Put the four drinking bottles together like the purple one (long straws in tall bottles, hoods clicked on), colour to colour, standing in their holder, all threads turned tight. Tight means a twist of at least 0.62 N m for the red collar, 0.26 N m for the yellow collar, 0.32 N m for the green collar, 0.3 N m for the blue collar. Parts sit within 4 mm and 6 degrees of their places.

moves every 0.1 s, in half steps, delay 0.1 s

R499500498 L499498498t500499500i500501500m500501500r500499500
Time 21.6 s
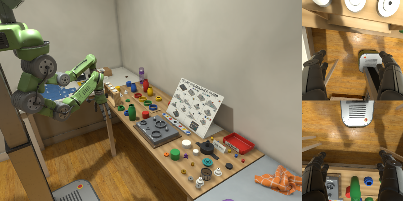C528 R410678541500600500441500581126t518426647i518574647m482574647r482426647e371635477 L373678650500600500559500419126t518574647i518426647m482426647r482574647e332631587

R499504496501504504500t500503501i500496502m500496502r500504502 L503494487500508500500t500497501i500505502m500505502r500495502
R499508496502508509500t500507502i500490503m500490503r500510503 L511490473500520500500t500488504i500518505m500518505r500482505
R499516493503514516500t500502501i500497501m500497501r500503501 L518488459500528500500t500496500i500504500m500504500r500496500
R498522491505522522500t500509502i500485503m500485503r500515503 L521488454500530500500t500488503i500519504m500519504r500481504
R498522491505526525500t500499499i500503498m500503498r500497498 L522490451500532500500t500504498i500493497m500493497r500507497
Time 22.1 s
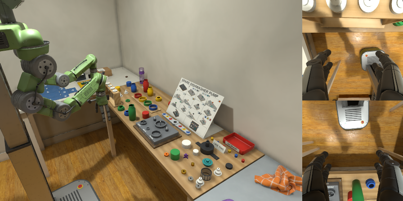C528 R410682540489599503451492587117t518432649i518565649m482565649r482435649e372635478 L376676643500600500543500410110t518565649i518438650m482438650r482562650e332631582

R498520491505526525500t500505501i500493501m500493501r500507501 L523490452500534500500t500501498i500496497m500496497r500504497
R499518493505526525500t500517502i500476502m500476502r500524502 L521492454500534500500t500501497
R498516494506526526500t500500499i500502499m500502499r500498499 L520492452500532500500t500496499i500500498m500500498r500500498
R498512494506526526500t500507499i500491500m500491500r500509500 L520492452500532500500t500495499i500503499m500503499r500497499
R499510496506526523500t500492496i500516495m500516495r500484495 L523494452497532500500t500495500i500504500m500504500r500496500
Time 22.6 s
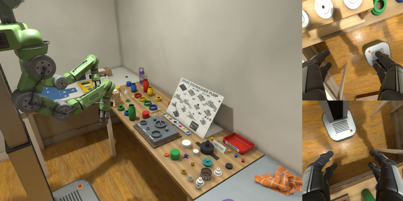C528 R409686539469594512475480595099t518440649i518555651m482555651r482445651e373634478 L382674632500600501516501401111t518563647i518436647m482436647r482564647e332632577

R501508494506526523500t500497498i500510497m500510497r500490497 L521494454498532501500i500505500m500505500r500495500
R502506496508524525500i500508497m500508497r500492497 L520492452500532500500t500498500i500505500m500505500r500495500
R503502497508526525500 L520494452500532500500i500505500m500505500r500496500
R505500496506526523500t500502500i500502499m500502499r500498499e504500499 L521494454500532500500t500498500i500505500m500505500r500495500e502490483
R506498498506526523500i500498500m500498500r500502500 L521494454497532500500t500498500i500505500m500505500r500495500
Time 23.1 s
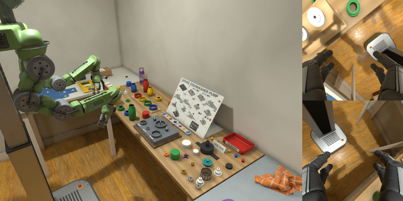C528 R409688539453584527504471596109t518437647i518563647m482563647r482437647e376633478 L388673619500600501485501401099t518558647i518443647m482443647r482557647e332633571

R507498499508526525500t500501500i500501500m500501500r500499500 L520492452497534500500t500497500i500505500m500505500r500495500
R509496498508526525500i500499500m500499500r500501500 L520494452500534500500t500492500i500505500m500505500r500495500
R512492498509526524500t500510501i500485502m500485502r500515502 L521494454500532500500t500496500i500505500m500505500r500495500
R513490497509526524500t500501500i500498500m500498500r500502500 L521494454500532500500t500493500i500505500m500505500r500495500
R515490496509526524500t500501499i500498499m500498499r500502499 L520494452499532498500t500498500i500505500m500505500r500495500
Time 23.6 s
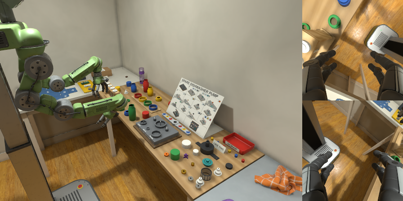C528 R412686540444569546534469589096t518444648i518556648m482556648r482444648e378633477 L394672606500600500455500411085t518551647i518451647m482451647r482550647e332631566

R517488496509526524500t500499499i500501498m500501498r500499498 L520494452497532500500t500493500i500505500m500505500r500495500
R517486496509526524500i500498499m500498499r500502499 L521494454498532501500t500497500i500505500m500505500r500495500
R519484495511526522500t500503501i500494501m500494501r500506501 L521494454500532500500t500493500i500505500m500505500r500495500
R522484492511526522500t500512501i500482501m500482501r500518501 L520494452500532500500t500498500i500505500m500505500r500495500
R524484491511526522500t500502500i500498500m500498500r500502500 L520494452500532500500t500496500i500505500m500505500r500495500
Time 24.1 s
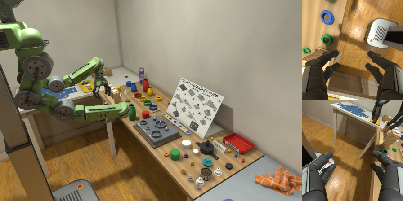C528 R417682539444551566561472574092t518445647i518553647m482553647r482447647e380632476 L400670594500600500430500429069t518543647i518458647m482458647r482542647e333631563

R526482491512524524500t500505500i500492500m500492500r500508500 L521494454499534498500t500495500i500505500m500505500r500495500
R527482488512524524500t500498499i500506499m500506499r500494499 L520494455499532498500i500505500m500505500r500495500
R528482487512526524500t500497499i500502499m500503499r500497499 L520494455500532500500t500495500i500505500m500505500r500495500
R530480486514526523500t500499499i500502499m500502499r500498499 L521494454500532500500t500495500i500505500m500505500r500495500
R532478482515526521500t500503500 L520494452498532501500t500495500i500505500m500505500r500495500
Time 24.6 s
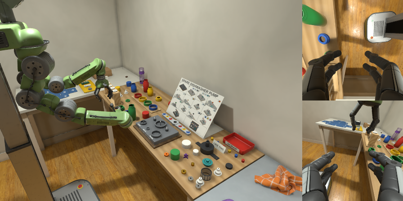C528 R426677536453530583582481554085t518448646i518549647m482550647r482450647e383632474 L406669581500600501411500454055t518537647i518465647m482465647r482535647e336630560

R532478479515524521500t500506500i500495500m500495500r500505500 L519494453498534501500t500495500i500505500m500505500r500495500
R533478478515524521500t500502500i500499500m500499500r500501500 L520494452499534498500i500502500m500502500r500498500
R536478475515524521500t500502500i500496500m500496500r500504500 L520496455499532498500t500489497i500516496m500516496r500484496
R537478472515526521500t500507500i500490500m500490500r500510500 L518496459500528500500t500498500i500501500m500501500r500498500
R531480474515522518500t500500501i500498500m500498500r500502500 L513496471500520500500t500492499i500511498m500511498r500489498
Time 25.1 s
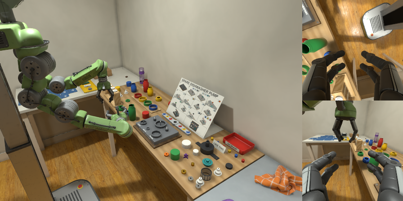C528 R436670530470510595595493531076t518453646i518545646m482545646r482455646e385632472 L412668568500600500401500483033t518526645i518477645m482477645r482524645e340629557

R522486479511516514500t500499500i500503500m500503500r500497500 Lt500503501i500494501m500494501r500506501
R513490487506510508500t500498500m500505500r500495500 L497498500499502498500m500495501
L496498501i500493501r500507501
Lr500503501
hold
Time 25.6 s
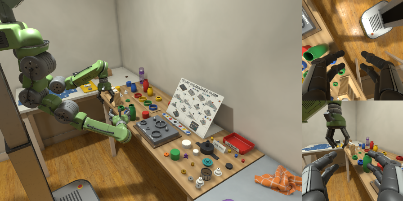C528 R441668526480500598598500520076t518454647i518546646m482546646r482454646e385632470 L414667566500600500401500490040t518528646i518472646m482472646r482528646e341629556

Lm500499500
hold
hold
R494498499 L496498501
hold
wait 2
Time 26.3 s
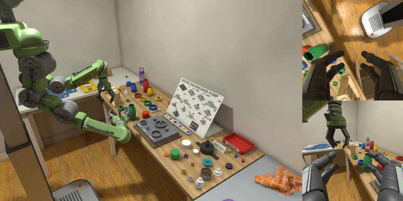C528 R441667526480500598598500520076t518454647i518546646m482546646r482454646e385632470 L413667566500600500401500490041t518528646i518471646m482471646r482529647e341629556

B503497502
B510490506
B519480511
B528471516
B535464521
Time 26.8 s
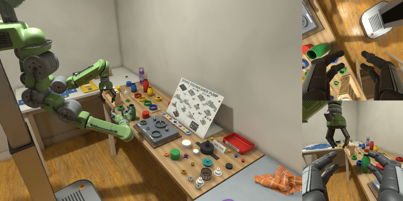C528 R446667528478501597597499522076t518454647i518546646m482546646r482454646e391632470 L418667567501600500401501487041t518528646i518471646m482471646r482529647e346629555

B541459524
B543456525
B543456525
B541459524
B536464522
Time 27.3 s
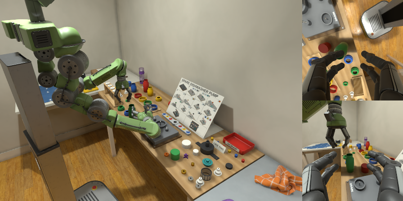C528 R478668534469500595595500531076t518454647i518546646m482546646r482454646e424632472 L446668570500600500402500478041t518528646i518471646m482471646r482529647e371629552

R488494502500500500500 B529470518
B521478513
B512488507
hold
hold
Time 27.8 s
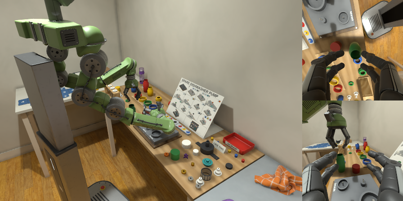C528 R493668540464500593593501536076t518454647i518546646m482546646r482454646e445632475 L459668574500600500404500473041t518528646i518471646m482471646r482529647e388629552

R492496499
hold
hold
hold
hold
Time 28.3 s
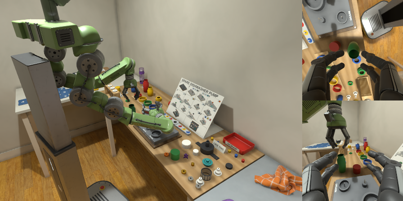C528 R491667540464500593593500536076t518454647i518546646m482546646r482454646e446632475 L457667574500600500404500474041t518528646i518471646m482471646r482529647e388629552

hold
hold
hold
L493500504500516500500
Re503502500 L492504506500532500500e493494501
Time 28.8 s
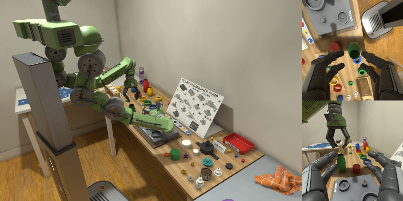C528 R491667539464500593593500536076t518454647i518546646m482546646r482454646e446632475 L457667574500600500402500478041t518528646i518471646m482471646r482529647e388629552

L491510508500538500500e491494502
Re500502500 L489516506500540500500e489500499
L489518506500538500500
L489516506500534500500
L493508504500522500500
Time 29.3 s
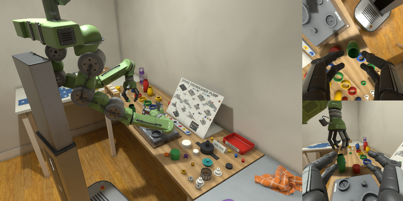C528 R491668540464500593593500536076t518454647i518546646m482546646r482454646e445632475 L456671576500600500401500513041t518528646i518471646m482471646r482529647e385630552

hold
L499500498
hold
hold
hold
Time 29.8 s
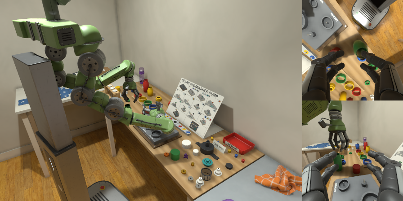C528 R492667540464500593593500536076t518454647i518546646m482546646r482454646e445632475 L456672576500600500401500517041t518528646i518471646m482471646r482529647e385630552

Re497512500 L483514501
L472532500
L474544500
L486546501
L493544501
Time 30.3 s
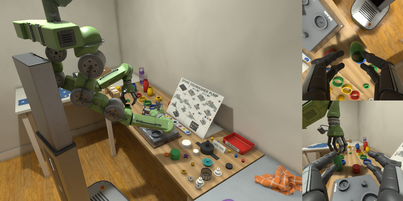C528 R491667540464500593593500536076t518454647i518546646m482546646r482454646e445634475 L451679576500600500401500517041t518528646i518471646m482471646r482529647e382635551

L497534500
L495534497t500495500i500505500m500505500r500496502
Lt500490500i500510500m500511500r500492503
Lt500489500i500511500m500512500
Lt500489500i500511500m500511500r500493504
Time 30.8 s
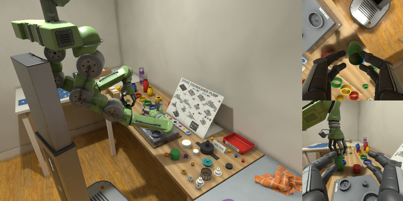C528 R491667539464500593593500536076t518454647i518546646m482546646r482454646e445634475 L451682576499600502401499516024t519519646i518479646m482480647r482521642e381637551

Lt500497500i500504500m500505500r500495504
Lt500497501i500499500m500501500r500496505
Lt500499500i500504499m500505498r500506504
Lt500495499i500510497m500512496r500502503
Lm500512496
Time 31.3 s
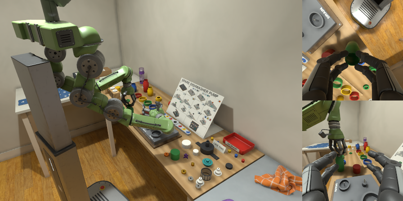C528 R491667539464500593593500536076t518454647i518546646m482546646r482454646e445634475 L451682576500600502401500516016t519515646i518482647m482481647r482513642e381637551

Lr500502503
L496526498
hold
hold
L499506496496502501500
L505484493496506501500
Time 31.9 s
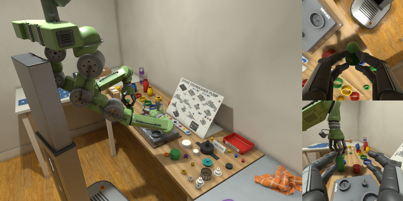C528 R491667539464500593593500536076t518454647i518546646m482546646r482454646e445634475 L452681576500600501401500517012t519514646i518486646m482485646r482515643e381637551

L524456485497514500500
L543428477499520498500t499495498i500504498m500508497r500498500
L556418467502524499500t499494497i500504498m500508497r500497499
L563420460500526500500t499493497i500505498m500509496r500496499
R499500498 L571430457499526498500i500505498m500511495r500495498
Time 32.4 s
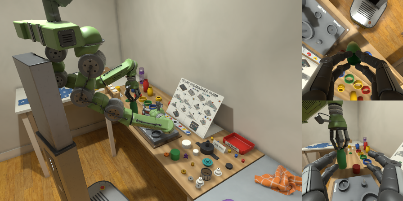C528 R491667540464500593593500536076t518454647i518546646m482546646r482454646e445634475 L462667570500600500406500533005t519514646i518493643m482487646r482514644e389629551

L578442453499526498500t499492496i500504498m500512495r500495498
L580462449500526500500t499491496i500504498m500513494r500496498
R497500500 L576476445499524498500t499490496i500504499m500515494r500496499
L555488444500516497500t499489495i500504499m500516493r500496499
L532494445500508497500
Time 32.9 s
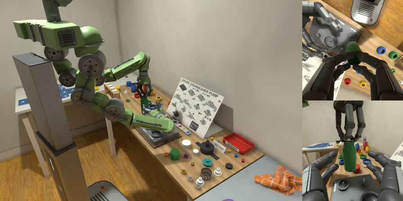C528 R492668540464500593593500536076t518454647i518546646m482546646r482454646e445634475 L483655557499600500416500554000t520514646i518499640m482488645r482508641e409616549

R494498499 L519500445
L516498448
R496500501 L514500452
L514498460
L506500476
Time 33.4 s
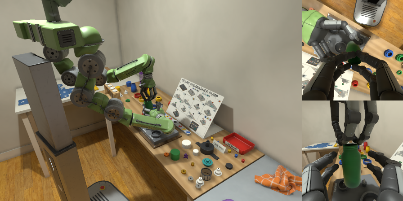C528 R491668540464500593593500536076t518454647i518546646m482546646r482454646e445634475 L489655542500600500417500555000t520514646i518501640m482488645r482505641e415613543

Le499472498
hold
Rt500503500i500497500m500497500r500503500 Le498476501
Rt500504500i500494500m500494500r500506500 L496498501
Rt500513499i500481498m500481498r500519498
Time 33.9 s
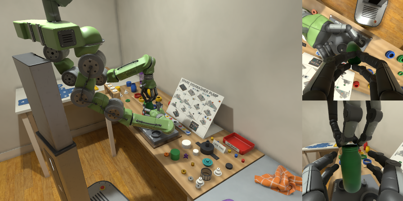C528 R491668540464500593593500536073t518455647i518545646m482544646r482456646e445634475 L490655541500600500417500555000t520514646i518501640m482488645r482505641e415612542

Rt500503500i500496500m500496500r500504500
Rt500497500i500505500m500505500r500495500
Ri500509501r500491501
Rr500495500
hold
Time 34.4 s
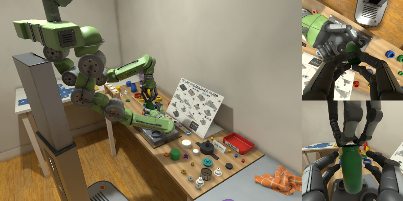C528 R492668540464500593593500536068t518457647i518542646m482542646r482457647e445634475 L490655541500600500417500555000t520514646i518501640m482489645r482505641e415612542

hold
Rt500503500i500498500m500498500r500503500 L499498498
Rt500506500i500492500m500492500r500508500 L502498499
Rt500520497i500472495m500471495r500528495
Rt500503500i500497500m500497500r500503500
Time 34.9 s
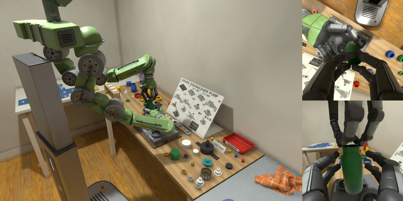C528 R492668540464500593593500536059t518462647i518537647m482537646r482462646e445634475 L491655541500600500417500555000t520514646i518501640m482489645r482505641e416612542

Rt500503501i500500501m500502501r500498501
Rt500512498i500484497m500481496r500520496
Rt500530490i500458483m500457484r500543484
Rt500540480i500447467m500443467r500557467
Rt500539480 L497498500
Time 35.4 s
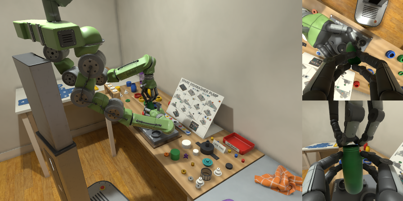C528 R492668540464500593593500536037t519472646i518525646m482531646r482467646e445634475 L491655541500600500417500555000t520514646i518501640m482488645r482505641e416612542

Ri500452469r500557466
Rt499537481i500452470m500445467 Le500476500
Le500476500
Re503502500 Le497482500
hold
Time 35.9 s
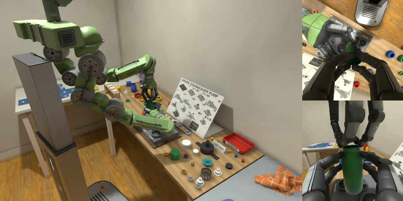C528 R492668540464500593593500536035t519473645i518524645m482531646r482467646e445634475 L491656541500600500417500555000t520514646i518501640m482488645r482505641e415610542

hold
Rt499528488i500461480m500455478r500546479
Rt500510497i500485496m500483496r500518496
Rt500499500i500500501m500500501r500500501
Rt500499500i500501500m500501500r500499500
Rt500499500i500501500m500501500r500499500
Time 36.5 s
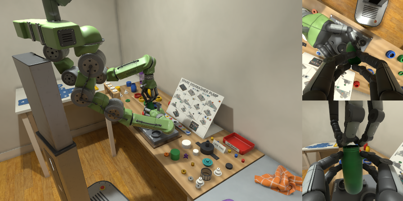C528 R492668540464500593593500536038t519471645i518525646m482532647r482466646e445634475 L491656541500600500417500555000t520514646i518501640m482489645r482505641e415609542

Rt500499499i500501499m500501499r500499499
Rt500495500i500507500m500505500r500496500
Rt499487501i500517500m500511500r500489500
Ri500517500m500509500r500491500
Rt499493501i500510501m500504500r500496500
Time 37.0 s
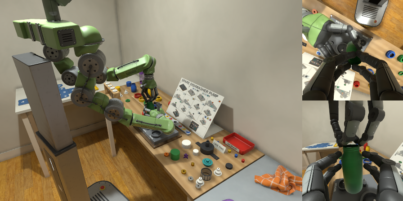C528 R492668540464500593593500536054t519464646i518534646m482539647r482460646e445634475 L491655541500600500417500555000t520514646i518501640m482489645r482505641e415609542

Ri500503501m500501500r500501500
hold
Ri500499500
hold
hold
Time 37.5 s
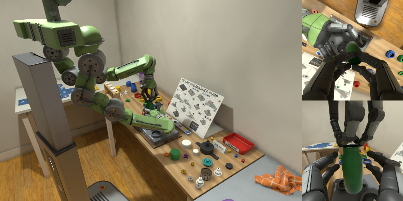C528 R492668540464500593593500536071t518457647i518543647m482543647r482457646e445634475 L491655541500600500417500555000t520514646i518501640m482489645r482505641e415609542

hold
Rt500501500i500498500m500498500r500502500 L497498500
Rt500509499i500487499m500487499r500513499 L500498500
Rt500502500i500498500m500498500r500502500
Rt500505500i500496500m500496500r500504500
Rt500508500i500493500m500493500r500507500
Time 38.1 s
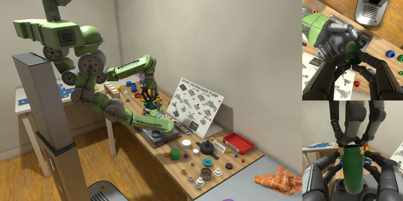C528 R492668540464500593593500536058t518462646i518536646m482536646r482464646e445634475 L491655541500600500417500555000t520514646i518501640m482489645r482505641e415609542

Rt500512500i500488500m500488500r500512500
Rt500512500i500488500m500492500r500512500
Rt500510497i500485496m500482495r500518496
Rt500524490i500465484m500459483r500540483
Rt500537481i500449468m500443466r500555467
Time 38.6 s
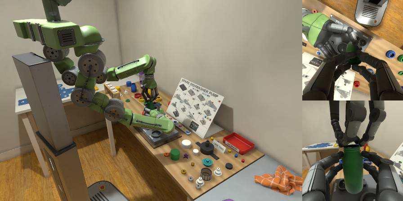C528 R492668540464500593593500536041t518472647i518528647m482534647r482467647e445634475 L491655541500600500417500555000t520514646i518501640m482489645r482505641e415609542

Rt500536481m500443466r500556466
Ri500452471
Ri500453472
Rt499534483
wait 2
Rt500518494i500473490m500467489r500533489
Rt501500500i500499500m500499500r500501500
Rt500499500i500501500m500501500r500499500
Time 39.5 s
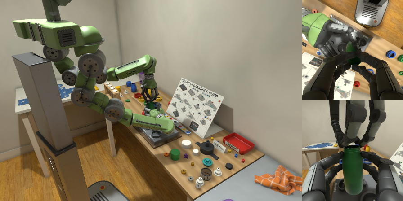C528 R492668540464500593593500536035t519474645i518525645m482532646r482468646e445634475 L491656541500600500417500555000t520514646i518501640m482488645r482505641e415609542

Rt500499500i500501500m500501500r500499500
Rt499499500i500501500m500501500r500499500
Rt500499500i500501500m500502500r500499500
Rt499490500i500511501m500508500r500493500
Rt499484501i500517501m500510500r500490500
Rt499488501m500507500r500493500
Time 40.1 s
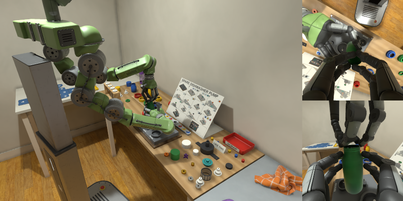C528 R492668540464500593593500536047t519468646i518531645m482537647r482464647e445634475 L491655541500600500417500555000t520514646i518501640m482489645r482505641e415609542

Ri500506500m500502500r500497500
Rt501500500
hold
Rt500501500
hold
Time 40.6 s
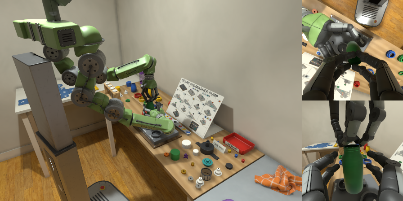C528 R492668540464500593593500536071t519457646i518544646m482544647r482457647e445634475 L491655541500600500417500555000t520514646i518501640m482489645r482505641e415609542

hold
hold
Rt500501500i500498500m500499500r500501500
Rt500508499i500488499m500488499r500512499
Rt500502500i500498500m500498500r500502500
Rt500506499i500491499m500491499r500508499
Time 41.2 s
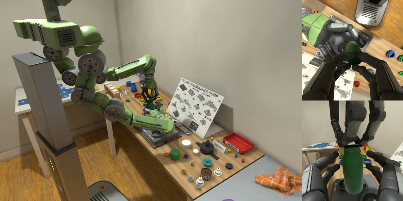C528 R492668540464500593593500536064t518460646i518540646m482541647r482460647e445634475 L491655541500600500417500555000t520514646i518501640m482489645r482505641e415609542

Rt500518497i500476495m500477495r500523495 L494498499
Rt500504500i500496500m500495500r500505500
Rt500504501i500502502m500502501r500498501
Rt500513498i500482496m500478495r500523495 L497498500
Rt500529489i500459482m500456481r500545481
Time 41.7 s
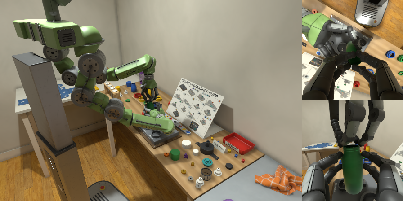C528 R492668540464500593593500536045t518469646i518530646m482534646r482465646e445634475 L491655541500600500417500555000t520514646i518501640m482489645r482505641e415609542

Rt500539480i500447467m500442466r500557466
Ri500450468
Ri500452470
Ri500452471
Rt499536482
hold
Lt499491496i500499500m500513494r500502501
Lt499500499i500488504m500501498r500510503
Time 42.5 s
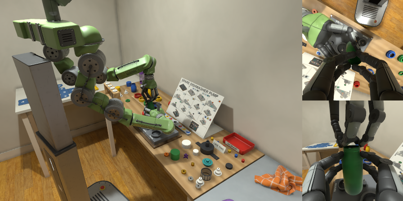C528 R492668540464500593593500536034t519474645i518524645m482531646r482468646e445634475 L491656541500600500417500555000t520514646i518501640m482489645r482505641e415609542

Lt499510501i500477506m500489501r500519505
Lt499514501i500475505m500484501r500519504
Lr500513503
hold
hold
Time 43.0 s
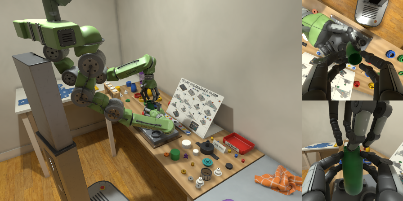C528 R492668540464500593593500536034t519474645i518524645m482531646r482468646e445634475 L491655541500600500417500555037t519527647i518474646m482474646r482527647e415609542

hold
L496490501t500501500i500498500m500499500r500502500
L495472504500498500500
L485460520500494500500r500501500
L470460546500490500500
L457470570500486500500
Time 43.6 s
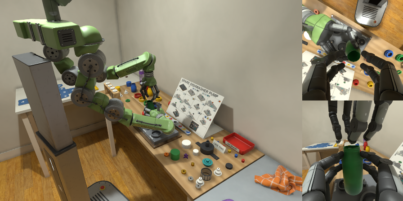C528 R492668539464500593593500536034t519474645i518524645m482531646r482468646e445634475 L490650542500600500416500554041t519528647i518472646m482472646r482528647e415606543

L447478586500482500500
L442486593501482502500
L440492594501482502500
L439496592500480500500
L439500592501480502500
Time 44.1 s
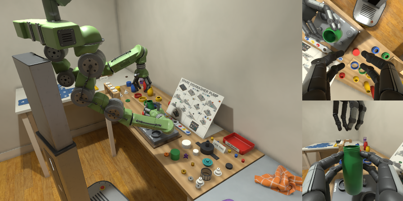C528 R491668540464500593593500536034t519474645i518524645m482531646r482468646e445634475 L477645565501600500408501540041t519528647i518471646m482472646r482528647e404605551

L438504591501482502500
L436508589501482502500
L435510590501482502500
L435512588500482500500
L434514586500482500500e473518527
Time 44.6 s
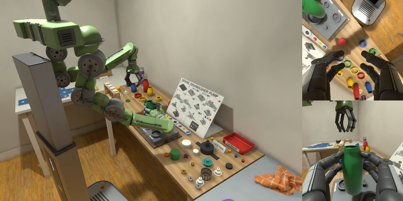C528 R492668540464500593593500536034t519474645i518524645m482531646r482468646e445634475 L461647590500600500403500523041t519528647i518471646m482472646r482528647e393607559

Re503496500 L432518585501482502500e477524529
L432520585501480502500i500501500
L432520585501480502500
L431524583501482502500
L431524580502482499500
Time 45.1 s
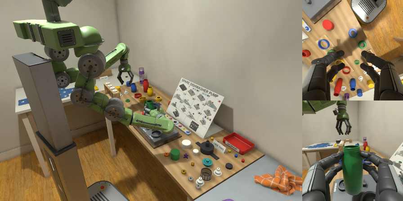C528 R491668540464500593593500536034t519474645i518524645m482531646r482468646e445634475 L443652614500600499400500505041t519528647i518472646m482472646r482528647e386612567

L430526579501482502500
Ri501453472m501444466r501556466 L429528577501482502500
Re501498502 L429530577503482500500e482524535
Re503496500 L429532577502480499500e484526537
L429532574502480499500
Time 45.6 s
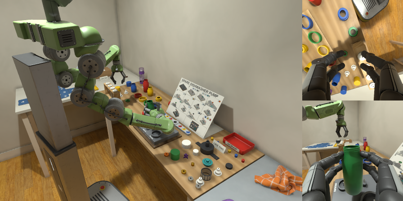C528 R491668540464500593593500536034t519474645i518524645m482531646r482468646e445633475 L425660636500600499401500488040t519528647i518472646m482472646r482528647e381616575

L431530570501482502500
L440528560501486502500
L456522541503490500500
L475512523503494500500
L491502508
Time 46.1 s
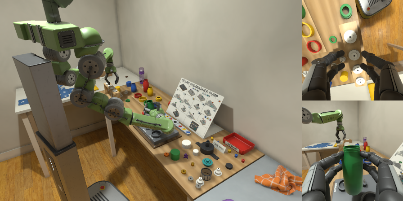C528 R491668540464500593593500536034t519474645i518524645m482531646r482468646e445633475 L408668654500600499404500473040t519528647i518472646m482472646r482528647e377620585

hold
hold
hold
L499498498
hold
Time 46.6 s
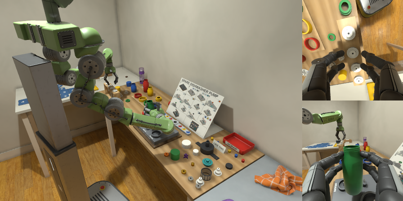C528 R491668540464500593593500536034t519474645i518524645m482531646r482468646e445633475 L407669655500600500404500472040t519528647i518472646m482472646r482528647e377620585

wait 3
L500498497
hold
Ri501453473m501444466r501556467
Ri501453473m501444466r501556467
Ri501453473m501444466r501556467
Ri501453473m501444466r501556467 L497502497
Ri501453473m501444466r501556467 L497512497
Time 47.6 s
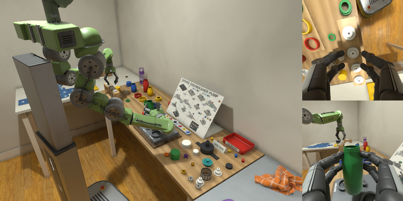C528 R491668540464500593593500536034t519474645i518524645m482531646r482468646e445633475 L407669655500600500404500472040t519528647i518472646m482472646r482528647e377620585

Ri501453473m501444466r501556467 L497524497
Ri501453473m501444466r501556466 L497532497
Ri501453473m501444466r501556466 L497536497
Ri501453473m501444466r501556466 L499530498
Ri501453473m501444466r501556467 L499520498
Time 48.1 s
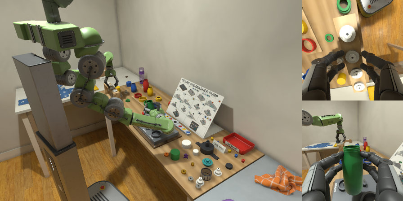C528 R491668540464500593593500536034t519474645i518524645m482532646r482468646e445633475 L407676654500600500404500472040t519528647i518472646m482472646r482528647e376623585

Ri501453473m501444466r501556467 L499510498
Ri501453473m501444466r501556466
Ri501453473m501444466r501556466
Ri502453473m501444466r501556466 Lt500497500i500502500m500502500r500497500
Ri502453473m501444466r501556467 Lt500495500i500504500m500505500r500495500
Ri502453473m501444465r501556466 Lt500495500i500504500r500495500
Ri502453473m501444465r501556466 Lt500495500i500504500m500505500r500495500
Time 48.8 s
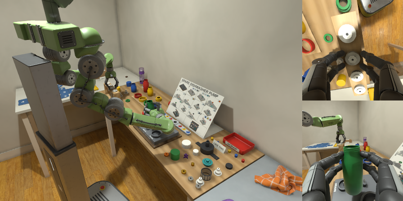C528 R491668540464500593593500536034t519474645i518524645m482532646r482468646e445633475 L407679655500600500404500472036t519526647i518474646m482474646r482526647e376625584

Ri502453473m501444465r501556466 Lt500495500i500504500m500504500r500495500
Ri502453473m502444465r502556466 Lt500495500i500504500m500504500r500495500
Ri502453473m502444465r502556466 Lt500495500i500504500m500504500r500495500
Ri502453473m502444465r502556466 Lt500495500i500504500m500504500r500495500
Ri502453473m502444465r502556466 Lt500495500i500504500m500504500r500495500
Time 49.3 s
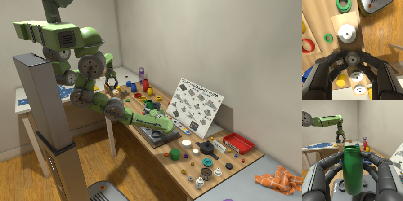C528 R491668540464500593593500536034t519474645i518524645m482531646r482468646e445633475 L407679655500600500404500472022t519518647i518480646m482480646r482519647e376625584

Ri502453473m502444465r502556466 Lt500495500i500504500m500504500r500499500
Ri502453473m502444465r502556466 Lt500495500i500504500m500505500
Ri502453473m502444465r502556466 Li500504500m500502500
Ri502453473m502444465r502556466 Lt500498499i500501500r500497499
Ri502453473m502444465r502556466 Lt500495498i500506498m500507498r500492498
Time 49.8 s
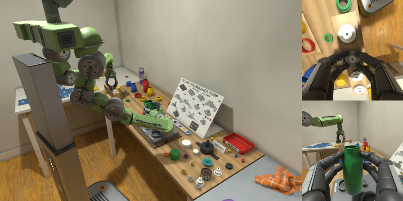C528 R491668540464500593593500536034t519474645i518524645m482531646r482468646e445633475 L407678655500600500404500472013t519513647i518484647m482484647r482516647e376625584

Ri502453473m502444465r502556466 Lt500492496i500511495m500512495r500488495
Ri502453473m502444465r502556466 Lt499490495i500513494m500515494r500485494
Ri502453473m502444465r502556466 Lt499490496
Ri502453473m502444465r502556466
Ri502453473m502444465r502556466
Ri502453473m502444465r502556466
Ri502453473m502444465r502556466
Ri502453473m502444465r502556466 L499498498
R499500498501500502500i502453473m502444465r502556466 L499478498
R497500500504500502500i502453473m502444465r502556466 L499452498
R497500500505500503500i502453473m502444465r502556466 L499428498
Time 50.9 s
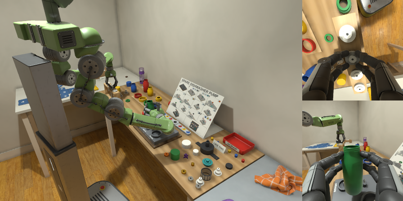C528 R491668540464499593593500536034t519474645i518524645m482531646r482468646e446633475 L407674655500600500404500472012t519512647i518484647m482484647r482516647e376622585

R497500500505500503500i502453474m502444465r502556466 L497414497
R497498500505500503500i502453474m502444465r502556466 L499408498
R496500501505500503500i502453474m502444465r502556466 L499410498
R497500503505500503500i502453473m502444465r502556466 L502422496
R498500501505500503500i502453473m502444465r502556466 L511436491499500498500
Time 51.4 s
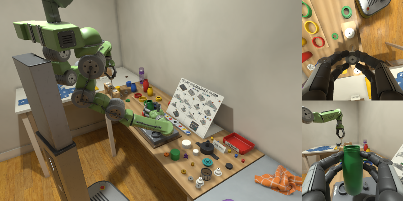C528 R491668540464493593593502536034t519474645i518524645m482532646r482468646e447634475 L407652654500600500404500472012t519512647i518484647m482484647r482516647e377612586

Ri502453473m502444465r502556466 L532448476500506497500
Ri502453473m502444465r502556466 L555456457500512497500
Ri502453473m502444465r502556466 L570464440499516496500
Ri502453473m502444465r502556466 L576468432499518493500
Ri502453473m502444465r502556466 L575472425501520494500
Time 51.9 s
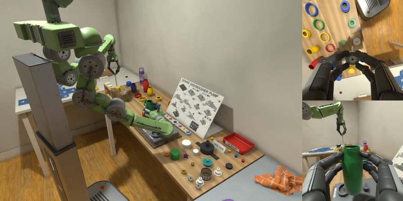C528 R491668541464491593593502536034t519474645i518524645m482532646r482468646e447634475 L420640644503600500402503481012t519512647i518484647m482484647r482516647e380602582

Ri502453473m502444465r502556466 L573474422501520494500
Ri502453473m502444465r502556466 L569474420499518493500
Ri502453473m502444465r502556466 L564472418499518493500
Ri502453473m502444465r502556466 L563472416501520494500
Ri502453474m502444465r502556466 L549480436501516494500
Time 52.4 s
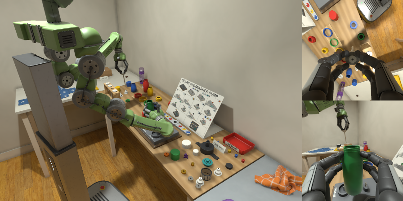C528 R491668541464491593593502536034t519474645i518524645m482532646r482468646e447634475 L440633623509600501400509499012t519512647i518484647m482484647r482516647e385601572

Ri502453474m502444465r502556466 L521492469
R497498500t499535482i502453474m502444465r502556466
Ri503453473m502444465r502556466
Ri503453473m502444465r502556466
Ri503453474m502444465r502556466
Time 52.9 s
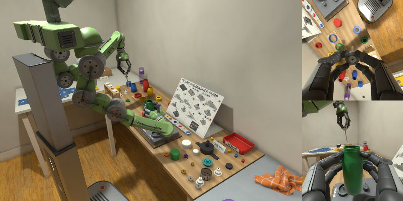C528 R491668541464491593593502536034t519474645i518524645m482532646r482468646e447634475 L445631616511599500401511505012t519512647i518484647m482484647r482516647e387602569

Ri503453474m502444465r502556466 L499498498
Ri503453474m502444465r502556466
R500498497i503453474m502444465r502556466
Ri503453474m502444465r502556466
Ri503453474m502444465r502556466
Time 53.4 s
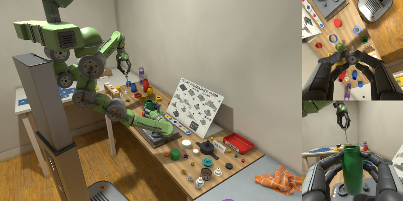C528 R491668540464491593593502536034t519474645i518524645m482532646r482468646e447634475 L445631616511599500401511504012t519512647i518484647m482484647r482516647e387602569

Ri503453474m502444465r502556466
Ri503453474m502444465r502556466
Ri503453474m502444465r502556466 L507498496500504500500
Ri503453474m502444465r502556466 L530498493502510499500
Ri503453474m502444465r502556466 L557492487503518500500
Ri503453474m502444465r502556466 L580482480503524500500
Ri503453474m502444465r502556466 L595474473504528499500e563466510
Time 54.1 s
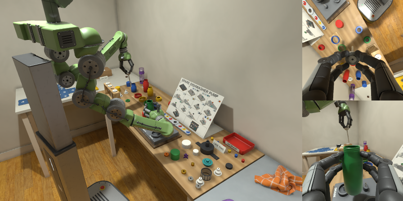C528 R491668541464491593593502536034t519474645i518524645m482532646r482468646e447634475 L452631615510599500401510512012t519512647i518484647m482484647r482516647e392601571

Ri503453474m502444465r502556466e497504500 L598472465504530499500e562454500
Ri503453474m502444465r503556466 L595472455504532499500e561454496
Ri503453474m502444465r503556466 L587476446503532497500e560468491
Ri503453474m502444465r503556466 L581478435503532497500e557478484
Ri503453474m503444465r503556466 L572482424503532497500e551484476
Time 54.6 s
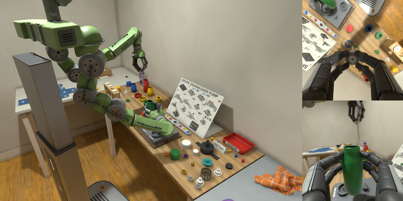C528 R491668541464491593593502536034t519474645i518524645m482532646r482468646e447634475 L478624605510600500408509539012t519512647i518484647m482484647r482516647e409590570

Ri503453474m503444465r503556466 L559480415503530497500
Ri503453474m503444465r503556466 L543482405503530497500
Ri503453474m503444465r503556466 L527484397504532499500
Ri503453474m503444465r503556466 L511488395504532499500
Ri503453474m503444465r503556466 L497492393503530497500
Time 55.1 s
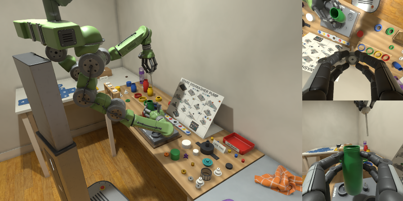C528 R491668540464491593593502536034t519474645i518524645m482532646r482468646e447634475 L493620581510599500424507565012t519512647i518484647m482484647r482516647e418587560

Ri503453474m503444465r503556466 L487494394502530499500
Ri503453474m503444465r503556466 L479498396501530502500
Ri503453474m503444465r503556466 L473504398501530502500
Ri503453474m503444465r503556466 L471514412503528500500
Ri503453474m503444464r503556466 L476522434503522500500
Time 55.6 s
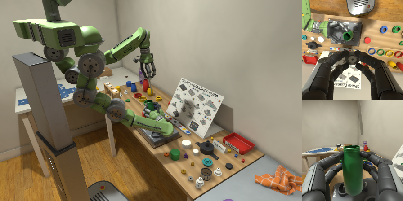C528 R491668540464491593593502536034t519474645i518524645m482532646r482468646e447634475 L489619549511599500448505585012t519512647i518484647m482484647r482516647e411590544

Ri503453474m503444464r503556466 L485534460500514503500
Ri503453474m503444464r503556466 L497550484498508504500
Ri503453474m503444464r503556466 L504564499498502507500
Ri503453474m503444464r503556466 L507570502499500508500
Ri503453474m503444464r503556466 L507572502499500508500
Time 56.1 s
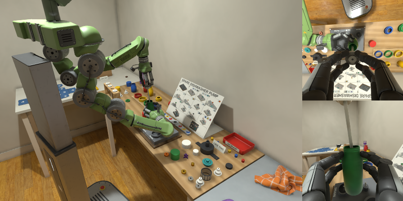C528 R491668540464491593593502536034t519474645i518524645m482532646r482468646e447634475 L488631542508600500456503590012t519512647i518484647m482484647r482516647e411596542

R496498498i503453474m503444464r503556466 L507574499499500506500
Ri503453474m503444464r503556466 L504566499499500506500
Ri503453474m503444464r503556466 L502554499499500506500
Ri503453474m503444464r503556466 L501534502
Ri503453474m503444464r503556466
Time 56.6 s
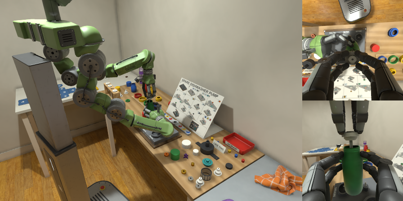C528 R491668540464491593593502536034t519474645i518524645m482532646r482468646e447634475 L490649542500600500456500590012t519512647i518484647m482484647r482516647e414604542

Ri503453474m503444464r503556466
Ri503453474m503444464r503556466
Ri503453474m503444464r503556466
Ri503453474m503444464r503556466
Ri503453474m503444464r503556466
Ri503453474m503444464r503556466
Ri503453474m503444464r503556466
Ri503453474m503444464r503556466
Ri503453474m503444464r503556466
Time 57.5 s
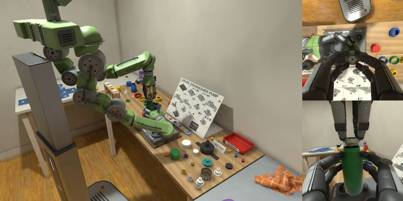C528 R491668540464491593593502536034t519474645i518524645m482532646r482468646e447634475 L490651542500600500456501590012t519512647i518484647m482484647r482516647e414605543

Ri503453474m503444464r503556466 L496498501
Ri503453474m503444464r503556466 L494500502
Ri503453474m503444464r503556466
Ri503453474m503444464r503556466
Ri503453474m503444464r503556466
Ri503453474m503444464r503556466
Ri503453474m503444464r503556466 L496500498503500500500
Ri503453474m503444464r503556466 L495504497506500501500
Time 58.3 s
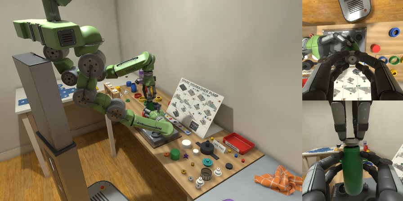C528 R491668540464491593593502536034t519474645i518524645m482532646r482468646e447634475 L490651543500600500456501590012t519512647i518484647m482484647r482516647e414605543

Ri503453474m503444464r503556466 L496508498
Ri503453474m503444464r503556466 L497510500
Ri503453474m503444464r503556466 L497508500
Ri503453474m503444464r503556466 L497504500
Ri504453474m503444464r503556466
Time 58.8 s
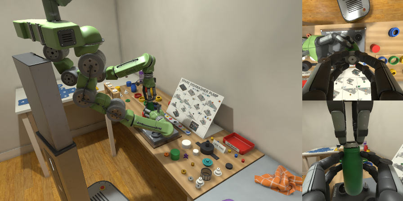C528 R491668540464491593593502536034t519474645i518524645m482532646r482468646e447634475 L490654542500600502456498590012t519512647i518484647m482484647r482516647e414607542

Ri504453474m503444464r503556466
Ri504453474m503444464r503556466
Ri504453474m503444464r503556466
Ri504453474m503444464r503556466
Ri504453474m503444464r503556466
Ri504453474m503444464r503556466 Lt499491496i500513495m500514494
Ri504453474m503444464r503556466 Lt499497498i500507497m500508496r500492496
Ri504453475m503444464r503556466 Lt499508500i500496499m500497499r500503499
Ri504453475m503444464r503556466 L496500498t499515500i500489500m500489500r500511500
Ri504453474m503444464r503556466 Lt499516500i500487500m500487500r500513500
Ri504453474m503444464r503556466 Lt500509500r500509500
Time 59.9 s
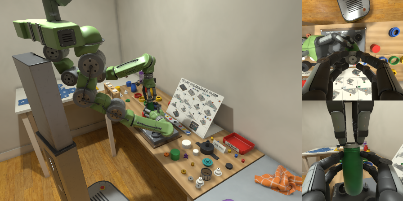C528 R491668540464491593593502536034t519474645i518524645m482532646r482468646e447634475 L490654542500600502456498590029t518523646i518478646m482478646r482522646e414607542

Ri504453474m503444464r503556466 L496498501i500496500m500496500r500504500
Ri504453474m503444464r503556466
Ri504453474m503444464r503556466 L497500500
Ri504453474m503444464r503556466 L497508500
Ri504453474m503444464r503556466 L497518500497500500500t500501500m500499500r500501500
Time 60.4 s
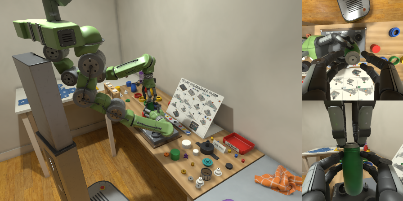C528 R491668540464491593593502536034t519474645i518524645m482532646r482468646e447634475 L490655542500600502456498590041t518528646i518472646m482472646r482528646e414607542

Ri504453474m503444464r503556466 L496522501
Ri504453474m503444464r503556466 L496520501497500500500
Ri504453474m503444464r503556466 L496512501
Ri504453474m503444464r503556466
Ri504453474m503444464r503556466
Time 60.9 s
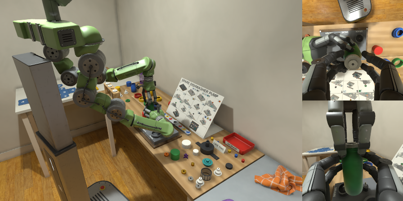C528 R491668540464491593593502536034t519474645i518524645m482532646r482468646e447634475 L490659542500600500456500590042t518529646i518472646m482471646r482529646e414610542

Ri504453474m503444464r503556466 L497498500t500498500i500502500m500502500r500498500
Ri504453474m503444464r503556466 Lt500492500i500507500m500508500r500492500
Ri504453474m503444464r503556466 Lt500488500i500511500m500512500r500488500
Ri504453474m503444464r503556466 Lt500488500i500511500m500512500r500488500
Ri504453474m503444464r503556466 Lt500499500i500501500m500502500r500498500
Ri504453474m503444464r504556466 Lt500497498i500506498m500507497r500493497
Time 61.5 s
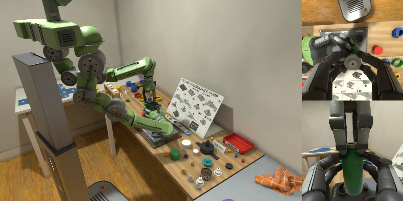C528 R491668540464491593593502536034t519474645i518524645m482532646r482468646e447634475 L490659542500600500456500590022t518519647i518480647m482480647r482520647e414610542

Ri504453474m503444464r504556466 Lt500492496i500513495m500514494r500486494
Ri504453474m503444464r504556466 Lt500490496i500515494m500516493r500484493
Ri504453474m503444464r504556466 Lm500515494
Ri504453474m503444464r504556466
Ri504453474m503444464r504556466
Ri504453474m503444464r504556466
Ri504453474m503444464r504556466
Rt499528488i503463483m502454476r503546478
Rt500510497i501486496m501482495r501518496
Rt500499500i500500501m500500501r500500501
Rt500499500i500501500m500501500r500499500
Rt500499500i500501500m500501500r500499500 Lt500494498i500510496m500511496r500489496
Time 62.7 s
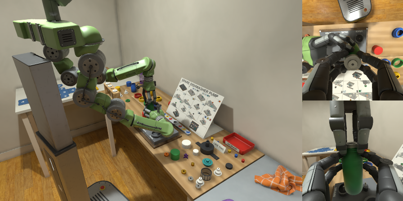C528 R491668540464491593593502536038t519472645i518526646m482533647r482466646e447634475 L490659542500600500456500590019t519517645i518482645m482482646r482518646e414610542

Rt500499500i500501500m500501500r500499500
Rt500495500i500507500m500505500r500496500 Lr500488496
Rt499489500i500514500m500509500r500492500
Rt499490501i500514500m500506500r500493500
Rt500495501i500507501m500502500r500498500
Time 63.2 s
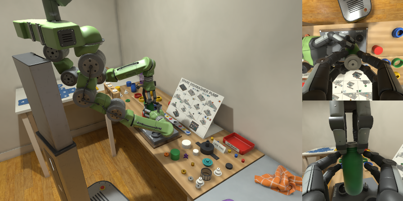C528 R491668540464491593593502536061t518461646i518538646m482541647r482459646e447634475 L490659542500600500456500590019t519517645i518482645m482482646r482519646e414610542

Rm500499500r500501500 L497496500
Rr500502500 L497488500
L497482500
L497478500
L496478498m500512496
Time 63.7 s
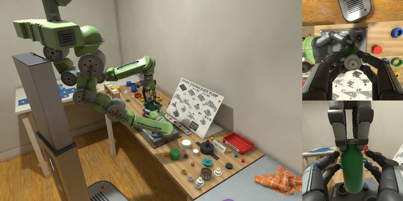C528 R491668540464491593593502536064t519460647i518540647m482540647r482460646e447634475 L490657542500600500456500590019t519517645i518482645m482482646r482519646e414609542

L494486499t499492497i500513496m500514495r500485495
Lt499491496i500514494m500516494r500483493
Lt499490496i500515494m500517494r500482493
Rt500503500i500497500m500497500r500503500 Lt500490496
Rt500508500i500492500m500492500r500508500
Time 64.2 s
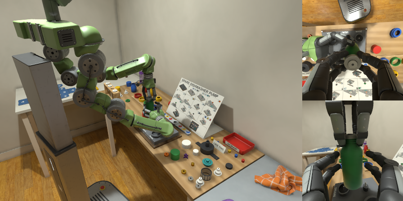C528 R491668540464491593593502536063t519461647i518540647m482540647r482460646e447634475 L490655542500600500456500590018t518517645i518483645m482482646r482518645e414607542

Rt500512500i500488500m500488500r500512500 L497498500
Rt500505500i500488500m500488500r500512500
Rt500501500i500499500m500498500r500501500
Rt500518495i500477493m500476493r500523493
Rt500534487i500456480m500455480r500545480
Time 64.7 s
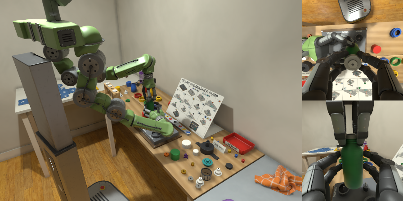C528 R491668540464491593593502536051t519465647i518533647m482534647r482466647e447634475 L490655542500600500456500590018t519517645i518483645m482482646r482518645e414607542

Rt500544478i500444466m500444466r500557466
Rt500543480m500444467r500555468
Ri500446468
Rt499541480
hold
hold
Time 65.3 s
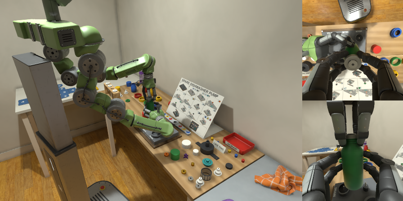C528 R491668540464491593593502536047t518468646i518531646m482532646r482469646e447634475 L490655542500600500456500590018t519517645i518483645m482482646r482518646e414607542

Lt500495498i500508497m500509497r500491497
Lt500500499i500501500m500501500r500499500
Lt500501500i500499500m500499500r500501500
Lt500501500i500498500m500498500r500501500
Lt500501500i500498500m500498500r500501500
Lt500502500i500497500m500498500r500502500
Lt500507500i500494500m500494500r500506500
Lt500507501i500494501m500493500r500507500
Li500495501m500495500r500505500
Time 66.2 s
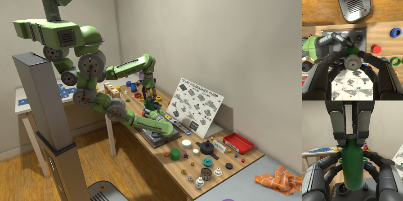C528 R491668540464491593593502536047t518468646i518531646m482532646r482469646e447634475 L490655542500600500456500590028t519522645i518478646m482477646r482523646e414607542

Lr500502501
L497486500500498500500t500502500i500498500r500501500
L497464500500494500500
L497448503502488499500t499500500m500500501r500499500
L494446505500484500500
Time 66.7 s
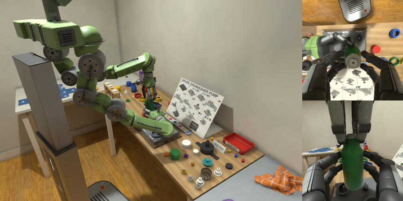C528 R491668540464491593593502536047t518468646i518531646m482533646r482469646e447634475 L490651542500600500454500589039t519528646i518473646m482472646r482528646e414605542

L488454523500478500500t500499500i500502500m500502500r500498500
L479468553500474500500t500494499i500510498m500509498r500491498
L470490577500470500500t500499500i500501500m500502500r500498500e483502532
L466514588500466500500t500495499i500506498m500507498r500493498e478518536
L466536588500462500500t500500501i500498501m500498501r500502501e477528535
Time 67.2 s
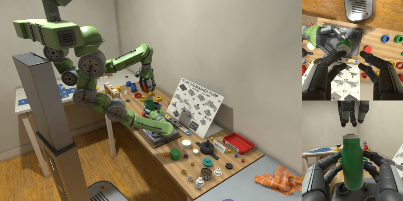C528 R491668540464491593593502536047t518468646i518531646m482533646r482469646e447635475 L487642552500600500436500577030t518524646i518478645m482477646r482523646e412599547

Re500502500 L468554581500462500500m500498501r500502501e479536531
L472572570500464500500t500501501i500499501m500500501r500500501
L478580558500464500500m500500501r500500501
L481586547502464499500t500498500i500502500m500503500r500498500
L484590537503464500500t500493498i500508498m500509497r500492497
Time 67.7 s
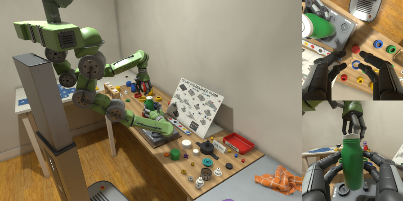C528 R491668540464491593593502536047t518468646i518531646m482533646r482469646e447635475 L480658573500600499413500550031t518524647i518477646m482477647r482523647e406609555

L488582526502468499500t500499500i500501501m500500499r500499500
L493562514502476499500m500498501
L495538504502486499500i500497501
Lm500498501
Lr500501500
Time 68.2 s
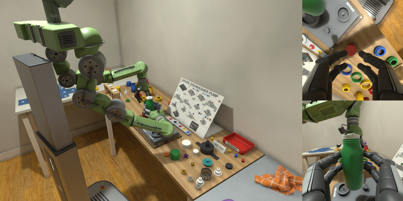C528 R491668540464491593593502536047t518468646i518531646m482533646r482469646e447635475 L478678579500600500403500526027t518522647i518479647m482478647r482521647e404618557

hold
hold
L497498500 B500498498
Rt501541481i499445468m499444467r499554470 B500492490
B500484480
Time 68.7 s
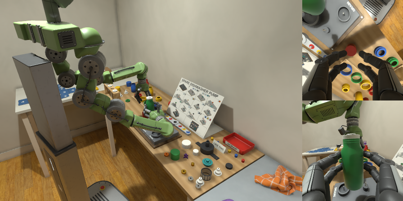C528 R491668540464491593593502536047t518468646i518531646m482533646r482469646e447635475 L478677579500600501404500527028t518522647i518478647m482478647r482522647e404618556

B500475469
B499466460
B498459452
B498454445
B497449438
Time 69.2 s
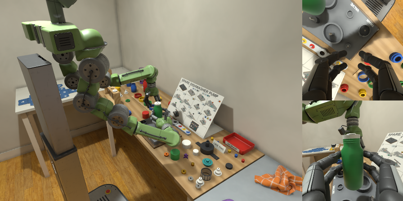C528 R506668515476492597597502524047t519468646i518531646m482532646r482469646e454635455 L497677555500600500408500538028t518522647i518478647m482478647r482522647e421618542

L494498499500500500500 B497446433
B496444431
L496498498 B496443430
B496442429
B497444431
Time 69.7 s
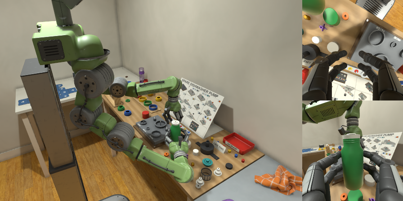C528 R526668459501491600600502499047t519468646i518531646m482532646r482469646e460635415 L527678500500600500420500560028t518522647i518478647m482478647r482522647e450618506

B497447435
B498451441
B498457447
B498463455
B499470464
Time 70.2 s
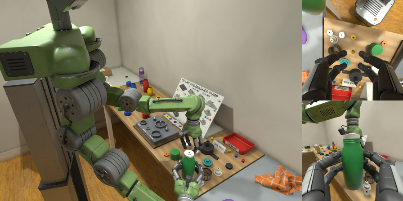C528 R531668403524491597597502476047t519468646i518531646m482532646r482469646e457635376 L542677442500600501437500577028t518522647i518478647m482478647r482522647e468618468

B500479474
B500487483
hold
hold
hold
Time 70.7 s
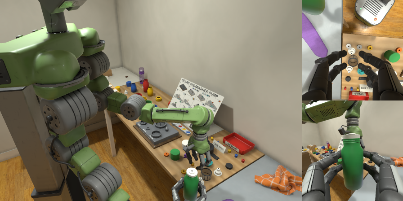C528 R529668382533491594594502467047t519468646i518531646m482532646r482469646e453635362 L544677421500600501444500583028t518522647i518478647m482478647r482522647e473618452

hold
hold
hold
hold
hold
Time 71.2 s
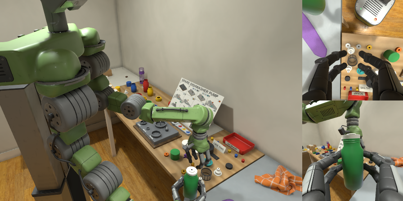C528 R529668383533491594595502467047t519468646i518531646m482532646r482469646e453635362 L544677422500600500444500583028t518522647i518478647m482478647r482522647e473618452

hold
hold
L504508505500492500500
L509520505500484500500t500499500i500501500m500502500r500499500
L514536507500478500500m500501500
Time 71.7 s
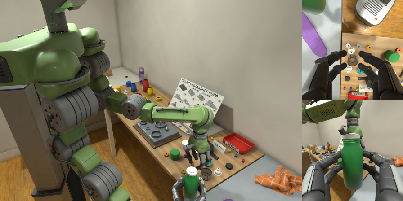C528 R529668383533491594595502467047t519468646i518531646m482532646r482469646e453635362 L545678422500600500442500581028t518522647i518478647m482478647r482522647e473618452

L518548509500472500500
L519552510499470498500t500496499i500506498m500506498r500494498
L516550510499472498500t500499500i500501500m500501500r500499500
L512542508500476497500
Rt499541481m500444466 L508530506500482497500
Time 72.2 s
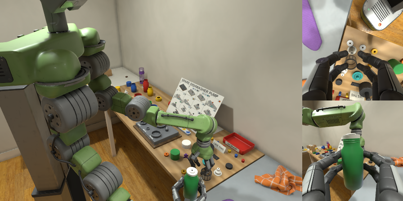C528 R529668383533491594594502467047t519468646i518531646m482532646r482469646e453635362 L550691424499600500424499565021t518519646i518482646m482482646r482518646e478620452

L503514503499490498500m500499500
L498502501
hold
hold
hold
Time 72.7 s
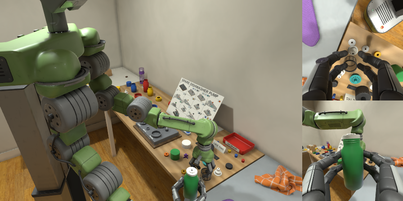C528 R529668383533491594595502467047t518468646i518531646m482532646r482469646e453635362 L551695424500600500418500557024t518520647i518480646m482480647r482520647e479621452

L498518501500502500500
L497538500
L496548501500502500500
L498548501
L497542503
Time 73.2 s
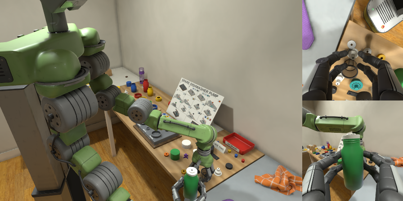C528 R529668383533491594594502467047t518468646i518531646m482532646r482469646e453635362 L551704424500600500419499559024t518520647i518480646m482480647r482520647e480623451

L498532501
L497524503
L497518503
L497510503
hold
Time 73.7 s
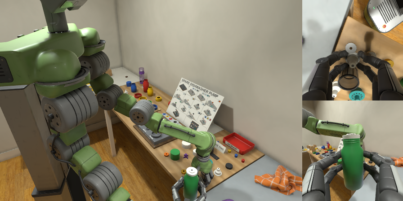C528 R529668383533491594595502467047t518468646i518531646m482532646r482469646e453635362 L551711424500600500419500559024t518520647i518480646m482480647r482520647e482625451

hold
Lt500497500i500502500m500503500r500497500
Lt500495500i500505500m500505500r500495500
Lt500495500m500505500r500495500
Lt500495500i500505500m500505500r500495500
Lt500495500i500501500m500505500r500499500
Lt500495500m500505500r500501500
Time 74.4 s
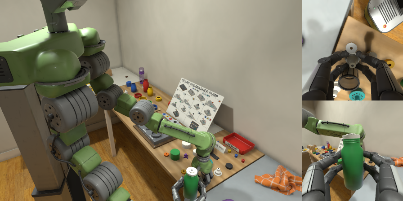C528 R529668383533491594595502467047t518468646i518531646m482532646r482469646e453635362 L551711424500600500419500559015t518514647i518484647m482485647r482515647e482625451

Lt500498499i500506498m500505498r500495498
Lt500495497i500511496m500510495r500490496
Lt500493496i500513495m500512494r500488495
Lt500494497i500511496m500510496r500490496
Lt499495498m500509497r500491497
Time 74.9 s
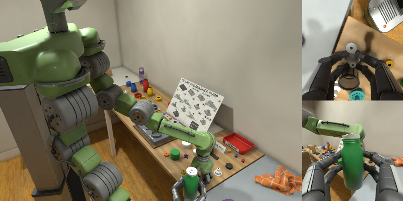C528 R529668383533491594595502467047t518468646i518531646m482532646r482469646e453635362 L551711424500600500419500559012t519512646i518485647m482486646r482514646e482625451

Li500510496
hold
Lt499493497i500512495m500511495r500489495
Li500514495m500512495r500488495
L497498505t499492497r500487495
R497498503502500499500 L497490505
L498482504t499493497i500512495m500511495r500489496
L497474503t499495498i500511496m500509496r500491497
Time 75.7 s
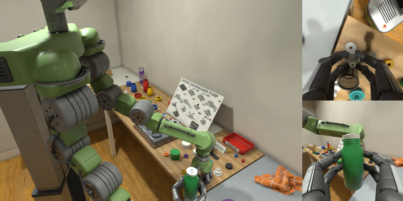C528 R529668383533491594595502467047t518468646i518531646m482532646r482469646e453635362 L551711425500600500419500559012t519512646i518484647m482486647r482513646e482625451

L497466503
R497498503503500500500 L498450501500502500500
L497436500500506500500i500510496
R500498503 L494418489500514500500t499494497i500512495m500510496r500490496
L486406480500520500500t499493497i500513495m500511495r500488495
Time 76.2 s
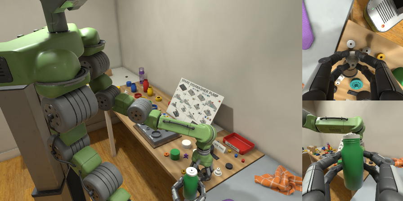C528 R529668383533489594595503468047t518468646i518531646m482532646r482469646e453635362 L551700424500600500420500560012t519512646i518485647m482487647r482514646e479623452

L483400473500524500500t499492496i500514494m500513494r500487494
L480400470501524502500
L480402467501524502500r500487495
L479402463501524502500t499492497e500462482
L477404459500524503500
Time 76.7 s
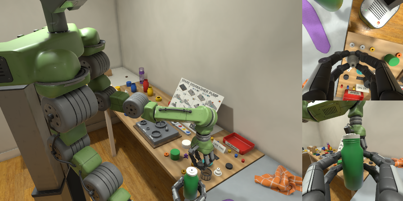C528 R529668383533489594595503468047t518468646i518531646m482532646r482469646e454635362 L547674417501600500435500576012t519513646i518485647m482487646r482514646e476614449

Ri499445468m499444465r499554470 L476406455498524501500
L471412449500524500500
L467416444501526502500
L463426437500524503500
L460440429498524501500
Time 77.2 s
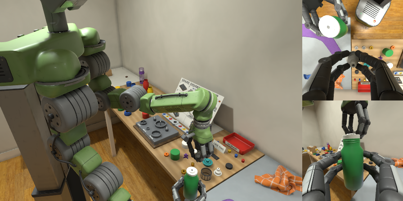C528 R529668383533489594595503467047t518468646i518531646m482532646r482469646e454635362 L540649404501600500454500589012t519513646i518485647m482487646r482514646e474602443

L457468426500522500500t499494498i500510497m500508497r500491497
L461494431500520500500
L473516455500514500500
L485524479498508501500i500510496
L493518495
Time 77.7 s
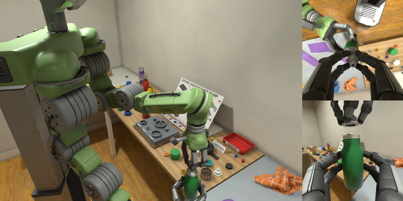C528 R529668383533489594595503467047t518468646i518531646m482532646r482469646e454635362 L530643386501600501471500596012t519513646i518485647m482487646r482514646e472597435

hold
hold
hold
hold
L498502504502500499500
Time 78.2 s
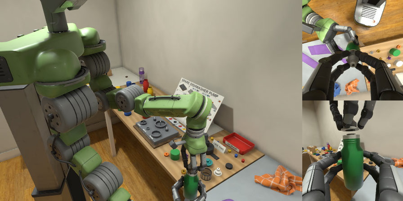C528 R529668383533489594595503467047t518468646i518531646m482532646r482469646e454635362 L530646385500600500473500596012t519513647i518485647m482487646r482514647e472598434

L501506504
L501510504
L498510504
L498508504
L497504503
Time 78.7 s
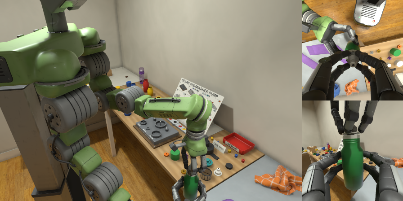C528 R529668383533489594595503467047t518468646i518531646m482532646r482469646e454635362 L530648385500600501473499596012t519513647i518485647m482487646r482514647e472599434

hold
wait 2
Lt499496498i500508497m500507497r500492497
Lt499501499i500503498m500501498r500497498
Ri499445468m499444465r499554470 Lt499506500i500497500m500495500r500503500
Ri499445468m499444465r499554470 L497500503t499507500i500495500m500493500r500505500
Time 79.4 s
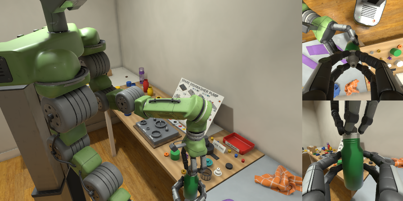C528 R529668383533489594595503467047t518468646i518531646m482532646r482469646e454635362 L530648385500600501473499596012t519513646i518485646m482487646r482515646e472600434

Ri499445468m499444465r499554470 Lt500506500i500494500m500493501r500506500
Ri499445468m499444465r499554470 Lt500503500r500504500
Ri499445468m499444465r499554470 L497486503t500502500i500496500m500497500r500503500
Ri499445468m499444465r499554470 L498464504500498500500i500498500
Ri499445468m499444465r499554470 L500444513500494500500t500503500i500498500m500498500r500503500e507476499
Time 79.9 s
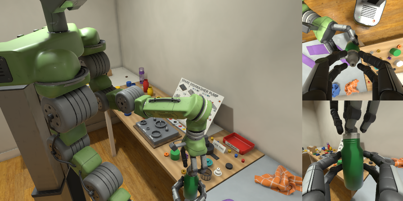C528 R529668383533489594595503467047t518468646i518531646m482532646r482469646e454635362 L530647386500600501473499596026t518521646i518479646m482479646r482521646e472599434

Ri499445468m499444465r499554470 L499432527500490500500r500502500e507476505
Ri499445468m499444465r499554470 L503444547500488500500t500503500i500497500m500497500r500503500
Ri499445468m499444465r499554470 L504474567500488500500
Ri499445468m499444465r499554470 L505514581500486500500t500503500i500496500m500496500r500503500
Ri499445468m499444465r499554470 L506544586500486500500
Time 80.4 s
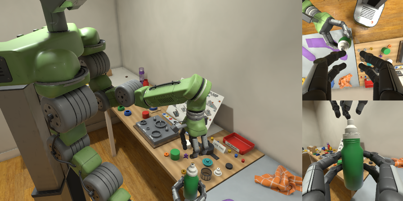C528 R529668383533489594595503467047t518468646i518531646m482532646r482469646e454635362 L532635397501600501463500593033t518525646i518476646m482476646r482524647e472594439

Ri499445468m499444465r499554470 L505568581500484500500t500503500i500497500m500496500r500504500
Ri499445468m499444465r499554470 L505580571501484502500
Ri499445468m499444465r499554470 L504586561501484502500t500504500i500496500m500496500r500504500
Ri499445468m499444465r499554470e502498499 L503590557500484500500e487566529
Ri499445468m499444465r498554470 L502592550499486498500t500503500i500496500m500497500r500503500
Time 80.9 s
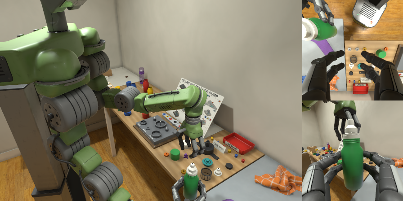C528 R529668383533489594595503467047t518468646i518531646m482532646r482469646e454635362 L534656416500600500450500586043t518529646i518471646m482471646r482529647e467607450

Ri499445468m499444465r498554471 L501592546500486500500
Ri499445468m499444465r498554471 L501578536502488499500r500502500
R497500503i498445468m499444465r498554471 L499562521500490497500
Ri498445468m499444465r498554470 L498536510
Ri498445468m499444465r498554471 L497514503500498500500
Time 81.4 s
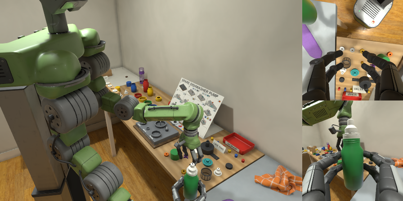C528 R529668383533489594595503467047t518468646i518531646m482532646r482469646e454635362 L535677425500600500440500580047t518531646i518468646m482468646r482532647e464621456

Ri498445468m499444465r498554471
Ri498445468m499444465r498554471
Ri498445468m498444465r498554471
Ri498445468m498444465r498554471 B500502502
Ri498445468m498444465r498554471 B500508508
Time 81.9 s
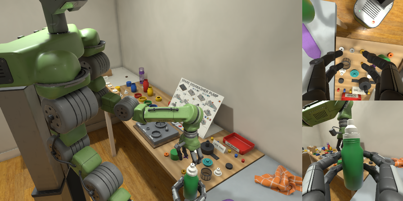C528 R529668383533489594595503467047t518468646i518531646m482532646r482469646e454635362 L535677425500600500440500580047t518531646i518468646m482468646r482532647e464622456

Ri498445468m498444465r498554471 B501516518
Ri498445468m498444465r498554471 B501525528
Ri498445467m498444464r498554470 B501533536
Ri498445467m498444464r498554470 B501541544
Ri498445468m498444465r498554471 B501547552
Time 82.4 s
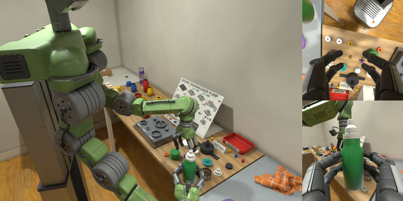C528 R532668407523489597597503477047t518468646i518531646m482532646r482469646e457635376 L533678449500600501433499574047t518531646i518468646m482468646r482532647e460622470

Ri498445468m498444465r498554470 B500553559
Ri498445468m498444465r498554470 B499558564
Ri498445468m498444465r498554471 B499562568
Ri498445468m498444465r498554471 B499565572
Ri498445468m498444465r498554471 B499566573
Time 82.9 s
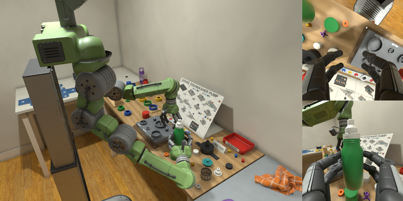C528 R525668473497489599600503503047t518468646i518531646m482532646r482469646e462635426 L516677514500600500415500553047t518531646i518468646m482468646r482532647e438622517

Ri498445468m498444465r498554471 B499567574
Ri498445468m498444465r498554471 B499567574
Ri498445468m498444465r498554471 B499565573
Ri498445468m498444465r498554471 B500563570
Ri498445468m498444465r498554471 B500559565
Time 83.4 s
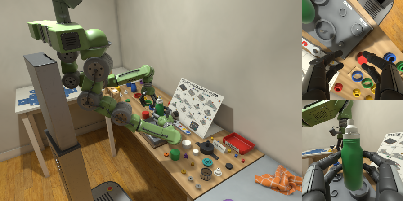C528 R503668532472489596596503528047t518468646i518531646m482532646r482469646e455635465 L484678569500600500405500531047t518531646i518468646m482468646r482532647e412622549

Ri498445468m498444465r498554471 B500554560
Ri498445468m498444465r498554471 B500548554
Ri498445468m498444465r498554471 B500542546
Ri498445468m498444465r498554471 B501535538
Ri498445468m498444465r498554471 B501527530
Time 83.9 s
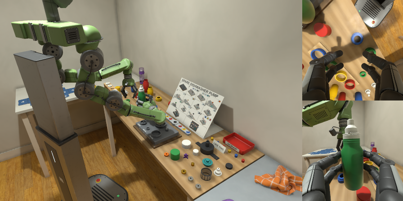C528 R474668574453490588588503547047t518468646i518531646m482532646r482469646e441635501 L448677607500600500401500510047t518531646i518468646m482468646r482532647e380622574

Ri498445468m498444465r498554471 B501519521
Ri498445468m498444465r498554471 B500510512
Ri498445468m498444465r498554471
Ri498445468m498444465r498554471
Ri498445468m498444465r498554471
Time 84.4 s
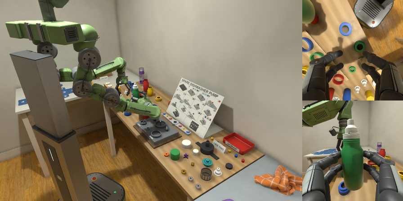C528 R466668584449489585585503552047t518468646i518531646m482532646r482469646e435635512 L437677615500600500400500505047t518531646i518468646m482468646r482532647e369622580

Ri498445468m498444465r498554471
Ri498445468m498444465r498554471
Ri498445468m498444465r498554471
Ri498445468m498444465r498554471
Ri498445468m498444465r498554471
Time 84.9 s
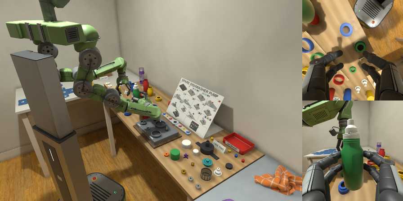C528 R466668584449489585585503552047t518468646i518531646m482532646r482469646e435635512 L438677615500600500400500505047t518531646i518468646m482468646r482532647e369622580

Ri498445468m498444465r498554471
Ri498445468m498444465r498554471
Ri498445468m498444465r498554471e508488504 L493496498500498500500t500501500i500499500m500499500r500501500
Ri498445468m498444465r498554471 L482488500500496500500
Ri498445468m498444465r498554471 L468500503500492500500t500503500i500497500m500497500r500503500
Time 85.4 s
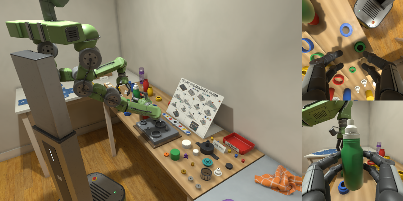C528 R467668584449489585585503552047t518468646i518531646m482532646r482469646e435634512 L437677615500600500400500504048t518532646i518468646m482468646r482532647e369621580

Ri498445468m498444465r498554471 L453534503500488500500
Ri498445468m498444465r498554471 L454562501500484500500t500504500i500497500m500496500r500504500
Ri498445468m498444465r498554471 L470576501500484500500
Ri498445468m498444465r498554471 L487572500500486500500i500498500
Ri498445468m498444465r498554471 L496556501502490499500
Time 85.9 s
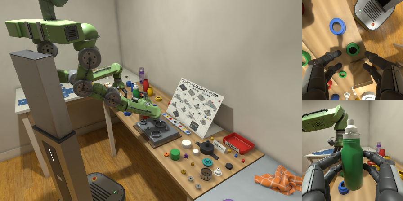C528 R466668584449489585585503552047t518468646i518531646m482532646r482469646e436634512 L428690615499600500400499491056t518536646i518464646m482464646r482536647e361626578

Ri498445468m498444465r498554471 L499534498502494499500
Ri498445468m498444465r498554471 L499514498
Ri498445468m498444465r498554471
Ri498445468m498444465r498554471
Ri498445468m498444465r498554471
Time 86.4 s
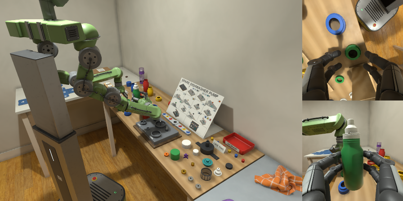C528 R466668584449489585585503552047t518468646i518531646m482532646r482469646e436634512 L428697616500600500401500488057t518536646i518464646m482464646r482537647e361629578

Ri498445468m498444465r498554471
Ri498445468m498444465r498554471
Ri498445468m498444465r498554471
Ri498445468m498444465r498554471
Ri498445468m498444465r498554471 L497508500
Ri498445468m498444465r498554471 L496528501
Ri498445468m498444465r498554471 L494544502
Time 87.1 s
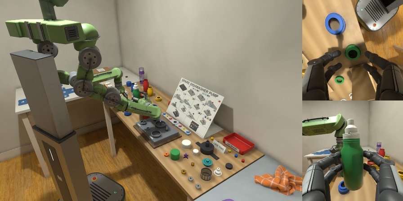C528 R466668584449489585585503552047t518468646i518531646m482532646r482469646e436634512 L428698616500600500401500488057t518536646i518464646m482464646r482537647e361629578

Ri498445468m498444465r498554471 L496552501
Ri498445468m498444465r498554471 L497548500
Ri498445468m498444465r498554471 L499538498
Ri498445468m498444465r498554471 L497524500
Ri498445468m498444465r498554471 L496510498
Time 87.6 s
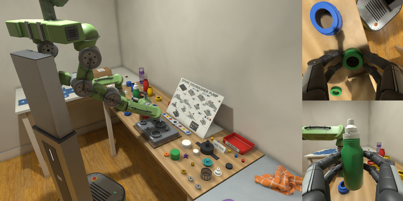C528 R466668584449489585585503552047t518468646i518531646m482532646r482469646e436634512 L428710616499600500401499488057t518537646i518464646m482464646r482537647e362633579

Ri498445468m498444465r498554471
Ri498445468m498444465r498554471
Rt501541481i498445468m498444464r497554471 Lt500495500i500505500m500505500r500495500
Ri498445468m498444464r497554471 Lt500490500i500510500m500510500r500489500
Ri498445468m498444465r497554471 Lt500489500i500512500m500512500r500488500
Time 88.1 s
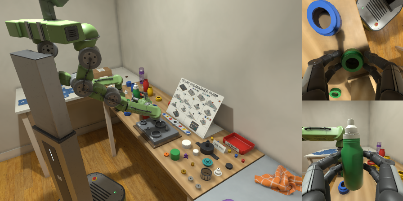C528 R466668584449489585585503552047t519468646i518531646m482532646r482469646e436634512 L428711616500600500401500488052t518534646i518466646m482466646r482534647e362634578

Ri498445468m498445465r497554471 Lt500497500i500506499m500506499r500494499
Ri498445468m498445465r498554471 Lt500483494i500526491m500526491r500475491
Rt499540482i498445468m498445465r498554471 Lt500468486i500545477m500545477r500455477
Ri498445468m498445465r498554471 Lt500460479i500553467m500553467r500446466
Ri498445468m498445465r498554471 Lt500462480
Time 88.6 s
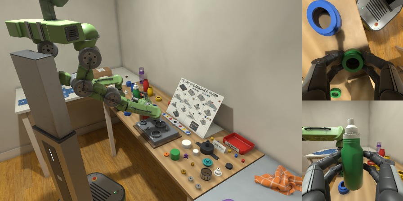C528 R466668584449489585585503552047t519468646i518531646m482532646r482469646e436634512 L428711616500600500401500488038t519527646i518473646m482473645r482528646e362634578

Ri498445468m498445465r498554471 Lm500551468
Ri498445468m498445465r498554471 Lt499463481r500448467
Ri498445468m498445465r498554471
Ri498445468m498445465r498554471
Ri498445468m498445465r498554471
Ri498445468m498445465r498554471 L499490498
Ri498445468m498445465r498554471 L499468498
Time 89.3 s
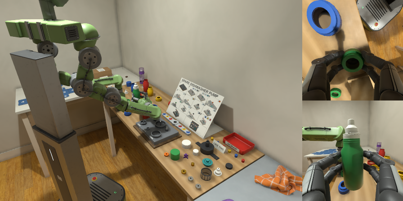C528 R466668584449489585585503552047t519468646i518531646m482532646r482469646e436634512 L428711616500600500401500488037t520526645i518473645m482473645r482527646e362634578

Ri498445468m498445465r498554471 L502444499500502500500
Ri498445468m498445465r498554471 L502422496500508500500
Ri498445468m498445465r498554471 L508408491500514500500
Ri498445468m498445465r498554471 L514398486500518500500
Ri498445468m498445465r498554471 L520394481498518501500
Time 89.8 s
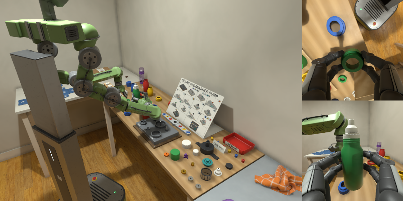C528 R466668584449489585585503552047t519468646i518531646m482532646r482469646e436634512 L430689614500600501400501497037t520526645i518473645m482473645r482527646e362627577

Ri498445468m498445465r498554471 L525394480498518501500
Ri498445468m498445465r498554471 L528396477498518501500
Ri498445468m498445465r498554471 L532396473498518501500
Ri498445468m498445465r498554471 L534398469498518501500
Ri498445468m498445465r498554471 L537400467500520500500
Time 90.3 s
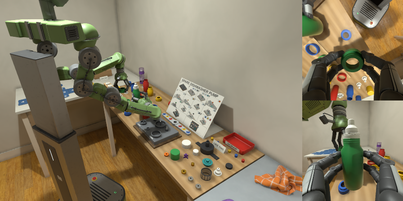C528 R466668584449489585585503552047t519468646i518531646m482532646r482469646e436634512 L438664608500600500401500512037t520526645i518473645m482473645r482527646e367616577

Ri498445468m498445465r498554471 L540404464500520500500
Ri498445468m498445465r498554471 L545410460500518500500
Ri498445468m498445465r498554471 L554418455500516500500e553446495
Ri498445468m498445465r498554471 L563430448498518501500e562452493
Ri498445468m498445465r498554471e500504500 L568452444497518500500e561460489
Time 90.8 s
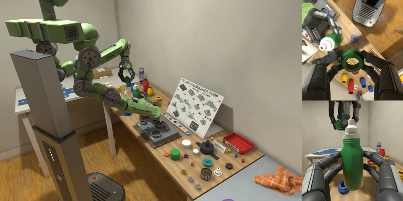C528 R466668584449489585585503552047t519468646i518531646m482532646r482469646e436633512 L451640597500600501404499529037t520526645i518473645m482473645r482527646e378600576

Ri498445468m498445465r498554471 L566482442499516498500
Ri498445468m498445465r498554471 L554510453500512497500
Ri498445468m498445465r498554471 L531532472500508497500
Ri498445468m498445465r498554471 L508544488
Ri498445468m498445465r498554471 L496544498
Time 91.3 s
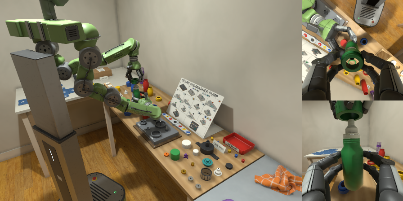C528 R467668584449489585585503552047t519468646i518531646m482532646r482469646e435634512 L465642585499600500408499540037t520526645i518473645m482473645r482527646e391597573

Ri498445468m498445465r498554471 L496534501i501552467m501551467r501448467
Ri498445468m498445465r498554471 L496518501i501552467m501551467r501448467
Ri498445468m498445465r498554471 Lt498464481i501552467m501551467r501448467
Ri498445468m498445465r498554471 Li501552467m501551468r501448467
Ri498445468m498445465r498554471 Li501552467m501551467r501448467
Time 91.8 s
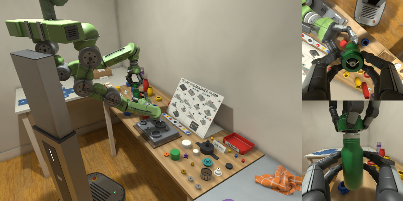C528 R466668584449489585585503552047t519468646i518531646m482532646r482469646e435634512 L465646586500600500408500540037t519526645i518473645m482473645r482527646e391601573

Ri498445468m498445465r498554471 Li501552467m501552467r501448467
Ri498445468m498445465r498554471 Li501552467m501552467r501448467
Ri498445468m498445465r498554471 Li501552467m501552467r501448467
Ri498445468m498445465r498554471 L497498500500502500500i501552467m501552467r501448467
Ri498445468m498445464r498554471 Li501552467m501552467r501448467
Ri498445468m498445464r498554471 L496498498500500500500i501552467m501552467r501448467
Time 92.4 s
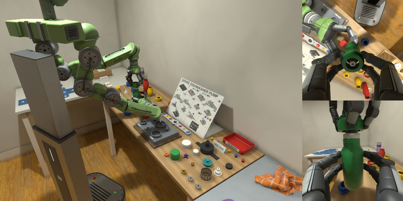C528 R466668584449489585585503552047t519468646i518531646m482532646r482469646e435634512 L465646586500600500409500541037t519526645i518473645m482473645r482527646e391601573

Ri498445468m498445465r498554471 Li501552467m501552467r501448467
Ri498445468m498445465r498554471 Li501552467m501552467r501448467
Ri498445468m498445465r498554471 L497500500i501552467m501552467r502448467
Ri498445468m498445465r498554471 L497504503i501552467m502552467r502448467
Ri498445468m498445465r498554471 L498506504497500500500i502552467m502552467r502448467
Ri498445468m498445465r498554471 L497508503i502552467m502552467r502448467
Ri498445468m498445465r498554471 L497508500i502552467m502552467r502448467
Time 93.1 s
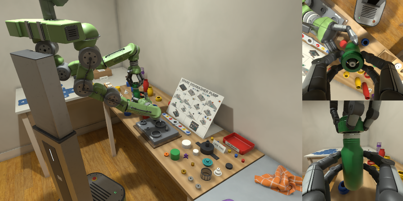C528 R466668584449489585585503552047t519468646i518531646m482532646r482468646e435634512 L465647586500600499409500541037t519526645i518473645m482473645r482527646e391601573

Ri498445468m498445465r498554471 L496508498i502552467m502552467r502448467
Ri498445468m498445465r498554471 L496506498i502552467m502552467r502448467
Ri498445468m498445465r498554471 Li502552467m502552467r502448467
Ri498445468m498445465r498554471 Li502552467m502552467r502448467
Ri498445468m498445465r498554471 Li502552467m502552467r502448467
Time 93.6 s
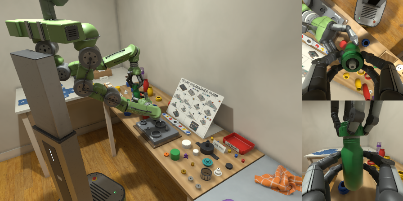C528 R466668584449489585585503552047t519468646i518531646m482532646r482468646e435634512 L465649586500600499409500541037t519526645i518473645m482473645r482527646e391602573

Ri498445468m498445465r498554471 Li502552467m502552467r502448467
Ri498445468m498445465r498554471 Li502552467m502552467r502448467
Ri498445468m498445465r498554471 Li502552467m502552467r502448467
Ri498445468m498445465r498554471 L496500498i502552467m502552467r502448467
Ri498445468m498445465r498554471 L497502497i502552467m502552467r502448467
Ri498445468m498445465r498554471 L497504497500492500500i502552467m502552467r502448467
Ri498445468m498445465r498554471 L499506498500478500500i502552467m502552467r502448467
Ri498445468m498445465r498554471 L497506500500468500500i502552467m502552467r502448467
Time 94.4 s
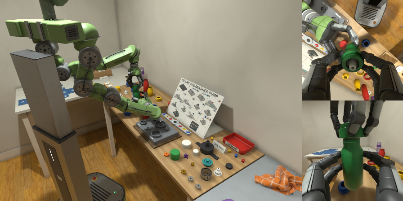C528 R466668584449489585585503552047t519468646i518531646m482532646r482468646e435634512 L465650586500600499407500536037t519526645i518473645m482473645r482527646e391602573

Ri498445468m498445465r498554471 L494502499500464500500i502552467m502552467r502448467
Ri498445468m499445465r498554471 L493502498500464500500i502552467m502552467r502448467
Ri498445468m499445465r498554471 L495502497500464500500i502552467m502552467r502448467
Ri498445468m499445465r498554471 L496500498502462499500i502552467m502552467r502448467
Ri498445468m499445465r498554471 L497500497502462499500i502552467m502552467r502448467
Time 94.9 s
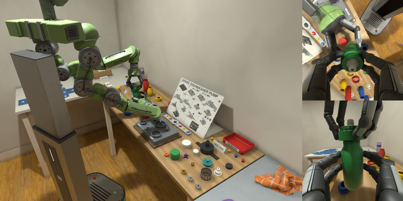C528 R466668584449489585585503552047t519468646i518531646m482532646r482468646e435634512 L465651586500600499400500503037t519526645i518473645m482473645r482527646e390601573

Ri498445468m499445465r498554471 L499502498500468500500i502552467m502552467r502448467e503500500
Ri498446468m499445465r498554471 L497504500500476500500t499464482i502552467m502552468r502448468
Ri498445468m499445465r498554471 L496506501500504500500i502552467m502552468r502448468
Ri498445468m499445465r498554471 L496502501500552500500i502552467m502552467r502448467
Ri498445468m499445465r498554471 L496500498500588500500i502552467m502552467r502448467
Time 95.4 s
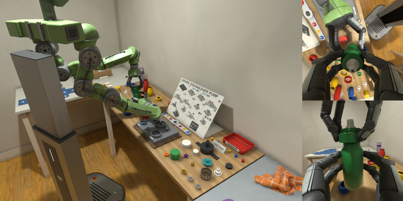C528 R466668584449489585585503552047t519468646i518531646m482532646r482468646e435634512 L465653586500600499400500499037t519526645i518473645m482473645r482527646e390602573

Ri499446468m499445465r498554471 L496500498499602498500i502552467m502552467r502448467
Ri499446468m499445464r498554471 L496500498499604498500i502552467m502552467r502448467
Ri499446468m499445464r498554471 L497500500502602499500i502552467m502552468r502448468
Ri499446468m499445464r498554471 L497500500502602499500i502552467m502552468r502448468
Ri499446468m499445465r498554471 L496500498500604500500i502552467m502552467r502448467
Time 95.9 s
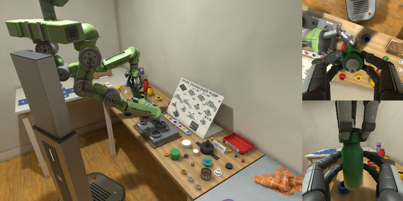C528 R466668584449489585586503552047t519468646i518531646m482532646r482468646e435634512 L465653586500600499434501575037t519526645i518473645m482473645r482527646e390606573

Ri499446468m499445464r499554470 L496500498500602500500i502552467m502552467r502448467
Ri499446468m499445464r499554470 L496500498499602498500i502552467m502552468r502448468
Ri499446469m499445465r499554471 L497500500499602498500i502552467m502552468r502448468
Ri499446469m499445465r499554471 L497500500502604499500i502552467m502552468r502448468
Ri499446468m499445464r499554470 L496498498502604499500i502552467m502552468r502448468
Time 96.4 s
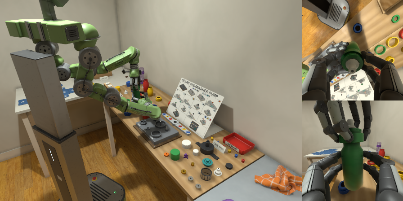C528 R466668584449489585586503552047t519468646i518531646m482532646r482468646e435634512 L465653586500600499525501597037t519526645i518473645m482473645r482527646e391610573

Ri499446468m499445464r499554470 L496498498500602500500i502552467m502552468r502448468e503504500
Ri499446469m499445465r499554471 L496498498499602498500i502552467m502552467r502448467e503498503
Ri499446469m499445465r499554471 L496500498499602498500i502552467m502552468r502448468e501498502
Ri499446469m499445465r499554471 L496500498502602499500i502552467m502552468r502448468
Ri499446469m499445465r499554471 L497498500502602499500i502552467m502552468r502448468e504502502
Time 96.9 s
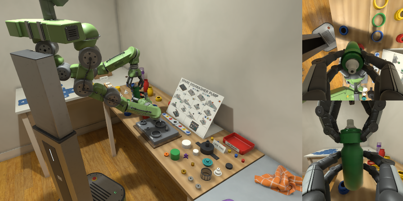C528 R466668584449489585585503552047t519468646i518531646m482532646r482468646e435634512 L465653586500600498594500534037t519526645i518473645m482473645r482527646e392612573

Ri499446468m499445464r499554470 L497498500500602500500i502552467m502552468r502448468
Ri499446468m499445464r499554470 L494498499500602500500i502552467m502552468r502448468
Ri499446468m499445464r499554470 L494498499499584498500i502552467m502552468r502448468
Ri499446469m499445465r499554471 L497498500499544498500i502552467m502552468r502448468
Ri499446469m499445465r499554471 Li502552467m502552468r502448468
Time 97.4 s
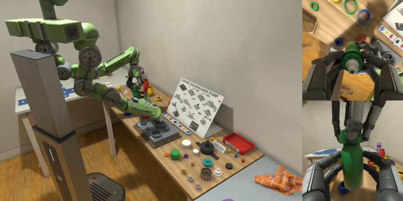C528 R466668584449489585586502552047t519468646i518531646m482532646r482468646e435634512 L465653586500600498588499452037t519526645i518473645m482473645r482527646e393614573

Ri499446468m499445464r499554470 Li502552467m502552468r502448468
Rt500541481i499446468m499445464r499554470 L496498498i502552467m502552468r502448468
Ri499446469m499445465r499554471 Lt499478492i501533486m501533486r501467486
Ri499446469m499445465r499554471 Lt500498500i500504500m500504500r500496500
Ri499446469m499445465r499554471 Lt500501500i500499500m500499500r500501500
Ri499446469m499445465r499554471 Lt500501500i500499500m500499500r500501500
Ri499446469m499445465r499554471 Lt500501500i500499500m500499500r500501500
Ri499446469m499445465r499554471 Lt500502500i500499500m500499500r500501500
Ri499446469m499445465r499554471 Lt500503500i500497500m500497500r500502500
Ri499446468m499445464r499554470 Lr500502500
Ri499446468m499445464r499554470
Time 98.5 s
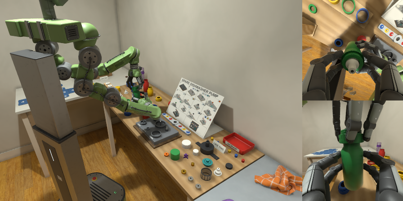C528 R466668584449489585585503552047t519468646i518531646m482532646r482468646e436634512 L465653586500600498587499451047t519531646i518468646m482469646r482531646e393614574

Ri499446469m499445465r499554471 Lr500502500
Ri499446469m499445465r499554471 L497498500500480500500t500501500i500499500m500499500
Ri499446468m499445464r499554470 L497498500501440502500m500498500r500502500
Ri499446468m499445464r499554470 L496498501501410502500t499502501
Ri499446469m499445465r499554471 L496498498500400500500
Ri499446469m499445465r499554471 L496500498500398500500
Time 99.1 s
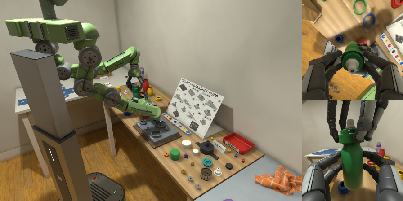C528 R466668584449489585585503552047t519468646i518531646m482532646r482468646e436634512 L465653586500600498599500487051t519533646i518467646m482467646r482533646e392612573

L496498498501398502500
L496498501501400502500
L496498501500400500500i500499501
L497500500500398500500
L497498500500398500500
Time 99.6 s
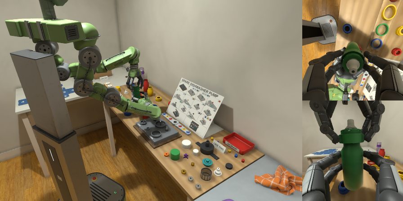C528 R466668584449489585585503552047t519468646i518531646m482532646r482468646e436634512 L465653586500600499567501574052t518534647i518466646m482466646r482534646e390607573

L496498498500400500500e500488500
L496498498498400501500
L496498498498398501500
L496498501501398502500e501490502
L497500500501400502500
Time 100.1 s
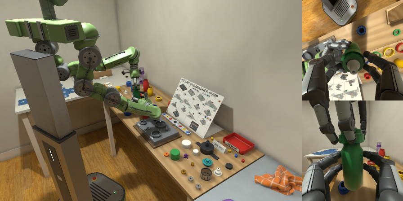C528 R466668584449489585585503552047t519468646i518531646m482532646r482468646e435634512 L465653586500600499469501595053t518534647i518466647m482466646r482534646e390602573

L497498500500398500500e503498500
L497498500500398500500
Re500500500 L497500500500398500500e503502500
L497498500500398500500e503502500
L496498498500398500500e503500500
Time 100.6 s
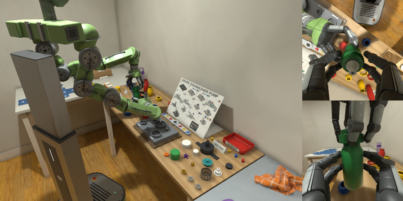C528 R466668584449489585585503552047t519468646i518531646m482532646r482468646e435634512 L465653586500600499408500538053t518534647i518466647m482466646r482534646e390601573

L496498498500398500500e503500500
L496500498500400500500e504500502
L497500500498400501500e504500502
L497498500500398500500e504500502
L496498501501398502500e503500500
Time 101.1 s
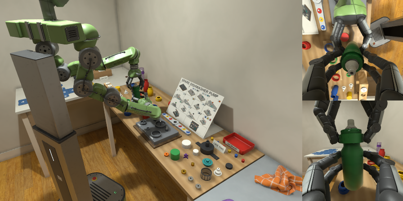C528 R466668584449489585585503552047t519468646i518531646m482532646r482468646e435634512 L465653586500600499421499439053t518534647i518466647m482466646r482534646e390601573

Re503498500 L496498498500398500500e503504500
L496498498500418500500
L496500501500458500500
L497498500500488500500
hold
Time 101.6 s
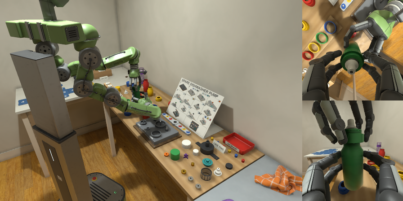C528 R466668584449489585585503552047t519468646i518531646m482532646r482468646e435634512 L465653586500600499476499403053t518534647i518466647m482466646r482534646e390601573

Lt500495500i500506500m500504501r500495501
Lt500489500i500511500m500510501r500490501
Lt500496499i500507498m500506499r500494499
Lt500485495i500525492m500524492r500477492
Lt500469487i500544478m500544479r500458479
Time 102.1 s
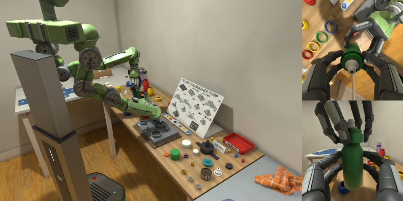C528 R466668584449489585585503552047t519468646i518531646m482532646r482468646e435634512 L465653586500600499476499403044t518530647i518470647m482470647r482529647e390601573

Lt500460479i500554466m500553467r500448467
L497498500500520500500i500553467m500552468r500449468
L497496500500562500500t500462480r500450469
L497496500499594498500
L496496498499604498500t499463481
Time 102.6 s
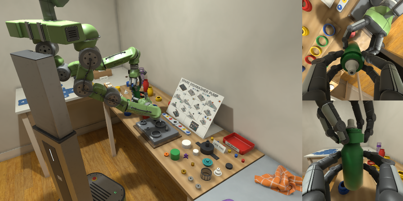C528 R467668584449489585585503552047t519468646i518531646m482532646r482468646e435634512 L465653586499600499456499410039t519527645i518472646m482472646r482526645e390602573

L496496498500606497500
L496496498500606497500
L496496498500606500500
L497496500500606500500
L499496498500606500500
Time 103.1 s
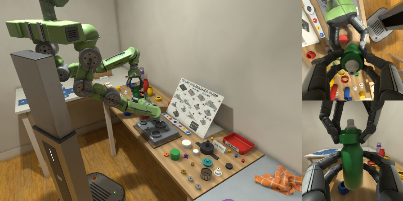C528 R466668584449489585586502552047t519468646i518531646m482532646r482468646e435634512 L465653586500600499401500487039t519527645i518472646m482472646r482525645e390607573

L497496500500606500500
L496496498500606500500
L496496498500606500500
L496496498500606500500
L496496498500608500500e503502500
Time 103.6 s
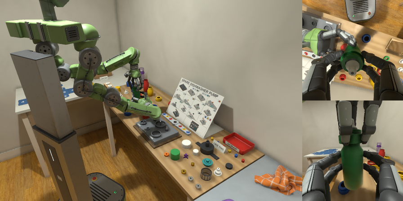C528 R466668584449489585586502552047t519468646i518531646m482532646r482468646e435634512 L465654586500600499435501576039t519527645i518472646m482472646r482526645e391611573

L496496498500606500500
L496496498500606500500e503498503
L496496501499606498500
L496494501499606498500e503498503
Re500506500 L494496499502606499500e500494500
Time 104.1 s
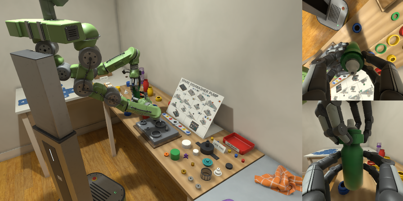C528 R466668584449489585585502552047t519468646i518531646m482532646r482468646e436633512 L465654586500600498530501595039t519527645i518472646m482472646r482526645e392613573

L496494498502606499500e503492500
L496496498502606499500e504496502
L497494500502606499500e504496502
L496494501502606499500e503496503
L496494501500606500500
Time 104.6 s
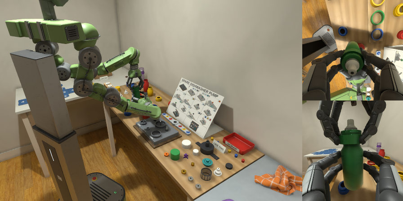C528 R466668584449489585586502552047t519468646i518531646m482532646r482468646e435634512 L465654585500600499596500527039t519527645i518472646m482472646r482526645e392612573

L496494501499606498500
L496494501500608497500
L497494500502586499500
L497494500500544500500
Li501553467m501552468r501451470
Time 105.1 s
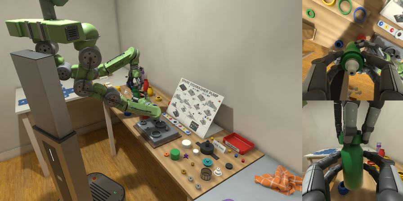C528 R466668584449489585586502552047t519468646i518531646m482532646r482468646e435634512 L465654586500600499578499438039t519527645i518472646m482472646r482526645e393615573

hold
hold
L494494499502500499500t500478492i501533487m501533487r501469488
Lt500498500i500504500m500504500r500497500
Lt500501500i500499500m500499500r500501500
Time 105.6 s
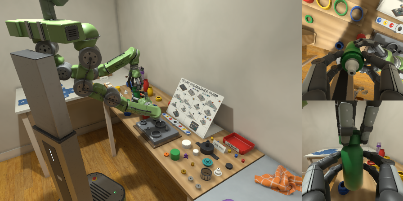C528 R466668584449489585586502552047t519468646i518531646m482532646r482468646e435634512 L465654586500600499575499434040t519528645i518472646m482472646r482526646e393615573

Lt500501500i500499500m500499500
L497496500t500501499i500499499m500499499r500500499
Lt500501500i500499500m500498500r500500499
Lt500502500i500498500m500497500r500502500
Li500498500m500498500
Lt499500500r500501500
Lt500499500
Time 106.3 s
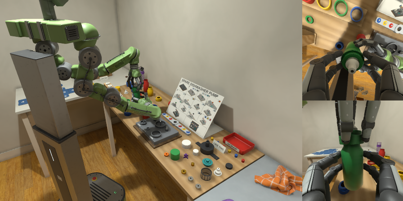C528 R466668584449489585585503552047t519468646i518531646m482532646r482468646e435634512 L465653586500600499575499434049t519532646i518467646m482467646r482531646e393615573

L497500500500480500500
L497500500500438500500
L496500498498406501500
L496498498498396501500r500499500
L496498498501396502500t500501500m500499500r500502500
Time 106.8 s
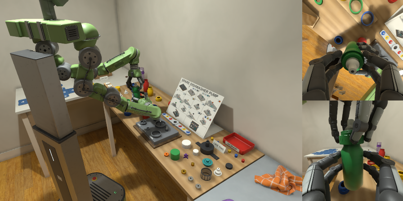C528 R466668584449489585585503552047t519468646i518531646m482532646r482468646e435634512 L465653586500600498598500478049t519531646i518467646m482467646r482531646e392613573

L497498500501394502500
L497500500500394500500i500499500
L496500501500394500500t499502500r500502500
L496498498500396500500t499502501r500502501
L496498498500396500500
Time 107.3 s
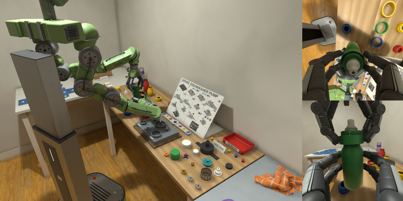C528 R466668584449489585585503552047t519468646i518531646m482532646r482468646e435634512 L465653586500600499571501570051t519533646i518466646m482467646r482533646e390608573

L496500498501394502500m500499500
L497498500500394503500
L497498500500394500500
L497498500500394500500e500494500
Rt499541481i501446468m501445464r501555470 L497500500500396500500e503500500
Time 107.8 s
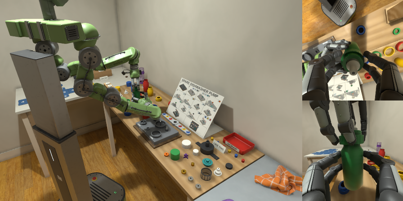C528 R466668584449489585585503552047t519468646i518531646m482532646r482468646e435634512 L465654586500600499471501596052t518534647i518466646m482466646r482535647e389602573

L497498500500396500500e504502502
L497498500500394500500e503498500
Ri501446469m501445465r501554471 L496500498500394500500e503498500
Ri501446469m501445465r501554471 L496498498500394500500e504500502
Ri501446468m501445464r501554470 L496498498498394501500e504500502
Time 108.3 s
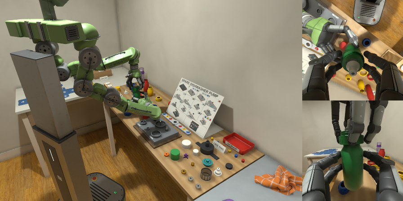C528 R466668584449489585585503552047t519468646i518531646m482532646r482468646e435634512 L465654586500600499407500537052t518534647i518466646m482466646r482535647e389602573

L497498500500396500500e504500502
Ri501446469m501445465r501554471 L497498500500396500500e503498500
Ri501446469m501445465r501554471 L497500500500394500500e503500500
Ri501446468m501445464r501554470 L496498501500394500500e504502502
L496498501501394502500e503500500
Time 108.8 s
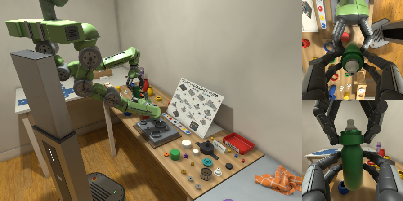C528 R466668584449489585585503552047t519468646i518531646m482532646r482468646e435634512 L465654586500600499418499442052t518534647i518466646m482466646r482535647e390602573

L497498500500394500500e503500500
Ri501446469m501445465r501554471 L496500498500414500500
Ri501446469m501445465r501554471 L496500498500456500500
Ri501446468m501445464r501554470
hold
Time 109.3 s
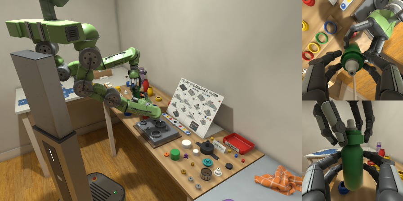C528 R466668584449489585585503552047t519468646i518531646m482532646r482468646e435634512 L465654586500600499475499403052t518534647i518466646m482466646r482535647e390601573

Lt500495500i500505500m500504500r500495500
Ri501446469m501445465r501554471 Lt500489500i500510500m500510500r500489500
Lt500496499i500506499m500506500r500493499
Ri501446469m501445465r501554471 Lt500484495i500525492m500524493r500476492
Ri501446468m501445464r501554470 Lt500469486i500544478m500544479r500457479
Lt500460479i500554466m500554466r500447466
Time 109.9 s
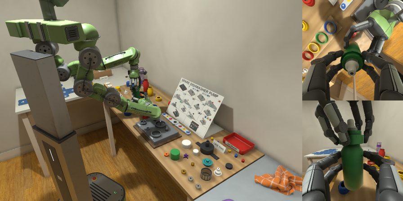C528 R466668584449489585585503552047t519468646i518531646m482532646r482468646e435634512 L465654586500600499474499403041t518528646i518471646m482471646r482528646e390601573

L497498500500518500500i500552467m500552467r500448467
L497496500500558500500r500449468
L496496498499588498500
Ri501446469m501445465r501555471 L496496498499598498500t499463481
Ri501446469m501445464r501555470 L497496500500600500500
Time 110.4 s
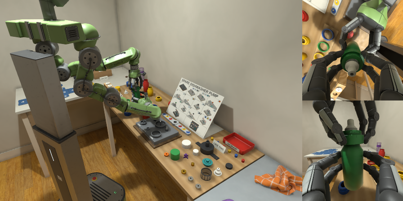C528 R467668584449489585586503552047t519468646i518531646m482532646r482468646e435634512 L465654586500600499440499420038t519526645i518473645m482473645r482526646e390603573

L497496500500600500500
L496496498499600498500
L496496498499602498500
L497496500500602500500
L497496500500600500500
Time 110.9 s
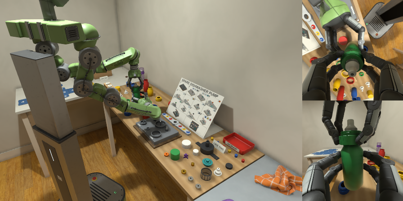C528 R466668584449489585586503552047t519468646i518531646m482532646r482468646e435634512 L465654586500600499400500502038t519526645i518473645m482473645r482526646e390607573

L496496498500598500500
L496496498500600500500
L496496498500600500500
L497496500500600500500
L497496500500600500500
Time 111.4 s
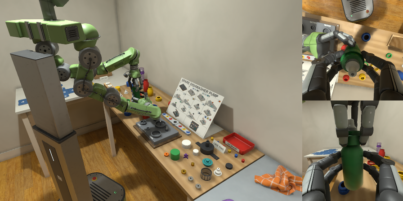C528 R466668584449489585586503552047t519468646i518531646m482532646r482468646e435634512 L465654586501600499443501582038t519526645i518473645m482473645r482526646e391612573

L496496498500600500500e504500502
L496496498500600500500
L494496499500600500500e503498503
Re504500502 L494496499500600500500e500492500
L497494500502600499500
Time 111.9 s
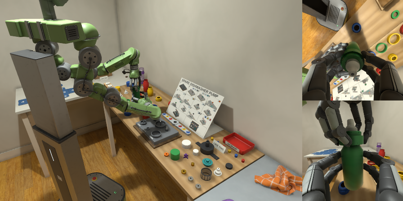C528 R466668584449489585586502552047t519468646i518531646m482532646r482468646e435634512 L465654586500600499532501595038t519527645i518473645m482473645r482526646e392613573

L497494500502600499500
L497496500500600500500
L496496498500582500500
L494494499502542499500
hold
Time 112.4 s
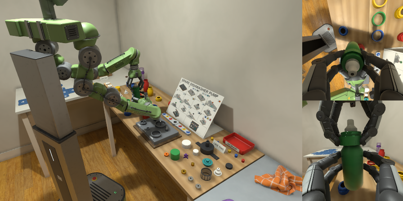C528 R466668584449489585586502551047t519468646i518531646m482532646r482468646e435634512 L465654586500600498594501535038t519526645i518473645m482473645r482526646e393615573

Ri501447470m501446465r501555469 L494494499500502500500
L497496500500502500500
hold
L497494500
hold
L494494499500504500500
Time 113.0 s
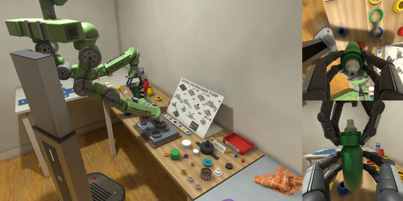C528 R467668584450489586586502551047t519467646i518530646m482531645r482468646e435634512 L465654586500600498595500531038t519526645i518473645m482473645r482526646e393615573

L494494499500516500500
Re508502504 L494494499502530499500e500490500
L497494500502526499500
Ri501447471m501446467r501556469 Li501552467m501551467r501449468
Li501552467m501551467r501449468
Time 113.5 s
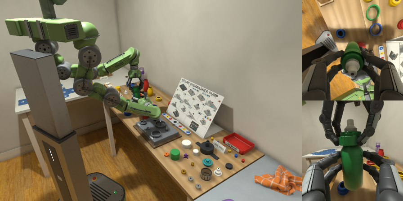C528 R467668584450489586586502550047t519467646i518530645m482531645r482468646e434634512 L465654586500600498598500517038t519526645i518473645m482473645r482526646e392614573

Li501552467m501551467r501449468
Li501552467m501551467r501449468
Li501552467m501551467r501449468
Lt499469486i501545476m501544476r501457477
Lt499488496i501519494m501519494r501481494
Lt500501500i500500501m500500501r500500501
Lt500501500i500499500m500499500r500501500
Lt500501500i500499500m500498500
Lt500501499i500499499m500498499r500501499
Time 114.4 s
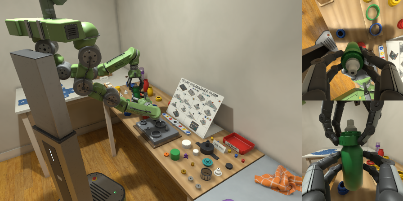C528 R467668584450489586586502551047t519467646i518530646m482531645r482468646e434634512 L465654586500600498599500517043t520529646i518470646m482471646r482529647e392614573

Lt500504500i500497500m500496500r500505500
Lt499506501i500496500m500495500r500506500
Lt499504501
Lt499502501
L496498498t500502500i500498500m500498500r500502500
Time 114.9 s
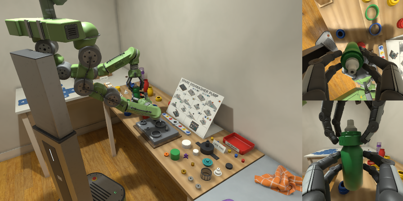C528 R466668584449489585585503552047t519467646i518530646m482531645r482468646e435634512 L465654586501600499599500516053t519534646i518466646m482466646r482535646e392614573

L496480498500496500500
L496458498500492500500t500501500
L497434500500484500500m500499501
L496422501500476500500
L493434504500476500500
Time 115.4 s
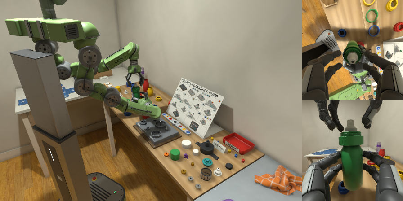C528 R466668584449489585585503552047t519467646i518530646m482531645r482468646e435634512 L465643586500600499597500525056t519536646i518464646m482464646r482536646e393608573

L490460510500480500500i500501500m500501500r500499500
L480494529500480500500i500500501r500500501
L468522550501474502500
L461546563501468502500
L461560566500466500500i500501500r500499500
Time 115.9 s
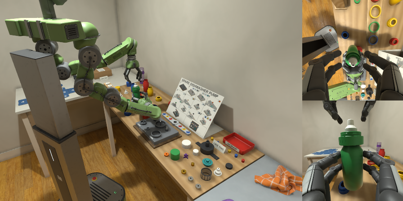C528 R467668584449489585585503552047t519467646i518530646m482531645r482468646e435634512 L461640594500600499589500546056t519536646i518464647m482464647r482536647e390602576

L463570562500466500500t500499500i500500499
L463574556500464500500
L465578552500464500500
Ri501447471r501556468 L467580551503464500500
L470580548503466500500m500501500
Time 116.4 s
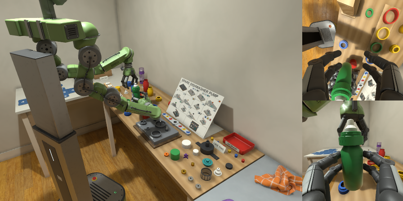C528 R466668584449489585585503552047t519467646i518530646m482531645r482468646e435634512 L452660610500600499568501573055t519535646i518464646m482464647r482535647e383615582

L473576543502468499500i500501501
L478562533502474499500
L484544521502482499500
L490522510502490499500
hold
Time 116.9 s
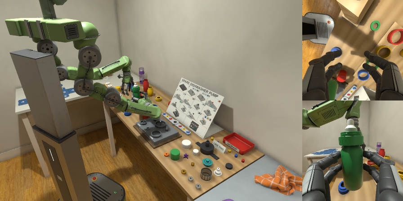C528 R466668584449489585585503552047t519467646i518530646m482531645r482468646e435634512 L447678620500600500549500587054t519535646i518465647m482465647r482535647e378625585

hold
hold
L497498500
B500499500
B498495498
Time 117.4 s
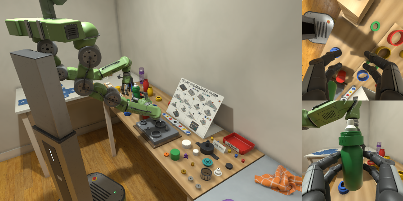C528 R466668584449489585585503552047t519467646i518530646m482531645r482468646e435634512 L447677620500600500548500587054t519535646i518465647m482465647r482535647e378625585

B495488495
B493482492
B491475490
B488469488
B486464486
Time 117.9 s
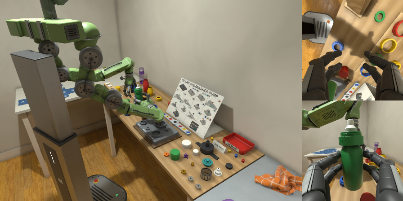C528 R473668574451490587587503550047t519467646i518530646m482531645r482468646e439634504 L454677610501600500551500586054t519535646i518465647m482465647r482535647e384625578

B484459484
B482455482
B480451480
B479448478
L497498497 B478444477
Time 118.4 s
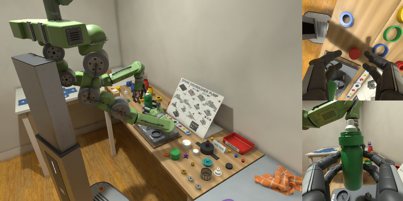C528 R491668544457489590590503544047t519467646i518530646m482531645r482468646e452634479 L474678582500600500556500583054t519535646i518465647m482465647r482535647e401625556

B477442477
Rt500542480m501446468r501556467 B476441476
B475440475
B476439476
B476440476
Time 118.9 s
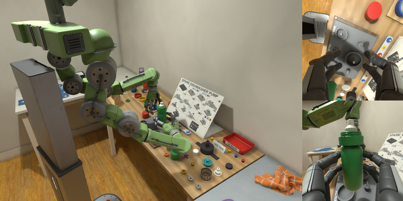C528 R511668502465489593594503535047t519468646i518530646m482531645r482468646e466634442 L498678541500600500564500577054t519535646i518465647m482465647r482535647e422625523

B477442476
B477444477
B478446479
B480450480
B482454481
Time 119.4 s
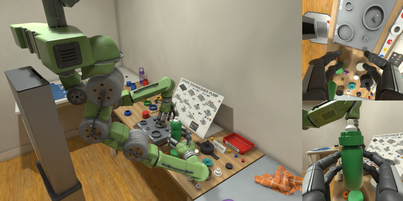C528 R527668461473489596596503527047t519468646i518530646m482531645r482468646e477634404 L517678501500600500570500571054t519535646i518465647m482465647r482535647e440625489

B484458483
B485463485
B487468487
B490474489
B493480492
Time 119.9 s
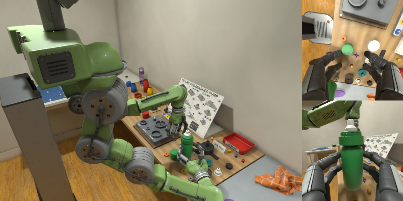C528 R535668433479489597598503521047t519468646i518530646m482531645r482468646e482634378 L528677474500600500574500567054t519535646i518465647m482465647r482535647e451625465

B495486495
B497493497
hold
hold
hold
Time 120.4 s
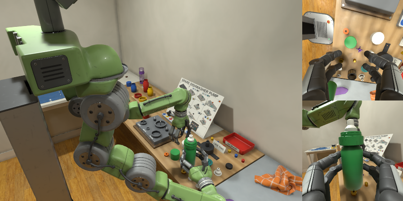C528 R537668426480489597598503520047t519468646i518530646m482531645r482468646e483634370 L530678467500600500575500566054t519535646i518465647m482465647r482535647e454625458

hold
hold
hold
hold
hold
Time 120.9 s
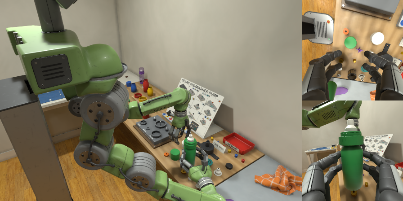C528 R537668426481489597598503520047t519468646i518530646m482531645r482468646e483634370 L530677467500600500575500566054t519535646i518465647m482465647r482535647e454625457

hold
L491508505500488500500
L484520506500478500500
L482530507500472500500
L484536506500470500500
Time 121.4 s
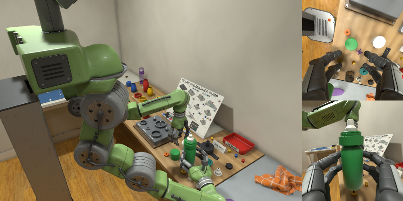C528 R537668427480489597598503520047t519468646i518530646m482531645r482468646e483634370 L529681468500600500568500574054t519535646i518465647m482465647r482535647e453626458

L484540506500468500500
L485538507500468497500
L485534507502472499500
L487530506500476500500
L491516502500486500500
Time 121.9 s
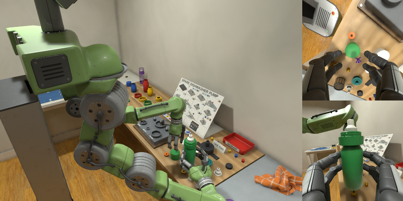C528 R537668427480489597598503520047t519468646i518530646m482531645r482468646e483634370 L525691470500600501544499590054t519535646i518465647m482465647r482535647e449630458

Ri501447472m501446469r501556467
L497498500
hold
R497498500
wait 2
L498514501
L497530503
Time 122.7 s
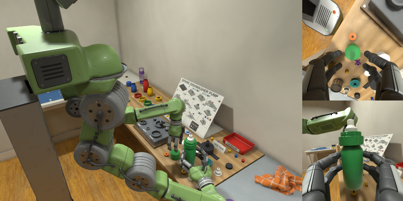C528 R537668427480489597598503520047t519468646i518531646m482531645r482468646e483634370 L525692470500600501541499591054t519535646i518465647m482465647r482535647e448631458

L496538501
L498540501
L497538500
L496534501
L497528500
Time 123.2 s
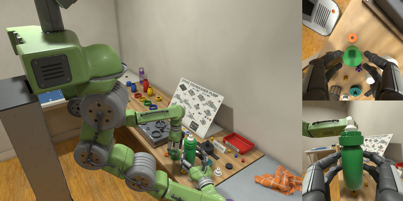C528 R537668427480489597598503520047t519468646i518531646m482531645r482468646e483634370 L525702470500600501541500591054t519535646i518465647m482465647r482535647e449633458

L497522500
hold
L497502500
hold
Lt500498500i500503500m500503500r500497500
Lt500492500i500509500m500508500r500491500
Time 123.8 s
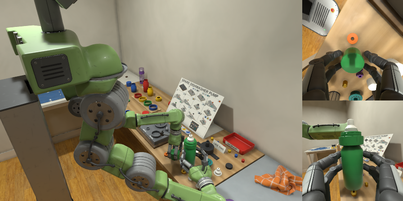C528 R537668427480489597598503520047t519468646i518531646m482531645r482468646e483634370 L525707470500600501541499591054t519535646i518465647m482465647r482535647e449634458

Lt500488500i500513500m500512500r500488500
Lt500489500i500507500m500511500r500489500
Lt499500500i500501500m500501500r500499500
Lt500485495i500525491m500523492r500477492
Lt500470486i500545476m500543477r500457477
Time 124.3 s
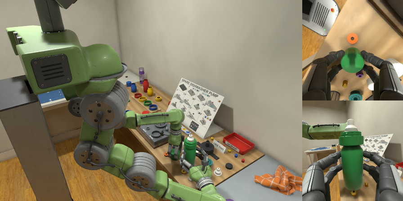C528 R537668427480489597598503520047t519468646i518531646m482531645r482468646e483634370 L525707470500600501541499591039t519527647i518472648m482472647r482527648e449634458

Lt500459477i500555461m500554463r500445462
Li500554463m500552465r500446463
Lt499462479r500447464
Lr500447465
hold
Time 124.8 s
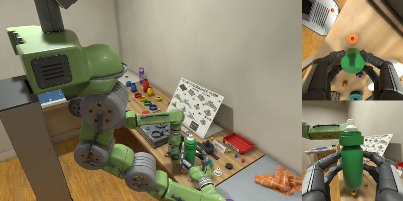C528 R537668427480489597598503520047t519468646i518531646m482531645r482468646e483634370 L525707470500600501541499591033t520524645i518475646m482475645r482525646e449634458

hold
L498476501
L497452500
L497432497
L499420493
L503404487
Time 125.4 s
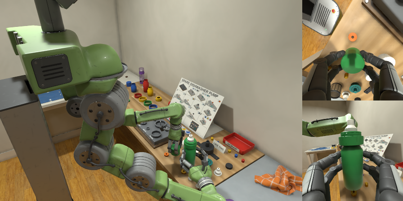C528 R537668427480489597598503520047t519468646i518531646m482531645r482468646e483634370 L525696470501600501541499591033t520524645i518475646m482475645r482525646e448632458

L503396482
L505394475
L506394469
L508396465
L508398462498498501500
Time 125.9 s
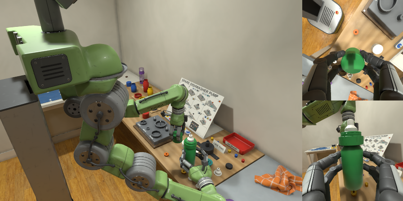C528 R537668427480489597598503520047t519468646i518531646m482531645r482468646e484634370 L527669463501600501541499591033t520524645i518475646m482475645r482525646e450622456

L510398458
L510400455
Rt499542479i501447472m501446469r501555466 L512404449
L514410442
L515420430
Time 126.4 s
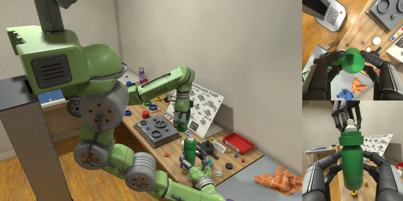C528 R537668427480489597598503520047t518468646i518531646m482532646r482468646e483634370 L530642450500600500540499592033t520524645i518475646m482475645r482525646e455605452

L519436422
L520466418
Rt501541480i501445471m501444468r501554468 L518498425
L510526450
L503540479e501520492
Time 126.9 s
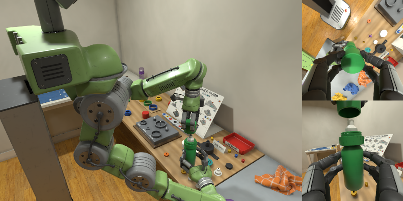C528 R537668426481489597598503520047t519469646i518531646m482533646r482469645e483634370 L536633430500600501540500592033t520524645i518475646m482475645r482525646e462592443

L497542497e496522498
L496538501
L496522501
Lt498463479i501553464m501552466r501447465
hold
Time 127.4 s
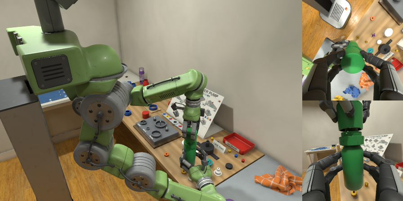C528 R537668427480489597598503520047t519469646i518532646m482532646r482469645e483634370 L536642429500600500540500592033t520524645i518475646m482475645r482525646e462597441

hold
Li501553464m501552466r501447465
Li501553464m501552466r501447465
Li501553464m501552466r501447465
Li501553464m501552466r501447465
L496500501i501553464m501552466r501447465
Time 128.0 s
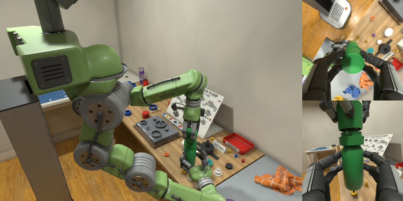C528 R537668427480489597598503520047t519469646i518532646m482532646r482469645e483634370 L536642429500600500540500592033t519524645i518475646m482475645r482525646e462597442

L497504503498500501500i501553464m501552466r501447465
L498508504496504501500i501553464m501552466r501447465
L498508504497516500500i501553464m501552466r501447465
L498506504499530498500i501553464m501552466r501447465
L497502503500536500500i501553464m501552466r501447465
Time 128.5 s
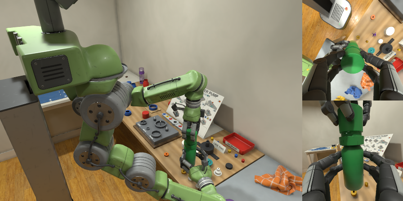C528 R537668426480489597598503520047t519469646i518532646m482532646r482469645e483634370 L536644429499600498545502589033t519524645i518475646m482475645r482525646e462599442

L496500501500536500500i501553464m501552466r501447465
L494500499499536498500i501553464m501552466r501447465
L495502497499536498500i501553464m501552466r501447465
Rt499541480i501445470m501444468r501554468 L497502497502536499500i501553464m502552466r501447465
L500500500502538499500i502553464m502552466r502447465
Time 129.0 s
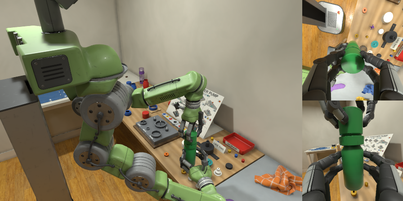C528 R537668427480489597598503520047t519469646i518532646m482533646r482469645e483634370 L536645429499600498572502569033t519524645i518475646m482475645r482525646e462601442

L498504501500538500500i502553464m502552466r502447465
L497512500499534498500i502553464m502552466r502447465
L496520501499520498500i502553464m502552466r502447465
L496530501i502554464m502552466r502448465
L496538501t498463480i502554464m502552466r502448465
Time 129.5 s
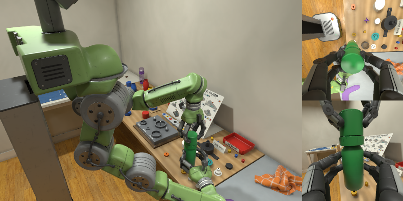C528 R537669426481489598598504520047t518469646i518532646m482533646r482469645e483634370 L537647429500600498590501544033t519524645i518475646m482475645r482525646e463604442

Rt501540481i500444467r500553469 L494544499
L493540501
L493532501
L493516501
L493500501
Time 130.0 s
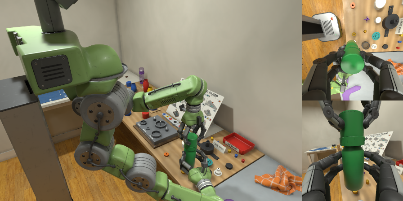C528 R536671426481490598598505520047t519470645i518533646m482533646r482470645e484635370 L537649429500600498590501544033t519524645i518475645m482475645r482524645e463605442

L493488501
L493482501
L496486501
hold
hold
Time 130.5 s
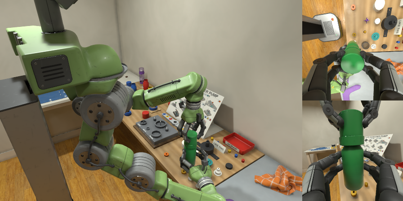C528 R537668427481489598598502520047t519469645i518532646m482533646r482469645e483634370 L537645429500600498590501544033t519524645i518475646m482475645r482525645e463603442

hold
L496498501
L496502501
hold
hold
hold
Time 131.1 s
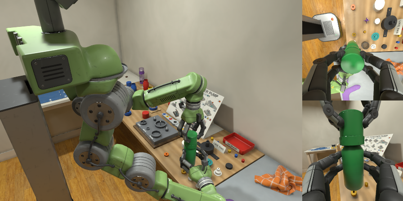C528 R537668427481489598598503520047t519469645i518532646m482533646r482469645e483634370 L537646429500600498590501544033t519524645i518475646m482475645r482525645e463603442

B501501500
B502506500
B505512500
B508518499
L494498508 B510524499
B512530499
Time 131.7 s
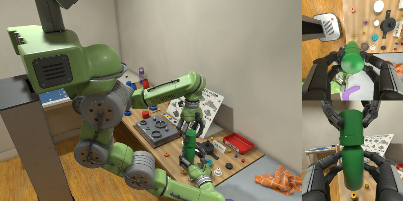C528 R536668431481489597598503520047t519469645i518532646m482533646r482469645e482634375 L536646433500600498590501544033t519524645i518475646m482475645r482525645e462603447

B515536500
B517541499
B519546499
B521550499
B523554499
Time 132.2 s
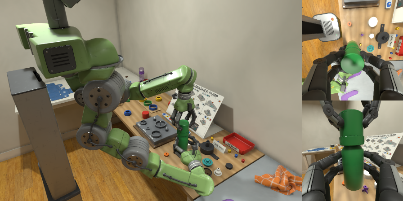C528 R531668452481489598598503519047t519469645i518532646m482533646r482469645e477634396 L531646455500600498590501544033t519524645i518475646m482475645r482525645e457603468

B524557498
B525560498
B526563499
B527564499
B527566499
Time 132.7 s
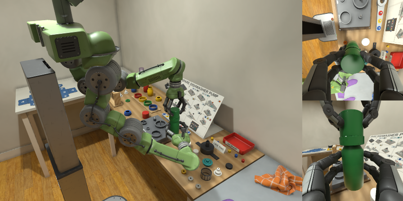C528 R524668485481489598598503519047t519469645i518532646m482533646r482469645e470634429 L524646488500600498590501544033t519524645i518475646m482475645r482525645e450603502

B528567498
B528567498
B528566499
B527565499
B526564498
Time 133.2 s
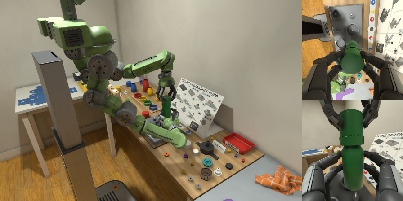C528 R516668523482489598598503518047t519469645i518532646m482533646r482469645e461634467 L516646526500600498590501543033t519524645i518475646m482475645r482525645e442603540

B525561498
B525558499
B524556499
B522552499
B519547499
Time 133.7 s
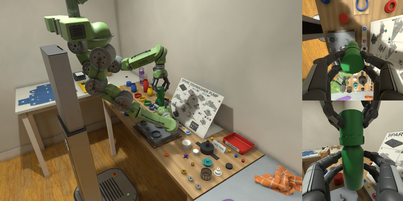C528 R508668558483489598598503518047t519469645i518532646m482533646r482469645e454634502 L508646560500600498590501543033t519524645i518475646m482475645r482525645e435603575

B518543499
B516538499
B514533499
B511527499
B508521500
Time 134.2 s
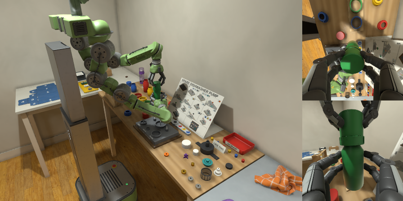C528 R503668583483490598598503517047t519469645i518532646m482533646r482469645e448634529 L503646586500600498591501542033t519524645i518475646m482475645r482525645e430603601

B506515500
B504509500
hold
hold
Rt499537484i501448472m501448472r501550474
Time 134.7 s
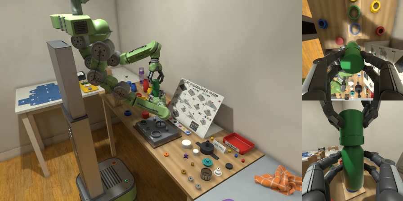C528 R502668589483490598598503517047t519469645i518532646m482533646r482469645e447634533 L502646592500600498591501542033t519524645i518475646m482475645r482525645e429603606

Rt500518495i500473492m500473492r500525492
Rt501500500i500500501m500500501r500500501
Rt500499500i500501500m500501500r500499500
Rt500499500i500501500m500501500r500499500
Rt500499500i500501500m500501500r500499500
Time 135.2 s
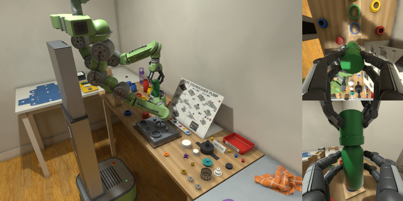C528 R502668589483489598598503517051t519467646i518534647m482535647r482467646e447634533 L502646591500600498591501542033t519524645i518475646m482475645r482525645e429603606

Rt500497500i500503500m500502500r500498500
Rt500493500i500507499m500506499r500493500
Ri500506500m500505500r500492501
Rm500503500r500495501
Ri500501500
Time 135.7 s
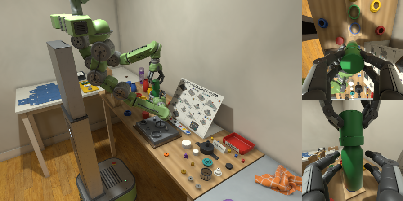C528 R502668589483489598598503517064t519460646i518540646m482540647r482461646e447634533 L502646591500600498591501542033t519524645i518475646m482475645r482525645e429603606

Rt499497501i500503500m500503500r500497500 L494496518
Rt499499501i500501500m500501500r500499500 L489494537
Rt500496500i500504500m500505500r500495500 L486492556
Rr500496500 L484490565
Rt500497500i500503500m500503500 L477500569500498500500e480502529
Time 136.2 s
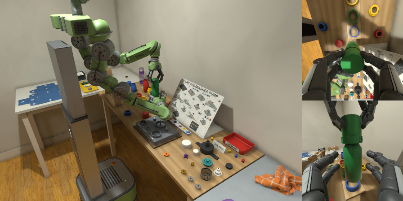C528 R502668589483489598598503517070t518457647i518543647m482543647r482457647e447634533 L501645598500600498591501542033t519524645i518475646m482475645r482525645e427604609

L468516571502496499500e472514529
L459532576502494499500e460530530
L451544582503492500500
L448552582503492500500
L452556574502492499500
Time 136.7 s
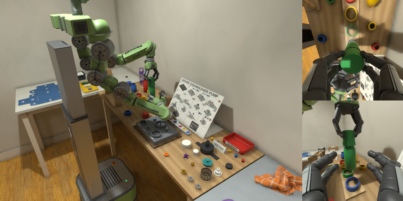C528 R502668589483489598598503517075t518454647i518546647m482546647r482454647e447634533 L491653621501600499588500547033t519524645i518475646m482475645r482525645e415612619

L465554552
L480546527501496502500
L494528508
L497510500
L497498500502500499500
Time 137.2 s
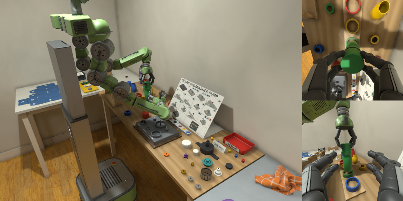C528 R502668589483489598598503517075t518454647i518546647m482546647r482454647e447634533 L485664630500600499586500550033t519524645i518475646m482475645r482525645e410619622

hold
hold
L497498500
hold
hold
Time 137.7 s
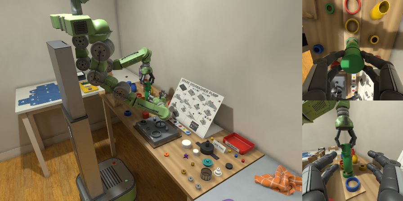C528 R502668589483489598598503517075t518454647i518546647m482546647r482454647e447634533 L485664630501600500586499550033t519524645i518475646m482475645r482525645e410619621

hold
hold
R496498501
hold
R497498503
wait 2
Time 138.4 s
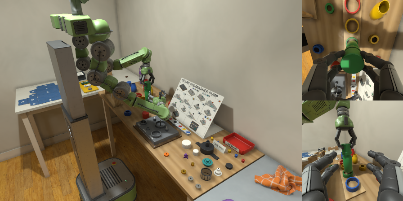C528 R502668589483489598598503517075t518454647i518546647m482546647r482454647e447634533 L485664630501600500586499550033t519524645i518475646m482475645r482525645e410619621

L491512505
L486524509
L488530507
L494532502
L497528500
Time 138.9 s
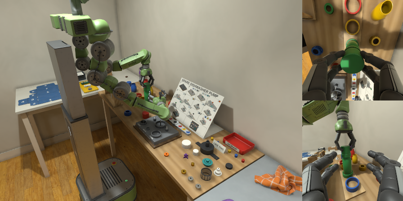C528 R502668589483489598598503517075t518454647i518546647m482546647r482454647e447634533 L484669632501600500586499550033t519524645i518475646m482475645r482525645e408622622

L497520500
hold
L496502498
hold
hold
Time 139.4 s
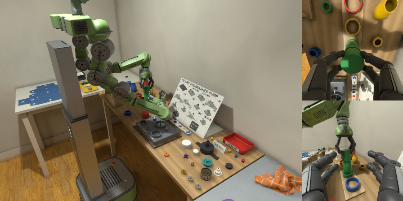C528 R502668589483489598598503517075t518454647i518546647m482546647r482454647e447634533 L484673631501600500586499550033t519524645i518475646m482475645r482525645e408624622

Lt500471486i500544476m500543477r500457477
Lt500489497i500517495m500517495r500484495
Lt500501500i500500501m500500501r500500501
Lt499501500i500499500m500499500r500501500
Lt499501500i500499500m500499500
Lt499501500i500499500m500499500r500501500
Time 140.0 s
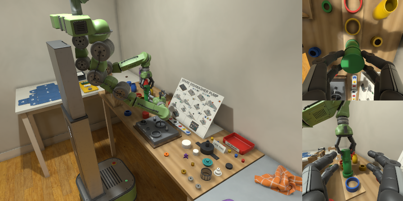C528 R502668589483489598598503517075t518454647i518546647m482546647r482454647e447634533 L484673631501600500586499550039t519527645i518472646m482472646r482528646e408624622

Lt500504500i500495500m500495500r500504500
Lt500506501i500494500m500494500r500506500
Lt500507501m500494500
Lt500503501i500498500m500498500r500502500
L498494501i500499500m500499500r500501500
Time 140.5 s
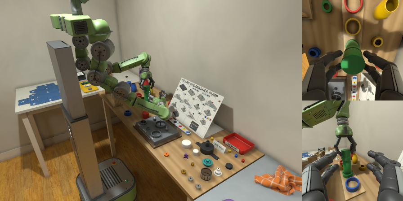C528 R502668589483489598598503517075t518454647i518546647m482546647r482454647e447634533 L484674631501600500586499550051t519534646i518467646m482466646r482533646e408624622

L497478503
L498460507i500501500m500501500r500499500
L500448528t500499500i500501500r500500501
L503446554t500498500r500499500
L508462579t500495499i500506499m500506499r500494499
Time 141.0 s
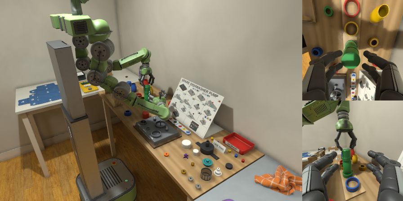C528 R502668589483489598598503517075t518454647i518546647m482546647r482454647e447634533 L484665636501600500586499550050t519533647i518467646m482467646r482533647e409621623

L511484595t500498500i500502500m500502500r500498500
L509508599t500496499i500506499m500505499r500494499
L508526597t500500501i500500501m500500501r500500501
L507540590t500497500i500504500m500504500r500496500
L508550585t500501501i500499501m500499501r500501501
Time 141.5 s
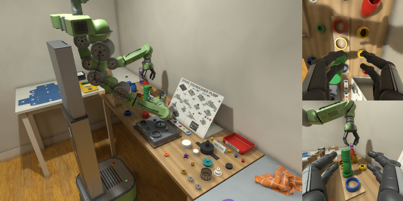C528 R502668589483489598598503517075t518454647i518546647m482546647r482454647e447634533 L488666661500600499586500550042t519529646i518471646m482471646r482529646e416618633

L506560576t499500500m500500501
L504562564r500501500
L503552544
L502538527
L499522511
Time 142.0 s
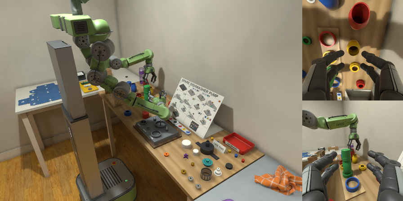C528 R502668589483489598598503517075t518454647i518546647m482546647r482454647e447634533 L490681678500600499586500550042t518529647i518471647m482471647r482529647e421621643

R496498498
hold
hold
hold
hold
L499516498
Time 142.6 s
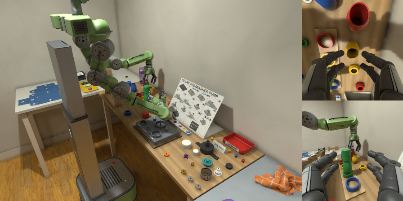C528 R502668589483489598598503517075t518454647i518546647m482546647r482454647e447634533 L490682679501600500586499550042t518529647i518471647m482471647r482529647e421622643

L499534498
L496544498
L497546500
L497538500
L497526500
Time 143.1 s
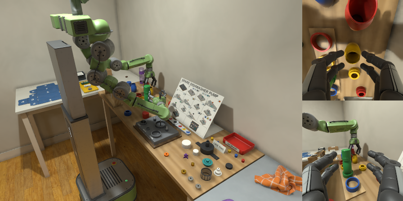C528 R502668589483489598598503517075t518454647i518546647m482546647r482454647e447634533 L490691678501600500586500550042t518529647i518471647m482471647r482529647e421624643

L496514498
hold
hold
Lt500497500i500503500m500504500r500497500
Lt500492500i500509500m500509500r500492500
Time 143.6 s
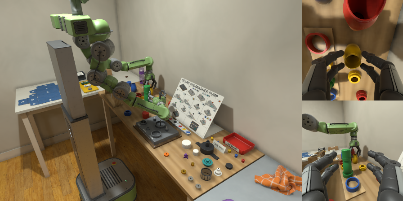C528 R502668589483489598598503517075t518454647i518546647m482546647r482454647e447634533 L490695678501600500586499550042t518529647i518471647m482471647r482529647e421626643

Lt500488500i500513500m500513500r500488500
Lt500488500i500513500m500512500r500488500
Lt500497499i500505498m500505498r500496499
L497500500t500494497i500510495m500511495r500491496
Lt500489495i500518492m500518492r500483493
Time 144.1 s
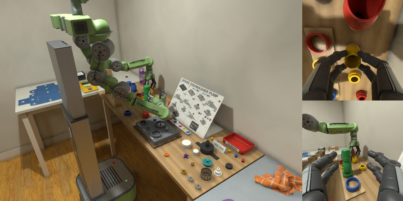C528 R502668589483489598598503517075t518454647i518546647m482546647r482454647e447634533 L490695678501600500586499550022t518519647i518481648m482481648r482519647e421625643

Lt500487494i500518492m500519492r500481492
Lt500488495i500518493
hold
hold
L500482497
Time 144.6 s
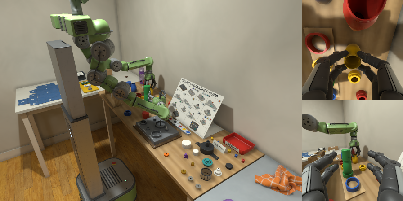C528 R502668589483489598598503517075t518454647i518546647m482546647r482454647e447634533 L490695678501600500586499550020t518518646i518482646m482482646r482518646e421626643

R497498500499500498500 L505464491500498500500
R497498500496500498500 L520450471500490500500
L534442451500484500500
R499498498499500498500 L542436434500480500500
R499498498499500498500 L543434423500478500500
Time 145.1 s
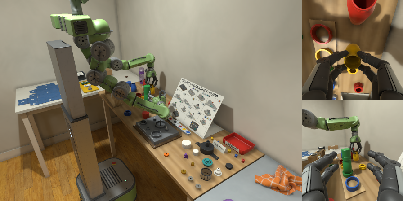C528 R502668589483491598598502517075t518454647i518546647m482546647r482454647e447634533 L494686673501600500583499556020t518518646i518482646m482482646r482518646e423622640

R499498498497500500500 L539436416500478500500
R497498500497500500500 L534436412500478500500
R496498501497500497500 L523442408498476501500
L515444405497476500500e512478461
R497498500497500500500 L505450400499478498500
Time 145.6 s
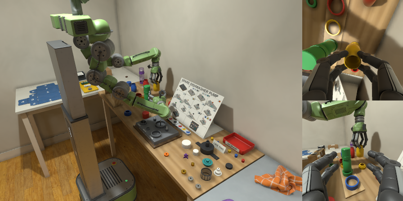C528 R502668589483493598598501517075t518454647i518546647m482546647r482454647e446633533 L505669649501600501569499572020t518518646i518482646m482483646r482518646e429613631

R497498500497500500500 L495456397500478500500
L486464395498478501500
R497498500499500498500 L479470396498478501500
R497496500496500498500 L473476398498478501500
L471484405498480501500
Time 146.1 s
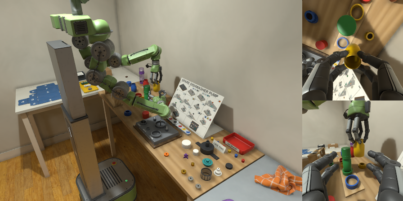C528 R502668589483495598598501517075t518454647i518546647m482546647r482454647e446633533 L503658621501600501552499585020t518518646i518482646m482483646r482518646e426609618

R496498501499500498500 L480492420497486500500
R497498503499500498500 L493496435497492500500
R498498501496500498500 L504498442
L508498444
L506498448500500500500
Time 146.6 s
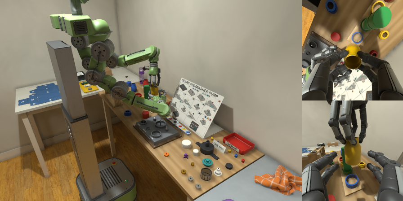C528 R502668589483499598598500517075t518454647i518546647m482546647r482454647e445633533 L500656598501600500543499591020t518518646i518482646m482483646r482518646e425606608

R497498500499500498500 L504498458
L501498476
hold
hold
Rt500503500i500497500m500497500r500503500
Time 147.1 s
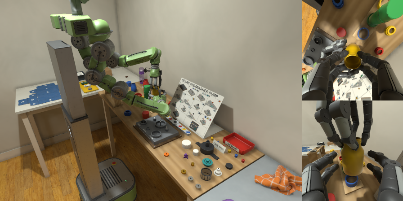C528 R502668589483499598598500517075t518454647i518546647m482546647r482454647e444633533 L502655590501600501542499591020t518518646i518482646m482483646r482518646e426605606

Rt500507500i500490500m500490500r500510500
Rt500502500i500498500m500498500r500502500
hold
Rr500497500
hold
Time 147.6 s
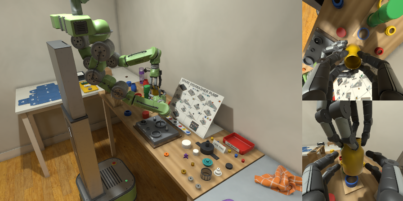C528 R502668589483499598598500517068t518458647i518541647m482541647r482458647e444633533 L502655591501600500542499591020t518518646i518482646m482483646r482518646e426605606

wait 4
Rt500501500i500498500m500498500r500502500
Rt500509499i500488499m500488499r500512499 L494498499
Rt500502500i500498500m500498500r500502500
Rt500508499i500490499m500490499r500510499
Rt500498500i500504500m500504500r500496500
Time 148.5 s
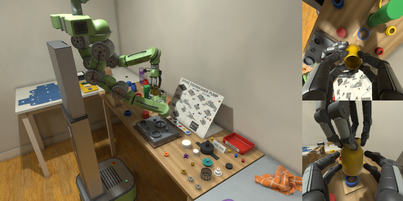C528 R502668589483499598598500517059t518462646i518537646m482537647r482463646e444633533 L501656591501600500542499591020t518518646i518482646m482483646r482518646e426605606

Rt500505500i500495500m500495500r500505500
Rt500509500i500491500m500491500r500500501
Rt500512500i500488500m500488500r500500501
Rt500507499i500491498m500490498r500512498
Rt500524492i500468488m500468488r500536488
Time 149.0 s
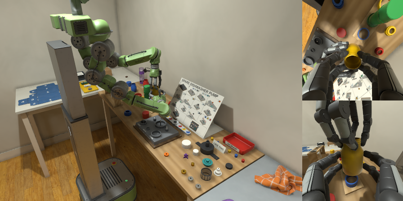C528 R502668589483499598598500517051t518466647i518532647m482532647r482464647e444633533 L501655591501600500542499591020t518518646i518482646m482483646r482518646e426605606

Rt500539483i500450473m500450473r500552474 Li501518493m501518493r501482493
Rt500542480i500445467m500445467r500556468 Li501518493m501518493r501482493
Rr500555469 Li501518493m501518493r501482493
Li501518493m501518493r501482493
Rr500554470 Li501518493m501518493r501482493
Li501518493m501518493r501482493
Lt500495498i501509497m501509497r501491497
Lt500499500i500501500m500501500r500499500
Lt500501500i500499500m500499500r500501500
Lt500501500i500498500m500499500r500501500
Lt500502500i500498500m500498500r500502500
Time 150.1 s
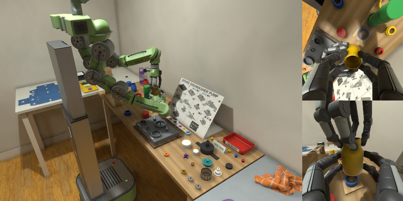C528 R502668589483500598598500517047t519468646i518531646m482531646r482468646e444633533 L502655591501600500542499591025t519520646i518479646m482480647r482521646e426605606

Lt500503500i500498500m500498500r500502500
Lt500507500i500494500m500492500r500507500
Li500494500m500491499r500506500
Lm500494499r500504500
Lm500498500
L497488500t500501500i500498500m500499500r500501500
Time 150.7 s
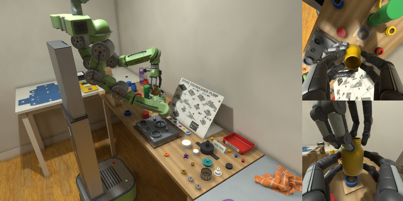C528 R502668589483499598598500517047t519468646i518531646m482531646r482468646e444633533 L501655591501600500542499591038t519527646i518473647m482472646r482527646e426605606

L497468500
L496452501r500501500
L497448503
L494454518
L492466543
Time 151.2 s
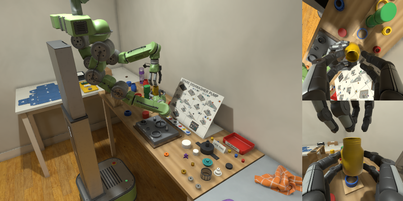C528 R502668589483499598598500517047t519468646i518531646m482531646r482468646e444633533 L502646591501600500543499591040t519528646i518472647m482471646r482528647e427600606

L487484568
L486498587
L485516595
L484532594
L485544585
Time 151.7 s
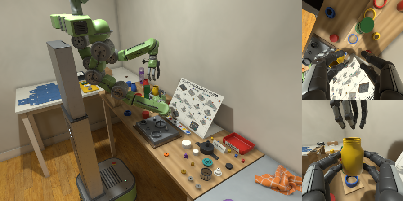C528 R502668589482499598598500518047t519468646i518531646m482531646r482468646e444633533 L499645612501600500542500591040t519528646i518472647m482471646r482528647e424600614

R497498500 L484552575
Re500498500 L487548560e494542524
L492536543
L493522526
hold
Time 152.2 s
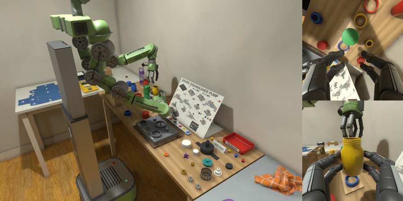C528 R502668589483499598598500517047t519468646i518531646m482531646r482468646e444633533 L497657629501600500542500591040t519528646i518472647m482471646r482528647e421610622

hold
hold
L497500500 B497501503
B488504512
B474506526
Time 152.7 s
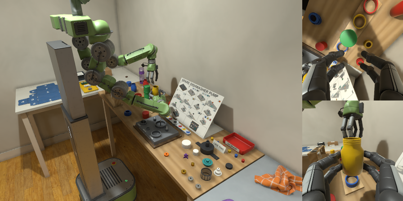C528 R502668590482499598598500518047t519468646i518531646m482531646r482468646e444633534 L496658630501600500542499591040t519528646i518472647m482471646r482528647e420610622

B461508538
B451510548
B444512554
B440512558
B441511558
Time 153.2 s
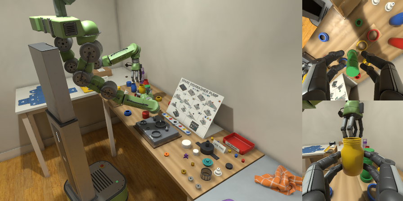C528 R472667599466499594594500534047t519468646i518531646m482531646r482468646e427632534 L459657637501600501526499597040t519528646i518472647m482471646r482528647e390611617

B445510554
B452509548
B462507538
B474505526
B488503513
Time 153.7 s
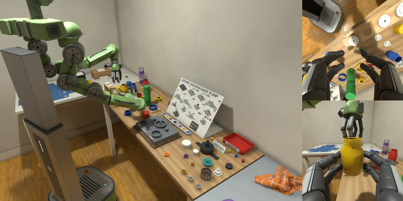C528 R439667602449499586586500551047t519468646i518531646m482531646r482468646e406633530 L420657638501600501508499600040t519528646i518472647m482471646r482528647e352610604

hold
hold
hold
hold
Ri500445467m500445467r500554472
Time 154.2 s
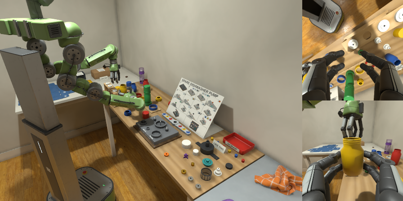C528 R440668604448500586586500552047t519468646i518531646m482531646r482468646e405633530 L420658639500600500507500600040t519528646i518472647m482471646r482528647e351610604

hold
hold
hold
hold
L495510504
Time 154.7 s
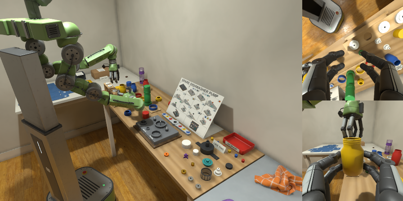C528 R439668603448499586586500552047t519468646i518531646m482531646r482468646e405633530 L419658638501600501507499600040t519528646i518472647m482471646r482528647e351610604

L487518503
L481532503
L478542502
L481540503
L487530503
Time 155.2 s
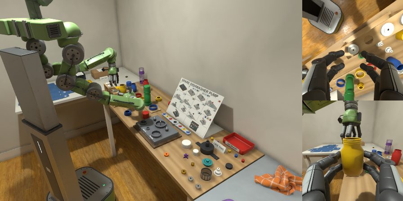C528 R439668603448499586586500552047t519468646i518531646m482531646r482468646e405633530 L416667639501600501507499600040t519528646i518472647m482471646r482528647e348616603

L493516504
hold
hold
hold
hold
hold
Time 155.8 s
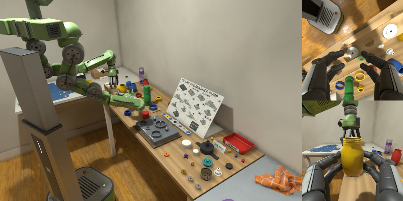C528 R439668603448499586586500552047t519468646i518531646m482531646r482468646e405633530 L415669640501600501507499600040t519528646i518472647m482471646r482528647e347617603

L497512500
L496526501
L496534501
L494534499
L496526498
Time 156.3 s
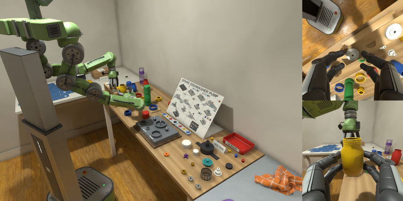C528 R439668603448499586586500552047t519468646i518531646m482531646r482468646e405633530 L415674640500600500507499600040t519528646i518472647m482471646r482528647e347620603

L496520498
L497510500
hold
hold
Lt500498500i500503500m500502500r500497500
Lt500496500i500505500m500504500r500495500
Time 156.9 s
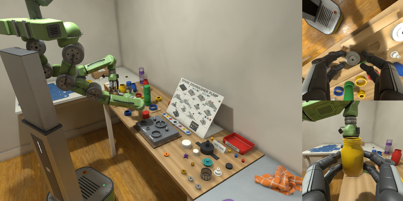C528 R439668603448499586586500552047t519468646i518531646m482531646r482468646e405633530 L415679640501600501507499600039t519527646i518472647m482472646r482528647e346622603

Li500505500
Lt500496500i500505500m500504500r500495500
Lt500496500i500505500m500504500r500495500
Li500505500m500504500r500495500
Lt500496501i500505500m500504501r500495500
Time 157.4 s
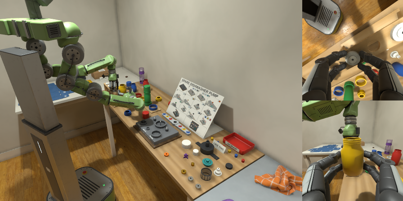C528 R439668603448499586586500552047t519468646i518531646m482531646r482468646e405633530 L415679640501600501507499600026t519521646i518479647m482477646r482521647e346622603

Li500505500m500504501r500495500
Lt500496500i500505500m500505500r500495500
Lt500495500i500505500m500506500r500495500
Lt500495500i500506500m500506500r500494500
Lt500495500m500502500r500499500
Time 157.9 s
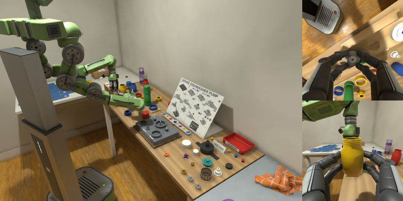C528 R439668603448499586586500552047t519468646i518531646m482531646r482468646e405633530 L415678640501600501507499600015t519515647i518484648m482484647r482516648e346622603

Lt500498499i500505498m500504498r500495498
Lt500496498i500510496m500508497r500490496
Lt500493497i500514494m500513495r500485494
Lt499492496i500516493m500514494r500483493
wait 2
L497478500
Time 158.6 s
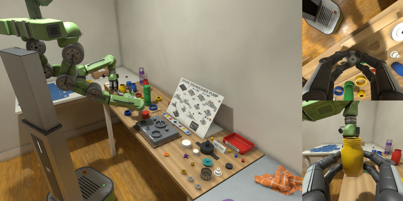C528 R439668603448499586586500552047t519468646i518531646m482531646r482468646e405633530 L415678640501600501507499600012t519513646i518485647m482485647r482516648e346622603

R499498498499500498500 L497454500
L497430500
R496498498499500498500 L497420497
R496498498m500445466 L499418496
R497498497499500498500 L501424492
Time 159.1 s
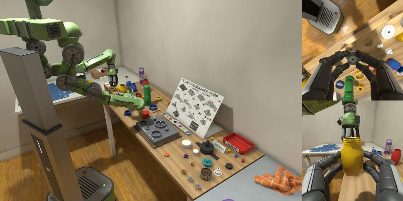C528 R439668603448500586586500552047t519468646i518531646m482531646r482468646e405632530 L415665640501600501507499600012t519513646i518485647m482485647r482516648e347615603

R499498498497500500500 L512422477
R497498500497500500500 L523418462
L530418449
L534422441
L539426434
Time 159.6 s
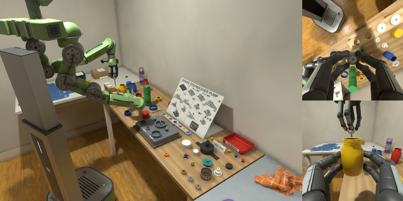C528 R439668603448502586586500552047t519468646i518531646m482531646r482468646e405632530 L420644632501600501507499600012t519513646i518485647m482485647r482516648e351602601

L543432430e537452479
L547446425e545466479
L549460421
L545480426
L537500438
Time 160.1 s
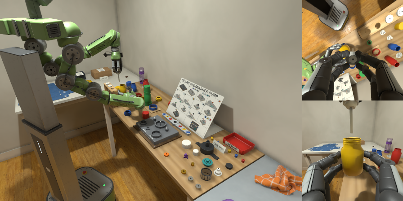C528 R439668603448502586586500552047t519468646i518531646m482531646r482468646e405632530 L433628613500600501507499600012t519513646i518485647m482485647r482516648e361589595

L519526463
R497498500 L504546486
L496562498
L496568501
L496562501
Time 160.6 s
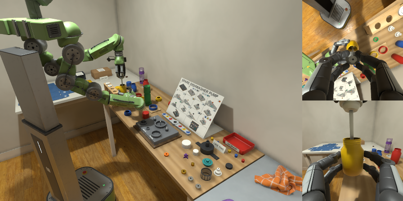C528 R439668602448502586586500552047t519468646i518531646m482531646r482468646e405632530 L438636604500600501507499600012t519513646i518485647m482485647r482516648e364594591

L497546500
Ri500445466r501554473 L499524498
hold
hold
L494498499
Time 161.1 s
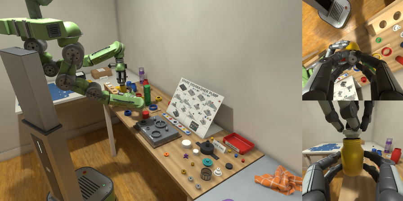C528 R439668602448502586586500552047t519468646i518531646m482531646r482468646e405632530 L438647604500600501507499600012t519513646i518485647m482485647r482516648e364601591

hold
hold
hold
L499502498500500497500
L499506496
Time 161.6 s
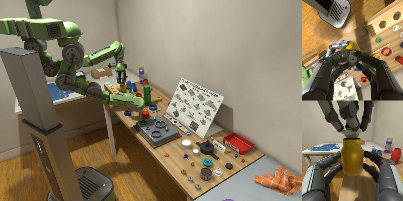C528 R439668602448502586586500552047t519468646i518531646m482531646r482468646e405632530 L438647604501600501507499600012t519513646i518485647m482485647r482516648e363601591

L497508497
L496506498
L497506500
L497504500
hold
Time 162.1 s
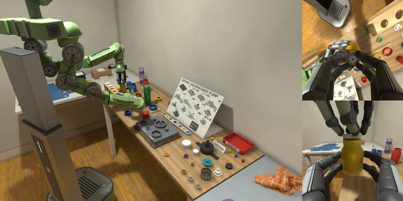C528 R439668602448502586586501552047t519468646i518532646m482531646r482468646e405632530 L439649604502600501507499600012t519513646i518485647m482485647r482516648e363603591

hold
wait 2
Lt499496498i500510495m500509496r500488495
Lt499502500i500501498m500500499r500497498
Lt499507501i500495499m500495500r500504499
Lt499507501i500494500m500493501r500505499
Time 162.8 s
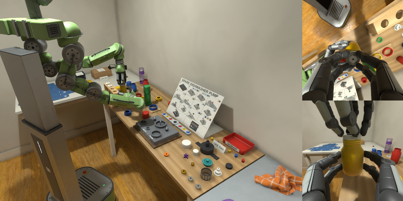C528 R439668602448502586586500552047t519468646i518531646m482531646r482468646e405632530 L438649604502600501507499600014t519515646i518485646m482485646r482517647e363603591

Li500494501m500494501
Lt500502500i500497500m500497500
Li500499500
L497496500t500501500i500499500m500499500r500501500
L496484501
L489468506500498500500
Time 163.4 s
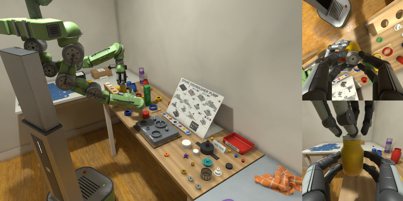C528 R439668602448502586586500552047t519468646i518531646m482531646r482468646e405632530 L439649604502600501507499600026t518521647i518479647m482479646r482522646e363603591

L472466523500494500500
L453474544500490500500
L434490558498488501500
L421500565498486501500
L417514563500484500500
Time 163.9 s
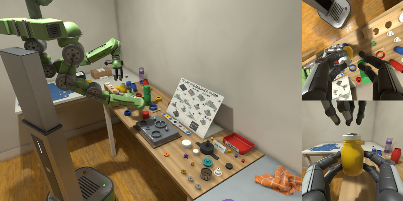C528 R439668602448502586586500552047t519468646i518531646m482531646r482468646e405632530 L428643614502600500499500600027t518522647i518478647m482478647r482522646e353602595

L415524557501484502500e441532510
L413534549500486503500
L414542543500486503500
L415550539501486502500
L416556533501486502500
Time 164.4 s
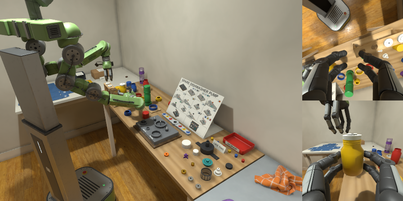C528 R439668602448502586586500552047t519468646i518531646m482531646r482468646e405633530 L405651629502600501485500599027t518522647i518478647m482478647r482522646e336611596

L421558527501486502500
L429558520500486503500
L446550513500490503500
L467538507501494502500
L484520503500496500500
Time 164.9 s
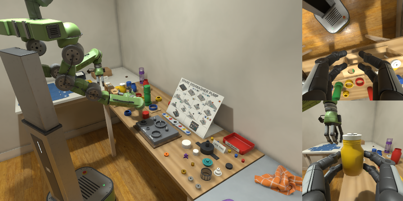C528 R439668603448502586586500552047t519468646i518531646m482531646r482468646e405633530 L388665635501600501475500597028t518522647i518478647m482478647r482522646e325619593

L494506499500498500500
L499498498
hold
hold
B505499496
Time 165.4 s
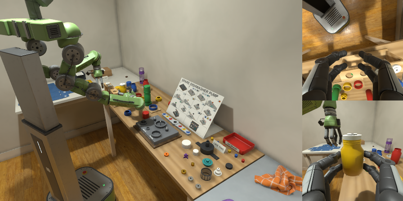C528 R439668603448502586586500552047t519468646i518531646m482531646r482468646e405633530 L387668635501600501473499596028t518522647i518478647m482478647r482522646e323620593

B513498490
B523497483
B532496477
B541494471
B547493466
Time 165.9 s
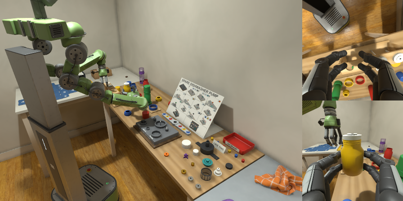C528 R450667604454502589589500546047t519468646i518531646m482531646r482468646e410633533 L399667639501600501479499598028t518522647i518478647m482478647r482522646e332620600

B551492462
B553492461
B554491460
Ri501445466m501445465r501553474 B553491460
B550492462
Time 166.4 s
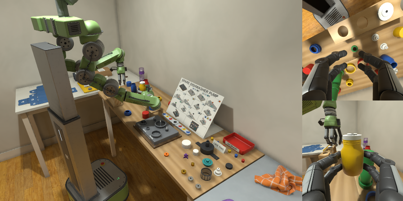C528 R480668608467502594594500533047t519468646i518531646m482531646r482468646e429633543 L435668650501600501493499600028t518522647i518478647m482478647r482522646e361620620

B546493466
B541494470
B534495475
B525497481
B515498489
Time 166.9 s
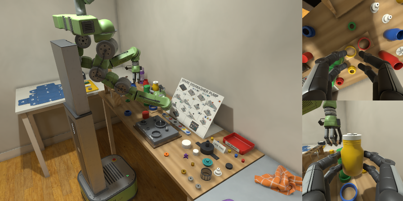C528 R504668606478502598598501522047t519468646i518531646m482531646r482468646e446633548 L464668654500600501505499600028t518522647i518478647m482478647r482522646e388620633

B506499496
hold
hold
hold
hold
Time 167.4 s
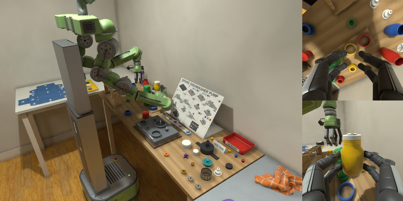C528 R505667605479502598598500521047t519468646i518531646m482531646r482468646e449633549 L466667653501600501506499600028t518522647i518478647m482478647r482522646e393620634

hold
hold
hold
hold
hold
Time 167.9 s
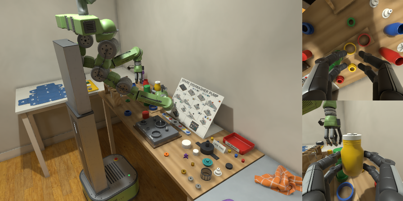C528 R506668606479502598598500521047t519468646i518531646m482531646r482468646e449633549 L467668654501600501506499600028t518522647i518478647m482478647r482522646e393620635

L482500515500496500500
Re500498500 L470504536500492500500e485520504
L454514554500490500500
L441522567500486500500
L433528573500484500500
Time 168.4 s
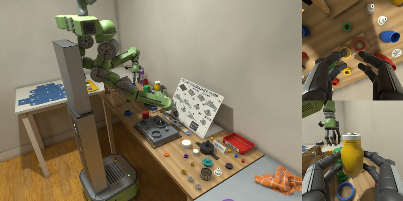C528 R506668606479502598598500521047t519468646i518531646m482531646r482468646e449633549 L460670663501600500500500600028t518522647i518478647m482478647r482522646e390624635

L432534575500484500500t500501500i500499500m500499500r500501500
L433536573501484502500
L435538572501484502500
L438542572503484500500
L441546570503486500500
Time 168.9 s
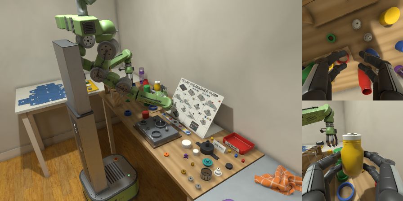C528 R506668606479502598598500521047t519468646i518531646m482531646r482468646e449632549 L442679683501600500484500599029t518523647i518477647m482478647r482523647e383629636

L443552563501486502500
L449554555501486502500
L464548538503488500500
L481538521503492500500
L492522506
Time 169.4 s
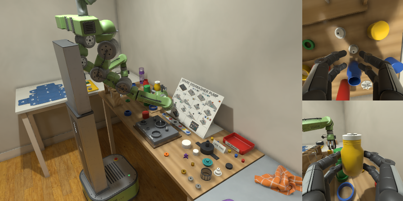C528 R506668606479502598598500521047t519468646i518531646m482531646r482468646e449632549 L430693697500600500472500596029t518523647i518477647m482478647r482523647e381635638

hold
L499500498
hold
hold
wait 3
L500500497
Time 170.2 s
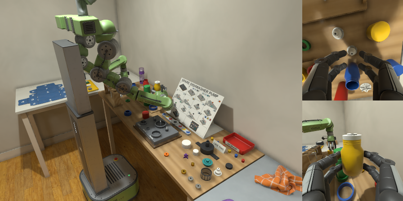C528 R506668606479502598598500521047t519468646i518531646m482531646r482468646e449632549 L430695698500600501472499596029t518523647i518477647m482478647r482523647e381636638

hold
hold
hold
L499514498
L500532497
L500542497
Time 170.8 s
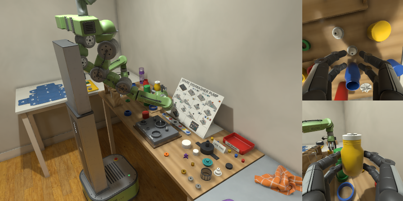C528 R506668606479502598598500521047t519468646i518531646m482531646r482468646e449632549 L430696698500600501472499596029t518523647i518477647m482478647r482523647e381636638

L499544498
L499542498
L499538498
L499532498
L499524498
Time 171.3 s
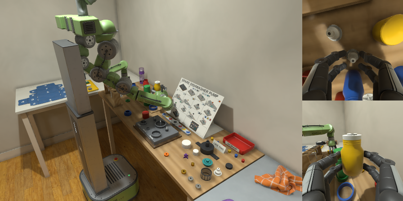C528 R506668606479502598598500521047t519468646i518531646m482531646r482468646e449632549 L430708697500600501472500596029t518523647i518477647m482478647r482523647e381640638

L500510500
L497502500
hold
Lt500497500i500503500m500503500r500497500
Lt500494500i500505500m500505500r500495500
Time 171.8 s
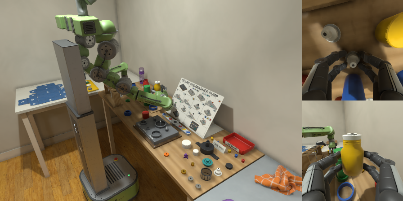C528 R506668606479502598598500521047t519468646i518531646m482531646r482468646e449632549 L430711697500600501472499596029t518523647i518477647m482478647r482523647e381641638

Li500505500m500505500
Ri501445466m501445465r501554474 Lt500494500i500505500m500505500r500495500
Lt500495500i500505500m500505500r500495500
Lt500495500i500505500m500505500r500495500
Lt500495500i500505500m500505500r500495500
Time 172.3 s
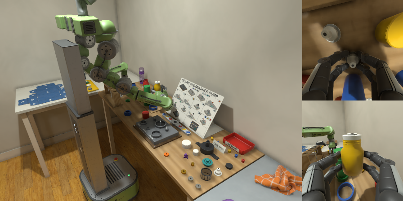C528 R506668606479502598598500521047t519468646i518531646m482531646r482468647e449632549 L430711697500600501472499596014t518514647i518484647m482484647r482516647e381641638

L499500498i500505500m500501500r500495500
Lt500497498i500505498m500505498r500495498
Lt500494496i500510495m500510495r500491495
Lt500491495i500515493m500515493r500486493
Lr500486494
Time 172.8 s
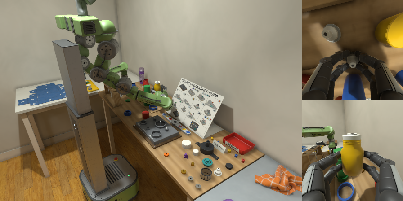C528 R506668606479502598598500521047t519468646i518531646m482531646r482468647e449632549 L430711697500600501472499596010t518512646i518486647m482486647r482515647e381641638

Ri501445466m501445465r501554474 Li500514494m500514494
Ri501445466m501445465r501554474
Ri501445466m501445465r501554474
Ri501445466m501445465r501554473 L497496500
L499478498
Ri501445466m501445465r501554473 L500454500
Ri501445466m501445465r501554473 L500428500
Ri501445466m501445465r501554473 L499414498
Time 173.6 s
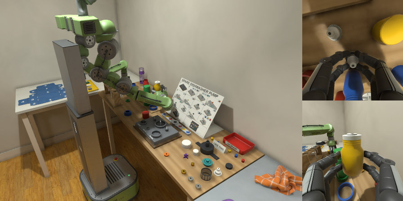C528 R506668606479502598598500521047t519468646i518531646m482531646r482468647e449632549 L430705697500600501472499596009t519511646i518486647m482486647r482515647e381639637

Ri501445466m501445465r501554473 L506418492
Ri501445466m501445465r501554474 L517430483
Ri501445466m501445465r501554474 L536436468
Ri501445466m501445465r501554473 L553438451
Ri501445466m501445465r501554473 L564440442
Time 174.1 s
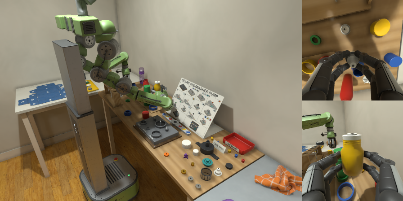C528 R506668606479502598598500521047t519468646i518531646m482531646r482468647e449632549 L436684692500600501472499596009t519511646i518486647m482486647r482515647e382632637

Ri501445466m501445465r501554473 L565444438
Ri501445466m501445465r501554473 L566448435
Ri501445466m501445465r501554473 L566450432499498498500
Ri501445466m501445465r501554473 L566450432
Ri501445466m501445465r501554473 L563452432
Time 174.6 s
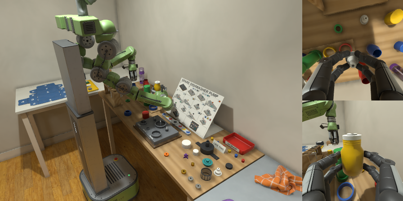C528 R506668606479502598598500521047t519468646i518531646m482531646r482468647e449632549 L454670675500600502471499596009t519511646i518486647m482486647r482515647e387624637

Ri501445466m501445465r501554473 L563454429
Ri501445466m501445465r501554473 L565456428
Ri501445466m501445465r501554473 L564458426
Ri501445466m501445465r501554473 L561458426
Ri501445466m501445465r501554473 L560458425
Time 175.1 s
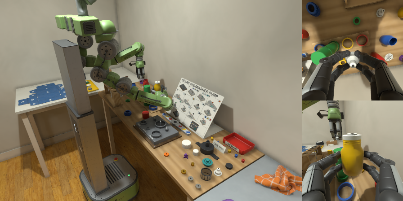C528 R506668606479502598598500521047t519468646i518531646m482531646r482468647e449632549 L472658655500600501471499596009t519511646i518486647m482486647r482515647e398615636

Ri501445466m501445465r501554473 L558460423
Ri501445466m501445465r501554473 L559462420
Ri501445466m501445465r501554473 L557462422
Ri501445466m501445465r501554473 L556464420
Ri501445466m501445465r501554473 L555468418
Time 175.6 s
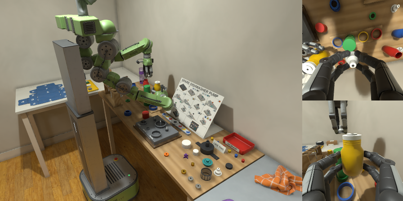C528 R506668606479502598598500521047t519468646i518531646m482531646r482468647e449632549 L489647634500600501471499596009t519511646i518486647m482486647r482515647e413606631

Ri501445466m501445465r501554473 L555472416
Ri501445466m501445465r501554473 L552474415
Ri501445466m501445465r501554473 L544484425
Ri501445466m501445465r501554473 L537498438
Ri501445466m501445465r501554473 L521512462
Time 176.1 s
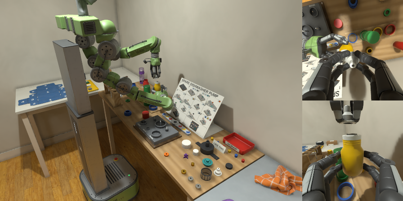C528 R506668606479502598598500521047t519468646i518531646m482531646r482468647e449632549 L503642611499600501471499596009t519511646i518486647m482486647r482515647e428596622

Ri501445466m501445465r501554473 L507522484
Ri501445466m501445465r501554473 L499518498
Ri501445466m501445465r501554473
Ri501445466m501445465r501554473
Ri501445466m501445465r501554473
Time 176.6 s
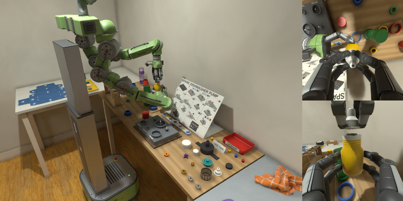C528 R506668606479502598598500521047t519468646i518531646m482531646r482468647e449632549 L505645608500600501471499596009t519511646i518486647m482486647r482515647e431598620

Ri501445466m501445465r501554473
Ri501445466m501445465r501554473
Ri501445466m501445465r501554473
Ri501445466m501445465r501554473
Ri501445466m501445465r502554473
Ri501445466m501445465r502554473
Ri501445466m501445465r502554473 L496498501
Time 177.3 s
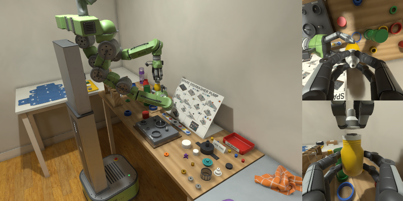C528 R506668606479502598598500521047t519468646i518531646m482531646r482468647e449632549 L505645608500600501471499596009t519511646i518486647m482486647r482515647e430598620

Ri501445466m501445465r502554473
Ri501445466m501445465r502554473 L496498501
Ri501445466m501445465r502554473
Ri501445466m501445465r502554473
Ri501445466m501445465r502554473
Ri501445466m501445465r502554473 L497500500
Ri501445466m501445465r502554473 L497504497
Ri501445466m501445465r502554473 L497508497
Ri501445466m501445465r502554473 L496510498
Ri501445466m501445465r502554473 L496510501
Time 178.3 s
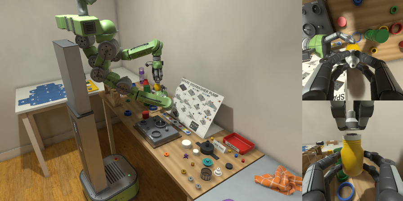C528 R506668606479502598598500521047t519468646i518531646m482531646r482468647e449632549 L505646607500600501471499596009t519511646i518486647m482486647r482515647e430598620

Ri501445466m501445465r502554473 L496508501
Ri501445466m501445465r502554473
Ri501445466m501445465r502554473 L497500500
Ri501445466m501445465r502554473
Ri501445466m501445465r502554473
Ri501445466m501445465r502554473
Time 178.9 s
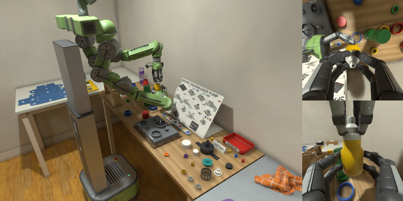C528 R506668606479502598598500521047t519468646i518531646m482531646r482468647e449632549 L505648607500600501471499596009t519511646i518486647m482486647r482515647e430600620

Ri501445466m501445465r502554473
Ri501445466m501445465r502554473
Ri501445466m501445465r502554473 Lt499493497i500512495m500512495r500487495
Ri501445466m501445465r502554473 Lt499499499i500505497m500505497r500494497
Ri501445466m501445465r502554473 Lt499506500i500497499m500497499r500502499
Ri501445466m501445465r502554473 Lt500508501i500494500m500494500r500505500
Ri501445466m501445465r502554473 Lt500508501i500493501m500493501r500505500
Ri501445466m501445465r502554473 Li500496501m500496501
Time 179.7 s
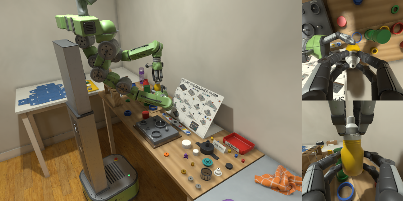C528 R506668606479502598598500521047t519468646i518531646m482531646r482468647e449632549 L505648607500600501471499596019t519518646i518483646m482483646r482518646e430600620

Ri501445466m501445465r502554473 Lt500501500r500501500
Ri501445466m501445465r502554473
Ri501445466m501445465r502554473 L496486501t500501500i500498500m500498500r500501500
Ri501445466m501445465r502554473 L496464501
Ri501445466m501445465r502554473 L497448503500502500500t500502500i500498500m500498500r500502500
Ri501445466m501445465r502554473 L498446507r500502500
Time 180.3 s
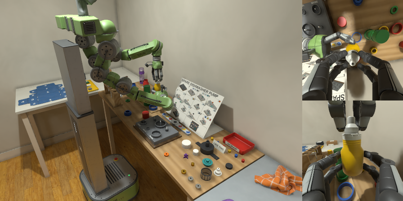C528 R506668606479502598598500521047t519468646i518531646m482531646r482468647e449632549 L505645607500600501471499596026t519521647i518479647m482479647r482520646e430597620

Ri501445466m501445465r502554473 L499452527500502500500t500503500i500497500m500497500r500503500
Ri501445466m501445465r502554473 L501466554
Ri501445466m501445465r502554473 L503492578500502500500t500504500i500496500m500496500r500504500
Ri502445466m501445465r502554473 L503520591500502500500
Ri502445466m501445465r502554473 L502548590500502500500t500504500i500496500m500496500r500505500
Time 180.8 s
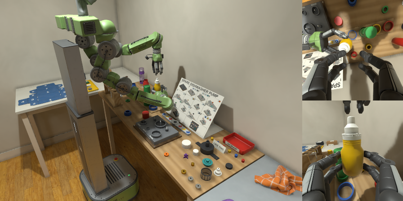C528 R506668606479502598598500521047t519468646i518531646m482531646r482468647e449632549 L506635618500600501473500596033t519525647i518476647m482475647r482524646e431591624

Ri502445466m501445465r502554473 L503570578500504500500r500503500
Ri502445466m501445465r502554473 L501582567502504499500t500504500i500496500m500496500r500504500
Ri502445466m501445465r502554473 L500588557r500503500
Ri502445466m502445465r502554473 L500594550502502499500t500504500i500495500m500495500r500505500
Ri502445466m502445465r502554473 L500596547502504499500
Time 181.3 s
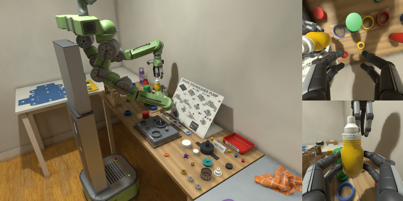C528 R506668606479502598598500521047t519468646i518531646m482531646r482468647e449632549 L508654638500600500475500597044t519530647i518470647m482470647r482530647e432604633

Ri502445466m502445465r502554473 L500598541t500504500i500495500m500495500r500504500
Ri502445466m502445465r502554473 L499602537500502497500r500503500
Ri502445466m502445465r502554473 L500600531500504497500t500504500i500496500m500496500r500504500
Ri502445466m502445465r502554473 L498598525
Ri502445466m502445465r502554473 L498584517502502499500
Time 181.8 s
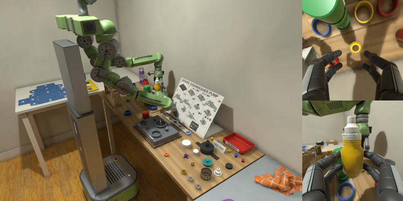C528 R506668606479502598598500521047t519468646i518531646m482531646r482468647e449632549 L509682649500600500478500598055t519536647i518465647m482465647r482535646e432617638

Ri502445466m502445465r502554473 L498564510
Ri502445466m502445465r502554473 L498536504
Ri502445466m502445465r502554473 L497514500
Ri502445466m502445465r502554473
Ri502445466m502445465r502554473
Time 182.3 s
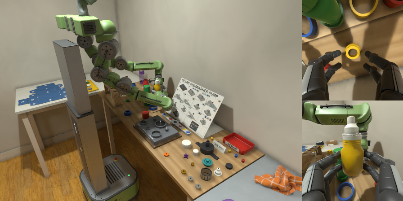C528 R506668606479502598598500521047t519468646i518531646m482531646r482468647e449632549 L509696652500600501479499598058t519537647i518463647m482463647r482537646e433621639

Ri502445466m502445465r502554473
Ri502445466m502445465r502554473
Ri502445466m502445465r502554473
Ri502445466m502445465r502554473
Ri502445466m502445465r502554473
Ri502445466m502445465r502554473 L496510501
Ri502445466m502445465r502554473 L494530502
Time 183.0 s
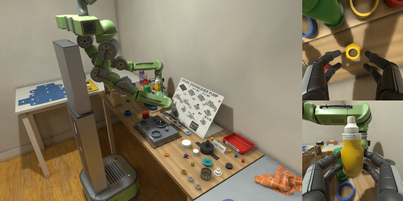C528 R506668606479502598598500521047t519468646i518531646m482531646r482468647e449632549 L509697652500600501479499598058t519537647i518463647m482463647r482537646e433621639

Ri502445466m502445465r502554473 L494546502
Ri502445466m502445465r502554473 L497552503
Ri502445466m502445465r502554473 L498548501
Ri502445466m502445465r502554473 L497536500
Ri502445466m502445465r502554473 L494522499
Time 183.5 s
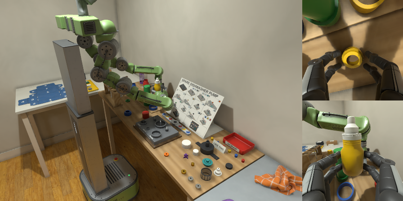C528 R506668606479502598598500521047t519468646i518531646m482531646r482468647e449632549 L509709652500600501479499598058t519537647i518463647m482463647r482537646e435623640

Ri502445466m502445465r502554473 L496508501
Ri502445466m502445465r502554473 L497500500
Ri502445466m502445465r502554473
Ri502445466m502445465r502554473 Lt500494500i500506500m500506500r500495500
Ri502445466m502445465r502554473 Lt500489500i500511500m500511500r500489500
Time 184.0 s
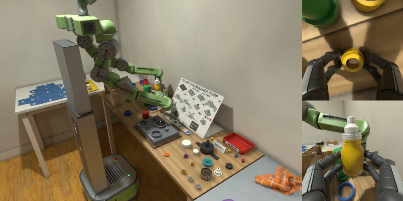C528 R506668606479502598598500521047t519468646i518531646m482531646r482468647e449632549 L508711652500600501479499598056t519536647i518464647m482464647r482536646e436624640

Ri502445466m502445465r502554473 Lt500488500i500512500m500512500r500488500
Ri502445466m502445465r502554473 Lt500495499i500507499m500507499r500494499
Ri502445466m502445465r502554473 Lt500481494i500528490m500528490r500473491
Ri502445466m502445465r502554473 Lt500467484i500547475m500547474r500454476
Ri502445466m502445465r502554473 Lt500460478i500554465m500554465r500446466
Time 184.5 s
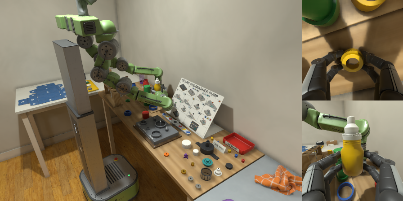C528 R506668606479502598598500521047t519468646i518531646m482531646r482468647e449632549 L508711652500600501479499598039t519527646i518472646m482473646r482528646e436624640

Ri502445466m502445465r502554473 Lt499461479i500553467m500552467
Ri502445466m502445465r502554473 Lr500448467
Ri502445466m502445465r502554473 Lt498463480
Ri502445466m502445465r502554473
Ri502445466m502445465r502554473
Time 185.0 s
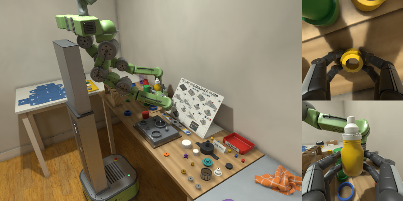C528 R506668606479502598598500521047t519468646i518531646m482531646r482468647e449632549 L508711652500600501479499598038t519526645i518472646m482473645r482527645e436624640

Ri502445466m502445465r502554473
Ri502445466m502445465r502554473 L497486500
Ri502445466m502445465r502554473 L497464500
Ri502445466m502445465r502554473 L497440500500498500500
Ri502445466m502445465r502554473 L496420501500494500500
Ri502445466m502445465r502554473 L496404498500488500500
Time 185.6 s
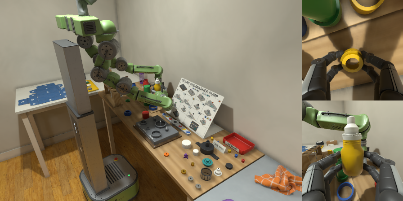C528 R506668606479502598598500521047t519468646i518531646m482531646r482468647e449632549 L509704652501600501478499598038t519526645i518472646m482473645r482527645e434623639

Ri502445466m502445465r502554473 L496394493500486500500
Ri502445466m502445465r502554473 L497392484498486501500
Ri502445466m502445465r502554473 L495392475498486501500
Ri502445466m502445465r502554473 L495394465498484501500
Ri502445466m502445465r502554473 L494396458500484503500
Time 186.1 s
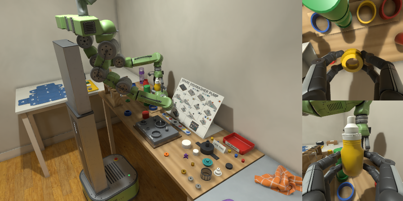C528 R506668606479502598598500521047t519468646i518531646m482531646r482468647e449632549 L508677649501600501467500594038t519526645i518472646m482473645r482527645e431615638

Ri502445466m502445464r502554473 L494396453500486503500
Ri502445466m502445464r502554473 L493398448498486501500
Ri502445466m502445465r502554473 L494402443498484501500e506448476
Ri502445466m502445465r502554473e503500500 L493408435500484500500e510454474
Ri502445466m502445465r502554473e503502500 L491418427500486500500e510458468
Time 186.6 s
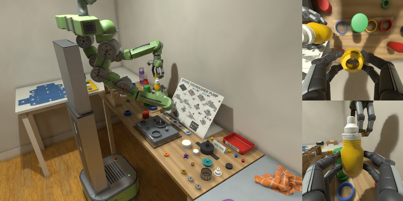C528 R506668606479502598598500521047t519468646i518531646m482531646r482468647e449632549 L507649636501600501454500589038t519526645i518472646m482473645r482527645e431601632

Ri502445466m502445465r502554473e500504500 L492430415498486501500e509462464
Ri502445466m502445465r502554473 L493456410498486501500e514480460
Ri502445466m502445465r502554473 L490488410500486503500
Ri502445466m502445465r502554473 L491518430498490501500
Ri502445466m502445465r502554473 L495534460499494498500
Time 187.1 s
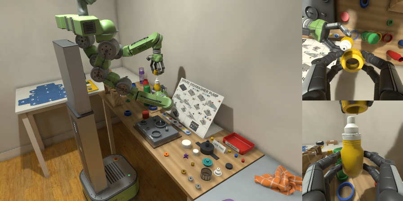C528 R506668606479502598598500521047t519468646i518531646m482531646r482468647e449633549 L506636613500600501443499582038t519526645i518472646m482473645r482527645e432594622

Ri502445466m502445465r502554473 L496544485
Ri502445466m502445465r502554473 L496544498
Ri502445466m502445465r502554473 L496532501
Ri502445466m502445465r502554473 L496514501
Ri502445466m502445465r502554473
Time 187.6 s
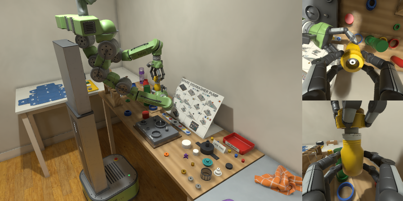C528 R506668606479502598598500521047t519468646i518531646m482531646r482468647e449633549 L505646608500600501440499580038t519526645i518472646m482473645r482527645e431600620

Ri502445466m502445465r502554473
Ri502445466m502445465r502554473
Ri502445466m502445465r502554473
Ri502445466m502445465r502554473
Ri502445466m502445465r502554473
Ri502445466m502445465r502554473
Ri502445466m502445465r502554473 L497500500501500502500i501553467m501552468r501448467
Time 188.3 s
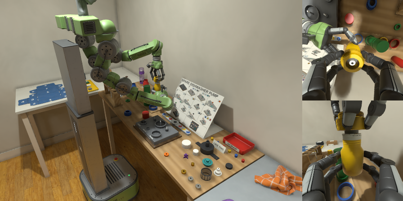C528 R506668606479502598598500521047t519468646i518531646m482531646r482468647e449633549 L505646608500600501440500580038t519526645i518472646m482473645r482527645e431601620

Ri502445466m502445465r502554473 L497504500503500503500i501553467m501552468r501448467
Ri502445466m502445465r502554473 L497508500i501553467m501552468r501448467
Ri502445466m502445465r502554473 L497510500i501553467m501552468r501448467
Ri502445466m502445465r502554473 L497508503i501553467m501552468r501448467
Ri502445466m502445465r502554473 L497508503i501553467m501552468r501448467
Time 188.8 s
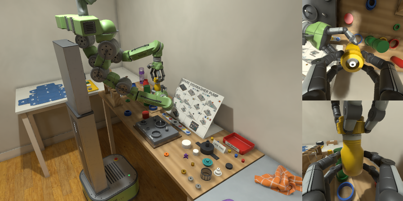C528 R506668606479502598598500521047t519468646i518531646m482531646r482468647e449633549 L506648607499600502440498580038t519526645i518472646m482473645r482527645e432601620

Ri502445466m502445465r502554473 L496506501i501553467m501552468r501448467
Ri502445466m502445465r502554473 Li501553467m501552468r501448467
Ri502445466m502445465r502554473 Li501553467m501552468r501448467
Ri502445466m502445465r502554473 Li501553467m501552468r501448467
Ri502445466m502445465r502554473 Li501553467m502552468r501448467
Ri502445466m502445465r502554473 Li502553467m502552468r502448467
Ri502445466m502445465r502554473 Li502553467m502552468r502448467
Ri502445466m502445465r502554473 Li502553467m502552468r502448467
Ri502445466m502445465r502554473 L496502501i502553467m502552468r502448467
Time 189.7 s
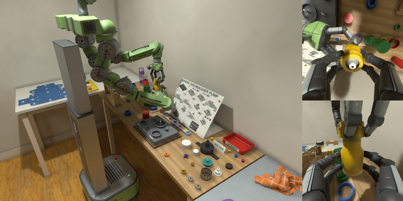C528 R506668606479502598598500521047t519468646i518531646m482531646r482468647e449633549 L506649608499600502440498580038t519526645i518472646m482473645r482527645e431602620

Ri502445467m502445465r502554473 L496506501500490500500i502553467m502552468r502448467
Ri502445467m502445465r502554473 L497506503500476500500i502553467m502552468r502448467
Ri502445466m502445465r502554473 L497504503500466500500i502553467m502552468r502448467
Ri502445466m502445465r502554473 L496502501500464500500i502553467m502552468r502448467
Ri502445466m502445465r502554473 L494502499502464499500i502553467m502552468r502448467
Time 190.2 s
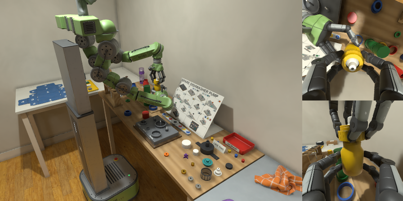C528 R506668606479502598598500521047t519468646i518531646m482531646r482468647e449633549 L505651608498600502426497568038t519526645i518472646m482473645r482527645e431602620

Ri502445467m502445465r502554473 L494500499502464499500i502553467m502552468r502448467
Ri502445467m502445465r502554473 L495500497500464500500i502553467m502552468r502448467e503500497
Ri502445466m502445465r502554473e506496501 L497500497500464500500i502553467m502552468r502448467
Ri502445466m502445465r502554473 L499502498502468499500i502553467m502552468r502448467e504504499
Ri502445467m502445465r502554473 L498506501502474499500i502553467m502552468r502448467
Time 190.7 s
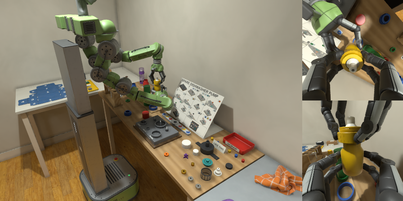C528 R506668606479502598598500521047t519468646i518531646m482531646r482468647e449633549 L505651607498600502408497539038t519526645i518472646m482473645r482527645e431600620

Ri502445467m502445465r502554473 L494508502500506500500i502553467m502552468r502448467
Ri502445467m502445465r502554473 L496500501497554500500i502553467m502552468r502448467
Ri502445467m502445465r502554473 L496500501498588501500i502553467m502552468r502448467
Ri502445467m502445465r502554473 L496500501498598501500i502553467m502552468r502448467
Ri502445467m502445465r502554473 L497500500498600501500i502553467m502552468r502448467
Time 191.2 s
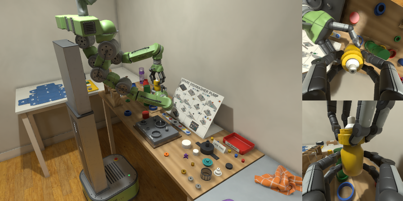C528 R506668606479502598598500521047t519468646i518531646m482531646r482468647e449633549 L505653608498600502429497571038t519526645i518472646m482473645r482527645e431603620

Ri502445467m502445465r502554473 L497500500498600501500i502553467m502552468r502448467
Ri502445467m502445465r502554473 L496500501498598501500i502553467m502552468r502448467
Ri502445467m502445465r502554473 L496500501498598501500i502553467m502552468r502448467
Ri502445467m502445465r502554473 L496500501498600501500i502553467m502552468r502448467
Ri502445467m502445465r502554473 L496498501498598501500i502553467m502552468r502448467
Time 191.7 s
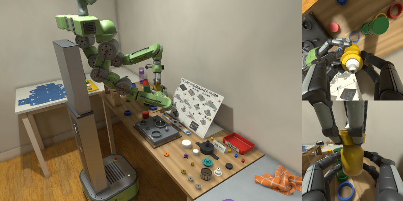C528 R506668606479502598598500521047t519468646i518531646m482531646r482468647e449633549 L505653608499600501524499597038t519526645i518472646m482473645r482527645e432609620

Ri502445467m502445465r502554473 L496498501498598501500i502553467m502552468r502448467
Ri502445467m502445465r502554473 L497500500498598501500i502553467m502552468r502448467e504506499
Ri502445467m502445465r502554473 L497500500498598501500i502553467m502552468r502448467e504498499
Ri502445467m502445465r502554473 L496498501498598501500i502553467m502552468r502448467
Ri502445467m502445465r502554473 L496498501498600501500i502553467m502552468r502448467e501498502
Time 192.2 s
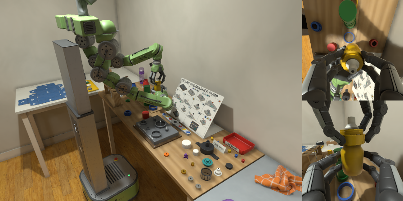C528 R506668606479502598598500521047t519468646i518531646m482531646r482468647e449633549 L505653608499600501588500548038t519526645i518472646m482473645r482527645e432611620

Ri502445467m502446465r502554473 L496500501498600501500i502553467m502552468r502448467
Ri502445467m502445465r502554473 L496500501498598501500i502553467m502552468r502448467
Ri502445467m502445465r502554473 L496500501500598503500i502553467m502552468r502448467
Ri502445467m502446465r502554473 L496498501500598503500i502553467m503552468r502448467
Ri502445467m502446465r502554473 L496498501498598501500i503553467m503552468r502448467
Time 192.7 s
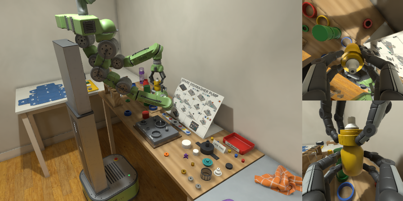C528 R506668606479502598598500521047t519468646i518531646m482531646r482467647e449632549 L505653608499600500591501458038t519526645i518472646m482473645r482527645e433613620

Ri502445467m502446465r502554473 L496498501498576501500i503553467m503552468r503448467
Ri502445467m502446465r502554473 L496498501500536503500i503553467m503552468r503448467
Ri502445467m502446465r502554473 Li503553467m503552468r503448467
Ri502445467m502446465r502554473 L496498501500500500500i503553467m503552468r503448467
Ri502445467m502446465r502554473 Lt498463481i503553467m503552468r503448467
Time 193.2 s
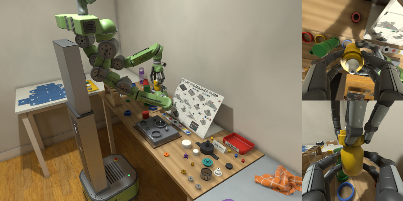C528 R506668606479502598598500521047t519468646i518531646m482531646r482467647e449632549 L505653608498600500564501423038t519526645i518472646m482473645r482527645e434615620

Ri502445467m502446465r502554473 Li503553467m503552468r503448467
Ri502445467m502446465r502554473 Lt499480492i502531488m502530488r502470488
Ri502445467m502446465r502554473 Lt501500500i500501500m500501500r500499500
Ri502445467m502446465r502554473 Lt500501500i500499500m500499500r500501500
Ri502445467m502445465r502554473 Lt500501500i500499500m500499500
Ri502445467m502445465r502554473 Lt500501500i500499500m500499500r500501500
Ri502445467m502445465r502554473 Lt500501500i500498500m500499500r500501500
Ri502445467m502445465r502554473 Lt500502500i500497500m500497500r500502500
Ri502445467m502445465r502554473 Lt500502500r500502500
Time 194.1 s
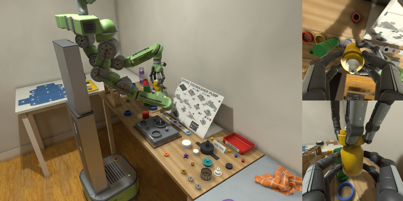C528 R506668606479502598598500521047t519468646i518531646m482531646r482468647e449632549 L505653608498600500564501423046t520530646i518468646m482470646r482531646e434615620

Ri502445467m502445465r503554473 Lt500502500i500499500
Ri502445467m502445465r503554473
Ri502445467m502445465r503554473 L497498500500476500500t499501500
Ri502445467m502445465r503554473 L497498500502436499500m500499500r500501500
Ri502445467m502445465r503554473 L496498501502408499500t499501501r500501501
Ri502445467m502445465r503554473 L496500501502400499500t500501501r500501501
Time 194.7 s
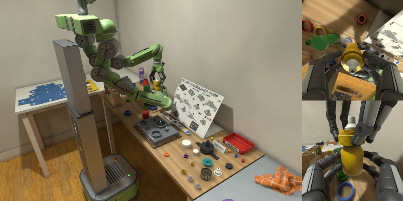C528 R506668606479502598598500521047t519468646i518531646m482531646r482468647e449632549 L505653608498600500585501447050t519532646i518467646m482467646r482533646e434613620

Ri502445467m502445465r503554473 L496498501502398499500t500501501i500499501
Ri502445467m502445465r503554473 L497498500502398499500
Ri502445467m502445465r503554473 L497498500502398499500
Ri502445467m502445465r503554473 L497498500503398497500
Ri502445467m502445465r503554473 L496498501503398497500m500499501
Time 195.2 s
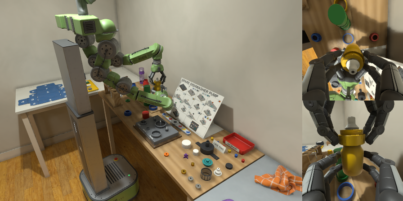C528 R506668606479502598598500521047t519468646i518531646m482531646r482468647e449632549 L505653608499600500592501540052t519534647i518466647m482467646r482534647e432608620

Ri502445467m502445465r503554473 L496500501502398499500
Ri502445467m502445465r503554473 L496500501502398499500
Ri502445467m502445465r503554473 L497498500502398499500
Ri502445467m502445465r503554473 L497498500502398499500
Ri502445467m502445465r503554473 L497498500502398499500e502496499
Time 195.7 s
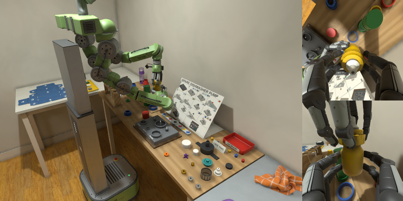C528 R506668606479502598598500521047t519468646i518531646m482531646r482468647e449632549 L505653608499600502519499598052t519534647i518466647m482466647r482534647e431603620

Ri502445467m502445465r503554473 L497498500502398499500e504506499
Ri502445467m502445465r503554473 L497498500502398499500
Ri502445467m502445465r503554473e503498500 L496496501503398497500e502498499
Ri502445467m502445465r503554473 L496500501503398497500
Ri502445467m502445465r503554473e503498500 L496500501502398499500e503502500
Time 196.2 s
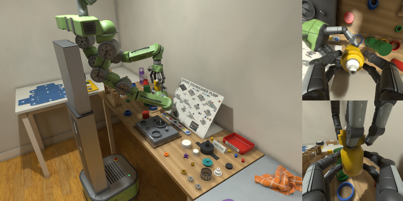C528 R506668606479502598598500521047t519468646i518531646m482531646r482468647e449633549 L505653608498600502431497572052t519534647i518466647m482466647r482534647e431601620

Ri502445467m502445465r503554473 L497498500502398499500e506500501
Ri502445467m502445465r503554473 L497500500502398499500e503500500
Ri502445467m502445465r503554473e503498500 L497498500503398497500e503504500
Ri502445467m502445465r503554473 L497498503503398497500e501502502
Ri502445467m502445465r503554473 L496498501500398497500e501496502
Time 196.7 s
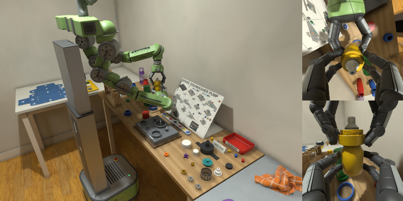C528 R506668606479502598598500521047t519468646i518531646m482531646r482468647e449632549 L505653608497600502401497484052t519534647i518466647m482466647r482534647e431602620

Ri502445467m502445465r503554473 L496498501500396497500e501500502
Ri502445467m502445465r503554473 L496500501502398499500e503500500
Ri502445467m502445465r503554473 L497500500502420499500
Ri502445467m502445465r503554473e503498500 L497498500502462499500e502502499
Ri502445467m502445465r503554473
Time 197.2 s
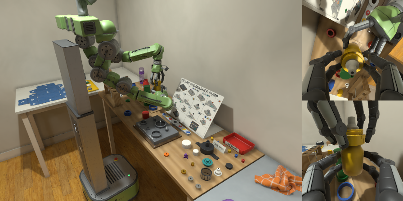C528 R506668606479502598598500521047t519468646i518531646m482531646r482468647e449632549 L505653608497600501446499416052t519534647i518466647m482466647r482534647e431601620

Ri502445467m502445465r503554473 L496498501500500500500
Ri502445467m502445465r503554473 Lt500494500i500506500m500506500r500494500
Ri502445467m502445465r503554473 Lt500489500i500511500m500511500r500489500
Ri502445467m502445465r503554473 Lt500489497i500516496m500516496r500484496
Ri502445467m502445465r503554473 Lt500476490i500536485m500535485r500466486
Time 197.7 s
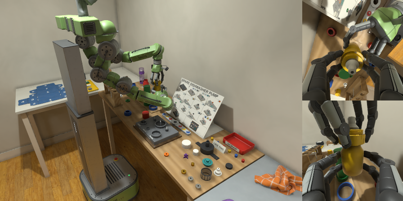C528 R506668606479502598598500521047t519468646i518531646m482531646r482468647e450632549 L505653608497600501447499415043t519529647i518470647m482470647r482528647e431602620

Ri502445467m502445465r503554473 Lt500464482i500550472m500549472r500453473
Ri502445467m502445465r503554473 Lt499461480i500552468m500551468r500450469
Ri502445467m502445465r503554473 L497498500500524500500t499461479i500553466m500552467r500449467
Ri502445467m502446465r503554473 L497496500498566501500r500449468
Ri502445467m502446465r503554473 L497496500498596501500r500450468
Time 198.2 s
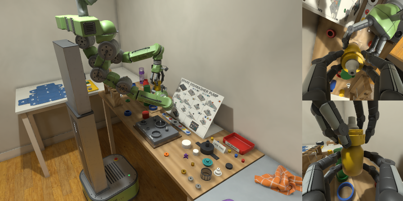C528 R506668606479502598598500521047t519468646i518531646m482531646r482468647e450632549 L505653608497600501435499424038t520526645i518472646m482473646r482525645e431602620

Ri502445467m502446465r503554473 L497496500498606501500
Ri502445467m502446465r503554473 L497496500497608503500
Ri502445467m502446465r503554473 L497496500497608503500
Ri502445467m502446465r503554473 L496496501497608503500
Ri502445467m502446465r503554473 L496496501498608501500
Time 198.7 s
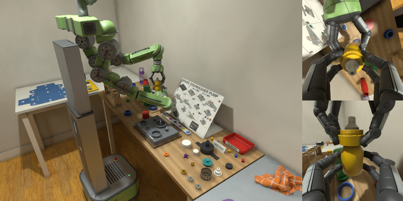C528 R506668606479502598598501521047t519468646i518531646m482531646r482467647e449632549 L505653608498600502401497513038t520526645i518472646m482473646r482525645e432607619

Ri503445466m502446465r503554472 L494496499498608501500
Ri503445466m502446465r503554472 L494496499497608503500
Ri503446467m502446465r503555472 L497496500498608504500e504498499
Ri503446467m502446465r503555472e503506500 L497496500498608504500e504488499
Ri503446467m502446465r503555472 L496496501500608503500
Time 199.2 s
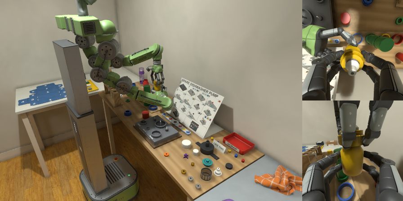C528 R506667606479502598598500521047t519467646i518531646m482531646r482467647e450632549 L505653608499600502459498591038t520526645i518472646m482473646r482525645e432611619

Ri503446467m502446465r503555472 L496496501498608501500e501502502
Ri503446467m502446465r503555472 L496494501498606504500
Ri503446467m503446465r503555472 L496496501500608503500e506498501
Ri503446467m503446465r503555472 L496496501498608501500e503496500
Ri503446467m503446465r503555472 L496496501500608503500e503492500
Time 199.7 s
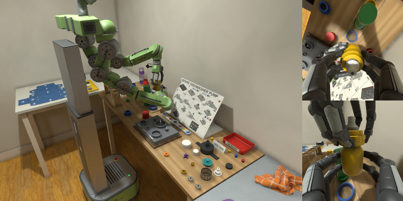C528 R506668606479502598598500521047t519467646i518531646m482531646r482467647e449632549 L505654608500600501556499583038t520526645i518472646m482473646r482525645e432612620

Ri503446467m503446465r503555472 L496494501500608503500
Ri503446467m503446465r503555472e503502500 L496494501498608501500e504496502
Ri503446467m503446465r503555472 L497496503498606501500e504492499
Ri503446467m503446465r503555472 L497494503500606503500e506492501
Ri503446467m503446465r503555472 L497494503500608503500e507496499
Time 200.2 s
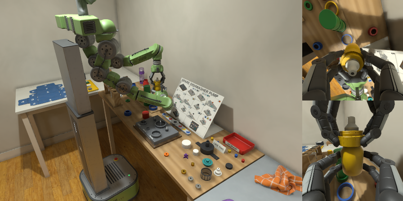C528 R506668606479502598598500521047t519467646i518531646m482531646r482467647e449632549 L505654607499600500600501497038t520526645i518472646m482473646r482525645e432611620

Ri503446467m503446465r503555472 L497494503498608501500
Ri503446467m503446465r503555472 L497494503498608501500
Ri503446467m503446465r503555472 L497494503498608501500
Ri503446467m503446465r503555472 L497494503498582501500
Ri503446467m503446465r503555472 L497494503500540500500
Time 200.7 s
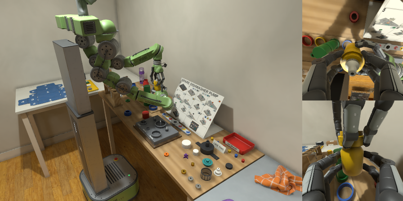C528 R506667606479502598598500521047t519467646i518531646m482531646r482467647e449632549 L505654607498600500552501414038t520526645i518472646m482473646r482525645e434614620

Ri503446467m503446465r503555472
Ri503446467m503446465r503555472
Ri503446467m503446465r503555472 Lt498462480i501553466m501552467r501450469
Ri503446467m503446465r503555472 Lt499479493i501531488m501531488r501471489
Ri503446467m503446465r503555472 Lt501500500i500501500m500501500r500499500
Ri503446467m503446465r503555472 Lt500501500i500499500m500499500r500501500
Ri503446467m503446465r503555472 Lt500501500i500499500m500499500
Ri503446467m503446465r503555472 Lt500501500i500499500m500499500r500500499
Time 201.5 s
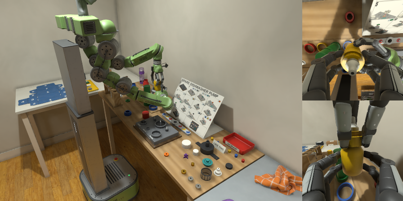C528 R506668606479502598598500521047t519468646i518531646m482531646r482467647e449632549 L505653608498600500543501410044t520529646i518470647m482471646r482529646e434614620

Ri503446467m503446465r503555472 Lt500501500i500498500m500498500r500501500
Ri503446467m503446465r503555472 Lt500502500i500497500m500497500r500502500
Ri503446467m503446465r503555472
Ri503446468m503446466r503555472 Li500499500
Ri503446468m503446466r503555472
Ri503446468m503446466r503555472 L497500500500476500500t500500499
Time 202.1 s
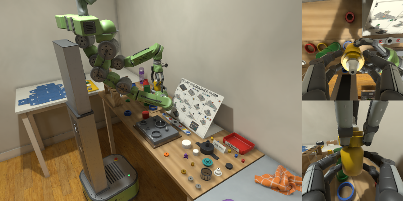C528 R506668606479502598598500521047t519468646i518531646m482531646r482467647e449632549 L505653608498600500543501410049t520532646i518467647m482467646r482531646e434614620

Ri503446468m503446466r503555472 L496500501502432499500
Ri503446468m503446466r503555472 L496498501502402499500r500499499
Ri503446468m503446466r503555472 L494498499502394499500
Ri503446468m503446466r503555472 L496498501503392497500
Ri503446468m503446466r503555472 L497500500503392497500
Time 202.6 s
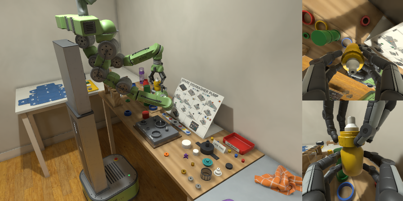C528 R506668606479502598598500521047t519468646i518531646m482531646r482467647e449632549 L505653608498600500593502462049t520532645i518467647m482467646r482531645e433611620

Ri503446468m503446466r503555472 L497500500502392499500
Ri503446468m503446466r503555472 L497498500502392499500r500500501
Ri503446468m503446466r503555472 L496498501503392497500
Ri503446468m503446466r503555472 L496500501503394497500t500500501r500501501
Ri503446468m503446466r503555472 L496500501502392499500t499500501r500502500
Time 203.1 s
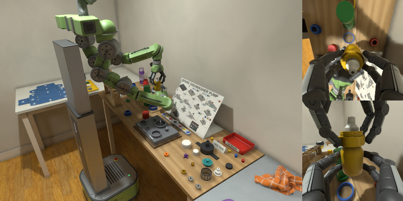C528 R506668606479502598598500521047t519467646i518531646m482531646r482467647e449632549 L505653608499600501581500559049t520532645i518467647m482467646r482531646e431605620

Ri503446468m503446466r503555472 L497498500502392499500t499501501i500499500e500486500
Ri503446468m503446466r503555472 L497498500502392499500m500499500e502496499
Ri503446468m503446466r503555472 L497500500503392497500t499501500r500501500
Ri503446468m503446466r503555472 L496498501503392497500t499501500e502496499
Ri503446468m503446466r503555472 L497498500500392497500e503504500
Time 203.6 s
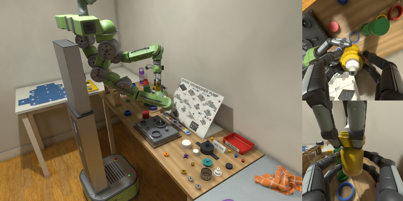C528 R506668606479502598598500521047t519468646i518531646m482531646r482467647e449633549 L505653608499600503482497598051t519533646i518466647m482467646r482533646e430602620

Ri503446468m503446466r503555472 L497498500500392497500e504500499
Ri503446468m503446466r503555472 L497498500502392499500e504498499
Ri503446468m503446466r503555472e503500500 L496500501502394499500e504504499
Ri503446468m503446466r503555472 L496500501502392499500e503498500
Ri503446468m503446466r503555472 L496498501503392497500e503496500
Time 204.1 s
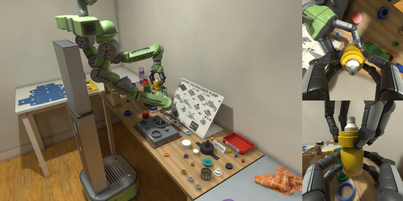C528 R506668606479502598598500521047t519468646i518531646m482531646r482467647e449633549 L505654608498600502411497546051t518533646i518466647m482467646r482533646e431602620

Ri503446468m503446466r503555472 L497498500503392497500e503498500
Ri503446468m503446466r503555472 L496500501502392499500e503500500
Ri503446468m503446466r503555472 L496498501502392499500e504500502
Ri503446468m503446466r503555472 L496500501503392497500e503502500
Ri503446468m503446466r503555472 L497498500503392497500e501498502
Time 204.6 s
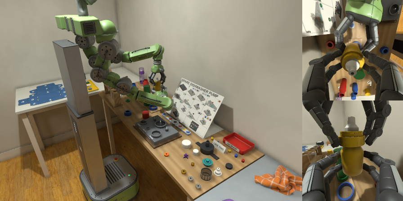C528 R506668606479502598598500521047t519468646i518531646m482531646r482467647e449633549 L505654608497600502415498448051t518533646i518466647m482467646r482533646e431602620

Ri503446468m503446466r503555472 L497498500500416497500
Ri503446468m503446466r503555472 L496498501500458497500
Ri503446468m503446466r503555472 L496500501500490500500
Ri503446468m503446466r503555472
Ri503446468m503446466r503555472 L498498501t500495500i500505500m500505500r500495500
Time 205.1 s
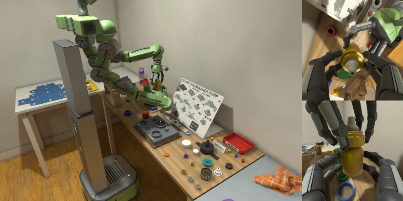C528 R506668606479502598598500521047t519468646i518531646m482531646r482467647e449632549 L505654608497600501449499414051t518533646i518466647m482467646r482533646e431601620

Ri503446468m503446466r503555472 Lt500490500i500511500m500510500r500490500
Ri503446468m503446466r503555472 Lt500491498i500515497m500515497r500486497
Ri503446468m503446466r503555472 Lt500477492i500533487m500533487r500467488
Ri503446468m503446466r503555472 Lt500463482i500550471m500550471r500451472
Ri503446468m503446466r503555472 Lt500461480i500552467m500553467r500448468
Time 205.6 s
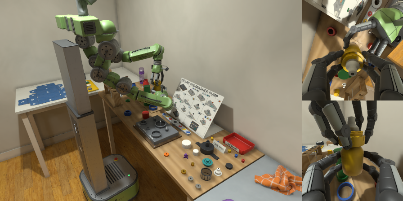C528 R506668606479502598598500521047t519468646i518531646m482531646r482467647e449632549 L505654608497600501449499414040t519528646i518472646m482472646r482527646e431601620

Ri503446468m503446466r503555472 L496498501500522500500
Ri503446468m503446466r503555472 L497498500500564500500
Ri503446468m503446466r503555472e503498500 L497496500498592501500e504524499
Ri503446468m503446466r503555472 L497496500498600501500
Ri503446468m503446466r503555472 L497496500498602501500
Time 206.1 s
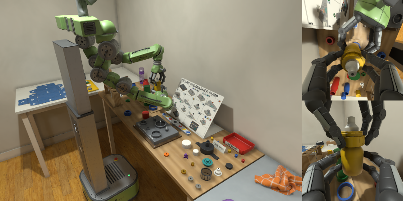C528 R506668606479502598598500521047t519467646i518531646m482531646r482467647e449632549 L505654608497600502414498450038t519527645i518473646m482473646r482526645e432603620

Ri503446468m503446466r503555472 L496496501497602503500
Ri503446468m503446466r503555472 L496498501497602503500
Ri503446468m503446466r503555472 L497498500497602503500
Ri503446468m503446466r503555472 L497496500498602501500
Ri503446468m503446466r503555472 L496496501498602501500
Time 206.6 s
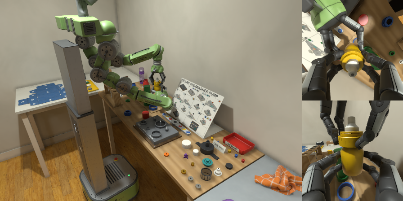C528 R506668606479502598598501521047t519468646i518531646m482531646r482467647e449632549 L505654608498600502409497542038t519527645i518473646m482472645r482526645e432609619

Ri503446468m503446466r503555472 L496496501497602503500
Ri503446468m503446466r503555472 L496496501498602504500e503498500
Ri503446468m503446466r503555472 L497496500500602503500
Ri503446468m503446466r503555472 L497496500498602501500e502496499
Ri503446468m503446466r503555472e503510500 L496496501497602503500
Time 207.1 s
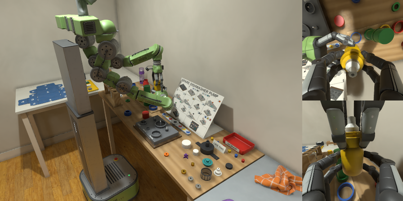C528 R506668606479502598598501521047t519468646i518531646m482531646r482467647e450631549 L505654608499600502483498598038t519527645i518473646m482473645r482526645e432612619

Ri503446468m503446465r503555471 L496496501498602504500
Ri503446468m503446466r503555471 L496496501500600503500
Ri503446468m503446466r503555471 L496496501498600501500
Ri503446468m503446465r503555471 L496496501498602501500
Ri503446468m503446465r503555471 L496494501500602503500
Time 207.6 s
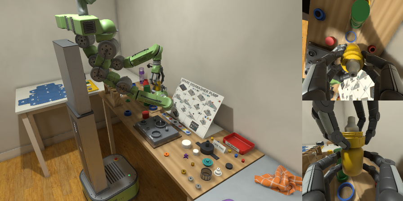C528 R506668606479502598598500521047t519467646i518531646m482531646r482467647e449632549 L505654608500600501570500571038t519527645i518473646m482473645r482526645e433615620

Ri503446468m503446466r503555471 L496494501500602503500
Ri503446468m503446466r503555471 L496496501500602503500
Ri503446468m503446466r503555471 L497496503498580501500
Rt499541480i503446468m503446466r503555471 L498494501498538501500
Ri503446468m503446466r503555471 L497494503501510502500
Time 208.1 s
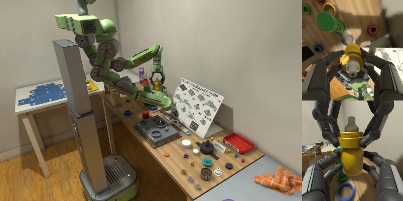C528 R506668606480502598598500520047t519467646i518531646m482531646r482467647e449632549 L505654608499600500600501496038t520527645i518473646m482473645r482526645e434618620

Ri503446468m503446466r503555471
Ri503446468m503446466r503555471
Ri503446469m503446466r503555471
Ri503446469m503446466r503555471
Ri503446469m503446466r503555471 L496496501500516500500i501552468m501552468r501450468
Ri503446469m503446466r503555471e508502501 L496496501501544502500i501552468m501552468r501450468e503490500
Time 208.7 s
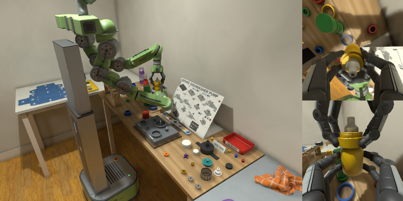C528 R506667606480502598598500520047t518467646i518531646m482531646r482467647e449632549 L505654608499600500600501494038t520527645i518473646m482473646r482526645e434618620

Ri503446469m503446466r503555471 L497494503500548503500i501552468m501551468r501450468
Ri503446469m503446466r503555471 L497494503501528502500t498463481i501552468m501551468r501450469
Ri503447469m503447467r503556470 Li501552468m501551468r501450469
Ri503447469m503447467r503556470 Li501552468m501551468r501450469
Ri503447470m503447467r503556470 L497494503500504500500i502552468m502551468r502450469
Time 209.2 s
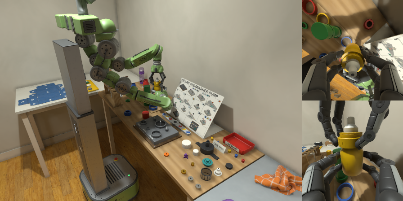C528 R506667606482502598598500518047t518467646i518530645m482530645r482467647e448632549 L505654607499600500596501471038t519527645i518473646m482473645r482526645e434617620

Ri503448470m503447467r503556470 Li502552468m502551468r502450469
Ri503448470m503447467r503556470 Li502552468m502551468r502450468
Ri503448471m503447468r503556470 Lt499480493i501530489m501530489r501471489
Ri503448471m503447468r503556470 Lt500499500i500501500m500501500r500499500
Ri503448471m503447468r503556470 Lt500501500i500499500m500499500r500501500
Ri503447470m503447467r503556470 Lt500501500i500499500m500499500
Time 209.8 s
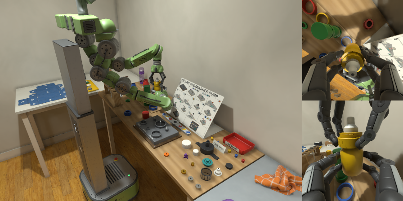C528 R506667606482502598598500518047t518467646i518530645m482530645r482467647e448632549 L505654607499600500596501471040t520528645i518471646m482472646r482527646e434617620

Ri503447470m503447467r503556470 Lt500502500i500499500m500499500r500500499
Ri503447470m503447467r503556470 Lt500502500i500499500m500499500r500501500
Ri503447470m503447467r503556470 L496498501t499506501i500495500m500495500r500505501
Ri503447470m503447467r503556470 Lt499505501m500494500r500507501
Ri503447470m502447467r503556470 Lr500505501
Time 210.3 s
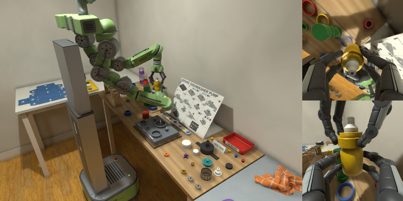C528 R506668606479502598598501521047t517467646i518530645m482530645r482467647e449632549 L505654608499600500595501470048t520532646i518468646m482468646r482531646e434617620

Ri503447470m502447467r503556470 Lm500498500r500502500
Ri503447470m502447467r503556470 L496486501500498500500t499502500i500498500m500499500r500501500
Ri502447470m502447467r503556470 L496464501500494500500
Ri502447471m502447468r503556470 L497440500500488500500
Ri502448471m502447468r502556470 L497422500500480500500
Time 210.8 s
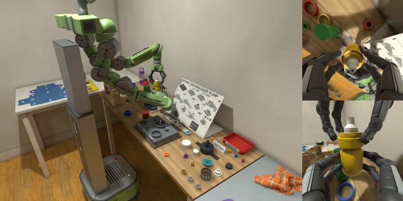C528 R506668606479502598598500521047t517467646i518530645m482530645r482467647e449632549 L505650608499600500596501471056t518536646i518464646m482464646r482536647e434614620

Ri502447471m502447468r502556470 L494426505500476500500
Ri502447471m502447468r502556470 L492452515500480500500
Ri502447471m502447468r502556470 L487478534500482500500
Ri502447470m502447467r502556469 L477498560502478499500
Ri502447470m502447467r502556469 L468510584502472499500
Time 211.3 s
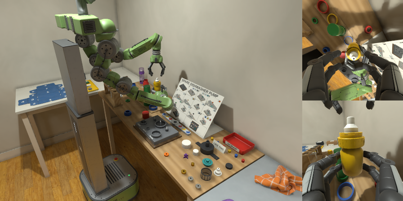C528 R506668606479502598598500521047t517467646i518530645m482530645r482467647e450632549 L504636611499600500599501490057t518536646i518464646m482464646r482536647e433600621

Ri502447471m502447468r502556470 L460518596500468500500
Ri502447471m502447468r502556470 L454520601500466500500
Ri502447471m502447468r502556470 L451522598500466500500
Ri502447471m502447468r502556470 L450526593500466500500
Ri502447471m502447468r502556470 L446528592501466502500
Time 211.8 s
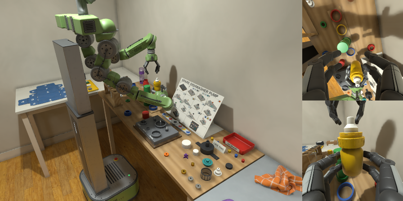C528 R506668606479502598598500521047t517467646i518530645m482530645r482467647e450632549 L494641636500600500598500519057t518536646i518464646m482464646r482536647e422605632

Ri502447471m502447468r502556470 L443530591503466500500i500501500
Ri502447471m502447468r502556470 L441532588503466500500
Ri502447471m502447468r502556470 L438534585501466502500
Ri502447471m502447468r502556470e500502500 L434534580500466500500e453516518
Ri502447471m502447468r502556470 L430536579500466500500e452520514
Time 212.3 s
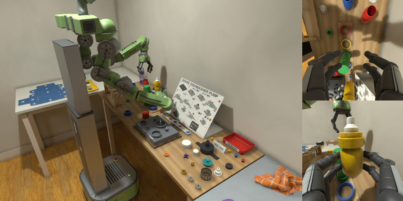C528 R506668606479502598598500521047t517467646i518530645m482530645r482467647e450632549 L479649661500600500587500550056t518536646i518464646m482464646r482536647e410613640

Ri502447471m502447468r502556470e503498500 L428538576502466499500
Ri502447471m502447468r502556470 L427540571503466500500t500499500m500501500r500499500
Ri502447471m502447468r502556470 L423540567501466502500
Ri502447471m502447468r502556470 L420542564501466502500
Ri502447471m502447468r502556470 L419542562500466500500
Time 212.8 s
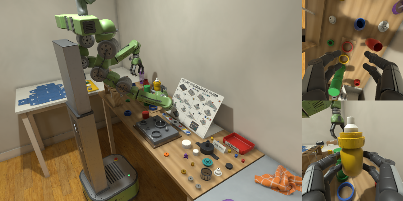C528 R506668606479502598598500521047t517467646i518530645m482530645r482467647e450632549 L460660681501600500566499575056t518536646i518464646m482464646r482536647e397620643

Rt501542480i502447471m502447468r502556469 L418544558500466500500
Ri502447471m501447468r502556469 L415546555501466502500
Ri502447471m501447468r502556469 L414548550501466502500
Ri502447471m501447468r502556469 L413548546502466499500
Ri502447471m501447468r502556469 L412548544502466499500
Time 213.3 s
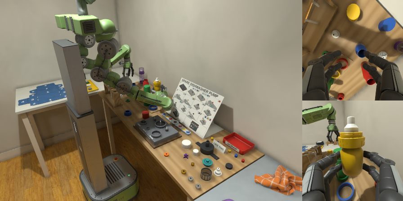C528 R506668606479502598598500521047t518467646i518530645m482530645r482467647e450632549 L438673698501600500538500592055t518536646i518464646m482464646r482535647e387627643

Ri502447471m501447468r502556469 L409550541501464502500
Ri502447471m501447468r502556469 L411550537501466502500
Ri502447471m501447468r502556469 L414552535501468502500
Ri502447471m501447468r502556469 L428546526501472502500
Ri502447471m501447468r502556469 L449536517501478502500
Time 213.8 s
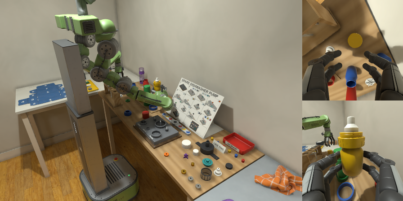C528 R506668606479502598598500521047t518467646i518530645m482530645r482467647e450632549 L414687709501600500507500600055t518536646i518464646m482464646r482535647e380634640

Ri502447471m501447468r502556469 L469522510503488500500
Ri502447471m501447468r502556469 L487508503
Ri502447471m501447468r502556469 L497500500500498500500
Ri502447471m501447468r502556469
Ri502447471m501447468r502556469
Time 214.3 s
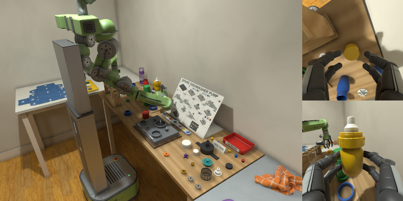C528 R506668606479502598598500521047t518467646i518530645m482530645r482467647e450632549 L407692712501600501496499600055t518536646i518464646m482464646r482535647e379636640

Ri502447471m501447468r502556469
Ri502447471m501447468r502556469
Ri502447471m501447468r502556469
Ri502447471m501447468r502556469
Ri502447471m501447468r502556469
Ri502447471m501447468r502556469
Ri502447471m501447468r502556469 L500500497
Ri502447471m501447468r502556469
Ri502447471m501447468r502556469
Ri502447471m501447468r502556468 L499498498
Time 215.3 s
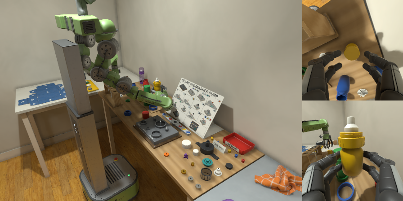C528 R506668606479502598598500521047t518467646i518530645m482530645r482467647e450632549 L407692711501600500496500600055t518536646i518464646m482464646r482535647e379636640

Ri502447471m501447468r502556468
Ri502447471m501447468r502556469 L499502498
Ri502447471m501447468r502556469 L500514497
Ri502447471m501447468r502556469 L502528496
Ri502447471m501447468r502556469 L499538496
Ri502447471m501447468r502556469 L500542497
Ri502447471m501447468r502556468 L499540498
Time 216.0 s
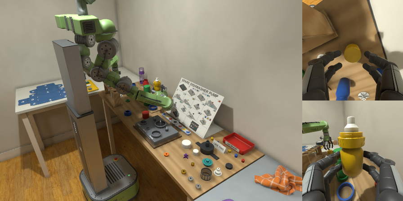C528 R506668606479502598598500521047t518467646i518530645m482530645r482467647e450632549 L408698711501600500496500600055t518536646i518464646m482464646r482535647e379638639

Ri502447471m501447468r502556468 L499534498
Ri502447471m501447468r502556468 L499528498
Ri502447471m501447468r502556468 L499522498
Ri502447471m501447468r502556468 L497512500
Ri502447471m501447468r502556468
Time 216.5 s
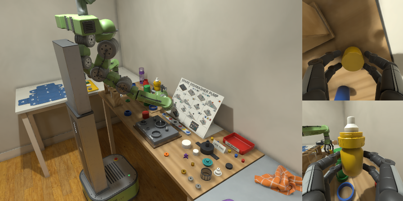C528 R506668606479502598598500521047t518467646i518530645m482530645r482467647e450632549 L408707711501600500496500600055t518536646i518464646m482464646r482535647e379640639

Ri502447471m501447468r502556468
Ri502447471m501447468r502556468 Lt500497500i500503500m500503500r500497500
Ri502447471m501447468r502556468 Lt500492500i500508500m500508500r500492500
Ri502447471m501447468r502556468 Lt500488500i500512500m500512500r500488500
Ri502447471m501447468r502556468 Lt500489500i500512500m500512500r500488500
Ri502447471m501447468r502556468 Lt500490497i500516496m500516496r500484495
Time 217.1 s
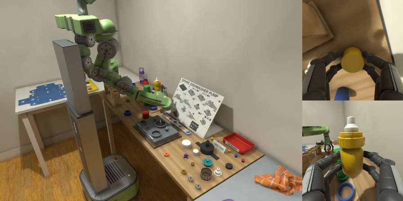C528 R506668606479502598598500521047t518467646i518530645m482530645r482467647e450632549 L408707711501600500496500600041t518528647i518471647m482471647r482529647e379640639

Ri502447471m501447468r502556468 Lt500475489i500537483m500536483r500464483
Ri502447471m501447468r502556468 Lt500462478i500552466m500552466r500449466
Ri502447471m501447468r502556468 Lt500464481i500550469m500550469r500451470
Ri502447471m501447468r502556468 Lt500471486i500543477m500542477r500459478
Ri502447471m501447469r502556468 Lt499474489i500539481m500539481r500463482
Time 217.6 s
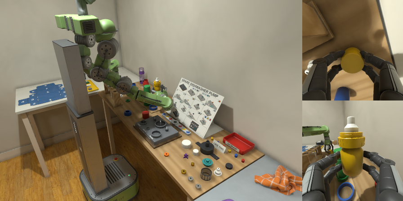C528 R506668606479502598598500521047t518467646i518530645m482530645r482467647e450632549 L408707711501600500496500600034t520524645i518474646m482475646r482524645e379640639

Ri502447471m501447469r502556468
Ri502447471m501447469r502556468 Li500540480
Ri502447471m501447468r502555468
Ri502447471m501447468r502555468 L499496498
Ri502447471m501447468r502555468 L499476498
Ri502447471m501447469r502555469 L502458499
Ri502447471m501447469r502555469 L510454497
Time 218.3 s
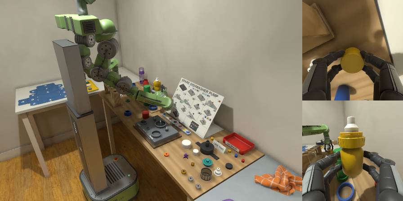C528 R506668606479502598598500521047t518467646i518531645m482531645r482467647e450632549 L408704711501600501496499600034t519524646i518474646m482474646r482524646e378640639

Ri502447471m501447468r502555468 L523456494
Ri502447471m501446468r502555468 L546448490
Ri502447471m501446468r502555468 L569438487
Ri502447471m501447468r502555468 L581432482t499472487i501542478m501541478r501460479
Ri502447471m501446468r502555468 L586430478t499468485i501546473m501546474r501456475
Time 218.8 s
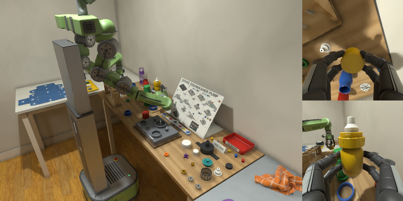C528 R506668606479502598598500521047t518467646i518531645m482531646r482467647e450632549 L420690708501600501496499600034t519524645i518474646m482474646r482524646e381635641

Ri502447471m501446468r502555468 L585430474t499465481i501550468m501550468r501452470
Ri502447471m501446468r502555468 L584432469500502500500t499463480i501552466m501551466r501450468
Ri502447471m501446468r502555468 L584432467i501552466m501551466r501450468
Ri502447471m501446468r502555468 L583434465i501552466m501551467r501450468
Ri502447471m501446468r502555468 L582434461
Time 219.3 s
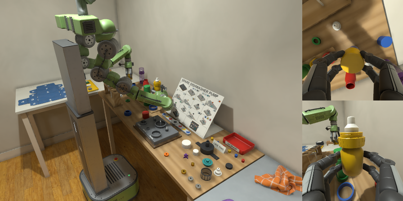C528 R506668606479502598598500521047t518467646i518531645m482531646r482467647e450632549 L446669700500600501496499600034t519524645i518474646m482475646r482524645e392623646

Ri502447471m501446468r502555468 L581436456
Ri502447471m501446468r502555468 L578438451e545464507
Ri502447471m501446468r502555468 L576440447e549474506
Ri502447471m501446468r502555468 L575440443
Ri502447471m501446468r502555468 L573442437499500498500
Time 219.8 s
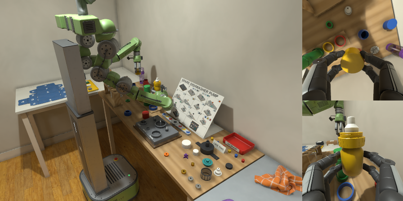C528 R506668606479502598598500521047t518467646i518531645m482531646r482467647e450632549 L466654687500600501497499600034t519524645i518474646m482475646r482524645e402615648

Ri502447471m501446468r502555468 L570446431i501552466m501551467r501450468
Ri502447471m501446468r502555468 L567448427i501552466m501551467r501450468
Ri502447471m501446468r502555468 L563452422i501552466m501551467r501450468
Ri502447471m501446468r502555468 L559456417i501552466m501551467r501450468
Ri502447471m501446468r502555468 L554458411i501552466m501551467r501450468
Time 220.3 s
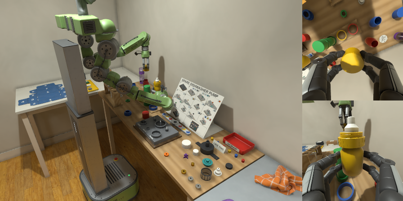C528 R506668606479502598598500521047t518467646i518531645m482531646r482467647e450632549 L485641668500600501497499600034t519524645i518474646m482475646r482524645e414602644

Ri502447471m501446468r502555468 L550462407i501552465m501551466r501450468e537474469
Ri502447471m501446468r502555468 L545468403i501552465m501551466r501450468e538484468
Ri502447471m501446468r502555468 L540474402i501552465m502551466r502450468
Ri502447471m501446468r502555468 L535478398i502552466m502551467r502450468
Ri502447471m501446468r502555468 L530484395499502498500t498464480i502552466m502551467r502450468
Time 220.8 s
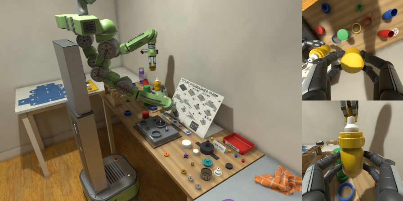C528 R506668606479502598598500521047t518467646i518531645m482531646r482467647e450632549 L498632641500600501497499600034t519524645i518474646m482475645r482524645e424594635

Ri502447471m501446468r502555468 L524490391i502552466m502551467r502450468
Ri502447471m501446468r502555468 L518496394i502552465m502551466r502450468
Ri502447471m501446468r502555468 L514504400i502552466m502551467r502450468
Ri502447471m501446468r502555468 L509514414i502552466m502551467r502450468
Ri502447471m501446468r502555468e503498500 L504528445i502552466m502551467r502450468e509524477
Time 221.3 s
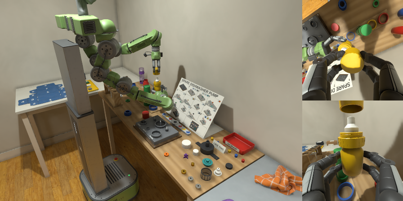C528 R506668606479502598598500521047t518467646i518531645m482531646r482467647e450632549 L505632611500600501497499600034t519524645i518474646m482475646r482524645e431590621

Ri502447471m501446468r502555468 L499538477i502552465m502551466r502450468
Ri502447471m501446468r502555468 L496542495i502552465m502551466r502450468
Ri502447471m501446468r502555468 L496538501i502552465m502551466r502450468
Ri502447471m501446468r502555468 L496524501i502552466m502551467r502450468
Ri502447471m501446468r502555468 Li502552466m502551467r502450468
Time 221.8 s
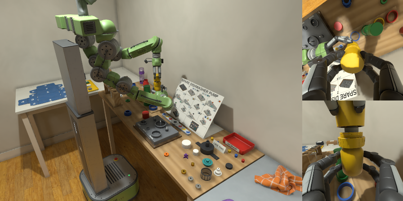C528 R506668606479502598598500521047t518467646i518531645m482531646r482467647e450632549 L505642607500600501497499600034t519524645i518474646m482475646r482524645e431598620

Ri502447471m501446468r502555468 Li502552465m502551466r502450468
Ri502447471m501446468r502555468 Li502552465m502551466r502450468
Ri502447471m501446468r502555468 Li502552465m502551466r502450468
Ri502447471m501446468r502555468 Li502552465m502551466r502450468
Ri502447471m501446468r502555468 Li502552465m502551466r502450468
Ri502447471m501446468r502555468 Li502552465m502551466r502450468
Ri502447471m501446468r502555468 Li502552465m502551466r502450468
Ri502447471m501446468r502555468 L497498500i502552465m502551466r502450468
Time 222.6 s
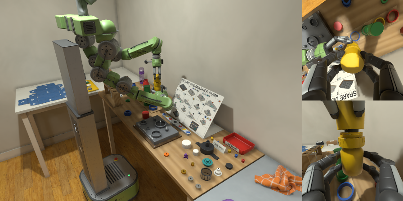C528 R506668606479502598598500521047t518467646i518531645m482531646r482467647e450632549 L505642607500600501497499600034t519524645i518474646m482475645r482524645e431598620

Ri502447472m501446469r502555468 L497500500i502552465m502551466r502450468
Ri502447472m501446469r502555468 L498506501498500501500i502552465m502551466r502450468
Ri502446471m501446468r502555468 L500508503498508501500i502552465m502551466r502450468
Ri502446470m501445468r502554469 L500506503500522500500i502552465m502551466r502450468
Ri502445470m501445467r502554469 L498504504500534500500i502552465m502551466r502450468
Ri502445470m501445468r502554469 L496502501500538500500i502552465m502551466r502450468
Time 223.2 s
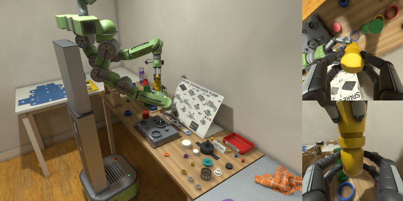C528 R506668606479502598598501521047t518468645i518531646m482531646r482468646e450632549 L506644608500600500508500600034t519524645i518474646m482475645r482524645e431599620

Ri502446470m501445467r502554469 L494502499500536500500i502552465m502551466r502450468
Ri502446470m501445467r502554469 L496502498500536500500i502552465m502551466r502450468
Ri502446470m501445467r502554469 L496500498499538498500i502552465m502551466r502450468
Ri502446470m501445467r502554469 L499500498499536498500i502552465m502551466r502450468
Ri502446470m501445467r502554469 L500504500500536500500i502552465m502551466r502450468
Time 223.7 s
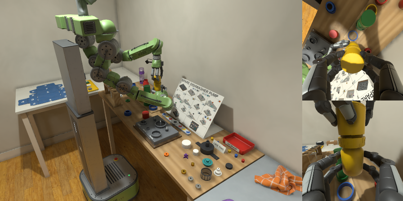C528 R506668606479502598598500521047t518468645i518531646m482531646r482468646e450632549 L506645607500600500545500589034t519524645i518474646m482475645r482524645e432602620

Ri502445470m501445467r502554469 L498508501500536500500i502552465m502551466r502450468
Ri502445470m501445468r502554469 L496514501500528500500i502552465m502551466r502450468
Ri502445470m501445468r502554469 L496524501i502552465m502551466r502450468
Ri502445470m501445468r502554469 L496534501i502551466m502551467r502450469
Rt500540482i500445468r500555468 L494542502500500500500i502551467m502551467r502450469
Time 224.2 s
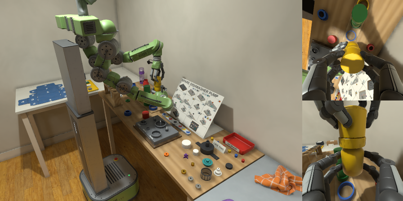C528 R506669606479502598598502521047t518469645i518532646m482532646r482468646e450632549 L506647607500600500562500578034t519524645i518475645m482475645r482524645e432604620

L493542501t500463480i500551468r500450467
hold
L493524501
L493508501
L493494501
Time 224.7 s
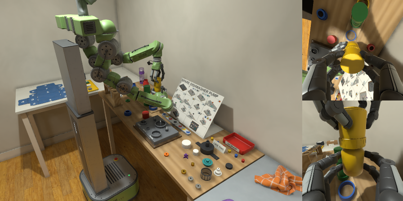C528 R505670606479503598598502521047t518469645i518532646m482532646r482469646e450632549 L506648607500600500562500578034t520524644i518474645m482475645r482524645e432605620

L493482501
L496482501
hold
hold
L496494501
hold
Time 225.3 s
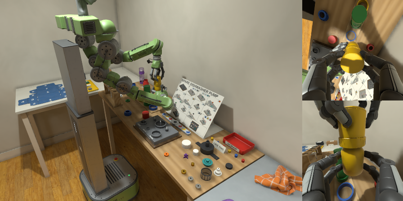C528 R506667606479502598598500521047t518469645i518532646m482532646r482469646e450632549 L506645607500600500562500578034t520524645i518474645m482475645r482524645e432603620

hold
L497498500
Rt500531489i500455480m500455479r500544480 L497500500
Rt500511497i500483496m500483496r500517496 L496500501
Rt500499500i500500501m500500501r500500501
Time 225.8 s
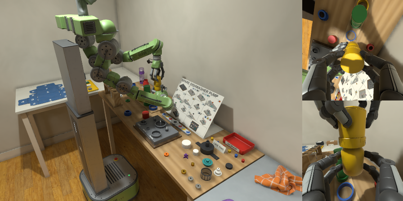C528 R506668606479502598598500521048t518468645i518533646m482533647r482468646e450632549 L506645607500600500562500578034t520524645i518474645m482475645r482524645e432603620

Rt500499500i500501500m500501500r500499500
Rt500499500i500501500m500501500r500499500
Rt500499500i500501500m500501500r500499500 L496498498
Rt500495500i500505500m500506500r500494500
Rt500492501i500507500m500507500r500492500
Rt500494501i500505500m500505499r500494500
Rt500498501r500498500
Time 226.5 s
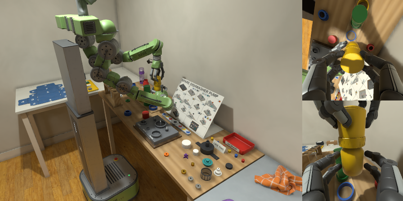C528 R506668606479502598598500521061t518461646i518539647m482539647r482461647e450632549 L506645607500600500562500578034t520524645i518474645m482475645r482524645e432603620

Rt500498501i500503500m500503500r500498500 L497498505
Rt500498500i500503500m500503500r500497500 L491498523
Rt500498500i500503500 L486498543
Rt500497500i500504500m500503500r500496500 L483500558
L487500563e489496527
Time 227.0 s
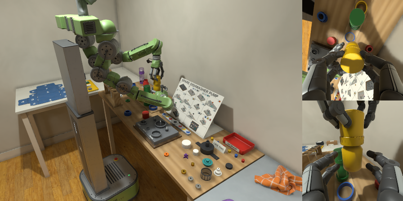C528 R506668606479502598598500521071t518456647i518543647m482543647r482456647e450632549 L504645613500600500562500578034t520524645i518474645m482475645r482524645e430604624

Rm500502500r500498500e503502500 L499504555e499492524
L511510551
L512524565
L501536582
L476546590
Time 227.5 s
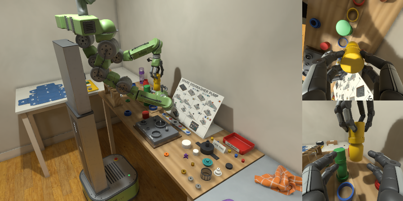C528 R506668606479502598598500521075t518454647i518546647m482545647r482454647e450632549 L506649628500600500562500579034t520524645i518474645m482475645r482524645e431605629

L453548588
L434546578
L420544564
L407538541502500499500
L402534519
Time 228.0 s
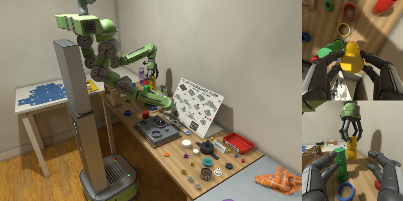C528 R506668606479502598598500521075t518454647i518546647m482546647r482454647e450632549 L493662650500600500562500579034t520524645i518474645m482475645r482524645e419617637

L409530497
L428530482
L458536483
L484540493
L496526498
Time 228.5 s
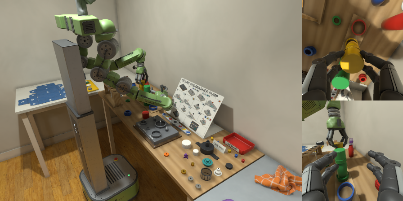C528 R505668606479502598598500521075t518454647i518546647m482546647r482454647e450632549 L473671650501600500562499579034t520524645i518474645m482475645r482524645e399626635

hold
hold
hold
hold
hold
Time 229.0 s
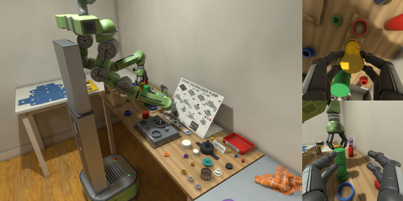C528 R506668606479502598598500521075t518454647i518546647m482546647r482454647e450632549 L473674650500600500562500578034t520524645i518474645m482475645r482524645e398627635

hold
hold
hold
hold
hold
L497512500
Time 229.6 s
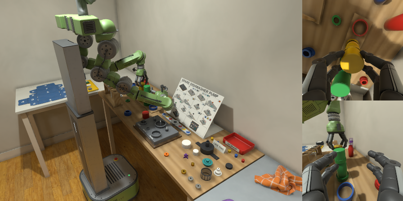C528 R506668606479502598598500521075t518454647i518546647m482546647r482454647e450632549 L473674650500600500562500579034t520524645i518474645m482475645r482524645e399627635

L499528498
L499534498
L500530500
L498524501
L497518500
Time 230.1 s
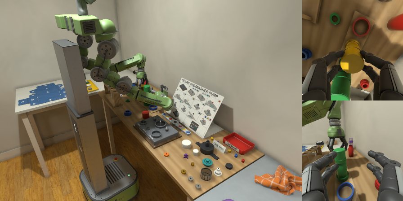C528 R506668606479502598598500521075t518454647i518546647m482546647r482454647e450632549 L473681650500600500562500578034t520524645i518474645m482475645r482524645e398630635

L496510498
Le498510501
hold
hold
Lt499472488i500542479m500541479r500459479
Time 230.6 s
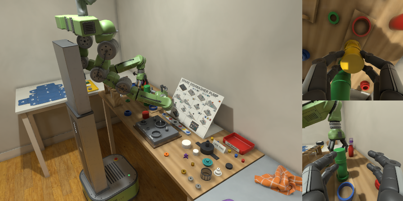C528 R505668606479502598598500521075t518454647i518546647m482546647r482454647e449632549 L473683650501600500562499579034t520524645i518474645m482475645r482524645e398632635

Lt499490497i500516496m500516496r500484496
Lt500501500i500500501m500500501r500500501
Lt500501500i500499500m500499500r500501500
Lt500501500i500499500m500499500
L497504500t500501499i500499499m500499499r500501499
Lt500504500i500496500m500495500r500505500
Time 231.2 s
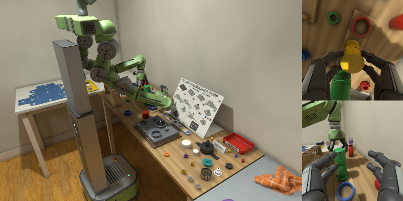C528 R506668606479502598598500521075t518454647i518546647m482546647r482454647e449632549 L473683650501600500562499579040t520527645i518471646m482472646r482527646e398632635

Lt499506501i500495500m500494500r500507500
Lt499506502i500495501
Lt499503501i500498501
L497496500t499502501i500499501m500498501r500502501
L498478501
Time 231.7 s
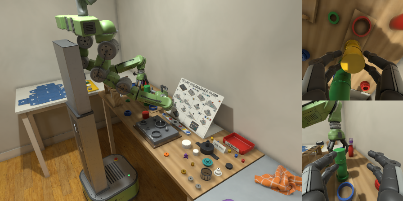C528 R506668606479502598598500521075t518454647i518546647m482546647r482454647e449632549 L473684650500600500562499579052t519534646i518466646m482466646r482534646e398632635

L498458507t500499500i500501500m500501500r500499500
L500442528t500499500m500501500
L504434551t500498500i500502500m500502500r500498500
L507438572t500495499i500507499m500506499r500494499
L508452585t500498500i500502500m500502500r500498500
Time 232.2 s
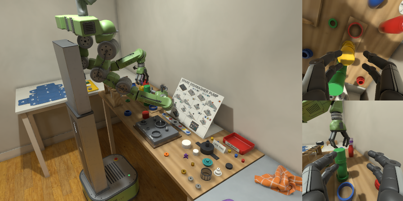C528 R506668606479502598598500521075t518454647i518546647m482546647r482454647e449632549 L474671658501600500562499578050t519533647i518467647m482467647r482533646e401627637

L510468593t500496499i500506499m500506499r500494499
L511482598t500501500i500500501m500500501r500501500
L509498599t500496500i500505500m500505500r500495500
L508510597t500501501i500500501m500499501r500501501
L508522592t500497500i500505499m500505499r500495500
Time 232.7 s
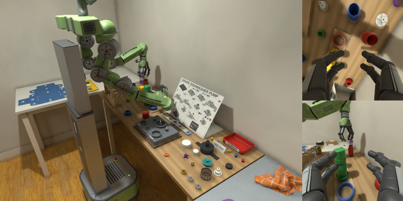C528 R506668606479502598598500521075t518454647i518546647m482546647r482454647e449632549 L478666684500600499562500578040t519528646i518473647m482472646r482528646e410621648

L509528583t500501500i500498500m500499500r500501500
L505526563r500501500
L502520540t500501500
L500512518
hold
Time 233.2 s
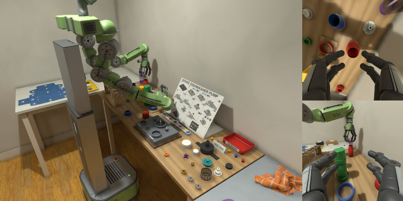C528 R506668606479502598598500521075t518454647i518546647m482546647r482454647e449632549 L480672702500600500562500579041t519529646i518472646m482472646r482528646e417622658

L499498498
hold
hold
L499518498
L497536497
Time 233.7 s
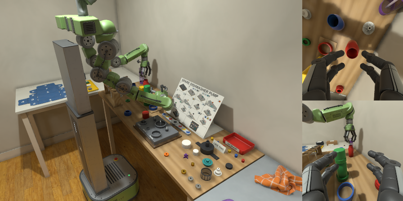C528 R506668606479502598598500521075t518454647i518546647m482546647r482454647e449632549 L480672702501600500562499579042t519529646i518472646m482472646r482528646e417622658

L497546497
L497546497
L497538500
L497528500
L497514500
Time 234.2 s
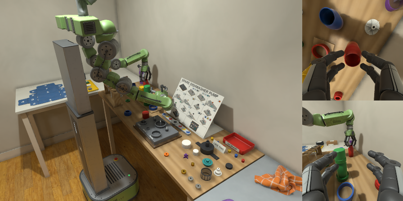C528 R506668606479502598598500521075t518454647i518546647m482546647r482454647e449632549 L480684701500600500562500579042t519529646i518471646m482472646r482528646e416627658

hold
hold
Lt500498500i500503500m500502500r500498500
Lt500492500i500508500m500508500r500492500
Lt500488500i500512500m500512500r500489500
Lt500488500i500512500m500512500r500489500
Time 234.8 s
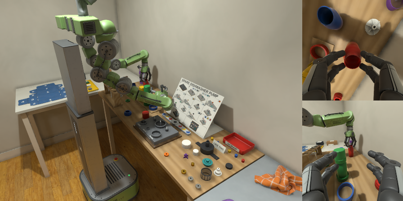C528 R506668606479502598598500521075t518454647i518546647m482546647r482454647e449632549 L480685701501600500562499579032t519524646i518476647m482476647r482524646e416628658

Lt500498499i500503499m500503499r500498499
Lt500496498i500508497m500508497r500492497
Lt500491495i500515493m500515493r500485493
Lt500488495i500518493m500518493r500481493
Lm500517493r500482493
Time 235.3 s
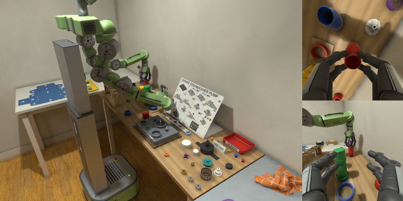C528 R506668606479502598598500521075t518454647i518546647m482546647r482454647e449632549 L480685701501600500562499579020t519518645i518482646m482482646r482519646e416628658

hold
hold
L499484496
L502472490
L514472470499498498500
L525476446499494498500
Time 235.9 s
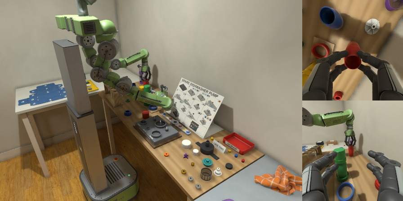C528 R506668606479502598598500521075t518454647i518546647m482546647r482454647e449632549 L480682701501600500562499578020t519517645i518482646m482483646r482519646e416627657

L533474424500492500500
L537472410500492500500
R499498498503500500500 L539470403500492500500
L535470401500490500500
L532466404499490498500
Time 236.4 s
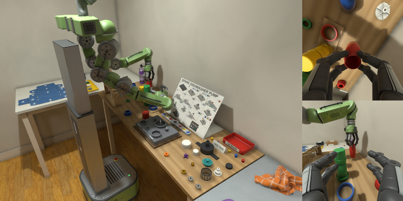C528 R506668606479501598598500521075t518454647i518546647m482546647r482454647e450632549 L489675680501600501557499582020t519517645i518482646m482483646r482519646e419624649

Re503498500 L531466406499492498500e519484466
L533464405498492501500e523480465
L533464405498490501500
L533464405499490498500
L530464405499492498500
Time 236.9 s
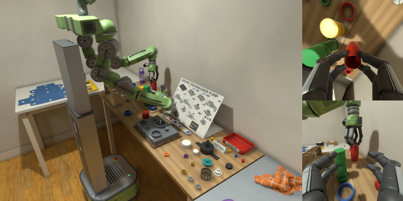C528 R506668606479501598598500521075t518454647i518546647m482546647r482454647e450632549 L500666651501600501548499588020t519517645i518482646m482483646r482519646e425617637

L525460404499492498500
L515464405498490501500
L496468417498492501500
R496498501503500500500 L484474433500494500500
L485486445
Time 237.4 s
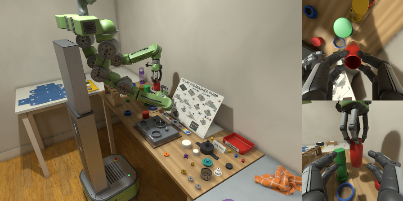C528 R506668606479501598598500521075t518454647i518546647m482546647r482454647e450632549 L504657628501600501541499591020t519517645i518482646m482483646r482519646e428610629

L496494451
L506498451497500500500
L511500447t499491497i501518493m501516494r501482493
L509498451
L505498459
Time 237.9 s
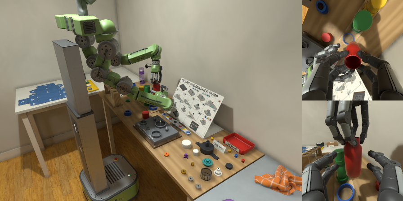C528 R506668606479500598598500521075t518454647i518546647m482546647r482454647e450632549 L504656613501600500540499592020t519517645i518482646m482483646r482519646e429608623

L501498476
hold
hold
Rt500503500i500498500m500497500r500502500
Rt500504500i500494500m500494500r500506500
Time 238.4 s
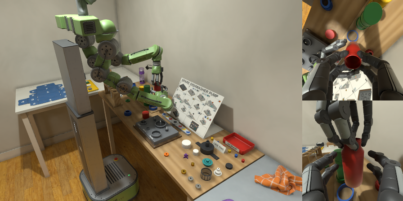C528 R506668606479500598598500521075t518454647i518546647m482546647r482454647e450632549 L505655607501600500540499592020t519518646i518482646m482483646r482519646e430607620

Rt500513499i500480498m500480498r500520498
Rt500503500i500496500m500496500r500504500
Rt500497500i500505500m500505500r500495500
Ri500510500m500510500r500490500
Ri500505500m500506500r500495500
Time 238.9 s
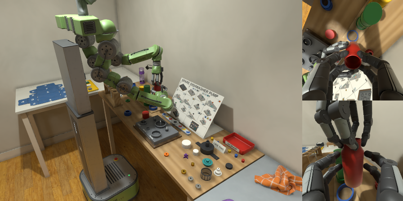C528 R506668606479500598598500521065t518459647i518540647m482539647r482460647e450632549 L505655607501600500540500592020t519518646i518482646m482483646r482519646e430607620

Rm500502500
Rt500499500 Li501517493m501515494r501482493
hold
Li501517493m501515494r501482493
Li501518493m501515494r501482493
Li501518493m501515494r501482493
L496498501i501518493m501515494r501482493
L494498502i501517493m501515494r501482493
Li501518493m501515494r501482493
Li501518493m501515494r501482493
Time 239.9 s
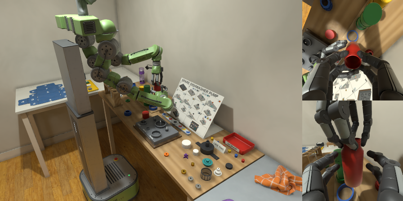C528 R506668606479500598598500521070t518457647i518543647m482543646r482457647e450632549 L505655608501600500540499592020t519518646i518482646m482483646r482519646e430607620

Li501518493m501515494r501482493
Li501518493m501515494r501482493
Rt500501500i500498500m500498500r500502500 Li501518493m501515494r501482493
Rt500509499i500487499m500487499r500513499 Li501518493m501515494r501482493
Rt500502500i500498500m500498500r500502500 Li501518493m501515494r501482493
Rt500508499i500490499m500490499r500510499 Li501518493m501515494r501482493
Rt500519496i500475494m500475494r500525494 Li501518493m501515494r501482493
Rt500504500i500495500m500496500r500505500 Li501518493m501515494r501482493
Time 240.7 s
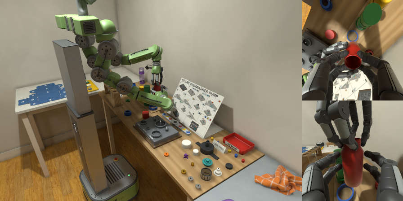C528 R506668606479500598598500521050t518467646i518533646m482533646r482467646e450632549 L505655608501600500540500592020t519518646i518482646m482483646r482519646e430607620

R497498500t500506499i500489498m500489498r500512498 Li502518493m502515494r501482493
Rt500523493i500466488m500466488r500535488 Li502518493m502515494r502482493
Rt500538484i500448472m500447472r500553472 Li502518493m502515494r502482493
Rt500541481i500444468m500444468r500556467 Li502518493m502515494r502482493
Ri500445468 Li502518493m502515494r502482493
Rt500540482 Li502518493m502515494r502482493
Rr500555468 Li502518493m502515494r502482493
Li502518493m502515494r502482493
Li502518493m502515494r502482493
Lt499495499i501509497m501508498r501491497
Lt500501500i500501500m500501500r500499500
Li500499500m500499500r500501500
Lt500501500i500498500m500499500r500502500
Lt500502500i500498500m500498500r500502500
Lt500503500i500497500m500498500r500503500
Lt500507500i500493500m500492500r500507500
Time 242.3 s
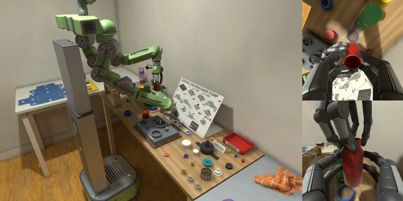C528 R506668606479500598598500521047t519468645i518531646m482532646r482468646e450632549 L505655608501600500540499592025t519520646i518479646m482480646r482522646e430607620

Li500493500m500491500r500506500
Li500495500m500494500r500503500
Li500498500m500498500
L497488500t499502500i500499500m500499500r500501500
L497468500500502500500
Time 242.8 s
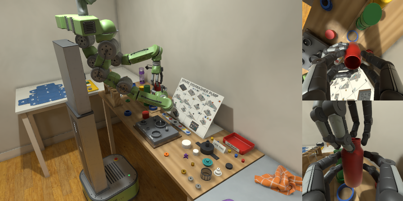C528 R506668606479500598598500521047t519468645i518531646m482532646r482468646e450632549 L505655608501600500540500592038t519527646i518472646m482472646r482527646e430607620

L496452501500506500500
L494446502500510500500
L494452518500512500500
L492468543500514500500
L487484568500516500500t500499500i500503499m500503499r500498500
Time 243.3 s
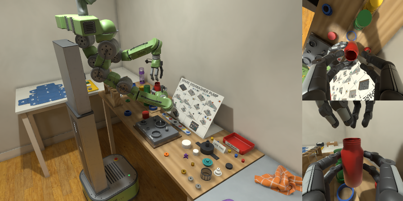C528 R506668606479500598598500521047t519468645i518531646m482532646r482468646e450632549 L505643610501600500547499588040t518528646i518472646m482471647r482528646e430601621

L482500588500520500500t500495499i500508498m500508498r500492498
L480516595500522500500t500499500i500502500m500502500r500498500
L480532592501522502500t500501501i500497501m500497501r500503501
L482542585501522502500m500496501r500504501
L484550578500522500500
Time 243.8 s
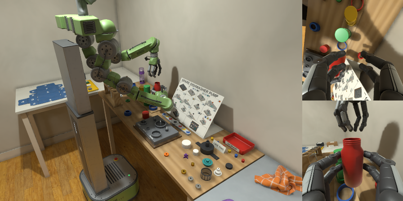C528 R506668606479500598598500521047t519468645i518531646m482532646r482468646e450632549 L501647634501600500563500578037t518527646i518474646m482474646r482526646e426605630

L487548563502518499500
L489538543502512499500
L494522524502508499500
L495508509
hold
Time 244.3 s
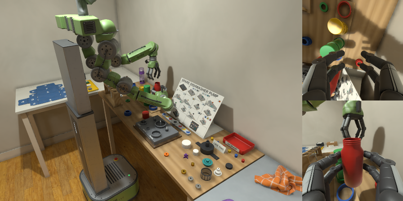C528 R506668606479500598598500521047t519468645i518531646m482532646r482468646e450632549 L499658647501600500573499569039t518528647i518472646m482472646r482527646e424614636

hold
hold
B497500502
B488501509
B476503518
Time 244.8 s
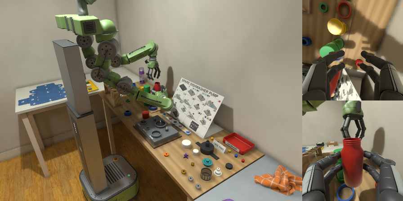C528 R505668606479500598598500521047t519468645i518531646m482532646r482468646e450632549 L498658647501600500572499569039t518528647i518472646m482472646r482527646e424614636

B464504527
B453504534
B444505540
B439505544
B437505545
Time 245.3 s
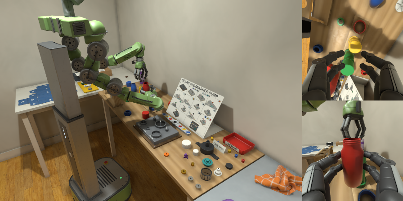C528 R480667607467500594594500533047t519468645i518531646m482532646r482468646e434632544 L468657647501600500563499577039t518528647i518472646m482472646r482527646e398614628

B438505545
B441505544
B447504540
B455503533
B465503526
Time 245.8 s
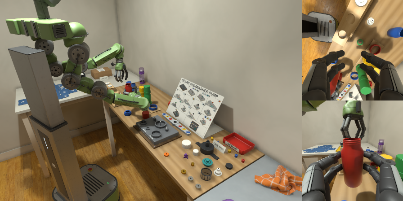C528 R445667604451500587587500549047t519468645i518531646m482532646r482468646e410632533 L427657640501600501549499587039t518528647i518472646m482472646r482527646e359614609

B477503517
B489501508
L504504507498500501500
hold
hold
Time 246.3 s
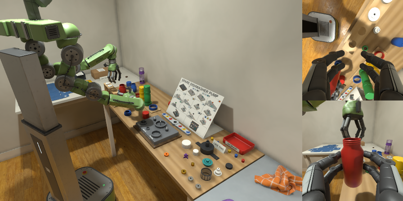C528 R439667602448500586586500552047t519468645i518531646m482532646r482468646e406632530 L419657638501600500546499589039t518528647i518472646m482472646r482527646e352614605

hold
hold
hold
hold
hold
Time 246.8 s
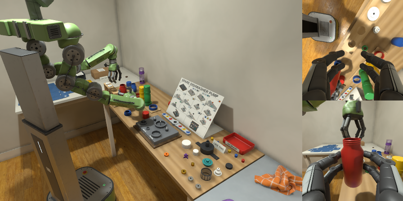C528 R439667602448500586586500552047t519468645i518531646m482532646r482468646e406632530 L419657638501600500546499589039t518528647i518472646m482472646r482527646e352614605

hold
L490500516500504500500
L474502532500510500500
L459510547500518500500
L447520562500522500500
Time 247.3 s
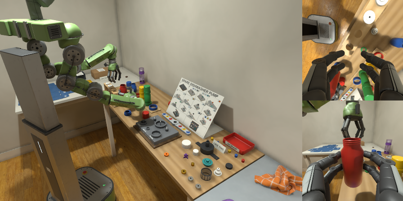C528 R440668602448500586586500552047t519468645i518531646m482532646r482468646e406632530 L417658643501600500551499586039t518528647i518472646m482472646r482527646e351615606

L445526572500524500500
L446530573500524500500
L449530571502524499500
L454528564502522499500
L461520548500516500500
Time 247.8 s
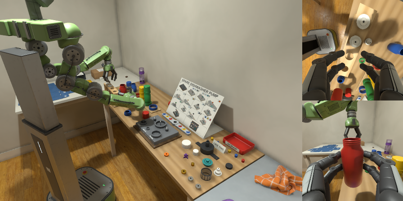C528 R440668603448500586586500552047t519468645i518531646m482532646r482468646e406632530 L403666663501600500569499572039t518528647i518472646m482472646r482527646e346621613

L473512530500510500500
L486506514503506500500
hold
hold
hold
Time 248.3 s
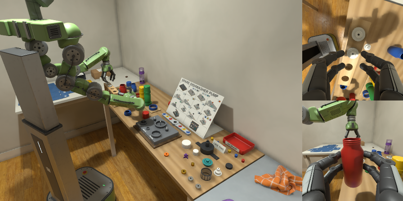C528 R439668602448500586586500552047t519468645i518531646m482532646r482468646e406632530 L399669669501600500574499567039t518528647i518472646m482472646r482527646e344623617

hold
hold
L497512500
L499526498
L500532500
L500534500
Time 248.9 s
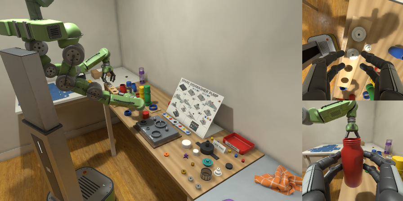C528 R439668602448500586586500552047t519468645i518531646m482532646r482468646e406632530 L399673669501600500574499567039t518528647i518472646m482472646r482527646e344625616

L499528498
L497520497
L497510497
hold
L497498500
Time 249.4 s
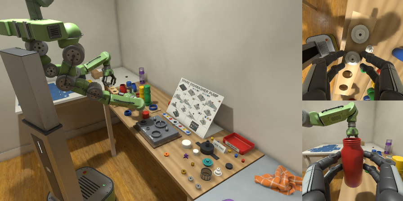C528 R440668602448500586586500552047t519468645i518531646m482532646r482468646e406632530 L399678669501600500574499567039t518528647i518472646m482472646r482527646e343627616

Lt500497500i500503500m500502500r500498500
Lt500495500i500505500m500504500r500496500
Lt500495500m500504500r500496500
Lt500495500i500505500m500504500r500496500
Lt500495500i500505500m500504500r500496500
Lt500495500i500505500m500504500r500496500
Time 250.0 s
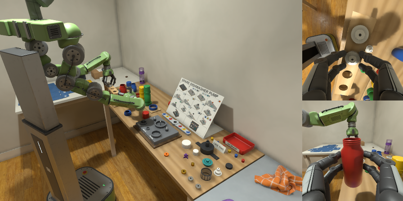C528 R440668602448500586586500552047t519468645i518531646m482532646r482468646e406632530 L399678669501600500574499567028t518522647i518477646m482476646r482523646e343627616

Lt500495500i500505500m500504500r500496500
Lt500495500i500505500m500504500r500496500
Lt500495500i500505500m500504500r500496500
Lt500495500i500505500m500504500r500496500
Li500505500m500504500r500496500
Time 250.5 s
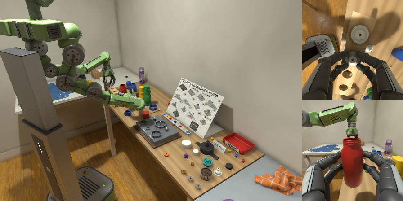C528 R439668602448500586586500552047t519468645i518531646m482532646r482468646e406632530 L399678669501600500574499567014t518514647i518484647m482482646r482517646e343627616

Lt500499500i500502500m500501500r500499500
Lt500496498i500507497m500506498r500494498
Lt500492497i500512495m500511496r500489496
Lt500490495i500515493m500514494r500486494
Lt500491496
Li500514494
hold
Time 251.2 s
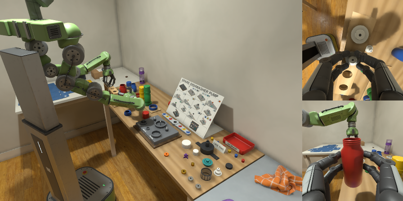C528 R439668602448500586586500552047t519468645i518531646m482532646r482468646e406632530 L399678669501600500574499567008t519510646i518486647m482483647r482518647e343627616

hold
L499478498
L499452498
R497498497499500498500 L497428500
L496416498
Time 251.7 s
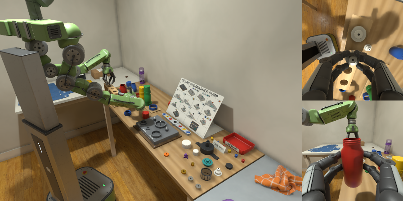C528 R440668603448500586586500552047t519468645i518531646m482532646r482468646e406632530 L399672669501600500574499567007t520510646i518487647m482483647r482518647e344625616

R497498497497500500500 L497410500
L499414498
L500426497
R499498498499500498500 L503442495499498498500
Rt500539483r500555467 L519454479499492498500
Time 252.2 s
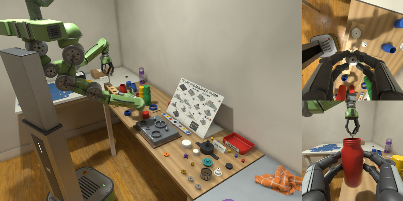C528 R440668602448501586586501552047t519468645i518531646m482532646r482468646e405632530 L400650668502600500574499568007t520510646i518487647m482483647r482518647e345612618

L536462459499484496500
L547460438499480493500
L548454424501476492500
L546448418501474492500
L543446417500474490500
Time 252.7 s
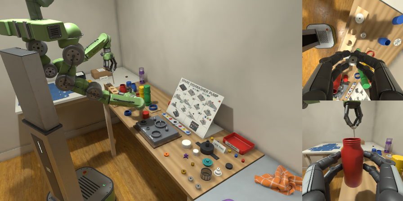C528 R440668602448502586586501552047t519468645i518531646m482532646r482468646e405632530 L411638654507600501561495579007t520510646i518487647m482483647r482518647e348604612

L546446420500476490500
L548448424498476491500
L557450427497476490500
L562454428497474490500e533476478
L564458426497474490500e538480477
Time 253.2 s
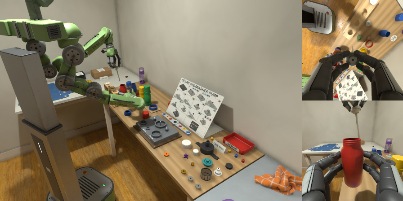C528 R440668602448502586586501552047t519468645i518531646m482532646r482468646e405632530 L426624633515599503539491591007t520510646i518487647m482483647r482518647e351595603

L561462423497476490500
L547472419497478490500
L525482417497478490500
Re501498502 L489492424497478490500e479520465
L459502432495480491500
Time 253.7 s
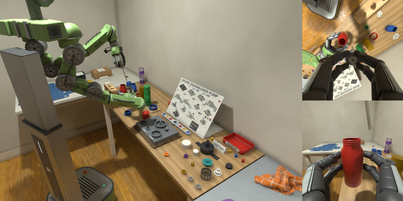C528 R440668602448502586586501552047t519468645i518531646m482532646r482468646e405631530 L439617611522597505517491598007t520510646i518487647m482483647r482518647e358591594

L453512453495486494500
L463518474496492498500
Re503498500 L486534493497496505500e502530499
L510552502497498513500
L522564505497500518500
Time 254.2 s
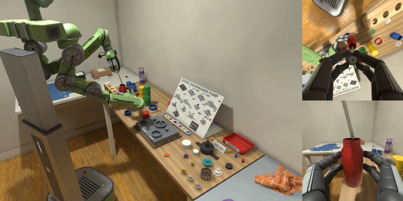C528 R439667602448502586586501552047t519468645i518531646m482532646r482468646e406631530 L431623603523597504507494600007t520510646i518487647m482483647r482518647e350600589

L521568503497502521500
L518568503497500518500
L517566502497500518500
R494498499500500500500 L513556503497500515500
L511542501498500510500
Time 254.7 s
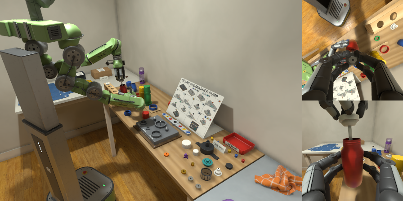C528 R440668602448502586586501552047t519468645i518531646m482532646r482468646e405631530 L437642604504600501508499600007t520510646i518487647m482483647r482518647e360601591

R497498500 L504524502
L500506500500500500500
hold
hold
hold
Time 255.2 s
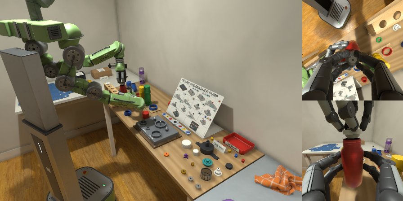C528 R440668602448502586586501552047t519468645i518531646m482532646r482468646e405631530 L439646604501600500508500600007t520510646i518487647m482483647r482518647e364602591

hold
hold
L494504499
L493506498
L494508499
L496510498
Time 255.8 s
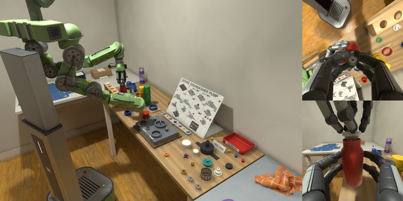C528 R440668602448502586586501552047t519468645i518531646m482532646r482468646e405631530 L438647604501600500508500600007t520510646i518487647m482483647r482518647e363603591

L496508498
L497506500
hold
hold
hold
Lm500513495
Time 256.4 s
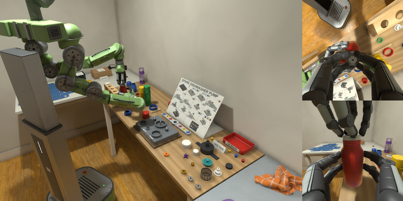C528 R440668602448502586586501552047t519468645i518531646m482532646r482468646e405631530 L438649604501600500508500600007t520510646i518487647m482483647r482518647e363604591

Lt499497498i500508496m500509496r500489496
Lt499505500i500500499m500502499r500497499
Lt499510501i500494500m500497500r500502500
Lt499510501i500493500m500496500
Li500494501r500503500
Lt500502500r500502500
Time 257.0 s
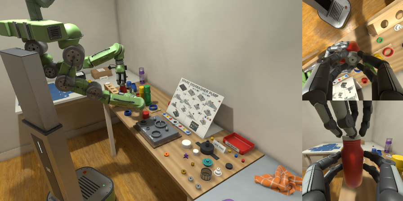C528 R440668602448502586586501552047t519468645i518531646m482532646r482468646e405631530 L438649604501600500508500600022t519520647i518481646m482481646r482519647e363604591

Li500499500
L497494500i500499500m500499500r500501500
L495482504500498500500
L495470512500494500500
L490470542500486500500
L485478572500476500500r500499500
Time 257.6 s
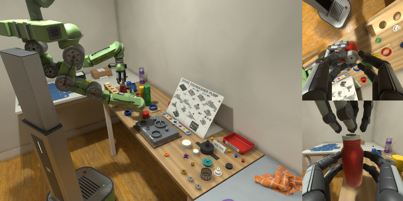C528 R440668602448502586586501552047t519468645i518531646m482532646r482468646e405631530 L438645606501600500504499600025t519521647i518479647m482479646r482521647e363601593

L473498590500470500500m500501500
L460520596500466500500
L448542587502464499500
L443558573502464499500i500501500r500499500
L444572557501466502500
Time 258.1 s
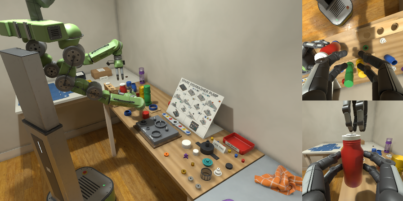C528 R440668602448502586586501552047t519468645i518531646m482532646r482468646e405631530 L430648628501600500478500597026t519521647i518479647m482480646r482520647e359603601

L449578542501468502500
L465568527502474499500
L480550514502482499500
L491526505r500501500
hold
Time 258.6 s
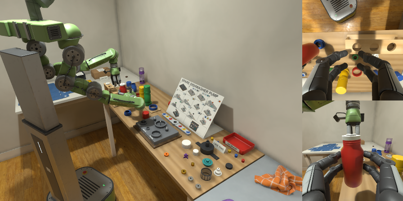C528 R440668602448502586586501552047t519468645i518531646m482532646r482468646e406631530 L420667639500600501453499588025t519521647i518480647m482480646r482520647e351614604

hold
L496498498500500500500
L496498498
B502497496
B505491489
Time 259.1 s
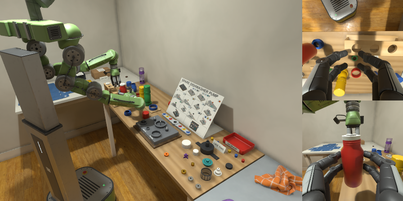C528 R440668602449502586586501551047t519468645i518531646m482532646r482468646e406631530 L420668639500600501452499588025t519521647i518480647m482480646r482520647e351614604

B508484480
B512477472
B515470464
B518464458
B520459451
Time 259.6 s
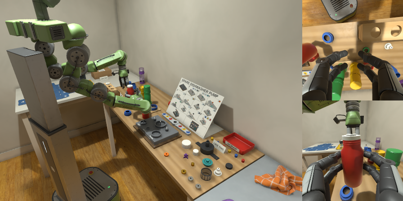C528 R458667590457502590590501543047t519468645i518531646m482532646r482468646e416631523 L442668628501600501461500592025t519521647i518480647m482480646r482520647e367614601

B523454445
B524449440
B526445436
B527442431
B528440429
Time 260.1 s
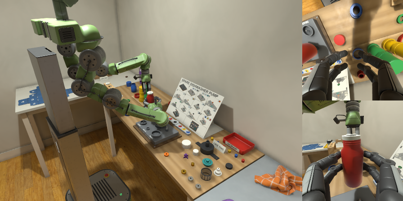C528 R496667555478502598598501522047t519468645i518531646m482532646r482468646e439631500 L489668596501600501483499598025t519521647i518480647m482480646r482520647e408614586

B529438426
B529437425
B529437425
B529438427
B528440428
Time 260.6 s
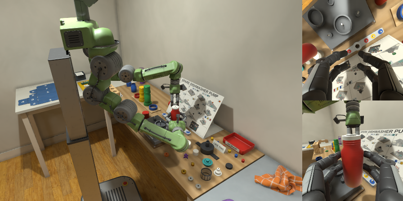C528 R531668500506502600600501493047t519468645i518531646m482532646r482468646e460631464 L536668541501600501511499599025t519521647i518480647m482480646r482520647e455614556

B527441430
B526444434
B525448438
B523452443
B521457449
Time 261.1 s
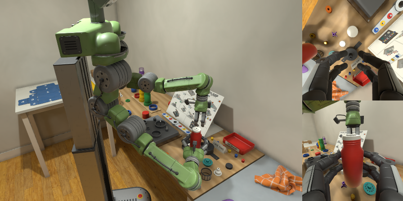C528 R548668444531502595595501469047t519468645i518531646m482532646r482468646e471631427 L563668483501600501535499594025t519521647i518480647m482480646r482520647e489614516

B519463455
B516469462
B513475469
B510481477
B506488485
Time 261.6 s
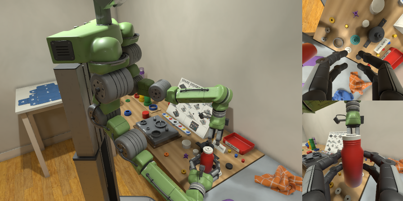C528 R552668410545502589589501455047t519468645i518531646m482532646r482468646e472631403 L572668446501600501549499587025t519521647i518480647m482480646r482520647e505614488

B503494494
hold
hold
R498498504
hold
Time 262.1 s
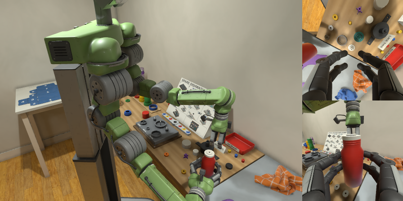C528 R551667407547502588588501453047t519468645i518531646m482532646r482468646e472631398 L572668443501600500550499586025t519521647i518480647m482480646r482520647e507615483

hold
hold
hold
hold
hold
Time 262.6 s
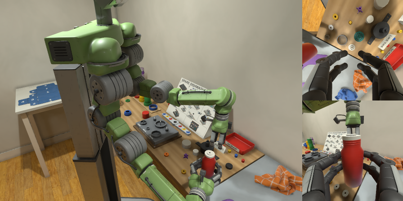C528 R552668406547502588588501453047t519468645i518531646m482532646r482468646e472631398 L573668442501600500550499586025t519521647i518480647m482480646r482520647e507614483

L502512499500494500500
L506532492500486500500
L513558487500478500500
L517576483499472498500
L517584483499470498500
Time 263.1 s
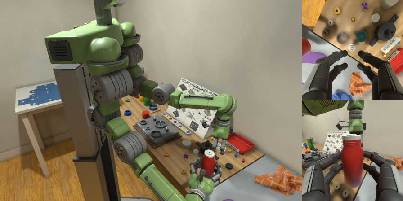C528 R552668406547502588588501453047t519468645i518531646m482532646r482468646e472631398 L575679439500600501537499593025t519521647i518480647m482480646r482520647e510617480

L516582484499470498500
L511566488499474498500
L505546493499482498500
L503522497
hold
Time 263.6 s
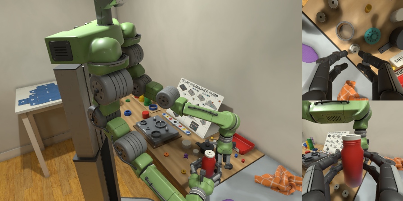C528 R552668406547502588588501453047t519468645i518531646m482532646r482468646e472631398 L578695436500600501518499598025t519521647i518480647m482480646r482520647e514620477

hold
L497498503
hold
hold
L493512511
L490528516
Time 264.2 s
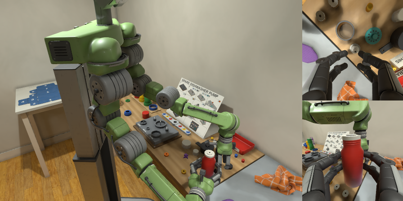C528 R552668406547502588588501453047t519468645i518531646m482532646r482468646e472631398 L579695436500600501518499598025t519521647i518480647m482480646r482520647e514620477

L490540516
L493544511
L495544507
L497540503
L497534503
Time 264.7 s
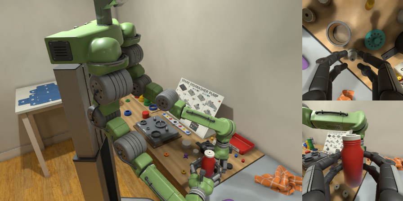C528 R552668406547502588588501453047t519468645i518531646m482532646r482468646e472631398 L577706438500600501518499598025t519521647i518480647m482480646r482520647e513624479

L498524501
L497512503
hold
hold
Lt500497500i500503500m500502500r500497500
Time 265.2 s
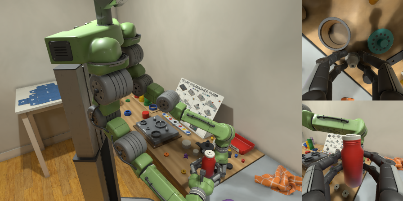C528 R552668406547502588588501453047t519468645i518531646m482532646r482468646e472631398 L577711439500600501518499598025t519521647i518480647m482480646r482520647e514626478

Lt500495500i500505500m500504500r500494500
Lt500495500i500505500m500504500
Lt500495500i500505500m500504500r500494500
Lt500495500i500505500m500504500r500494500
Lt500495500i500502500m500504500r500498500
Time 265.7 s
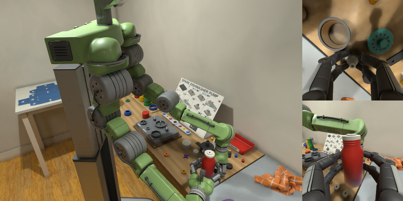C528 R552668406547502588588501453047t519468645i518531646m482532646r482468646e472631398 L577711439501600501518499598014t519515647i518485647m482484646r482515647e514626478

Rt500539484m500445467r500555466 Lt500499499i500504498m500503499r500495498
Lt500497498i500509496m500508497r500490496
Lt500494496i500514494m500512494r500485493
Lm500513495
Lt499496498i500510496m500508497r500489495
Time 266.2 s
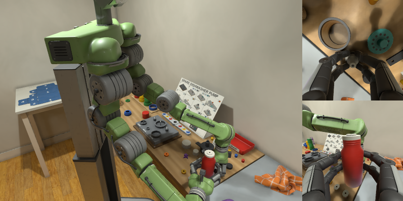C528 R552668406547502588588501453047t519468645i518531646m482532645r482469646e472631398 L577711439501600501518499598009t519511646i518486647m482486646r482514647e514626478

hold
hold
L498476501
L498448501500498500500
L497420497
L495402491t499495498i500512495m500510496r500487495
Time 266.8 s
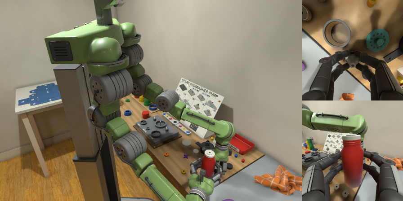C528 R552668406547502588588501453047t519468645i518531646m482532645r482469646e472631398 L577706438501600500518499598009t519511645i518486647m482486646r482515647e513625479

L493392482t499494498i500513494m500511495r500485494
L491392474500498500500i500514494m500512495
L489394468
L486394465
L482394463
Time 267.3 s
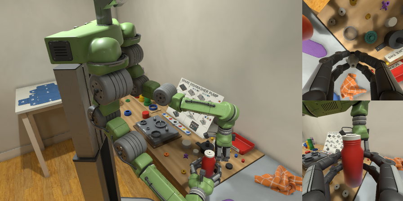C528 R552668406547502588588501453047t519468645i518531646m482532645r482469646e472631398 L575679433502600500517500599009t519511646i518486647m482486646r482515647e511615477

L477396459501498502500
L471400456e500450472
L466404453e499458470
L455412449e494464468
L444426448e487468469
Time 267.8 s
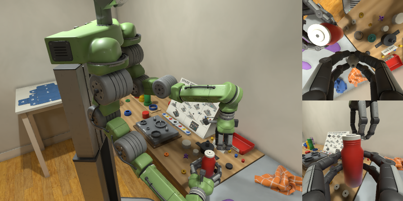C528 R552668406547502588588501453047t519468645i518531646m482532645r482469646e472631398 L569651421501600501516499599009t519511646i518486647m482486646r482515647e510601470

L434458451500498500500
L432486455
L449514472
L473524489t499496498i500510496m500508497r500488495
L489518499
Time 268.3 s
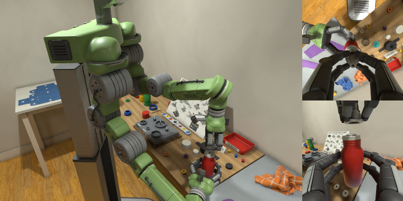C528 R551668406547502588588501453047t519468645i518531646m482532645r482469646e473631398 L554643408502600501515499599009t519511646i518486647m482486646r482515647e504598465

L497506503
hold
hold
hold
hold
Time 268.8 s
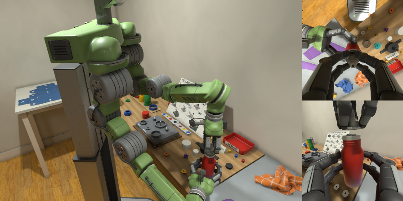C528 R552668406547502588588501453047t519468645i518531646m482532645r482469646e473631398 L553645408501600501515499599009t519511645i518486647m482486646r482515647e503599465

hold
L498504504500500503500
L499508506
L498510504
L497510503
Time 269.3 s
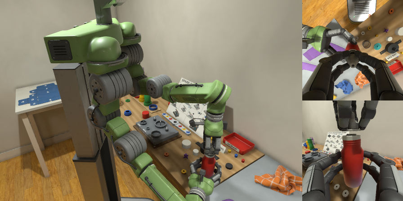C528 R552668406547502588588501453047t519468645i518531646m482532645r482469646e473631398 L553646408500600501515499599009t519511645i518486647m482486646r482515647e503599465

L497508503
L497504503
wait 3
Lt499497499i500508497m500506498r500490496
Lt499502500i500502498m500501499r500496498
Lt499507501i500496500m500495500r500503499
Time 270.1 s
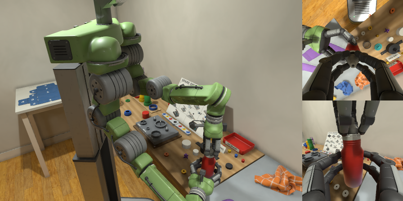C528 R552668406547502588588501453047t519468645i518531646m482532645r482469646e473631398 L552648408500600501515499599009t519511645i518486647m482486646r482515647e503601465

Lt500509501i500493500m500493500r500506499
Lt500507501i500493501m500493501r500507500
Li500496500m500497500r500504500
Lt500501500m500499500
hold
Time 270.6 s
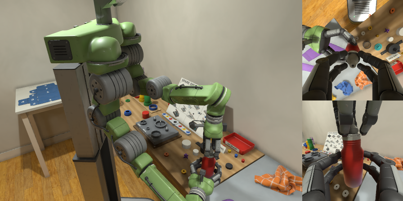C528 R552668406547502588588501453047t519468645i518531646m482532645r482469646e473631398 L552648408500600501515499599026t518521647i518479647m482479646r482521646e503601465

L498486504t500501500i500499500m500499500r500501500
L498462504500502500500
L503442513500508500500t500502500i500498500m500498500r500502500
L510434525500512500500e511470504
L521448545500514500500t500502500i500498500m500498500r500502500e516488513
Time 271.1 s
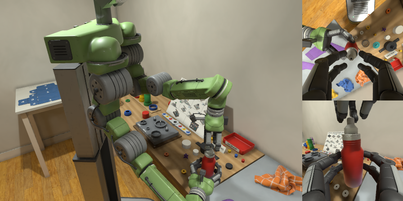C528 R552668406547502588588501453047t519468645i518531646m482532645r482469646e473631398 L553640410500600501519499598029t518522647i518478646m482478646r482522646e504596466

L534480563500516500500t500501500e515504527
L540520576500516500500t500501500i500498500m500498500r500502500
L541550578500518500500t500501500
L539570572502520499500t500502500i500498500m500498500r500502500e507552536
L535582564502520499500
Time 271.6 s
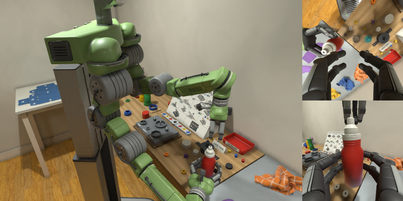C528 R552668406547502588588501453047t519468645i518531646m482532645r482469646e472631398 L564642427500600500534500594033t518524647i518475647m482476646r482524646e507600474

L530588558500518500500t500502500i500498500m500498500r500502500
L526586554499518498500
L521576545500516497500
L514558533502512499500
L508534519
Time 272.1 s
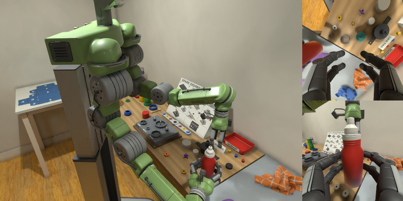C528 R552668406547502588588501453047t519468645i518531646m482532645r482469646e472631398 L572665440501600500549499587037t518527647i518473647m482474646r482527646e508616481

L502512509499502498500
hold
hold
hold
hold
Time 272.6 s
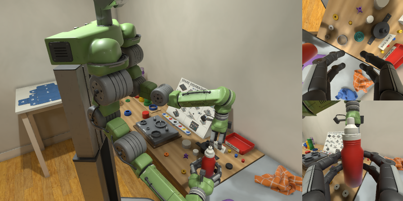C528 R552668406547502588588501453047t519468645i518531646m482532645r482469646e472631398 L572668442501600500551499586037t518527647i518473647m482474646r482527646e508619483

hold
B498504501
B495511502
B490520503
B486528505
B483535506
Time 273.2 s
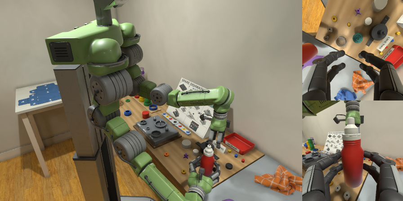C528 R551668410546502589589501454047t519468645i518531646m482532645r482469646e471631403 L571668446501600501550499586037t518527647i518473647m482474646r482527646e505619488

B480541507
B477546508
B474551509
B472555510
B470559510
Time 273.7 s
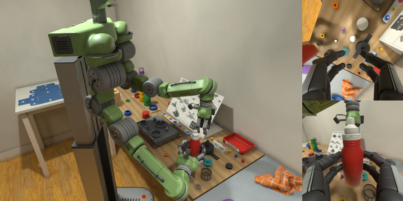C528 R541668438544502590590501456047t519468645i518531646m482532645r482469646e462631428 L561668475501600500548499588037t518527647i518473647m482474646r482527646e495619513

B469561511
B469562511
B469562511
B469561511
B470559510
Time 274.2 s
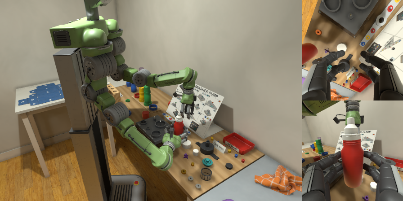C528 R527667477540502592592501460047t519468645i518531646m482532645r482469646e449631463 L545667514501600500544500590037t518527647i518473647m482474646r482527646e478619549

B472555510
B475551509
B477546508
B480541507
B483534506
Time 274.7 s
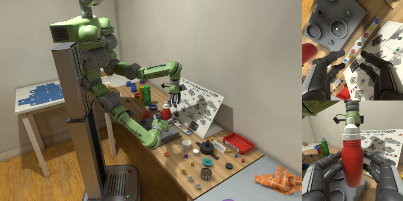C528 R514667510537502593593501463047t519468645i518531646m482532645r482469646e436631493 L530667548501600500541500591037t518527647i518473647m482474646r482527646e462619581

B487527505
B490519504
B494511502
hold
hold
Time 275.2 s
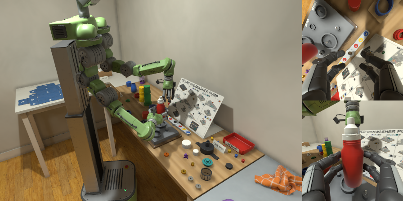C528 R507667525535502594594501465047t519468645i518531646m482532645r482469646e430631507 L523667564501600500539500592037t518527647i518473647m482474646r482527646e454619595

hold
hold
hold
hold
Re508488494 L481492521500504500500t500501500i500499500m500499500r500501500
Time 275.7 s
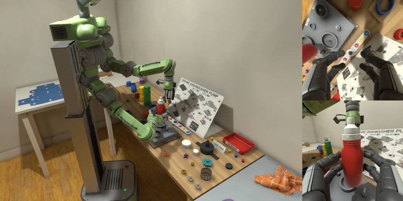C528 R508668524535502594594501465047t519468645i518531646m482532645r482469646e430631506 L524668562501600500539499592037t518527647i518473647m482474646r482527646e454619594

L467490538500510500500t500502500i500498500m500498500r500502500
L452492558500514500500
L440496578500518500500t500502500i500497500m500497500r500503500
L443498591500520500500t500502500
L451506601501520502500t500503500i500498500m500497500r500503500
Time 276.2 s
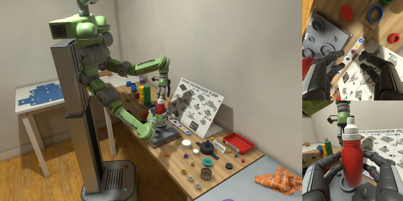C528 R507668524535502594594501465047t519468645i518531646m482532645r482469646e430630506 L514666574502600500548499588042t518529647i518471647m482471646r482529646e443622602

L467516605501520502500i500498500
L486524605501520502500t500502500i500498500m500497500r500502500
L507532603501522502500t500502500i500498500r500502500
L525538596501522502500t500502500i500497500m500497500r500503500
L543544586501520502500t500502500
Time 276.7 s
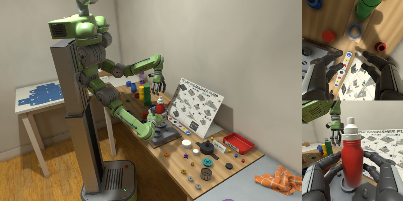C528 R507667524535502594594501465047t519468645i518531646m482532645r482469646e430630506 L508671602501600499565500576048t518532647i518468647m482468646r482532646e434628612

L555548579502520499500t500502500i500497500m500498500r500503500
L565550569502520499500t500503500m500498500
L568554560502520499500i500497500m500497500r500502500
L571556551500520497500t500502500r500502500
L566556542502518496500
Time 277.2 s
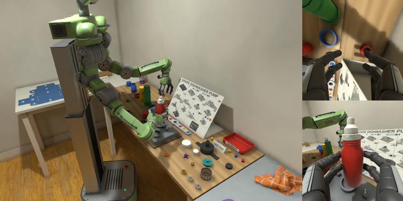C528 R507668524535502594594501465047t519468645i518531646m482532645r482469646e430630506 L524685622499600499578501563055t518536647i518465647m482465646r482535646e448632618

L548548530502514496500
L527536517502510496500
L511518507
L501504502502502499500
L499498498
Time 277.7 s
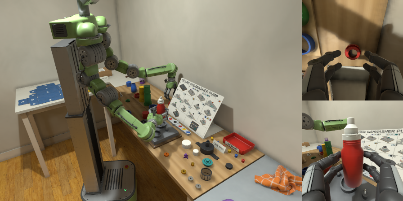C528 R507668525535502594594501465047t519468645i518531646m482532645r482469646e430630506 L535696629501600499585500553057t518537647i518463647m482463646r482537646e458632621

hold
hold
hold
hold
hold
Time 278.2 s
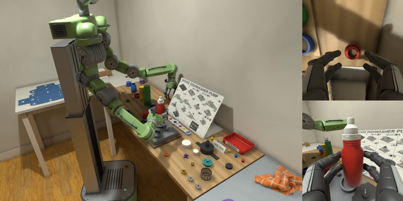C528 R507668524535502594594501465047t519468645i518531646m482532645r482469646e430630506 L535696628501600500585500553057t518537647i518463647m482463646r482537646e458632620

L497500497
hold
hold
hold
L497518500
L497540500
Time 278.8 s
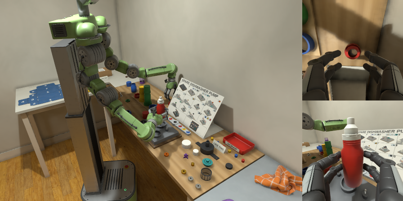C528 R507668524535502594594501465047t519468645i518531646m482532645r482469646e430630506 L535696628501600500585500553057t518537647i518463647m482463646r482537646e458632620

L497552500
L500550500
L498542501
L498530501
L497516500
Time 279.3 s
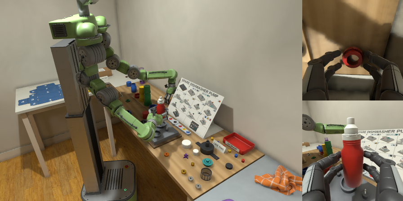C528 R507668524535502594594501465047t519468645i518531646m482532645r482469646e430630506 L535709628500600499585500553057t518537647i518463647m482463646r482537646e459634620

hold
hold
Lt500497500i500503500m500503500r500497500
Lt500492500i500508500m500508500r500492500
Lt500488500i500512500m500512500r500488500
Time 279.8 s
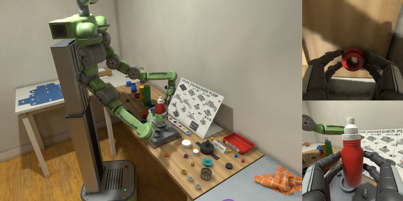C528 R507668524535502594594501465047t519468645i518531646m482532645r482469646e430630506 L535711628501600500585500553054t518535647i518465647m482465646r482535646e459635620

Lt500493500i500508500m500508500r500493500
Lt500489497i500516496m500516496r500485496
Lt500473489i500538483m500537484r500464484
Lt500460479i500553467m500553468r500448468
Lt500461479i500553467m500553467r500449468
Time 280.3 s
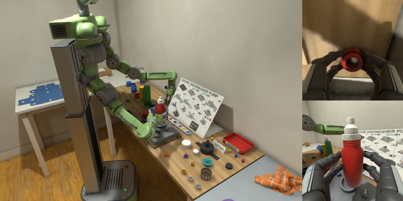C528 R507668524535502594594501465047t519468645i518531646m482532645r482469646e430630506 L535711628501600500585500553039t519527646i518472646m482472646r482527646e459635620

Lr500450469
hold
Li500553467r500451470
Lt498463481
hold
L497496500
L497478500
L496456501
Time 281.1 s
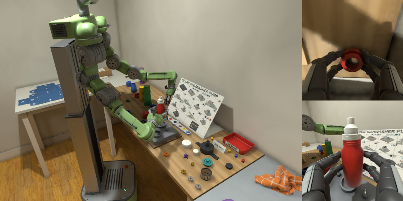C528 R507668524535502594594501465047t519468645i518531646m482532645r482469646e430630506 L535711628501600500585500553038t519526645i518472646m482472646r482525645e459635620

L485434497500492500500
L473420489500482500500
L458414478500478500500e465502490
L451414466498476501500
L450418453498476501500
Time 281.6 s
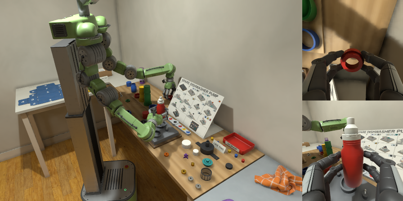C528 R507668525535502594594501465047t519468645i518531646m482532645r482469646e430630506 L530693625502600500579499561038t519526645i518472646m482472646r482525645e452635619

L454422442500476503500
L459428432500476503500
L466432424500474503500
L474436418500474503500
L478438414498476501500
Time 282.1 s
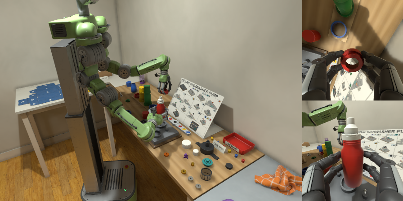C528 R507668524535502594594501465047t519468645i518531646m482532645r482469646e430630506 L519673609502600500563499578038t519526645i518472646m482472646r482525645e443629613

L483440410498476501500
L486444408498474501500
L490446407498474501500
L492446408498476501500
L492446408498476501500
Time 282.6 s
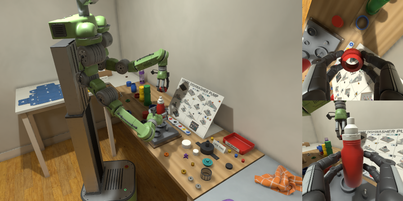C528 R507668524535502594594501465047t519468645i518531646m482532645r482469646e430630506 L515657585502600501543499590038t519526645i518472646m482472646r482525645e443617605

L490448407498476501500
L489448405497476500500
L487450406499476498500
L487454406499476498500
L486456405497476500500e520462449
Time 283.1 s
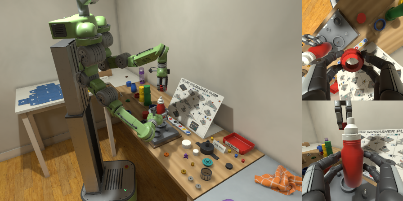C528 R507668524535502594594501465047t519468645i518531646m482532645r482469646e430630506 L513643559501600501521499598038t519526645i518472646m482472646r482525645e447602594

L484464402497476500500
L482472403499476498500
L485488413500478500500
Re502498499 L487506428497482500500e513498456
Re502496499 L491526458497488500500e506522476
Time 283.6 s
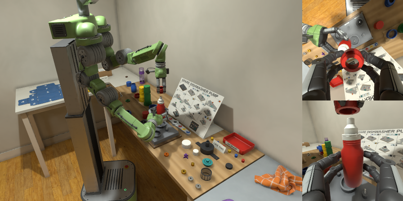C528 R507668524535502594594501465047t519468645i518531646m482532645r482469646e430629506 L509635530500600502497498600038t519526645i518472646m482472646r482525645e452593578

Re500506500 L494540487e502516493
L498542501i501553467m501553467r501451471
L498538504499500498500i501553467m501553467r501451471
L498524504i501553467m501553467r501451471
Li501553467m501553467r501451471
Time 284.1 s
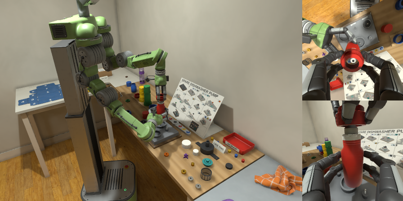C528 R507668524535502594594501465047t519468645i518531646m482532645r482469646e430630506 L508645526500600501493499600038t519526645i518472646m482472646r482525645e452597577

Li501553467m501553467r501451471
Li501553467m501553467r501451471
Li501553467m501553467r501451471
Li501553467m501553467r501451471
Li501553467m501553467r501451471
L497498503i501553467m501553467r501451471
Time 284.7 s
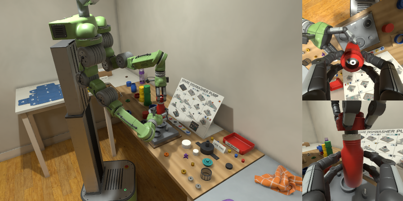C528 R507668524535502594594501465047t519468645i518531646m482532645r482469646e430630506 L508646526501600501493499600038t519526645i518472646m482472646r482525645e451598577

Li501553467m501553467r502451471
Li501553467m501553467r502451471
L497498503i502553467m502553467r502451471
L495498504i502553467m502553467r502451471
Li502553467m502553467r502451471
Li502553467m502553467r502451471
Li502553467m502553467r502451471
Li502553467m502553467r502451471
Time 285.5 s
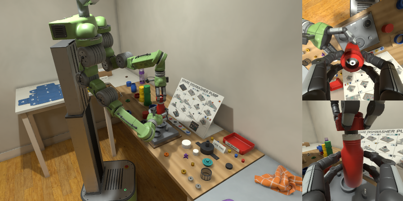C528 R507668524535502594594501465047t519468645i518531646m482532645r482469646e430630506 L508646527501600501493499600038t519526645i518472646m482472646r482525645e451598577

L497502503i502553467m502553467r502451471
L498506504498500501500i502553467m502553467r502451471
L498508504i502553467m502553467r502451471
L498508504i502553467m502553467r502451471
L497508503i502553467m502553467r502451471
L497508503i502553467m502553467r502451471
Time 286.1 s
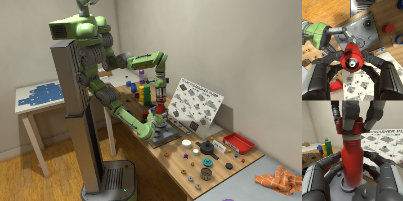C528 R507668524535502594594501465047t519468645i518531646m482532645r482469646e430630506 L508648527500600500493500600038t519526645i518472646m482472646r482525645e451599578

L497506503i502553467m502553467r502451471
Li502553467m502553467r502451471
Li502553466m502553466r502451471
Li502553466m502553466r502451471
Li502553466m502553466r502451471
Li502553467m502553467r502451471
Li502553466m502553466r502451471
L498500501i502553466m502553466r502451471
L498504501i502553466m502553466r502451471
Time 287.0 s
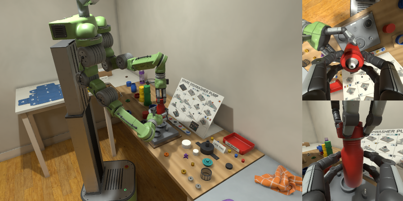C528 R507668524535502594594501465047t519468645i518531646m482532645r482469646e430630506 L508649527500600500493500600038t519526645i518472646m482472646r482525645e451600578

L498506501500492500500i502553466m502553466r502451471
L497506503500476500500i502553466m502553466r502451471
L497504503500466500500i502553466m502553466r502451471
L495502504500464500500i502553466m502553466r502451471
L494500502500464500500i502553466m502553466r502451471
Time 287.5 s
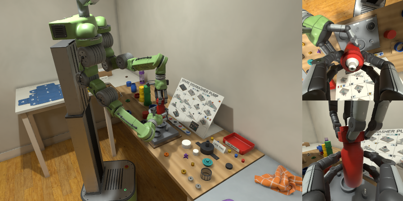C528 R507668524535502594594501465047t519468645i518531646m482532645r482469646e430630506 L508651527500600500475500597038t519526645i518472646m482472646r482525645e451600578

L494500499500464500500i502553466m502553466r502451471
L497500500500462500500i502553466m502553466r502451471
L498500501500462500500i502553466m502553466r502451471
L498502501500468500500i502553466m502553466r503451471
L497506503500476500500i502553466m502553466r503451471
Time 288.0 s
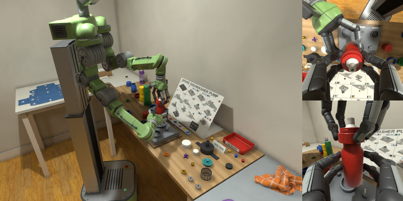C528 R507668524535502594594501465047t519468645i518531646m482532645r482469646e430630506 L508652526499600501443499582038t519526645i518472646m482472646r482525645e451597578

L497506503500510500500i502553466m502553466r503451471
L497502503499560498500i502553466m502552467r503451471
L497500503497596500500i502553467m502552467r503451471
L495500504498608501500i503553466m502553466r503451471
L497500503500608500500i503553466m503553466r503451471
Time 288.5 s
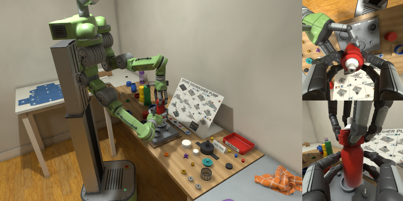C528 R507668524535502594594501465047t519468645i518531646m482532645r482469646e430630506 L508652527500600500484500599038t519526645i518472646m482472645r482526645e451600578

L496500501499608498500i503553466m503552467r503451471
L496500501499608498500i503553467m503552467r503451471
L497500503500608500500i503552466m503553466r503451471
L497500503500608500500i503553466m503553466r503451471
L497500503499608498500i503553466m503553466r503451471
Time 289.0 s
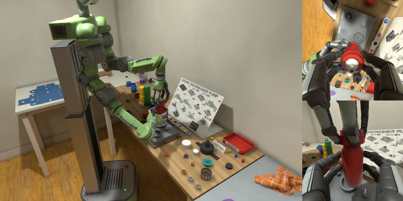C528 R507668524535502594594500465047t518468645i518531646m482532645r482468646e430630506 L508653526500600499575501566038t519526645i518472646m482472645r482526645e451605578

L497498503497608500500i503552467m503552467r503451472
L497498503498608501500i503552467m503552467r503451472
L496500501500608500500i503552466m503552466r503451471
L496500501499608498500i503552466m503552466r503451471
L497498503497608500500i503552467m503552467r503451472
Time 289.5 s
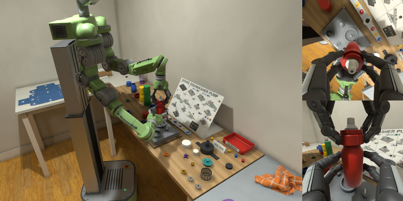C528 R507668524535502594594501465047t518468645i518531646m482532645r482468646e430630506 L508653526499600499596500471038t519526645i518472646m482472645r482526645e453610577

L495498504498608501500i503552467m503552467r503451471e504504499
L495498504500608500500i503552467m503552467r503451471
L497498503499608498500i503552467m503552467r503451471
L497498503498584501500i503552467m503552467r503451471
L497498503500540500500i503552467m503552467r503451471
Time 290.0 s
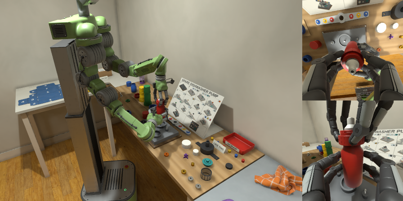C528 R507668524535502594594501465047t518468646i518531646m482531645r482468646e430630506 L508653527498600499528499404038t519527645i518472645m482472645r482526645e453613576

L497498503500510500500i503552467m503552467r503451471
Li503552467m503552467r503451471
L497498503i503552467m503552467r503451471
Lt499480493i502531488m502531488r502472490
Lt500501500i500501500m500501500r500499500
Li500499500m500499500r500501500
Lt500501500i500499500m500499500
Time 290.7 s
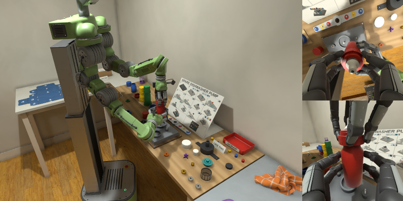C528 R507668524535502594594501465047t519468646i518531646m482532645r482468646e430630506 L508653526498600499518499402040t519528646i518472646m482472646r482527646e454614576

Lt500501500i500499500m500499500r500500499
Lt500501500i500498500m500498500r500501500
Lt500502500i500497500m500497500r500502500
Lt500502500r500502500
Lm500499500
Lr500502500
L497498503500476500500t499501500m500499500
L497498503500436500500r500502501
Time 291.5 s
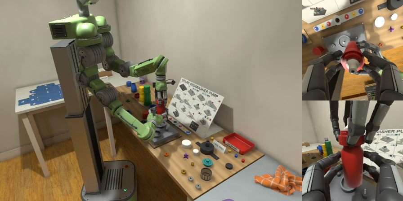C528 R507668524535502594594501465047t519468645i518531646m482532645r482468646e430630506 L508653526498600499525499403049t519532646i518467646m482467646r482532646e454613576

L497498503500408500500t499501501i500499501m500499501
L497498503501398502500t500501501
L497498503503396500500
L497500503502396499500
L498500501500398500500
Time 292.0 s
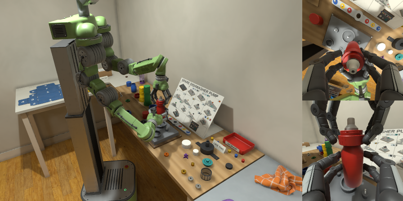C528 R507668524535502594594501465047t519468645i518531646m482532645r482468646e430630506 L508653527499600499589501454052t519534647i518466647m482466647r482534647e453609577

L498498501500398500500e500486500
L497496503500398500500
L497498503501398502500
L497500503501396502500
L497498503502396499500
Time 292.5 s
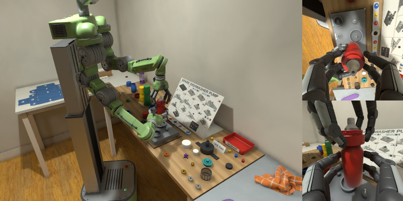C528 R507668524535502594594501465047t519468645i518531646m482532645r482468646e430630506 L508653527499600499588501547052t519534647i518466647m482466647r482534647e451605578

L497498503502398499500
Re502498499 L497498503500398500500e503496497
L498498501500396500500e503502497
Re502504499 L498500501501396502500e505498496
Re500502500 L498498501501398502500e505500496
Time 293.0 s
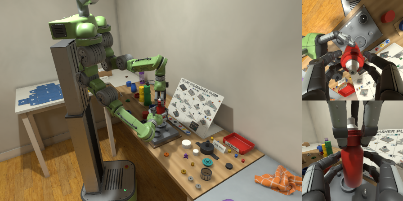C528 R507668524535502594594501465047t519468645i518531646m482532645r482468646e430630506 L508653526500600500501500600052t519534647i518466647m482466647r482534647e451601578

L497500503500398500500
L497498503502398499500
L497498503500396500500
L497498503500396500500
L497498503501398502500
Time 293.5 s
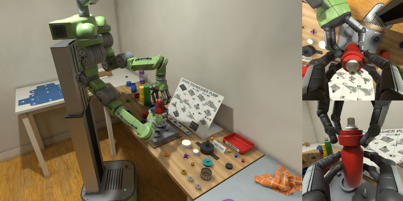C528 R507668524535502594594501465047t519468645i518531646m482532645r482468646e430630506 L508653526499600500424499565052t519534647i518466647m482466647r482534647e451598578

L497498503501398502500
L498498501502398499500
L497500503502396499500
L497498503500396500500
L497498503500420500500
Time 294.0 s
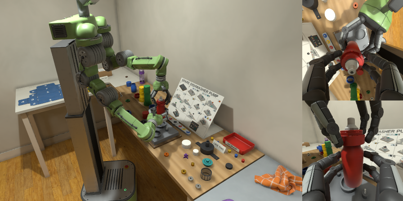C528 R507668524535502594594501465047t519468645i518531646m482532645r482468646e430630506 L508653526498600500404498474052t519534647i518466647m482466647r482534647e451595578

L497498503500462500500
hold
hold
Lt500494500i500506500m500506500r500494500
Lt500489500i500511500m500511500r500489500
Lt500489497i500516496m500516496r500485496
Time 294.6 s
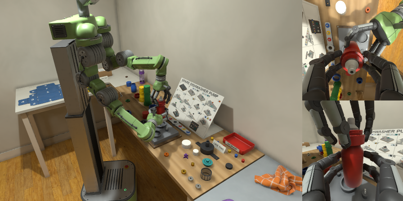C528 R507668524535502594594501465047t519468645i518531646m482532645r482468646e430630506 L508653526498600500414498449046t519530647i518469647m482469647r482531647e451595578

Lt500477491i500535486m500534486r500467487
Lt500466483i500549473m500548473r500453474
Lt499470487i500543478m500542479r500459479
L497498503500524500500t499467485i500548474m500546475r500455475
L497498503500566500500t499464482i500552469m500550470r500451470
L497498503499598498500t499463480i500554466m500552467r500449468
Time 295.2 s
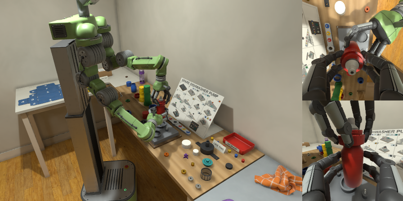C528 R507667524535502594594501465047t519468646i518531646m482532645r482468646e430630506 L508653526498600500410498456038t519526646i518472646m482473646r482526646e451595578

L498496501497608500500
L497496503498608501500
L497496503499608498500r500450468
L496498501499610498500
L496496501498608501500
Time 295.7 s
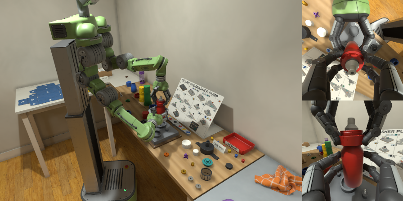C528 R507667524535502594594501465047t519468646i518531646m482532645r482468646e430630506 L508653527499600501413499549038t519526645i518472646m482473646r482526645e451601578

L497496500498608501500
L498496501498608501500
L497496503500608500500
L496496501499608498500
L496496501498610501500
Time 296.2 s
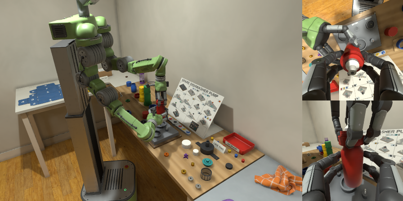C528 R507667524535502594594501465047t519468646i518531646m482531645r482468646e430630506 L508653527500600500496500600038t519526645i518472646m482473646r482525645e452606577

L496496501498610501500
L497496503498608501500
L497496503498608501500
L497494503500608500500
L496494501500608500500
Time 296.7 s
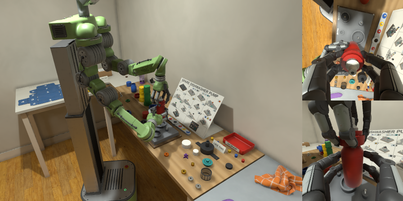C528 R507667524535502594594501465047t519468646i518531646m482531645r482468646e430630506 L508653527500600499583501556038t519526645i518472646m482473646r482526645e452611577

L496494501498608501500e504500499
L497494503498608501500
L497496503500608500500e504496499
Re500508500 L497496503499610498500e501490502
L497494503498608501500
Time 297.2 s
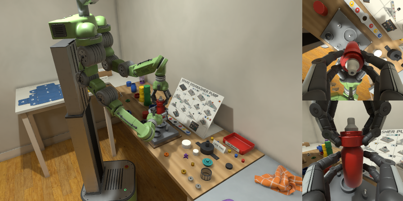C528 R507667524535502594594501465047t519468646i518531646m482531645r482468646e430629506 L508653526499600499591500459038t519526645i518472646m482473646r482526645e453613577

L495494504498608501500e507496496
L498494504500608500500
L498494504499608498500
L497494503500584500500
L497494503500542500500
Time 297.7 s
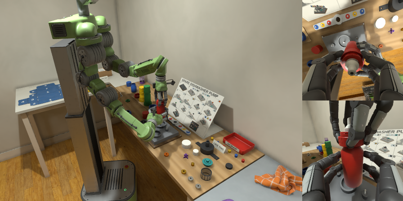C528 R507667524535502594594501465047t519468646i518531646m482531645r482468646e430630506 L508654526498600499513499401038t519526645i518472646m482473646r482526645e454614576

hold
hold
Lt499471487i501544477m501542478r501459479
Lt500490497i500517496m500516496r500484496
Lt500501500i500500501m500500501r500500501
Lt500501500i500499500m500499500r500501500
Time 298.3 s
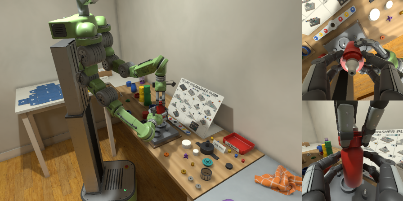C528 R507667524535502594594500465047t519468646i518531646m482532645r482468646e430630506 L508653527498600499494499400040t520527645i518471647m482473646r482527646e454615576

Lt500501499i500499499m500499499
Lt500501499i500499499m500499499r500501499
Lt500502500i500497500m500497500r500502500
Li500497500m500497500r500502499
L497498503500492500500i500498500m500498500
L497500503500454500500t499501500r500502500
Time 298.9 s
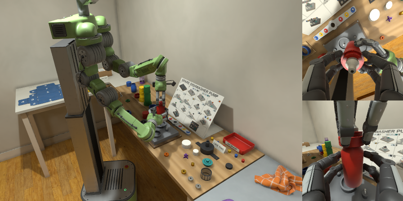C528 R507668524535502594594501465047t519468646i518531646m482532645r482468646e430630506 L508653526498600499494499400048t520531645i518467646m482469646r482530646e454614576

L497500503501414502500t499502501m500499500r500502501
L498500504501396502500r500502501
L497500503502394499500
L497498503502392499500
L497498503500392500500
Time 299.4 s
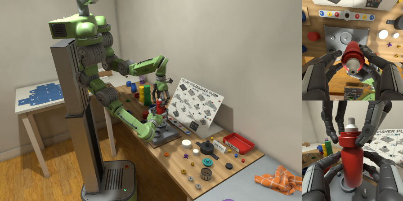C528 R507668524535502594594501465047t519468646i518531646m482532645r482468646e430630506 L508653526499600499570500429051t519533646i518466646m482467646r482533646e452609577

L497498503500392500500
L498498501501392502500m500499500
L498500501501392502500
L497500503502394499500r500501500
L497500503502394499500
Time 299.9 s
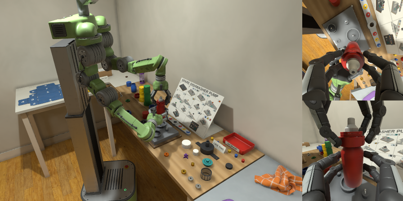C528 R507668524535502594594501465047t519468646i518531646m482532645r482468646e430630506 L508653526499600499597501523051t519533646i518466646m482467646r482533646e451604578

L497498503501392502500
L497498503501392502500t500501500e503492497
Rt500539484i501445468m501445468r501555465e500502500 L497498503500392500500e503508497
L498498501500392500500
L498498501500392500500
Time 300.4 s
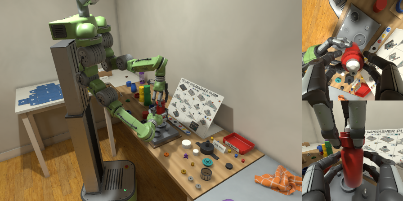C528 R507668524535502594594501465047t519468646i518531646m482532645r482468646e430631506 L508653526500600500541500591051t519534646i518466646m482467646r482534646e451602578

L497498503502392499500
L497498503503392500500
L497498503501392502500
L497500503500394500500
L497500503500392500500
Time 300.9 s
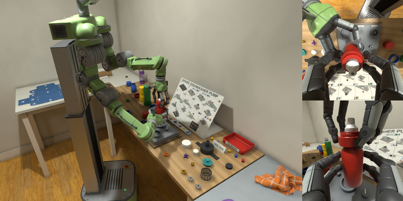C528 R507668524535502594594501465047t519468646i518531646m482532645r482468646e430630506 L508653526499600501444499583052t519534646i518466646m482466646r482534646e451596578

L497500503500392500500
L498498501502392499500
L497498503502392499500
L497498503500392500500
L497500503500400500500
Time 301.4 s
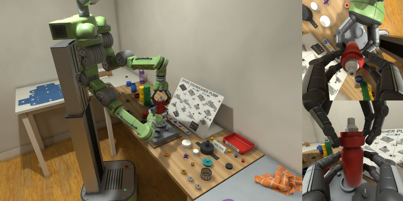C528 R507668524535502594594501465047t519468646i518531646m482532645r482468646e430630506 L508653526498600501400498496052t519534646i518466646m482466646r482534646e451595578

L497500503500438500500
L497498503500478500500
hold
Lt500497500i500503500m500502500r500497500
Lt500492500i500508500m500508500r500492500
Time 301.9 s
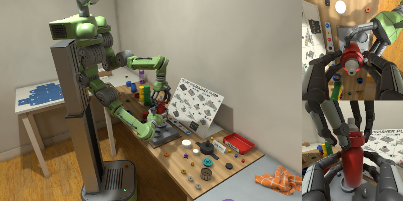C528 R507668524535502594594501465047t519468646i518531646m482532645r482468646e430630506 L508653526498600500414498450052t519534646i518466646m482466646r482534646e451595578

Lt500497499i500505499m500505499r500495499
Lt500484495i500524493m500524493r500477493
Lt500470487i500543479m500542480r500459480
Lt500461480i500554467m500552468r500448468
L497498503500508500500t499462481
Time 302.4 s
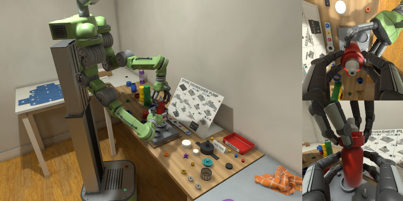C528 R507668524535502594594501465047t519468646i518531646m482532645r482468646e430630506 L508654527498600500413498450039t519527645i518472646m482473645r482526645e451595578

L498498501500542500500i500552468r500450469
L498498501500580500500
L497498503497600500500t499464482
L497498503497604500500
L497496503500602500500
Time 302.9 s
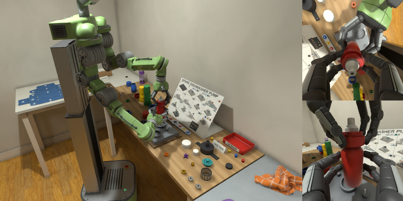C528 R507668524535502594594501465047t519468646i518531646m482532645r482468646e430630506 L508654527498600500400498498038t519526645i518472645m482473645r482526645e451598578

L496496501500602500500
L496498501497604500500
L496498501498604501500
L497496503498602501500
L497496503498602501500
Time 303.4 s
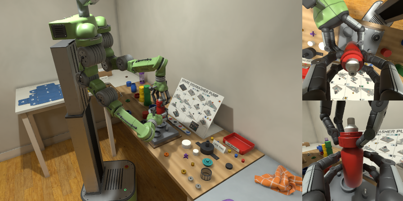C528 R507668524535502594594501465047t519468646i518531646m482531645r482468646e430630506 L508654527499600501442499581038t520526645i518472645m482473645r482526645e451603578

L496496501500604500500
L496496501500604500500
L496496501498602501500
L497496503498602501500
L497496503498604501500
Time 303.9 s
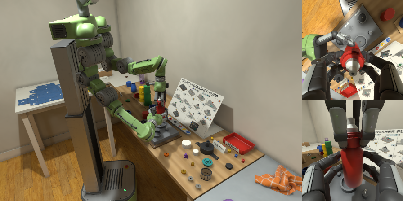C528 R507667524535502594594501465047t519468646i518531646m482531645r482468646e430630506 L508654526500600500534500594038t520526645i518472645m482473645r482526645e452608577

L497496503500604500500
L497496503500602500500
L497496503498602501500
L497496503498602501500
L497496503500604500500e503500500
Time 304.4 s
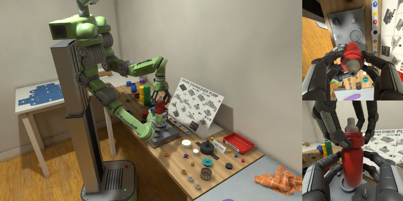C528 R507667524535502594594501465047t519468646i518531646m482531645r482468646e430630506 L508654526500600499597501526038t520526645i518472645m482474645r482526645e453612577

L497496503500604500500
L495494504500596500500e504494499
L495496504500560500500
L497496503500522500500
Ri501446469m501446469r501555465
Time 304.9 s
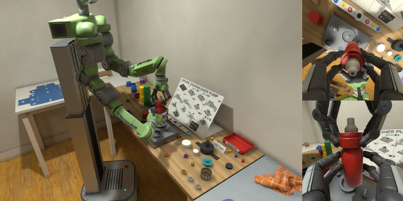C528 R507667524536502593593501464047t519468646i518531645m482531645r482468646e430629506 L508654526499600498584500446038t520526645i518472645m482474645r482526645e453613577

hold
hold
Re509502495 L498494504500540500500e503492500
L498494504500572500500
L498496504500554500500
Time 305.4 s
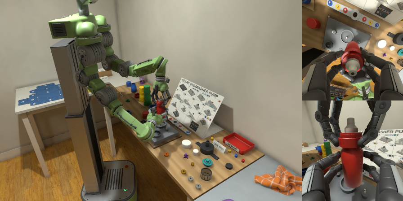C528 R507667524537502593593501463047t519467646i518530645m482531645r482468646e429630507 L508654526499600498573499431038t520526645i518472645m482474645r482526645e453613577

Ri501448471m501448472r501556465 L498496504501524502500
hold
Rt500542482i501449473m501449473r501557464 Li501552467m501549469r501450469
Lt497464482i501552467m501549469r501450469
Li501552467m501549469r501450469
Lt498472488i501543479m501540480r501459480
Lt500490497i500516496m500515496r500484496
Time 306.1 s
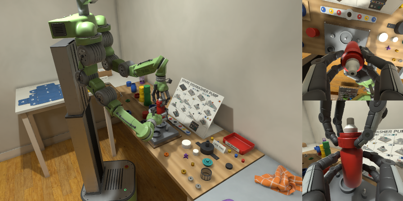C528 R508667524539502592592501461047t519466646i518529644m482530644r482466646e428630507 L508654526498600498562500422038t520526645i518472645m482474645r482526645e453613577

Lt501500500i500500501m500500501r500500501
Lt500501500i500499500m500499500r500501500
Lt499502500i500499500m500498500
Ri501448471m501448472r501557463 Li500499499m500499499r500500499
Lt499505500i500497499m500495499r500504499
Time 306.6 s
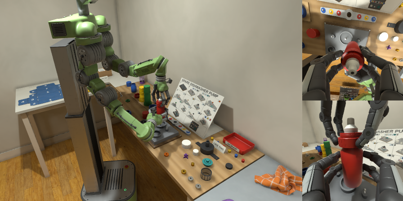C528 R507668524537502593593501463047t519467646i518530645m482530644r482467646e429630507 L508654526498600498561500421044t521529645i518469647m482471646r482530646e453613577

Lt499507501i500496500m500494500r500505500
Lt499506501m500493501r500505501
Lt499502501m500497501r500503501
L497494503t499501501i500498501m500498501r500502501
L497476503i500498500r500501500
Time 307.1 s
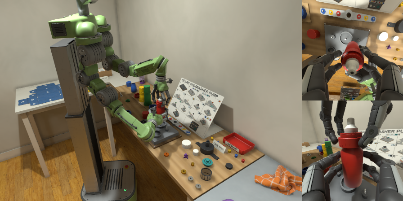C528 R507668524535502594594501465047t519467646i518530645m482531645r482468646e430630506 L508654526498600499560500420055t519536646i518465646m482464646r482535646e453613577

L497452503499498498500i500499500
L497430503499496498500
L497422503500494500500
L499436508
L505460522500496500500
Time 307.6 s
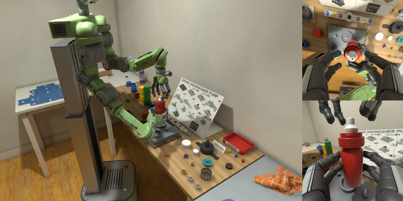C528 R507668524535502594594501465047t519467646i518530645m482531645r482468646e430630506 L508640527499600498562499421057t519536647i518464647m482463647r482536646e454603576

L514482548500496500500
L521496576500494500500
L519510596500494500500
L513524603503494500500i500501500m500501500
L499538599503492500500
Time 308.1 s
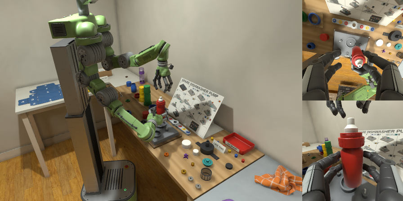C528 R507668524535502594594501465047t519467646i518530645m482531645r482468646e430630506 L512636541499600498565499424057t519536647i518464647m482463647r482536646e454601584

L487550591500492500500
L475564583500492500500
L465572573502494499500t500499500r500499500
L454578564503494500500
L449580555501492502500
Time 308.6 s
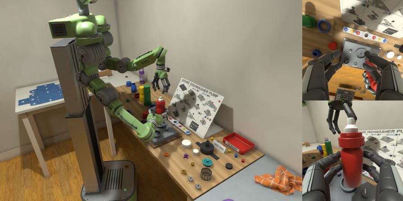C528 R507668524535502594594501465047t519467646i518530645m482531645r482468646e430630506 L509651565500600498570499429056t519536647i518464647m482464647r482536646e444615598

L446580547501492502500
L441584541500494500500m500501500
L437584534500494500500
L436584530503492500500
L437580524503492500500
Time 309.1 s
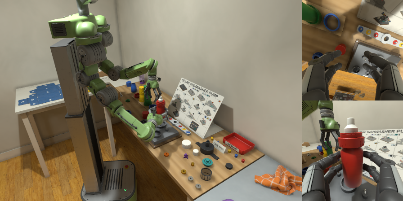C528 R507668524535502594594501465047t519467646i518530645m482531645r482468646e430630506 L494674577500600498575499434055t519535647i518464647m482464647r482536646e426632608

L440576519500494500500
Ri501447471m501447472r501556464 L452560514
L466540510500498500500
Ri501447471m501447472r501556464 L481520505500498500500
Ri501446470m501446471r501556464
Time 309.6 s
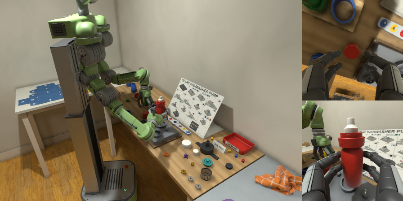C528 R507668524535502594594501465047t519468646i518531645m482531645r482468646e430630506 L480691582500600499578500438055t519535647i518464647m482465647r482536646e411641615

hold
hold
Ri501446470m501446471r501556464
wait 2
L501514502
Ri501446470m501446471r501556464 L501530502
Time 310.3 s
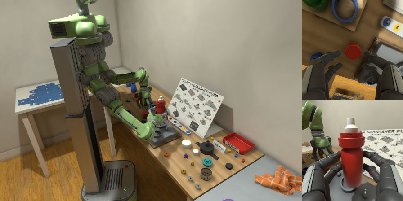C528 R507668524535502594594501465047t519468646i518531645m482531645r482468646e430630506 L480693582500600499579500438055t519535647i518464647m482465647r482536646e411641615

Ri501446470m501446471r501556464 L501538502
Ri501446470m501446471r501556464 L498542501
Ri501446470m501446471r501556464 L498540501
Ri501446470m501446471r501556464 L498534501
Ri501446470m501446471r501556464 L498528501
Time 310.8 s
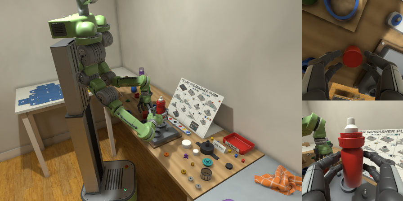C528 R507668524535502594594501465047t519468646i518531645m482531645r482468646e430630506 L480703582499600499579500438055t519535647i518464647m482465647r482536646e411644615

Ri501446470m501446471r501556464 L497520500
Ri501446470m501446471r501556464 L496512501
Ri501446470m501446471r501556464
Ri501446470m501446471r501556464 L498500501
Ri501446470m501446471r501556464 Lt500497500i500503500m500503500r500497500
Ri501446470m501446471r501556464 Lt500491500i500508500m500509500r500492500
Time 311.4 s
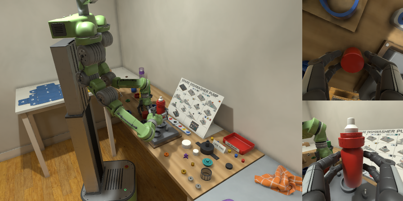C528 R507668524535502594594501465047t519468646i518531645m482531645r482468646e430630506 L480707582500600499578500438055t519535647i518464647m482465647r482535646e410645615

Ri501446470m501446471r501556464 Lt500487500i500512500m500512500r500488500
Ri501446470m501446471r501556464 Lt500492500i500512500m500511500r500488500
Ri501446470m501446471r501556464 Lt500488496i500516495m500517494r500484495
Ri501446470m501446471r501556464 Lt500473488i500537483m500538482r500465484
Ri501446470m501446471r501556464 Lt500461478i500551467m500552466r500450468
Rt500540482i501446470m501446471r501556464 L498498501t499465481i500547472m500548471r500453472
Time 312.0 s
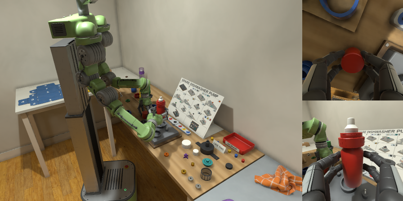C528 R507668524535502594594501465047t519468646i518531645m482531645r482468646e430630506 L480707582500600499579500438035t519525646i518474646m482475646r482525646e410645615

Ri501446470m501446471r501556464 Lt499472487i500540480m500540479r500461481
Ri501446470m501446471r501556464 Lt499473488i500539481m500540480r500463482
Ri501446470m501446471r501556464
Ri501446470m501446471r501556464 L498496501
Ri501446470m501446471r501556464 L498478501
Ri501446470m501446471r501556464 L498456501500498500500
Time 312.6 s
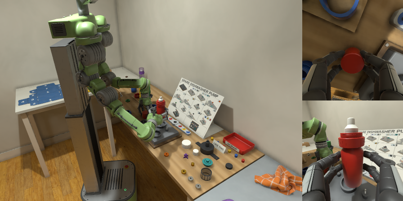C528 R507668524535502594594501465047t519468646i518531645m482531645r482468646e430630506 L480707582500600499579500438034t520524646i518474646m482475646r482525645e410644615

Ri501446470m501446471r501556464 L504436499500490500500
Ri501446470m501446471r501556464 L513424497500482500500t498471487i500542478m500542478r500460480
Ri501446470m501446471r501556464 L528414493500472500500t498467484i500546474m500546473r500456475
Ri501446470m501446471r501556464 L541410487500466500500t498464480i500550468m500550468r500452470
Ri501446470m501446471r501556464 L550410482500466500500t499462479i500552466m500552465r500450468
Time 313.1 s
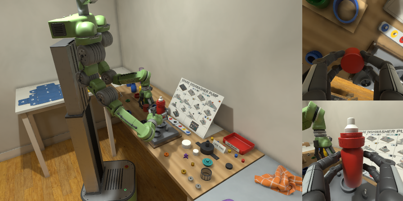C528 R507668524535502594594501465047t519468646i518531645m482531645r482468646e430630506 L484690582500600499586499449034t519524646i518474646m482475646r482525645e414640613

Ri501446470m501446471r501556464 L554410481500466500500
Ri501446470m501446471r501556464 L556412477500464500500
Ri501446470m501446471r501556464 L554416471500464500500
Ri501446470m501446471r501556464 L552416465500466500500t498466482i501548471m501548471r501454473
Ri501446470m501446471r501556464 L551418461500466500500t498471487i501542478m501542478r501460480
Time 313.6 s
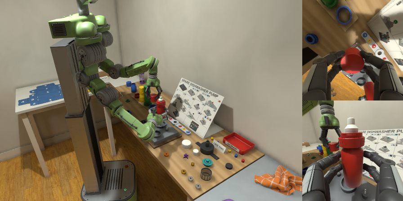C528 R507668524535502594594501465047t519468646i518531645m482531645r482468646e430630506 L499666575500600499598499480034t520524646i518474646m482475646r482524645e431625606

Ri501446470m501446471r501556464 L547420453500466500500t498473488i501539480m501540480r501463482
Ri501446470m501446471r501556464 L541422446499466498500t499473488i501539480m501540480r501463482
Ri501446470m501446471r501556464 L533426436499464498500i501539480m501540480r501463482
Ri501446470m501446471r501556464 L525430427499464498500t499471487i501542478m501542478r501460480
Ri501446470m501446471r501556464 L513438419499466498500i501542478m501542478r501460480
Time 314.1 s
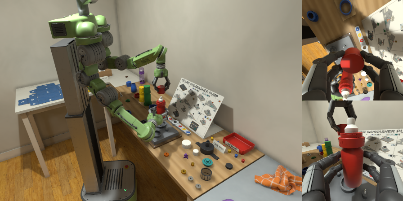C528 R507668524535502594594501465047t519468646i518531645m482531645r482468646e430630506 L511645561500600499599500512034t519524646i518474646m482475646r482525645e446606596

Ri501446470m502446471r501556464 L501446413499466498500t499467484i501546473m501546473r501456475
Ri501446470m502446471r501556464 L489458408499466498500t499464481i501550468m501550468r501452470
Ri502446470m502446471r501556464 L479470406499466498500t499462479i501552466m501552466r501450468
Ri502446470m502446471r501556464 L474490418499470498500i501552466m501552466r501450468e504482455
Ri502446471m502446472r501556464e502500499 L474508434499474498500i501552466m501552466r501450468e502506462
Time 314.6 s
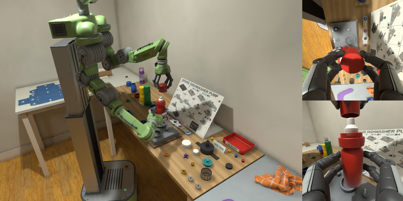C528 R507668524535502594594501465047t519468646i518531645m482531645r482468646e430630506 L511632536501600500590499544034t520524646i518474646m482475646r482525645e452591582

Ri502446471m502446472r501556464e502498499 L482526463497482500500e501524479
Ri502446470m502446471r501555464 L490536488497492500500t498468484i501546473m501546473r501456475
Ri502445469m502445470r501555464 L496542501t498474488i501539480m501539480r501463482
Ri502445469m502445470r501555465 L498536504i501539480m501539480r501463482
Ri502445469m502445470r501555465 L498522504500500500500i501539480m501540480r501463482
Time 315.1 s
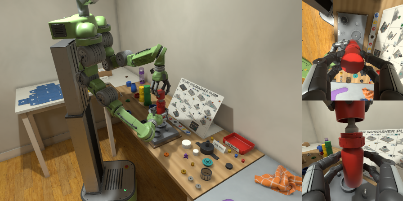C528 R507668524535502594594501465047t519468646i518532646m482532646r482469645e430629506 L508639526501600499583499556034t519524645i518474646m482475646r482525645e452596577

Ri502445469m502445470r501555465 Lt499473488i501539480m501540480r502463482
Ri502445469m502445470r501555465 Li502539480m502540480r502463482
Ri502445469m502445470r501555465 Li502539480m502540480r502462482
Ri502445469m502445470r501555465 Li502539480m502540480r502462482
Ri502445469m502445470r501555465 Li502539480m502540480r502462482
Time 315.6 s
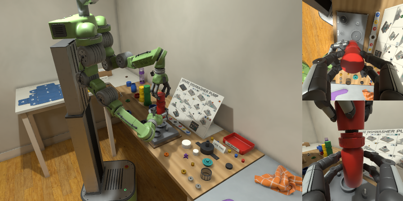C528 R507668524535502594594501465047t519468646i518532646m482532646r482469645e430629506 L508642526501600500583499556034t519525646i518474646m482475646r482525645e452598577

Ri502445469m502445470r501555465 Li502539480m502540480r502462482
Ri502445469m502445470r501555465 Li502539480m502540480r502462482
Ri502445469m502445470r501555465 Li502539480m502540480r502462482
Ri502445469m502445470r501555465 L498504501498500501500i502539480m502540480r502462482
Ri502445469m502445470r501555465 L500510503497502503500i502539480m502540480r502462482
Ri502445469m502445470r501555465 L501508504497516503500i502539480m502540480r502462482
Ri502445469m502445470r501555465 L499504506498530501500i502539480m502540480r502462482
Ri502445469m502445470r501555465 L498502504499536498500i502539480m502540480r502462482
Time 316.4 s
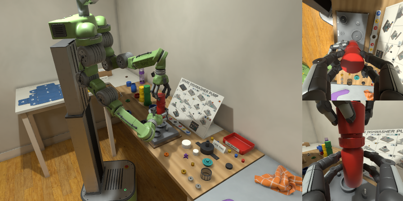C528 R507668524535502594594501465047t519468646i518532646m482532646r482469645e430629506 L508644527499600498586502551034t519525646i518474646m482475646r482525645e452599578

Ri502445469m502445470r501555465 L495502504499536498500i502539480m502540480r502462482
Ri502445469m502445470r501555465 L496500501499536498500i502539480m502540480r502462482
Ri502445469m502445470r501555465 L496500498500536500500i502539480m502540480r502462482
Ri502445469m502445470r501555465 L499500498500536500500i502539480m502540480r502462482
Ri502445469m502445470r501555465 L500502500499536498500i502539480m502540480r502462482
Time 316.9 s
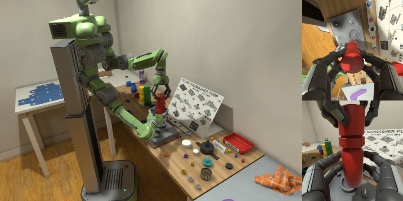C528 R507668524535502594594501465047t519468646i518532646m482532646r482469645e430629506 L508644527499600498598502520034t519525646i518474646m482475646r482525645e453601578

Ri502445469m502445470r501555465 L500506503499536498500i502539480m502540480r502462482
Ri502445469m502445470r502555465 L498512504500534500500t498473489i502540480m502540480r502462482
Ri502445469m502445470r502555465 L497518503500522500500i502539480m502540480r502462482
Ri502445468m502445470r502555465 L497530503t499469485i502544475m502544475r502458477
Ri502445469m502445470r502555465 L494540502t499466483i502548471m502549471r502454473
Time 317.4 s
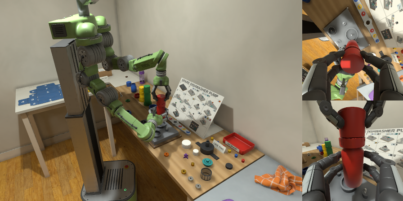C528 R507668524535502594594502465047t519469645i518532646m482532646r482469645e430630506 L509646526499600498599501489034t519524646i518474646m482475646r482525645e453604577

Rt500539482i500444468m500445469r500554469 L494544502t499462479i500551467m500552466r500450467
L495540504500498500500i500551468
L495532504i500551469r500450468
L494516505
L494500505
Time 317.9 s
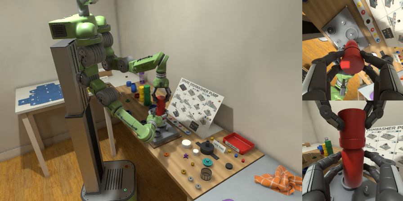C528 R507670524535503594594504465047t518469645i518532646m482532646r482469645e431630506 L509649526499600497599501489034t519523645i518474644m482475645r482524645e453605577

L495488504
Re500496500 L495480504e503496497
L497484503
hold
hold
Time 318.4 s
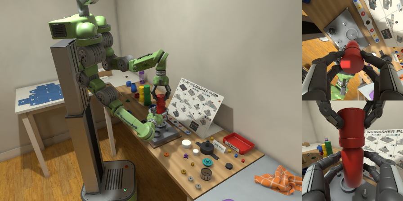C528 R507667524535502594594501465047t519469645i518532646m482532646r482469645e430629506 L508645526499600497599501489034t519524645i518474645m482475645r482524645e453604577

hold
L497498503
L497502503
hold
Lt499465481i500549471m500549469r500453471
Lt499471486i500543478m500543477r500459478
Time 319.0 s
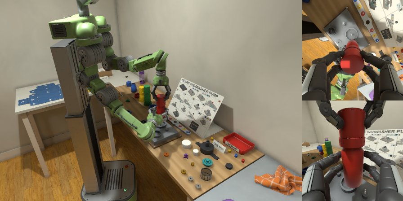C528 R507668524535502594594501465047t519469645i518532646m482532646r482469645e430629506 L508646526499600497599501489034t520524645i518474645m482475646r482524645e453604577

Lt499472487i500541480m500542478r500461480
Lt499466483i500548473m500548471r500454473 B500500501
Lt498463480i500552468m500552466r500450468 B496503507
B488510520
B480517534
Lt499465482i500549471m500549470r500453471 B472523547
Lt499470486i500542478m500543477r500459478 B465528558
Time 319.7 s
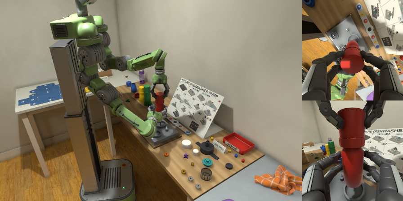C528 R503668540526502597597501474047t519469645i518532646m482532646r482469645e427629516 L504646543499600497600501499034t520524645i518474645m482475645r482524645e443604589

Lt499473489i500539482m500539481r500463482 B460532566
Lt499470486i500544477m500544476r500458478 B458533571
Lt499466483i500548472m500548471r500454473 B456534573
Lt498469485i500544477m500544476r500458477 B457533572
Lt498466482i500548472m500548471r500454472 B459531568
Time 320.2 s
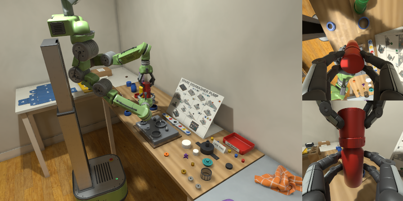C528 R482668582502502600600501498047t519469645i518532646m482532646r482469645e417629536 L483646584500600497597501523034t520524645i518474645m482475646r482524645e418604611

Lt498463479i500551467m500552466r500450467 B464528561
Lt499467484i500546474m500546473r500455475 B470524552
Lt499473489i500539482m500539481r500463482 B477519540
B485513526
Lt498468484i500546475m500546474r500456475 B493506512
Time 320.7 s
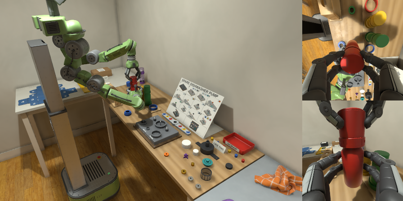C528 R458667611483502598598501517047t519469645i518532646m482532646r482469645e404629555 L458645613501600497591501541034t520524645i518474645m482475646r482525645e388604628

Lt498464481i500550470m500550469r500452470
Lt499463480i500550469m500551468r500451469
Lt499469485i500544477m500544476r500457477
Lt499473489i500539482m500539481r500463482
Lt498469486i500544477m500544476r500458477
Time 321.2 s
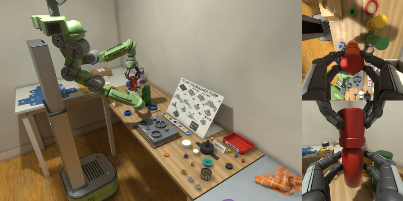C528 R459668611482502598598501518047t519469645i518532646m482532646r482469645e402629556 L459646614500600497591501542034t520524645i518474645m482475646r482525645e385604629

Lt498466482i500548472m500548471r500453472
Lt499465482i500549471m500549470
Lt499471487i500542479m500542478r500460479
Lt499473489i500539482m500539481r500463482
Rt500534486i500450475m500451476r500548476 Lt498469486i500544477m500544476r500458477
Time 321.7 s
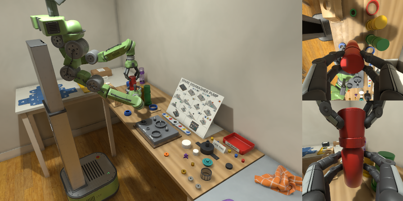C528 R458667612482502598598501518047t519469645i518532646m482532646r482469645e402629556 L458646614500600497591501542034t520524645i518474645m482475646r482525645e384604629

Rt500515496i500476494m500477494r500523494 Lt498466483i500548472m500548471r500453473
Rt500499500i500500501m500500501r500500501 Lt498465482i500549471m500549470r500453472
Rt500499500i500501500m500501500r500499500 Lt499471487i500542479m500542478r500460479
Rt500499500i500501500m500501500r500499500 Lt499473489i500539482m500539481r500463482
Rt500499500i500501500m500501500r500499500
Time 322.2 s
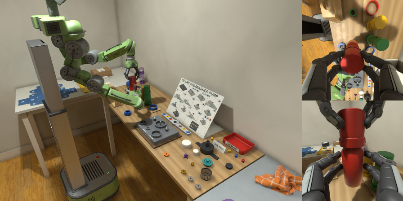C528 R458668612482502598598501518052t519466646i518535647m482535646r482466646e402629556 L458646614500600497590501543034t520524645i518474645m482475646r482525645e384604629

Rt500496500i500504500m500503500r500496500 Li500539481
Rt500493501i500507500m500506500r500493500
Ri500505500
hold
Ri500501500 L494498502
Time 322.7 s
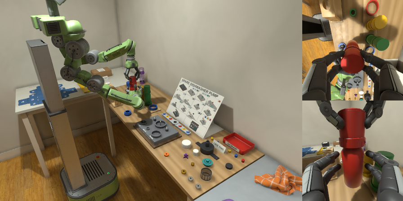C528 R458668612482502598598501518065t519459647i518541647m482541646r482460646e402629556 L458646614500600497591501543034t520524645i518474645m482475646r482525645e384604629

Rt500497500i500503500m500503500r500496501 L491498518
Rt500499500i500502500m500502500r500498501 L489498537
Rt500496500i500505500m500505500r500496500 L487498553
Rr500497500e503502500 L484500562e486496527
L477504566t498471487i500541479m500541479r500460480
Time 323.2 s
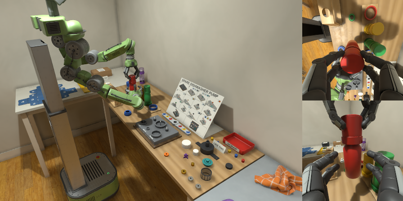C528 R458668612482502598598501518072t519456647i518544647m482544646r482456647e402629556 L456646623501600497591501542034t520524645i518474645m482475646r482525645e382605632

Rm500501500 L470508567t498467484i500546474m500546474r500455475
Re502504499 L464514576t499464481i500550470m500550469r500451470e469510531
L463518590503500500500t499462479i500551467m500552466r500450467
L475526596
L495530598
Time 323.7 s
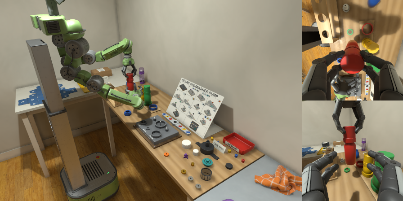C528 R458668612482502598598501518075t519455647i518546647m482546646r482454647e401630556 L449650644501600498591500542033t520524645i518474645m482475646r482524645e374608641

L519532596503500500500
L538532590
L548532574
L549532556503500497500
L534530532
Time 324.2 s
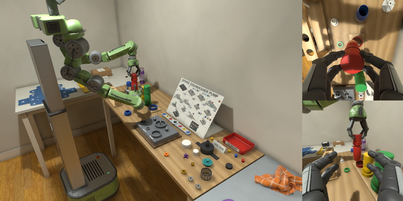C528 R458668612482502598598501518075t519455647i518546647m482546646r482454647e401630556 L457660668500600498591501542033t520524645i518474645m482475646r482524645e382611651

L516528513
L501518502
hold
hold
L499498498
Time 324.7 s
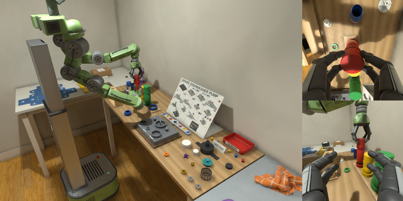C528 R458667612482502598598501518075t519455647i518546647m482546646r482454647e401630556 L461665671501600499591499543033t520524645i518474645m482475646r482524645e386613653

hold
hold
hold
hold
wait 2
L496498501
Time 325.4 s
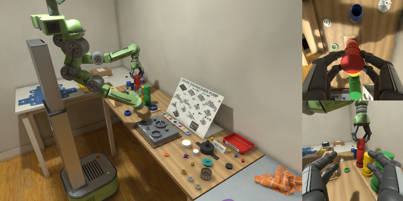C528 R458668612482502598598501518075t519455647i518546647m482546646r482454647e401630556 L461665670501600499591499542033t520524645i518474645m482475646r482524645e386613653

hold
hold
L497510497
L496524495
L497530497
L497528500
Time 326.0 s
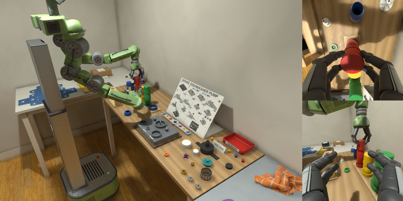C528 R458668612482502598598501518075t519455647i518546647m482546646r482454647e401630556 L461669670501600499591499542033t520524645i518474645m482475646r482524645e386614653

L497524500
L497518500
L497508500
hold
L496500501
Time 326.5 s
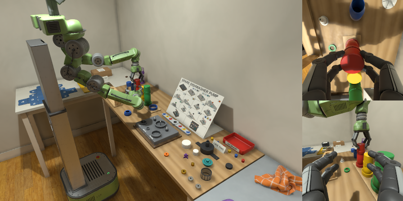C528 R458668612482502598598501518075t519455647i518546647m482546646r482454647e401630556 L461674670501600499591499543033t520524645i518474645m482475646r482524645e385616653

hold
Lt499471487i501542478m501542478r501459479
Lt499490497i500516496m500516496r500484496
Lt500501500i500500501m500500501r500500501
Lt500501500i500499500m500499500r500501500
Lt500501500i500499500m500499500
Lt500501499i500499499m500499499r500501499
Lt499504500i500496500m500495500r500504500
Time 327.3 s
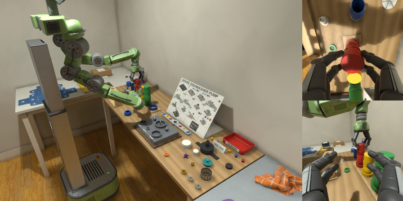C528 R458668612482502598598501518075t519455647i518546647m482546646r482454647e401630556 L461674670501600499590499543040t520527645i518471646m482472646r482528646e385617653

Lt499506500i500494500m500494500r500506500
Lt498506501i500495501r500505501
Lt499503501i500498501
L497494500
L497478500r500501500
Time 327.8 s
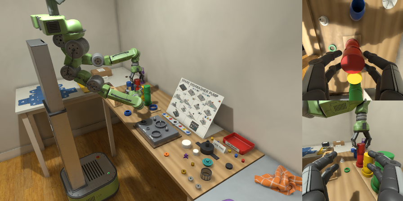C528 R458668612482502598598501518075t519455647i518546647m482546646r482454647e401630556 L461674670501600499591499543052t518534646i518466646m482467646r482533646e385617653

L497460500i500502500m500501500r500498500
L496450501i500501500m500500501r500500501
L494450508r500499500
L487464529t500499500m500501500
L478482552t500498500i500502500m500502500r500498500
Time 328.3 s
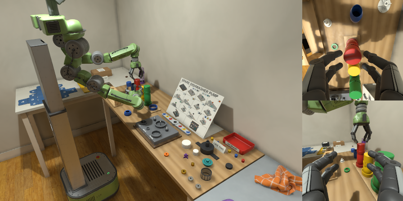C528 R458668612482502598598501518075t519455647i518546647m482546646r482454647e401630556 L461663671501600500591499542050t518533646i518467647m482466647r482533647e386612653

L470506574t500496500i500507499m500507499r500493499
L466524585t500498500i500502500m500502500r500498500
L466540585t500496499i500506499m500506499r500494499
L469552578t500499500i500500501m500501500r500501500
L471560568t500497499i500504499m500505499r500495499
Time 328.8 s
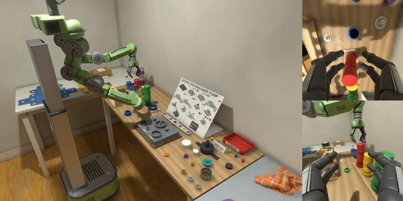C528 R458668612482502598598501518075t519455647i518546647m482546646r482454647e401630556 L454669692501600499591500542041t518529646i518472646m482472646r482527646e382614661

L473560559t500500501i500498501m500498501r500502501
L480548542
L487532529
L493516514i500499500m500499500r500501500
L495504504
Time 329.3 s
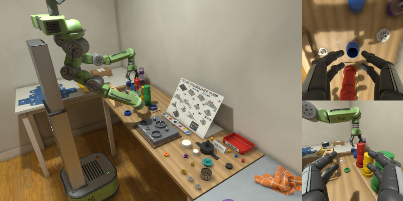C528 R458668612482502598598501518075t519455647i518546647m482546646r482454647e401630556 L449682704501600499591500542042t518529647i518471647m482471647r482529647e380620668

hold
hold
hold
hold
L499518498
L500536497
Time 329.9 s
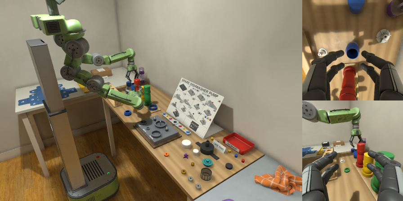C528 R458668612482502598598501518075t519455647i518546647m482546646r482454647e401630556 L449682704501600499591499542042t518529647i518471647m482471647r482529647e380620668

L500544497e506516501
Re503496500 L499546498e503518500
L496540498
L499524498
L497514500
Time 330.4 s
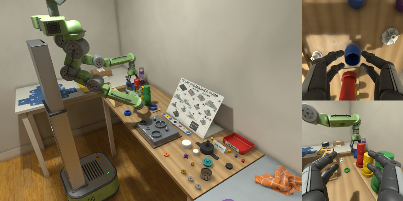C528 R458667612482502598598501518075t519455647i518546647m482546646r482454647e402629556 L449693704501600499591500543042t518529647i518471647m482471647r482529647e381624668

hold
hold
Lt500497500i500503500m500503500r500497500
Lt500491500i500509500m500509500r500491500
Lt500487500i500512500m500512500r500488500
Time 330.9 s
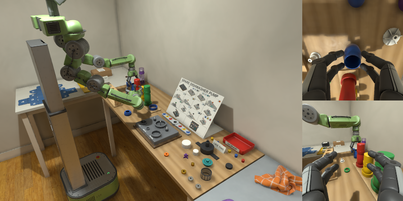C528 R458668612482502598598501518075t519455647i518546647m482546646r482454647e402629556 L449695704501600499591499543039t518527647i518472647m482472647r482527647e381624668

Lt500488500i500513500m500513500r500488500
Lt500496499i500505499m500505499r500495499
Lt500494496i500511495m500511495r500490495
Lt500488494i500518492m500518492r500482492
Lt500487495i500519492m500519492r500481492
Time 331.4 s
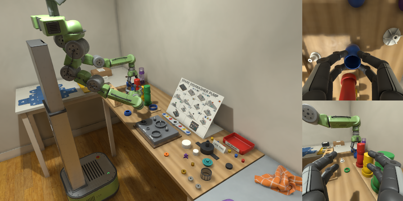C528 R458668612482502598598501518075t519455647i518546647m482546646r482454647e402629556 L449695704501600499591499543020t519518646i518481646m482481647r482519646e381624668

hold
hold
L495484497
L491470492500498500500
L477466478500494500500
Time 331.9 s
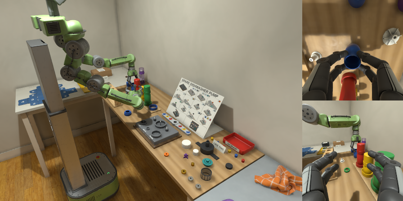C528 R458668612482502598598501518075t519455647i518546647m482546646r482454647e402629556 L449693704501600499590499543019t519517646i518481646m482482646r482518646e380624668

L458470459500488500500
L445466439500482500500
L440460428498480501500
L442460421498478501500
L451460416498478501500
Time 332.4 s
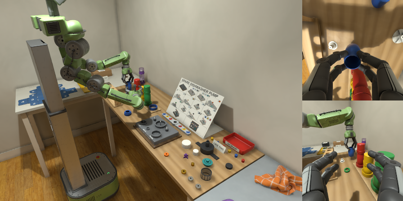C528 R458667612482502598598501518075t519455647i518546647m482546646r482454647e402629556 L437684690502600500583498555019t519517646i518481646m482482646r482518646e367629658

L463458411498478501500
R498500501502500499500 L474456410498478501500
L487454406500478503500
L505454405500478503500
L522456407497478503500
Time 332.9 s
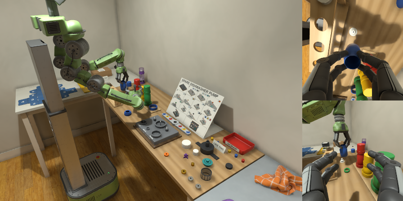C528 R458668612481501598598500519075t519455647i518546647m482546646r482454647e402629556 L430672665502600501570498571019t519517646i518481646m482482646r482518646e356627647

L534458409496480501500
R499498498501500502500 L546458415497480500500
L554460421500478500500
L562462425500478500500
L565466428499478498500
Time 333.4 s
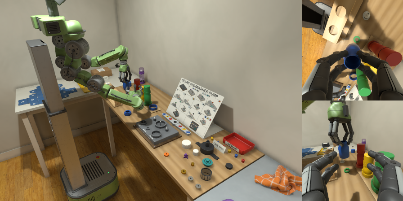C528 R458668612482501598598501518075t519455647i518546647m482546646r482454647e402629556 L441661642501600501554499584019t519517646i518481646m482482646r482518646e364617641

L560472437499482498500
R496498501 L552478447499486498500
R496498501502500499500 L532486450499490498500
L516492450
L508496450e512500480
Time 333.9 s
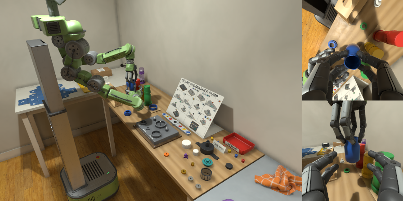C528 R458668612482500598598500518075t519455647i518546647m482546646r482454647e402629556 L455656626500600501542499591019t519517646i518481646m482482646r482518646e379607634

L506498448e513502479
L507498452
L505498462
L502500477
hold
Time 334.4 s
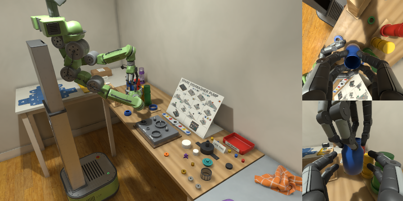C528 R458667612482500598598500518075t519455647i518546647m482546646r482454647e402630556 L458655613501600501542499591019t519517646i518481646m482482646r482518646e382606628

L496498501
Rt500503500i500497500m500497500r500503500
Rt500504500i500494500m500494500r500506500
Rt500513499i500482498m500482498r500518498
Rt500503500i500496500m500496500r500504500 Lt499489496i501519492m501518492r501481493
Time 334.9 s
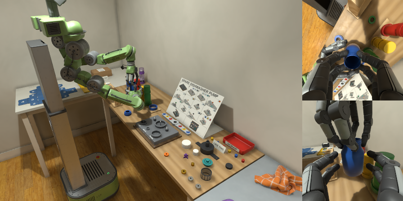C528 R458667612482500598598500518068t519458647i518542647m482542646r482459647e402630556 L457655613501600500542499591019t519517646i518481646m482482646r482518646e382606628

Rt500496500i500505500m500505500r500495500
Rm500509501r500490501
Rm500505500r500494500
Rr500498500
hold
hold
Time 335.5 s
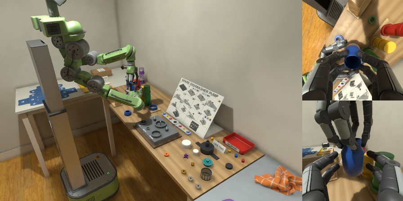C528 R458667612482500598598500518070t519457646i518543646m482543646r482457647e402630556 L458655613501600500542499591019t519517646i518482646m482482646r482518646e382606628

Rt500501500i500498500m500498500r500502500 L496498501
Rt500509499i500487499m500487499r500513499 Li501519492m501518493r501481493
Rt500502500i500498500m500498500r500502500 L496498501i501519492m501518493r501481493
Rt500505500i500496500m500495500r500504500 Li501519492m501518493r501481493
Rt500508501i500493501m500493501r500506501 Li501519492m501518493r501481493
Rt500512500i500488500m500488500r500512500 Li501519492m501518493r501481493
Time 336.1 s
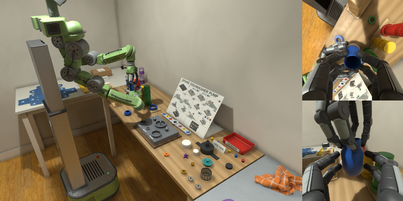C528 R458668612482500598598500518058t519463646i518537646m482536646r482463647e402630556 L457655613501600500542499591019t519517646i518482646m482482646r482518646e382606628

Rt500508500i500488500m500488500r500512500 Li501519492m501518493r501481493
Rt500513497i500482495m500481495r500519495 Li501519492m501518492r501481492
Rt500529490i500460483m500459483r500540483 Li501519492m501518492r501481492
Rt500543479i500444466m500444466r500556466 Li501519492m501518492r501481492
Rm500444466r500556466 Li501519492m501518492r501481492
Li501519492m501518493r501481493
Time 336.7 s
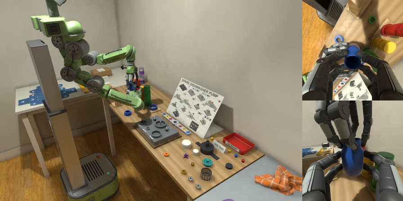C528 R458668612482500598598500518047t519468646i518532646m482532646r482468646e402630556 L457655613501600500542499591019t519517646i518482646m482482646r482519646e382606628

Rr500555467 Li501519492m501518492r501481492
Li501519492m501518492r501481492
Li501519492m501518492r501481492
Li501519492m501518492r501481492
Lt499492497i501514495m501513495r501486495
Lt500497499i500505499m500505499r500495499
Lt500501500i500499500m500499500r500501500
Lt500501500i500499500m500499500r500501500
Lt500502500i500498500m500498500r500502500
Lt500502500i500498500m500498500r500502500
Lt500506500i500495500m500495500r500505500
Lt500508500i500494500m500492500r500507500
Lr500505500
Lm500497500r500502500
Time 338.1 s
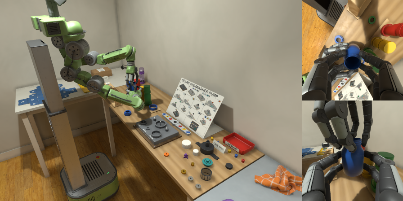C528 R458668612482500598598500518047t519469646i518532646m482532646r482469646e402630556 L457655613501600500542499591033t519525646i518476647m482475647r482525647e382606628

L496496501t500502500i500498500m500499500r500501500
L496478501i500498500
L497458500
L497448503
L494448508
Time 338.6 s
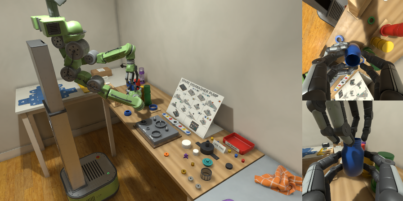C528 R458668612482500598598500518047t519469646i518532646m482532646r482469646e402630556 L457650613501600500542499591041t519529646i518472647m482472647r482528647e382602628

L484458531
L473476556t500499500
L466494578
L460506590
L460524593
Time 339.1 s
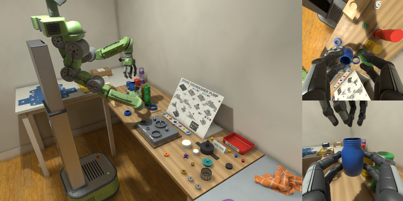C528 R458668612481500598598500519047t519469646i518532646m482532646r482469646e402630556 L453643624501600500542499591041t519528646i518471647m482472647r482528647e378600633

L463538587
L466548578
L468550568
L475544552
L482532535
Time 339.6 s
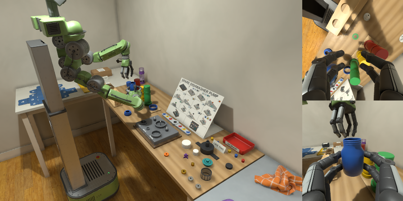C528 R458668612482500598598500518047t519469646i518532646m482532646r482469646e402630556 L443654648501600500542500591040t519528646i518471647m482472647r482528647e368611643

L490516516
L497502505
L497500500
hold
hold
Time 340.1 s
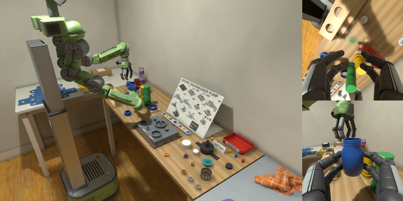C528 R458668612482500598598500518047t519469646i518532646m482532646r482469646e402630556 L442657652501600500542499591040t519528646i518471647m482472647r482528647e367613643

hold
B498499504
B492495516
B484489533
B477483549
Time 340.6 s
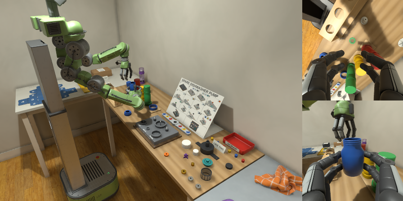C528 R457668613480500598598501520047t519469646i518532646m482532646r482469646e402630556 L441658653501600500541500591040t519528646i518471647m482472647r482528647e365613642

R494496492 B473479560
B470477565
B469477566
B471478561
B476481552
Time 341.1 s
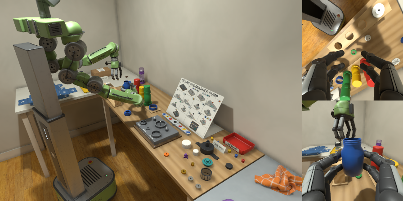C528 R443667620459500591591500541047t519469646i518532646m482532646r482469646e402630553 L418657654501600501520499598040t519528646i518471647m482472647r482528647e347613629

B483487539
B491493523
Rt499540481i501444466m501444466r501555468
hold
hold
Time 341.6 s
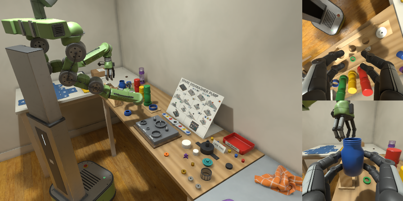C528 R436667623448500585585500552047t519469646i518532646m482532646r482469646e403630551 L407657654501600501507499600040t519528646i518471647m482472647r482528647e339613620

hold
hold
hold
hold
hold
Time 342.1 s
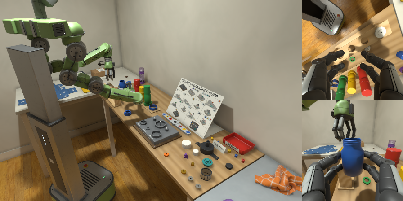C528 R436668623448500585585500552047t518469646i518532646m482532646r482469646e403630551 L407658655501600501507499600040t519528646i518471647m482472647r482528647e339613620

hold
L487502521
L472506541
L460518562
L453530578
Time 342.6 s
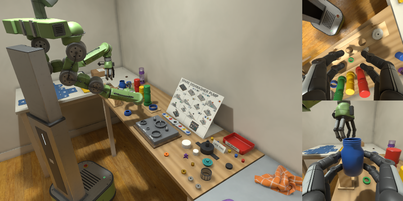C528 R436668623448500585585500552047t518469646i518532646m482532646r482469646e403630551 L405658659501600501507499600040t519528646i518471647m482472647r482528647e338613622

L448536585
L451536582
L461530563
L473520543
L485508520
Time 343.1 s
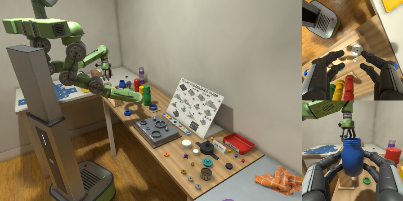C528 R436668623448500585585500552047t518469646i518532646m482532646r482469646e403630551 L393668680501600500507500600040t519528646i518471647m482472647r482528647e335619630

hold
hold
hold
hold
hold
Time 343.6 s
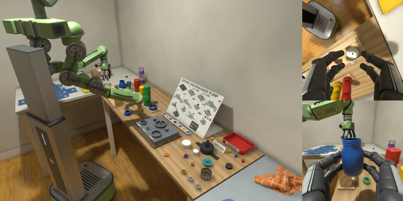C528 R436668623448500585585500552047t518469646i518532646m482532646r482469646e403630551 L391669683501600501507499600040t519528646i518471647m482472647r482528647e335619631

hold
hold
L499498498
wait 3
L498514501
L500528500
L497534500
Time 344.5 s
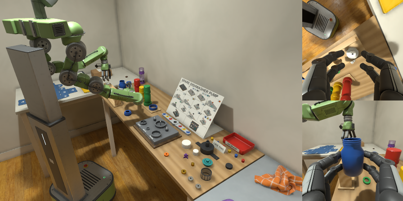C528 R436668623448500585585500552047t518469646i518532646m482532646r482469646e403630551 L392672683501600501507499600040t519528646i518471647m482472647r482528647e335621631

L499532498
L497528500
L499520498
L499510498
hold
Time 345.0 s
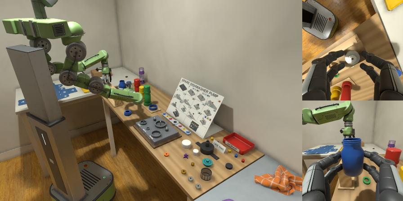C528 R436668623448500585585500552047t518469646i518532646m482532646r482469646e403630551 L392678683501600501507499600040t519528646i518471647m482472647r482528647e335624631

hold
L497498500t500498500i500503500m500503500r500497500
Lt500495500i500505500m500505500r500495500
Li500505500m500505500r500495500
Lt500495500i500505500m500505500r500495500
Lt500495500i500505500m500505500r500495500
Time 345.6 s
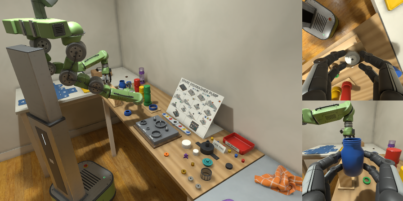C528 R436668623448500585585500552047t518469646i518532646m482532646r482469646e403630551 L392679683501600501507499600031t519523646i518476647m482477647r482523647e335624631

Lt500495500i500505500m500505500r500495500
Lt500495500i500505500m500505500r500495500
Lt500495500i500506500m500505500r500494500
Lt499495500i500506500m500505500r500494500
Lt499501500i500500499m500501500r500497500
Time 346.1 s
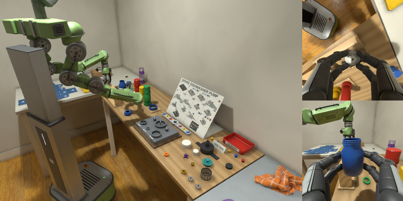C528 R436668623448500585585500552047t518469646i518532646m482532646r482469646e403630551 L392678683501600501507499600017t519516647i518483647m482483647r482516647e335624631

Lt500497499i500506498m500505498r500495498
Lt500492497i500512495m500512495r500488495
Li500512496m500511496
Li500513496m500512496r500487495
Lt499492497i500514495m500513495r500486494
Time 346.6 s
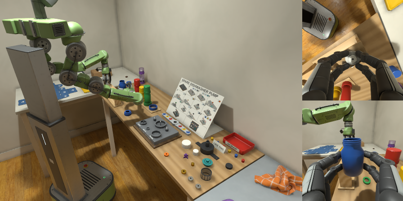C528 R436668623448500585585500552047t518469646i518532646m482532646r482469646e403630551 L392678683501600501507499600014t519514646i518484647m482485646r482515647e335624631

Lt499491497i500516495m500514495r500485494
Li500516494
L497498500
L497478500
R499498498499500498500 L497452500t499492497i500513495m500512495r500487495
L499428498t499494498i500511496m500510497r500489496
R497498497497500500500 L497416497
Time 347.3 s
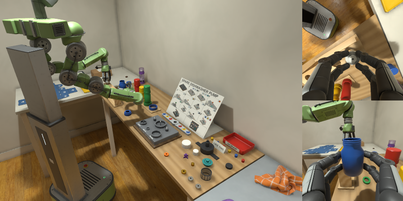C528 R436668623448501585585500552047t518469646i518532646m482532646r482469646e403630551 L392672683501600501507499600014t519514647i518484647m482485647r482515647e335621631

R497498497497500500500 L501422494t499493497i500512495m500511496r500488495
R497498497497500500500 L508432491i500513495m500512495r500487495
R499498498497500500500 L525434477i500512495m500511495r500488495
R499498498499500498500m500444465r499554469 L543432461499500498500t499494498i500511496m500510496
R499498498499500498500 L555434447500500497500
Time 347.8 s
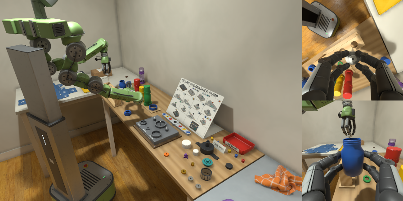C528 R436668623448503585585501552047t518469646i518532646m482532646r482469646e403630551 L396652679501600501507499600014t519514647i518484647m482486647r482515647e337610631

L560436437
L562438431
L562442428500500497500e537462482
L560450425e539476481
L557454419
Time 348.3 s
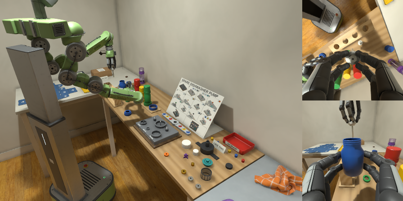C528 R436668623448504585585501552047t518469646i518532646m482532646r482469646e402629551 L413635662503600502507498600014t519514647i518484647m482486647r482515647e346598626

L555460413499500496500
L552468410e531480469
L548478408e532490466
L546484405500500497500e530492464
L537494413e523496465
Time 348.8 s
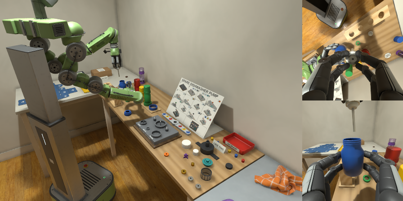C528 R436668623448504585585501552047t518469646i518532646m482532646r482469646e402630551 L428627637504600502507498600014t519514647i518484647m482486647r482515647e355592618

L527508429
L517528458
L507544484498502501500
L502560499497502503500
L501568502498500504500
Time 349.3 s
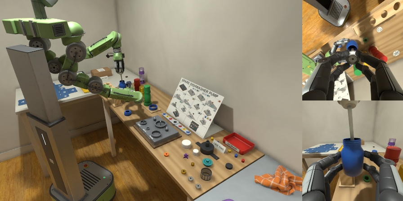C528 R436668623448504585585501552047t518469646i518532646m482532646r482469646e402630551 L435634624504600502508498600014t519514647i518484647m482486647r482515647e359594611

L501564502498500504500
L500548500500500503500
L497524500
L496508498
L496498498
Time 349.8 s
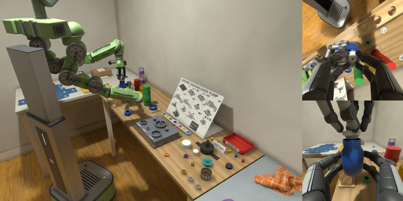C528 R436668623448504585585501552047t518469646i518532646m482532646r482469646e402629551 L435647625501600501508499600014t519514647i518484647m482486647r482515647e360602612

hold
hold
hold
L499502498498500501500
L497504497500500503500
L497506497
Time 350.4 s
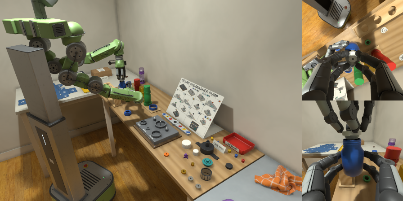C528 R436668623448504585585501552047t518469646i518532646m482532646r482469646e402630551 L435647624500600500508500600014t519514647i518484647m482486647r482515647e361602612

L496508498
L497506500
L497504500
hold
hold
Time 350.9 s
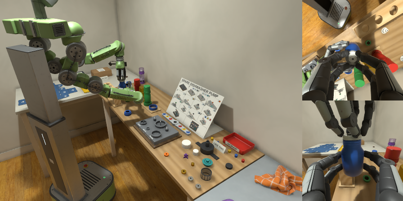C528 R436668623448504585585501552047t518469646i518532646m482532646r482469646e402629551 L435649624500600501507499600014t519514647i518484647m482486647r482515647e361603612

hold
Ri499444465m499444464r499554469 Lt499495497i500510496m500509496r500490496
Ri499444465m499444464r499554469 Lt499500499i500504498m500503498r500496498
Ri499444466m499444465r499555470 Lt499505500i500498499m500496499r500502499
Ri499445466m499444465r499555470 Lt500506500i500495500m500494500r500505499
Ri499445466m499444465r499555470 Lm500494501
Ri499445466m499444465r499555470
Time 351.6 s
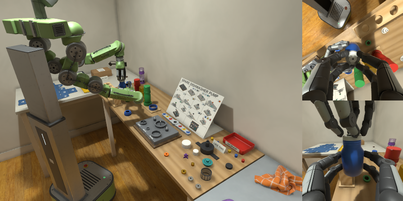C528 R436668623448504585585501552047t518469646i518532646m482532646r482469646e402630551 L435649624500600501508499600020t518518646i518482646m482483646r482517646e361603612

Ri499445466m499444465r499555470 L496488501500496500500t500502500i500498500m500498500r500502500
Ri499445466m499444465r499555470 L497472503500492500500
Ri499445466m499444465r499555470 L500462510500482500500m500499500
Ri499445466m499444465r499555470 L504462520500470500500
Ri499445466m499444465r499555470 L506464529502464499500
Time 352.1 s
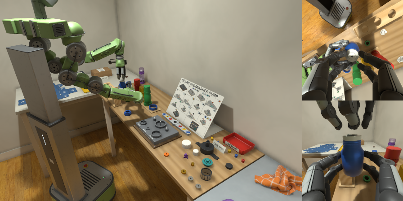C528 R436668623448504585585501552047t518468646i518532646m482532646r482469646e402630551 L436644625499600501500499600027t519521646i518479647m482479647r482521646e362599612

Ri499445466m499444465r499555470 L506468532502462499500e516476516
Ri499445466m499444465r499555470 L505472535500460500500e517480517
Ri499445466m499444465r499555470 L505472535500460500500e517480520
Ri499445466m499444465r499555470 L504474536502462499500e517484520
Ri499445466m499444465r499555470 L502478537502462499500e514484520
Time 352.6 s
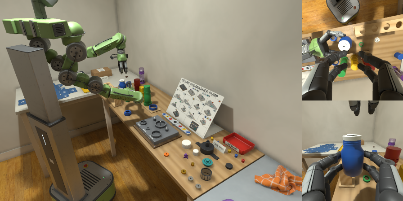C528 R436668623448504585585501552047t518468646i518532646m482532646r482469646e402629551 L438636634499600501465499594027t519521646i518479647m482479647r482521646e366592617

Ri499445466m499444465r499555470 L500480541502462499500m500499500r500501500e514484523
Ri499445466m499444465r499555470 L499484543502462499500e512490524
Ri499445466m499444465r498555470 L496488542500462500500e509492524
Ri499445466m499444465r498555470 L495492544500462500500e506490523
Ri499445466m499444465r498555470 L492496543502462499500e504496523
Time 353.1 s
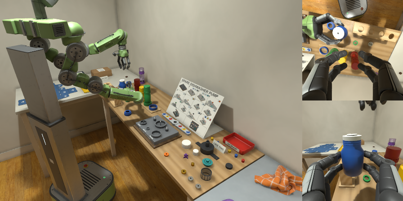C528 R436668623448504585585501552047t518468646i518532646m482532646r482469646e402630551 L439632645499600501434498575027t519522646i518479647m482478647r482522646e369588622

Ri499445466m499444465r498555470 L489500543502460499500e501502520
Ri499445466m499444465r498555470 L488504541502460499500e499502521
Ri498445466m499444465r498555470 L486510540502462499500e495502519
Ri498445466m498444465r498555470 L482516538500462500500e493506519
Ri498445466m498444465r498555470 L480518535500462500500
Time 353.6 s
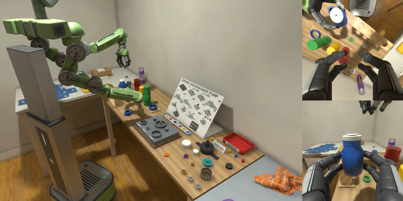C528 R436668623448504585585501552047t518468646i518532646m482532646r482469646e402630551 L438633657499600501411498545027t519522646i518479647m482478647r482522646e368588628

Ri498445466m498444465r498555470 L480522535502462499500t500501500i500499500
Ri498445466m498444465r498555470 L480524532502462499500
Ri498445466m498444465r498555470e503498500 L477524529502462499500e492526515
Ri498445465m498444464r498555469 L476526528500462500500
Ri498445465m498444464r498555469 L476530525500462500500
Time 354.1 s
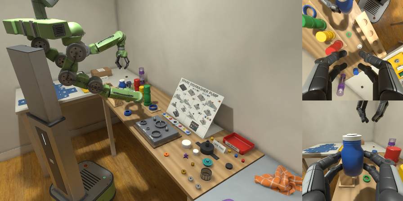C528 R436668623448504585585501552047t518468646i518532646m482532646r482469646e402630551 L433639667499600501401498511028t519522646i518478647m482478647r482522646e366592633

Ri498445466m498444465r498555470 L478530523502462499500
Ri498445466m498444465r498555470 L477532522502462499500
Ri498445466m498444465r498555470 L477532522502460499500
Ri498445466m498444465r498555470 L477534519500460500500
Ri498445466m498444465r498555470 L478534518500462500500
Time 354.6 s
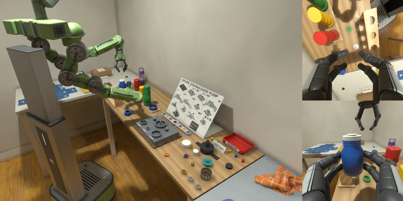C528 R436668623448504585585501552047t518468646i518532646m482532646r482468646e402629551 L428648674498600501404499474029t519522646i518478647m482478647r482522646e362597635

Ri498445466m498444465r498555470 L478534518502462499500
Ri498445466m498444465r498555470 L479538515502462499500
Ri498445466m498444465r498555470 L477538514500462500500
Rt501540482i498445466m498444465r498555470 L479538512500462500500
Ri498445466m498444465r498555470 L482538512502462499500
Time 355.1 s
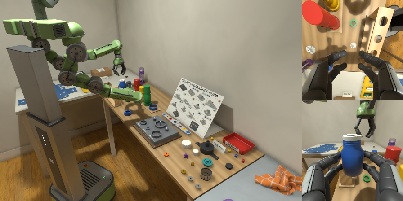C528 R436668623448504585585501552047t518468646i518532646m482532646r482468646e402629551 L422659679498600500422498438029t519522646i518478647m482478647r482522646e358602637

Ri498445466m498444465r498555470 L482540510502462499500
Rt499540482i498445466m498445465r498555470 L485540507500462500500i500499500m500499500r500501500
Ri498445466m498445465r498555470 L487542506500462500500
Ri498445466m498445465r498555470 L491542505502462499500
Ri498445466m498445465r498555470 L494544499502460499500
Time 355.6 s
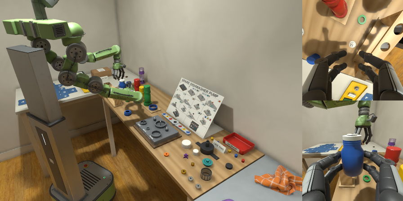C528 R436668623448504585585501552047t519468646i518532646m482532646r482468646e402629551 L419670681498600500446499416029t519522646i518477647m482478647r482523646e356605638

Ri498445466m498444465r498555470 L496542498502460499500
Ri498445466m498444465r498555470 L496542498499462498500
Ri498445466m498445465r498555470 L497544500499462498500
Ri498445466m498445465r498555470 L497544500502462499500
Ri498445466m498445465r498555470 L497544500502462499500
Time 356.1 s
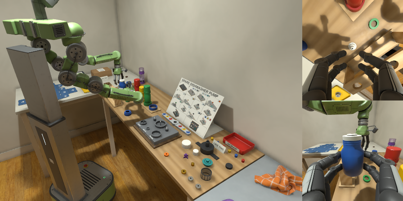C528 R436668623448504585585501552047t519468646i518532646m482532646r482468646e402629551 L419682681499600499481498402029t519522646i518477647m482477647r482523646e356609639

Ri498445466m498444465r498555470 L499542498502462499500
Ri498445466m498444465r498555470 L497538500502464499500
Ri498445466m498445465r498555470 L496534498502470499500
Ri498445466m498445465r498555470 L496524498500478500500
Ri498445466m498445465r498555470
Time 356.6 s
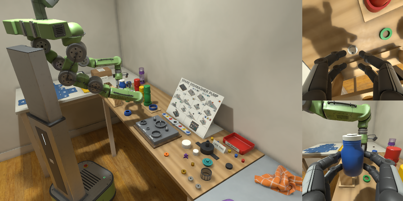C528 R436668623448504585585501552047t519468646i518532646m482532646r482468646e402629551 L419694681499600499516499401030t519522646i518477647m482477647r482523646e358612639

Ri498445466m498444465r498555470 L497500500
Ri498445466m498444465r498555470
Ri498445466m498445465r498555470
Ri498445466m498445465r498555470
Ri498445466m498445465r498555470
Ri498445466m498444465r498555470
Ri498445466m498444465r498555470
Ri498445466m498445465r498555470e507488502 L496506498
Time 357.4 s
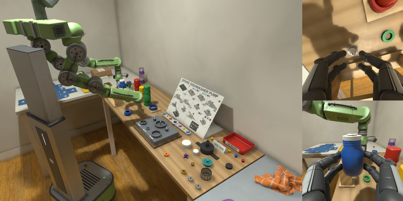C528 R436668623448504585585501552047t519468646i518532646m482532646r482468646e402629551 L419695681499600499519499402030t519522646i518477647m482477647r482523646e358612639

Ri498445466m498445465r498555470 L496522498
Ri498445466m498445465r498555470 L496536498
Ri498445466m498444465r498555470 L495546497
Ri498445466m498444465r498555470 L496542498
Ri498445466m498445465r498555470 L497540500
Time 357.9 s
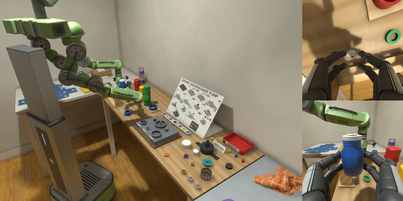C528 R436668623448504585585501552047t519468646i518532646m482532646r482468646e403628551 L419702681499600499519499402030t519522646i518477647m482477647r482523646e359614640

Ri498445466m498445465r498555470 L497532500
Ri498445466m498445465r498555470 L497526500
Ri498445466m498444465r498555470 L497518500
Ri498445466m498444465r498555470
Ri498445466m498445465r498555470
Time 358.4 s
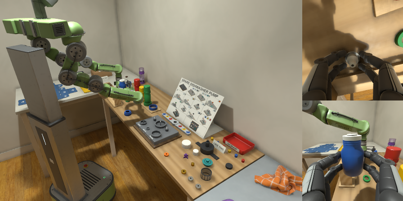C528 R436668623448504585585501552047t519468646i518532646m482532646r482468646e403628551 L419711681499600499519499402030t519522646i518477647m482477647r482523646e362615642

Ri498445466m498445465r498555470
Ri498445466m498445465r498555470 Lt500496500i500505500m500505500r500496500
Ri498445466m498444465r498555470 L496498498
Ri498445466m498444465r498555470 Lt500496500i500505500m500506500r500496500
Ri498445466m498445465r498555470 Lt500496500i500505500m500506500r500496500
Ri498445466m498445465r498555470 Lt500496500i500505500m500506500r500496500
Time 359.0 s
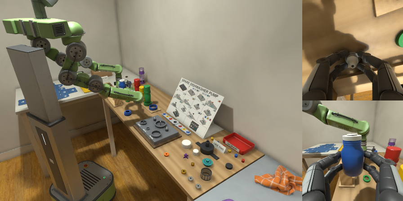C528 R436668623448504585585501552047t519468646i518531646m482532646r482468646e403628551 L419711681499600499519499402021t519518646i518481646m482482647r482519646e362615642

Ri498445466m498445465r498555470 Lt500496500i500505500m500506500r500496500
Ri498445466m498444465r498555470 Lt500496500i500505500m500505500r500496500
Ri498445466m498444465r498555470 Lt500496500i500505500r500501500
Ri498445466m498445465r498555470 Lt500499500i500502500m500503499r500498500
Ri498445466m498445465r498555470 Lt500496498i500507497m500508496r500493497
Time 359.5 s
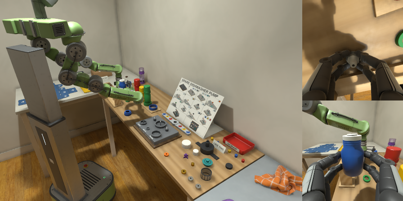C528 R436668623448504585585501552047t519468646i518531646m482532646r482468646e403628551 L419711681499600499519499402012t519514647i518486647m482487648r482517647e362615642

Ri498445466m498445465r498555470 Lt499493496i500511495m500513494r500488495
Ri498445466m498444465r498555470 Lt499491496i500514494m500516493r500485494
Ri498445466m498444465r498555470
Ri498445466m498445465r498555470
Ri498445466m498445465r498555470
Ri498445466m498445465r498555470
Ri498445466m498444465r498555470
Ri498445466m498444465r498555470
Ri498445466m498445465r498555470
Ri498445466m498445465r498555470 L496498498
Ri498445466m498445465r498555470
Ri498445466m498444465r498555470
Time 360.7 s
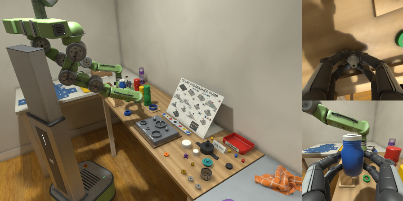C528 R436668623448504585585501552047t519468646i518531646m482532646r482468646e403628551 L418711681499600499519499402010t519513646i518487647m482488647r482517647e361615642

Ri498445466m498444465r498555470 L496498498
Ri498445466m498445465r498555470
Ri498445466m498445465r498555470 L496496498
Ri498445466m498445465r498555470 L497480497500504500500
Ri498445466m498444465r498555470 L502462496500508500500
Ri498445466m498444465r498555470 L512448493500520500500
Ri498445466m498445465r498555470 L519442489500532500500
Ri498445466m498445465r498555470 L523440486500536500500
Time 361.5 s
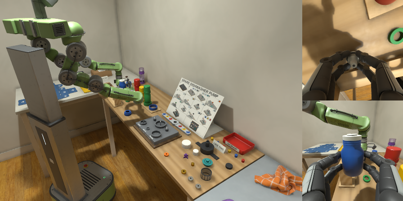C528 R436668623448504585585501552047t519468646i518531646m482532646r482468646e403628551 L420705680499600499511499401010t519513646i518487647m482488647r482517647e361614641

Ri498445466m498445465r498555470 L524440485500536500500
Ri498445466m498444465r498555470 L524438485500536500500
Ri498445466m498444465r498555470 L524438485499538498500
Ri498445466m498445465r498555470 L523438484498538501500
Ri498445466m498445464r498555470 L523438484498536501500
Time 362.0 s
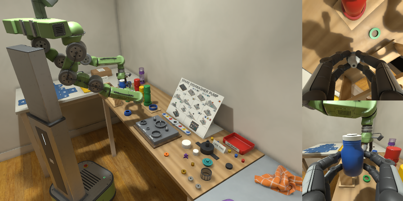C528 R436668623448504585585501552047t519468646i518531646m482532646r482468646e403628551 L427688677499600500476500403010t519513646i518487647m482488647r482517647e363607638

Ri498445466m498445465r498555470 L524440482500536500500
Ri498445466m498445465r498555470 L523440481500536500500
Ri498445466m498445465r498555470 L522440479500536500500
Ri498445466m498445465r498555470 L521440478500536500500
Ri498445466m498445465r498555470 L521440478500538500500
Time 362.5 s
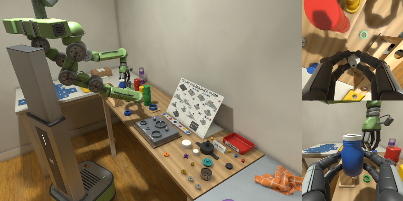C528 R436668623448504585585501552047t519468646i518531646m482532646r482468646e403628551 L435672672499600500444500417010t519513646i518487647m482489647r482517647e367599636

Ri498445466m498445465r498555470 L519440476498538501500
Ri498445466m498445465r498555470 L520442473498536501500
Ri498445466m498445465r498555470 L518442472500536500500
Ri498445466m498445465r498555470 L517442468500536500500
Ri498445466m498445465r498555470 L516442466500536500500
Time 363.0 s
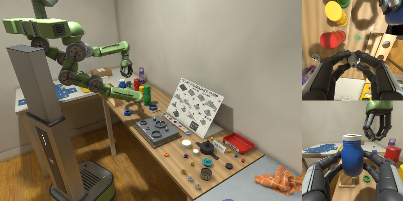C528 R436668623448504585585501552047t519468646i518531646m482532646r482468646e403628551 L441656665499600501419499441010t519513646i518487647m482489647r482517647e371591633

Ri498445466m498445465r498555470 L512446461499536498500
Ri498445466m498445465r498555470 L510448458497536500500
Ri498445466m498445465r498555470 L506452454498538501500
Ri498445466m498445465r498555470 L502456449500538500500
Ri498445466m498445465r498555470 L495464444500536500500
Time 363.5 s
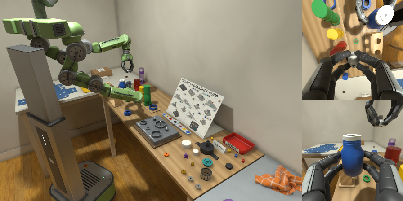C528 R436668623448504585585501552047t519468646i518531646m482532646r482468646e403628551 L445642655499600501404499473010t519513646i518488647m482489647r482517647e373584628

Ri498445466m498445465r498555470 L489472439500536500500
Ri498445466m498445465r498555470 L482484437500536500500
Ri498445466m498445465r498555470 L476496437500536503500
Ri498445466m498445465r498555470 L473506439498536501500
Ri498445466m498445465r498555470 L470514442498538501500
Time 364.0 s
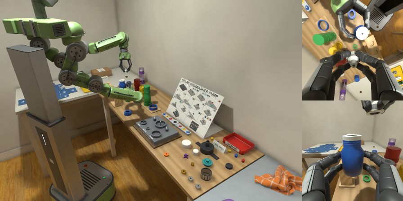C528 R436668623448504585585501552047t519468646i518531646m482532646r482468646e403628551 L443636638500600501400499507010t519513646i518488647m482489647r482517647e368585619

Ri498445466m498445465r498555470 L467524447498538501500
Ri498445466m498445465r498555470 L468528452500534500500
Ri498445466m498445465r498555470 L475530466500524500500
Ri498445466m498445465r498555470 L486528483498514501500
Ri498445466m498445465r498555470 L492518494498508501500
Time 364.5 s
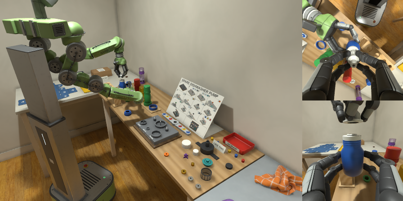C528 R436668623448504585585501552047t519468646i518531646m482532646r482468646e403628551 L435643625500600501408500538010t519513646i518488647m482489647r482517647e360594612

Ri498445466m498445465r498555470
Ri498445466m498445465r498555470
Ri498445466m498445465r498555470
Ri498445466m498445465r498555470
Ri498445466m498445465r498555470
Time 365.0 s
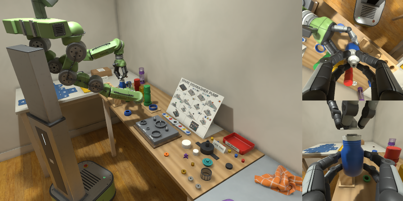C528 R436668623448504585585501552047t519468646i518531646m482532646r482468646e403628551 L435645624500600501409499541010t519513646i518488647m482489647r482517647e359595612

Ri498445466m498445465r498555470
Ri498445466m498445465r498555470
Ri498445466m498445465r498555470
Ri498445466m498445465r498555470 L502502499
Ri498445466m498445465r498555470 L504506499
Ri498445466m498445465r498555470e501498502 L503508497e508516501
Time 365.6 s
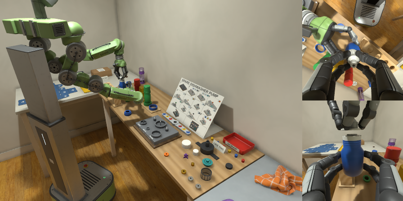C528 R436668623448504585585501552047t519468646i518531646m482532646r482468646e403628551 L435646624500600501409499541010t519513646i518488647m482489647r482517647e360595612

Ri498445466m498445465r498555470e503496500 L499510498e506522501
Ri498445465m498445464r498555470e503496500 L497508500e503518500
Ri498445465m498445464r498555470 L494506499
Ri498445466m498445465r498555470 L496502498
Ri498445466m498445465r498555470
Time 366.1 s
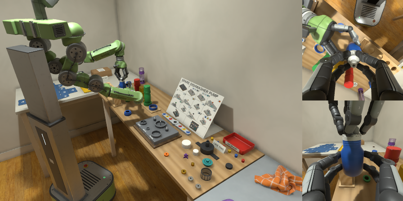C528 R436668623448504585585501552047t519468646i518531646m482531646r482468646e403627551 L436648624500600501409499541010t519513646i518488647m482489647r482517647e361599612

Ri498445466m498445465r498555470
Ri498445466m498445465r498555470
Ri498445466m498445465r498555470
Ri498445466m498445465r498555470
Ri498445466m498445465r498555470 Lm500514494
Ri498445466m498445465r498555470 Lt499495498i500508496m500509496r500489496
Ri498445466m498445465r498555470 Lt499502499i500499498m500499498r500497498
Ri498445466m498445465r498555470 Lt499506501i500493500m500492500r500503500
Ri498445466m498445465r498555470 Lt499507501i500492501m500491500r500504500
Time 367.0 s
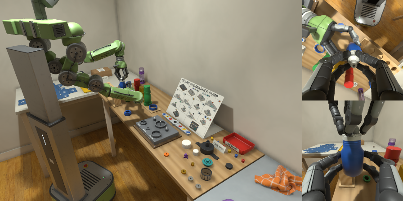C528 R436668623448504585585501552047t519468646i518531646m482531646r482468646e403627551 L436648624500600501409499541011t519514646i518487646m482488646r482516647e361599612

Ri498445466m498445465r498555470 Lt500506501
Ri498445466m498445465r498555470 Lt500502500
Ri498445466m498445465r498555470 Li500499500
Ri498445466m498445465r498555470 L496494501t500501500i500498500m500498500r500502500
Ri498445466m498445465r498555470 L496474501
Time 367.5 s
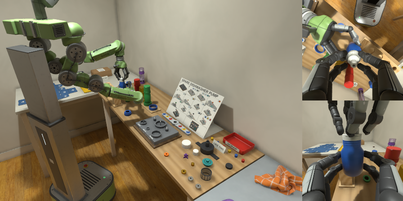C528 R436668623448504585585501552047t519468646i518531646m482531646r482468646e403627551 L436648624500600501409499541025t518521647i518479647m482479647r482520647e361599612

Ri498445466m498445465r498555470 L494452502t500502500i500498500m500498500r500503500
Ri498445466m498445465r498555470 L483436514m500498500r500502500
Ri498445466m498445465r498555470 L467436530t500502500i500498500m500498500r500502500
Ri498445466m498445465r498555470 L449464548t500502500i500498500m500498500r500502500
Ri498445466m498445465r498555470 L436502561t500502500i500498500m500498500r500502500
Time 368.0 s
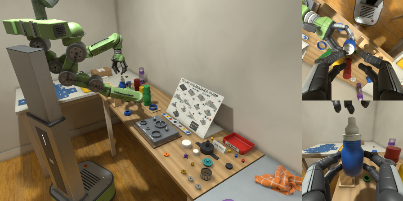C528 R436668623448504585585501552047t519468646i518531646m482531646r482468646e403627551 L432635629500600501409500541031t518524647i518477647m482477647r482523647e359592613

Ri498445466m498445465r498555470 L433538566t500503500i500497500m500497500r500503500
R497498500i498445466m498445465r498555470 L436560564
Ri498445466m498445465r498555470 L442576558t500503500i500497500m500497500r500503500
Ri498445466m498445465r498555470 L447584552
Ri498445466m498445465r498555470 L452588545t500503500i500497500m500497500r500503500
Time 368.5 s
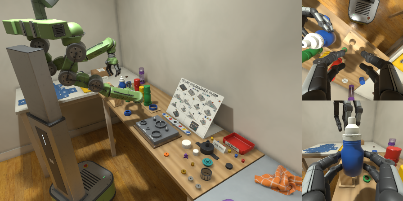C528 R436668623448504585585501552047t519468646i518531646m482531646r482468646e404627551 L416649646500600500409500541039t518528647i518473647m482473647r482527647e346601618

Ri498445466m498445465r498555470 L456584541
Ri498445466m498445465r498555470 L464568532
Ri498445466m498445465r498555470 L477548522
Rt500540482i498445466m498445465r498555470 L488522510
Ri498445466m498445465r498555470 L494506502
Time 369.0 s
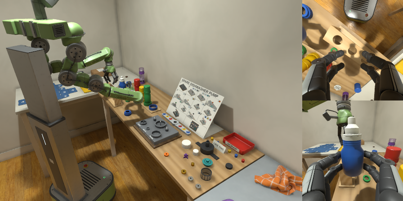C528 R436668623448504585585501552047t519468646i518531646m482531646r482468646e404627551 L407667655500600500409500541043t518530647i518471647m482470647r482530647e339614620

Ri498445466m498445465r498555470
Ri498445466m498445465r498555470
Ri498445466m498445465r498555470
Ri498445466m498445465r498555470
Ri498445466m498445465r498555470 B500497496
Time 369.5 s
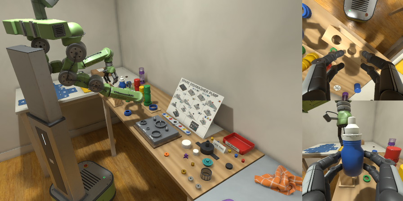C528 R436668623448504585585501552047t519468646i518531646m482531646r482468646e404627551 L407667655500600501409499541043t518530647i518471647m482470647r482530647e338614620

Ri498445466m498445465r498555470 B499488486
Ri498445466m498445465r498555470 B497476471
Ri498445466m498445465r498555470 B495464457
Ri498445466m498445465r498555470 B493456446
Ri498445466m498445465r498555470 B492451440
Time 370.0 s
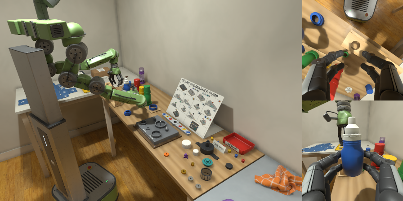C528 R449667605457504590590501543047t519468646i518531646m482531646r482468646e410627539 L424668640500600500414500550044t518530647i518471647m482470647r482530647e350614613

Ri498445466m498445465r498555470 B492450439
Ri498445466m498445465r498555470 B493453443
Ri498445466m498445465r498555470 B494459450
Ri498445466m498445464r498555470 B495468460
Ri498445466m498445464r498555470 B497480474
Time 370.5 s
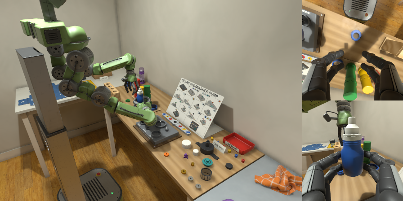C528 R475668559477503597597501523047t519468646i518531646m482531646r482468646e421627505 L458667599500600501426499567044t518530647i518471647m482470647r482530647e379614589

Ri498445466m498445465r498555470 B499492489
Ri498445466m498445465r498555470
Ri498445466m498445465r498555470 L495500507
Ri498445466m498445465r498555470
Ri498445466m498445465r498555470
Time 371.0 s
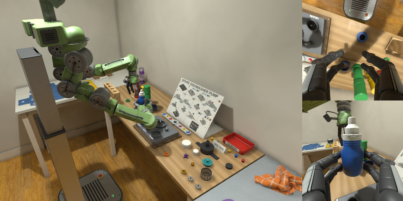C528 R477667554480504598598501520047t519468646i518531646m482531646r482468646e423627497 L461668595500600500428500570044t518530647i518471647m482470647r482530647e385614584

Ri498445466m498445465r498555470
Ri498445466m498445465r498555470
Ri498445466m498445465r498555470
Ri498445466m498445465r498555470
Ri498445466m498445465r498555470
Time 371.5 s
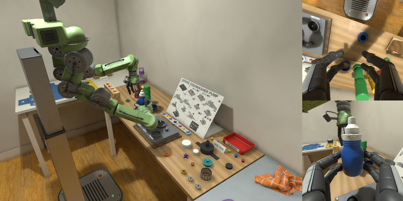C528 R478668553480503598598501520047t519468646i518531646m482531646r482468646e423627497 L461667593500600501428499570044t518530647i518470647m482470647r482530647e385614583

Ri498445466m498445465r498555470e509490498 L494502502t500501500i500498500m500498500r500502500
Ri498445466m498445465r498555470 L484514500
Ri498445466m498445465r498555470 L473534502t500502500m500498500r500502500
Ri498445466m498445465r498555470 L457562504t500503500i500497500m500497500r500503500
Ri498445466m498445465r498555470 L448580507m500498500r500502500
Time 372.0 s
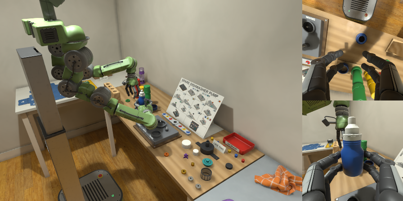C528 R478668553480504598598501520047t519468646i518531646m482531646r482468646e424626497 L457673594500600501428500570047t518532647i518469647m482469647r482532647e382616583

Ri498445466m498445465r498555470 L444592510t500504500i500495500m500495500r500504500
Ri498445466m498445465r498555470 L448588509t500502500i500498500m500498500r500502500
Ri498445466m498445465r498555470 L458570506t500503500i500497500m500497500r500503500
Ri498445466m498445465r498555470 L471548503
Ri498445466m498445465r498555470 L484524500r500502500
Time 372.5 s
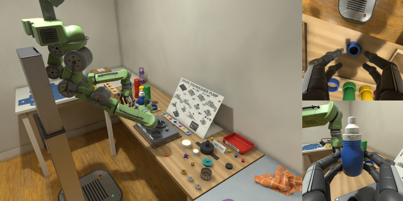C528 R477667553480504598598501520047t519468646i518531646m482531646r482468646e424626497 L445694596500600501428500570055t518536647i518464647m482464647r482535647e370627583

Ri498445466m498445465r498555470 L493506501
Ri498445466m498445465r498555470
Ri498445466m498445465r498555470
R497498500i498445466m498445465r498555470
Ri498445466m498445465r498555470
Ri498445466m498445465r498555470
Ri498445466m498445465r498555470
Ri498445466m498445465r498555470
Ri498445466m498445465r498555470
Ri498445466m498445465r498555470 L500500500
Ri498445465m498445464r498555470
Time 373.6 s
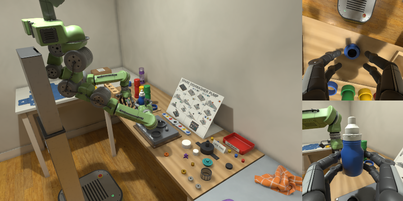C528 R478668553480504598598501520047t519468646i518531646m482531646r482468646e424626497 L444697596500600501428499570057t518537647i518464647m482464647r482537647e368628582

Ri498445465m498445464r498555470
Ri498445466m498445465r498555470
Ri498445466m498445465r498555470
Ri498445466m498445465r498555470
Ri498445465m498445464r498555470 L497510500
Ri498445465m498445464r498555470 L497530497
Ri498445466m498445465r498555470 L497544497
Ri498445466m498445465r498555470 L497550500
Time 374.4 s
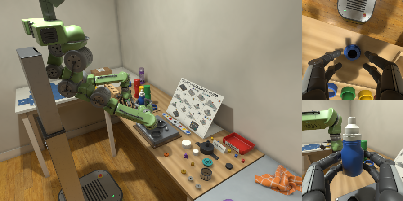C528 R478668553480504598598501520047t519468646i518531646m482531646r482468646e424626497 L444700596500600501428499569057t518537647i518464647m482464647r482537647e368629582

Ri498445466m498445465r498555470 L497548500
Ri498445465m498445464r498555470 L497536500
Ri498445465m498445464r498555470 L497522500
Ri498445466m498445465r498555470 L497508500
Ri498445466m498445465r498555470
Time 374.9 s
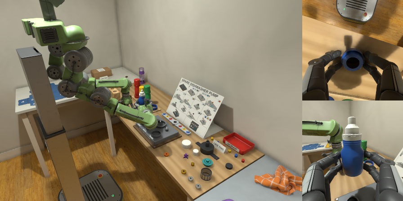C528 R478668553480504598598501520047t519468646i518531646m482531646r482468646e424626497 L444711596500600501428499570057t518537647i518464647m482464647r482537647e369633583

Ri498445466m498445465r498555470
Ri498445465m498445464r498555470 Lt500494500i500506500m500506500r500494500
Ri498445465m498445464r498555470 Lt500489500i500511500m500511500r500489500
Ri498445466m498445465r498555470 Lt500488500i500512500m500512500r500488500
Ri498445466m498445465r498555470 Lt500495498i500508498m500507498r500493498
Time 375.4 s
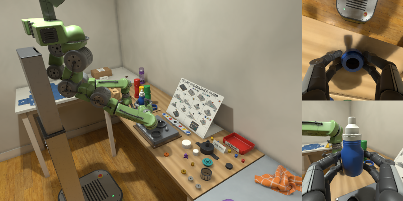C528 R478668553480504598598501520047t519468646i518531646m482531646r482468646e424626497 L444711595500600501428499570047t518531647i518468647m482469647r482532647e369633582

Ri498445465m498445464r498555470 Lt500481493i500529489m500529489r500472490
Ri498445465m498445464r498555470 Lt500466484i500548474m500547474r500453475
Ri498445466m498445465r498555470 Lt500460479i500554465m500553466r500446466
Ri498445466m498445465r498555470 Li500553466m500552467
Ri498445465m498445464r498555470 Lm500551468
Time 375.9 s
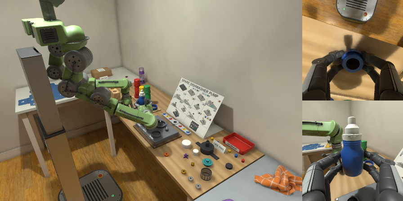C528 R478668553480504598598501520047t519468646i518531646m482531646r482468646e424626497 L444711595500600501428499570038t519526646i518473646m482473645r482528646e369633582

Ri498445465m498445464r498555470 Lm500552468
Ri498445465m498445464r498555470
Ri498445466m498445465r498555470
Ri498445466m498445465r498555470
Ri498445465m498445464r498555470 L497488500
Ri498445465m498445464r498555470 L497466500
Ri498445465m498445464r498555470 L500440497
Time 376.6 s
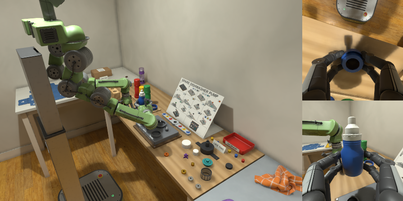C528 R478668553480504598598501520047t519468646i518531646m482531646r482468646e424626497 L444709595500600501428500569037t519526645i518473646m482473645r482528645e369633582

Ri498445466m498445465r498555470 L505418493
Ri498445466m498445465r498555470 L510402487
Ri498445465m498445464r498555470 L513394481
Ri498445465m498445464r498555470 L518390475e522460498
Ri498445465m498445464r498555470 L523392471e530470496
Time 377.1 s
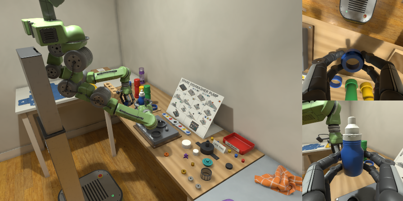C528 R478668553480504598598501520047t519468646i518531646m482531646r482468646e424626497 L447685592501600501428500570037t519526645i518473646m482473645r482528645e369625582

Ri498445466m498445465r498555470 L527394467e537470495
Ri498445466m498445465r498555470 L529396463e543466493
Ri498445465m498445464r498555470 L531398459e548462492
Ri498445465m498445464r498555470e502500499 L534402456e551452489
Ri498445465m498445464r498555470 L539406452
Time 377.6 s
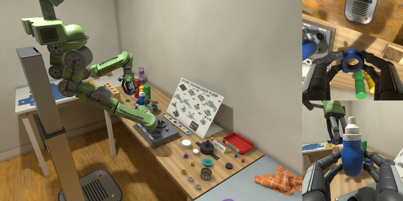C528 R478668553480504598598501520047t519468646i518531646m482531646r482468646e424625497 L455657582500600501428499570037t519526645i518473646m482473645r482528645e379616580

Ri498445465m498445464r498555470 L542412447t499463481m501552468r501447467
Ri498445465m498445464r498555470 L548422439
Ri498445465m498445464r498555470 L555434431
Ri498445465m498445464r498555470 L557456427
Ri498445465m498445464r498555470 L558484426
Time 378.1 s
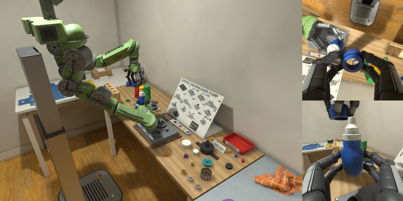C528 R478668553480504598598501520047t519468646i518531646m482531646r482468646e424625497 L470636564499600501428499570037t519526645i518473646m482473645r482528645e397595572

Ri498445465m498445464r498555470 L545512442
Ri498445465m498445464r498555470 L524534467
Ri498445465m498445464r498555470 L508544488
Ri498445465m498445464r498555470 L497544500
Ri498445465m498445464r498555470 L494532502
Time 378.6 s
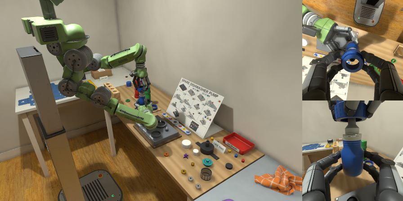C528 R478668553480504598598501520047t519468646i518531646m482531646r482468646e424625497 L478643555499600501428499570037t519526645i518473646m482473645r482528645e404597568

Ri498445465m498445464r498555470 L496516501
Ri498445465m498445464r498555470
Ri498445465m498445464r498555470
Ri498445465m498445464r498555470
Ri498445465m498445464r498555470
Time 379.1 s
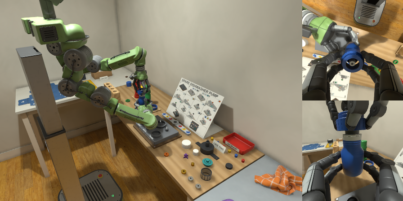C528 R478668553480504598598501520047t519468646i518531646m482531646r482468646e424625497 L477646555500600501428499570037t519526645i518473646m482473645r482528645e403600568

Ri498445465m498445464r498555470
Ri498445465m498445464r498555470
Ri498445465m498445464r498555470
Ri498445465m498445464r498555470
Ri498445465m498445464r498555470
Ri498445465m498445464r498555470 L498502501i501553466m501552468r501447467
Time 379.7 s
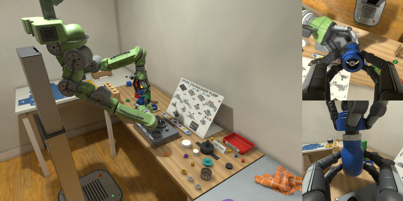C528 R478668553480504598598501520047t519468646i518531646m482531646r482468646e424625497 L477646555500600501428499570037t519526645i518473646m482473645r482528645e403600568

Ri498445465m498445464r498555470 L500506500500500503500i501553466m501552468r501447467
Ri498445465m498445464r498555470 L498506501i501553466m501552468r501447467
Ri498445465m498445464r498555470 L498504501i501553466m501552468r501447467
Ri498445465m498445464r498555470 L497502500i501553466m501552468r501447467
Ri498445465m498445464r498555470 L496502501i501553466m501552468r501447467
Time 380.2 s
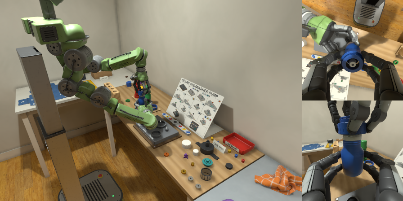C528 R478668553480504598598501520047t519468646i518531646m482531646r482468646e424625497 L478648555498600501428498570037t519526645i518473646m482473645r482528645e404600568

Ri498445465m498445464r498555470 L496502501i501553466m501552468r501447467
Ri498445465m498445464r498555470 L496502501i501553466m501552468r501447466
Ri498445465m498445464r498555470 L496504501i501553466m501552468r501447466
Ri498445465m498445464r498555470 L496504501i501553466m502552468r501447466
Ri498445465m498445464r498555470 L496502501i502553466m502552468r502447467
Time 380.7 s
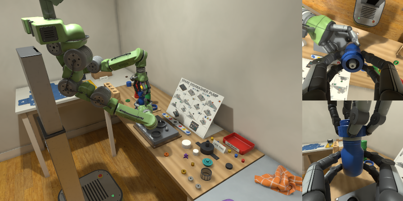C528 R478668553480504598598501520047t519468646i518531646m482531646r482468646e424625497 L478649555499600501428499570037t519526645i518473646m482473645r482528645e404601568

Ri498445465m498445464r498555470 Li502553466m502552468r502447467
Ri498445465m498445464r498555470 Li502553466m502552468r502447467
Ri498445465m498445464r498555470 Li502553466m502552468r502447466
Ri498445465m498445464r498555470 Li502553466m502552468r502447466
Ri498445465m498445464r498555470 Li502553466m502552468r502447467
Ri498445465m498445464r498555470 Li502553466m502552468r502447467
Ri498445465m498445464r498555470 L496502501i502553466m502552468r502447466
Ri498445465m498445464r498555470 L496506501500498500500i502553466m502552468r502447466
Ri498445465m498445464r498555470 L496506501500484500500i502553466m502552468r502447466
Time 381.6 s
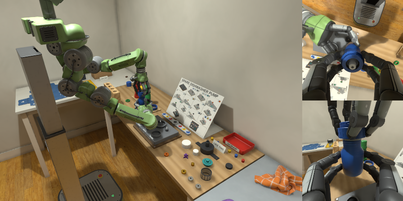C528 R478668553480504598598501520047t519468646i518531646m482531646r482468646e424625497 L477650555499600501428498569037t519526645i518473646m482473645r482528645e404601568

Ri498445465m498445464r498555470 L498504501500470500500i502553466m502552468r502447466
Ri498445465m498445464r498555470 L497504503500464500500i502553466m502552468r502447466
Ri498445465m498445464r498555470 L496502501500464497500i502553466m502552468r502447466
Ri498445465m498445464r498555470 L494500499502464499500i502553466m502552468r502447466e497504500
Ri498445465m498445464r498555470 L495500497500464500500i502553466m502552468r502447466
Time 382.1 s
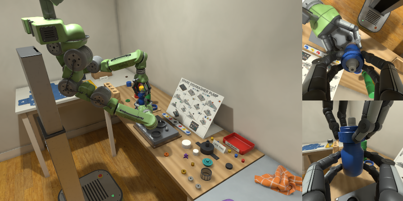C528 R478668553480504598598501520047t519468646i518531646m482531646r482468646e424625497 L477651555499600501411499546037t519526645i518473646m482473645r482528645e403601568

Ri498445465m498445464r498555470 L497500497500464500500i502553466m502552468r502447466
Ri498445465m498445464r498555470 L497500500500464500500i502553466m502552468r502447466
Ri498445465m498445464r498555470 L497504500500470500500i502553466m502552468r502447466
Ri498445465m498445464r498555470 L497506503i502553466m502552468r502447466
Ri498445465m498445464r498555470 L496504501499532498500i502553466m502552468r502447466
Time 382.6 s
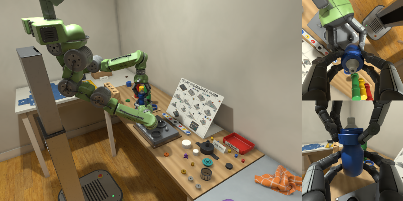C528 R478668553480504598598501520047t519468646i518531646m482531646r482468646e424626497 L477652555498600500402498517037t519526645i518473646m482473645r482528645e403600568

Ri498445465m498445464r498555470 L496500501499578498500i502553466m502552468r502447466
Ri498445466m498445465r498555470 L496500501500600500500i502553466m502552468r502447466
Ri498445466m498445465r498555470 L496500501500604500500i502553466m502552468r502447466
Ri498445466m498445465r498555470 L497500500499604498500i502553466m502552468r502447466
Ri498445466m498445464r498555470e503498500 L497500500497604500500i502553466m502552468r502447466e507526499
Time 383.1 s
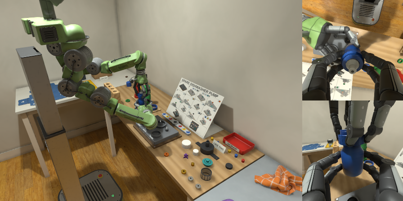C528 R478668553480504598598501520047t519468646i518531646m482531646r482468646e424626497 L477652555499600500441499581037t519526645i518473646m482473645r482528645e403604568

Ri498445466m498445465r498555470 L496500501500604500500i502553466m502552468r502447466
Ri498445466m498445465r498555470 L496498501500602500500i502553466m502552468r502447466
Ri498445466m498445464r498555470 L497498500500602500500i502553466m502552469r502447467
Ri498445466m498445464r498555470 L497500500499602498500i502553466m502552469r502447467
Ri498445466m498445465r498555470 L497500500497602500500i502553466m502552469r502447467
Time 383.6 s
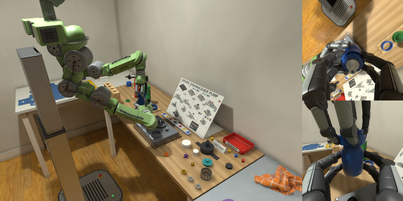C528 R478668553480504598598501520047t519468646i518531646m482531646r482468647e424626497 L477653555499600500533500594037t519526645i518473646m482473645r482528645e404610568

Ri498445466m498445465r498555470 L496500501498604501500i502553466m502552468r502447466e504500502
Ri498445466m498445464r498555470e500506500 L496498501500604500500t499463482i502553466m502552469r502447467e501492502
Ri498445466m498445464r498555470 L497498500499602498500i502553466m502552469r502447467
Ri498445466m498445465r498555470 L496500501497602500500i502553466m503552469r502447467e503504500
Ri498445466m498445465r498555470 L497498500497604500500i502553466m503552469r502447467e504494499
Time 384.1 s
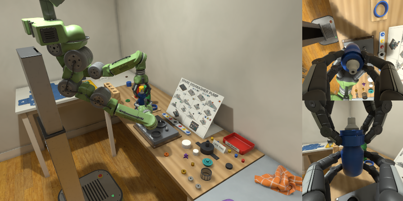C528 R478668553480503598598501520047t519468646i518531646m482531646r482468647e424626497 L477653555499600499597501526037t519526645i518473646m482473645r482528645e404611568

Ri498445466m498445465r498555470 L497498500499604498500i503553466m503552469r503447467
Ri498445466m498445464r498555470e503502500 L497498500499602498500i503553466m503552469r503447467e503498500
Ri498445466m498445464r498555470 L496498501500602500500i503553466m503552469r503447467
Ri498445466m498445464r498555470 L496498501500596500500i503553466m503552469r503447467
Ri498445466m498445465r498555470 L496498501500562500500i503553466m503552469r503447467
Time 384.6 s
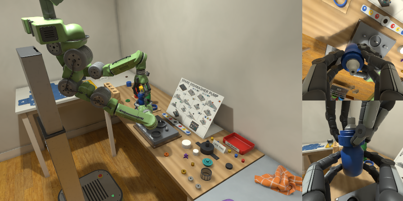C528 R478668553480503598598501520047t519468646i518531646m482531646r482468647e424626497 L477653555499600499577500436037t519526645i518473646m482473645r482528645e405611568

Ri498445466m498445465r498555470 Li503553466m503552469r503447467
Ri498445466m498445465r498555470 Li503553466m503552469r503447467
Ri498445466m498445465r498555470 Li503553466m503552469r503447467
Ri498445466m498445465r498555470 Lt499471488i502543478m502542480r502457478
Ri498445466m498445465r498555470 Lt500490497i501517496m501516496r501483496
Ri498445466m498445465r498555470 Lt500501500i500500501m500500501r500500501
Ri498445466m498445464r498555470 Lt500501500i500499500m500499500r500501500
Ri498445466m498445465r498555470 Lt500501500r500501500
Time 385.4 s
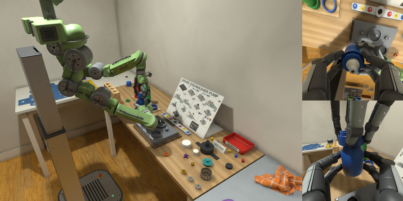C528 R478668553480503598598501520047t519468646i518531646m482531646r482468647e424626497 L477653555498600499564500423041t519528646i518471647m482471646r482529646e405612568

Ri498445466m498445465r498555470 L497500500t500501499i500499499m500499499r500501499
Ri498445466m498445465r498555470 Lt500503500i500498500m500498500r500502500
Ri498445466m498445465r498555470 Li500497500m500497500r500503500
Ri498445466m498445465r498555470 Lr500502500
Ri498445466m498445465r498555470 Li500499500m500499500r500501500
Ri498445466m498445465r498555470 L496498501500494500500i500499500m500499500
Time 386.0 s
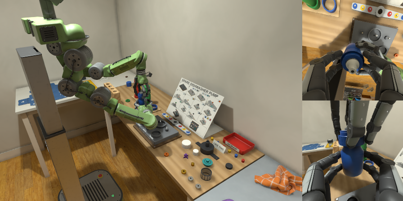C528 R478668553480504598598501520047t519468646i518531646m482531646r482468647e424626497 L477653555498600499564500423048t519532646i518467646m482468646r482533646e405612568

Ri498445466m498445465r498555470 L496498501500458500500t499501500
Ri498445466m498445465r498555470 L496498501500418500500t499502501i500499500r500501501
Ri498445466m498445465r498555470 L496498501502400499500m500499501
Ri498445466m498445465r498555470 L497498500502398499500
Ri498445466m498445465r498555470 L497498500500398500500
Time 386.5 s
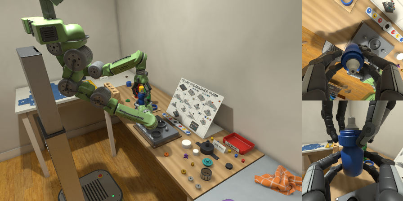C528 R478668553480504598598501520047t519468646i518531646m482531646r482468647e424626497 L477653555499600499593501464051t518534646i518466646m482467646r482534647e404610569

Ri498445466m498445465r498555470 L497498500500398500500
Ri498445466m498445465r498555470 L496498501503398500500
Ri498445466m498445465r498555470 L496500501503398500500
Ri498445466m498445465r498555470 L497500500500400500500
Ri498445466m498445465r498555470 L497498500500398500500e502488499
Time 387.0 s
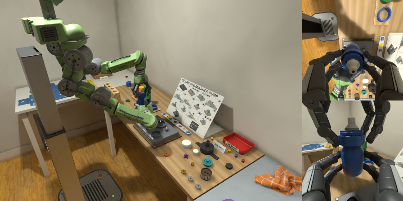C528 R478668553480504598598501520047t519468646i518531646m482531646r482468647e424626497 L477653555499600500583501556052t518534647i518466646m482466647r482534647e403604569

Ri498445466m498445465r498555470 L496498501503398500500
Ri498445466m498445465r498555470 L496498501503398500500
Ri498445466m498445465r498555470 L497498500502398499500e502492499
Ri498445466m498445465r498555470 L497498500502398499500e503504500
Ri498445466m498445465r498555470 L497500500500398500500e504502499
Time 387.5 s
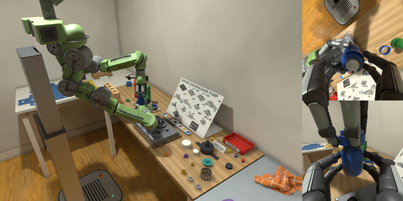C528 R478668553480504598598501520047t519468646i518531646m482531646r482468647e424626497 L477653555499600501501499600052t518534647i518466646m482466647r482534647e402601568

Ri498445466m498445465r498555470 L497498500500398500500e504498499
Ri498445466m498445465r498555470 L496498501502398499500e503500500
Ri498445466m498445465r498555470 L496498501502398499500e503500500
Ri498445466m498445465r498555470 L496498501500398500500e506500501
Ri498445466m498445465r498555470 L497498500500398500500e506498501
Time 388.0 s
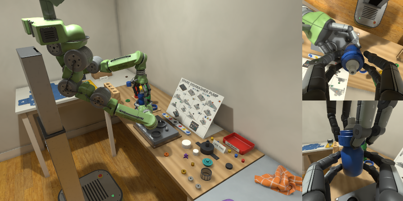C528 R478668553480504598598501520047t519468646i518531646m482531646r482468647e423626497 L477653555499600501419499558052t518534647i518466646m482466647r482534647e402601568

Ri498445466m498445465r498555470 L498498501503398500500e504498499
Ri498445466m498445465r498555470 L497498500503398500500e504500499
Ri498445466m498445465r498555470 L496500501502398499500e503502500
Ri498445466m498445465r498555470 L496500501502398499500e501500502
Ri498445466m499445465r498555470 L496498501500398500500e503500500
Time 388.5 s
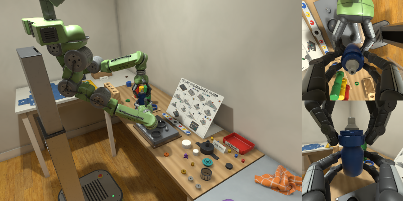C528 R478668553480504598598501520047t519468646i518531646m482531646r482468647e423627497 L477653555498600501406498467052t518534647i518466646m482466647r482534647e403601568

Ri498445466m499445465r498555470 L497498500500404500500e503500500
Ri498445466m499445465r498555470 L497498500502440499500
Ri498445466m499445465r498555470 L496498501502478499500
Ri498445466m499445465r498555470
Ri498445466m499445465r498555470 Lt500497500i500502500m500503500r500497500
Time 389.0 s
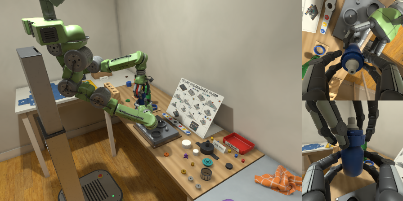C528 R478668553480504598598501520047t519468646i518531646m482531646r482468647e423627497 L477653555498600500446499416052t518534647i518466646m482466647r482534647e403601568

Ri498445466m499445465r498555470 Lt500492500i500508500m500509500r500491500
Ri498445466m499445465r498555470 Lt500496499i500506499m500506499r500494499
Ri498445466m499445465r498555470 Lt500484495i500524493m500525492r500476492
Ri498445466m499445465r498555470 Lt500469487i500543480m500544479r500458479
Ri499445466m499445465r498555470 L497498500t500460479i500554467m500554466r500447467
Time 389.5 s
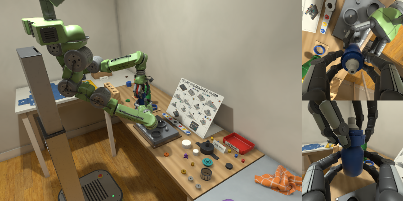C528 R478668553480504598598501520047t519468646i518531646m482531646r482468647e423627497 L477653555498600500446499416042t518529646i518471646m482471646r482528646e403601568

Ri499445466m499445465r498555470 L497498500500508500500i500552468
Ri499445466m499445465r498555470 L497498500498544501500r500449468
Ri499445466m499445465r498555470 L497496500497584500500t499462481r500450469
Ri499445466m499445465r498555470 L497496500497602500500i500552468
Ri499445466m499445465r498555470 L497498500497606500500
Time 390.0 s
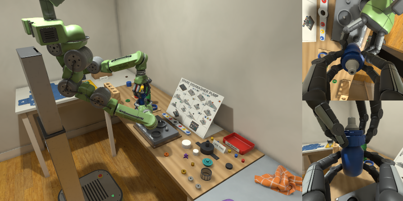C528 R478667553480504598598501520047t519468646i518531646m482531646r482468647e423627497 L477653555498600500416498446038t519527645i518472645m482473646r482526645e403604568

Ri499445466m499445465r498555470 L497496500497606500500
Ri499445466m499445465r498555470 L496496501500606500500
Ri499445466m499445465r498555470 L497496500500606500500
Ri499445466m499445465r498555470 L497496500498606501500
Ri499445466m499445465r498555470 L496496501498606501500
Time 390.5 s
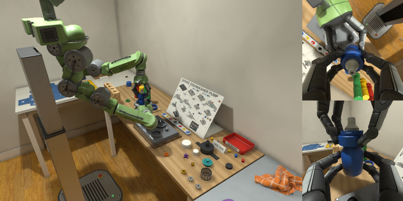C528 R478667553480503598598501520047t519468646i518531646m482531646r482468647e423627497 L477653555499600501405499532038t519527645i518473645m482473646r482526645e404608568

Ri499445466m499445465r498555470 L496496501498606501500
Ri499445466m499445465r498555470 L496496501498606501500
Ri499445466m499445464r498555469 L496496501498606501500e503504500
Ri499445466m499445464r499555469 L496496501498606501500e503496500
Ri499445466m499445464r499555469 L496496501500606500500
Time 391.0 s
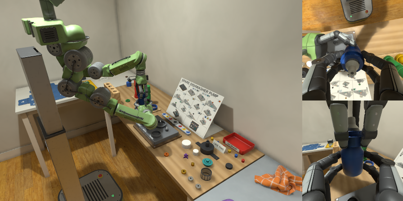C528 R478667553480503598598501520047t519468646i518531646m482531646r482468647e423627497 L477653555499600500476500597038t519527645i518473646m482473646r482526645e404611568

Ri499445466m499445465r499555470 L496496501500606500500e503500497
Ri499445466m499445465r499555470 L496496501500606500500e504494499
Ri499445466m499445464r499555469 L497496500500604500500
Ri499445466m499445464r499555469 L496496501500606500500
Ri499445466m499445464r499555469 L496496501500606500500
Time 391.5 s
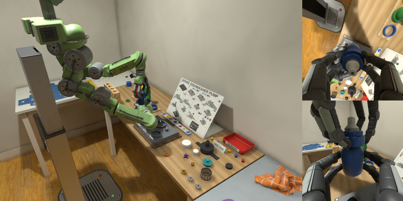C528 R478667553480503598598501520047t519468646i518531646m482531646r482468647e424626497 L477653555500600499568501573038t519527645i518473646m482473646r482526645e404612568

Ri499445466m499445465r499555470 L497496503499606498500
Ri499445466m499445465r499555470 L497494503497606500500
Ri499445466m499445465r499555470 L496494501500606500500
Ri499445466m499445465r499555470 L497494500500606500500
Ri499445466m499445465r499555470 L497494500499606498500
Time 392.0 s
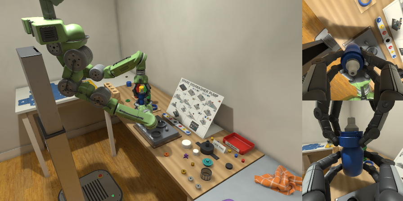C528 R478667553480503598598501520047t519468646i518531646m482531646r482468647e423626497 L477653555499600498598501482038t519527645i518473646m482473646r482526645e406616568

Ri499445466m499445465r499555470 L497494500499606498500
Ri499445466m499445465r499555470 L497496503499598498500
Ri499445466m499445465r499555470 L497494503500560500500i501552467m501552466r501450469
Ri499445466m499445465r499555470 L496494501500522500500
Ri499445466m499445465r499555470
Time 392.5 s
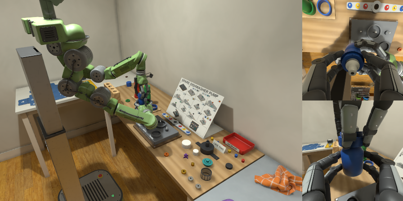C528 R478667553480503598598501520047t519468646i518531646m482531646r482468647e424626497 L477653555498600499551500414038t519527645i518473646m482473646r482526645e407617568

Ri499445466m499445465r499555470
Ri499445466m499445465r499555470 Lt499471488i501543479m501543478r501459480
Ri499445466m499445465r499555470 Lt500489497i500516496m500516496r500485496
Ri499445466m499445465r499555470 Lt500501500i500500501m500500501r500500501
Ri499445466m499445465r499555470 Lt500501500i500499500m500499500r500501500
Ri499445466m499445465r499555470 Lt500501499i500499499m500499499r500501499
Ri499445466m499445464r499555469 Lt500501499i500499499m500499499r500501499
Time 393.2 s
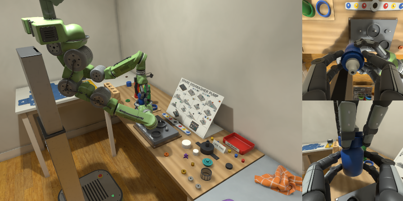C528 R478667553480504598598501520047t519468646i518531646m482531646r482468647e424626497 L477653555498600499549500413044t520530646i518470647m482470647r482529646e407617568

Ri499445466m499445464r499555469 Lt500503500i500498500m500497500r500502500
Ri499445466m499445465r499555470 Li500498500r500502500
Ri499445466m499445465r499555470 L497500500500492500500t500501500
Ri499445466m499445465r499555470 L497500500500456500500i500498500m500498500r500502500
Ri499445466m499445464r499555469 L496500501500420500500t499501501r500502500
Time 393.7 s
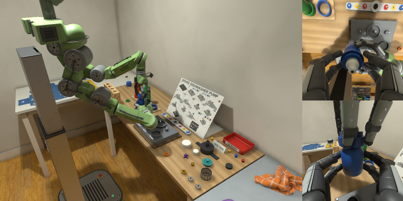C528 R478668553480504598598501520047t519468646i518531646m482531646r482468647e424626497 L477653555498600499561500421049t520532645i518467646m482467646r482532646e407616568

Ri499445466m499445464r499555469 L496500501502402499500r500502500
Ri499445466m499445465r499555470 L496498501503398500500m500499500
Ri499445466m499445465r499555470 L496498501503398500500t500501500
Ri499445466m499445464r499555469 L496498501502400499500t500501500
Ri499445466m499445464r499555469 L496500501500400500500i500499500r500501500
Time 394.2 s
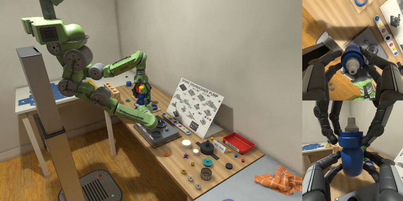C528 R478668553480504598598501520047t519468646i518531646m482531646r482468647e424626497 L477653555499600499600501493051t519534646i518467646m482466646r482533646e405613568

Ri499445466m499445465r499555470 L497498500500398500500
Ri499445466m499445465r499555470 L497498500503398500500
Ri499445466m499445464r499555469 L497500500503398500500
Ri499445466m499445464r499555469 L497500500502398499500
Ri499445466m499445464r499555469 L496498501500398500500
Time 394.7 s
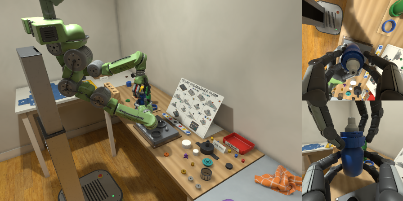C528 R478668553480504598598501520047t519468646i518531646m482531646r482468647e424626497 L477653555499600500562501578052t519534646i518466646m482466646r482534646e404608568

Ri499445466m499445465r499555470 L496498501500400500500
Ri499445466m499445465r499555470 L496498501502400499500
Ri499445466m499445464r499555469 L496500501503398500500
Ri499445466m499445464r499555469 L497500500501398502500
Ri499445466m499445464r499555469 L497498500500398500500e503490500
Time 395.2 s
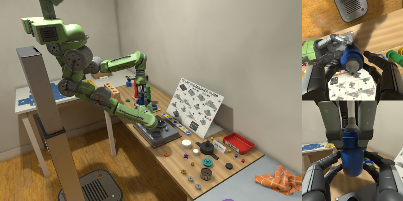C528 R478668553480504598598501520047t519468646i518531646m482531646r482468647e424626497 L477653555499600501472499596052t519534646i518466646m482466646r482534646e402602568

Ri499445466m499445465r499555470 L497498500502400499500e503500500
Ri499445466m499445465r499555470 L496498501502400499500e504502499
Ri499445466m499445464r499555469 L497498500502398499500e504498499
L497500500500398500500e506500501
L497498500500398500500e506500501
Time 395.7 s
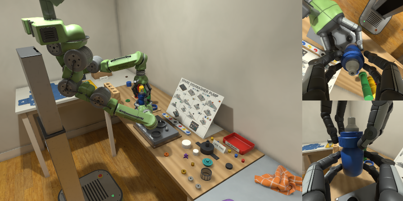C528 R478668553480504598598501520047t519468646i518531646m482531646r482468647e423626497 L477653555498600501405498532052t519534646i518466646m482466646r482534646e403601568

L496498501502398499500e503500500
L496498501503398500500e503500500
L496500501503398500500e503498500
Re503498500 L498498501502406499500e503504500
L496498501500440500500
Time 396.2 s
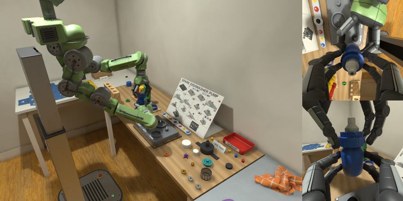C528 R478668553480504598598501520047t519468646i518531646m482531646r482468647e423626497 L477654555498600500419498441052t519534646i518466646m482466646r482534646e403601568

L496500501500478500500
hold
Lt500498500i500502500m500503500r500498500
Lt500492500i500508500m500508500r500492500
Lt500498500i500501500m500501500r500499500
Lt500489498i500516497m500516496r500484497
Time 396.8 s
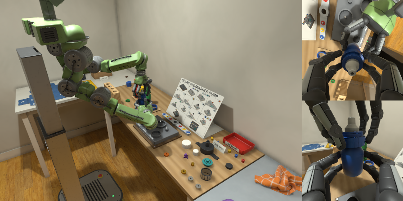C528 R478668553480504598598501520047t519468646i518531646m482531646r482468647e424626497 L477654555498600500431498428047t519531646i518468646m482469647r482532646e403601568

Lt500475491i500536486m500537485r500464486
Lt500462482i500552470m500552469r500448470
L496498501500508500500t499462480i500553467m500552467r500447467
L496498501500542500500
L497498500499578498500t499464481m500551468
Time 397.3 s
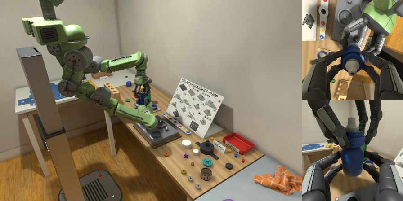C528 R478668553480504598598501520047t519468646i518531646m482531646r482468647e424626497 L477654555498600500429498429037t519526645i518473646m482473645r482527645e403601568

L497496500497596500500
L497496500498600501500
L497496500500600500500
L497496500497600500500
L496496501497600500500
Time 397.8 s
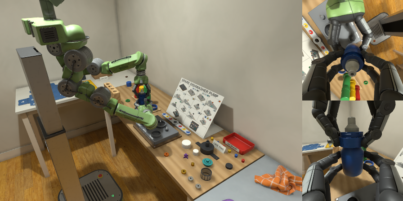C528 R478667553480504598598501520047t519468646i518531646m482531646r482468647e424626497 L477654555498600501400498506037t520526645i518473645m482473645r482527645e403605568

L496496501498600501500
L496496501500600500500
L497496500500600500500
L497498500498600501500
L497496500498600501500
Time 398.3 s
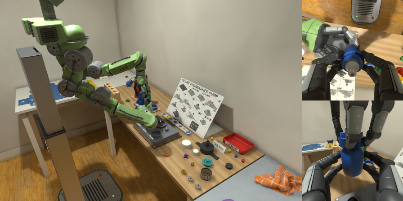C528 R478667553480503598598501520047t519468646i518531646m482531646r482468647e424626497 L477654555500600501446499584037t520526645i518473645m482473645r482527645e404610568

L496496501500600500500
L496496501500600500500e503502500
L496496501498600501500
L496496501498600501500e504496499
L496498501500600500500
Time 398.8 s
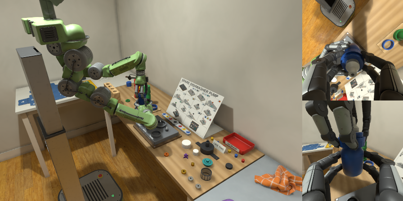C528 R478667553480503598598501520047t519468646i518531646m482531646r482468647e424626497 L477654555500600499537501593037t520526645i518473646m482473645r482527645e404613568

Re503502500 L497496500500600500500e500494500
L497496500500600500500
L496496501499600498500
L496496501497600500500
L497496503500594500500
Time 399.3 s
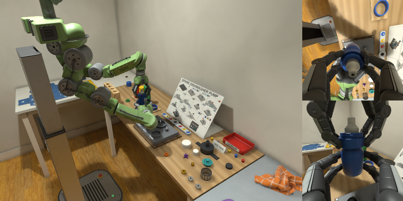C528 R478667553480503598598501520047t519468646i518531646m482531646r482468647e424626497 L477654555499600499597501525037t520526645i518473646m482473645r482527645e405614568

L498496501500560500500
Ri499446467m499445465r499556469 L496496501
hold
hold
L496494501500532500500e503496497
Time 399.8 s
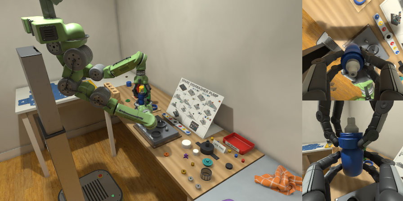C528 R478667553481503598598501519047t519468646i518531646m482531646r482468647e423626497 L477654555499600498598501481037t520526645i518473646m482473645r482527645e405615568

L497494500500558500500e500490500
Ri499447468m499446466r499557468 L497496500500546500500
hold
Rt500543481i499448470m499448468r499558467
L497494503
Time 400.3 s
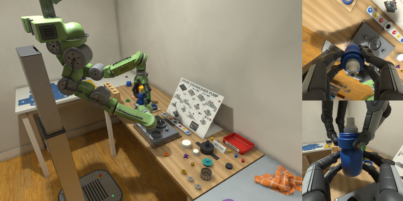C528 R478667553482503598598501518047t519466647i518529645m482529645r482466648e423625497 L477654555498600498590501456037t520525645i518472646m482474645r482527645e405614568

hold
hold
Rm499448469r499558466 Lt499481493i501531488m501530488r501469488
Lt500501500i500501500m500501500r500499500
Li500499500m500499500r500501500
Lt500501500i500499500m500499500
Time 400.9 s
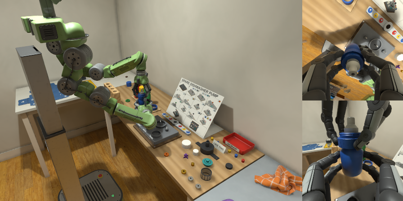C528 R478667553482504598598501518047t519467647i518530645m482530645r482466647e423625497 L477654555498600498590501456041t520527645i518471646m482472646r482530646e406614568

Lt500501500i500499500m500499500r500501500
Lt500502500i500499500m500498500r500501500
Lt499506500i500497500m500495500r500504500
Lt498506501i500496500m500494500
Li500497500m500495500
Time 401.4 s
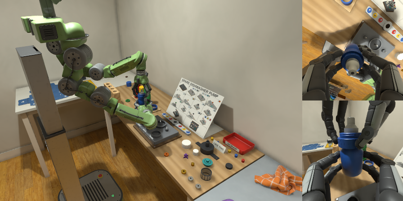C528 R478668553480504598598502520047t519467647i518530645m482530645r482466647e424625497 L477653555498600499589501455051t520533646i518466646m482466646r482533646e406614568

Lr500502501
L496486501t500501500i500499500
L496464501502496499500t500501500r500501500
L496440498500492497500r500501500
L496422498500488500500
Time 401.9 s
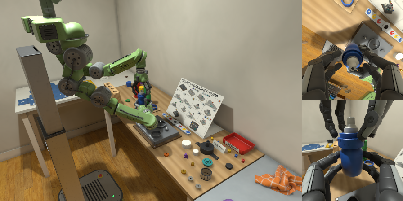C528 R478668553480504598598501520047t519467647i518530645m482530645r482466647e424625497 L477648555499600499590501456055t519536646i518465646m482464646r482535647e406611568

L494426505500488500500
L493448516500488500500
L485472538500488500500m500501500
L475492567500486500500
L462512586500484500500
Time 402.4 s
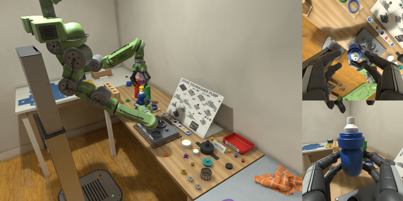C528 R478668553480504598598501520047t519467647i518530645m482530645r482466647e424625497 L476635561500600499594500467055t519536646i518465646m482464646r482536647e405599570

L452528592500482500500
L444540586500480500500r500499500
L438552575500480500500
Rt499543480i500448471r500558465 L436560564501480502500
L435566554503480500500
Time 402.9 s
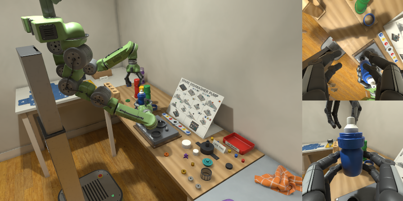C528 R478668553480504598598501520047t519467647i518530645m482530645r482466647e424625497 L462645584501600498599499485055t519536646i518465646m482464646r482536647e391608580

L444560542503484500500
L456546529501488502500
L474526516
L488512507500498500500
L496502501500498500500
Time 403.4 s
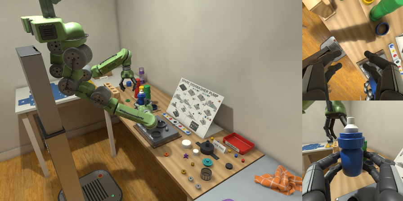C528 R478668553480504598598501520047t519467647i518530645m482530645r482467647e424625497 L451657592501600499600499496055t519536646i518465646m482464646r482535647e379620583

hold
hold
B501503497
B505511489
B512522478
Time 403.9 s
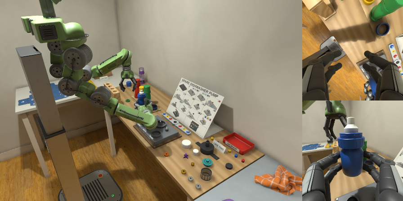C528 R478668553480503598598501520047t519467647i518530645m482530645r482467647e424625497 L451657592500600499600500496055t519536646i518465646m482464646r482535647e379620583

B518534467
B523543458
B527550451
B530554447
B530555446
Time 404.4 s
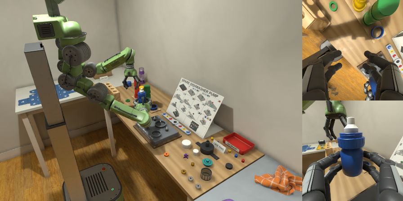C528 R477667560495504600600501505047t519467647i518530645m482530645r482467647e417625510 L457657603500600499598499481055t519536646i518465646m482464646r482535647e384621602

B529552447
B527547452
B523541459
B517533468
B511522478
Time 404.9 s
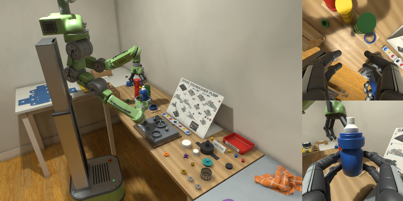C528 R480668568513504599599501487047t519467647i518530645m482530645r482467647e411625531 L468658614500600499593500464055t519536646i518465646m482464646r482535647e395620627

B505510490
hold
hold
hold
Ri500448472m500447470
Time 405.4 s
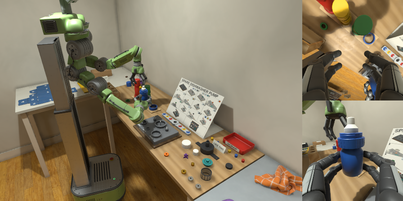C528 R480667568516503599599501484047t519467647i518530645m482530645r482467647e410625535 L469657614500600499592500461055t519536646i518465646m482464646r482535647e398620632

L501500507
hold
Rt500542480i499446470m500446469
hold
hold
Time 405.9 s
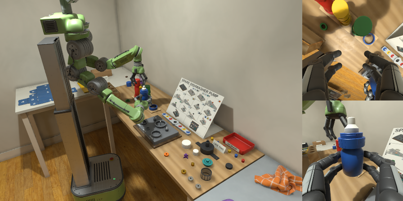C528 R480668569516504599599501484047t519468646i518531646m482531646r482468647e410625535 L469657615500600499592500461055t519536646i518465646m482464646r482535647e398620632

Re497512503 L497492521500494500500
L500484550500486500500
L500482581500480500500
L499486602500474500500
L495490613500472500500
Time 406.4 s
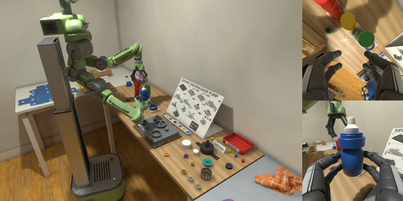C528 R480668569516504599599501484047t519468646i518531646m482531646r482468647e410627535 L470655627500600499596500472055t519536646i518465646m482464646r482535647e398619635

L492492613500472500500
L488498611502470499500
L485502611503470500500
L483508611503472500500
L480512610502472499500
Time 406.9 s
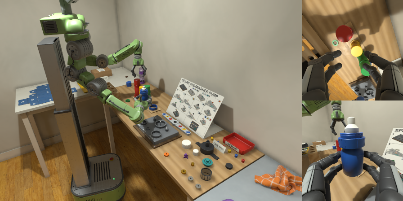C528 R480668569516504599599501484047t519468646i518531646m482531646r482468647e410627535 L468654658500600499600500500055t519536646i518465646m482464646r482535647e396618644

L477518607500470500500
L474522607501470502500
L470526605503472500500
L468530602502472499500
L464534600502472499500
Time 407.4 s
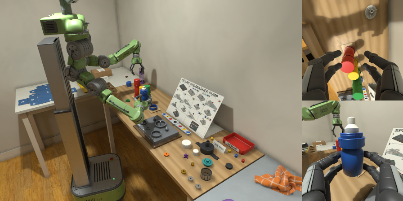C528 R480668569516504599599501484047t519468646i518531646m482531646r482468647e410627535 L462660687500600499596500527055t519536646i518465646m482464646r482535647e396621653

L462536599503472500500
L460540596503470500500
L460544593503470500500
L458548590502472499500
L456550588502472499500
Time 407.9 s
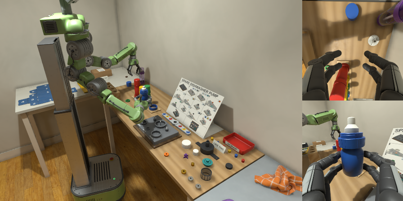C528 R480668569516504599599501484047t519468646i518531646m482531646r482468647e410627535 L452672714500600499585500552055t519536646i518465646m482464646r482535647e396626664

L454552585503472500500
L452554584503472500500
L451556579503472500500
L453554572503472500500
L463542556503478500500
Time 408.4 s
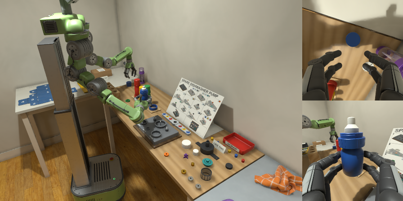C528 R480667569516504599599501484047t519468646i518531646m482531646r482468647e410627535 L439687737500600499568501573055t519536646i518465646m482464646r482535647e394629675

L475528536503486497500
L487514516
L494504502503498500500
hold
hold
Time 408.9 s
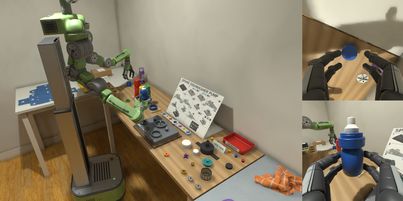C528 R480667569516504599599501484047t519468646i518531646m482531646r482468647e410627535 L435692744501600500561500579055t519536646i518465646m482464646r482535647e393630679

hold
hold
Re497510503 L496512493e499518496
L493526488
L491538486
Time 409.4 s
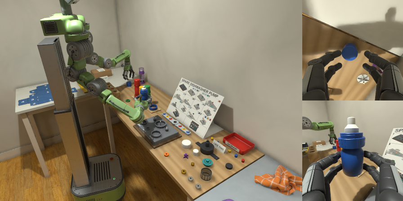C528 R480668569516504599599501484047t519468646i518531646m482531646r482468647e409627536 L434695743501600500561500579055t519536646i518465646m482464646r482535647e392632679

L494538492
L495540494
L499534498
L499530498
L499524498
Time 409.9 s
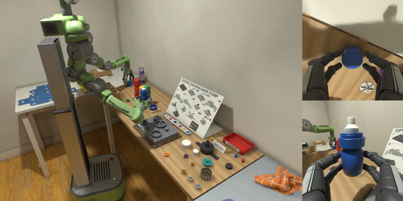C528 R480668569516504599599501484047t519468646i518531646m482531646r482468647e409628536 L433706742501600500561500579055t519536646i518465646m482464646r482535647e392636678

L499510498
hold
hold
L499498498t500498500i500502500m500503500r500497500
Lt500492500i500508500m500508500r500492500
Lt500488500i500512500m500512500r500488500
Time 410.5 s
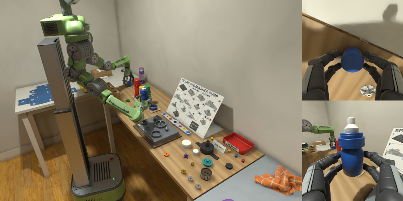C528 R480667569516504599599501484047t519468646i518531646m482531646r482468647e409628536 L433707742501600500561499579053t519535646i518465646m482466646r482534647e391636677

Lt500488500i500512500m500512500r500489500
Lt500493498i500511497m500511497r500489497
Lt500478491i500534486m500532486r500468486
Lt500464481i500550469m500549470r500451469
Lt499468485i500545476m500542477r500457476
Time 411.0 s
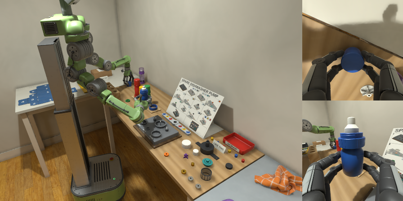C528 R480668569516504599599501484047t519468646i518531646m482531646r482468647e409628536 L433707742501600500561499579038t519527646i518473646m482474646r482525646e392636677

Lt498473489i500540481m500537483r500462482
Lt498474489r500463482
hold
hold
L499476498
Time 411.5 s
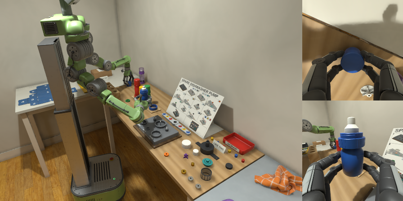C528 R480667569516504599599501484047t519468646i518531646m482531646r482468647e409628536 L433707742501600500561499579036t520525646i518473646m482475645r482524645e391636677

L500456497
L505454491t499471487i500543478m500539480r500460479
L515460480t499472487i500542479m500539481r500461480
L534452466t498473489i500540481m500537483r500463482
L550446448
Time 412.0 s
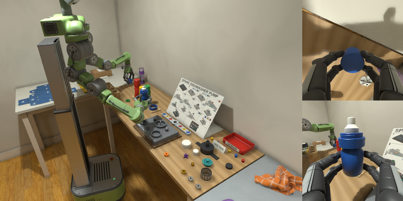C528 R480667569516504599599501484047t519468646i518531646m482531646r482468647e409628536 L436697739501600500561499579036t520525645i518473646m482475645r482524645e392635676

L560442437t498472487i501543478m501539480r501460480
L562440433t499468484i501547473m501544476r501456475
L561438429t499464481i501551468m501548471r501452470
L558440426497502500500t498463480i501553466m501550469r501450468
L557442424
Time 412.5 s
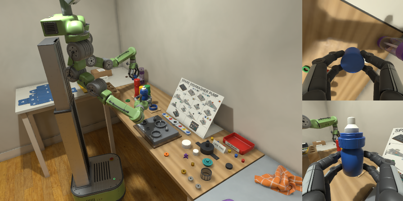C528 R480668569516504599599501484047t519468646i518531646m482531646r482468647e409628536 L452681722501600501561499579036t520525645i518473646m482476645r482524645e396631669

L557442424m501549469
L554442421
L552444418
L549446418
L548446416
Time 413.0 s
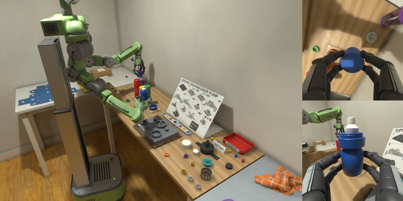C528 R480668569516504599599501484047t519468646i518531646m482531646r482468647e409628536 L467666701501600500562499578036t520525645i518473646m482475645r482524645e402623662

Rm499446469r499556465 L544448415
L541448412500502500500
L538450408
L536452408
L531454406
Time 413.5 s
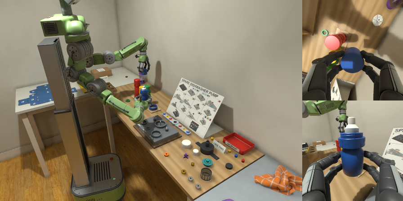C528 R480668569516504599599501484047t519468646i518531646m482531646r482468646e409628536 L479652677501600501563499578036t520525645i518473646m482475645r482524645e408613654

L529456403
L523460403
L519460401
L517462398
L514464398499502498500
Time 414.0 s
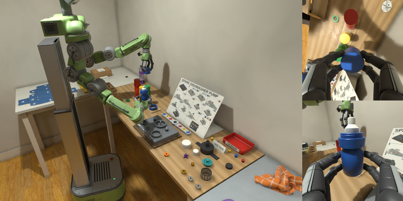C528 R480668569516504599599501484047t519468646i518531646m482531646r482468646e409628536 L486641650501600501563499578036t520525645i518473646m482475645r482524645e412603644

L510470396
L505472397i501553466m501549469r501451469
L501474395e514480460
L497476393i501553466m501549469r501451469e515488456
L493480394i501553466m501549469r501451469
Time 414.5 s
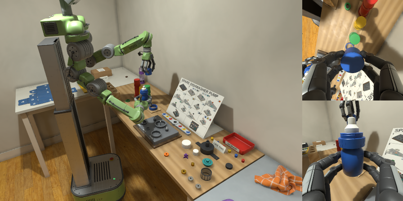C528 R480668569516504599599501484047t519468646i518531646m482531646r482468646e409628536 L489633618501600501563499577036t520525645i518473646m482475645r482524645e416595630

L490482394i501553466m501549469r501451469
L484488393497502500500i501553466m501549469r501451469e507490455
L482492393i501553466m501549469r501451469e506494454
L479494396i501553466m501549469r501451469e503492453
L475500398i501553466m501549469r501451469e502494452
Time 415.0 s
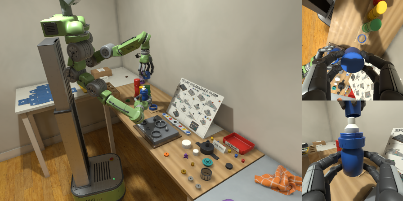C528 R480667569516504599599501484047t519468646i518531646m482531646r482468646e409628536 L486630591501600500564499577036t520525645i518473646m482475645r482524645e417592620

L475510407i501553465m501549469r501451469e500500456
L477516423i501553465m501549469r501451469e499506464
Re500500500 L485526453i501553465m502549469r502451469e499520477
L490536482i501553465m502549469r502451469
L495540497i501553465m502549469r502451469
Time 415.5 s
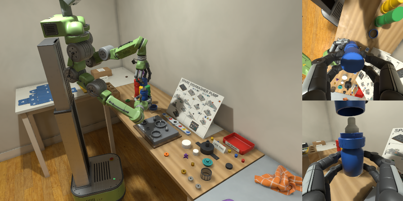C528 R480668568516504599599501484047t519468646i518531646m482531646r482468646e409628536 L481635571501600500564499577036t520525645i518473646m482475645r482524645e416593609

L496538501i502553465m502549469r502451469
L497522503i502553465m502549469r502451469
L497506503i502553465m502549469r502451469
Li502553465m502549469r502451469
Li502553465m502549469r502451469
Li502553465m502549469r502451469
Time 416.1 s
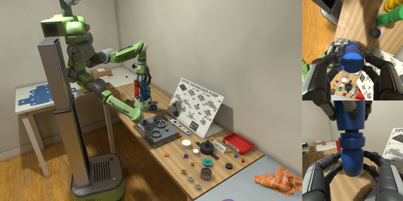C528 R480668569516504599599501484047t519468646i518531646m482531646r482468646e409628536 L481642570501600500564500577036t520525645i518473645m482475645r482524645e416598609

Li502553465m502549469r502451469
Li502553465m502549469r502451469
Li502553465m502549469r502451469
Li502553465m502549469r502451469
Li502553465m502549469r502451469
Li502553465m502549469r502451469
Li502553465m502549469r502451469
L495498504i502553465m502549469r502451469
Li502553465m502549469r502451469
Li502553465m502549469r502451469
Li502553465m502549469r502451469
L498502501501500502500i502553465m502549469r502451469
L500508500501500504500i502553465m502549469r502451469
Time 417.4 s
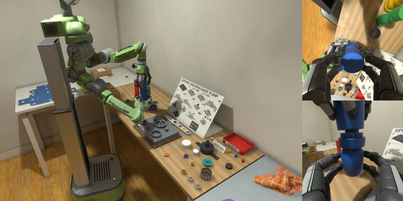C528 R480668569516504599599501484047t519468646i518531646m482531646r482468646e409628536 L480642571501600500564500577036t520525645i518473646m482475645r482524645e416598609

L501508502499510506500i502553465m502549469r502451469
L500508503500524503500i502553465m502549469r502451469
L498504504500534500500i502553465m502549469r502451469
L495504504500536500500i502553465m502549469r502451469
L494502502497536500500i502553465m502549469r502451469
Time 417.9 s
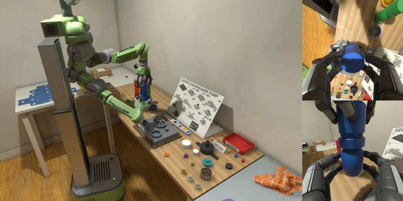C528 R480668569516504599599501484047t519468646i518531646m482531646r482468646e409628536 L481644571498600500575501566036t520525645i518473645m482475645r482524645e417599609

L493504501498536501500i502553465m502549469r502451469
L496504501500538500500i502553465m502549469r502451469
L500504500500538500500i502553465m502549469r502451469
L500504500499536498500i502553465m502549469r502451469
L498506501499536498500i502553465m502549469r503451469
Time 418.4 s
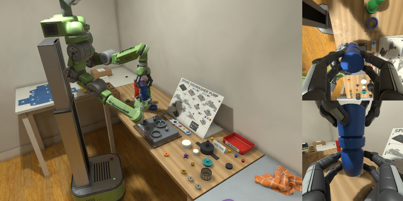C528 R480667569516504599599501484047t519468646i518531646m482531646r482468646e409628536 L481645570497600500593502537036t520525645i518473645m482475645r482524645e418601609

L497514503500528500500i502552465m503549469r503451469
L495524504500514500500i502552465m503549469r503451469
L495534504i502552466m503550469r503451470
Ri500444468m500445468r500555468 L495542504i502552466m503550469r503451470
L495542504i500552468m500550468r500450467
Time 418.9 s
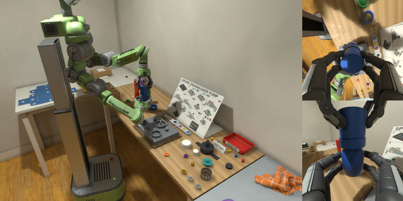C528 R480669569516504599599503484047t519469646i518532646m482532646r482469646e409629536 L481647570498600499599502517035t520525645i518473645m482475645r482524645e418604609

hold
L494524505
L494508505
L494494505
L494482505
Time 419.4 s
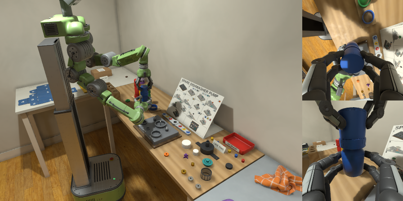C528 R480669569516504599599503484047t519469645i518533646m482532646r482469646e409629536 L481648570497600499598503517035t520524645i518473645m482475645r482523645e418604609

L495482504
hold
hold
hold
L497498503
Rt500531488i500454479m500454479r500544479 L496502501
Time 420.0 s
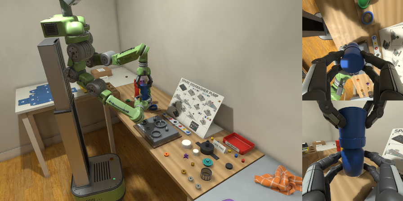C528 R480667569516504599599501484047t519469645i518532646m482532646r482469646e409628536 L481645570498600500598502517036t520524645i518473645m482475645r482523645e418603609

Rt500511497i500483496m500483496r500517496
Rt500499500i500500501m500500501r500500501
Rt500499500i500501500m500501500r500499500
Rt500499500i500501500m500501500r500499500 L497498503
Rt500499500i500501500m500501500r500499500
Rt500495500i500505500m500505500r500495500
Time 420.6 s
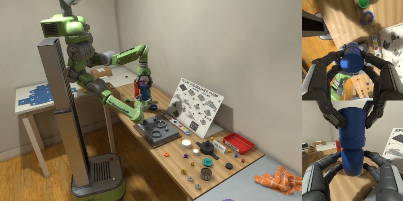C528 R480668569516504599599501484053t519466646i518535647m482535647r482466647e409628536 L481646570498600500598502518036t520524645i518473645m482475645r482523645e418603609

Rt500492501i500507500m500507500r500492500
Rt500494501i500505500m500505500r500494500
Rt500498501r500497500
Rt499498500i500503500m500503500r500498500 L497498505
Rt499498500i500503500m500503500r500497500 L499498521
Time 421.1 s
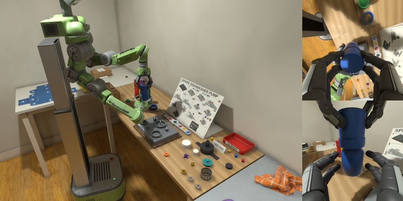C528 R480668569516504599599501484066t519459647i518541647m482541647r482459647e409628536 L481646570498600500598502518036t520524645i518473645m482475645r482523645e418603609

L503500541
Rt500497500i500504500m500504500r500496500 L505502556e499496527
Re506496498 L507500562e496490532
L508502569500498500500
L511510576500496500500
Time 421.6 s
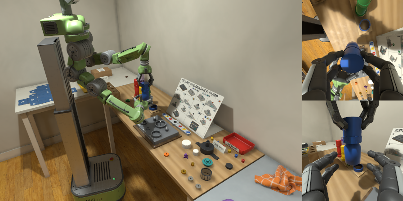C528 R480668569516504599599501484075t518455647i518546647m482546647r482454647e409628536 L484646585498600499598502518035t520524645i518473645m482475645r482523645e417603616

L518524581502496499500
L525540583500494497500
L527556576500494497500
L526568566500494497500
L522576549500494497500
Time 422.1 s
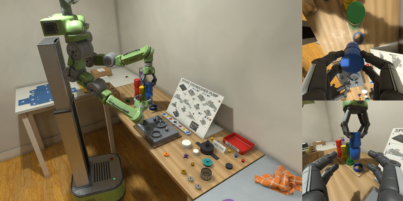C528 R480668569516504599599501484075t518455647i518546647m482546647r482454647e409628536 L490657604499600499597501522035t520524645i518473645m482475645r482523645e418610624

L514580533500494497500
L506566516
L499544506
L497522500
L497506500
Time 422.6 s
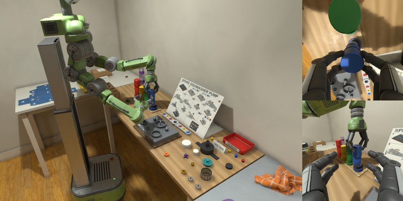C528 R480668569516504599599501484075t518455647i518546647m482546647r482454647e409628536 L493674610500600499597500526035t520524645i518473645m482475645r482523645e418620627

hold
hold
hold
L506508508
L514518514
L510528512
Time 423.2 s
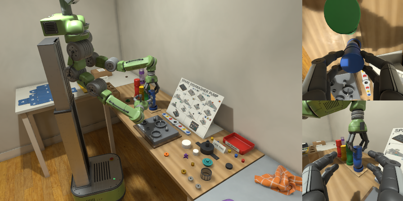C528 R480668569516504599599501484075t518455647i518546647m482546647r482454647e409628536 L495676611500600499597500526035t520524645i518473645m482475645r482523645e419620628

L501534504
L497528503
L497518500
L497510500
hold
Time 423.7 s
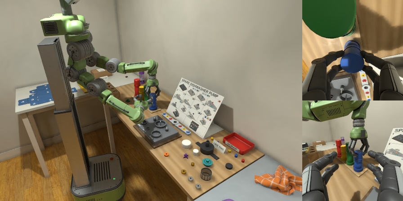C528 R480668569516504599599501484075t518455647i518546647m482546647r482454647e409628536 L496683612500600499597500526035t520524645i518473645m482475645r482523645e420622628

hold
L497500503
Lt499472487i500543478m500541479r500460478
Lt500490497i500516496m500516496r500485495
Lt500501500i500500501m500500501r500500501
Li500499500m500499500r500501500
Lt499501500i500499500m500499500
Lt499501500i500499500m500499500r500501500
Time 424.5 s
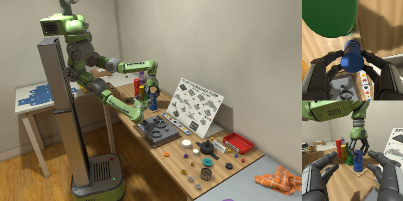C528 R480668569516504599599501484075t518455647i518546647m482546647r482454647e409628536 L496683612500600499597500526041t520527645i518470646m482473646r482526646e420622628

Lt499504500i500496500m500495500r500506500
Lt499506500i500495500m500494500r500508500
Lt499506501m500494500r500508500
Lt500503501i500499500m500497500r500503500
L497494500t500502501i500498501m500497501r500503501
L497478500
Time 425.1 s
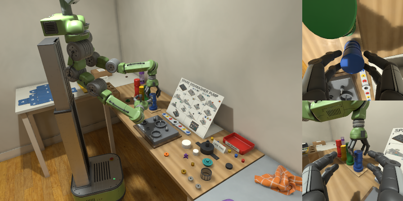C528 R480668569516504599599501484075t518455647i518546647m482546647r482454647e409628536 L496684612500600499597500526053t519535646i518466646m482466646r482534646e420622628

L496460501t500503500i500497500m500497500r500503500
L493446504t500503500i500497500m500497500r500503500
L490440503
L485440504t500504500i500496500m500495500r500504500
L481442505t500503500i500497500m500497500r500503500
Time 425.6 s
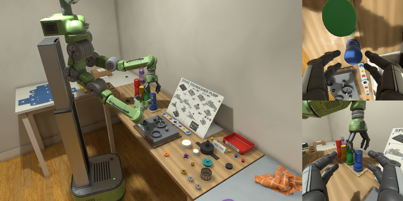C528 R480668569516504599599501484075t518455647i518546647m482546647r482454647e409628536 L495673612501600499597500526060t519538646i518462647m482462647r482538647e419619628

L477444506t500506500i500494500m500494500r500505500
L474444506t500502500i500497500m500498500r500503500
L471446506t500506500i500494500m500494500r500506500
L470448507t500502500i500498500m500497500r500503500
L472454507t500504500i500496500m500495500r500504500
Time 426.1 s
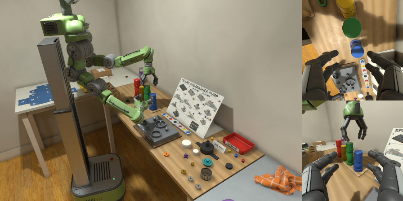C528 R480668569516504599599501484075t518455647i518546647m482546647r482454647e409628536 L489658613501600499597499526072t519544646i518456647m482457647r482544647e415613629

L475464505m500497500
L484480503
L494492502
Lr500501500
hold
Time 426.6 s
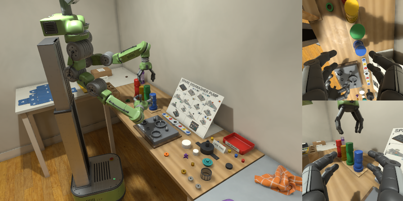C528 R480667569516504599599501484075t518455647i518546647m482546647r482454647e409628536 L484650614500600499597500526079t519548646i518453647m482452647r482547647e412609630

hold
hold
hold
hold
hold
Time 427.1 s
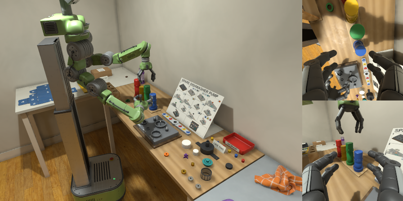C528 R480668569516504599599501484075t518455647i518546647m482546647r482454647e409628536 L485650614500600499597500526079t519548646i518453647m482452647r482548647e412609630

hold
hold
hold
hold
hold
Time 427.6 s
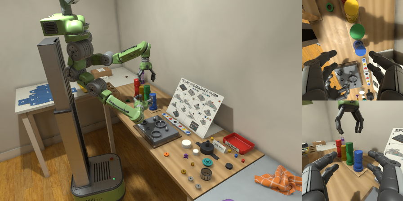C528 R480668569516504599599501484075t518455647i518546647m482546647r482454647e409628536 L485650614500600499597500526079t519548646i518453647m482452647r482548647e412609630

done
